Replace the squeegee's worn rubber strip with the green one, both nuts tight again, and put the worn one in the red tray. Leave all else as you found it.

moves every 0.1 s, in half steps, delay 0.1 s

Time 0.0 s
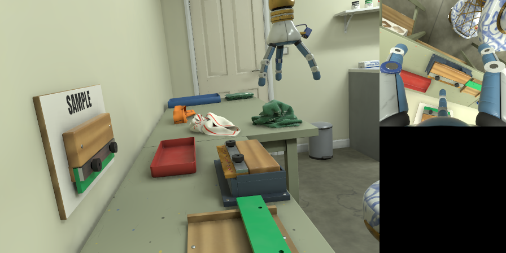C512 R564515454499600501494501400142t500418647i571541647m429541647e624453398

hold
B502496501
B507486504
B513473507
B520462510
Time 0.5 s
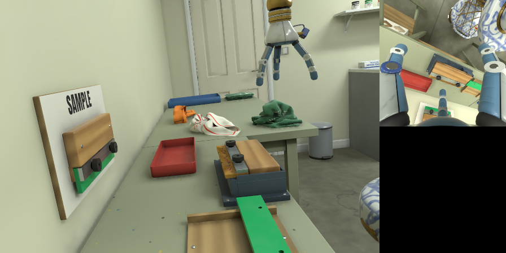C512 R559515461499600501495501400142t500418647i571541647m429541647e622453404

B524454513
B526449515
B526448514
B525452513
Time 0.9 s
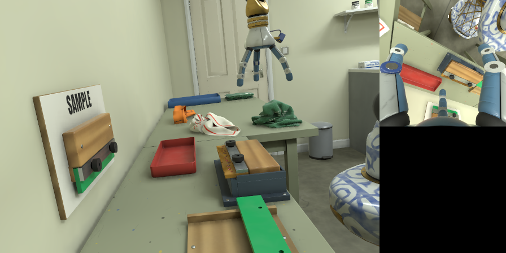C512 R548515477499600500499500400142t500418647i571541647m429541647e612453425

B520461511
B515471508
B508484504
hold
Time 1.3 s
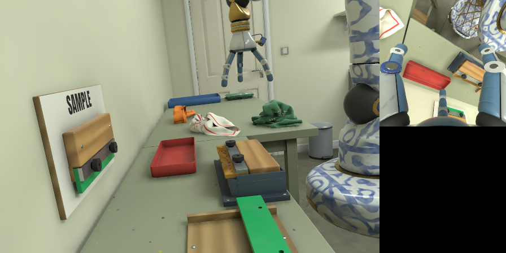C512 R540515488500600500501500400142t500418647i571541647m429541647e605453437

hold
hold
hold
hold
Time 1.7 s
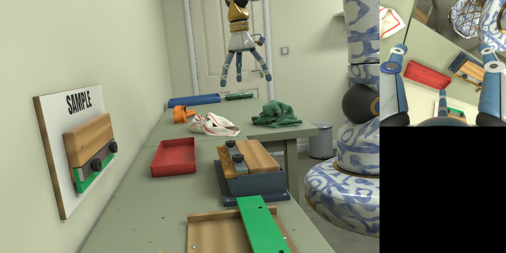C512 R541515488499600500501500400142t500418647i571541647m429541647e605453437

R499500496500502500500
R495508477500518500500t500506500i495497500m505497500
R488516454500536500500t500512500i490494500m510494500
R480522425500556500500t500511500i490494500m510494500
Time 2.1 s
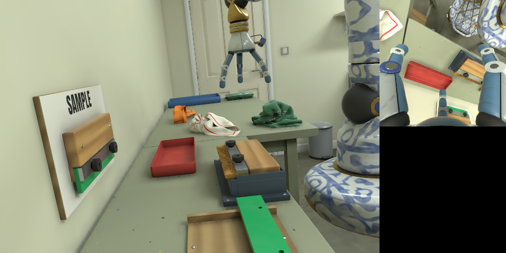C512 R539517483499600501488500401135t500424647i565538647m435538647e608453437

R475530404500572500500t500509499i491495499m509495499
R473534391500582500500t500506500i491495500m509495500
R473536391500584500500t500505500i490495500m510495500
R473536391500582500500t500506500i490494500m510494500
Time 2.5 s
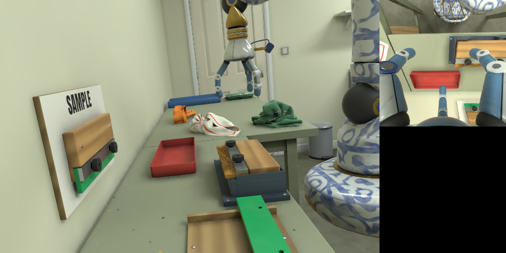C512 R533524461500600501435501424110t500434647i554531647m446531647e611453436

R473534391498582500500t500507500i490494500m510494500
R473534391498582500500t500508500i490494500m510494500
R471536391498584502500t500508500i490494500m510494500
R473536391498582502500t500508500i490494500m510494500
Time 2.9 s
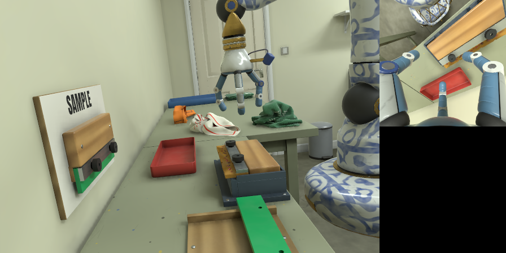C512 R527532437500600501403501475086t500444647i542524647m458524647e607453433

R473536393498582502500t500508500i490494500m510494500
R471538393500584502500t500509500i489494500m511494500
R472538399500582502500t500510500i489494500m511494500
R480538427498566502500t500512500i495497500m505497500
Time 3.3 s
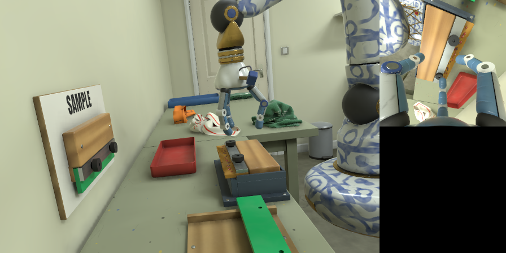C512 R522540415501600502406500535060t500454647i530517647m470517647e598453429

R488536456498548502500t500512500i495497500m505497500
R495522481498528502500t500512500
Rt500504499i493496498m507496498
R500500500t500518494i475486488m525486488
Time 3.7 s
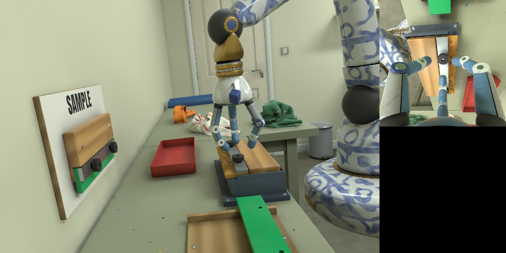C512 R520545409500600501417500556043t500468647i524514647m476514647e594454428

Rt500504500i499500500m501500500
Rt500513496i488493494m512493494
Rt500495503i513507505m487507505
hold
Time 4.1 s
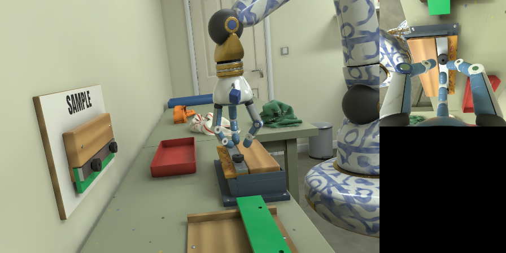C512 R520545409500600500417500556018t500479644i513508642m487508642e594454428

hold
R500506500
R500516498
R500526498
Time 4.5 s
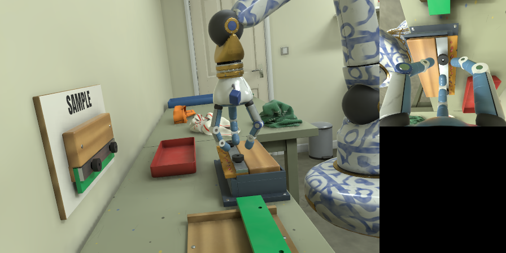C512 R520547408500600500417500556039t500472647i524514646m476514646e593454428

R501530496
R500526498500498500500
R500520498
hold
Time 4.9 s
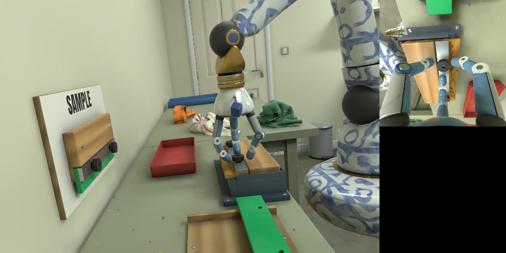C512 R520552408500600500416500555039t500472647i524514646m476514646e591455427

hold
R500500500
hold
Rt500503500i498499500m502499500
Rt500505500i496498500m504498500
Rt500505500
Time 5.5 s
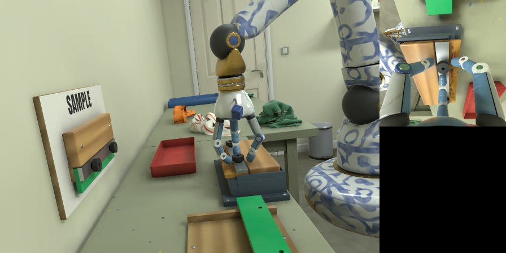C512 R520553408500600500416500555037t500474647i523513646m477513646e591455427

Rt500505500i496498500m504498500
Rt500505500i496498500m504498500
Rt500505500i496498500m504498500
Rt500505500i496498500m504498500
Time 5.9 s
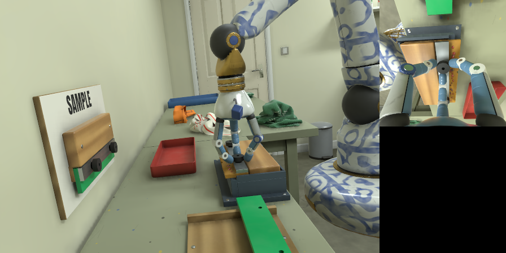C512 R520553408500600500416500555026t500480647i519511646m481511646e591455427

Rt500501500i501500500m504498500
Rt500504498i496498498m503498498
Rt500510495i488493494m510494494
Rt500513494i484491492m514492492
Ri486491493
R500498500500492500500m513493494
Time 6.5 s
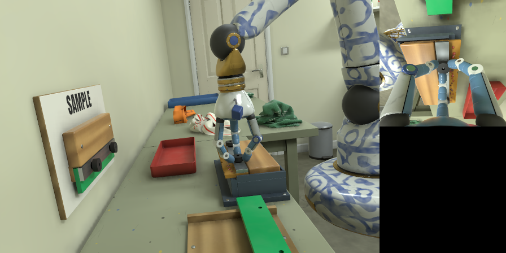C512 R520553408500600500416500555021t500482646i517510646m484509646e591455427

R500498500500454500500
R498498500500412500500m513494494
R500498500498392500500i486491492m514493493
R500498500498388500500t500514493i484489491m516492491
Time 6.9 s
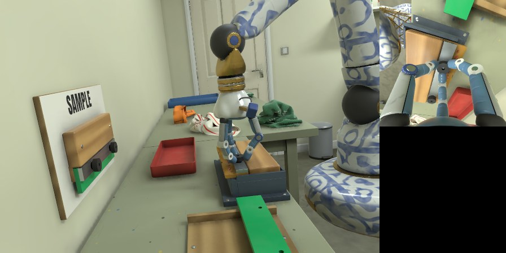C512 R520553408500600500400500505021t500483646i517510646m484509646e591455427

R500498500500388500500t500515493i482488490m518491490
R500498500500388500500t500516492i481487489m519491489
R500498500500388500500
R500498500500388500500
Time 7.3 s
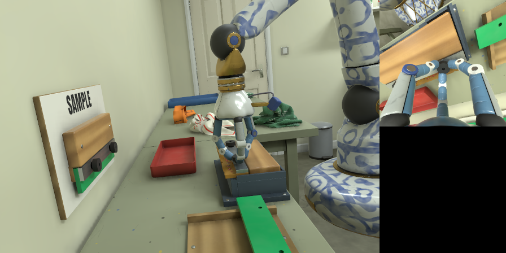C512 R520553408500600500429500429020t500483646i517510646m484509646e591454427

R500498500500388498500
R500498500500388498500
R502498500498388500500
R502498500498388500500
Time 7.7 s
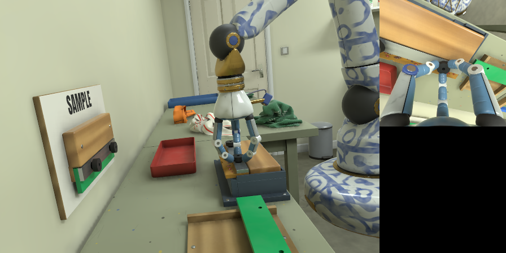C512 R520553408500600500505500400020t500483646i516510646m484509646e591455428

R502498500500388500500
R502498500500386500500
R502498500500388500500m520492489
R502498502500386500500
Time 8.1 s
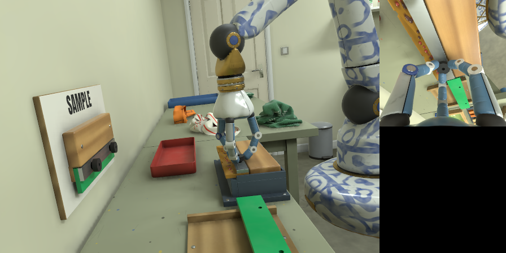C512 R519553408500600500577500436020t500483646i516510646m484508646e590455428

R502498502500386500500i482486488
R502498502500396500500
R502498500500434500500
R502498500500476500500
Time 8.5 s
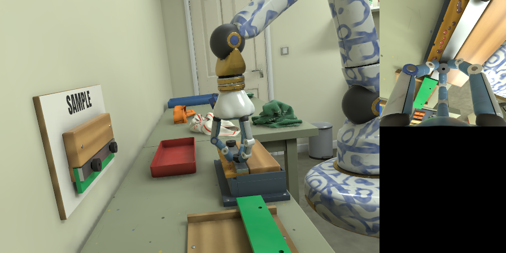C512 R520553408500600500600500501020t500483646i517510646m484509646e591455429

hold
hold
Rt500508496i490493495m510496495
R502498502500512500500t500501500i499500500m501500500
R502498502500554500500t500499500i501500500m499500500
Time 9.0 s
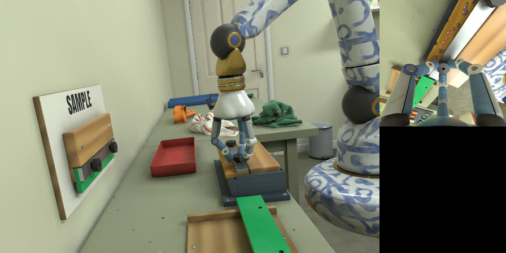C512 R520553408499600500600501499022t500482647i518510646m484509646e591454429

R500498502500596500500t500499500i501501500m499501500
R500500500500616500500t500499499i501501499m499501499
R500500500500620500500t500498499i502502499m498501499
R500500500500620500500t500497499i503503500m497502500
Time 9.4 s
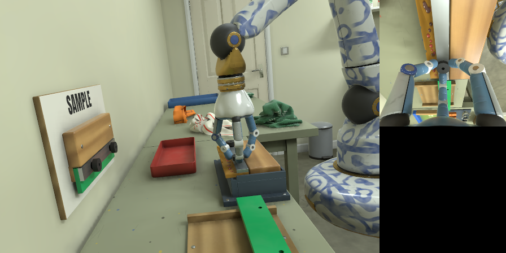C512 R520553408500600500570500429026t500479646i519511646m482511645e591454428

R500500500500620500500i503502500m497501500
R500500500500620500500t500497500i501500500
R500500500502620500500m499500501
R500498500502622500500i500500501m499501501
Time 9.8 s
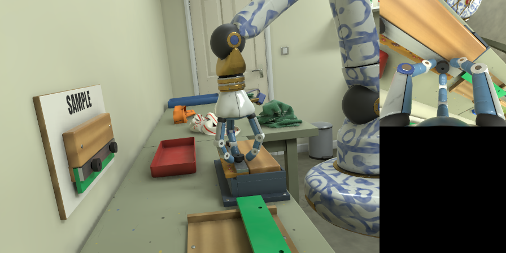C512 R520553408500600500488500401032t500476646i522512646m479512646e591454428

R500498500500620500500
R500500500500620500500
R500500500500620500500
R500500500500620500500
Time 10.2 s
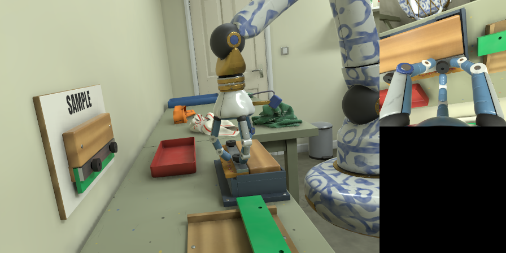C512 R520553408500600500416500446033t500475646i522513647m479512646e591455427

R500500500500620500500
R500500502500620500500
R500500500502622500500
R500498500502620500500
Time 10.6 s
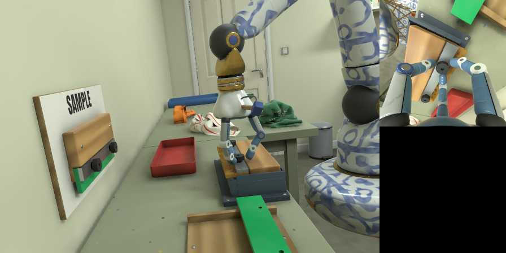C512 R520553408500600500405500532033t500475646i522513647m479512646e591455427

R500500500500620502500
R500500500500620502500
R500498500500620500500
R500500500502620500500
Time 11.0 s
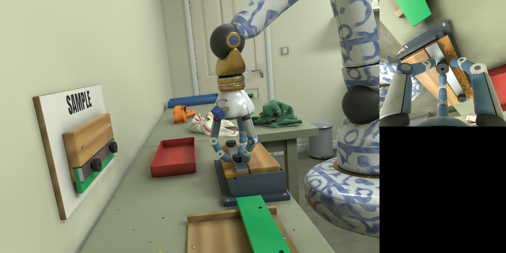C512 R520552408500600500466500594033t500475646i522513647m479512646e591455427

R500500500502620500500
R500500500500620500500
R500500500500620500500
R502500500502620500500
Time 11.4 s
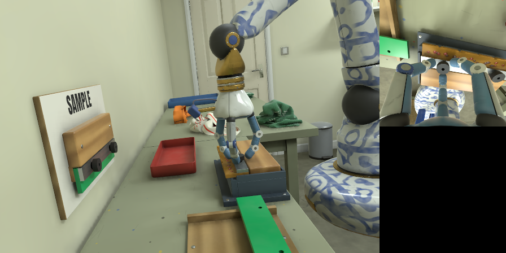C512 R520553408500600500551500586033t500475646i522513647m479512646e591455426

R502498500502614500500
R500498500502570500500
R500500500500526500500
hold
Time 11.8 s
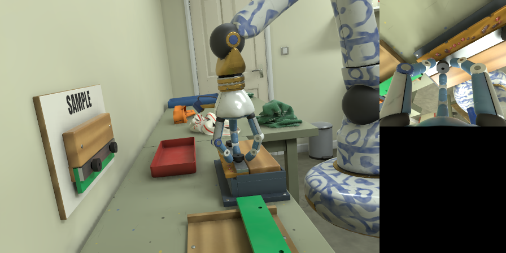C512 R520553408500600500588500547033t500475646i522513647m479512646e591455426

hold
Rt500502500i497498499m502499500
Rt500504500i495497499m504498500
Ri495497500
Rt500504500i496498500m504497500
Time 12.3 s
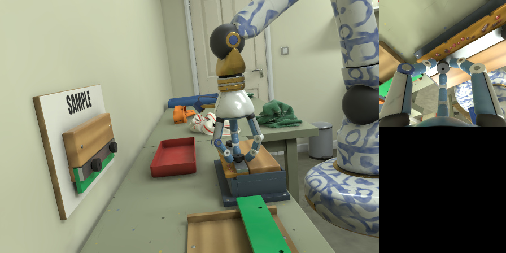C512 R520553408500600500588500547028t500478646i519511646m481511646e591455426

Rt500504500i496498500m504497500
Rt500499500i501500500m504497500
Rt500503499i495497498m504498498
Rt500507497i490494495m509495495
R498500500500492500500t500508497i489494495
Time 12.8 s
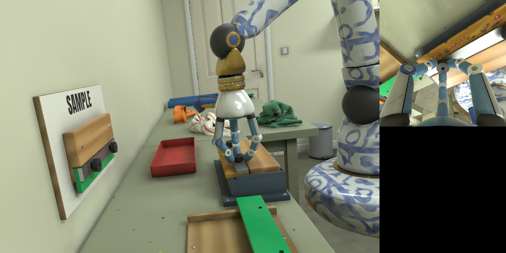C512 R520553408500600500588500547023t500480646i517510647m484509647e591455426

R498500500500450500500
R500498500500406500500
R500498500500384500500i490493495m510496495
R500500500498378500500t500507497i489492494m512495494
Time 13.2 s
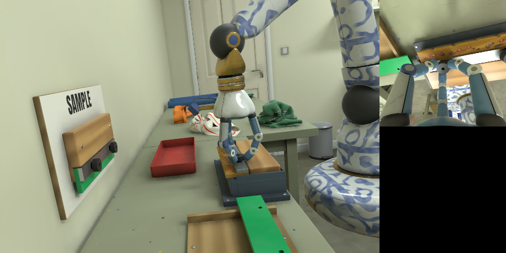C512 R520553408500600501548499587022t500481646i516510646m483509646e591455426

R500500500498380500500t500508496i488491493m513494493
R500498500498380500500t500509496i487490493m514494493
R500498500498378500500
R498498500500378500500m514495493
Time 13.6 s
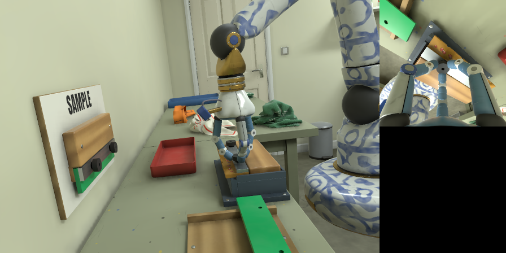C512 R520553408500600500462500592021t500481646i516510646m484508646e591455427

R500498500500380500500i488491493
R500498500498380500500
R500498500498378498500
R500498500500378498500
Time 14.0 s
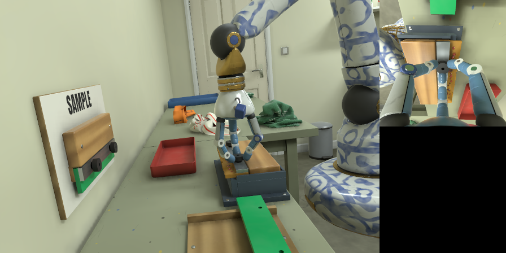C512 R520553408500600500404500528021t500481646i516509646m484509646e591455427

R500498500500378500500
R500498500498378500500
R500498500498380500500
R500498500500380500500
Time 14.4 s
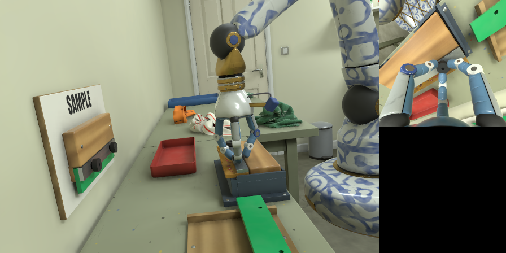C512 R520553408500600500425500434021t500481646i516509646m484509646e591455428

R500498500500380500500
R500498500500378500500
R500498500500380500500m514496494
R502498500500380500500
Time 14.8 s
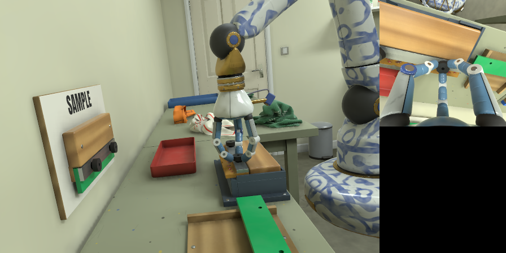C512 R520552408500600500493500400021t500481646i516509646m484509646e591455428

R502498500500378500500
R502498502500380500500
R500498502500378500500
R500498502500380498500
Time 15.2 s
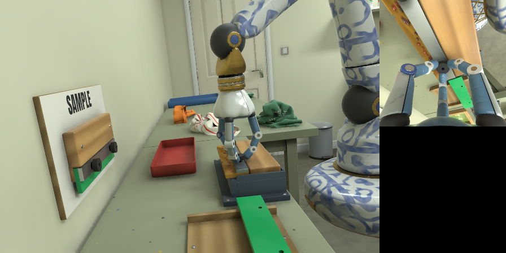C512 R520552408500600500581500442021t500481646i516509646m484509646e591454428

R500498500500380498500
R500498500498388500500
R500498500498428500500
R500498500500472500500
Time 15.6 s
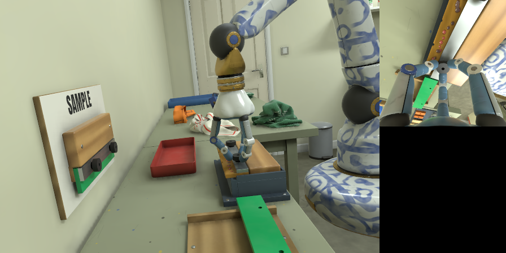C512 R520552408500600500600500501021t500481646i517509646m484509646e590455429

Rt500507497i489492494m511497495
Rt500505498i491493496m509498496
Ri491493495
hold
R500498502
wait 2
R500498502500502500500t500503499i495497498m505499498
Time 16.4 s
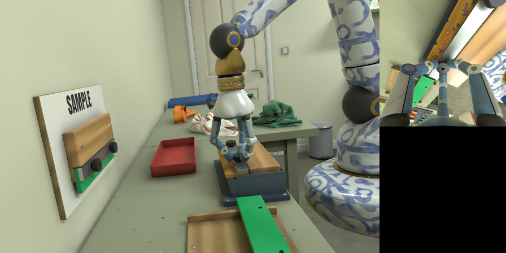C512 R520552408500600500600500503022t500481646i517509646m484510646e590455429

R500498502500512500500t500501500i500500501m501500500
R500498502500552500500t500499500i501500500m499500500
R500498500500596500500t500498500i501501500m499501500
R500498500500616502500t500498499i502501499m498500499
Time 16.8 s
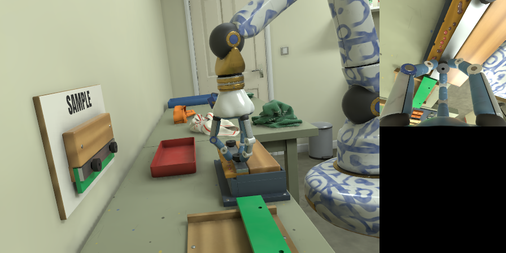C512 R520552408500600500597500476025t500480646i518509647m483511647e590455429

R500500500502620500500t500497500i502502500m498501500
R500500500502622500500i502502500m497501500
R500500500500622500500i502502500
R500500500500620500500t500498500
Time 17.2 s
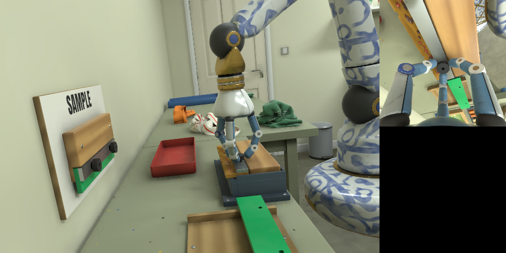C512 R520552408500600500543500410030t500477646i520512647m480512646e591454428

R500500500500620500500m499500500
R500500500502622500500m499500500
R500498500502620500500
R500500500500618500500
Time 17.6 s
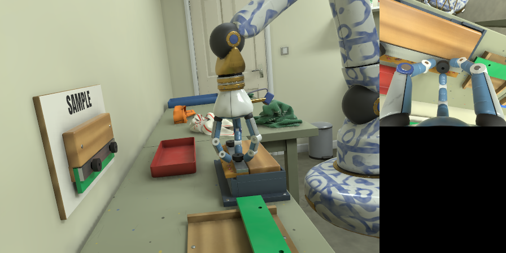C512 R520552408500600500447500415033t500475646i521512647m479512647e591454428

R500500500500620500500
R500500500500622500500
R500500500500622500500
R500500500502622500500
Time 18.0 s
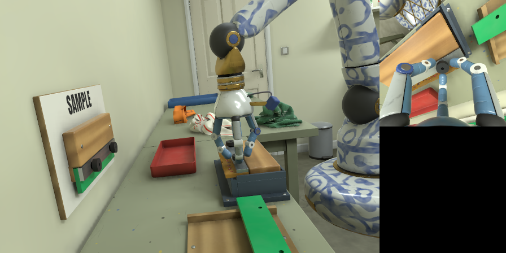C512 R520552408500600500403500477033t500475646i521512647m479512647e591455428

R500498500502620500500
R500498502500618502500
R500500500500620502500
R500500500500620500500
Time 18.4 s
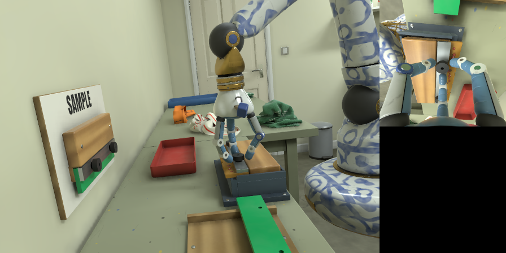C512 R520552408500600500421500562033t500475646i521512647m479512647e591454427

R500500500500620500500
R502500500502618500500
R502500500502620500500
R500500500502622500500
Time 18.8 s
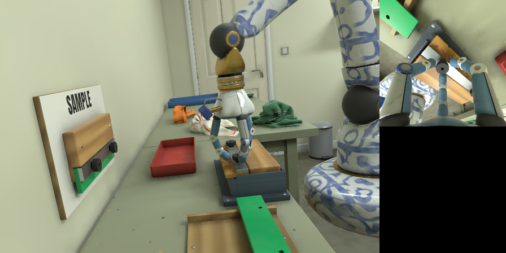C512 R520552408500600500498500600033t500475646i521512647m479512647e591455427

R500498500500620500500
R500498500500620500500
R500500500502612500500
R500500500502572500500
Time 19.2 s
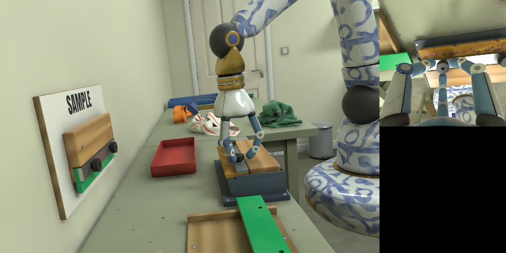C512 R520552408500600500576500564033t500475646i521512647m479512647e591455426

hold
R500500500500504500500
hold
Rt500502501i497498500m502499500
Rt500504501i495497500m504497500
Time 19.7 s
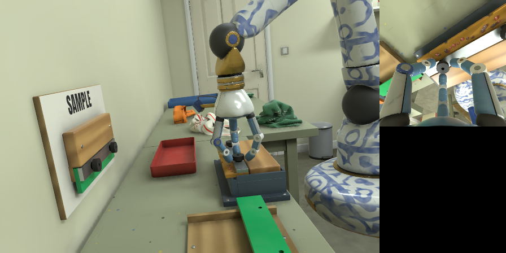C512 R520552408500600500588500547033t500475646i521512647m479512647e591455426

Rt500504500
Rt500506500i495497500m504497500
Rt500506500i499500500m505498500
Rt500501500i498499499m501500500
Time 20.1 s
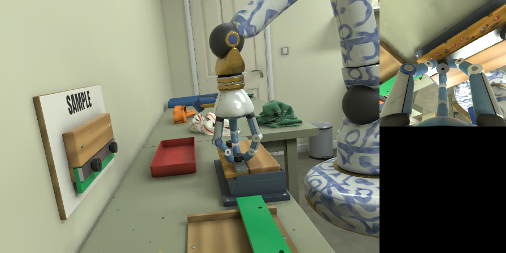C512 R520552408500600500588500547024t500480647i518510647m482510647e591455426

Rt500504497i493496496m506497497
Rt500507496i488493494m510494494
R500500500500492500500
R500498500500450500500
R500498500500406500500m509495496
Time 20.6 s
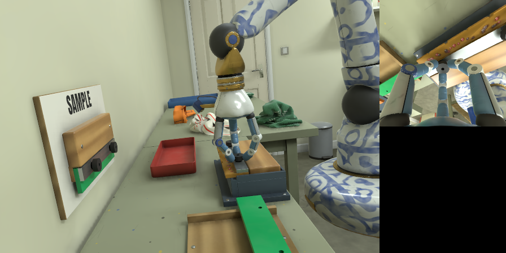C512 R520552408500600500585500553022t500481646i517510646m483509646e591455426

R500498500498384500500t500508496m510495495
R500498500498382500500t500509496i488493494m512495494
R500498500498380500500t500510496i487492494m514494494
R500498500498378500500i487491493m514494493
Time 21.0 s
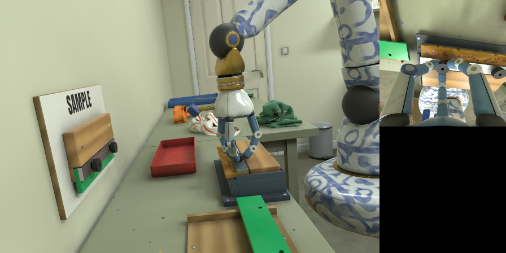C512 R520552408500600500517500598022t500481646i516510646m483509646e591455427

R500498500498378500500t500510495
R500498500500378500500i487492493
R500498500500380500500
R500498500498380500500
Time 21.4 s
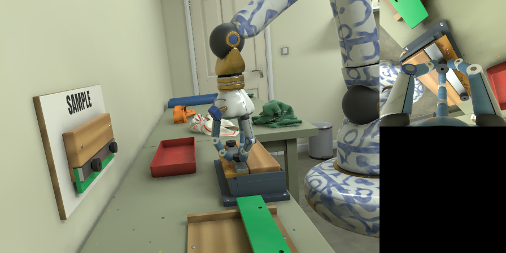C512 R520552408500600500433500574021t500481646i516509646m483509646e591455427

R500498502498380500500
R500498502500378500500
R500498502500380500500
R500498500500380498500
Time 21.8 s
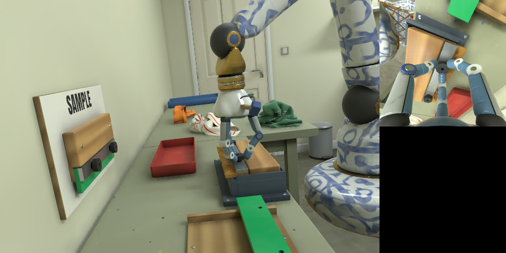C512 R520552408499600500400499495021t500481646i516509646m483509646e591454428

R500498502500380498500
R500498502500380500500
R500498500498378500500
R500498500500380498500
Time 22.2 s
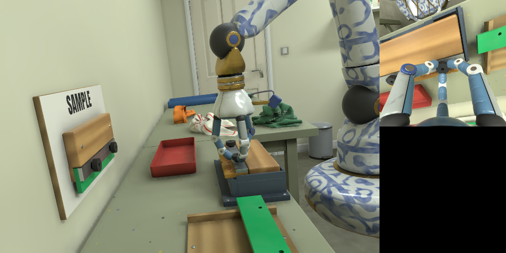C512 R520552408500600500442500419021t500481646i516509646m483509646e591454428

R500498500500380500500
R500498500500378500500
R500498500500378500500
R500498500500380500500
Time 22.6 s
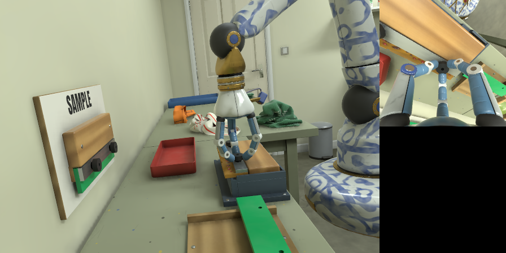C512 R520552408500600500527500404021t500481646i516509646m483509646e591455428

R500498500498378500500
R500498500500378500500
R500498500500380500500
R500498500500388500500
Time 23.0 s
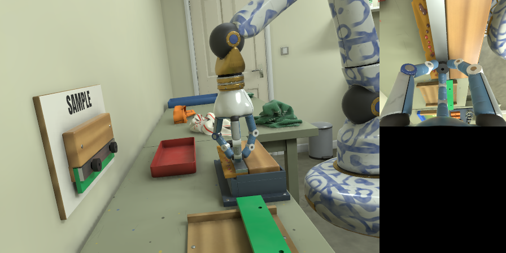C512 R520552408500600500592500461021t500481646i516509646m483509646e591455429

R500498500500428500500
hold
R500498500500496500500t500508497i489494495m512495495
Rt500507498i491495496m510496496
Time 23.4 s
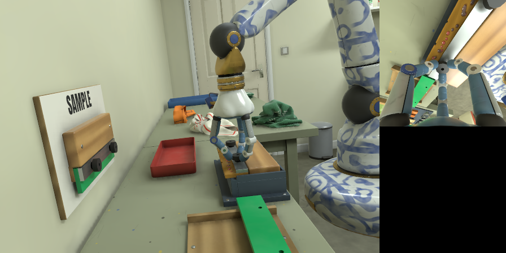C512 R520552408500600500600500503021t500481646i516509646m483509646e590455429

hold
Rt500505498i493496497m508497497
R500498500500502500500t500502499i497499499m503499499
R502498500500512500500t500499500i501500500m499500500
R500500500500552500500i501500500
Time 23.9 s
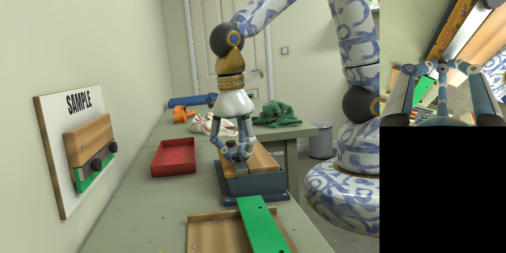C512 R520552408500600500600500494025t500480647i518510647m482510647e591454429

R500500500500596500500t500498499i501501499m499501499
R500500500500616500500t500498499i501502499m498501499
R500500500500620500500t500496500i503502500m497501500
R500500500502618500500t500497500m497501500
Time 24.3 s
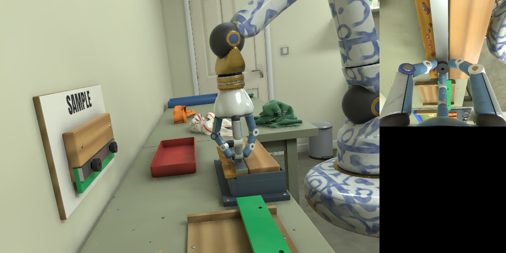C512 R520552408500600500562500421030t500477646i519511646m480511646e591454429

R500498500502620500500i503501500
R500498500500620500500t500499500i502501500m499501500
R500500500500622500500
R500500500500620500500
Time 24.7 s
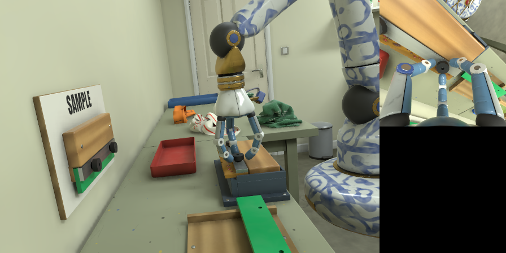C512 R520552408500600500488500401033t500475646i522512647m478512646e591454428

R500500500502620500500
R500500502502620500500
R500500500500620500500
R500500500500622500500
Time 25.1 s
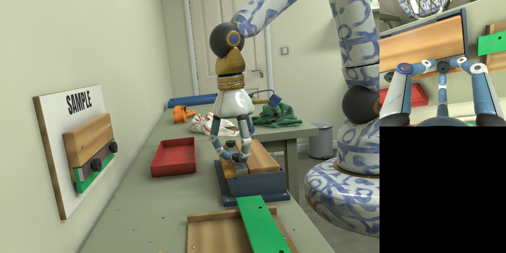C512 R520552408500600500415500447033t500475646i522512647m478512646e591454428

R500498500500620500500
R500500500502620500500
R500500500502620500500
R500500500500618502500
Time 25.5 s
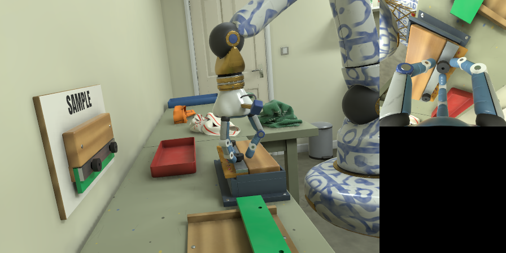C512 R520552408500600500410500543033t500475646i522512647m478512646e591455427

R500498500500620502500
R500498500500620500500
R500500500502622500500
R500500500502620500500
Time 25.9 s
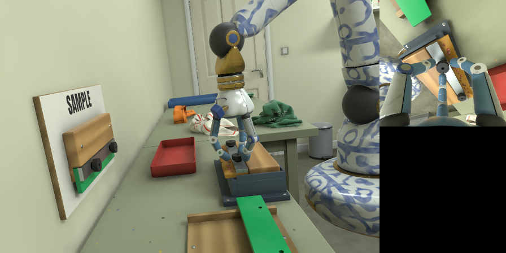C512 R520552408500600500466500594033t500475646i522512647m478512646e591455427

R502500500500620500500
R500500500500618500500
R500500500502620500500
R500500500502620500500
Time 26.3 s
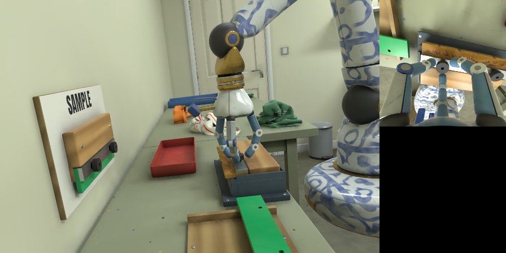C512 R520552408500600500552500586033t500475646i522512647m478512646e591455427

R500500500502612502500
R500498500500570502500
R500498500500526500500
hold
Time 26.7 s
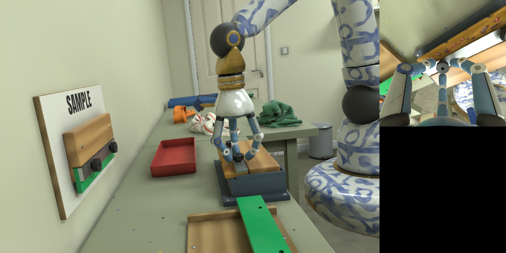C512 R520552408500600500588500547033t500475646i522512647m478512646e591454427

hold
Rt500502500i498499500m502499500
Rt500504500i496498500m504498500
Ri496498500
Rt500504500i496498500m504498500
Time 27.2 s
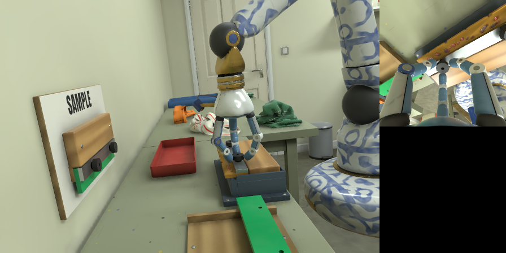C512 R520552408500600500588500547027t500479646i519511647m481511646e591454426

Rt500504500i496498500m504498500
Rt500502500i496498500m500501500
Ri497498499m503499499
Rt500505497i492495496m508495496
Rt500507497i490494495m511493495
Rt500507497m510494495
R500500500500492500500i491495495
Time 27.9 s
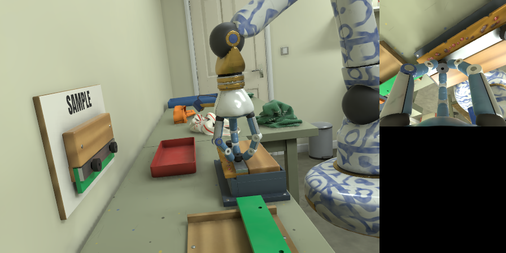C512 R520552408500600500588500547022t500481646i516509647m483510646e591454426

R500500500500452500500
R500500500500406500500m508495496
R500498500498384500500t500507497i492494496m509495496
R500498500498378500500t500509497i491493495m511494495
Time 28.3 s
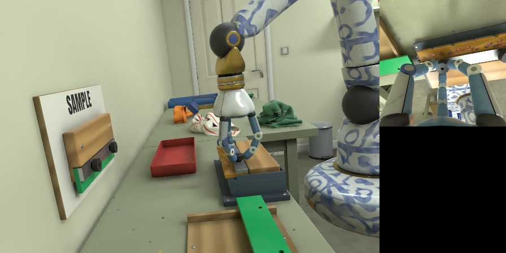C512 R520552408500600500538500592022t500481646i515510646m483509646e591454427

R500500500500380500500t500510496i489492494m512494494
R500500500500380500500i489491493m513493493
R500500500498380500500
R500498500498378500500
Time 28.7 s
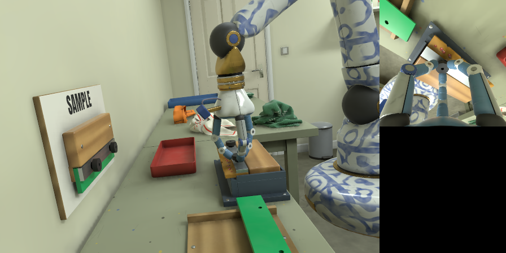C512 R520552408500600500462500592021t500481646i515510646m483509646e591454427

R502498500500380500500t500510495
R500498500500378500500
R500498500500380498500
R500498502500378498500
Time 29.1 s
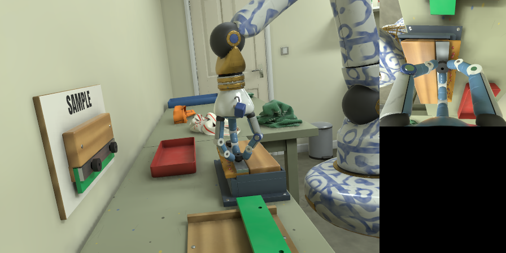C512 R520552408500600500404500528021t500481646i516509646m484509646e591454427

R500498502498380500500
R502498500498380500500
R500498500500380500500
R500498500500378500500
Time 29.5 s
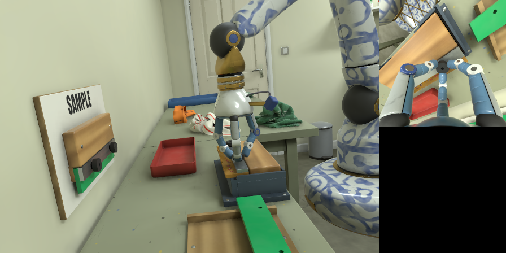C512 R520552408500600500418500443021t500481646i516509646m484509646e591454428

R500498502500378500500
R500498502500380500500
R500498502500380500500
R500498502500380498500
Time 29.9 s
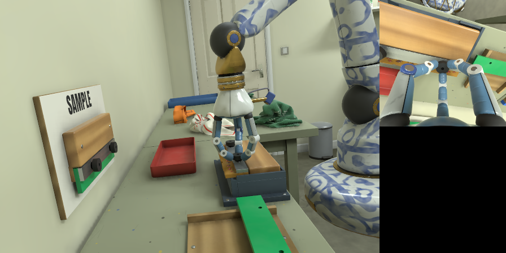C512 R520552408500600500494500400021t500481646i516510646m484509646e591454428

R500498500500380498500
R500498500498380500500i489490494m512492494
R500498502498378500500
R500498502500378500500
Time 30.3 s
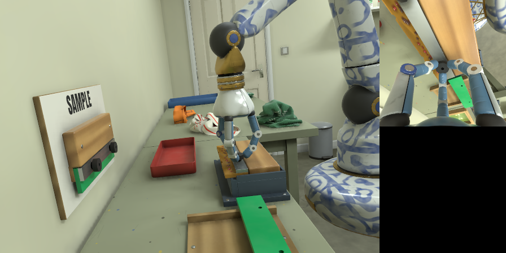C512 R520552408500600500574500432021t500481646i516509646m483509646e591454429

R500498500500378500500
R500498500498388500500
R500500500500428500500
R500500500500474500500
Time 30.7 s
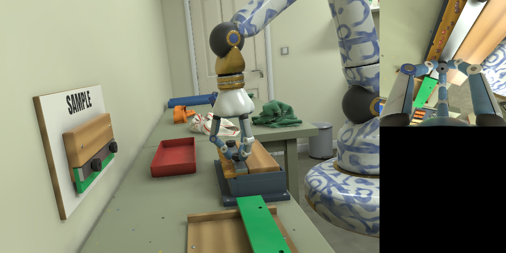C512 R520552408500600500600500501021t500481646i516509646m483509646e591454429

Rt500508497i492491495m510494495
Rt500507497i494492496m508495496
Rt500505498i495494497m506496497
R500498500500502500500t500502499i498498499m502499499
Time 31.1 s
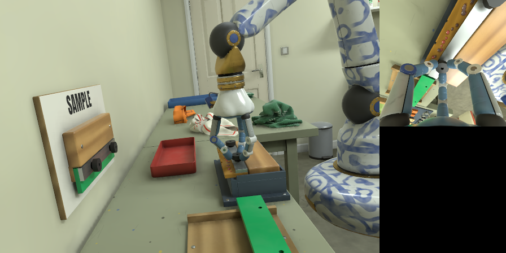C512 R520552408500600500600500502022t500480646i516509646m483509646e591454429

R500498500500512500500t500500499i500501500m499500500
R500500500500552500500t500499500i501501500m499501500
R500500500502594500500t500499500i501501500m499501500
R500500500502616500500t500498500i502502500m498501500
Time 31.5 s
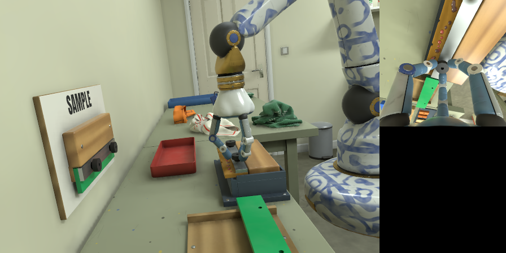C512 R520552408500600500594500466026t500478646i518510647m482510646e591454429

R500500500500622500500t500498500m498501500
R500500500500620500500
R500500500502618500500i502501500m498501500
R500498500502620500500t500499500i502501500
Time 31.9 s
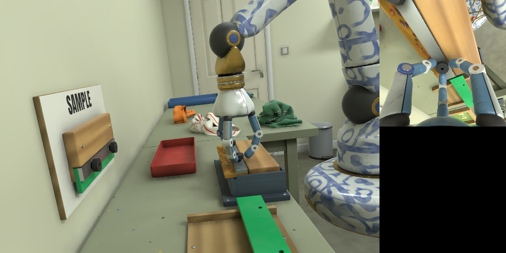C512 R520552408500600500532500405030t500476646i520511647m480511646e591454428

R500498500500620500500i502501500
R500500502500620500500t500499500m499501500
R500500500500620500500
R500500500502620500500
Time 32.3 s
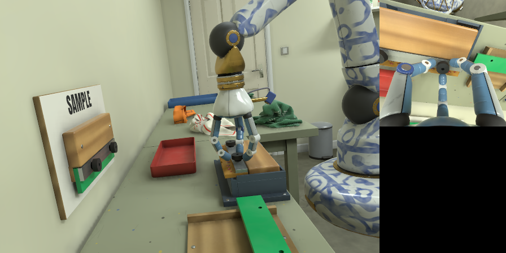C512 R520552408500600500446500416033t500475646i521512647m479512646e591454428

R500500500502620500500
R500500500500620500500
R500500502500620502500
R500500500502620500500
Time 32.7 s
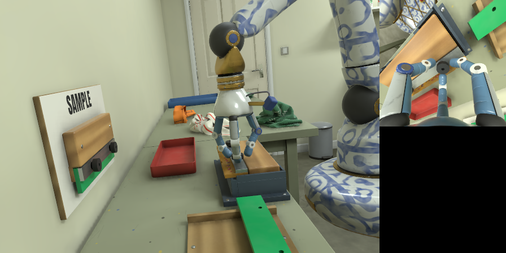C512 R520552408500600500401500489033t500475646i521512647m479513646e591454428

R500498500502618500500
R500498500500620500500
R502500500500620502500
R500500500500622502500
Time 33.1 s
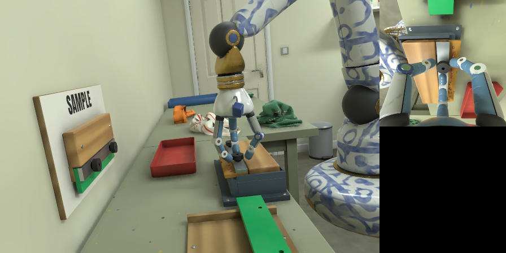C512 R520552408500600500429500570033t500475646i521512647m479513646e591454427

R500500500500620500500
R500500500500618500500
R500500500502620500500
R500498500502618500500
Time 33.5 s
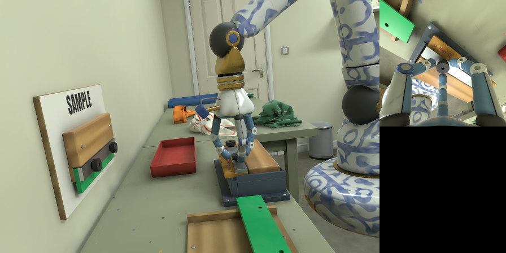C512 R520552408500600500521500598033t500475646i521512647m479513646e591454427

R500498500502618500500
R500500500500622500500
R500500500500614500500
R500500500500572500500
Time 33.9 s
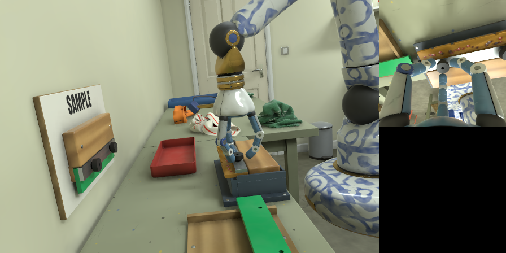C512 R520552408500600500582500557033t500475646i521512647m479513646e591454427

hold
hold
R500500502502500500500
hold
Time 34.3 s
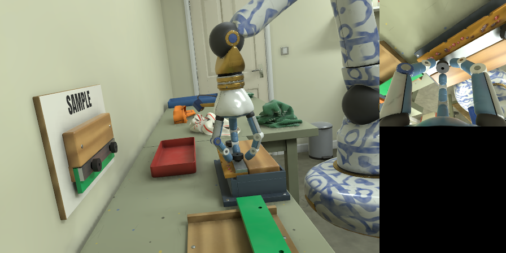C512 R520552408500600500588500547033t500475646i521512647m479513646e591454427

hold
Rt500502500i497499500m502499500
Rt500504500i496497500m504498500
Ri496497500
Rt500504500i496497500m504498500
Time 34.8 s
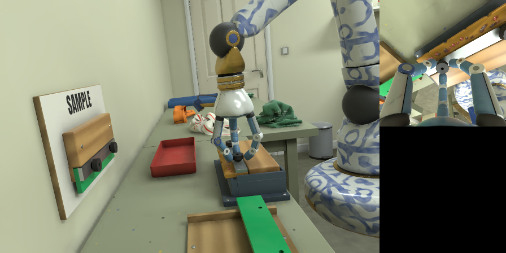C512 R520552408500600500588500547027t500478646i518510647m481511646e591454427

Rt500499500i495498500m504498500
Ri495498500m504498500
Rt500503499i497499498m502499499
Rt500508497i492496495m507496496
Rt500512496i487493492m512493493
Rt500511496i486492493m513492493
R500498500500492500500i486492493
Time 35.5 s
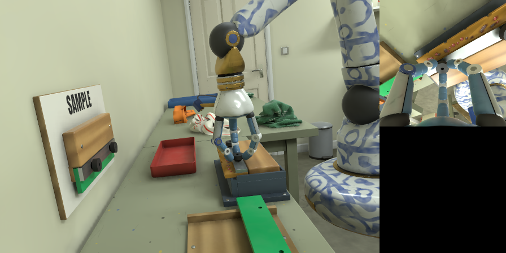C512 R520552408500600500588500547022t500480646i516509646m484509646e591455427

R500498500498450500500
R500498500498406500500
R502498498500384500500m514494494
R502498498500380500500
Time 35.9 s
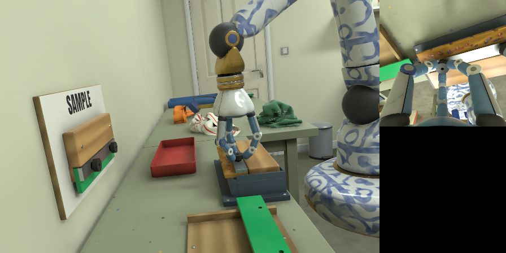C512 R520552408500600500548500588022t500480646i515510646m483509646e591454427

R500498500498380500500
R500498500498378500500
R500498500500378500500
R500498500500380500500m514495493
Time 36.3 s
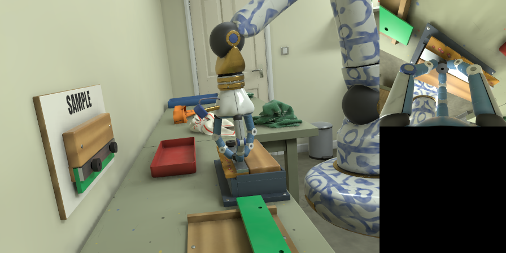C512 R520552408500600500472500596022t500480646i515509646m483509646e591454427

R500498502498380498500
R500498502498378498500
R500500500500380500500
R500498500500380500500
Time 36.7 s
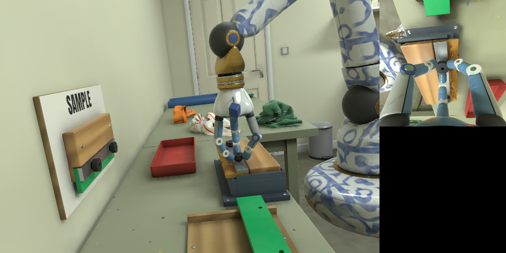C512 R520552408500600500404500528022t500480646i515509646m484509646e591454428

R500498500498380500500
R500500502498378500500
R500498502500380500500
R500498500500380500500t500510495i487492493m514496493
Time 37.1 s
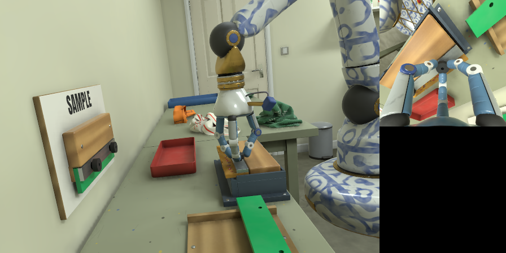C512 R520552408500600500412500452022t500480646i516509646m484509646e591454428

R500498500500378500500
R500498500500380500500
R500498500500380500500
R500498500500380498500
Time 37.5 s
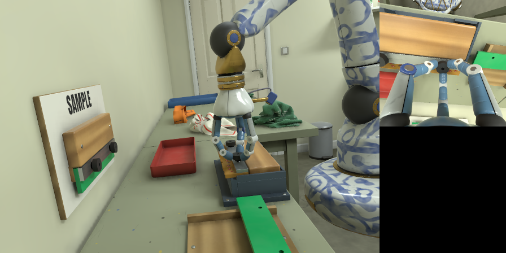C512 R520552408500600500494500400022t500480646i516509647m484510646e591454428

R500498500500380500500
R500498500498380500500
R500500500500378500500
R500500500500378500500i485494493m512492494
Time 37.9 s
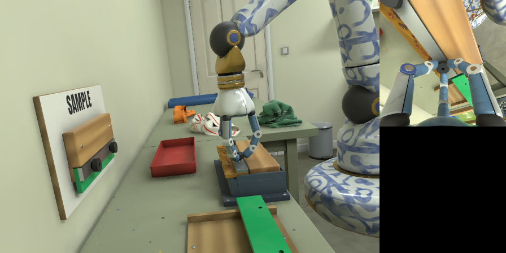C512 R520551408500600500566500425022t500481646i517508647m486512646e591454429

R502500500500380500500
R500498500500390500500
R500494500500428500500
R500492500i484494492
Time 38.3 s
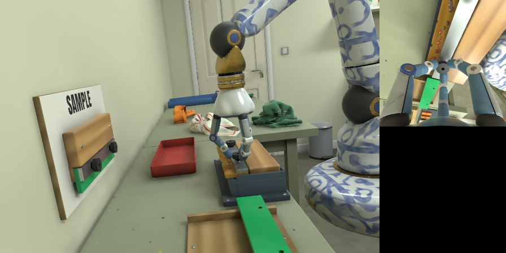C512 R520551408500600500600500498022t500481646i516509647m485511646e591454429

R500492500500496500500
hold
hold
hold
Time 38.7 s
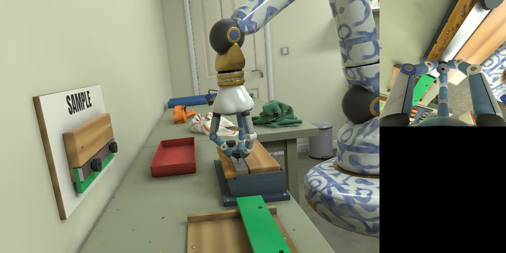C512 R520550408500600500600500503022t500481646i516510647m484511646e591454429

hold
hold
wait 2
R498490500500504500500
R494480501500512500500
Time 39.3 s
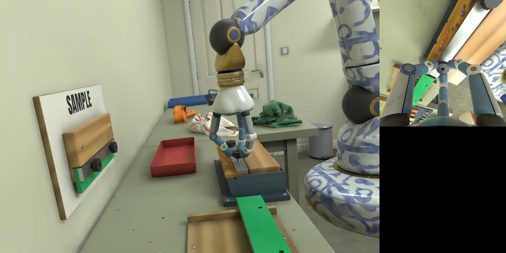C512 R520549408500600500600500501022t500481646i516510647m484511646e592454429

R478480499500536500500i485494493
R462484499500566500500
R448494497500586500500
R442498496500598500500
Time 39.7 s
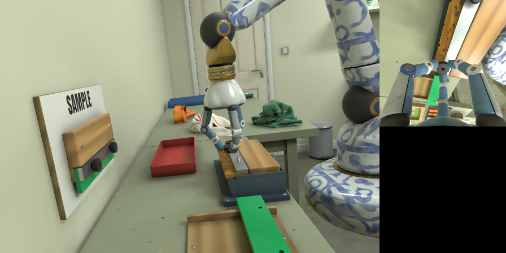C512 R512546407500600500591500459022t500481645i516510647m484511646e586456429

R440502498500602500500
R440504498500602502500
R442506498502604502500
R448510497502604500500
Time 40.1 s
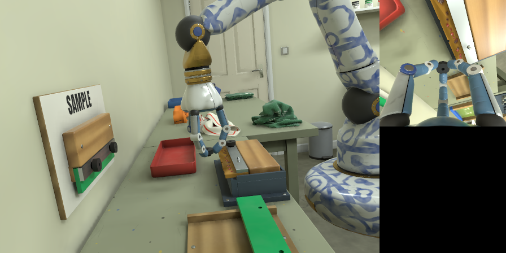C512 R498547407501600500529500404022t500481645i516510647m484511646e575460427

R462524499500604500500
R476538499500602502500
R490556499502590502500
R498570500502570502500
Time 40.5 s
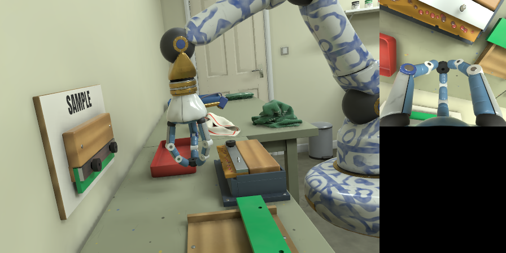C512 R494555407501600500467500406022t500481645i516510647m484511646e568463424

R500576500500540502500
R502568500i484494492m514494493
R502548500500502500500
R500524500
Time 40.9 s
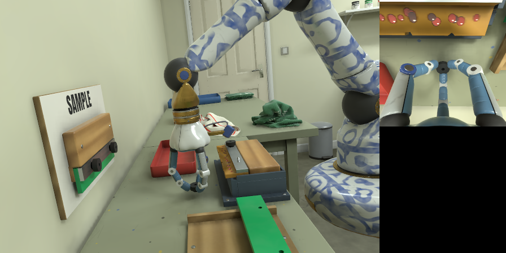C512 R494569407500600500450501413022t500481645i515511647m484511646e563466422

Ri485494493
hold
hold
Rt500504499i492497497m507497497
Rt500499500i499500500m500499500
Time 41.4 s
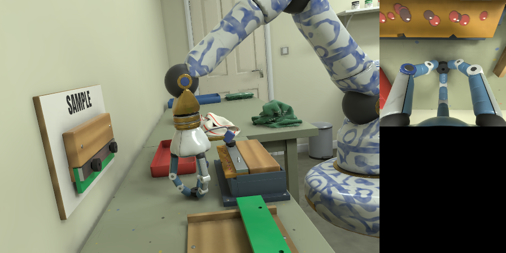C512 R493570407500600500450500413022t500481645i515511647m484511646e562467422

Ri501500500m499500500
Rt500499500i501501500m499501500
Rt500498500i502501500m499501500
Rt500497500i502502500m498502500
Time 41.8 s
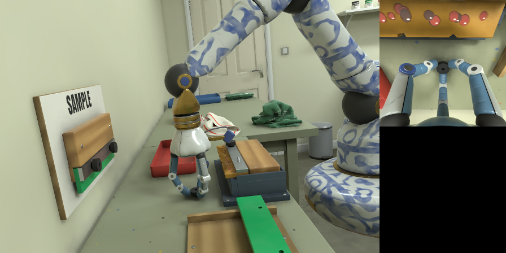C512 R493570407500600500451500413026t500479646i517512647m482512647e562467422

Rt500493500i507503499m494503499
Rt500495501m495502500
Rm496501500
Rt500499500
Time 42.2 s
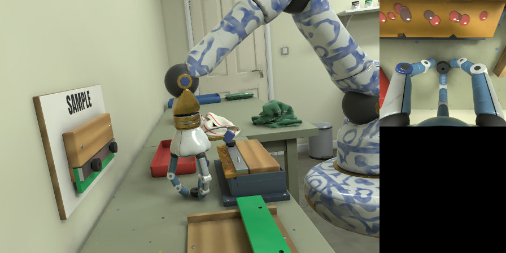C512 R493570407500600500451500413038t500473647i523514646m477514646e562467422

R500486500t500499500
R500464502m499500500
R500436502500514500500i500499500
R500410500500536500500
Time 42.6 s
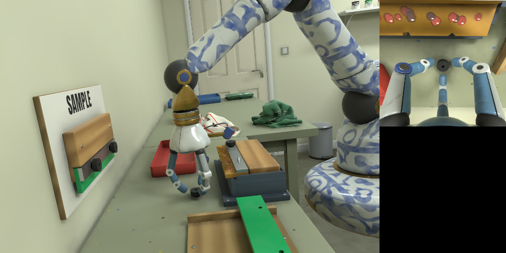C512 R494565407500600500449500414040t500472646i524515646m476514646e565465423

R505400507500560500500
R515408520500586500500
R531432539500602500500
R548462561500606498500
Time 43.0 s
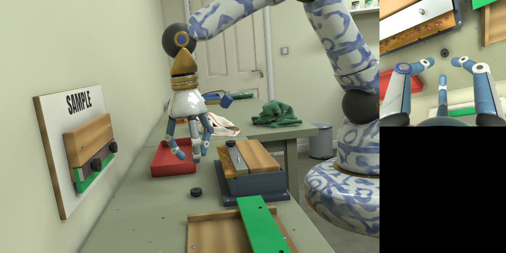C512 R496545410499600500414499449040t500472646i524514646m476514646e575460424

R562482579500608498500
R568492588502608498500
R570498591502606498500
R568502588500606498500
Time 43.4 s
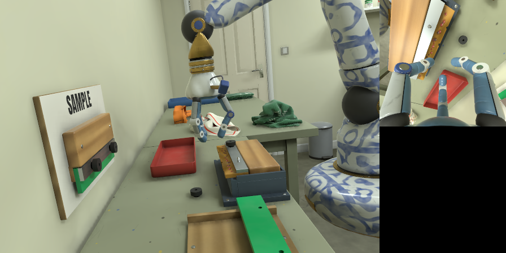C512 R509541426499600500404499527040t500472646i524514646m476514646e589455429

R556510573500594498500
R536518547502574498500
R517518523502546498500
R507510509502520498500
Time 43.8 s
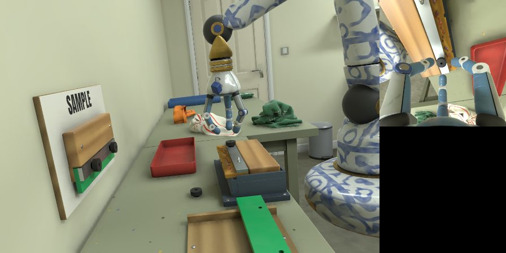C512 R519544440500600500438500578040t500472646i524514646m476514646e596454432

hold
R500500500500500500500
hold
hold
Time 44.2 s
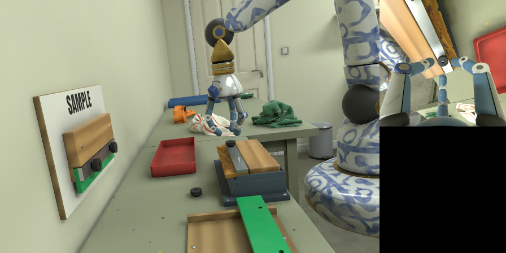C512 R520545440500600500442500581040t500472646i524514646m476514646e596454432

R500508500
R502518502
R502528502
R502532502
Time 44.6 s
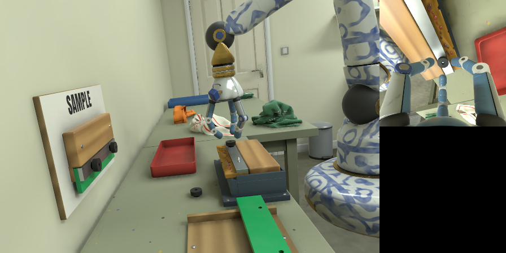C512 R520548441500600500441500581040t500472646i524514646m476514646e594454432

R502528502
R500520502
R500510500500502500500
hold
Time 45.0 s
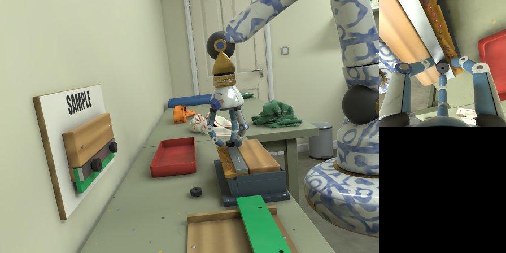C512 R520553441500600500442500581040t500472646i524514646m476514646e592454431

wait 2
Rt500503500i498499500m502499500
Rt500505500i496498500m504498500
hold
Rt500505500i496498500m504498500
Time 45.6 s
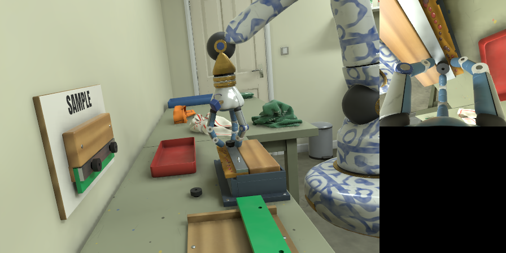C512 R520553441500600500442500582034t500476646i522513646m478513647e592454431

Rt500505500i496498500m504497500
Rt500505500m504497500
Rt500502500i496498500m504497500
Rt500499500i501500500m504498500
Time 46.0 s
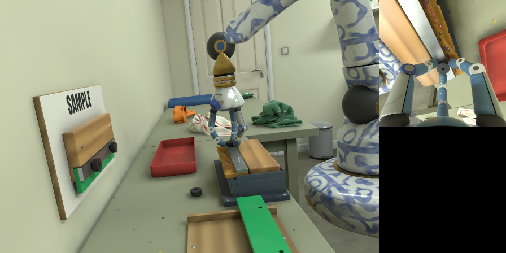C512 R520553441500600500442500582025t500480647i519511647m482510647e592454431

Rt500501500i499500500m501500500
Rt500508497i492495496m507496496
Rt500513495i485492493m513493493
Ri487493494m512493494
R500500500500492500500t500512495i486492493m513492493
R500500502500454500500
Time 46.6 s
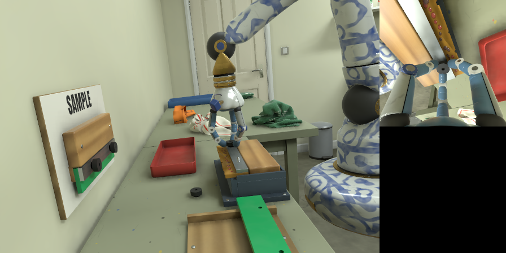C512 R520553441500600500442500581022t500482647i517510646m484509646e592454431

R500500502500412500500
R500498502500392500500t500512494i486491493m515492492
R500498500498386500500t500514493i484490491m517491490
R500500500498386500500t500516492i482489490m519490489
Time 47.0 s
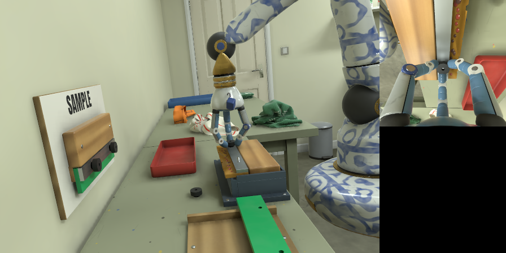C512 R520553441500600500402500520021t500482646i517510646m484509646e592454432

R500500500500388500500i481489489m519489488
R500498500500388500500
R500498500498388500500
R500498500498388500500
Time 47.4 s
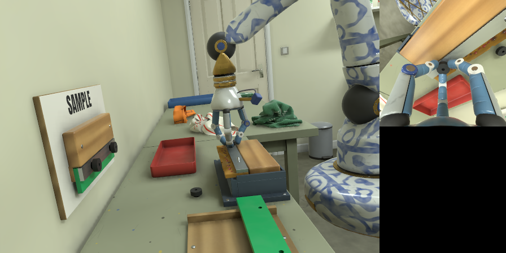C512 R520553441500600500414500449021t500482646i516510646m484509646e593454432

R500498500500390500500
R500498500500386500500
R500498500498388500500
R500498500498388500500
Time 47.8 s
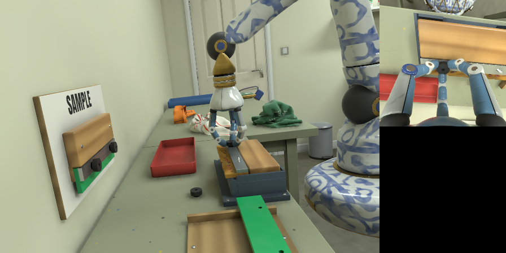C512 R520553441500600500489500401021t500482646i516510646m484509646e592454432

R502498500500388500500
R502498500500388500500
R500498500500388500500
R500498500498388500500i483488489m521490488
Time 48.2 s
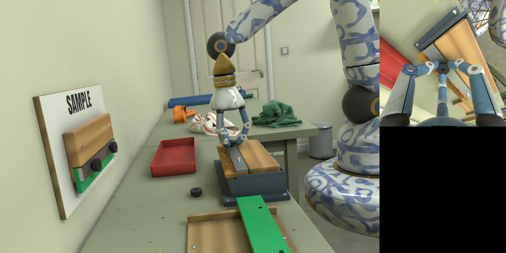C512 R520553441500600500558500418021t500482646i516510646m484508646e593454432

R502498500498394500500
R502498500500434500500
R502498500500476500500
hold
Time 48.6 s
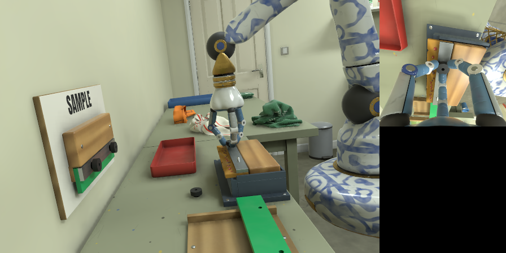C512 R520553441500600500594500466021t500482646i516509646m484509646e593454433

hold
R502498500500504500500t500512495i486492493m515492492
R502498500500514500500t500504498i495497498m505497498
R502498500500554500500t500499500i501500500m499500500
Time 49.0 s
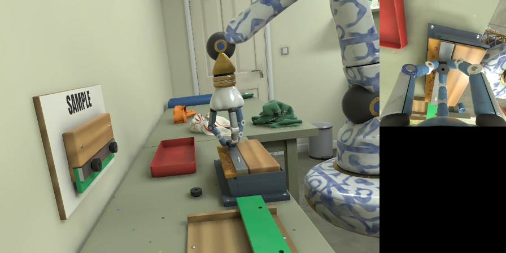C512 R520553441500600500594500465021t500482646i517509646m484509646e593454433

R500500500502596500500t500499500i501501500m499501500
R500500500502614500500t500499500i501501500m499501500
R500500500500618500500t500498500i501502500m498500500
R500500502500620500500t500496499i503502499m497501499
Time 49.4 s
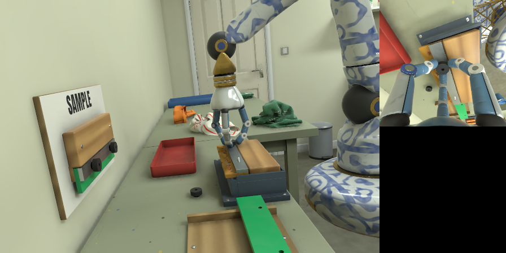C512 R520553441500600500550500413026t500479647i519510646m482511647e593454432

R500500502500620500500i502501499
R500498500500622500500t500497500i501501500m498501500
R500498500500622498500i501501501
R500500500500622498500m499501501
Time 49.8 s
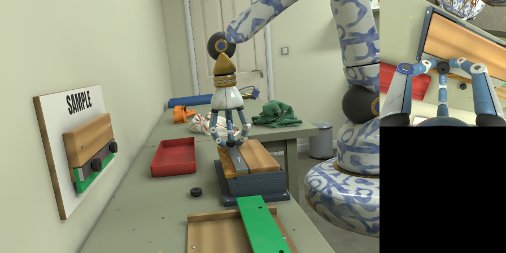C512 R520553441500600500463500407032t500476646i521512646m479512646e593454432

R500500500502618500500
R500500500502618500500
R500500500500620500500
R500500500500622500500
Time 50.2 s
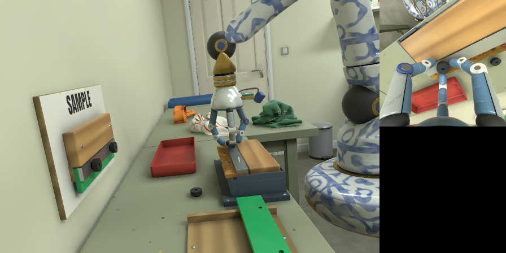C512 R520553441500600500405500469033t500475647i521512647m479513647e593454432

R500500500500622500500
R500500500500620500500
R500500500500620500500
R500498500502620500500
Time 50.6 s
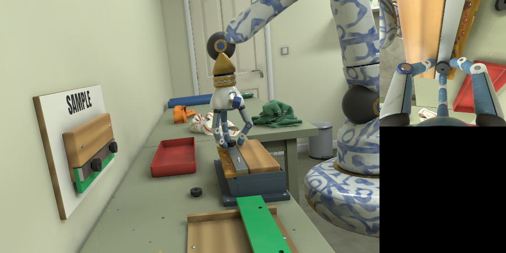C512 R520553441500600500417500555033t500475647i521512647m479513647e593454432

R500498500502620500500
R500500500500620500500
R502500500500620500500
R500500500502620500500
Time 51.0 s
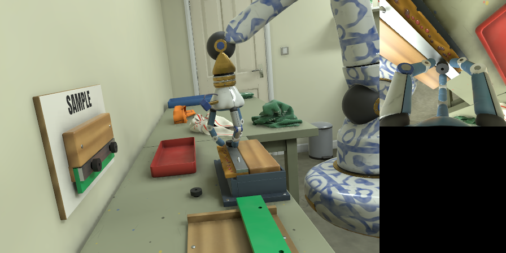C512 R520553441500600500491500600033t500475647i521512647m479513647e593454432

R500500500502620500500
R500500500500618500500
R500500500500620500500
R500500500502620500500
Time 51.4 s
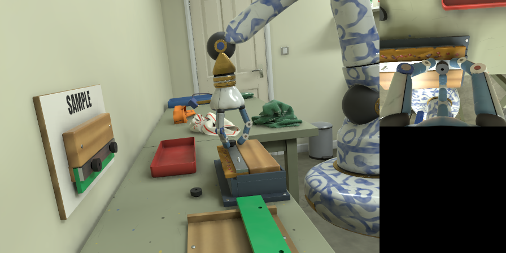C512 R520553441500600500572500570033t500475647i521512647m479513647e593454431

R500500500502610500500
R500498500500572500500
hold
R500500500500504500500
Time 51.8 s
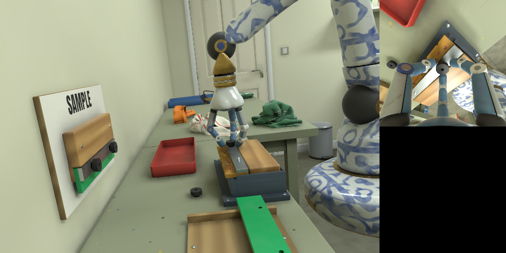C512 R520553441500600500599500512033t500475647i521512647m479513647e593454431

hold
Rt500503500i498499500m503498500
Rt500505500i496498500m505497500
Rt500505500
Rt500505500i496497500m505497500
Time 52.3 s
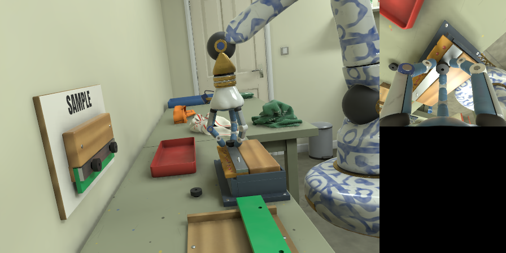C512 R520553441500600500599500512027t500479647i519511647m482511647e593454431

Rt500505500i496497500m501499500
Rt500500499i498499500
Rt500504498i495497498m507496497
Rt500508496i491495495m512493494
R500500500500492500500i490495495
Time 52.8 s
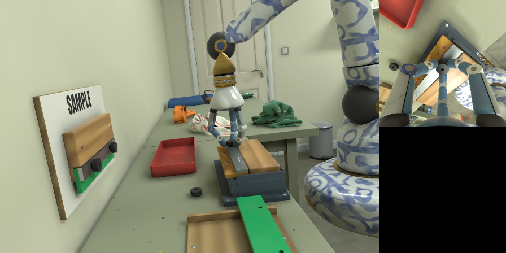C512 R520553441500600500599500512022t500481646i517510647m483510647e593454431

R500500500500450500500
R500498500500406500500
R500498500500384500500i491494495
R500498500498378500500t500509496i490493494m513493493
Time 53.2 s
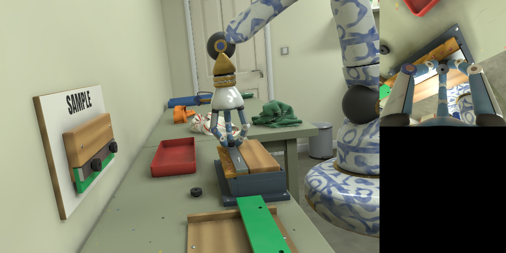C512 R520553441500600500577500564022t500481646i516510646m483509647e593454431

R500498500498378500500t500510496i488493494m514492493
R500498500498380500500t500511495i487493493m515492492
R502498500500380500500
R502498500500380500500
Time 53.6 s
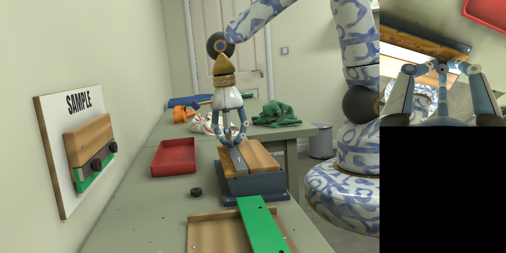C512 R520553441500600500498500600021t500481646i516509646m484509647e593454432

R502498500498378500500
R502498500498378500500
R502498502498378500500
R502498502500378500500
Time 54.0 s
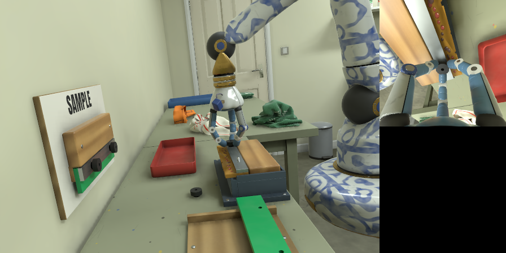C512 R520553441500600500414500551021t500481646i516509646m484510646e593454432

R500498502500378500500
R500498502498380500500
R500498502498380500500
R500498502500380500500
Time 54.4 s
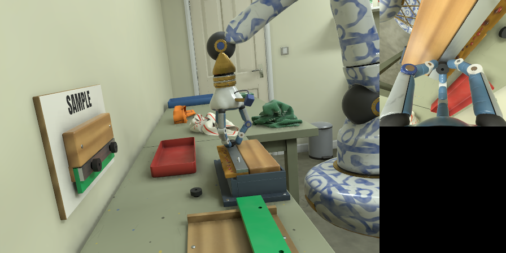C512 R520553441500600500403500476021t500481646i516509646m484510646e593454432

R500498502500378500500
R500498502500378500500
R500498502500380500500
R500498502498380500500
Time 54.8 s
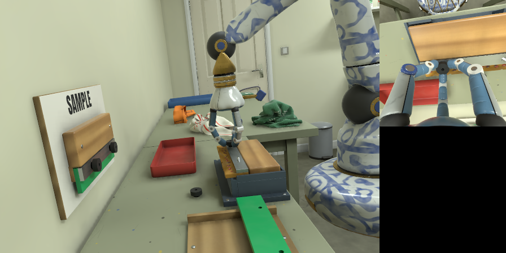C512 R520553441500600500458500409021t500482646i516510646m484510647e593454433

R500498502498378500500
R500498502500378500500
R500498500500380500500
R500498500498380500500
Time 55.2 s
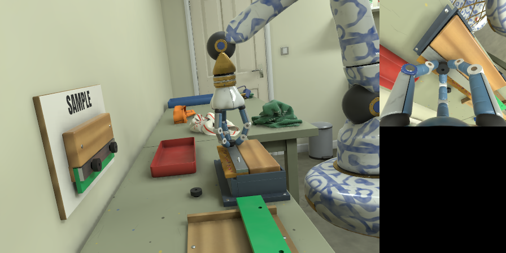C512 R520553441500600500545500410021t500482646i516510646m484510647e593454433

R500498500498380500500
R500498500500388502500
R500498500500428502500
R500498500500474500500
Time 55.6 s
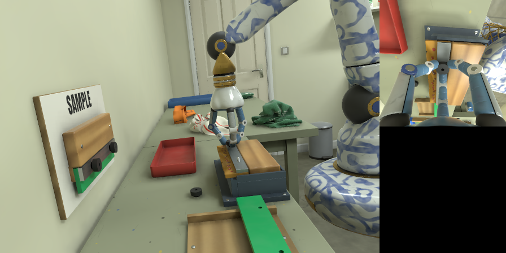C512 R520553441500600500594500466021t500482646i516510646m484510647e593454433

Rt500508496i489493494m512492494
R500498500500500500500t500506497i491494495m510493495
hold
Rt500506498i493496497m508495497
R500498500500502500500t500502499i498499499m503499499
R500498500500512500500t500500499i500501500m500501500
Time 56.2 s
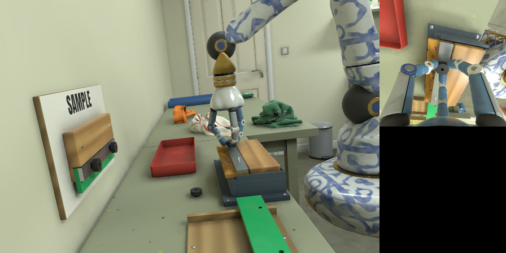C512 R520553441500600500594500466022t500481646i516509646m483509647e593454433

R500500500500552500500t500499500i501501500m499501500
R500500500500596500500t500498500i501501500m498501500
R500500500502616500500t500498500i502501499
R500500500502620500500t500496500i503502500m497500499
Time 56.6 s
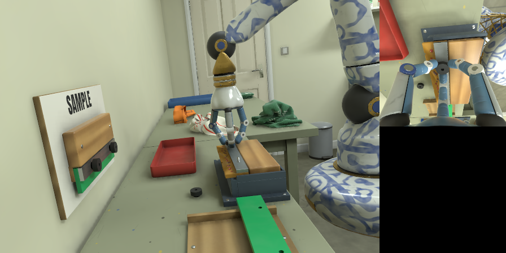C512 R520553441500600500568500426027t500479646i518511646m481512647e593454433

R500500500500622500500t500497500m497501499
R500500500500622500500i502501500
R500500500500620498500i502501500
R500498500500620498500
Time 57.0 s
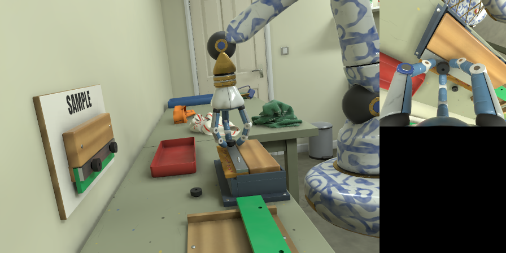C512 R520553441500600500485500401032t500476646i520512646m479512646e593454433

R500498500500620500500
R500500500502620500500
R500500500502620500500
R500500500500622500500
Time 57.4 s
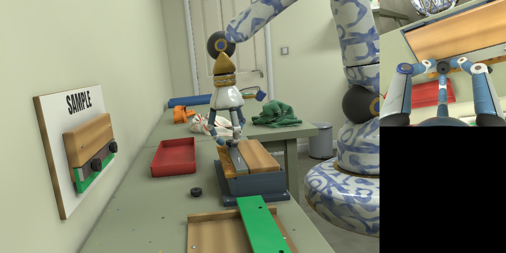C512 R520553441500600500414500449034t500475646i522513646m478512646e593454432

R502500500500620500500
R500500500500620500500
R500500500500620500500
R500500500502620500500
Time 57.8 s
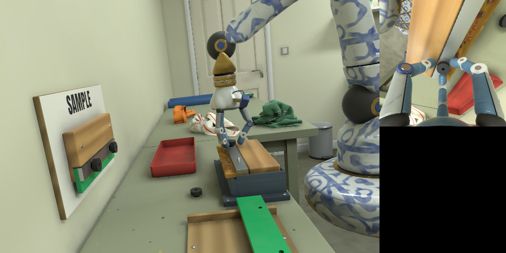C512 R520553441500600500406500535034t500475646i522513646m478512646e593454432

R500500500502620500500
R500498500500620500500
R500498500500620500500
R500500502502620500500
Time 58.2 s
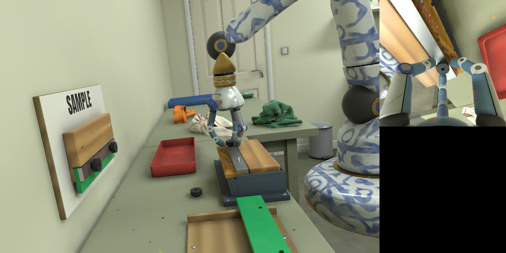C512 R520552441500600500469500595034t500475646i522513646m478512646e593454432

R500500500502620500500
R500500500500620500500
R500500500500620500500
R500500500502620500500
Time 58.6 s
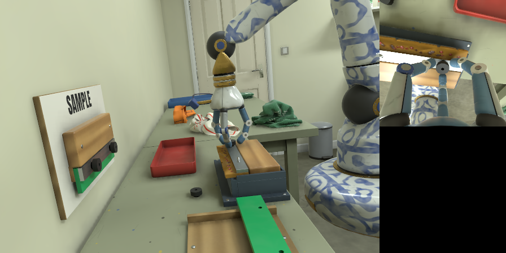C512 R520553441500600500554500584034t500475646i522513646m478512646e593454432

R500500500502620500500
R500500500500612500500
R500500500500570500500
hold
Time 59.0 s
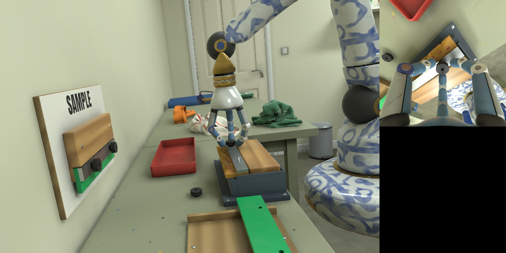C512 R520553441500600500599500516034t500475646i522513646m478512646e593454432

R500498500500504500500
R500498500500500500500
hold
Rt500502500i499499500m502499500
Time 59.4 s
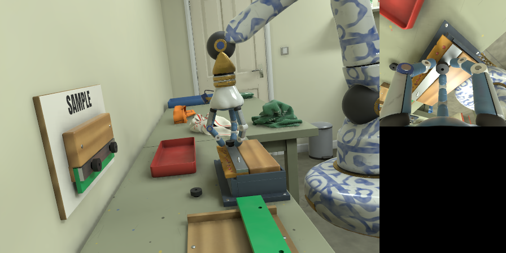C512 R520552441500600500599500512034t500476646i522513646m478512646e593454432

Rt500504500i497498500m504498500
hold
Rt500504500i497498500m504498500
Rt500504500i497498500m504498500
Rt500499500i497498500m500501500
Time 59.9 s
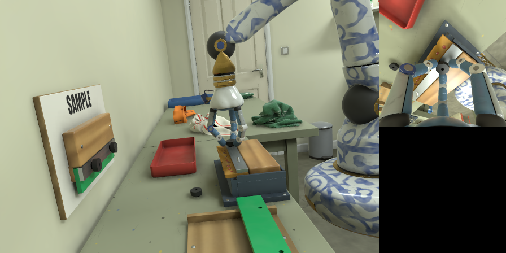C512 R520552441500600500599500512025t500480647i518511646m482511647e593454432

Rt500499500i496498500m499500500
Ri499499501
Rt500505499i496498498m506496498
Rt500508497i493496496m510494496
R500500500500492500500t500506498i495497497m508496497
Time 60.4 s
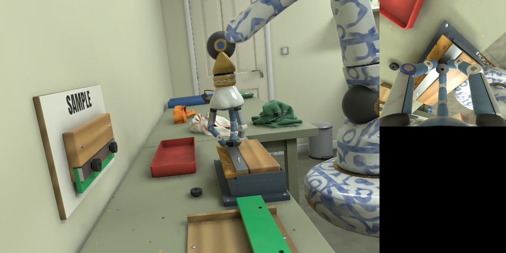C512 R520552441500600500599500512023t500480646i516509646m482510647e593454432

R500500500500450500500t500506498i494496497m508495497
R500500500500406500500t500507497i492495496m510495496
R500500500500386500500t500508497i491494495m511494495
R502500500498380500500t500509496i490493494m512494494
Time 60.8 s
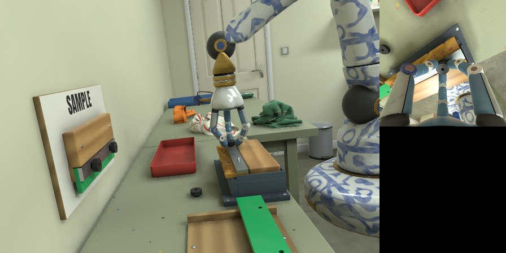C512 R520553441500600500577500564022t500481646i516510646m483510647e593454432

R502500500498378500500t500510496i489493494m514493493
R500500500500378500500t500511495i488492493
R500498500500380500500
R500498500498380500500
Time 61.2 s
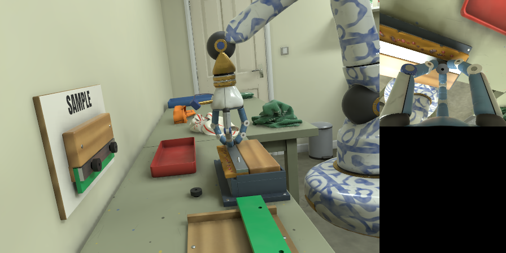C512 R520553441500600500498500600021t500481646i516509646m483510646e593454432

R500500500498380500500
R502500500498380500500
R502498500500380500500
R500498502500380500500
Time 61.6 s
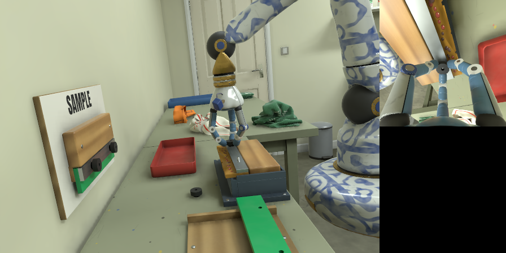C512 R520553441500600500420500560021t500481646i516509646m484510646e593454432

R500500500498380500500
R500500500498378500500
R500498500498380500500
R500498500500380500500
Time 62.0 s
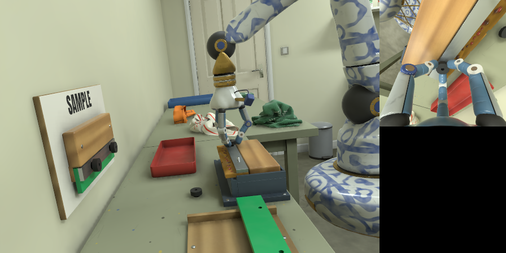C512 R520552441500600500403500477021t500481646i516509646m484510646e593454433

R500500502500378500500
R500498502500380500500
R500498500498380500500
R500500500498378500500
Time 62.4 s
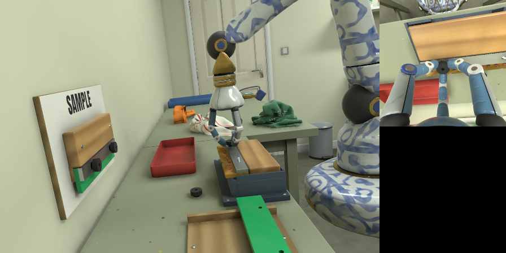C512 R520552441500600500458500409021t500481646i516509646m484510646e593454433

R500500500500380500500
R500498500500380500500
R500498500500380500500
R500500502498380500500
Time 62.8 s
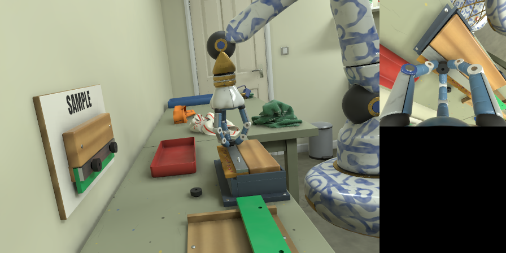C512 R520552441500600500545500411021t500482646i516510646m484510646e593454433

R500500502498380500500
R500498500500386500500
R500498500500430500500i489492494
R500500502500472500500
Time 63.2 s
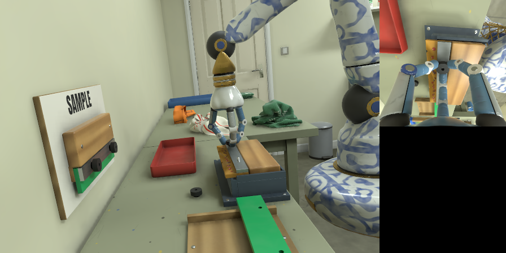C512 R520552441500600500594500465021t500482646i516510646m484510646e593454433

Rt501508496i491493495m512493494
Rt501507497i492494496m510494495
R500498500500502500500t500506498i494495497m509495496
R500498500500504500500t500502499i498498499m503498499
R500500500500514500500t500499500i501500500m500501500
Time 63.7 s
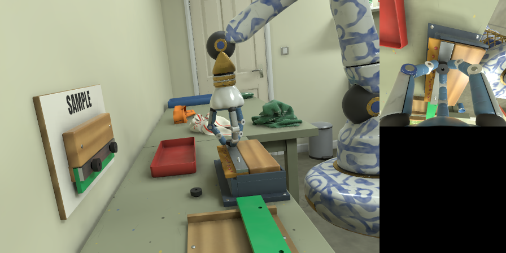C512 R520552441500600500594500467022t500481646i516510646m483510646e593454433

R500500500500554500500i501501500m499501500
R500500502502594500500t500498500i501501500m498501500
R500500502502616500500t500498500i501502500
R502500500500620500500t500497500i502502500m497501500
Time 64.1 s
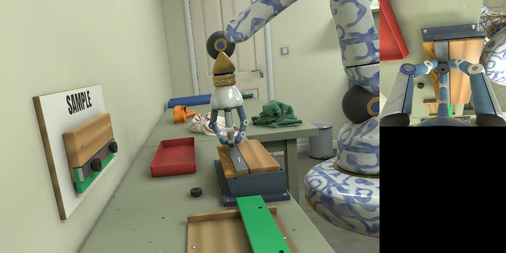C512 R520552441500600500568500427026t500479646i518511646m482512647e593454433

R500500498500622500500
R500500500500622500500
R500500500502620500500t500499500i501500500
R500498500502620500500t500499500i501500500m499500500
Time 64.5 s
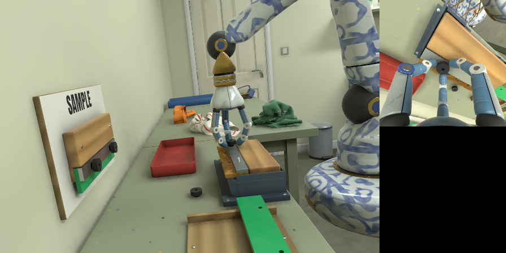C512 R520552441500600500485500401031t500476646i520512646m479512647e593454433

R500498500500620500500t500499500i501500500
R500500500500620500500i501500500
R500500500500620500500
R500500500500620500500
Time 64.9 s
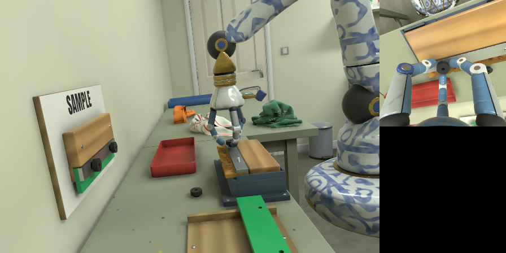C512 R520552441500600500414500450033t500475646i521512646m479512647e593454433

R500500500500620500500
R500500500500620500500
R500500500500620500500
R500500500500620500500
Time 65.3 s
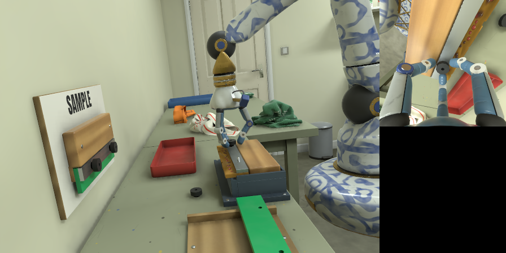C512 R520552441500600500406500535033t500475646i521512646m478512647e593454433

R500500500500622500500
R500498502502620500500
R500498500502620500500
R500500500500620500500
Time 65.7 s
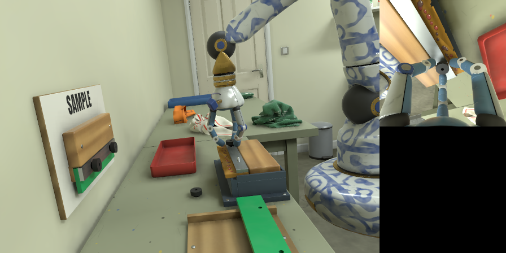C512 R520552441500600500469500595033t500475646i521512646m478512647e593454432

R502500500500620500500
R500500500500620500500
R500500500502618500500
R500500500502620500500
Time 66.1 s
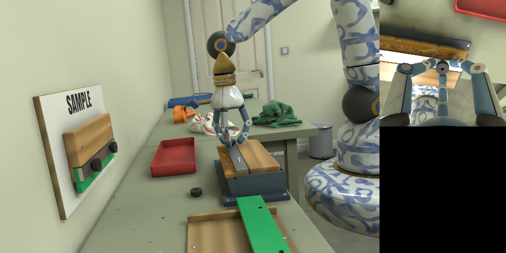C512 R520552441500600500554500584033t500475646i521512646m478512647e593454432

R500500500500620500500
R500500500500612500500
R500500500500572498500
hold
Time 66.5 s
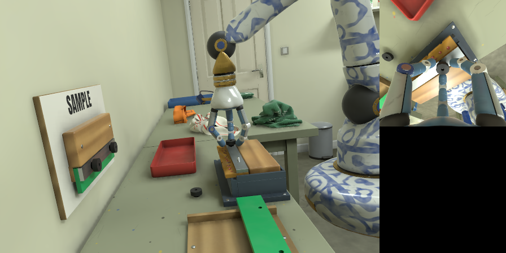C512 R520552441500600500599500517033t500475646i521512646m478512647e593454432

R500498500500504500500
hold
R500500500
Rt500502500i498499500m503498500
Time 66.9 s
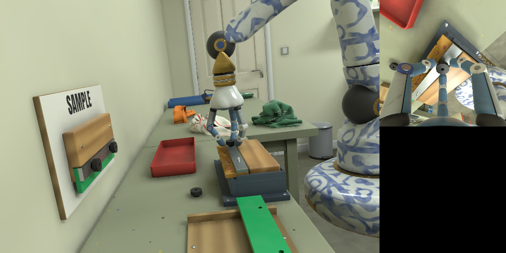C512 R520552441500600500599500512032t500476646i521512646m479512647e593454432

Rt500504500i496498500m505497500
Rt500504500
Rt500504500i496498500m505497500
Rt500505500i496498500m502499500
Rt500499500i496498500m500500499
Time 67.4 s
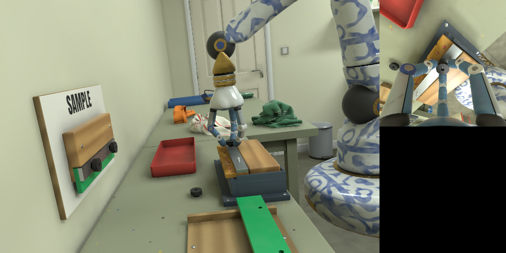C512 R520552441500600500599500512024t500479647i517510647m482510647e593454432

Rt500503498i495497498m506497497
Rt500507496i492495495m511494494
R500500500500492500500t500508497i491495495m512493495
R500500500500450500500m511494495
R500498500500406500500
R500498500500384500500t500508497m511494495
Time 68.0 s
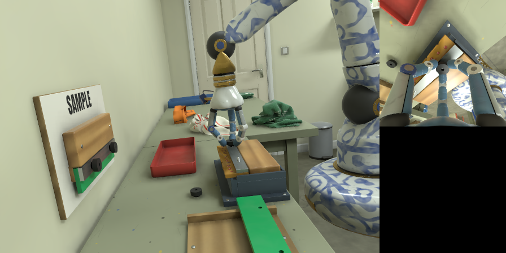C512 R520552441500600500589500545022t500480646i516509646m483509646e593454432

R500498500498378500500t500509496i490494494m512493494
R500498500498378500500t500510496i488493494m514493493
R500498500498378502500m514492493
R502498500500380502500i488493494
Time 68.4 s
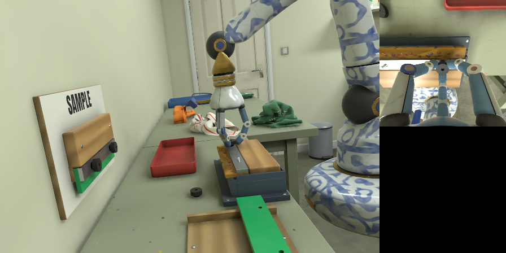C512 R520552441500600500531500595022t500481646i516509646m483509646e593454432

R502498500500378500500
R500498502500380500500
R500498502498380500500
R500498500498380500500
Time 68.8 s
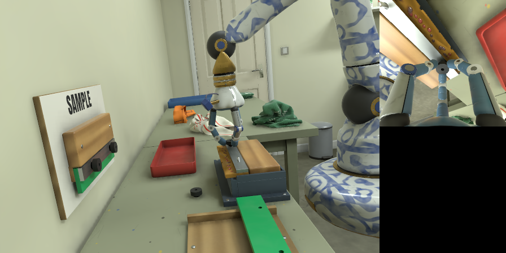C512 R520552441500600500445500584021t500480646i516509646m484509646e593454432

R500500500500378500500
R500498500500380500500
R500498502500378500500
R500500502498378500500
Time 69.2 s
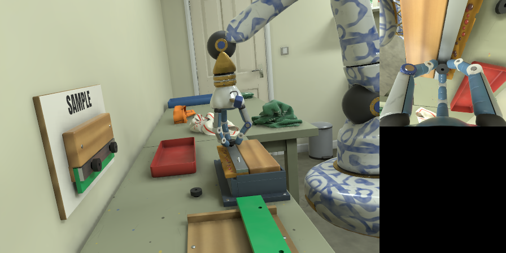C512 R520552441500600500400500510021t500480646i516509646m484509646e593454433

R500498502498378500500
R500498500500378500500
R500498500500378500500
R500498502500380500500
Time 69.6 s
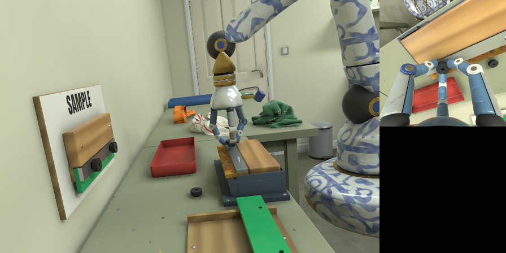C512 R520552441500600500439500421021t500481646i516509646m484509646e593454433

R500500502500378500500
R500498500500380500500
R500498500498380500500
R500500500498380500500
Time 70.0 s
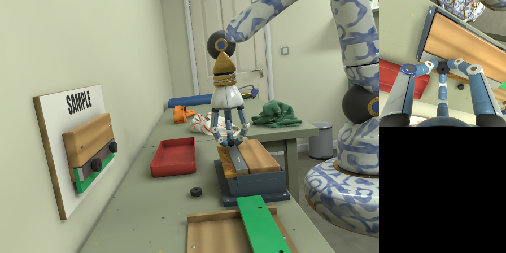C512 R520552441500600500513500401021t500481646i516509646m484509646e593454433

R500500500500380500500
R500498500500380500500
R500498500500386500500
R500500500500428500500
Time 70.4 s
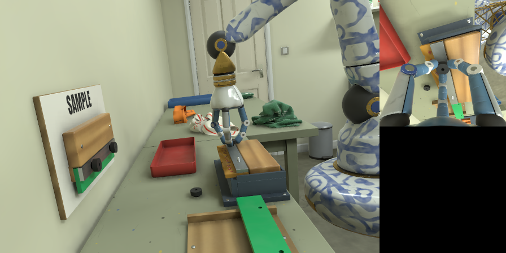C512 R520552441500600500585500448021t500481646i516509646m484509646e593454433

hold
Rt500509496i489494494m511494495
Rt500507497i491495496m509495496
Rt500505498i493496497m507496497
R500498500500502500500t500502499i498499499m503499499
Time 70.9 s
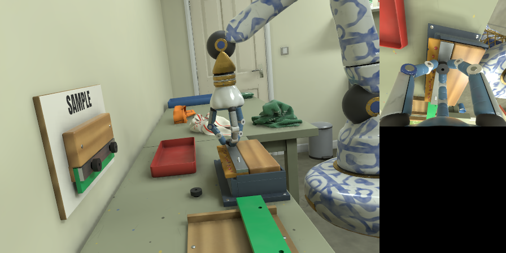C512 R520552441500600500594500466022t500481646i516509646m484509647e593454433

R500500500500512500500t500499500i501500500m500500499
R500500500500552500500t500499500i501501500m499500500
R500500500500594500500t500498500i501501500m498500500
R500500500500616500500t500498500i501502500m498500500
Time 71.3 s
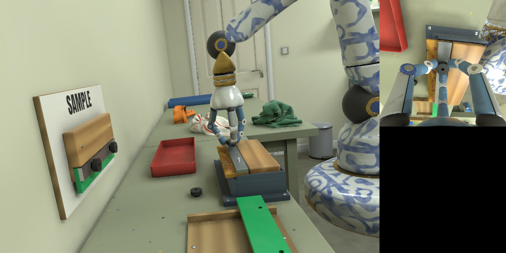C512 R520552441500600500582500443025t500479646i518510647m482510647e593454433

R500500500500620500500t500497500i503502500m497501500
R500500500502620500500
R500498500502620500500t500498500m497502500
R500498500500622500500
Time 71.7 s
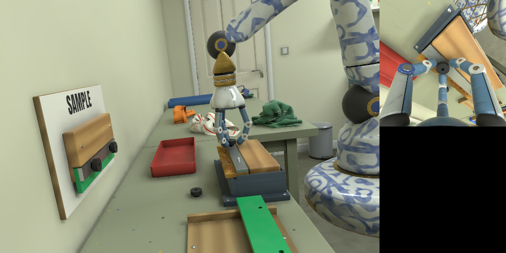C512 R520552441500600500508500400031t500476647i521512647m479511647e593454433

R500500500500620500500m499501500
R500500502500620500500
R500500500500620500500
R500500500500620500500
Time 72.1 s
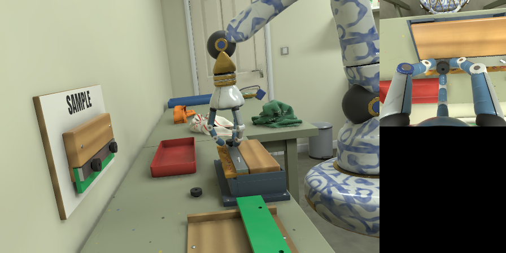C512 R520552441500600500427500432033t500475647i521512647m478512647e593454433

R500500500500620498500
R500500500500620500500
R500500500502620500500
R500498500502618500500
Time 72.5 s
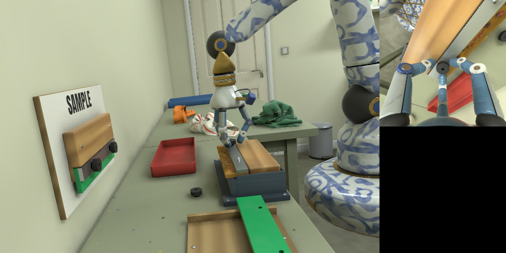C512 R520552441500600500403500525033t500475647i521512647m478513647e593454433

R500500500500620500500
R500500500500620500500
R500500500500622500500
R500500500500620500500
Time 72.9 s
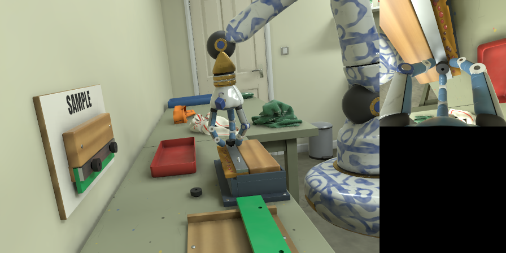C512 R520552441500600500449500586033t500475647i521512647m478513647e593454432

R502500502502618500500
R500498500502618500500
R500498500502620500500
R500500500500620500500
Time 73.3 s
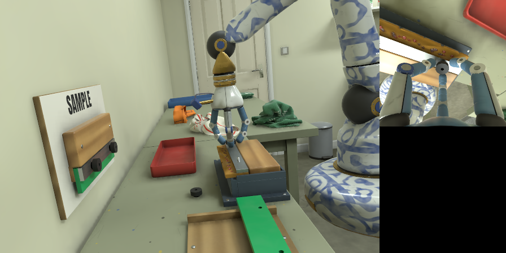C512 R520552441500600500535500594033t500475647i521512647m478513647e593454432

R500500500500620500500
R500500500502620500500
R500500500502612500500
R500500500500572500500
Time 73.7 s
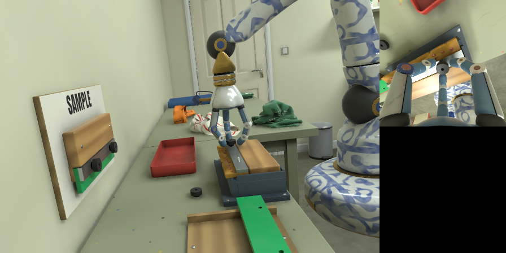C512 R520552441500600500597500524033t500475647i521512647m478513647e593454432

hold
hold
hold
Rt500505500i495497500m505497500
hold
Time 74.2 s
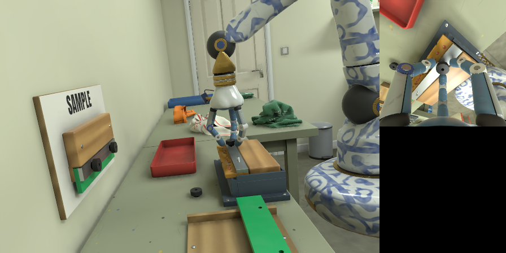C512 R520552441500600500599500512033t500475647i521512647m478512647e593454432

Rt500505500i495497500m505497500
Rt500505500i495497500m505497500
Rt500501500i498499499m502499499
Rt500504498i493496496m507496496
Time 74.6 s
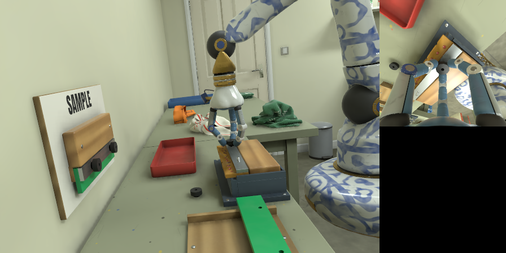C512 R520552441500600500599500512024t500480647i517510648m482510647e593454432

Rt500508496i487493493m512493493
Rt500511495i485492492m515492492
R500498500500474500500
R500498500500426500500
R500498500500392500500
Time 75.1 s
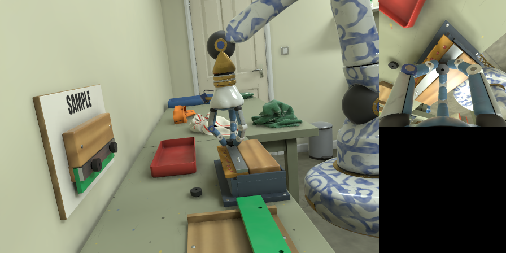C512 R520552441500600500596500527021t500481646i516510647m483510646e593454432

R500498500500382500500i487491492
R500498500498380500500
R500498500498380500500
R500498500498380500500
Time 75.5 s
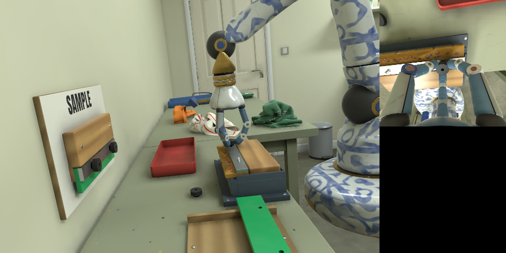C512 R520552441500600500541500591021t500481646i516509646m483509646e593454432

R502498500500380500500
R502498500500378500500
R502498500498378500500
R500498500498380500500
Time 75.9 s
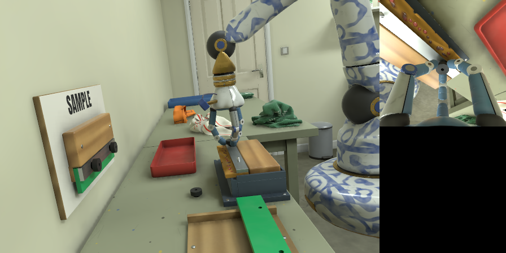C512 R520552441500600500455500589021t500481646i516509646m484510646e593454433

R500498500498378500500
R500498500498378500500
R500498502500380500500
R502498502500378500500
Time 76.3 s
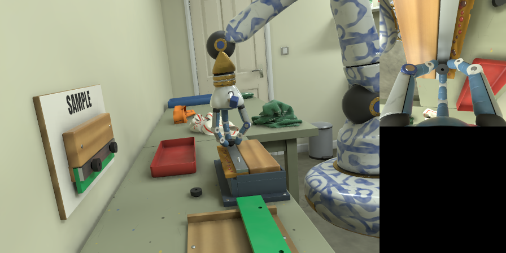C512 R520552441500600500402500520021t500481646i516509646m484510646e593454433

R502498500498380500500i487491493m512492494
R500498502498380500500
R500498502500380500500
R500498500500378500500
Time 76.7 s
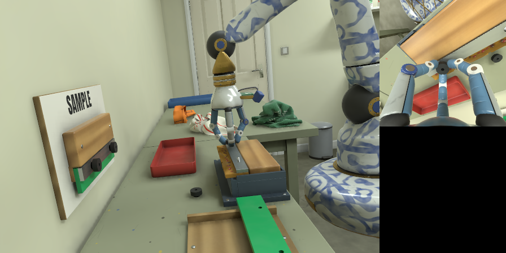C512 R520552441500600500423500436021t500481646i517509646m484510646e593454433

R500498502498380500500
R500498502498378500500
R500498502500378500500
R500498500500380502500
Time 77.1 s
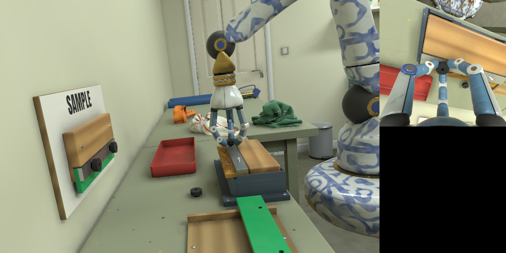C512 R520552441500600500502500400021t500482646i517509646m484510646e593454433

R500500500500380502500
R500500500500380500500
R500500500500378500500
R500496502498406500500
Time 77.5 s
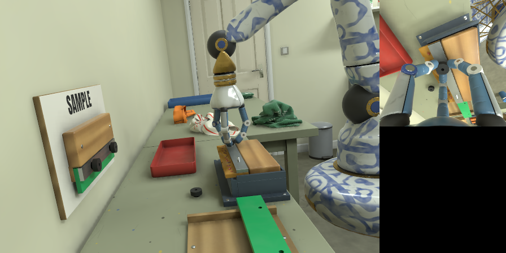C512 R520552441500600500579500438021t500481646i517509646m484510646e593454433

R500492500500452500500
R500492500
R500494500
R500496500
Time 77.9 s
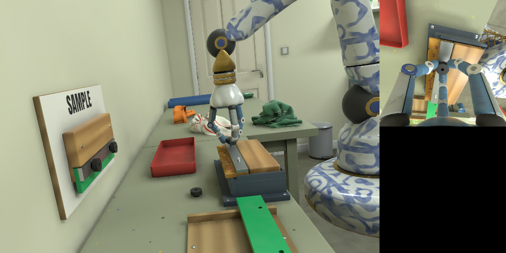C512 R520551441500600500594500467021t500481646i517509646m484510646e594454433

hold
hold
hold
R496490499
R491480495i487492493m512491493
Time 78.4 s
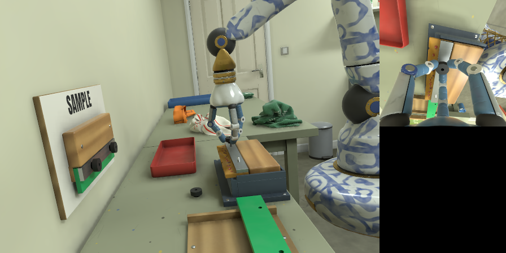C512 R520550441500600500594500467021t500481646i517509646m484510646e594454433

R467480479
R441486463e451510491
R422494453
R414502448
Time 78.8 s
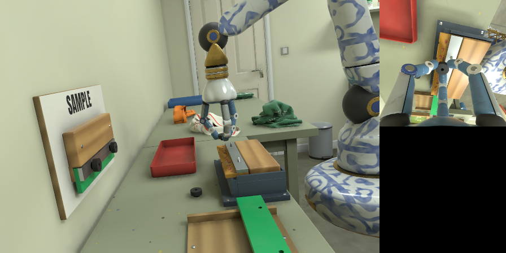C512 R511547435500600500594500467021t500481646i516509646m484509646e585456432

R420518452
R431538458t500511495i487492494
R458568472
R482590487
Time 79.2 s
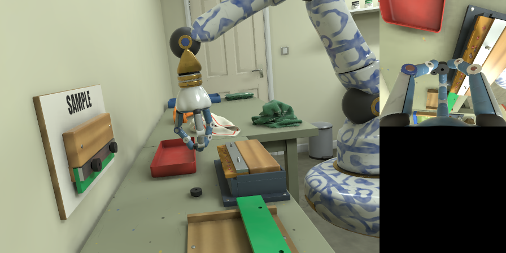C512 R495552425501600501594500467021t500481646i516509646m484509646e570462429

R496584497498500502500
R500568500
R502542500
R502522500
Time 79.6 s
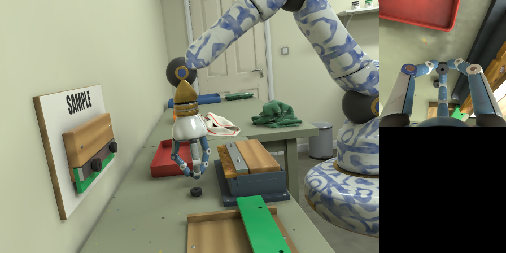C512 R494569425501600500594499467021t500481646i516509647m484509646e564465429

hold
hold
hold
Rt500506497i493496497m506495497
Rt500499500i499500500m501500500
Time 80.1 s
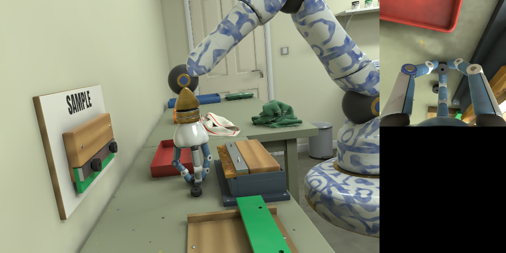C512 R494570425500600500594500467021t500481646i516509647m484509646e563465429

Ri501500500m499501500
Rt500499500i502501500m499501500
Rt500498500m498501500
Rt500497500i502501500
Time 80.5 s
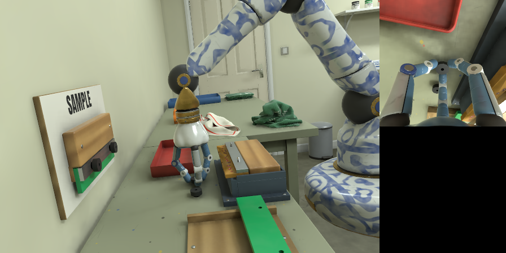C512 R494570425500600500594500467026t500479647i518510647m482511647e563465429

Rt500495500i504503500m496502500
hold
Rt500498500
hold
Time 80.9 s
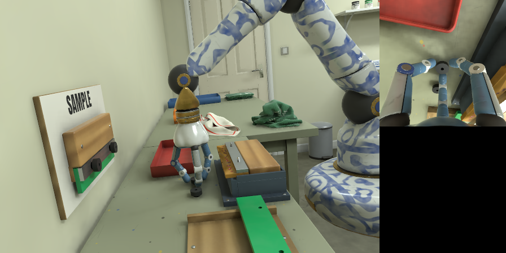C512 R494570425500600500594500467035t500474647i522513647m478512647e563465429

R502492500
R502480500
R504470501499496496500
R506468501495492489500
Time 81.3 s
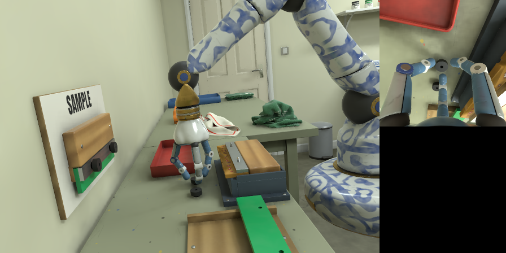C512 R494566425502600499595498468035t500474647i522513647m478513647e565464430

R508474501495486481500
R510482501493480475500
R510490501494478471500
R512494502494478471500
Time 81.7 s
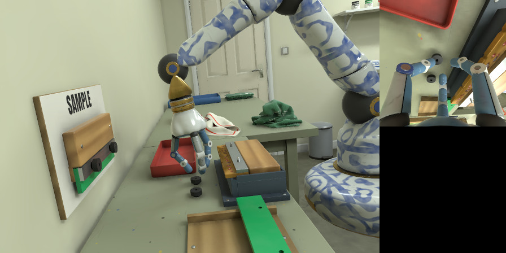C512 R497562425518598497596482481035t500474647i522513647m478513647e560467432

R512494500496478469500
R514494500496478469500
R512496498498480473500e464530513
R510496499499486480500e471526520
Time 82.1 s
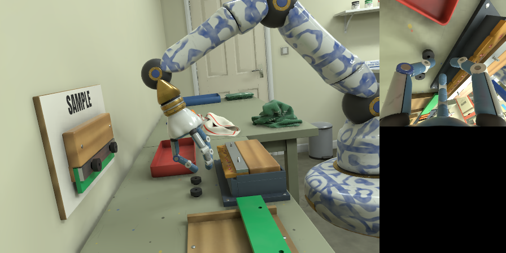C512 R500561425538592499592462496035t500474647i522513647m478513647e552474433

R506496501500492488500e482518516
R502498500499496494500
hold
hold
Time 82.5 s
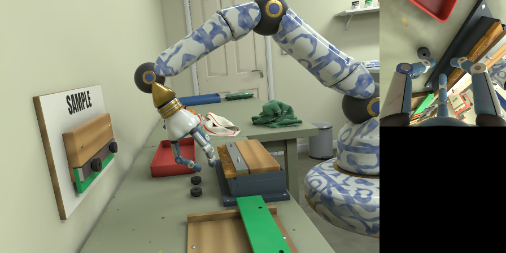C512 R501561425544590500590456500035t500474647i522513647m478513647e550476435

hold
Rt500505501i499500502m501500502
Rt500527500i498501506m501500506
Rt500546492i492499507m506496507
Rt500547486i491499505m507495506
Rt500534483i491498502
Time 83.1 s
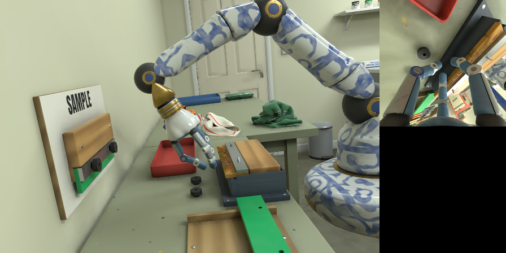C512 R501561425544590500590456500021t500507645i520514654m479512654e550476435

hold
Rt500505497i496498500m504498499
Rt500496503i496497496m504498496
Rt500486509i496495485m505497485
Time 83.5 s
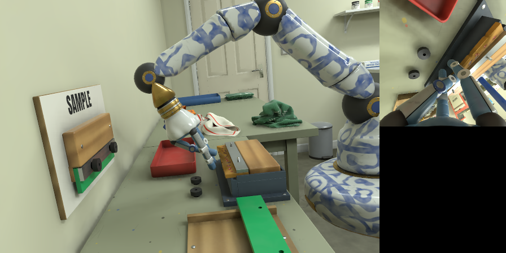C512 R501561425544590500590456500027t500531632i513512655m485508655e550476435

Rt500475514i501496467m501500467
Rt500475511i505499460m497502460
Rt500482507i508504471m493505471
Ri503505481m497505481
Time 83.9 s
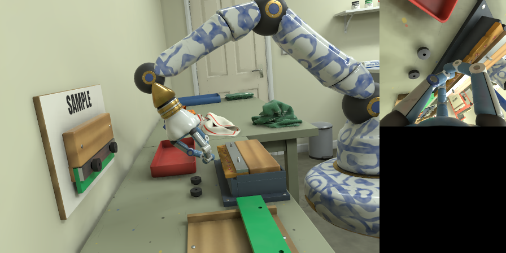C512 R501561425544590500590456500012t500512642i514505622m486505621e550476435

Rt500493502i504503496m497503496
Ri502501497m498502497
R502500500
R508504497
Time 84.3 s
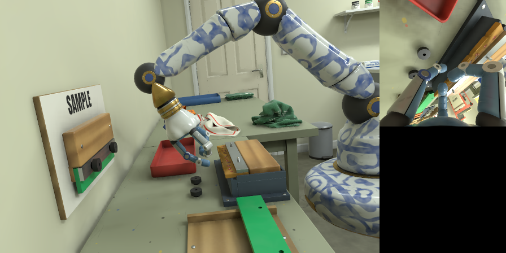C512 R501561425544590500590456500009t500500646i516509610m484509610e550476435

R519508497i500500499e509492507
R529510498e514486514
R534510501e518484513
R531506498
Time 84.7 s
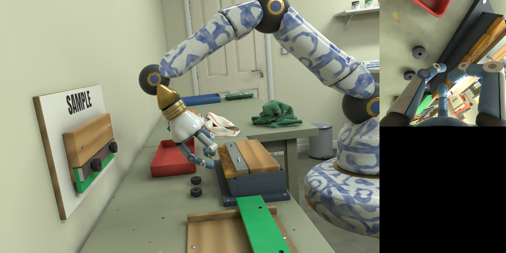C512 R506563424544590500590456500009t500500646i516509609m484510609e553473437

R524502499
R516496500
R508492501
R502486500
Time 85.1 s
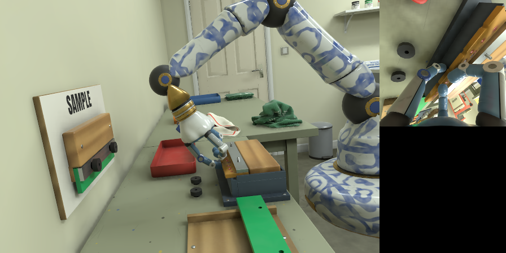C512 R510563424544590500590456500009t500500646i516509609m484510609e556471437

R500480500
R500476500
R502478500
R506482501t500503499
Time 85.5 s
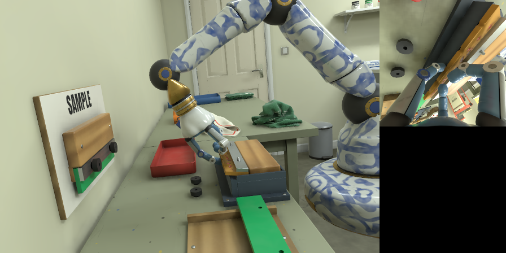C512 R510559424544590500590456500011t500497648i516509609m484510609e557470437

R508488499
R510492499t500505498
R512496500t500506497
R512500502t500507497
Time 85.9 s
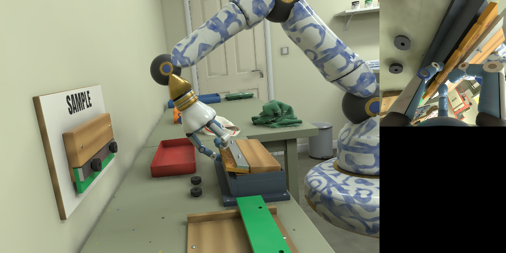C512 R512557424544590500590456500011t500497648i516509609m484510609e559468437

R510504501t500506497
R506504501t500506497
hold
Rt500504497
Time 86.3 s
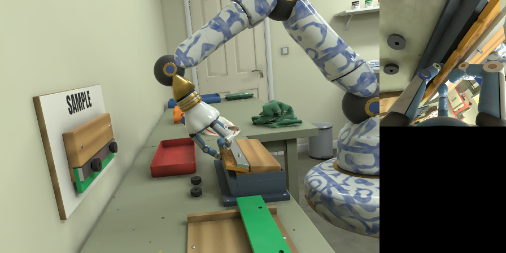C512 R514558424544590499590456500009t500501647i516509609m484510609e560468437

hold
Rt500513489
Rt500526476
Rt500531469
Rt500530464
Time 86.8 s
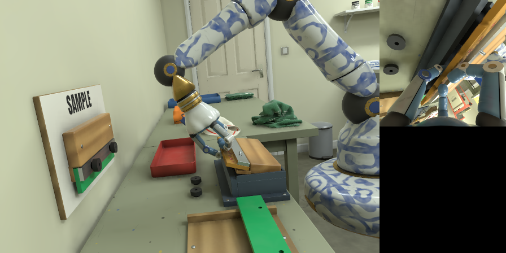C512 R513558424544590499590456500016t500511638i516510608m484510608e560468437

Rt500529463
Rt500528461
Rt500527459
Rt500526457i500497500m500496500
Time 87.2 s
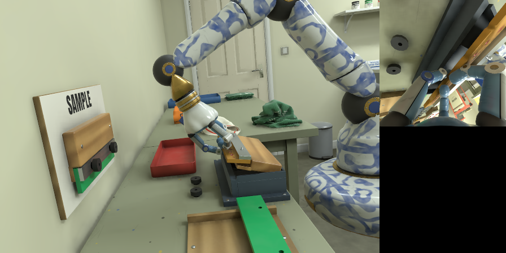C512 R512558424543590499590457500022t500516636i516513608m484513608e560468437

hold
hold
R504506499502500500500
R500514500502500502500
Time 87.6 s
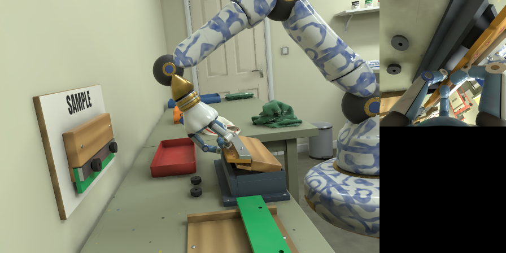C512 R512558424543591500591457500023t500517635i516513607m484513607e560468437

R498516500500500502500
R498512500500500502500
R498506500
hold
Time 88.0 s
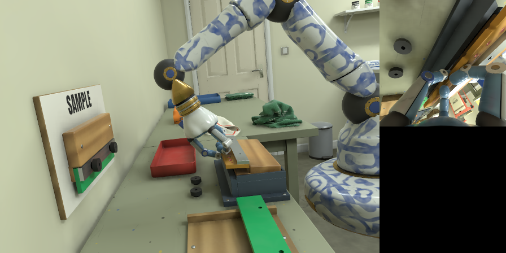C512 R511561424541591500591459500023t500518634i516513606m484513607e559469437

R502494500500500498500
R502490500501500494500
R502486500499500490500
R502484500500502488500
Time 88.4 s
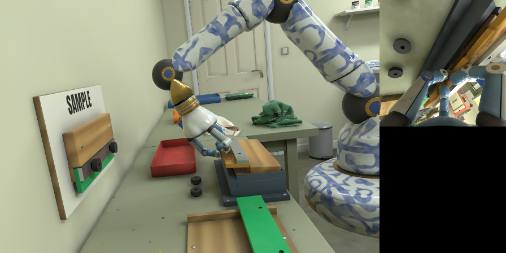C512 R512560424545590500590455500023t500518634i516513606m484513607e557470437

R502478500
R500474500501500496500
R500470500
R500472500
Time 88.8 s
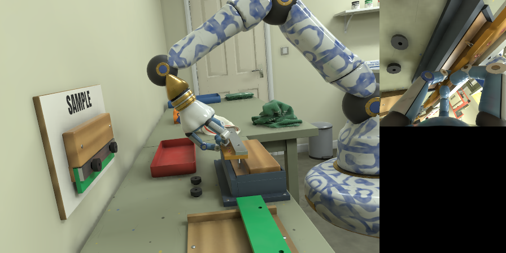C512 R512554424548588500588452500024t500518634i516513606m484513607e557470437

R500480500
R500490500500500498500
hold
R500498500
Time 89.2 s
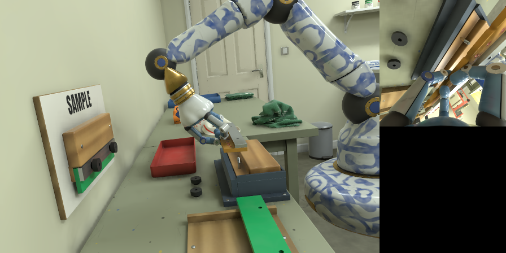C512 R512552424548587500587452500024t500518634i516513606m484513607e558470437

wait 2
R494498513500520500500
R486498528500542502500
R477498547501564504500
R474498557503582505500
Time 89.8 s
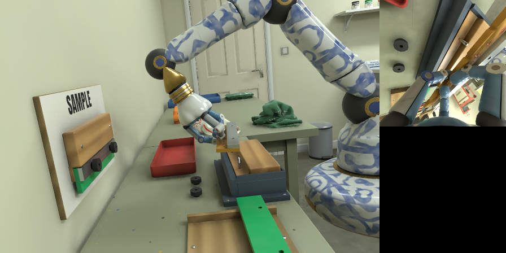C512 R510552428546588490586453482024t500518634i516513606m484513607e558470441

R473498563503592505500
R473498563503592505500
R473498563505592505500
R473498563506594503500
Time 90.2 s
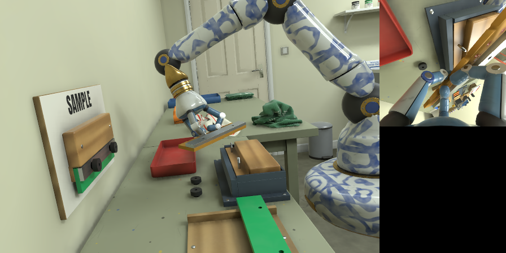C512 R503552441528590467557457430024t500518634i516513606m484513607e562468448

R473498561506592503500
R473498561508592501500
R474498559508592501500
R474498559508592499500
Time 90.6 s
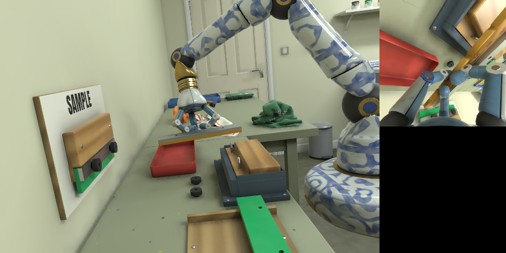C512 R496552454500592461499461408024t500518634i516513606m484513607e568465449

R474500557506592499500
R474504555506592497500
R475510551506592497500
R475520547507592495500e495496475
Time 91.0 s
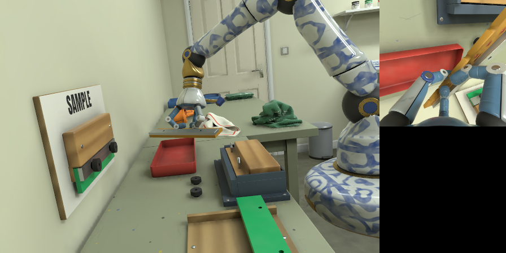C512 R490553466479594473439466429024t500518634i516513606m484513607e571463447

R478532543505592495500
R481540538505590495500
R484534528505572497500
R489526519503552496500
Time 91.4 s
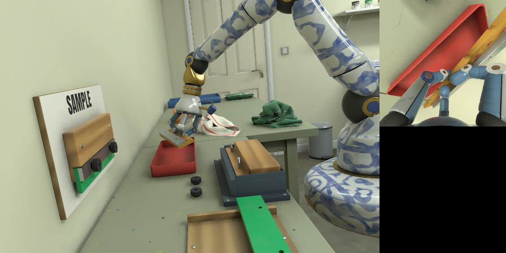C512 R485560476471595493406470482024t500518634i516513606m484513607e566465443

R495514509502528498500
R498504502
R500500498
hold
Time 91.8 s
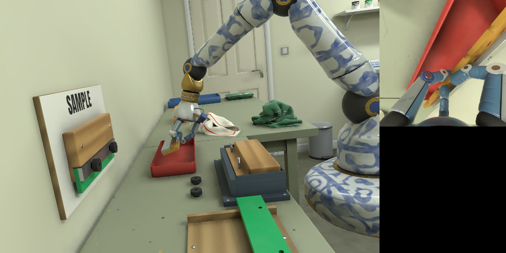C512 R484563478471596499404471498024t500518634i516513606m484513607e564465441

hold
hold
R500506500501500496500
R500514500499500490500
R498524500500500484500
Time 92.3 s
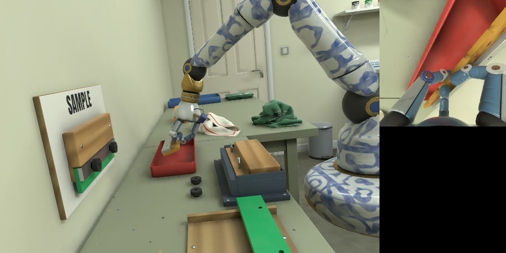C512 R484564478474596499404474498024t500518634i516513606m484513607e562467441

R498530500501500482500
R498530500501500482500
R500526500500500484500
R500518500500500488500
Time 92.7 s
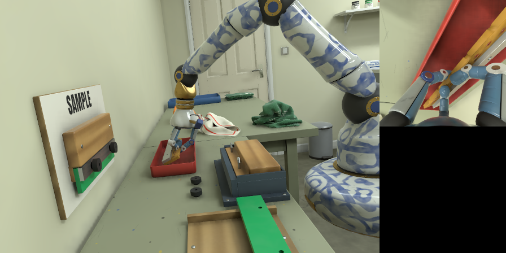C512 R484570478487599499401487498024t500518634i516513606m484513607e555472441

R500512500499500494500
hold
hold
R500500500t500525458
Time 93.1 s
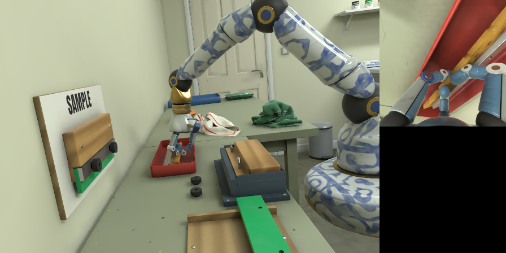C512 R484573478491600499400491498024t500518634i516513607m484513606e553474442

hold
Rt500515482i500498501m500498501
R500496500t500482513i500497501m500497501
R500492500t500479514
R502490500t500480513i499496502m501496502
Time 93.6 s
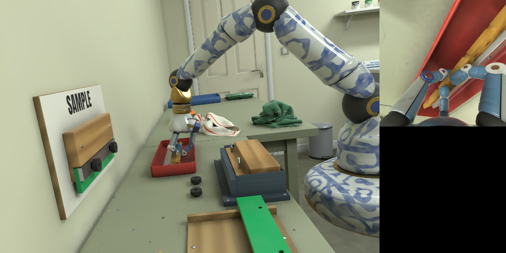C512 R484572478490600499400490498017t500510641i517511607m484511607e553474442

R504490501500500498500t500482509i500498501m500498502
R504490501t500481508m500499501
R506490501t500483507
R508490501
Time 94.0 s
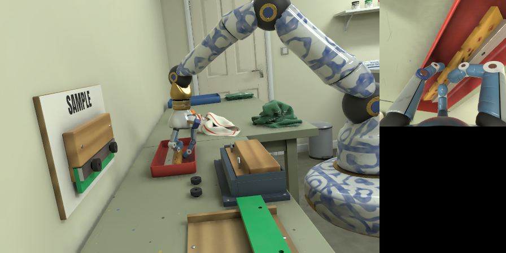C512 R485569478491600500400491498014t500492650i516509608m484509608e554473441

R510490499t500491504
R510488499t500495502
R510488499t500498501
R508490501t500501499
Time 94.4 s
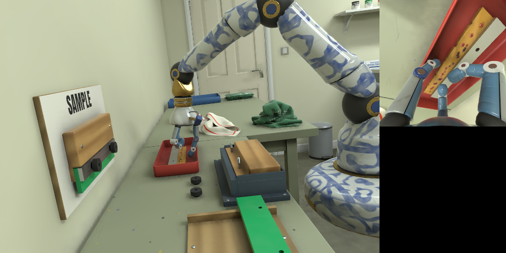C512 R487567478491600499400491498019t500485653i516509608m484509608e556471441

R508490501t500503499
R506492501t500505498
R504496501t500506498
Rt500511496
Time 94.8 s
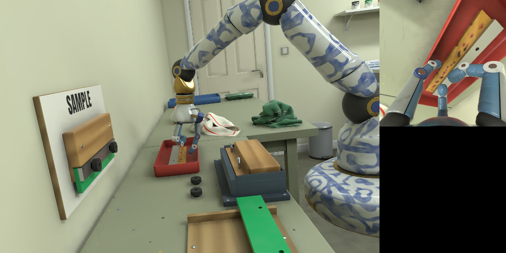C512 R488565478491600499400491498015t500492650i516509608m484509608e558470441

Rt500509496
Rt500507497
hold
R500496498
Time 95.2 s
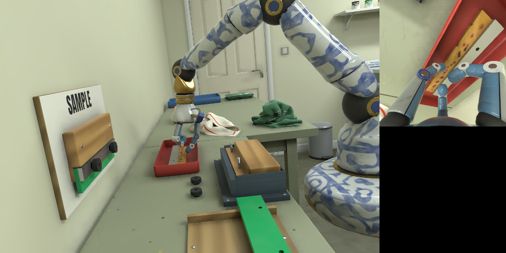C512 R488565478491600499400491498009t500500647i516509608m484509608e558470441

R501476496
R505454493
R514440470500500498500
R526438441
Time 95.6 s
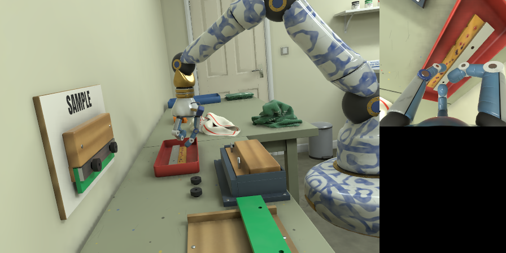C512 R489557475492600499400492498009t500500647i516509608m484509608e562467439

R538452415501500496500
R546470401499500494500
R549478398499502494500
R549478396501502494500
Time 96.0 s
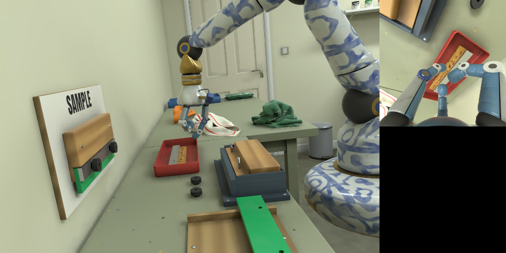C512 R498549456494600500400494499009t500500647i516509608m484509608e575459432

R551480396501500494500
R551484396499500494500
R553492398499502494500
R554498403499500494500
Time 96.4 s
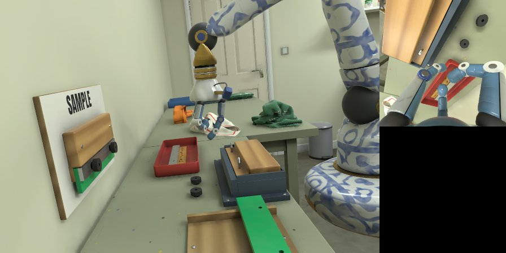C512 R509546433497600500400497500009t500500647i516509608m484509608e588455429

R548502420499500494500
R536502443
R518502470
hold
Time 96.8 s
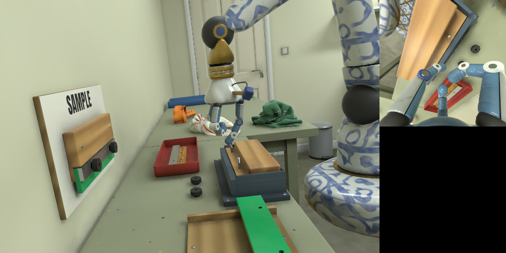C512 R517546421499600500400499500009t500500647i516509608m484509608e593454428

R500500498500500498500
hold
hold
Rt500499500
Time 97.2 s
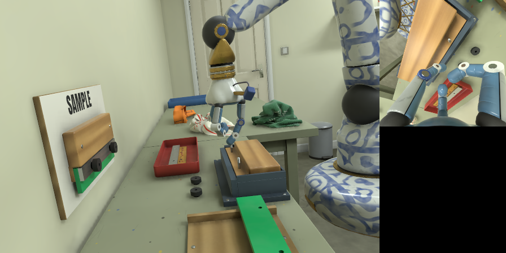C512 R517546420500600500400500500009t500500647i516509608m484509608e593454428

Rt500488504i503502511m497502511
Rt500461509i517510531m482510531
Rt500440506i540523538m460523538
Rt500436497i548528526m451528526
Rt500453491i535520509m465520509
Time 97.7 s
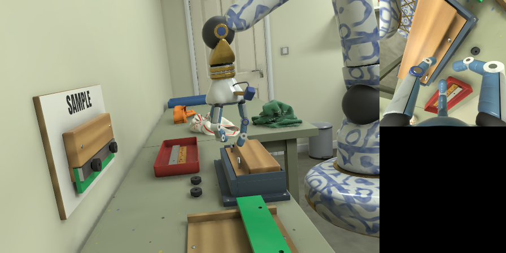C512 R517546420500600500400500500079t500453656i542524645m458524645e593454428

Ri520512499m480512499
hold
hold
R500500472t500503500i498499500m502499500
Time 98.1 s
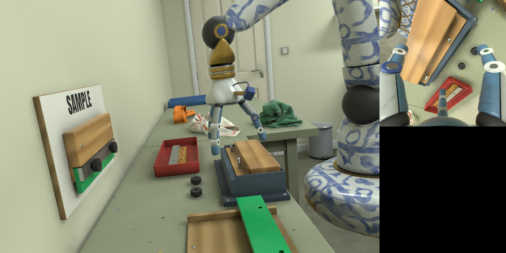C512 R517546420500600500400500500142t500418647i571541647m429541647e593454428

R500500439t500509500i492495500m508495500
R501500405t500512500i490494500m510494500
R501500381t500511499i491495499m509495499
R501500367t500507499i491495499m509495499
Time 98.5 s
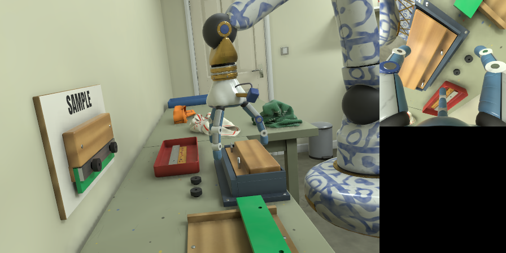C512 R517546402500600501400500500124t500430647i560535647m439535647e590455424

R501500367t500505500i491495500m509495500
R501502365t500505500i490494500m510494500e473516446
R500508369498502502500t500506500i490494500m511494500
R500524371t500507500i492495500
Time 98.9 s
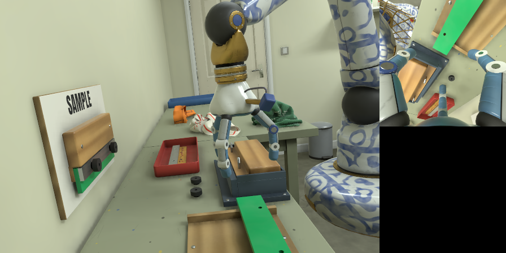C512 R517547376500600501400500500105t500436647i551529647m449529647e583458413

R501540381t500508500i496498500
R501546405t500508500i497499500
R501540436t500501501i494497500m506496500
R500524468t500516499i473484494m526485494
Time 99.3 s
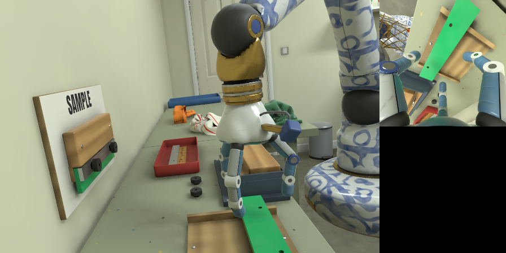C512 R518556352500600501400500501088t500446647i544526647m456526647e577465401

R499508490t500501500i501500500m499500500
Rt500502500m493504501
Rt500496500i514508502
hold
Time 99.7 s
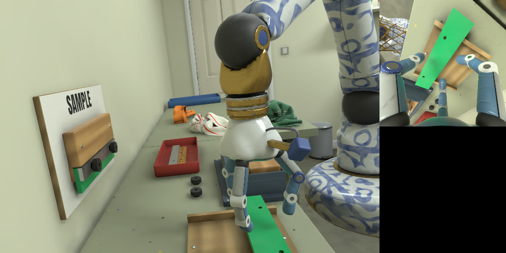C512 R518557351500600500400500501080t500449647i541524647m459523647e576465400

hold
hold
R499506510
R499512518
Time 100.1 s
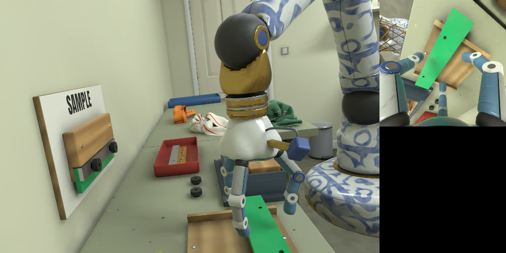C512 R518557352500600500400500501085t500449647i544525647m456525647e576465400

R499524520500498500500
R500536516
R499536510
R499528504
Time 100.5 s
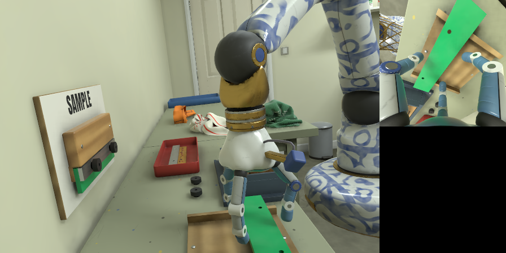C512 R517564355500600500400500500085t500449647i544525647m456525647e575466401

R500514500
hold
hold
hold
Rt500521500i482490500m518490500
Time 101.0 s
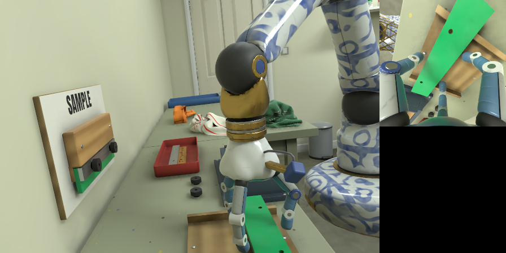C512 R517566355500600500400500500085t500449647i544525647m456525647e574466400

Rt500522504i487493504m513492504
Rt500522503i487493504m513492504
R500500502t500519503i489491503m511491503
Rt500524500i491488503m510489503
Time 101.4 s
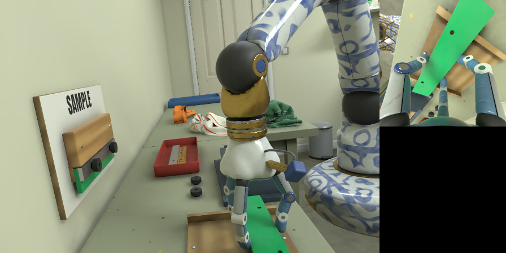C512 R518566355500600500400500500059t500462653i530522652m469522652e575466400

Rt500528497i491484501m511484501
Ri492481500m509483500
Rm507483498
Ri494482498m505484498
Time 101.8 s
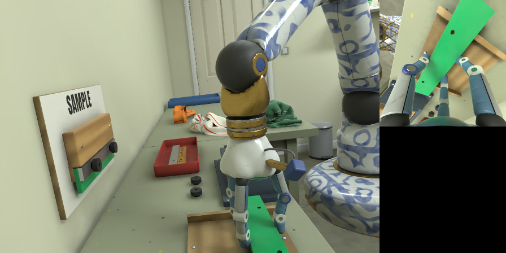C512 R517565355500600500400500500055t500462655i528521655m472521655e575466400

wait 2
R498494500
R498478500
R499444504
R500414512
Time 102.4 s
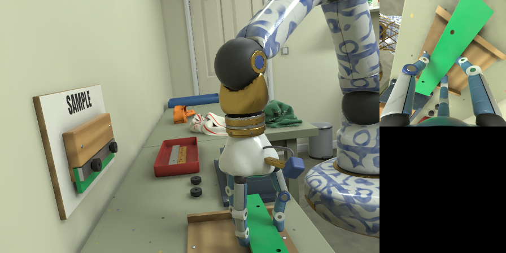C512 R517562355500600500400500500056t500463655i528521655m472521655e576465402

R499410536
R497426564
R495450592
R495470610
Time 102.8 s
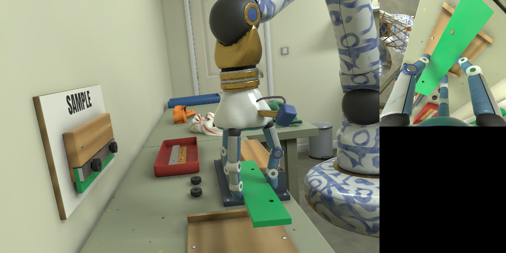C512 R517545365499600499400499500055t500463655i528521655m472521655e583459412

R496488617
R495494619
R497498621
R495498621
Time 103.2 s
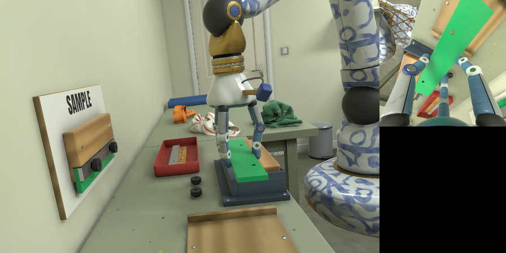C512 R516542390499600499400499500055t500463655i528521655m472521655e589455422

R495498619
R496500615
R496508602
R496516584
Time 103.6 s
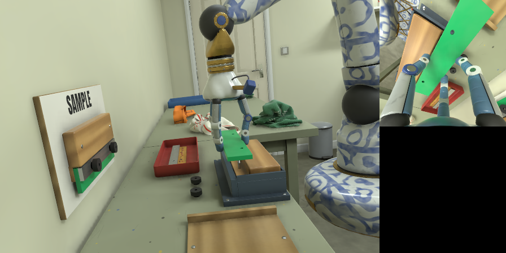C512 R515542415499600499400499500055t500463655i528521655m472521655e592454427

R499524550
R499524518
R499514504
R500504500
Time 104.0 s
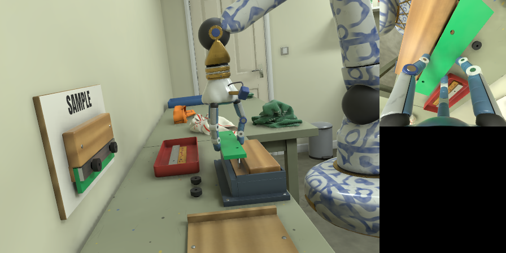C512 R515547425500600500400500500055t500463655i528521655m472521655e591454428

hold
hold
hold
hold
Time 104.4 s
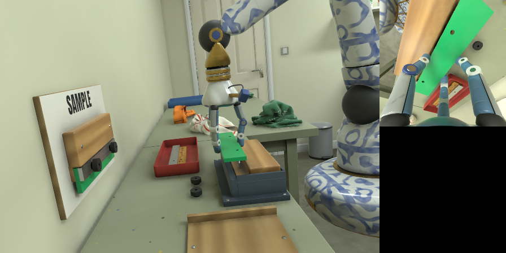C512 R515548425500600500400500500055t500463655i528521655m472521655e591454428

hold
R500504500498500498500
R500508500499500496500
R500508502
R500506500
R500506500
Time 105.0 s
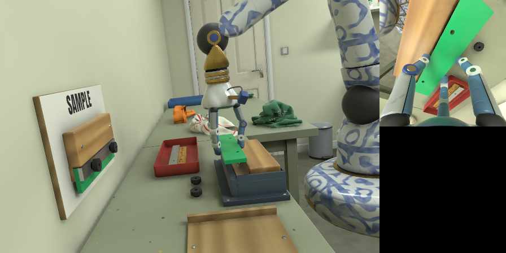C512 R515549425502600500400502500055t500463655i528521655m472521655e589455427

R500506500
R500508500
R500508500
R500508500
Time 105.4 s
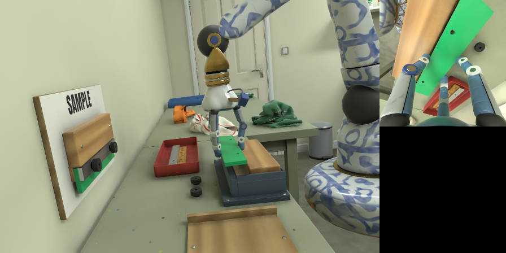C512 R515551425502600500400502500055t500462655i528521655m472521655e588455427

R500504500
hold
hold
Rt500507498i510506500m490506500
Rt500470495i527515498m473515498
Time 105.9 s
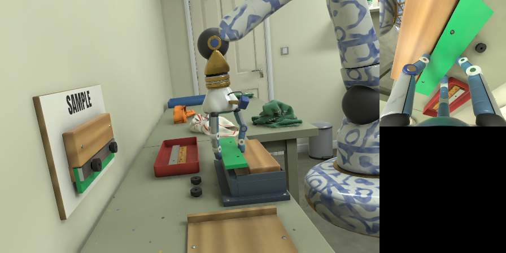C512 R515552425502600500400502500056t500462655i528521655m472521655e588455427

Rt500481495i519508498m480508498
Rt500486492i514503495m486503495
Rt500489492i513504494m487504494
Rt500495496i508502495m493502495
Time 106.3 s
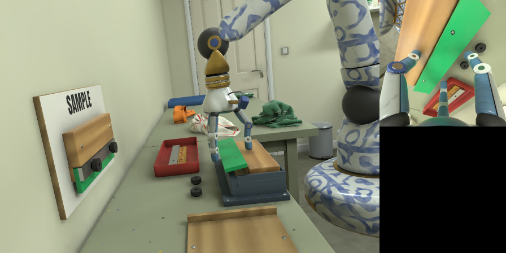C512 R515552425501600500400501500096t500444649i548529652m452530652e588455427

Rt500499499i501499496m500499496
Rt500505501i495497498m505496498
Rt500505501i495497498m505497498
hold
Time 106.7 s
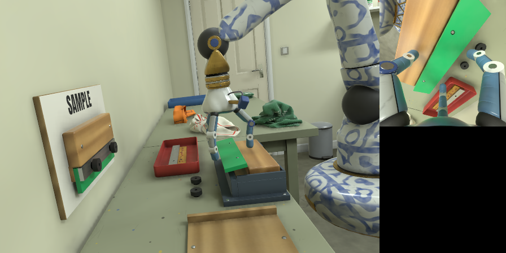C512 R515552425501600500400501500097t500443647i549528647m451528647e588455427

Rm501499499
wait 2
R494494499
R484486500
R470488500500500502500
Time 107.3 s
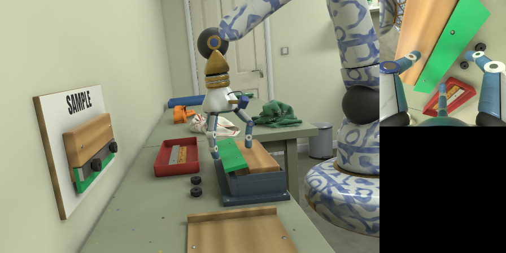C512 R514551425502600500400502500096t500444647i549528647m451528647e587455427

R462496499
R468508500
R480516501502500502500
R492520501
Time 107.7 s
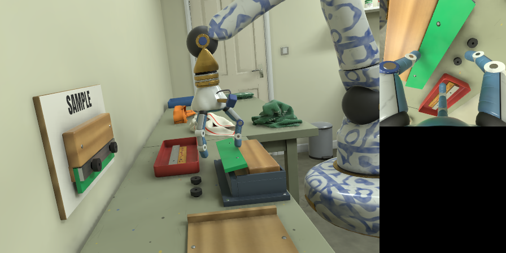C512 R507551424501600500400501500096t500444647i549528647m451528647e582457425

R500522500
R500518500
R500512500
R500506500
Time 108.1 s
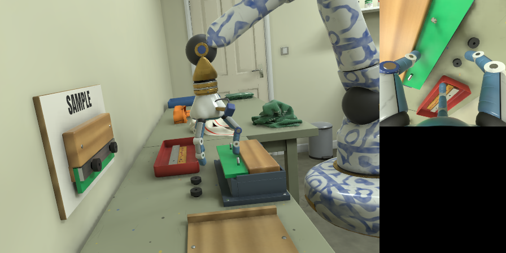C512 R506555424500600500400500500096t500444647i549528647m451528647e580458425

hold
hold
R500500500
hold
Rt500501499
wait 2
R497478504t500501500i498499500m502499500
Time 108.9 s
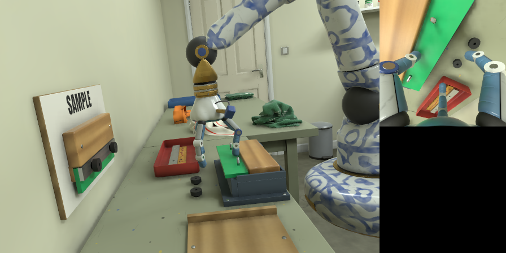C512 R506556424500600500400500500096t500445646i549528647m451528647e580458425

R492458513t500507501i493496500m507496500
R476456539t500511501i490494500m510494500
R460466567498500498500t500510499i490494498m510494497
R448482586t500510494i490494493m510494493
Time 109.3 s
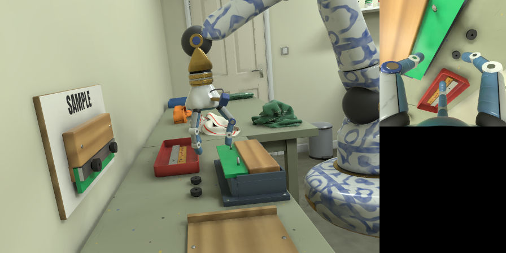C512 R502547432500600500400500500076t500454647i540523647m460523646e578458427

R442494595500500498500t500511490i490494489m511494489e438528509
R440500599t500512488i489494488m510494489e431534515
R442504599t500511493i495497498m505497498e430538524
R444514597500500500500t500514496i483490494m517491493
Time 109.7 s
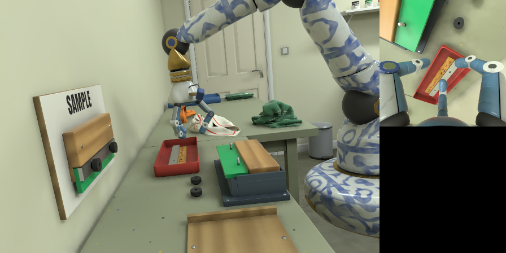C512 R489547453502600500400502500047t500468635i528516635m472516635e564465431

R444528593500498500500t500496503i498499498m502499498
R447548588t500495499i501501496m499501497
R453560578500500500500t500495498i506503499
R463554561t500501497
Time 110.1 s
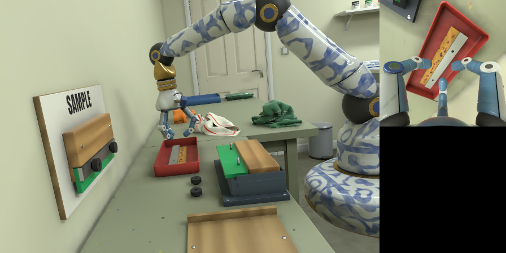C512 R479556472504600499400504499043t500468634i525515633m475514633e549477440

R474540545502500500500
R487520522
hold
hold
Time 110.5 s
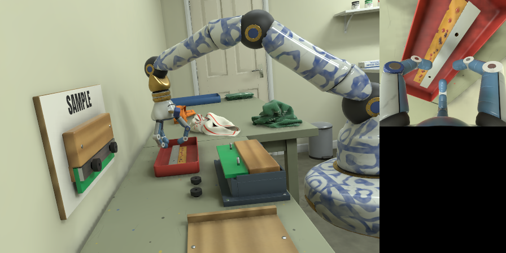C512 R475561478504600500400504499044t500470633i526515633m474515633e544483443

R500500500
hold
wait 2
R500514498
R500532498
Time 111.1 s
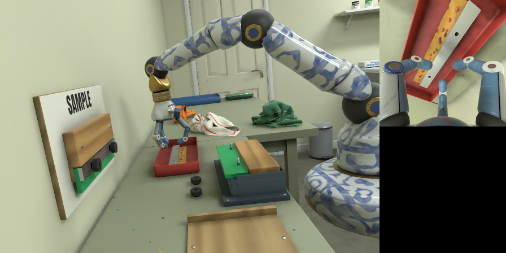C512 R475562478504600500400504499044t500470633i526515633m474515633e544483443

R502544500
R502546500
R502534500
R500518500
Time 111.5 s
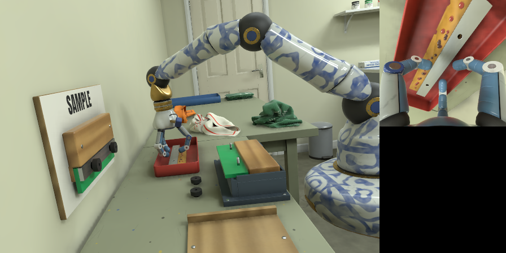C512 R475571478504600500400504499044t500470633i526515633m474515633e543485444

R500508500
hold
hold
Rt500504501i497499500m502498500
Rt500506501i496498500m504497500
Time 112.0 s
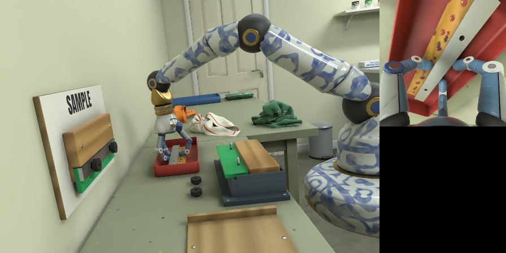C512 R475572478504600500400504499044t500470632i526515633m474515633e542485444

Ri496498500m504497500
Rt500499501i496497500m505498500
Ri496497500m500500499
Ri495497500m499500500
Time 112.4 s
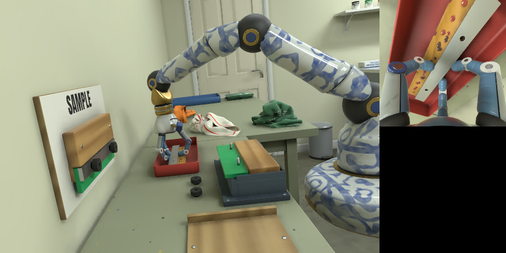C512 R475572478504600500400504499035t500473632i522513633m478513633e542485444

Ri495497500
Ri495497499
Rt500499501i495496499
Ri495496499
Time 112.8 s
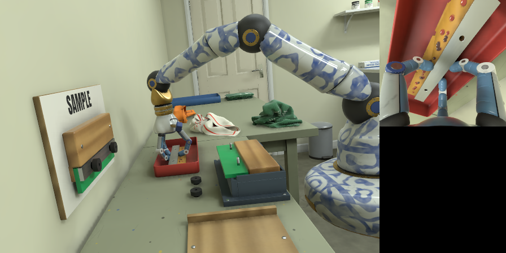C512 R475572478504600500400504499034t500473632i517512633m477513633e542485444

Ri495496499
Ri495495499
Ri495495499
Ri495495499
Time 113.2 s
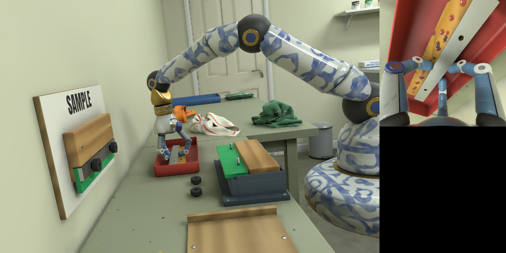C512 R475572478504600500400504499031t500472632i513510634m477513633e542485444

Rt500502500i499497498m501500499
Rt500504499i497495496m504498498
Rt500506499i494493494m507496497
Rt500506499m506496497
R500500500t500506499m505497498
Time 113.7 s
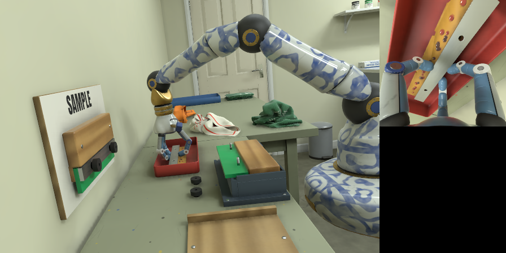C512 R475572478504600500400504499027t500473632i511511633m482511631e542485444

R500490500i495492495m502498499
R502476500i495493495m502498498
R502442500
R505412495
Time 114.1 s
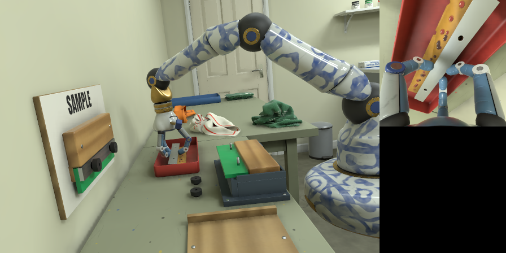C512 R475566478504600500400504499025t500473633i510510632m483511630e544483443

R517406476
R537418453
R556442429
R569468415
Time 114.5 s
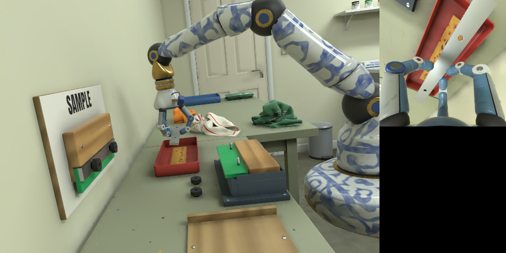C512 R482549469503600500400503499025t500472633i510510632m483511630e555472438

R574486407
R576492406
R576496408
R578498406500502498500
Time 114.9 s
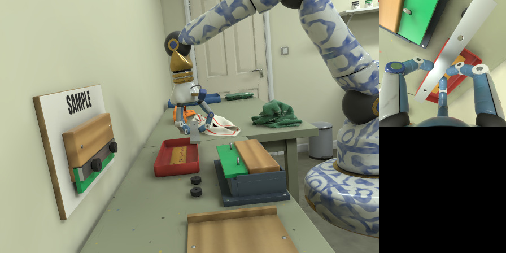C512 R498547449502600500400502499025t500472633i509510631m483511630e572461430

R578498406
R576500408
R566508418
R556516431
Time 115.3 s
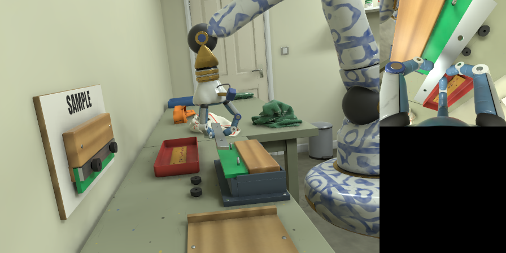C512 R513548430502600500400502500025t500472633i509510631m483511630e588455428

R534522460
R512524484
R503516496
R500506498
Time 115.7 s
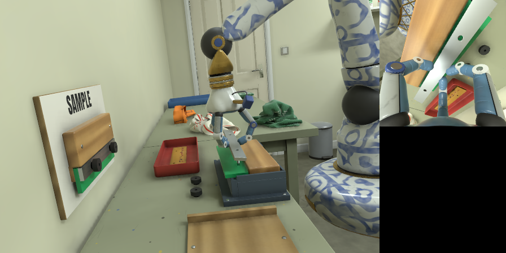C512 R517553424503600500400503500025t500472633i509510631m483511630e589455428

hold
hold
hold
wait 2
R500500502497500492500
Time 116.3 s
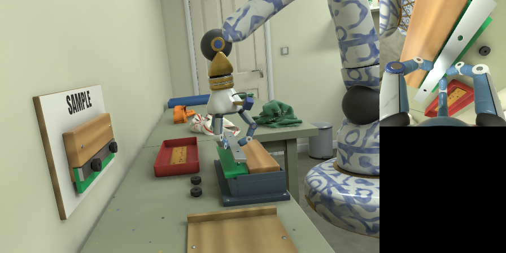C512 R517553424503600500400503500025t500472633i509510631m483511630e589455428

R500502502496500483500
R498504502495500477500
R498504500497500479500
R500506500498500488500
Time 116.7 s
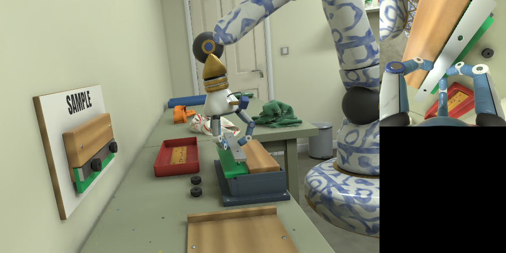C512 R518553425516599497401516500025t500472633i509510631m483511630e581457426

R500506500
R500504500
R500504500
R500506500
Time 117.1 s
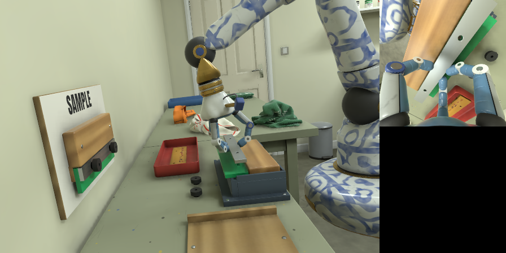C512 R518555424519598497402519499025t500472633i509510631m483511630e579458425

R500506502
R500506500
R502508500
R502508500
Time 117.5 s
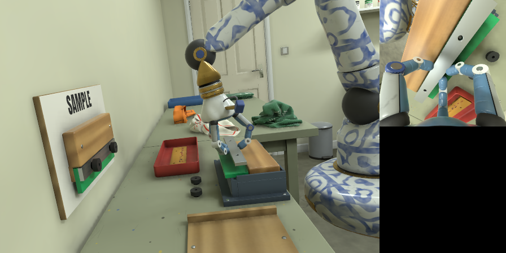C512 R518557424519598497402519499025t500472633i509510631m483511630e579458425

R500504500
R500502500
hold
hold
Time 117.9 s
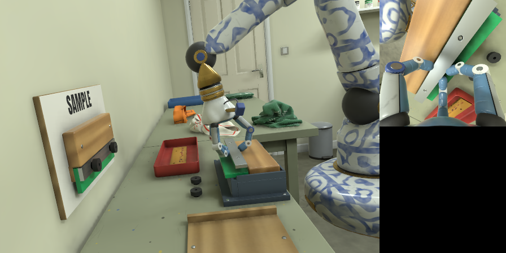C512 R518557424519598497402519499025t500472633i509510631m483511630e578458425

hold
Rt500506497i498495497m500499500
R500498500t500502499i505500500m496501502
Rt500498500i514505501m492504503
Rt500496500i516506501m491505503
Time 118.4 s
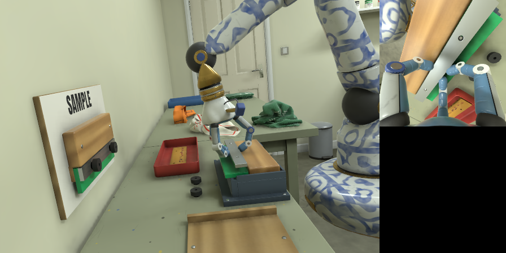C512 R518557424519598497402519500030t500472633i514511632m480512631e578458425

Ri516505501m492504502
Ri509503500
Rt500500499i503501500m498501500
R500498500
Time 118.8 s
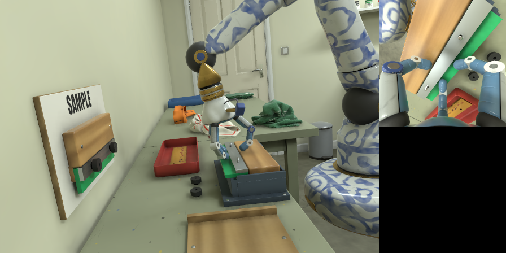C512 R518557424519598497402519499047t500469633i528516632m473516633e578458425

R500492500500500502500i499499500
R498484498501500504500
R499472494503500510500
R496458485503500519500
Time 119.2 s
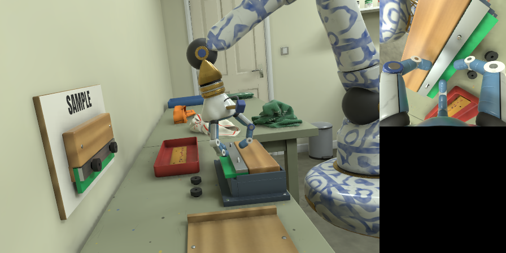C512 R517554424515599498401515500046t500469632i527515632m473516633e582457426

R496454483503500523500
R496464485503500521500
R497478490502500514500
R499490494
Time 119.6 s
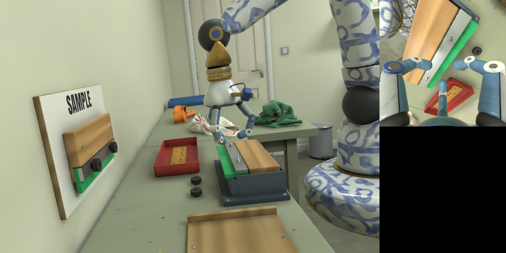C512 R516546421501600500400501500046t500469632i527515632m473516633e592454428

hold
R498500500
hold
hold
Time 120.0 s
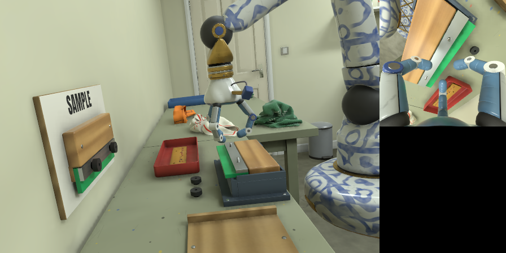C512 R516546421500600500400500500046t500469632i527515632m473516633e592454428

R477504505500476500500t500501500i498499500m503498500
R450508509500450500500t500499501m502499499
R421516513500422500500t500502500i495498498m505497498
R407524517500402502500i498499500m501499500e412530480
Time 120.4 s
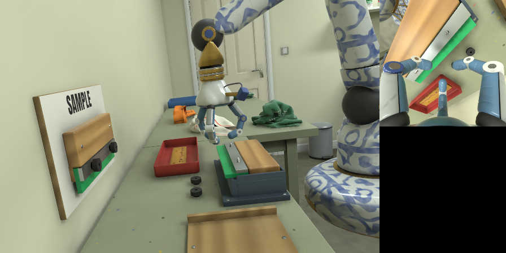C512 R507548422501600500406501467043t500469633i525514632m475514632e583457426

R417548515498396502500t500501499i498499499m502498499
R446568511500406502500t500501500i501500501m499500501
R473570504500434502500
R492558501500466502500
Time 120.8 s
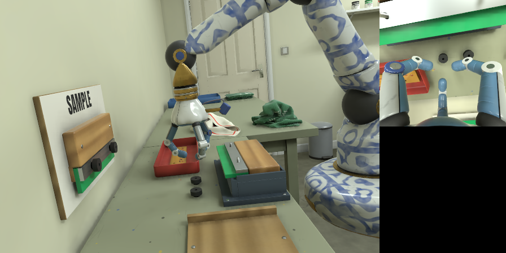C512 R494560425501600500445501416040t500471632i524514632m476513632e567463424

R500534500
R502512500500498502500
hold
hold
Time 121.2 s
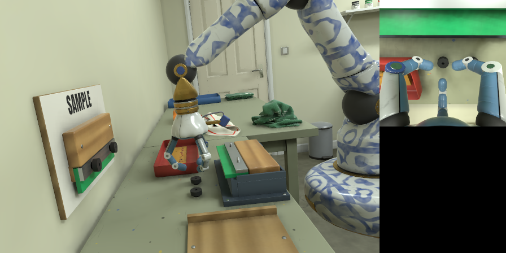C512 R494565425500600500450500413040t500472632i524514632m476514632e566464424

hold
R500512500
R500526500
R500536500
R500538498
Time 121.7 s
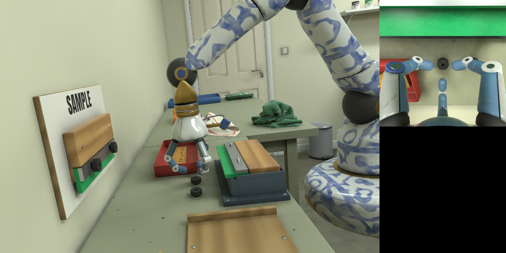C512 R494568425500600500450500413040t500472632i524514632m476514632e564466424

R500530498
R500518500
hold
R500502500
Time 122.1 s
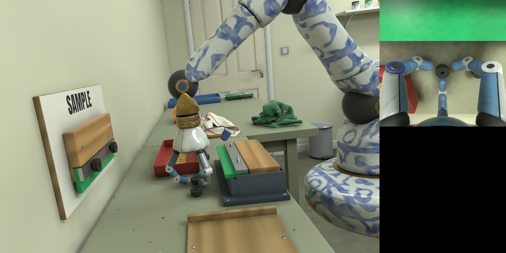C512 R493574424500600500450500413040t500472632i524514632m476514632e562467424

hold
hold
Rt500503500i498499500m502499500
Rt500505500i496498500m504498500
Rt500505500i496498500m504498500
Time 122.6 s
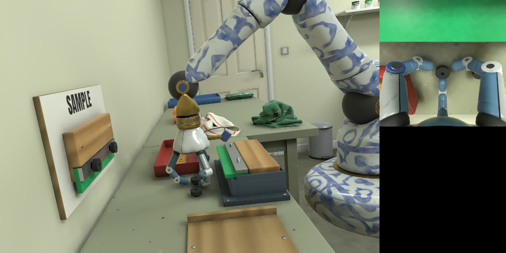C512 R493574424500600500450500413036t500474632i523513632m477513632e562467424

Rt500504500i496498500m504498500
Rt500503500i496498500m504498500
Rt500503500i496498500m504498500
Rt500503500i496498500m504498500
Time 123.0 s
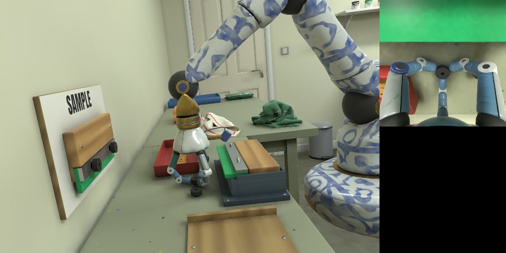C512 R493574424500600500450500413026t500479632i518510632m482510633e562467424

Rt500503500i496498500m504498500
Rt500500499i499499499m502499499
Rt500502498i495497497m505497497
Rt500504496i492496494m508495494
Rt500506497i491496494m509495494
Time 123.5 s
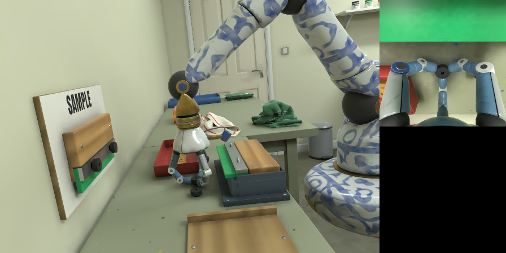C512 R493574424500600500450500413023t500479632i517509632m483509632e562467424

R500496500i492496495m508496495
R500488500t500505498i493496496
R500472500
R500444500
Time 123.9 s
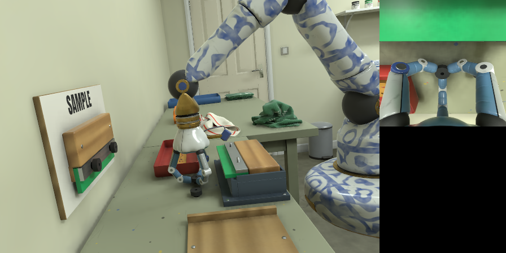C512 R493572424500600500450500413022t500480632i516509631m484509632e563466424

R500418500
R502402502500498500500
R509402507500496500500
R529420520500494498500
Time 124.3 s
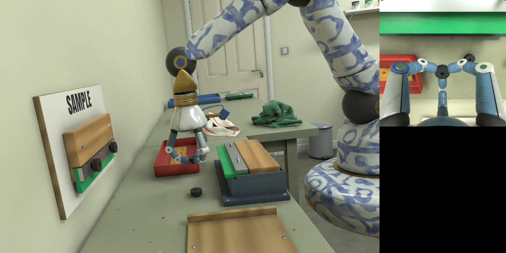C512 R494554425500600500451500413022t500480632i516509631m484509632e572461426

R554442534500494498500
R573466545500494500500
R584482550500494500500
R582498550500494498500
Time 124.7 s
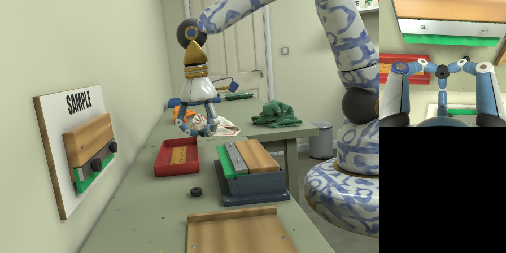C512 R509543434499600500455499411022t500480632i516509631m484509632e587455430

R573506545
R544514528500498498500
R520518513
R506514503
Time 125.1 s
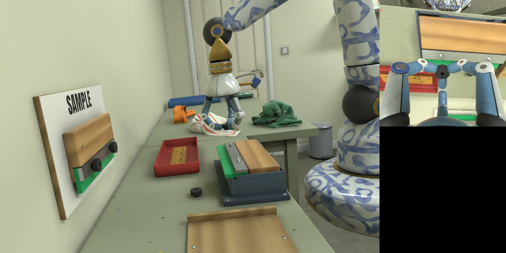C512 R519545440499600500457499410022t500480632i516509631m484509632e595454432

hold
hold
hold
R500500502
hold
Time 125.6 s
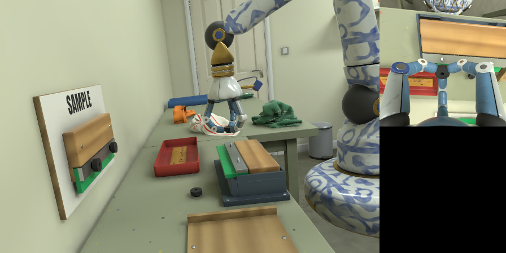C512 R519546440500600500457500410022t500480632i516509631m484509632e595454432

hold
hold
R500514500
R500526500
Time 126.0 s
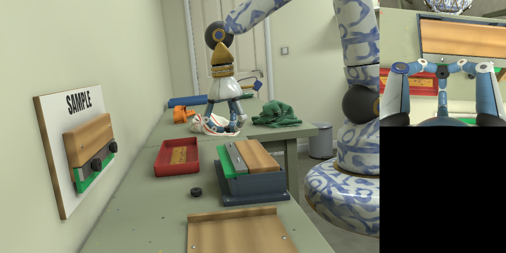C512 R519548440500600500457500410022t500480632i516509631m484509632e594454432

R500530500
R502526500
R502520500
R500514500500496500500
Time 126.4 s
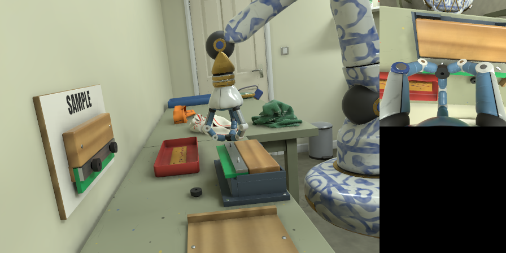C512 R519553440500600500457500410022t500480632i516509631m484509632e592454432

R498510502500476500500t500505497i494495496
R498506500500454500500
R500504498500442500500
R504502499500440500500
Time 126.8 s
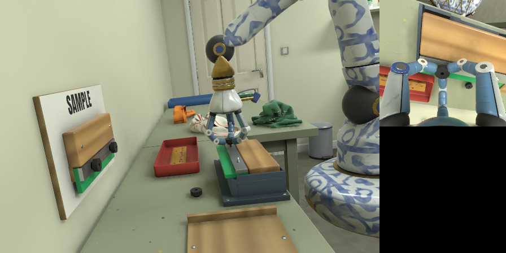C512 R519555440500600500484500401022t500480632i517508631m484509632e591454432

R504500501500440500500
R501500504500440500500
R500502502500442500500
R498504500500446500500
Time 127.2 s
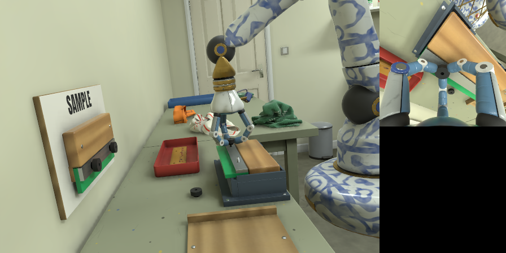C512 R519555441500600500533500406022t500480632i517508631m484509632e591454432

R500502500500466500500
R500500500i493496496m506495495
hold
hold
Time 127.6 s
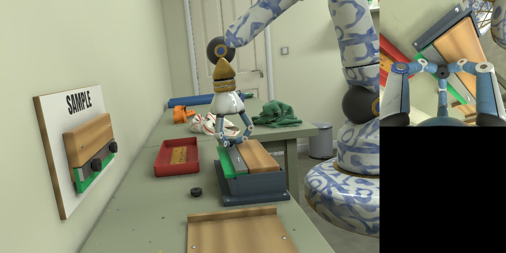C512 R519556440500600501542500409022t500480631i517509632m484508631e591454432

R500500500
R500502500498506500500
R500502500500546500500
R500502502500588500500
R500502500500608500500
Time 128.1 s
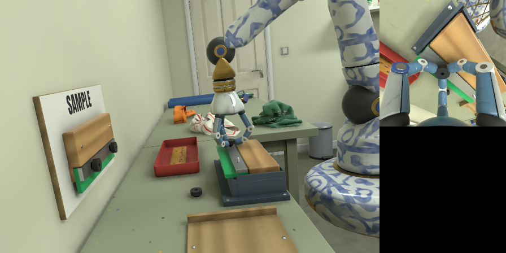C512 R519556441500600500510500401022t500480631i517509631m484509631e591454432

R500502500500612500500
R500502500500614500500
R500502500500614500500
R500502500500614500500
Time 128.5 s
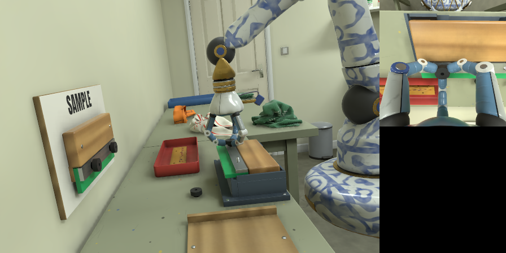C512 R519556441500600500434500425022t500480631i517508631m484509631e591455432

R500502500500614500500
R500502498500612498500
R500502498500614498500
R500502498502612500500
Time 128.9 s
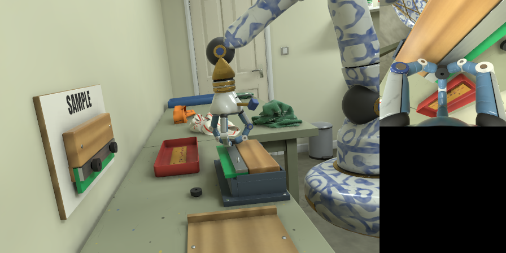C512 R519556441500600500400500500022t500480631i516508631m484508631e590455431

R500502498502612500500
R500502498500612500500
R500502498500614500500
R500502498502614500500
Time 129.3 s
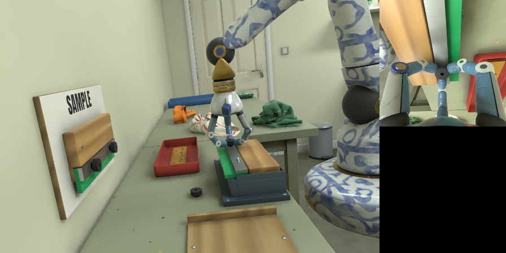C512 R519556441500600500442500581022t500480631i516509631m484509631e590455431

R498502498502612500500
R498500498500612500500
R498502498500612500500
R498502498502614500500
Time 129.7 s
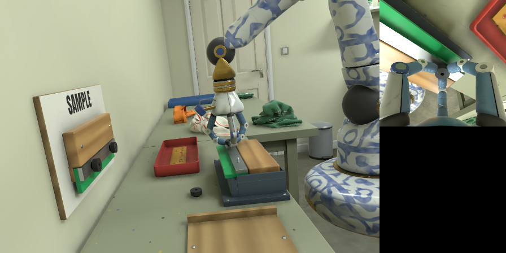C512 R520556441500600500510500599022t500480631i516509631m483509631e590455431

R498500498502612500500
R498502498500614500500
R498502500500612500500e495500489
R496502499502612498500
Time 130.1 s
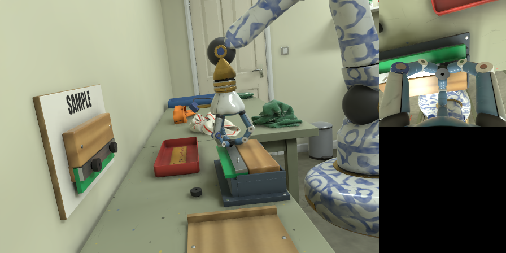C512 R520556441500600500581501559022t500480631i516509631m484509631e590454430

R496502499502606498500
R498500500500568500500
R498500500500524500500
hold
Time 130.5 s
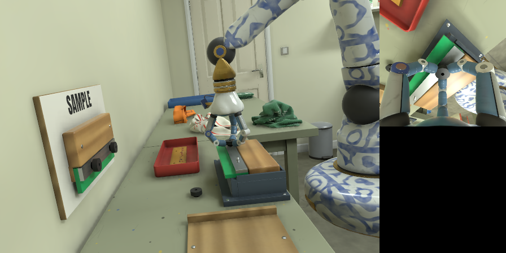C512 R520556441500600500599500512022t500481631i516509631m484509631e590455429

hold
R498502502500496500500t500503498i495496497m506497497
R498502502500486500500t500501499i498499499m502499499
R498500502500446500500t500499500i501500500m499500500
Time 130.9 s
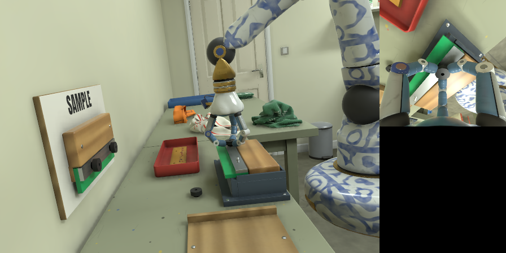C512 R520556441500600500599500516022t500480631i516509631m483509631e590455429

R498500502500404500500t500499500i501500500m499500500
R498500500498384500500t500498500i502500500m499501500
R498500500498378500500t500497500i502500500m499501500
R500500500498380500500t500497500i503501500m498502500
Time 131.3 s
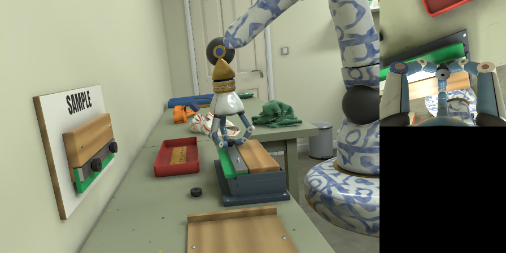C512 R519556441500600500559500581027t500478631i518510631m481510632e590455429

R500500500498378502500i502501500m498502499
R500500500498380502500
R500500500500380500500t500499501i501501500m499501500
R500498500500380500500i501501501m499501501
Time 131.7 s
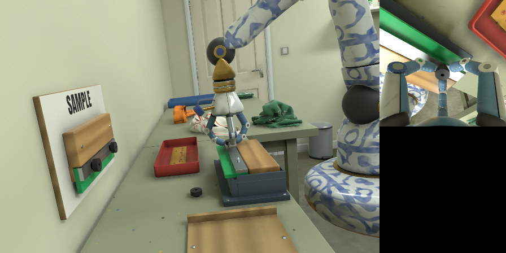C512 R519556441500600500474500597031t500476631i520511632m479512631e590454430

R500498500498380500500t500499501
R500500500498378500500i501501501
R500500500500380500500
R500500500500380500500m500500501
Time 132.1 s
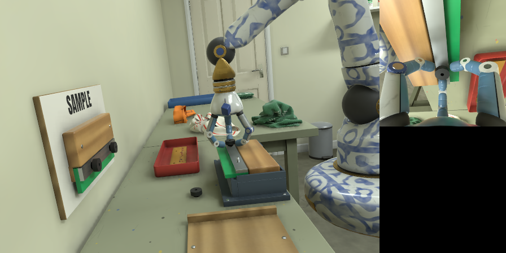C512 R519556441500600500408500539033t500475632i521512632m479512632e590454431

R500498500498382500500
R500500502498380500500
R500500500500380500500
R500500500500380500500
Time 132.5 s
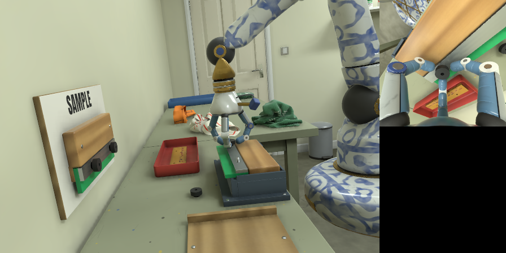C512 R519556441500600500417500445033t500475632i521512633m479512633e590454431

R500498500500378500500
R500498500500380500500
R500500500498380500500
R500500500498380500500
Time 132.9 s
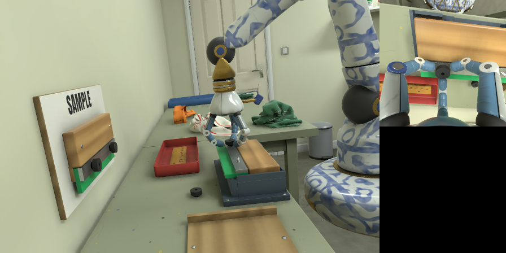C512 R519556441500600500480500402033t500475632i521512633m479512633e590454432

R500500500500380500500
R500498500500382500500
R500498500500380500500
R500500500498380500500
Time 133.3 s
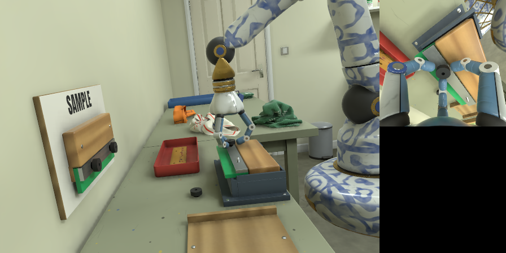C512 R519556441500600500563500423033t500475632i521512633m479512633e590454432

R500500500498386500500
R500500500500428500500
hold
hold
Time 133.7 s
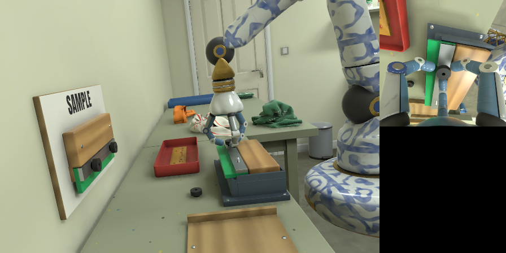C512 R519556441500600500594500467033t500475632i521512633m479512633e590454433

hold
Rt500505501i496497500m505497500
hold
Ri496497500
Rt500504500i499500500m505497500
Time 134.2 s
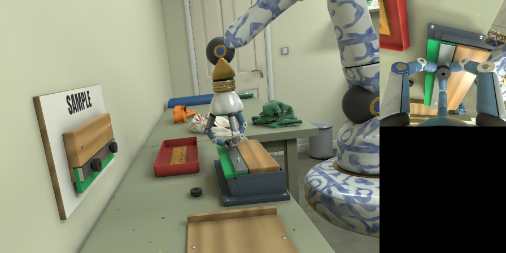C512 R519556441500600500594500467025t500480633i519510633m482510633e590454433

Rt500504500i500501500m500500499
Rt500501499m500500499
Rt500500498i495497497m505497497
Rt500503497i491495495m509495495
Rt500505496i489493493m511494493
Ri491495495m510495494
R498498502500526502500
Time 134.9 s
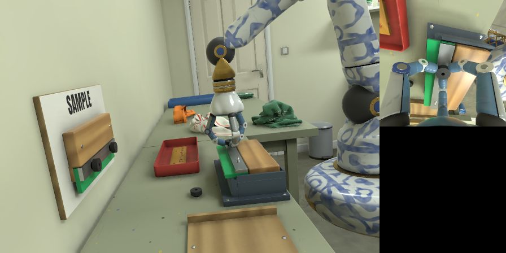C512 R519556441500600500594500466022t500481632i517510632m484509632e590454433

R498498502500574502500
R500498502500608500500i491495495m509494495
R500498500500620500500
R500498500500620500500
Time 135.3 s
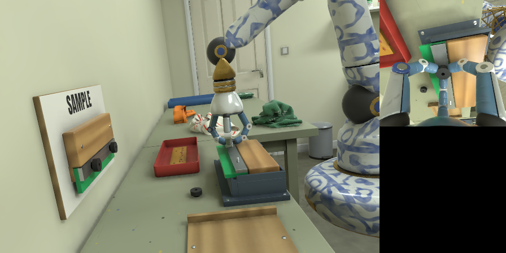C512 R519556441500600500552500415022t500481632i517509632m484509632e591454432

R500498502500622500500
R500498500500620498500
R500498500500620498500
R500498500502622500500
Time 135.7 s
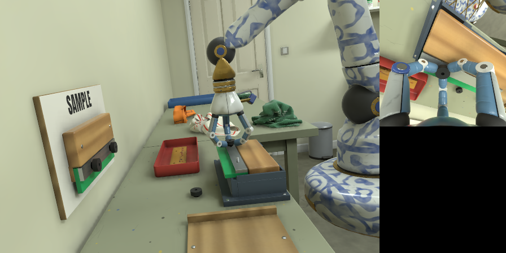C512 R519556441500600500476500403022t500481632i517509632m485509632e590454432

R500498500502620500500
R500498500500620500500
R500498500500620500500
R500498500500620500500
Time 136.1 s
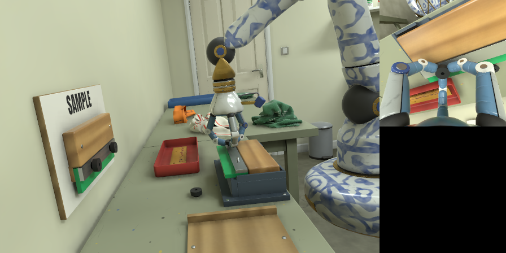C512 R519556441500600500409500458022t500481632i517508632m485509632e591454432

R500498500500622500500
R500498500500622500500m508494494
R500498498500620498500
R500498498502618498500
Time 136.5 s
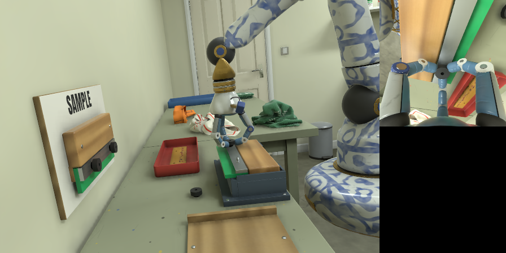C512 R519556441500600500411500545022t500480632i517508632m484509632e590454431

R500498500502618500500
R500498500502620500500
R498498500500622500500
R498498500500622500500e499502490
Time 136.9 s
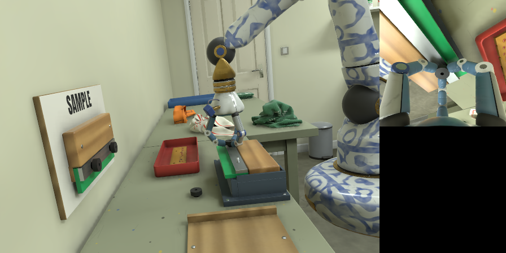C512 R519556441500600500489500599022t500480632i516509632m484508633e590454431

R498498500502622500500
R498498500502620500500
R498498502502620500500
R498498502500620500500
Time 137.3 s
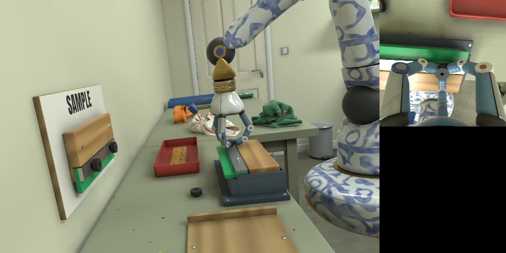C512 R520556441500600500563500578022t500480632i516509632m483508633e590455429

R498498502500622500500
R498498502502596500500
R498498502502546500500
R498498502500512500500
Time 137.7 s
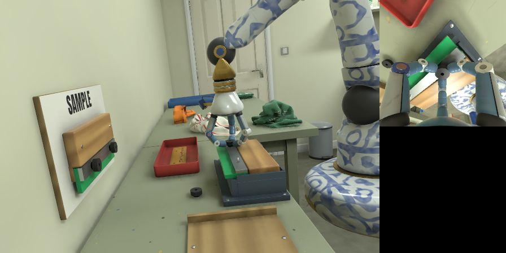C512 R520556440500600500599500514022t500481632i516509632m483509633e590455429

hold
hold
R498498502500496500500t500503499i496497498m505497497
R498498502500486500500t500499500i499500500m501500500
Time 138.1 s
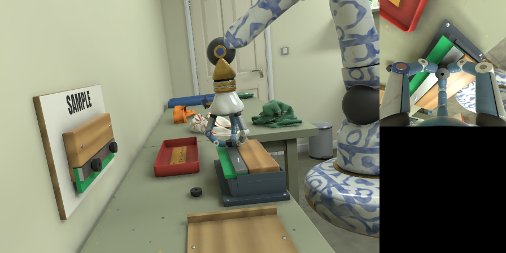C512 R520556440500600500599500512022t500481632i516509632m483509633e590455429

R498498502500446500500i501500500m499500500
R498500502500404500500t500498500i501500500m499501500
R498500502500384500500t500498499i502500499m499501499
R500500500498378500500t500497499i503501499m498502499
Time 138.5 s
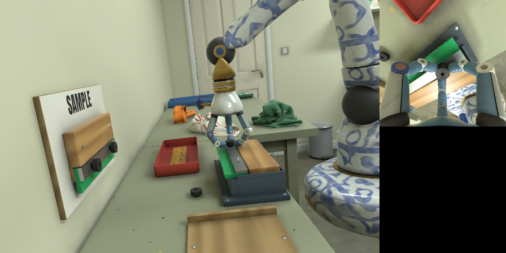C512 R519556441500600500582500557026t500479632i517510633m481509633e590455429

R502500500498380500500t500497500i503502500m498502499
R500500500498378500500m498502499
R500500500500380500500i502501500m498502500
R500500500500382500500m499501500
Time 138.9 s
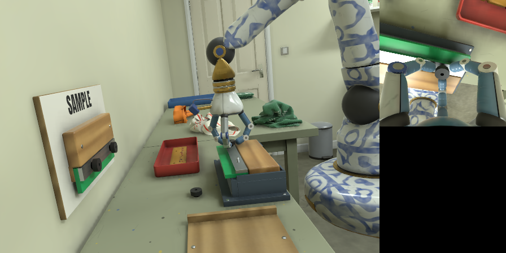C512 R519556441500600500506500600032t500476632i520512632m479511632e590455430

R500498500498380500500
R500498500498378500500
R500500502498380500500
R500500500498382500500
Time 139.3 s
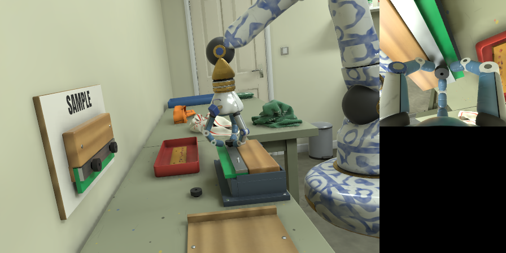C512 R519556441500600500427500568033t500476632i521512632m478512632e590455431

R500500500500380500500
R500500500500380500500
R500500500498380500500
R500500500498380500500
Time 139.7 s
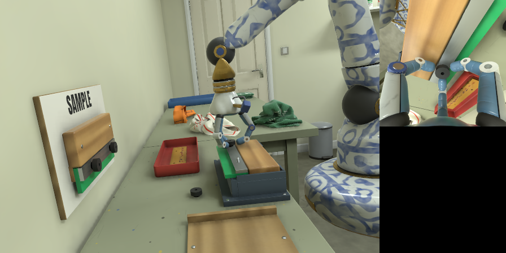C512 R519556441500600500401500485033t500476632i521512632m478512632e590455431

R500498500500382500500
R500498500500380500500
R500500500498380500500
R500500500498380500500
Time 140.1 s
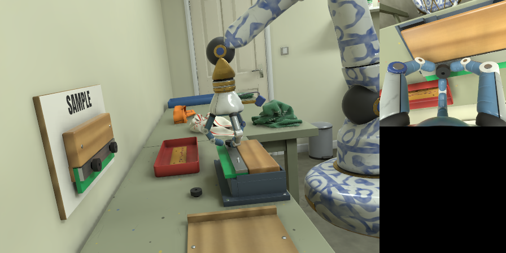C512 R519556441500600500449500414033t500476632i521512632m478512632e590455432

R500500500500380500500
R500500500500380500500
R500500500498380500500
R500500500498380500500
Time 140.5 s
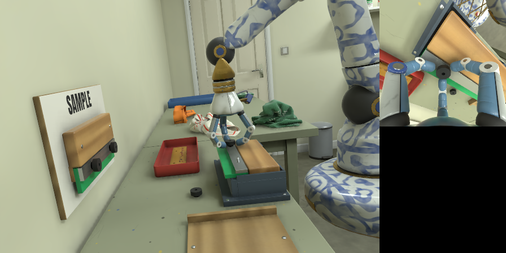C512 R519556441500600500536500407033t500476632i521512632m478512632e590455432

R500500500500382502500
R502498500500390502500
R500498500500430500500
R500500500500474500500
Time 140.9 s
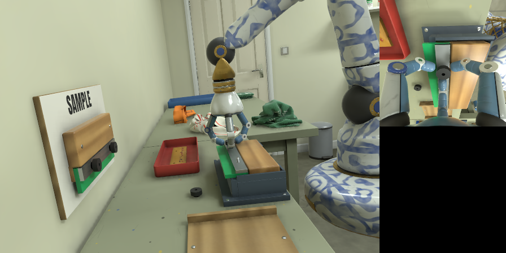C512 R519556441500600500593500462033t500476632i521512632m478512632e591455433

R500500500
hold
Rt500503500i498499500m502499500
Rt500505500i496498500m504498500
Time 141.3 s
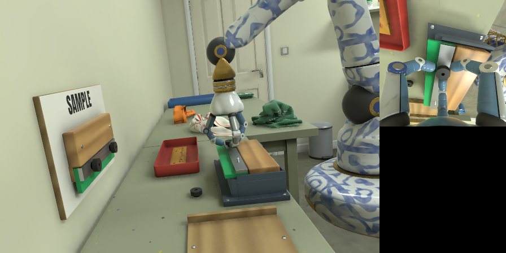C512 R519556441500600500594500467033t500476632i521512632m478512632e591455433

Rm504498500
Rt500503500i496498500m504498500
Rt500503500i496498500m504498500
Ri501500500m500501500
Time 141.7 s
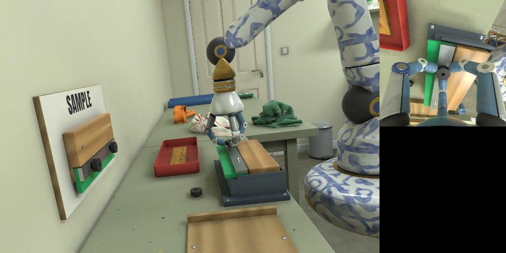C512 R519556441500600500594500467024t500481632i518510633m482510633e591455433

Rt500499500i498499499m502499499
Rt500501498i495497496m505497496
Rt500504497i491495495m509495495
Rt500505497i491495495m509495495
R498500500500508500500
R498498500500550500500
R500498500500594500500t500503498i492497496m507496496
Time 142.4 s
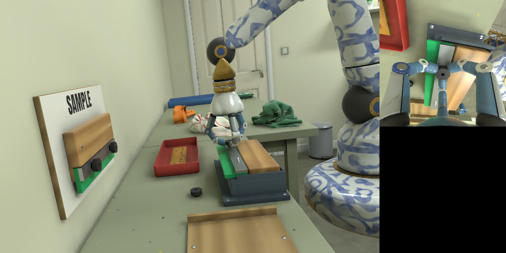C512 R519556441500600500592500461022t500482631i517509632m483510632e591455433

R500500500500616500500t500504498i491497495m508495495
R498500500502622500500
R498498500502622498500
R498498502500622500500
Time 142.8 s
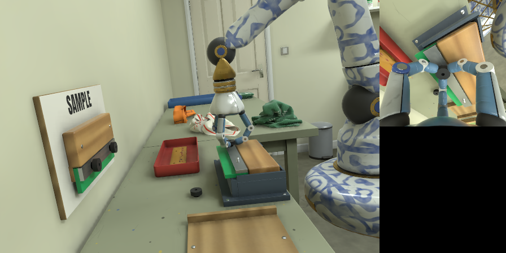C512 R519556441500600500532500405022t500481631i517509632m484509632e591455432

R498500502500622500500
R498500500500620500500
R498498500500620500500
R498498502502620500500
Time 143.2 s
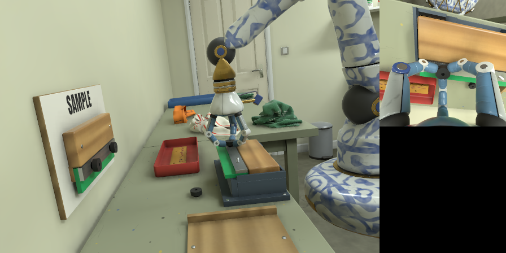C512 R519556441500600500446500416022t500481632i517509632m484509632e591455432

R498500502500622498500
R498500502500622500500
R498500502500622500500
R500498502500622500500
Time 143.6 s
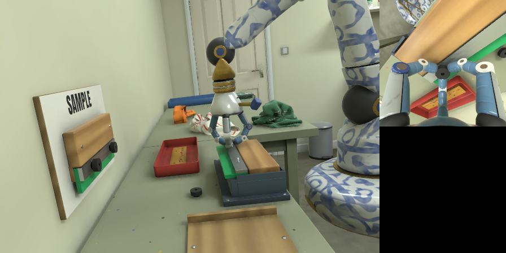C512 R519556440500600500400500490022t500481632i517509632m484509632e590455432

R500500502502620500500
R500500502502620500500t500505497m507495496
R500498502500620500500
R500500502500622500500e497500490
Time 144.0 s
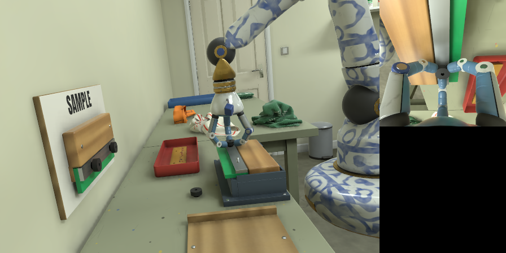C512 R519556441500600500430500571022t500481632i517509632m483509632e591455431

R500500502500622500500
R500500500500620500500
R500500500500620500500
R500500500502620498500
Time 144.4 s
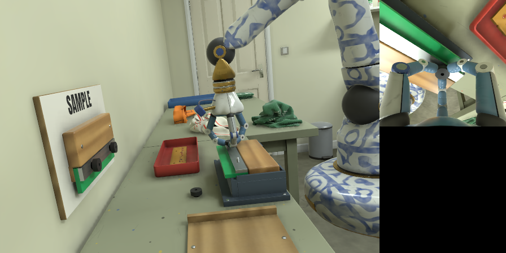C512 R519556441500600500512500599022t500481631i516509632m483508632e590455430

R500500500502620498500
R500500498502620500500
R500500500502620500500
R500500500500612500500
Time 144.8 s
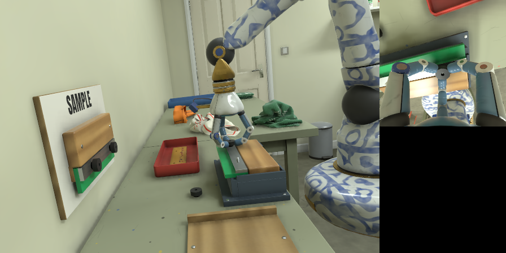C512 R519556441500600500590500543022t500481631i516509632m483509632e590455429

R498500500500572500500
hold
Rt500503499i493498497m507496496
R500498498t500504498i492498496m508495495
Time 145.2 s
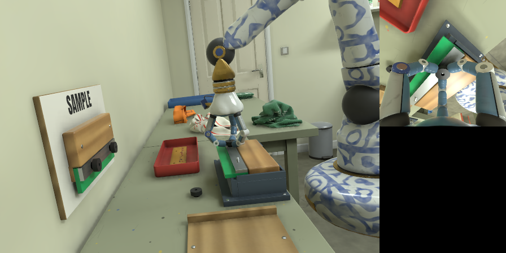C512 R519556441500600500599500512021t500482631i516509632m483509632e590455429

Ri492497496
Rt500503498i493498497m506496496
R498500500500498500500t500501499i498499499m502499499
R498500500500488500500t500499500i501500500m500501500
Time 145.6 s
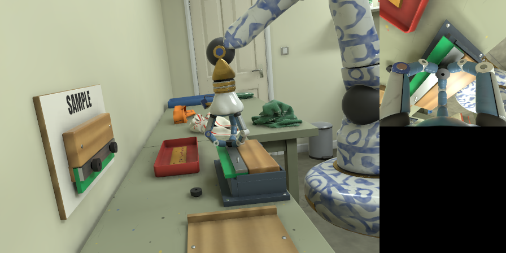C512 R519556441500600500599500513022t500481631i517509632m483509632e590455429

R500500500500446500500i501501500m499501500
R500500500500404500500t500498500i502501500m499501500
R500500500500384500500t500497500m498501500
R500500500498380502500t500496500i503501500m497502500
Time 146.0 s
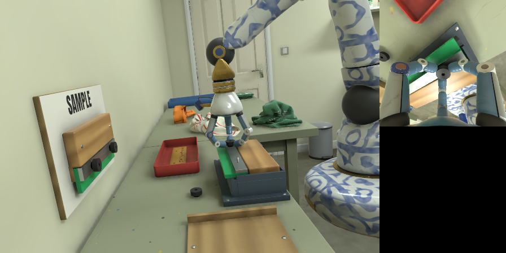C512 R519556441500600500582500557026t500479632i518511632m481510633e590455429

R500500500498380500500
R500498500500380500500i502501500
R500498500500378500500m499501500
R502500502498380500500t500499501i501501500
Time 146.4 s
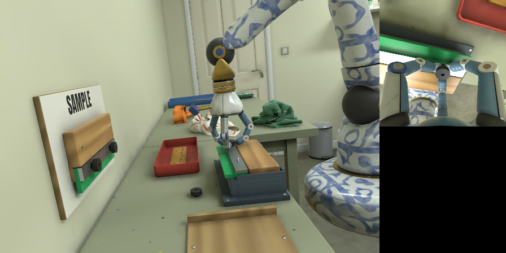C512 R519556441500600500507500600032t500476632i521512632m478512633e590455430

R500500502498380500500
R500500500498382500500
R500500500498378500500
R500500500498378500500
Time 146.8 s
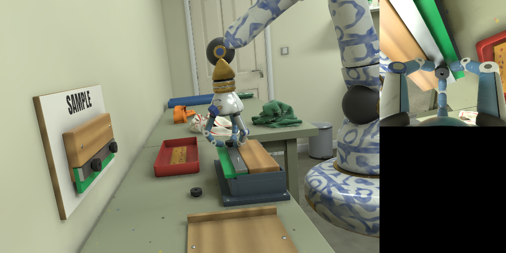C512 R519556441500600500427500568034t500475633i522512632m478512633e590455431

R500500500500380500500
R500500500500380500500
R500500500498380500500
R500500500498380500500
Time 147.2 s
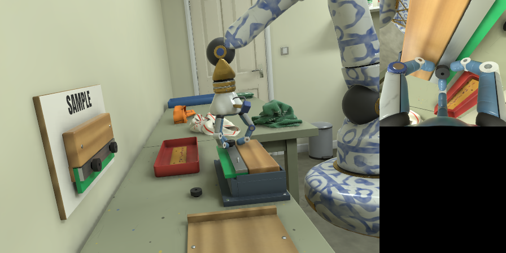C512 R519556441500600500401500485034t500475633i522512633m478512633e590455431

R500498500500380500500
R500498500500380500500
R498500500498380500500
R500500500498380500500
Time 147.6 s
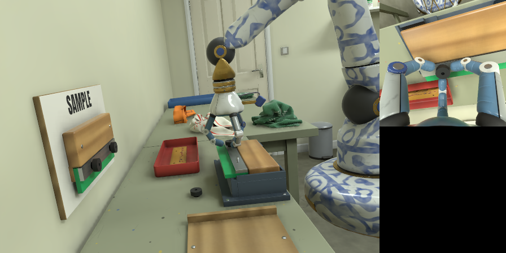C512 R519556441500600500459500409034t500475633i522512633m478512633e590455432

R500500500500380500500
R500500500500380500500
R500500500498380500500
R500500500498380500500
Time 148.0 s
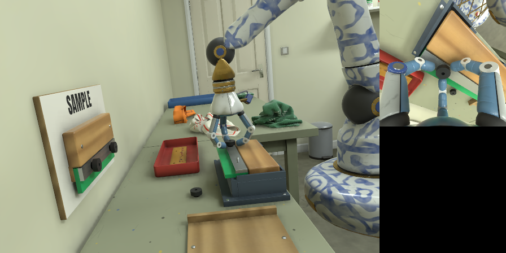C512 R519556441500600500546500411034t500475633i522512633m478512633e590455432

R500498500500380502500
R500498500500388502500
R502500500500430500500
hold
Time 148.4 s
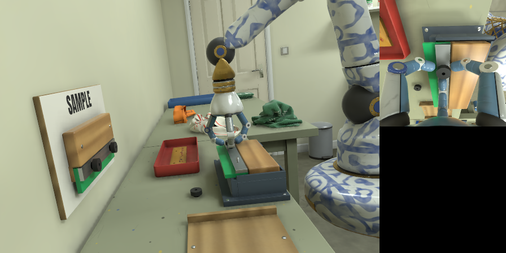C512 R519556441500600500593500462034t500475633i522512633m478512633e591454433

R500500500500496500500
hold
hold
Rt500503500i498499500m503499500
Rt500505500i496498500m505498500
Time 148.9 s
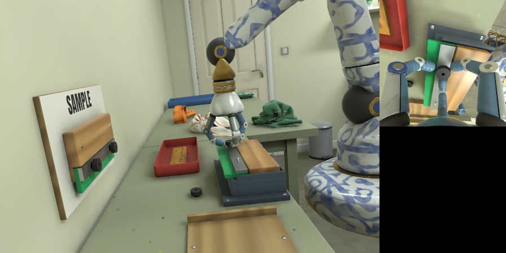C512 R519556441500600500594500467033t500476633i521512632m478512633e591455433

Rt500505500
Rt500504500i496498500m505497500
Rt500503500i496497500m505497500
Rt500498500i498499500m500500499
Rt500501499i497498498m504498497
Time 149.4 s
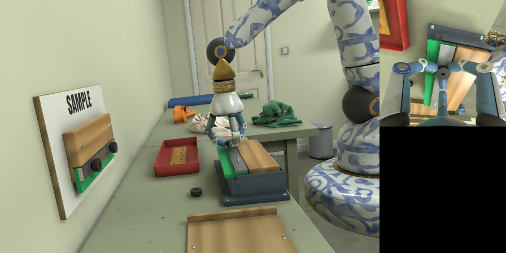C512 R519556441500600500594500467024t500480633i517510633m482510633e591454433

Rt500503497i494497495m507496495
R500500500500508500500t500503498i495497497m506497497
R500500500500550500500i496498498
R500498500500594500500i495498498m505497497
R500498500500616500500t500503498i494498496m506496496
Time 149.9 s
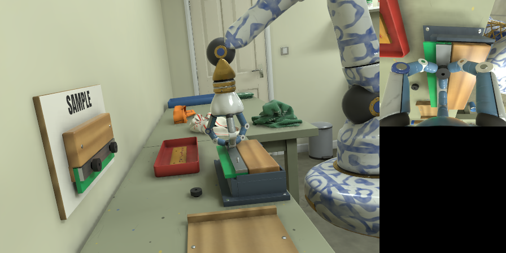C512 R519556441500600500577500436023t500480632i517509632m484510632e591454433

R500500502500620500500t500504498i493497496m507496496
R500500500502622500500i492497495m508496495
R500498500502622500500t500505497i491496495m508495494
R500498500500620500500
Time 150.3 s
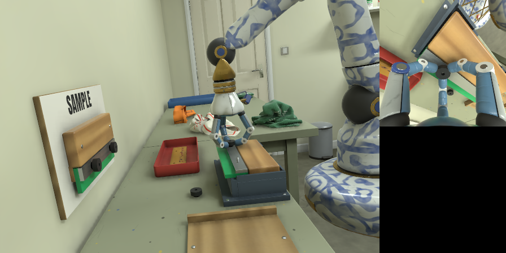C512 R519556441500600500498500400022t500481632i517509632m484509632e591454432

R500498500500622500500m508495495
R500498500500622498500m508496495
R500498500500622500500
R500498500500620500500
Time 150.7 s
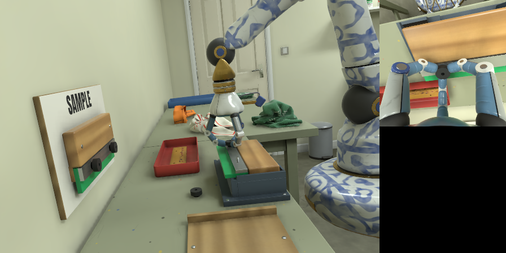C512 R519557441500600500421500439022t500481632i517509632m484509632e590455432

R500498500500620500500
R498498500500622500500
R498498500502620500500
R500498500502620500500
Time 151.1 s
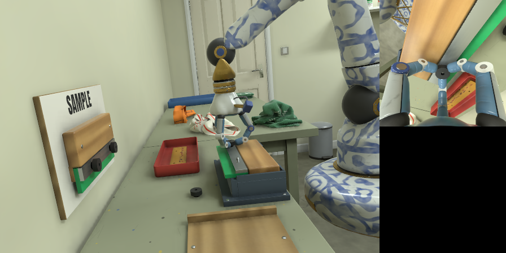C512 R519557441500600500403500524022t500480632i517508632m484509632e590455432

R500498500500620500500
R498498500500620500500e497500490
R498498500500620500500
R498498500502620500500
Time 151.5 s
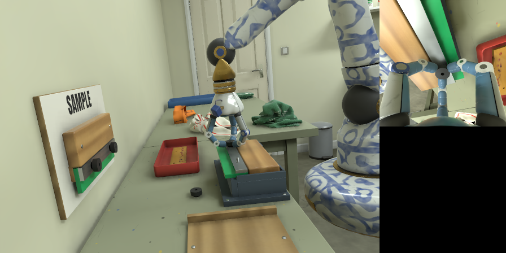C512 R519557441500600500458500591022t500480632i516509632m483509632e590455430

R498498500502620500500
R498498500500622500500
R498498500500620500500
R498498500500620498500
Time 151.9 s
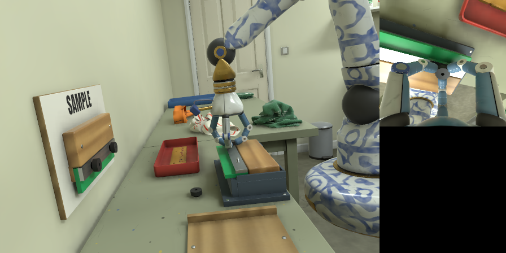C512 R519557441500600500544500590022t500481632i516509632m483509632e590455430

R498498500502622498500
R500498502502622500500
R500498502502612500500
R498498502500570500500
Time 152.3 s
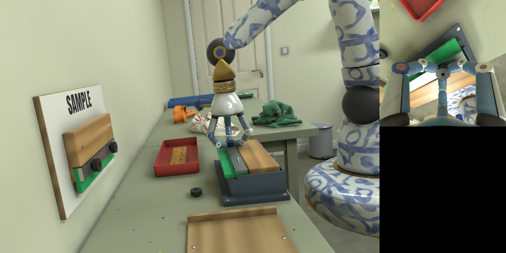C512 R519557441500600500597500524022t500481631i516509632m484509632e590455429

R498498500500528500500
hold
hold
R500498500500496500500t500503499i494497497m507497496
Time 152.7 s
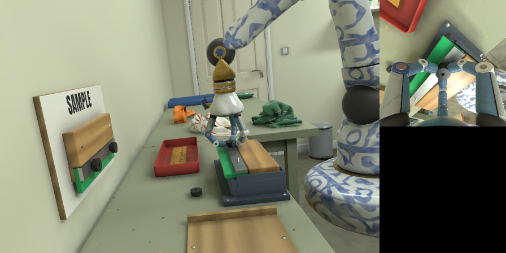C512 R519557441500600500599500512022t500481631i516509632m484509632e590455429

R500498500500486500500t500501500i498499499m503499499
R500498500500446500500t500499500i501500500m499500500
R498500502500404500500i501500500m499501500
R500500502500384500500t500498499i501500499m499501499
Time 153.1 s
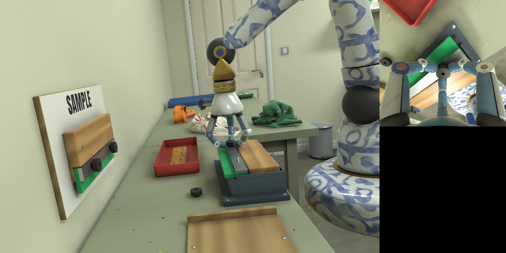C512 R519556441500600500588500548025t500480632i518510633m481509633e590455429

R500500500498380500500t500497499i502501499m499502499
R500500500498380500500t500496500i503502499m498503499
R500500500498378500500i503502500
R500498500500380500500
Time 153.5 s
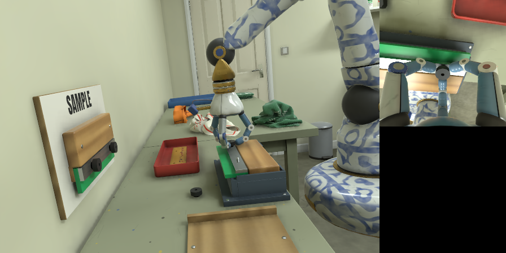C512 R519557441500600500517500598031t500476631i520512632m480512632e590455430

R500498500500382500500t500499501m499501501
R500500500498380500500i501500501
R500500500498380500500
R500500500498380500500
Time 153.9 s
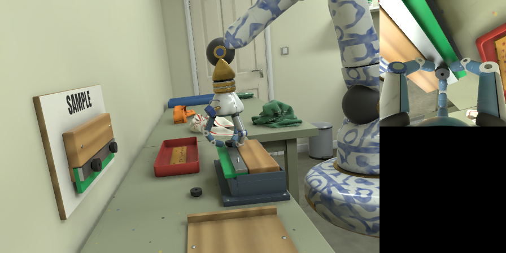C512 R519556441500600500435500576034t500475632i522512633m479513633e590455431

R500500500500380500500
R500500500500380500500
R500500500498380500500
R500500500498378500500
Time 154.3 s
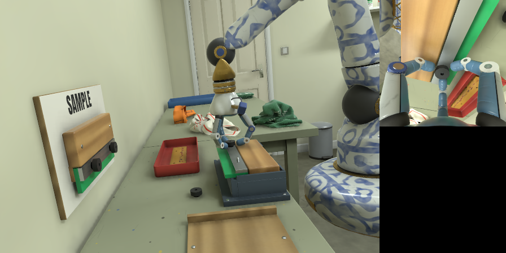C512 R519557441500600500400500497034t500475632i522512633m478513633e590454431

R500498502500380500500
R500498500500380500500
R500500500498380500500
R500500500498380500500
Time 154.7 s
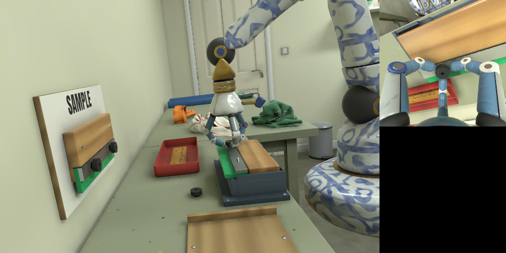C512 R519556441500600500439500420034t500475632i522512633m478513633e590454432

R500500500500378500500
R500500500500380500500
R500500500500380500500
R500498500500380500500
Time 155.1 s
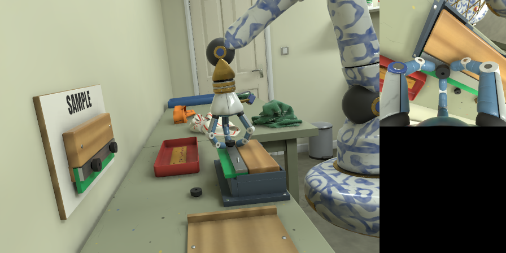C512 R519557441500600500524500403034t500475632i522512633m478513633e590454432

R500498500498378500500
R500500500498380500500
R500500500500390502500
R502500500500428502500
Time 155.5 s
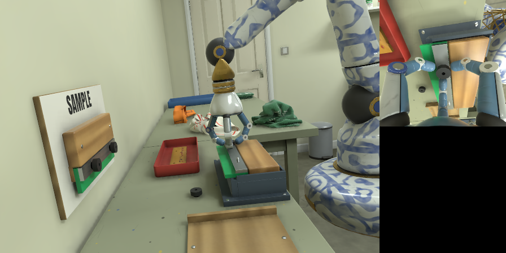C512 R519556441500600500590500456034t500475632i522512633m478513633e590454433

R500498500500474500500
hold
R500500500
Rt500503500i497499500m503498500
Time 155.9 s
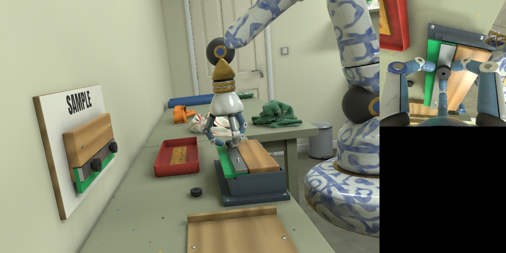C512 R519556441500600500594500467034t500475632i522512633m478513633e590454433

Rt500505500i495498500m504497500
Ri495498500m505497500
Rt500504501i496497500m505497500
Rt500503500i498499500m505497500
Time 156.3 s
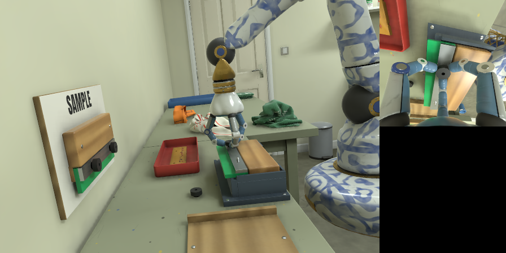C512 R519556441500600500594500467024t500480633i518510633m483510633e590454433

Rt500500499i497498498m503498498
Rt500504495i491495493m509495493
Rt500507495i488493491m511493491
R500500500500506500500m511494492
R500498502500544500500t500506497i489494494
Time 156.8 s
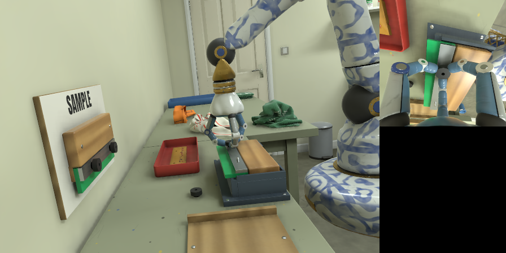C512 R519557441500600500594500465021t500481631i517509632m484509632e590454433

R500498502500586500500
R500498500500608500500t500506496i488494493
R500498500500610500500t500508495i487493491m512493491
R500498500502610500500t500509495i485492490m514493490
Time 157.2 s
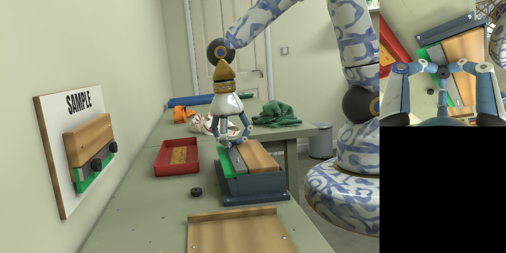C512 R519557441500600500548500412021t500481631i517509632m484509632e590454433

R500498500502610500500m514492490
R500498500500610500500
R500498500500610500500t500509494m514493490
R500498500500610500500
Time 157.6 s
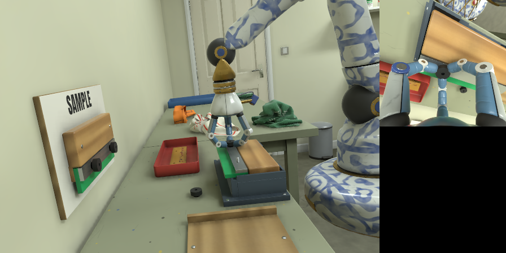C512 R519557441500600500469500405021t500481631i516509632m485508632e590454432

R500498500500610500500
R500498500500610500500
R500498498500610498500
R500498498500610500500
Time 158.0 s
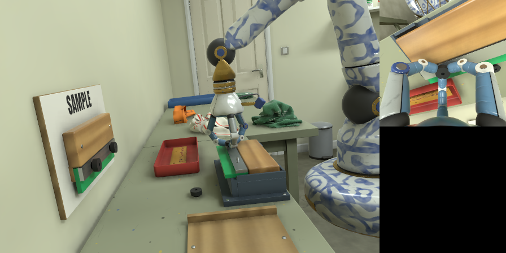C512 R519557441500600500409500458021t500481631i517509632m485508632e590455432

R500498500502610500500
R500496500502612500500
R498498500500610500500
R498498500500610500500
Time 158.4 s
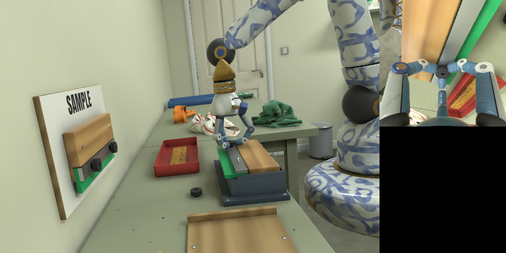C512 R519557441500600500407500537021t500481631i516509632m485508632e590454431

R498498500500610500500
R498498500502610500500e499500490
R498498500502610500500
R498498500500610500500
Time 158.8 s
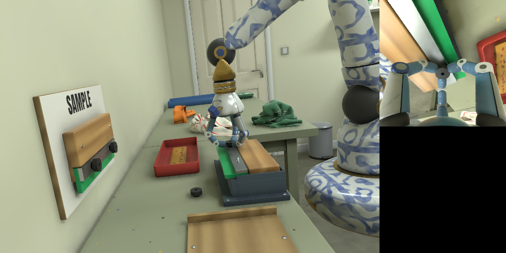C512 R519557441500600500463500593021t500481631i516509632m484508632e590455430

R498498502500610500500
R498498502502610500500
R498498502502610500500
R498498502500610500500
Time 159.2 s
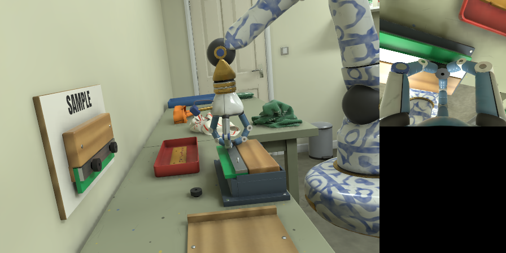C512 R519557441500600500543500590020t500481631i517506631m486511632e590455430

R498498500500604500500
R498498500500564500500t500509495i484498491m512488490
R500498502500524500500
Ri483500491m511485490
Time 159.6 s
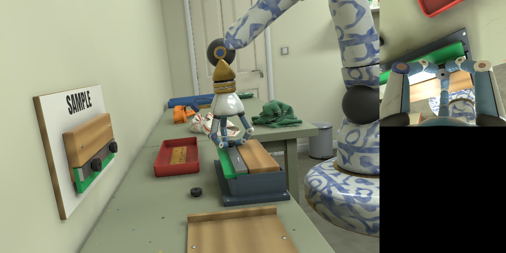C512 R519557441500600500581501559020t500482631i518504631m487513632e590455429

hold
Rt500506497i488497493m510491493
R498496500t500502499i495500498m504496498
Rt500499500i501500500m500501500
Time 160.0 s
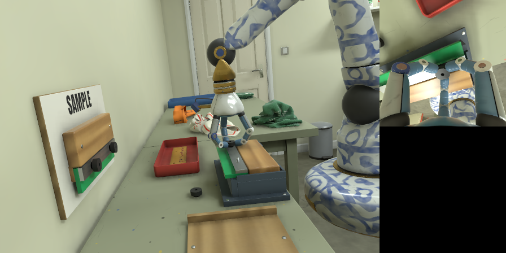C512 R519557441500600500581500559021t500482631i518504632m486513632e590455429

hold
Rt500498499i501501499m499500499
Rt500498499i502501499m499500499
Rt500494500i505504500m494501499
Rt500493501i506507501m491501499
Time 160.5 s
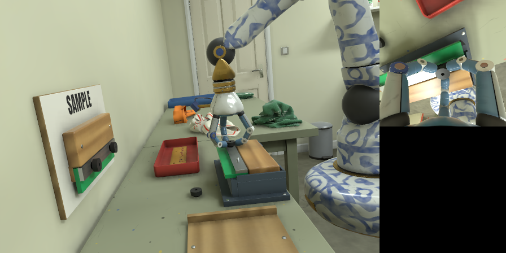C512 R519556441500600500581500559028t500478630i521506631m483515632e590455429

Rt500494502i504507501m491500500
Ri502505501m495499501
Ri500503500
Ri500502500
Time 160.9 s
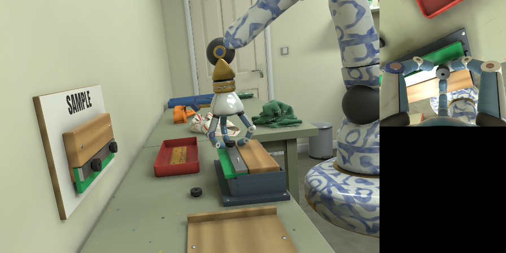C512 R519556441500600500581500559040t500472632i524513632m475514633e590455429

R502496500500498500500
R500482500500490500500
R498468500500478500500
R493464491500448500500
R486468482500418500500
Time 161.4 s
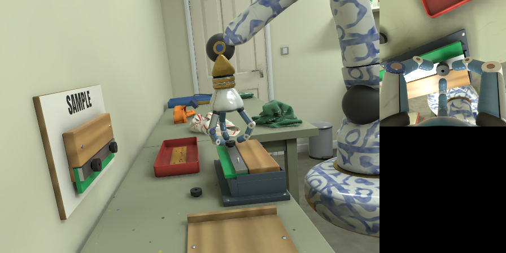C512 R519551440499600500567500574040t500472632i524514632m475514633e592454430

R476480470500402498500
R469494461500398498500
R466502457498396500500
R468504455498396500500
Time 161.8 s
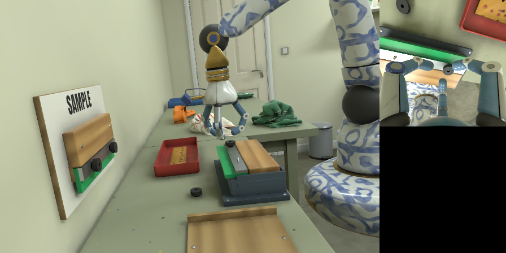C512 R514549433500600501509499600040t500472632i524514632m475514633e588455428

R468502455498396500500
R466502455498396502500
R466502457498396502500
R468502457498396500500
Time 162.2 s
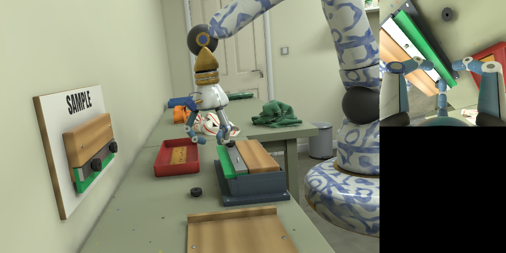C512 R506549424500600500436500577040t500472632i524514632m475514633e581457425

R466502455498394500500
R466504455498396500500
R468504457498394502500
R469504459498394502500
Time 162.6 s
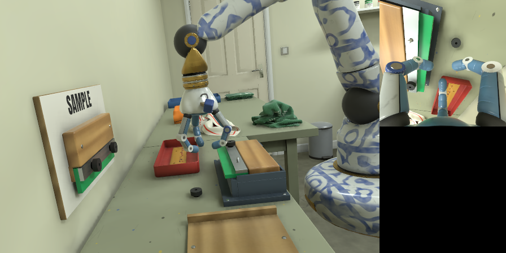C512 R499550414501600500401501510040t500472632i524514632m475514633e574460423

R472512466498394500500
R480524473498398500500
R488540484498402502500e478512497
R495550491500412502500
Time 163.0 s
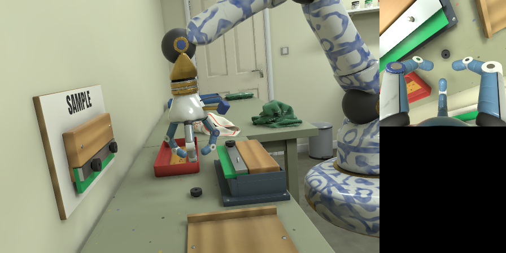C512 R494554407501600500422500437040t500472632i524514632m475514633e568463423

R501552496500442500500
R500546500500470500500
R500528502
R500510500500498502500
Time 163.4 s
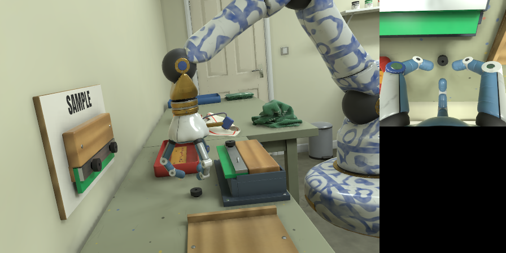C512 R493564407501600500450501413040t500472632i524514632m475514633e564465423

hold
hold
hold
R500512500
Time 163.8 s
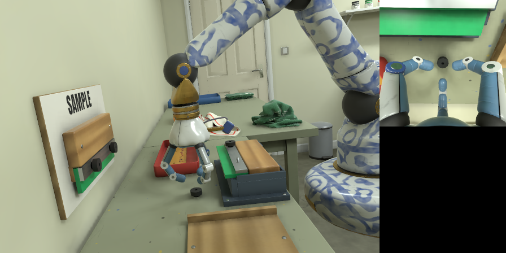C512 R493565406500600500451500413040t500472632i524514632m475514633e565465423

R500526500
R500536500
R500540500
R500530500
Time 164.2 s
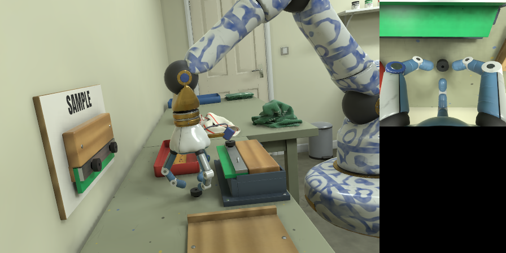C512 R493571406500600500450500413040t500472632i524514632m475514633e562467422

R500518500
hold
hold
hold
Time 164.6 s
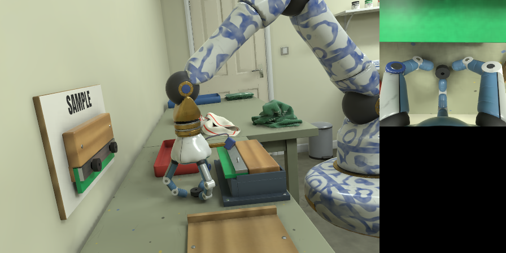C512 R493574406500600500450500413040t500472632i524514632m475514633e561468422

Rt500505500i496498500m505497500
hold
Rt500505500i496498500
Rt500503500i496498500m505497499
Rt500503500i496498500m505497499
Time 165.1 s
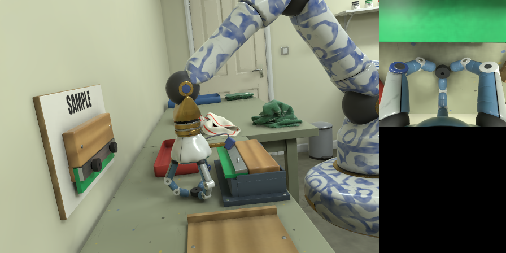C512 R493574406500600500450500413029t500478633i520512632m481511633e561468422

Ri496498500m505497500
Rt500503500i496497500m504498500
Rt500500499i499499499m501500499
Rt500502498i496497497m504498497
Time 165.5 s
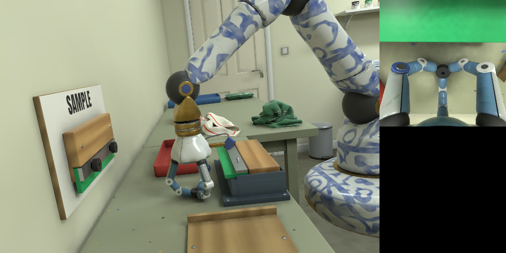C512 R493574406500600500450500413024t500479633i518510633m484509633e561468422

Rt500504496i492496494m508496494
R500492500t500505497i492496495m507496495
R500480500t500503499i494498497m505497497
R500452500
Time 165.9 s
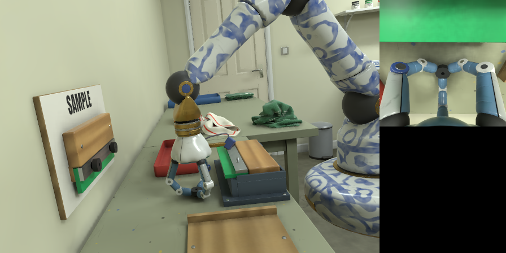C512 R493573406500600500450500413022t500480631i517509632m484508631e562467422

R500420500
R506398501500502500500t500503498i495497497m506498497
R516392500500506498500t500504498i494496497
R540410504500506498500t500505497i493496496m508497496
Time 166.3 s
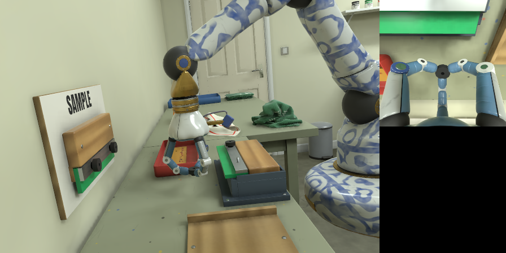C512 R494555406499600500449500414022t500480632i517510632m484508631e570462424

R574438506500506498500i492496496
R598468508500506498500
R602490506500506498500
R582506505500506498500
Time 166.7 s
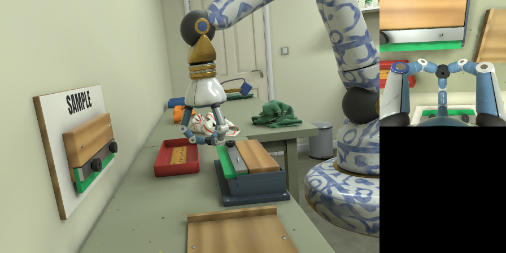C512 R510544408499600500445500416022t500480631i517510632m485508631e588455427

R548516503
R518518501
hold
hold
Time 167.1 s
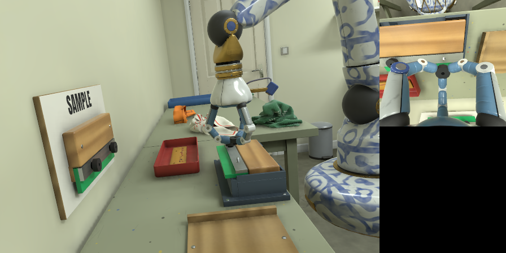C512 R519546408500600500444500417022t500480631i517510632m485508631e593454428

R502500500
hold
hold
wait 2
R498514498
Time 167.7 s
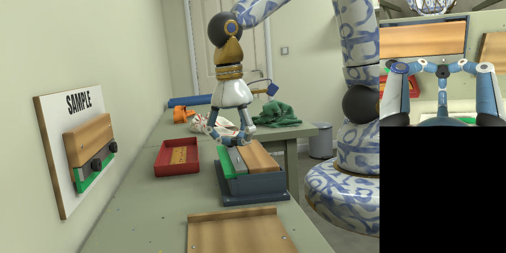C512 R519547408500600500444500417022t500480631i517510632m485508631e593454428

R497526495
R497530495
R500526498
R502522500
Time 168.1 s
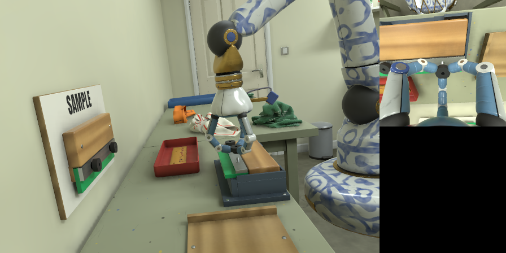C512 R519552407501600500444500417022t500480631i517510632m485508631e590455427

R500514500500496502500
R498508500500476500500t500504498i492495495
R496506499500454500500
R498504498500444500500
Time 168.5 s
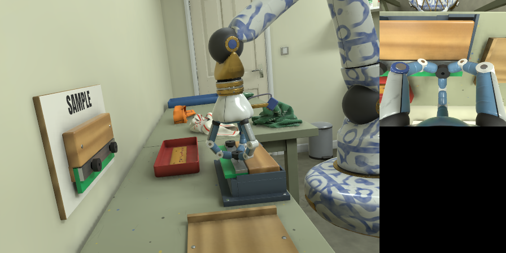C512 R519555407500600500459500409022t500480631i517509632m485508631e588455427

R502502498500442500500
R502500500498440500500
R502500502498440500500
R500502502500442500500
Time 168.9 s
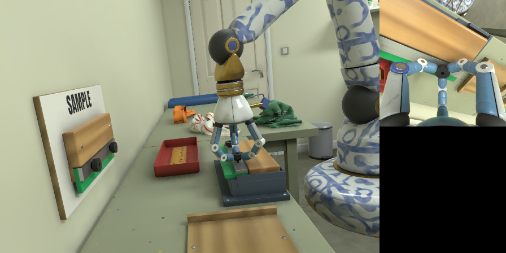C512 R519555407500600500502500400022t500480631i517509632m485508631e589455427

R498504500500446500500
R498502498500466500500
hold
hold
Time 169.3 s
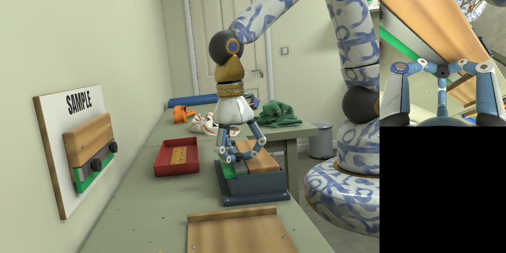C512 R519556407500600500528500404021t500480631i517510632m485507631e588455427

R500502500
R500504500500508500500
R500504500500546500500
R500504500500586500500
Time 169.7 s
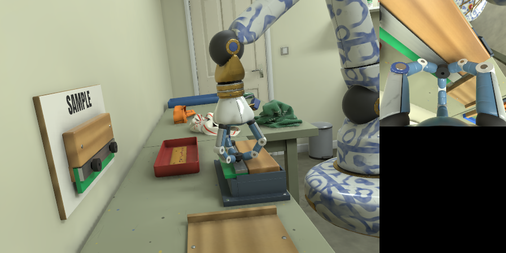C512 R519556407500600500514500401021t500480631i517509631m485507631e588455427

R500504500500606500500
R500502500502612500500
R500502500502612500500
R502504498500612500500
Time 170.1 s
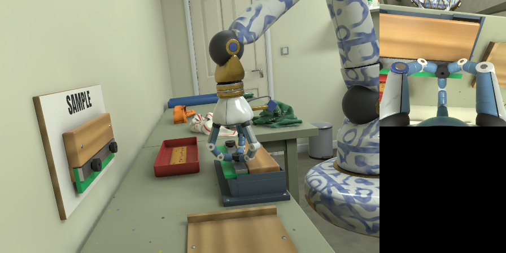C512 R519556407500600500440500420021t500480631i517509631m485507631e588455427

R502504498500612500500
R500502498500612500500
R500502498500612500500
R501502496500612500500
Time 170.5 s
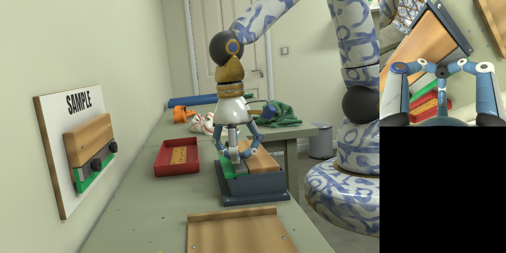C512 R519556408500600500401500490021t500480631i517509631m485507631e589455426

R501504496500612500500
R501502496502612500500
R501502496502612500500i494495496m509499496
R499504496500612500500
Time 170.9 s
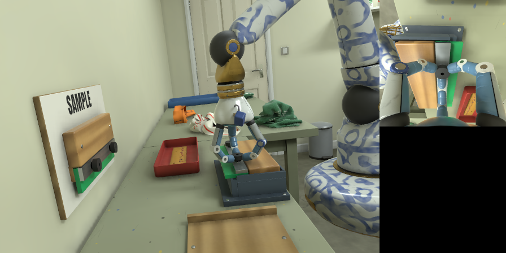C512 R519556408500600500424500565021t500480631i516509631m484508631e589455426

R498502498500612500500
R498502498502612500500
R496502497502612500500
R496502497500614500500
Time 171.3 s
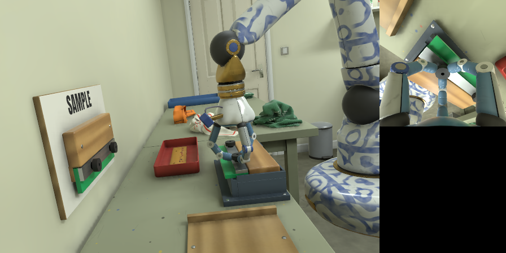C512 R520556408500600500496500600021t500480631i517509631m485509631e589455425

R496502497500614500500
R496502497502612500500
R496502499502610500500
R498502500502604500500
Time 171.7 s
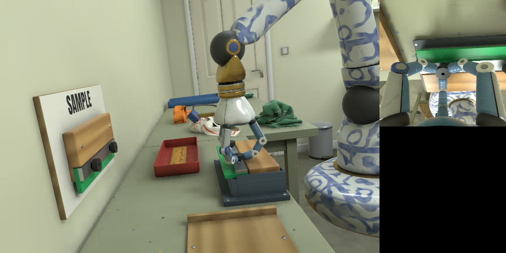C512 R520556407500600500570500571021t500481631i517509631m485509631e589455424

R498502500500568500500
R498502502500526500500
R498502502t500503499i492495495m507496495
hold
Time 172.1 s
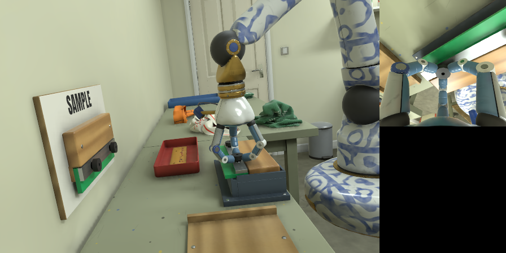C512 R520556407500600500588500548021t500481631i517509631m485509631e589455424

Rt500502500i494496497m506497497
R498502502500498500500t500501499i498499499m502499499
R498502502500488500500t500499500i500500501m500501501
R498502502498448500500t500499500i501500500m499501500
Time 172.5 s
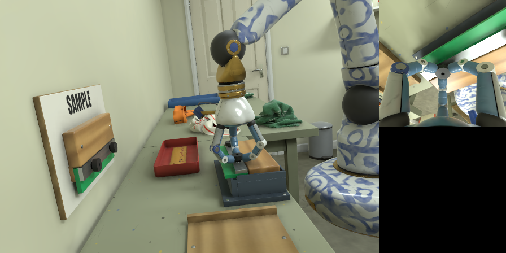C512 R520556407500600500586500551023t500480631i517510631m484508631e589455424

R498502502498406500500t500498500i502500500m499502500
R498502500500384500500t500497500i503501500m499502500
R498500500500382500500i503501500m499503500
R498500500498382500500i503501500
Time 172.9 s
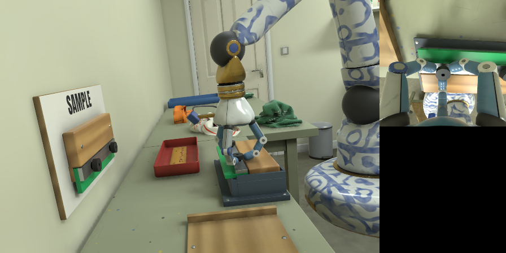C512 R519556407500600500526500597029t500477631i520511632m482511632e589455425

R500500502498380500500i501500500
R500500502500380500500
R500498500500378500500i499500500
R500498500500380498500t500499501i500501500m498501500
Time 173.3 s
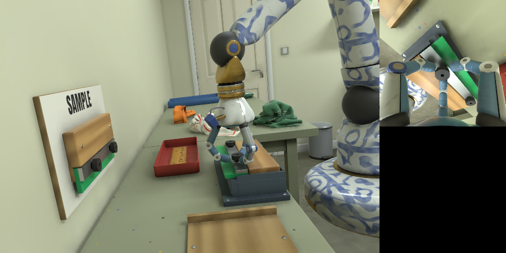C512 R519556407500600500432500573030t500476631i521511632m481512632e589455426

R500498500498380498500i500501501
R500500500498380500500m498500501
R500500500498382500500
R500500500500380500500m499500501
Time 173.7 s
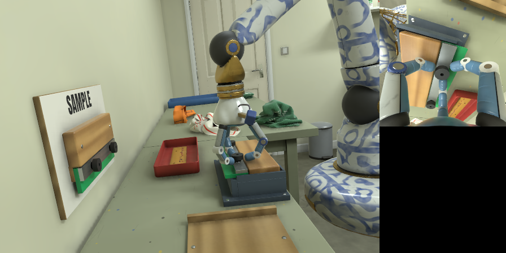C512 R519556407500600500400500504033t500476632i521512633m479512632e589455426

R500500500500380500500
R502498500500382500500
R500498500500382500500
R500500500500380500500
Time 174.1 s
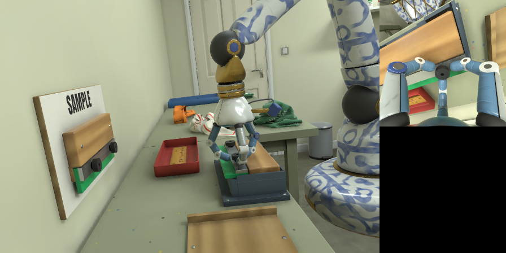C512 R519556407500600500434500425033t500475632i521512633m479512633e589455427

R500500500500380498500
R500498500500380498500
R500500500498380500500
R500500500498380500500
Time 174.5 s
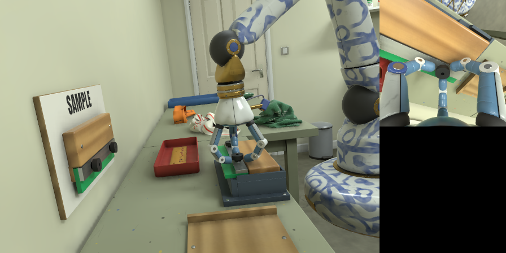C512 R519556407500600500517500401033t500475632i521512633m479512633e588455428

R500498500500380500500
R500498500500378500500
R500500500500382500500
R500500500498382500500
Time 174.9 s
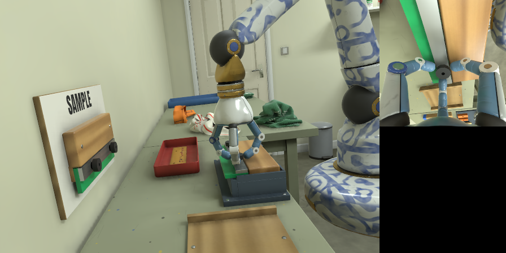C512 R519556407500600500587500451033t500475632i521512633m479512633e588455428

R500500500498388500500
R500500502500428500500
R502500500500474500500
hold
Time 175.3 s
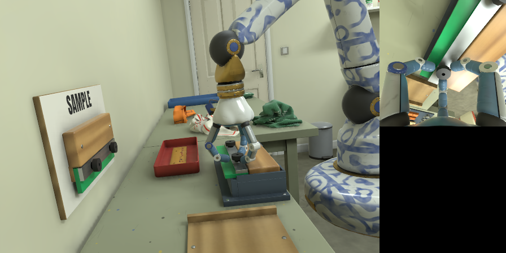C512 R519556407500600500600500503033t500475632i521512633m479512633e588455429

hold
Rt500503501i498499500m502498500
Rt500505501i496498500m504497500
Ri496498500m504497500
Rt500504500i496498500m505498500
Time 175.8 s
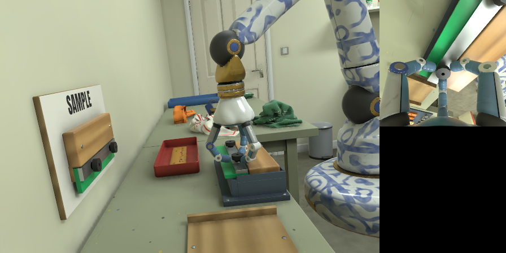C512 R519556407500600500600500503027t500479633i519511633m481511633e588455429

Rt500504500i496498500m505498500
Rt500500499i498499499m502499499
Rt500502497i495497496m505497496
Rt500504496i492495494m508496494
R498500500500508500500t500506496i491495494m509495494
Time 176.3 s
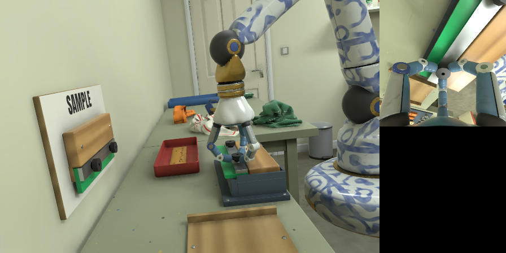C512 R519556407500600500600500503023t500480632i517510632m483509632e588455429

R498498500502550500500
R500498502502594500500m508496495
R500498500500616500500
R500498500500620500500
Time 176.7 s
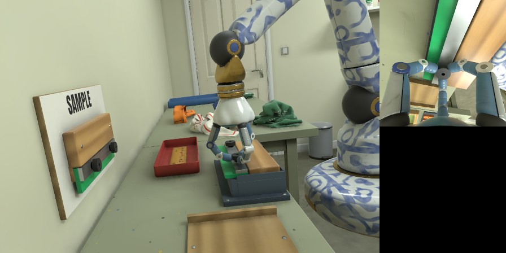C512 R519556407500600500591500458021t500481632i517509632m484509632e588455428

R500498500502620500500
R500498500502622500500
R500498500500620500500
R500498500500622500500
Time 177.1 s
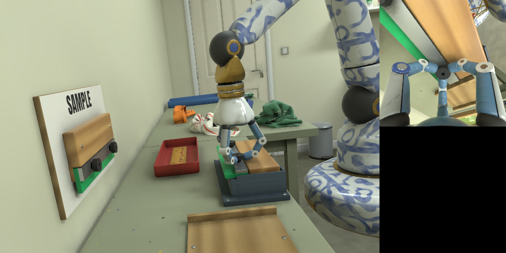C512 R519556407500600500513500401021t500481632i517509632m484509632e588455428

R500498500500622500500
R500498498502622500500
R500498498502620500500
R500498498500620500500
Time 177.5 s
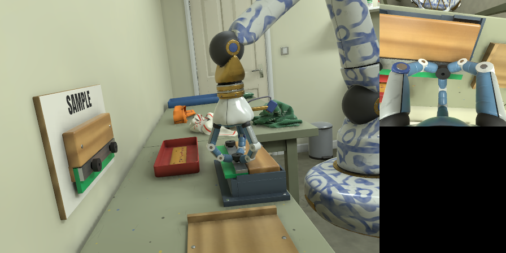C512 R519556407500600500439500421021t500481632i517509632m484508632e588455427

R500498500500622500500
R500498498502620500500
R500498498502622500500
R500498498500620500500
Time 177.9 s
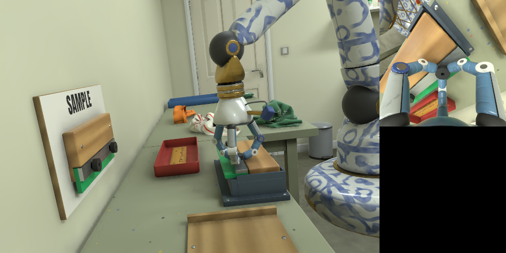C512 R519556407500600500400500498021t500481632i517509632m484508632e589455426

R498498498500620500500
R498498498502620500500
R498498498502622500500
R498498498502620502500
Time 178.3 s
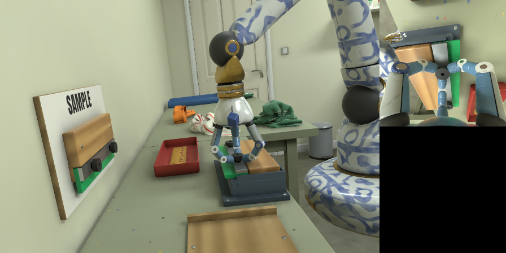C512 R519556407501600500436500577021t500481632i516509632m483508632e589455426

R498498498502620502500
R498498500502622500500
R498498500500622500500
R498498500500620500500
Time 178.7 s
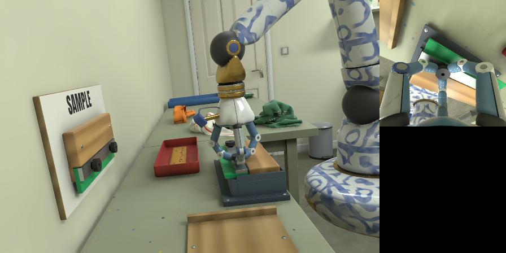C512 R519556407500600500531500595021t500481632i516509632m484509632e589455425

R498498500502620500500
R498498500502612500500
R498498500500572500500
R498498500500526500500t500504498m508495495
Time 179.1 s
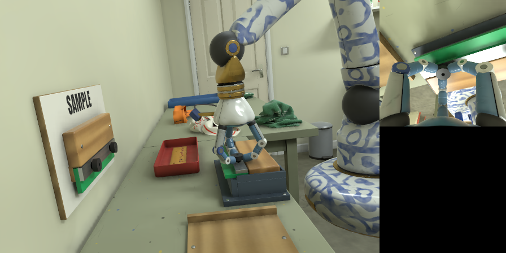C512 R519556407500600500587500549021t500481632i517509632m484509632e589455425

hold
hold
R500498500500496500500t500503498i494496496m506496496
R500498500500486500500t500501500i498499499m502499499
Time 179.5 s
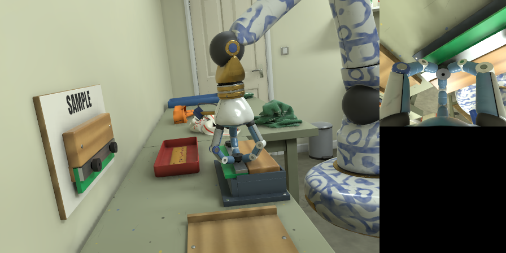C512 R519556407500600500588500547021t500481632i517510632m484509632e589455425

R498498500500446500500t500499500i501500500m500501500
R498498500500404500500t500499500i501500500m499501500
R500498502498384500500t500498500i502500500m499501500
R500500502498378500500t500497500i502500500m499501500
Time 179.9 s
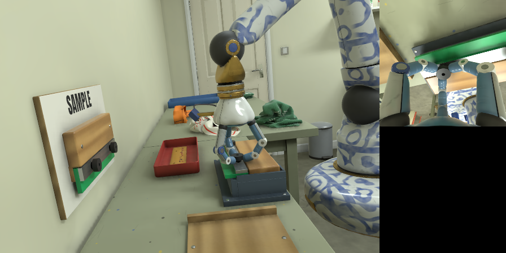C512 R519556407500600500556500583025t500480632i518511633m481509633e589455425

R500500502500380500500t500496500i503501499m498502499
R500500500500380500500m498502499
R500500500498380500500
R500500500498380500500t500499500i501501500m499501500
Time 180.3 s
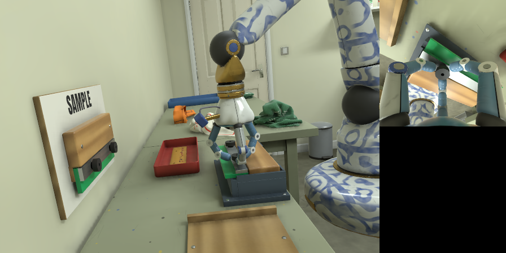C512 R519556407500600500470500595031t500476632i521512632m480511632e589455426

R500500500500380500500
R500498500500382500500i500501501
R500498500498382498500m499501501
R500500500498380498500
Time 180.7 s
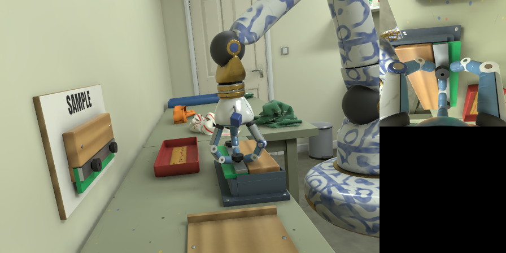C512 R519556407500600500407500537033t500476632i521513632m479512632e589455427

R500500500500378500500
R500500500500380500500
R500500500500380500500
R500500500498380500500
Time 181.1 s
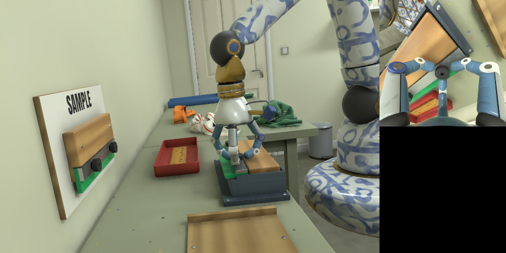C512 R519556407500600500419500441034t500475632i521513633m478512633e588455427

R500500500498380500500
R500500500500380500500
R500500500500380500500
R500498500500380500500
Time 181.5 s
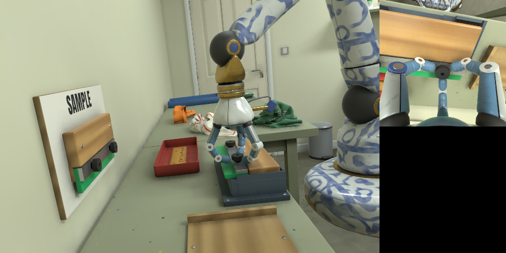C512 R519556407500600500483500401034t500475632i521513633m478513633e588455428

R500498500500380500500
R500500500500380500500
R500500500500380500500
R500500500500382500500
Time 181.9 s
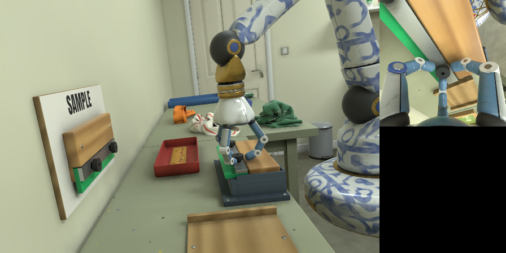C512 R519556407500600500567500425034t500475632i521513633m478513633e588455429

R500500500500380500500e501500496
R500500500498388498500
R500498500500430500500
R500500502500474500500
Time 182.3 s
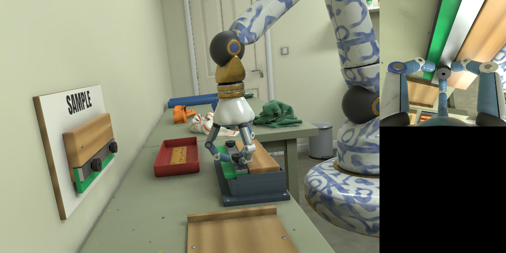C512 R519556407500600500600500498034t500475632i521513633m478513633e588455428

R502500500500496500500
hold
Rt500503501i498498500m503498500
Rt500505501i496497500m505497500
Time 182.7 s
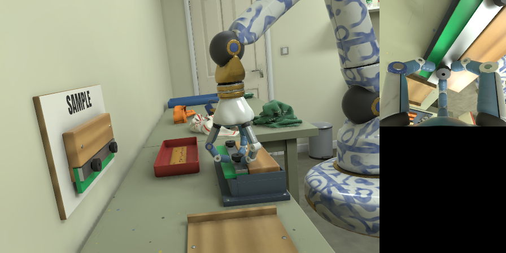C512 R519556407500600500600500503033t500476632i521513633m478512633e588455428

Ri496497500
Rt500504500i496497500m505497500
Rt500504500i496497500m505497500
Rt500500499i498499499m502499499
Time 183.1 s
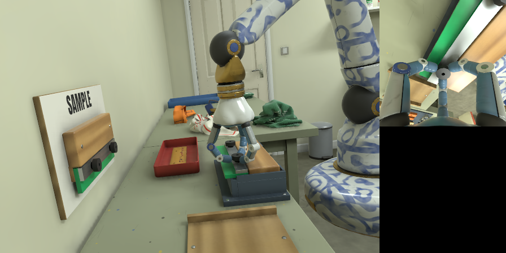C512 R519556407500600500600500503023t500481634i518510634m483509634e588455428

Rt500502497i494497496m505497496
Rt500504496i492496494m508496494
R500500500500508500500
R500498500500550500500
R500498500500594500500m507496496
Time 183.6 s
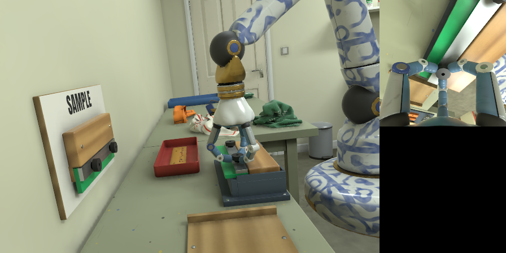C512 R519556407500600500599500488022t500481632i517509632m484509632e588455428

R500498500500616500500m507496495
R500498500502620500500t500505497i491496495m508496495
R500498500502622500500
R500498500500620500500
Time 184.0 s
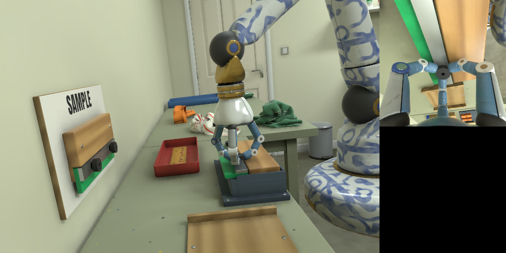C512 R519556407500600500554500416022t500481632i517509632m484509632e588455428

R500498500500620500500
R500498500502622500500
R500498500502620500500
R500498500500620500500
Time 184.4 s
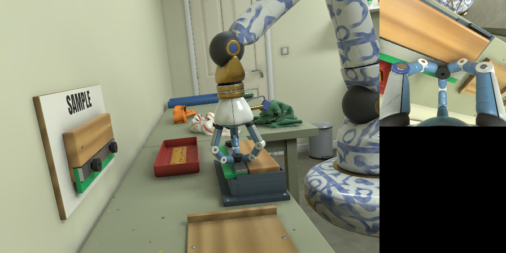C512 R519556407500600500469500405022t500481632i517509632m484509632e588455427

R500498498500620500500
R500498498502620500500
R500498498502622500500
R500498498500622500500
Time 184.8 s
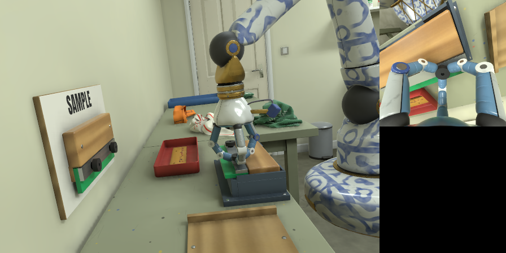C512 R519557407500600500406500465021t500480632i517509632m484508632e588455426

R500498498500622500500
R500498498502620500500
R498498498502620500500
R498498498502620502500
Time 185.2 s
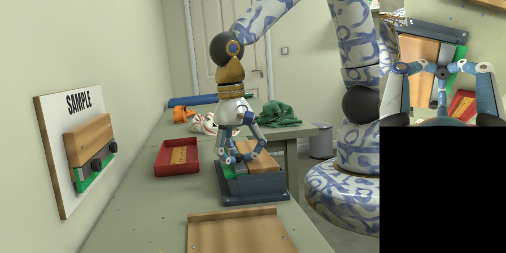C512 R519557407500600500414500551022t500481632i516509632m484508632e589455426

R498498498502620502500
R498498498500620500500
R498498500500622500500
R498498500502622500500
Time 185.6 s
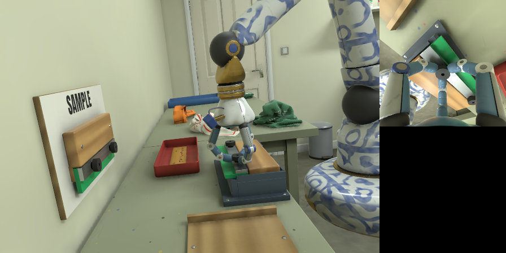C512 R519557407500600500487500599021t500481632i516509632m483509632e589455425

R498498500502620500500
R498498500500620500500
R498498500500620502500
R498498500502612500500t500504498i493495495m509496494
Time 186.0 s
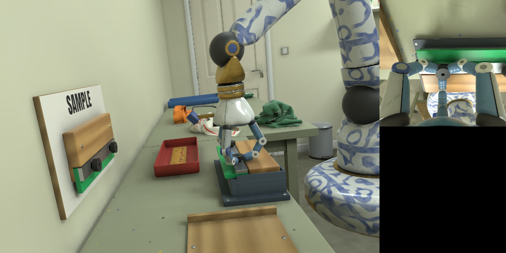C512 R519557407500600500576500565021t500481632i516510632m484509632e589455424

R498498500502570500500
R498498500500526500500
hold
hold
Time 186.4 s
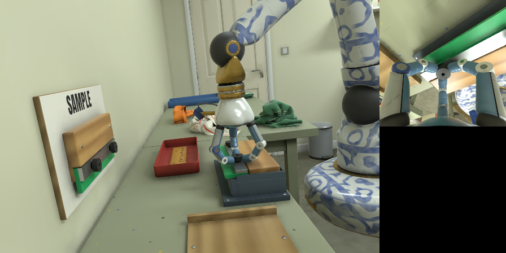C512 R519557407500600500588500547022t500481632i517509632m484509632e589455424

R498498500500496500500t500502499i496497498m504497498
R498498502500486500500t500499500i499500500m501500500
R498498502500446500500i501500500m499500500
R500498500500404500500t500498500i502500500m499501500
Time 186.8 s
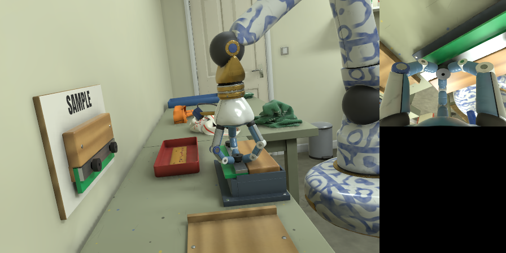C512 R519556407500600500579500561024t500480632i517510633m482509633e589455424

R500500500500384500500t500498500i502500500m499501499
R500500502500378500500t500497500i502501499m499502499
R500500500498380500500t500497500i503502499m498503499
R500500500498378500500i502501500
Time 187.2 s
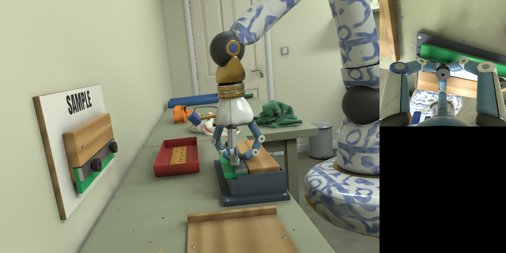C512 R519556407500600500504500600029t500477632i520511632m481511632e589455425

R500500500500380500500m499501500
R500500500500382500500t500499500m499500500
R500498502498380500500i500501500
R500498500498380498500
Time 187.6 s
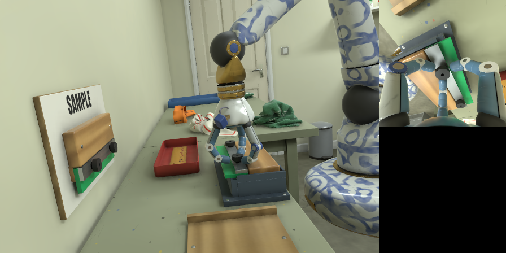C512 R519556407500600500425500566032t500476632i521512632m479512632e589455426

R500500500500380500500
R500500500500380500500m499501500
R500500500500380500500
R498500500500378500500
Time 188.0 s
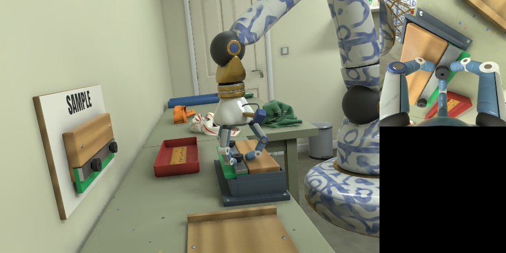C512 R519556407500600500404500472033t500476632i521513632m478513632e589455426

R500500500498378498500
R500498500498378498500
R500500500500380500500
R500500500500380500500
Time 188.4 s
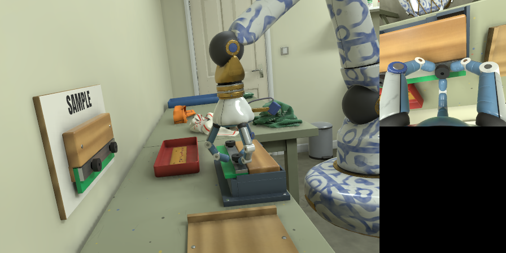C512 R519556407500600500452500412034t500476632i521513632m478513632e588455427

R500500502500380500500
R500500500500380500500
R502500500498378500500
R500498500498382500500
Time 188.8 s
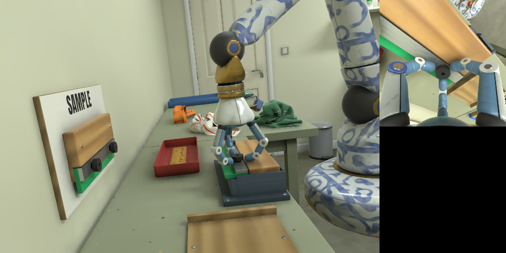C512 R519557407500600500549500413034t500476632i521513632m478513632e588455428

R500498500500380500500
R500500500500380500500
R500500500500378500500
R500500500500388500500
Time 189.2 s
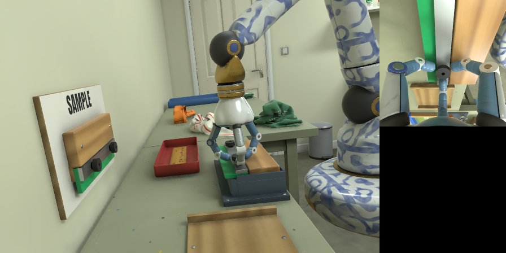C512 R519556407500600500596500472034t500476632i521513632m478513632e588455429

R500500500500430500500
R500500500500474500500
hold
hold
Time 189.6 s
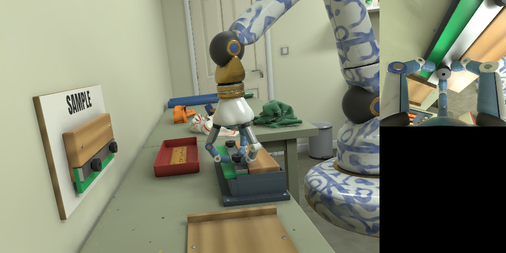C512 R519556407500600500600500503034t500476632i521513632m478513632e588455429

Rt500503500i498498500m502499500
Rt500505500i496497500m504498500
hold
Rt500503500i496498500m504498500
Rt500503501i500501500m504497500
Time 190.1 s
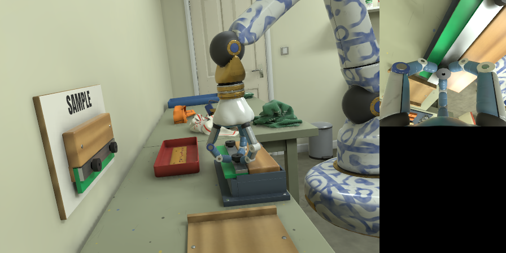C512 R519556407500600500600500503025t500480632i518510633m482511632e588455429

hold
Rt500499500i498499499m501499499
Rt500501498i494496497m504498497
R502500502500508500500t500502497i491495495m506497496
R500500502500550500500i493496496
R500500500500594500500t500503498
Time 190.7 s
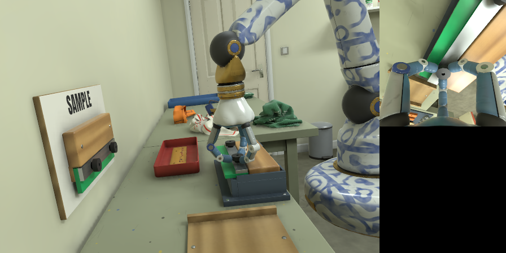C512 R519557407500600500600500496022t500481632i517509632m483510632e588455429

R500498500500616500500
R500498500500622500500t500504498i493496496m506497496
R500498500500620500500i492496495m507496495
R500498500502620500500t500505497i491496495
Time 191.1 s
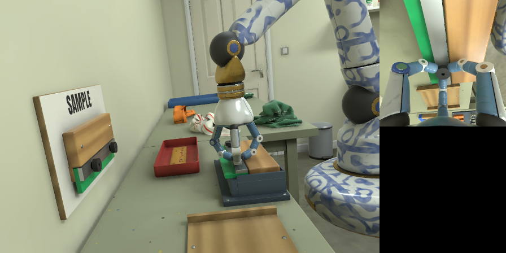C512 R519557407500600500563500422022t500481632i517509632m484509632e588455428

R500498500502620500500
R500498500500620500500
R500498500500620500500
R500498500500622500500
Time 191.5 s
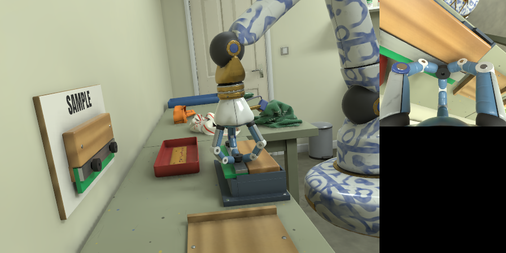C512 R519557407500600500479500402022t500481632i517509632m484509631e588455427

R500498498502622500500
R500498498502622500500
R500498500500620500500
R500498498500620500500
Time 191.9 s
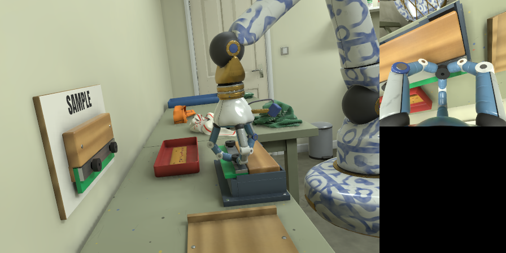C512 R519557407500600500411500455022t500481632i517509632m483509631e588455427

R500498498502620500500
R500498498502620500500
R498498498502620500500
R498498500500620502500
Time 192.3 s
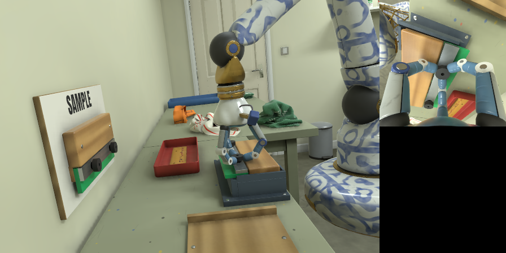C512 R519557407500600500409500541022t500481632i516509632m483509631e588455426

R498498500500622502500
R498498498502620500500
R498498498502620500500
R498498500502620500500
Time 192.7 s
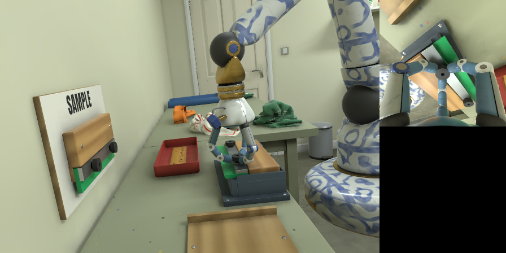C512 R519557407500600500476500597022t500481631i516509632m483509632e589455425

R500498500500620500500
R498498500500620500500
R498498500502622500500i493495496m508497496
R500498500502612500500
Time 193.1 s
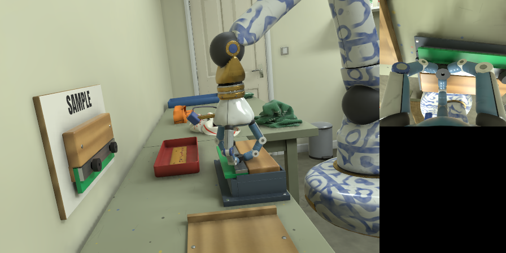C512 R519557407500600500560500580022t500481631i516509632m483509632e589455425

R500498500500570500500
R500498500500526500500
hold
hold
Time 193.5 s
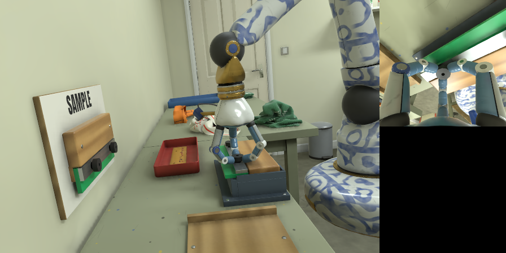C512 R519557407500600500588500547022t500481631i517509632m484510632e589455425

R498500500500500500500
hold
Rt500502499i496498498m504498498
R500498500500496500500t500499500i500499500m500499500
R500498500500468500500i501500500m499500500
R500500502500424500500t500498500i501500500m499501500
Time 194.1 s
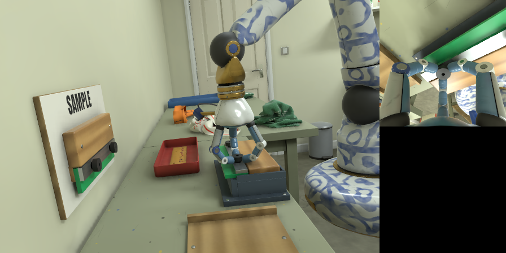C512 R519557407500600500586500551024t500480632i518510633m483510632e589455425

R498500502498392500500t500498500i502501500m499502500
R500500500498380500500t500497500m498502500
R500500500500380500500t500497500i503501499m497502499
R500500500500380500500
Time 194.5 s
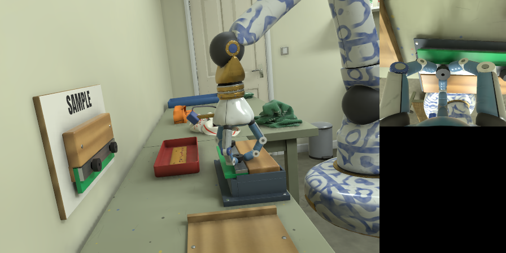C512 R519557407500600500525500597028t500478632i520511633m481511632e589455425

R500498500498380500500i502502500m499501500
R500498500498378500500t500499501m499500501
R500500502500380500500t500499501
R500500500500380500500
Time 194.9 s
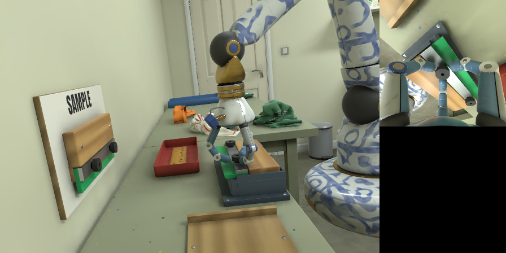C512 R519557407500600500441500581033t500476632i522512633m479512632e589455426

R500500500500380498500t500499500
R500500500500380498500
R500500500498380500500
R500500500498380500500
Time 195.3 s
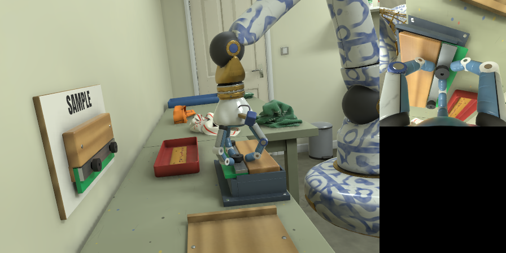C512 R519557407500600500400500504034t500475632i522512633m478512633e588455427

R500498500500380500500
R500500500500380500500
R500500500500382500500
R500500500500382500500
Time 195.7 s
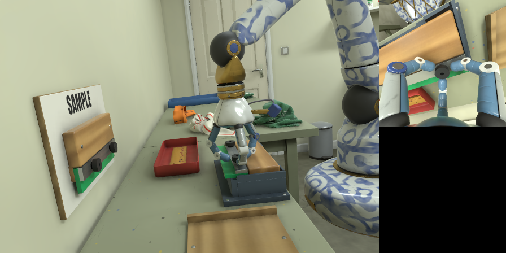C512 R519557407500600500434500425034t500475632i522512633m478512633e588455427

R500498500500380498500
R500498500498380498500
R500500500498380500500
R502500500500380500500e503500496
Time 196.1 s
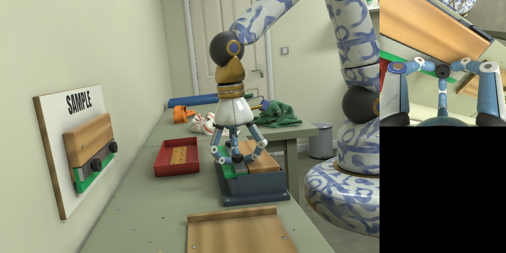C512 R519556407500600500517500401034t500475632i522512633m478512633e588455428

R502500500500380500500
R500500500500380500500
R500500502498380500500
R500498500498382500500
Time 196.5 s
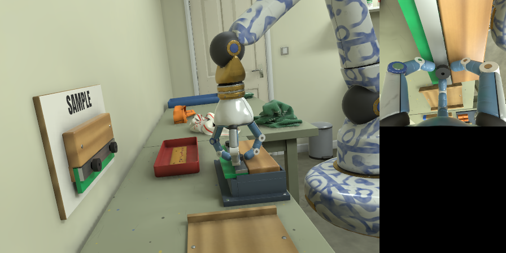C512 R519557407500600500587500451034t500475632i522512633m478512633e588455428

R500498500500408500500
R500500500500452500500
hold
hold
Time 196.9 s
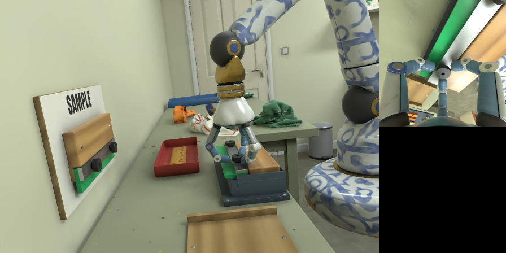C512 R519557407500600500600500504034t500475632i522512633m478512633e588455428

hold
Rt500505500i496498500m505498500
hold
Ri496497500m505498500
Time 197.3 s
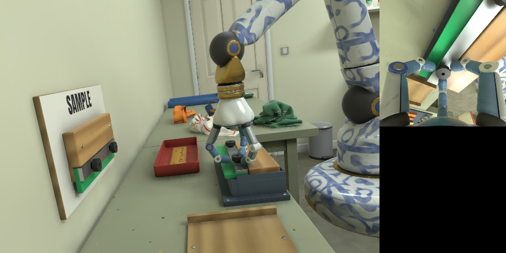C512 R519557407500600500600500503026t500479632i519511633m482511633e588455428

Rt500503500i496497500m504497500
Rt500503500i500500499m500499500
Rt500503500i500500499
Rt500501498i495498497m505497497
Rt500505496i489493494m512494493
Rt500509493i483490489m517491488
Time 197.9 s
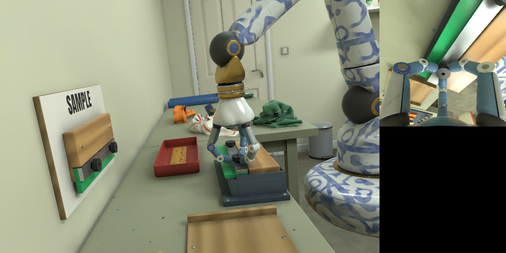C512 R519557407500600500600500503023t500481632i518510632m483510633e588455428

Rt500510494m516491488
R498498500500524500500
R498498500500564500500m515491489
R498498500502594500500
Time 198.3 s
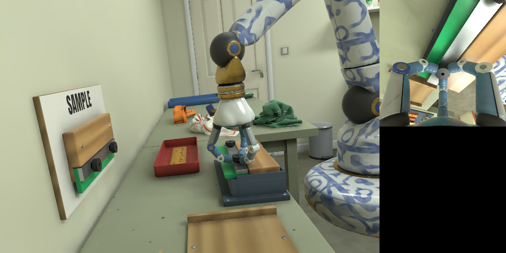C512 R519557407500600500599500490021t500482631i516509632m485510632e588455428

R498498500502604500500
R498498500500606500500
R500498502500604502500
R500498502502606500500
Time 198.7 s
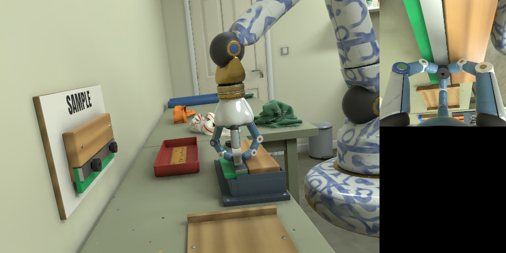C512 R519557407500600500566500424020t500482631i517509632m485510632e588455428

R500498500502606500500
R500498500500606500500
R500498500500606500500
R500498500500604500500
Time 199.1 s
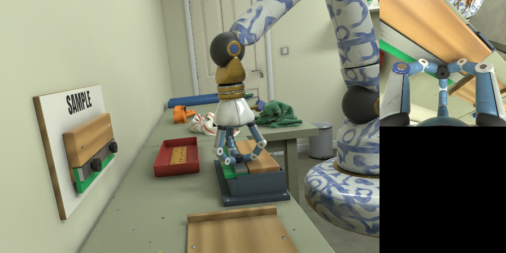C512 R519557407500600500493500400020t500481632i517509632m485509632e588455427

R500498500500606500500m513490490
R500498500500604500500
R500498500502606500500
R500498500502604500500
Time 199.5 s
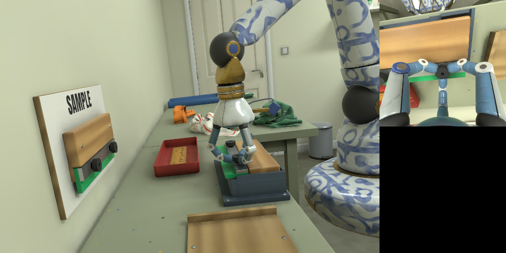C512 R519557407500600500425500434020t500481632i516509632m485509632e588455427

R500498500500606500500
R500498500500606500500
R500498498500606500500
R500498498502604500500
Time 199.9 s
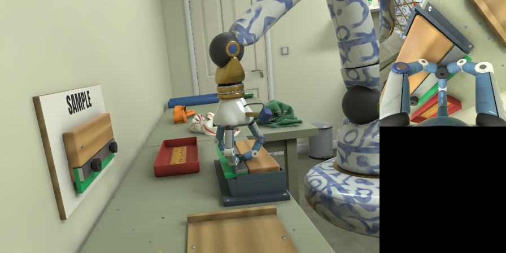C512 R519557407500600500400500506020t500481632i516509632m485508632e588455426

R500498498502604500500
R500498498502606502500
R500498498500604502500t500511493i487492491m515491489
R500498498500604500500
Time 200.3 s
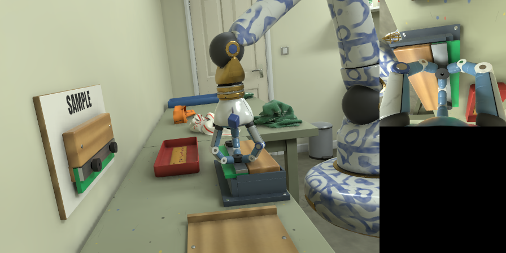C512 R519557408500600500433500574020t500481632i515509632m484508632e589455426

R498498498500604500500
R498498498502606500500
R498498498502606500500
R498498498502604500500
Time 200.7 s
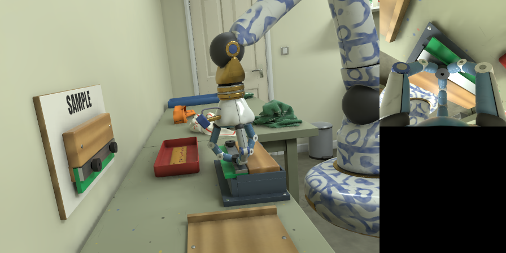C512 R519557408500600500505500600020t500481631i516509632m484509632e589455425

R498498498502604500500
R498498498500604500500
R498498498500606502500
R498498500502580500500
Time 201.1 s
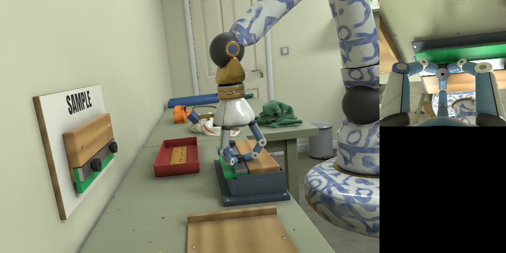C512 R520557407500600500573500568020t500482631i516509632m485510632e589455424

R498498500502540500500
hold
hold
R496498499500510500500m513488489
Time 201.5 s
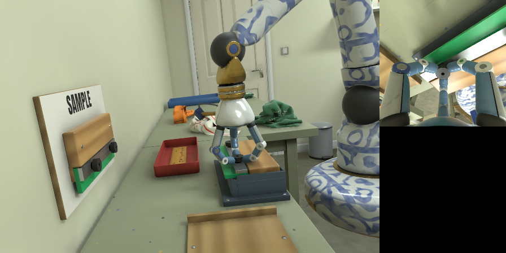C512 R520557407500600500589500546021t500482631i517508632m486510632e589455424

R498498500500520500500
R498498502500522500500e504500488
R498500502500522500500e504502472
R498500502500524500500e508504457
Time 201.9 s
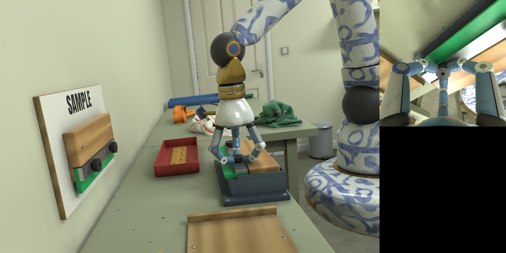C512 R520557407500600500594500534021t500482631i518507632m486510632e590455421

R498500502500524500500t500510494i483494490m512487489e509508449
R498500502500524500500e510510447
R498498502500524500500e507510449
hold
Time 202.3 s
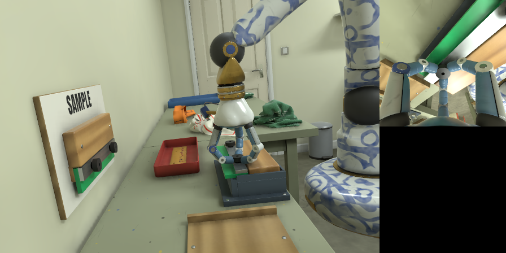C512 R519557407500600500599500517021t500482631i518507632m486510632e592457411

R497498504500506500500i482495490
hold
hold
R500500502500498500500t500507495i486495492m510492492e501502490
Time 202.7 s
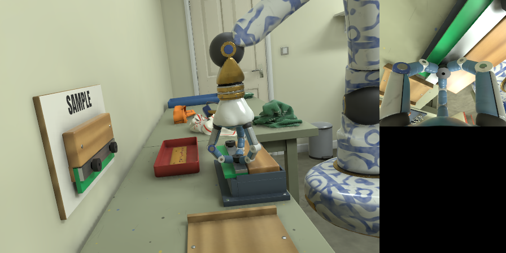C512 R519557407500600500599500512020t500482631i518507632m485508632e592457410

R500500502500488500500t500503498i494498497m504497497e502504486
R500500502500454500500t500499500i499500500m500500501
R498500502498420500500t500499500i501500500m499501500
R498500502498404500500t500498500i501500500m499501500
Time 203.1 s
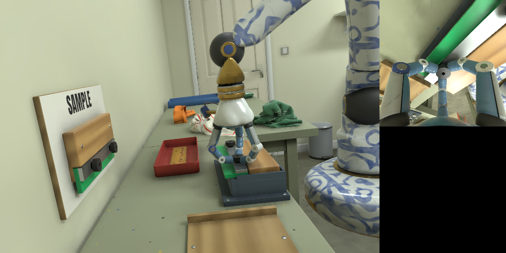C512 R519557407500600500594500535023t500481632i519509633m483507633e592457410

R500500500500398500500t500498499i502499499m500502499
R500500500500398500500t500495500i504502499m497504499
R500498500498398500500i503503500m496504500
R500498500498398500500t500497501i501503500m496505500
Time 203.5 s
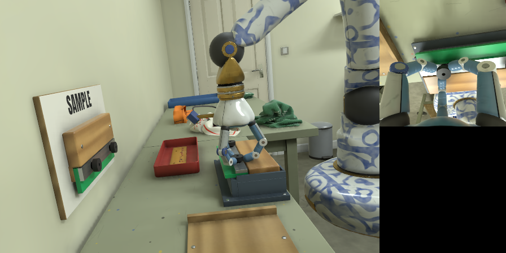C512 R519557407500600501545499589030t500477631i522509632m480510632e591456414

R500500502498406500500m498502500
R500500500498440500500
Ri500501500m500499500
hold
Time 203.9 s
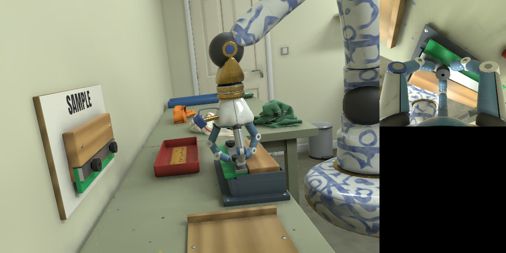C512 R519557407500600500492500600034t500475632i522512633m478513632e591456416

hold
Rt500503500i497499500m502499500
Rt500505500i496498500m504498500
Ri496498500
Rt500503500i496498500m504498500
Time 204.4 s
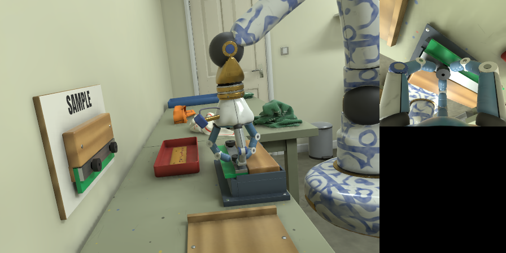C512 R519557407500600500492500600028t500479632i519511633m480511632e591456416

Rt500503500i496498500m504498500
Ri496498500m500501500
Rt500500499i497498498m503499498
Rt500504496i492495494m509495494
R500500500500504500500t500507495i489493491m513493492
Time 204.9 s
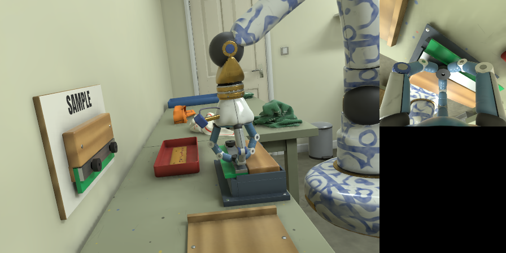C512 R519557407500600500492500600024t500481632i516510633m482511632e591456416

R500500500500532500500i489494493m511493493
R500498500502564500500t500506497
R500498500502578500500i489496493m511493493
R500498500500580500500i488498493m510492493
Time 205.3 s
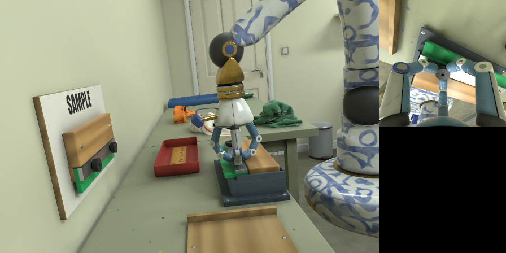C512 R519557407500600500523500597021t500482631i517505631m484512632e591456415

R500498500500580500500i487500494m509490493e504502484
R500498500502576500500t500507496i485501492m508487492
R500498498502548500500t500508495i483502491m509485490
R502498498500518500500i482502490m509483490
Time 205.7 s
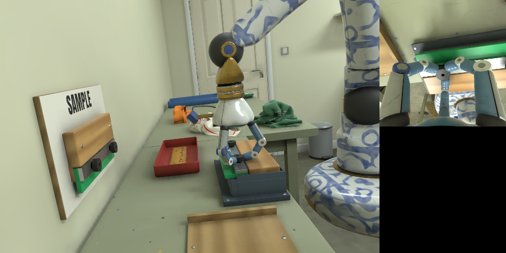C512 R519557407500600500570500571020t500483631i517503631m486515631e591457413

Ri482503490
Rm509482490
R500498500i481504490m509481489
Rt500504498i489502496m506489495
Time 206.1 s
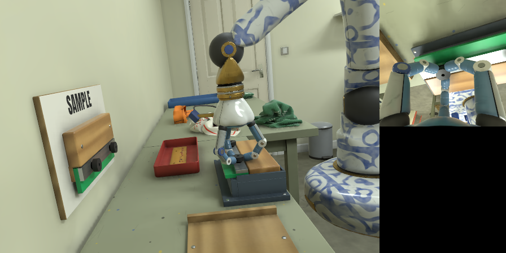C512 R519557407500600500573500569020t500483631i517503631m486514631e591456413

Rt500501500i499500500m501499500
Rt500499500i501500500m500501500
Rt500498500i501501500m499500500
R500498500t500498499i501502499m498500499
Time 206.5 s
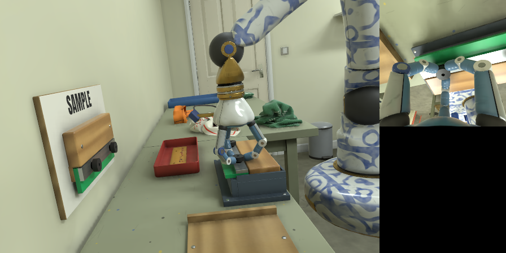C512 R519557407500600500573500569024t500481631i519503632m486516632e591456413

Rt500497499i501502499m497500499
Rt500492501i507508500m491502500
Rt500488503i514512503m485503504
Rt500486508i515515510m483505511
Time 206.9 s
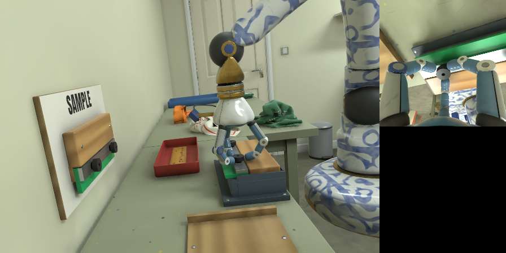C512 R519556407500600500573500568038t500473632i525509632m478517633e591456413

Rt500481515i514513514m483506514
Rt500480512i515512512m481509512
Rt500480507i522515509m472513509
Rt500482501i532521505m462518504
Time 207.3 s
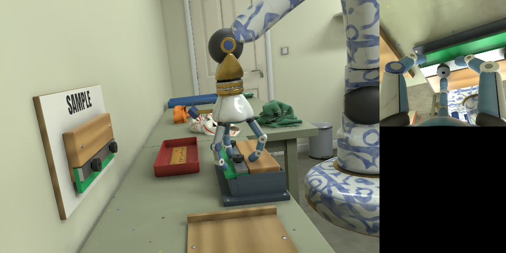C512 R519554407500600500573500569073t500447647i535520644m467521644e592456413

Rt500482500i540525500m454523499
Rt500482499i543526494m453525493
Rt500482499i538522489m461521488
Rt500489501i520510493m480511490
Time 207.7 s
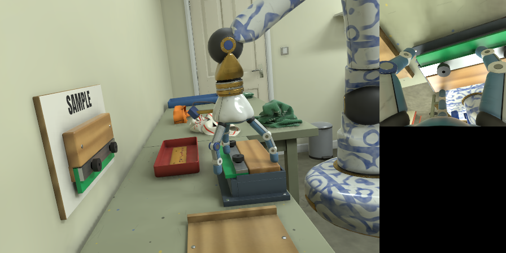C512 R519556407501600501573499569142t500427646i578546642m418546640e591457412

Rt500491500i499499502m497502499
Rt500496500i489492507m512494508
Ri487492507m516492510
Ri492495504m514493508
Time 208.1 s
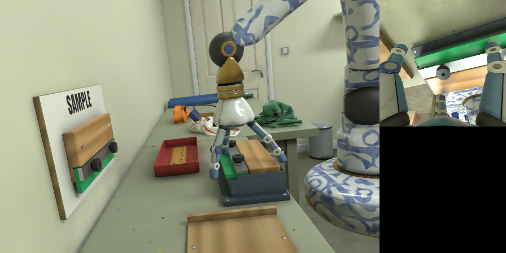C512 R519556407500600500573500568142t500418646i576544644m419546641e591456413

Ri494496503m511494506
R498496500i494497503m512494506
R498484500m514494506
R498468502i495498502m514493506
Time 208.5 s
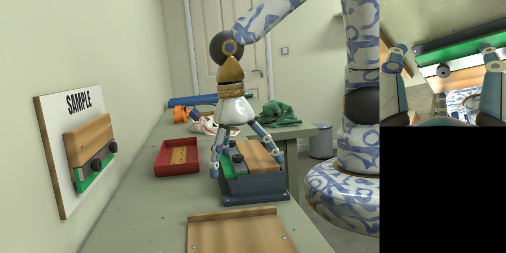C512 R519555407500600500573500569142t500418647i571540647m425544644e592456414

R499450504m512493505
R505440509i501501500m501499501
R512442518500502500500i502501499m496502498
R516448527i502501499m494503498
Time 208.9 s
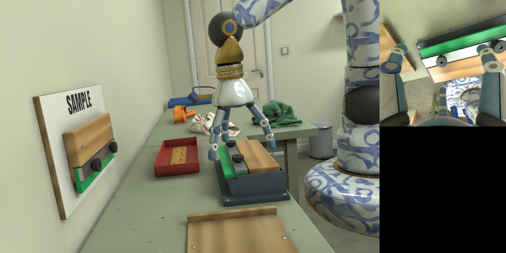C512 R520543409500600500573501568142t500418647i570540647m433539648e597454423

R519450535
R523452540502502500500
R525454540
R525456540
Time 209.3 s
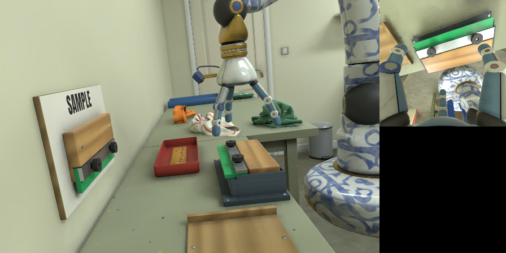C512 R525533417499600500574501567142t500418646i571541647m429541647e603453439

R523456540500502498500
R521460537e519508551
R516470529e515508538
R510480518
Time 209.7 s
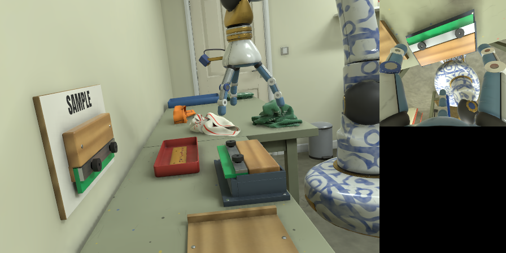C512 R530524426499600499575501566142t500418646i571541647m429541647e607455451

R505490507
hold
hold
hold
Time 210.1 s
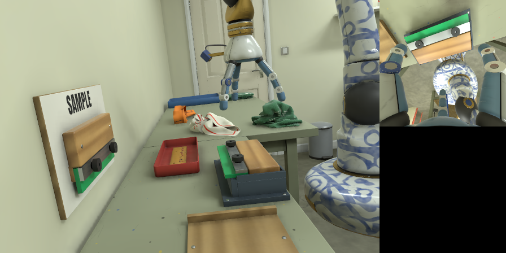C512 R530523426500600500575500566142t500418646i571541647m429541647e608455452

hold
hold
R500500500500502500500
hold
hold
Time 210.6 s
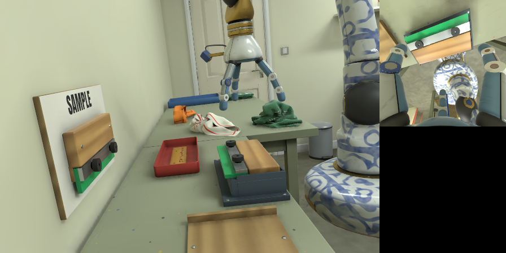C512 R530523426500600500576500565142t500418646i571541647m429541647e608455452

hold
hold
hold
hold
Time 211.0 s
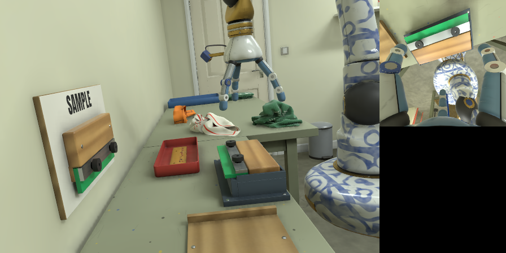C512 R530523426500600500576500565142t500418646i571541647m429541647e608455452

hold
hold
hold
hold
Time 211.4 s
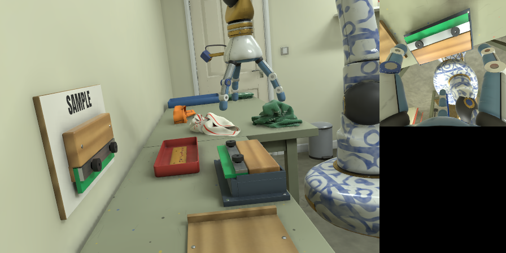C512 R530523426500600500576500565142t500418646i571541647m429541647e608455452

done
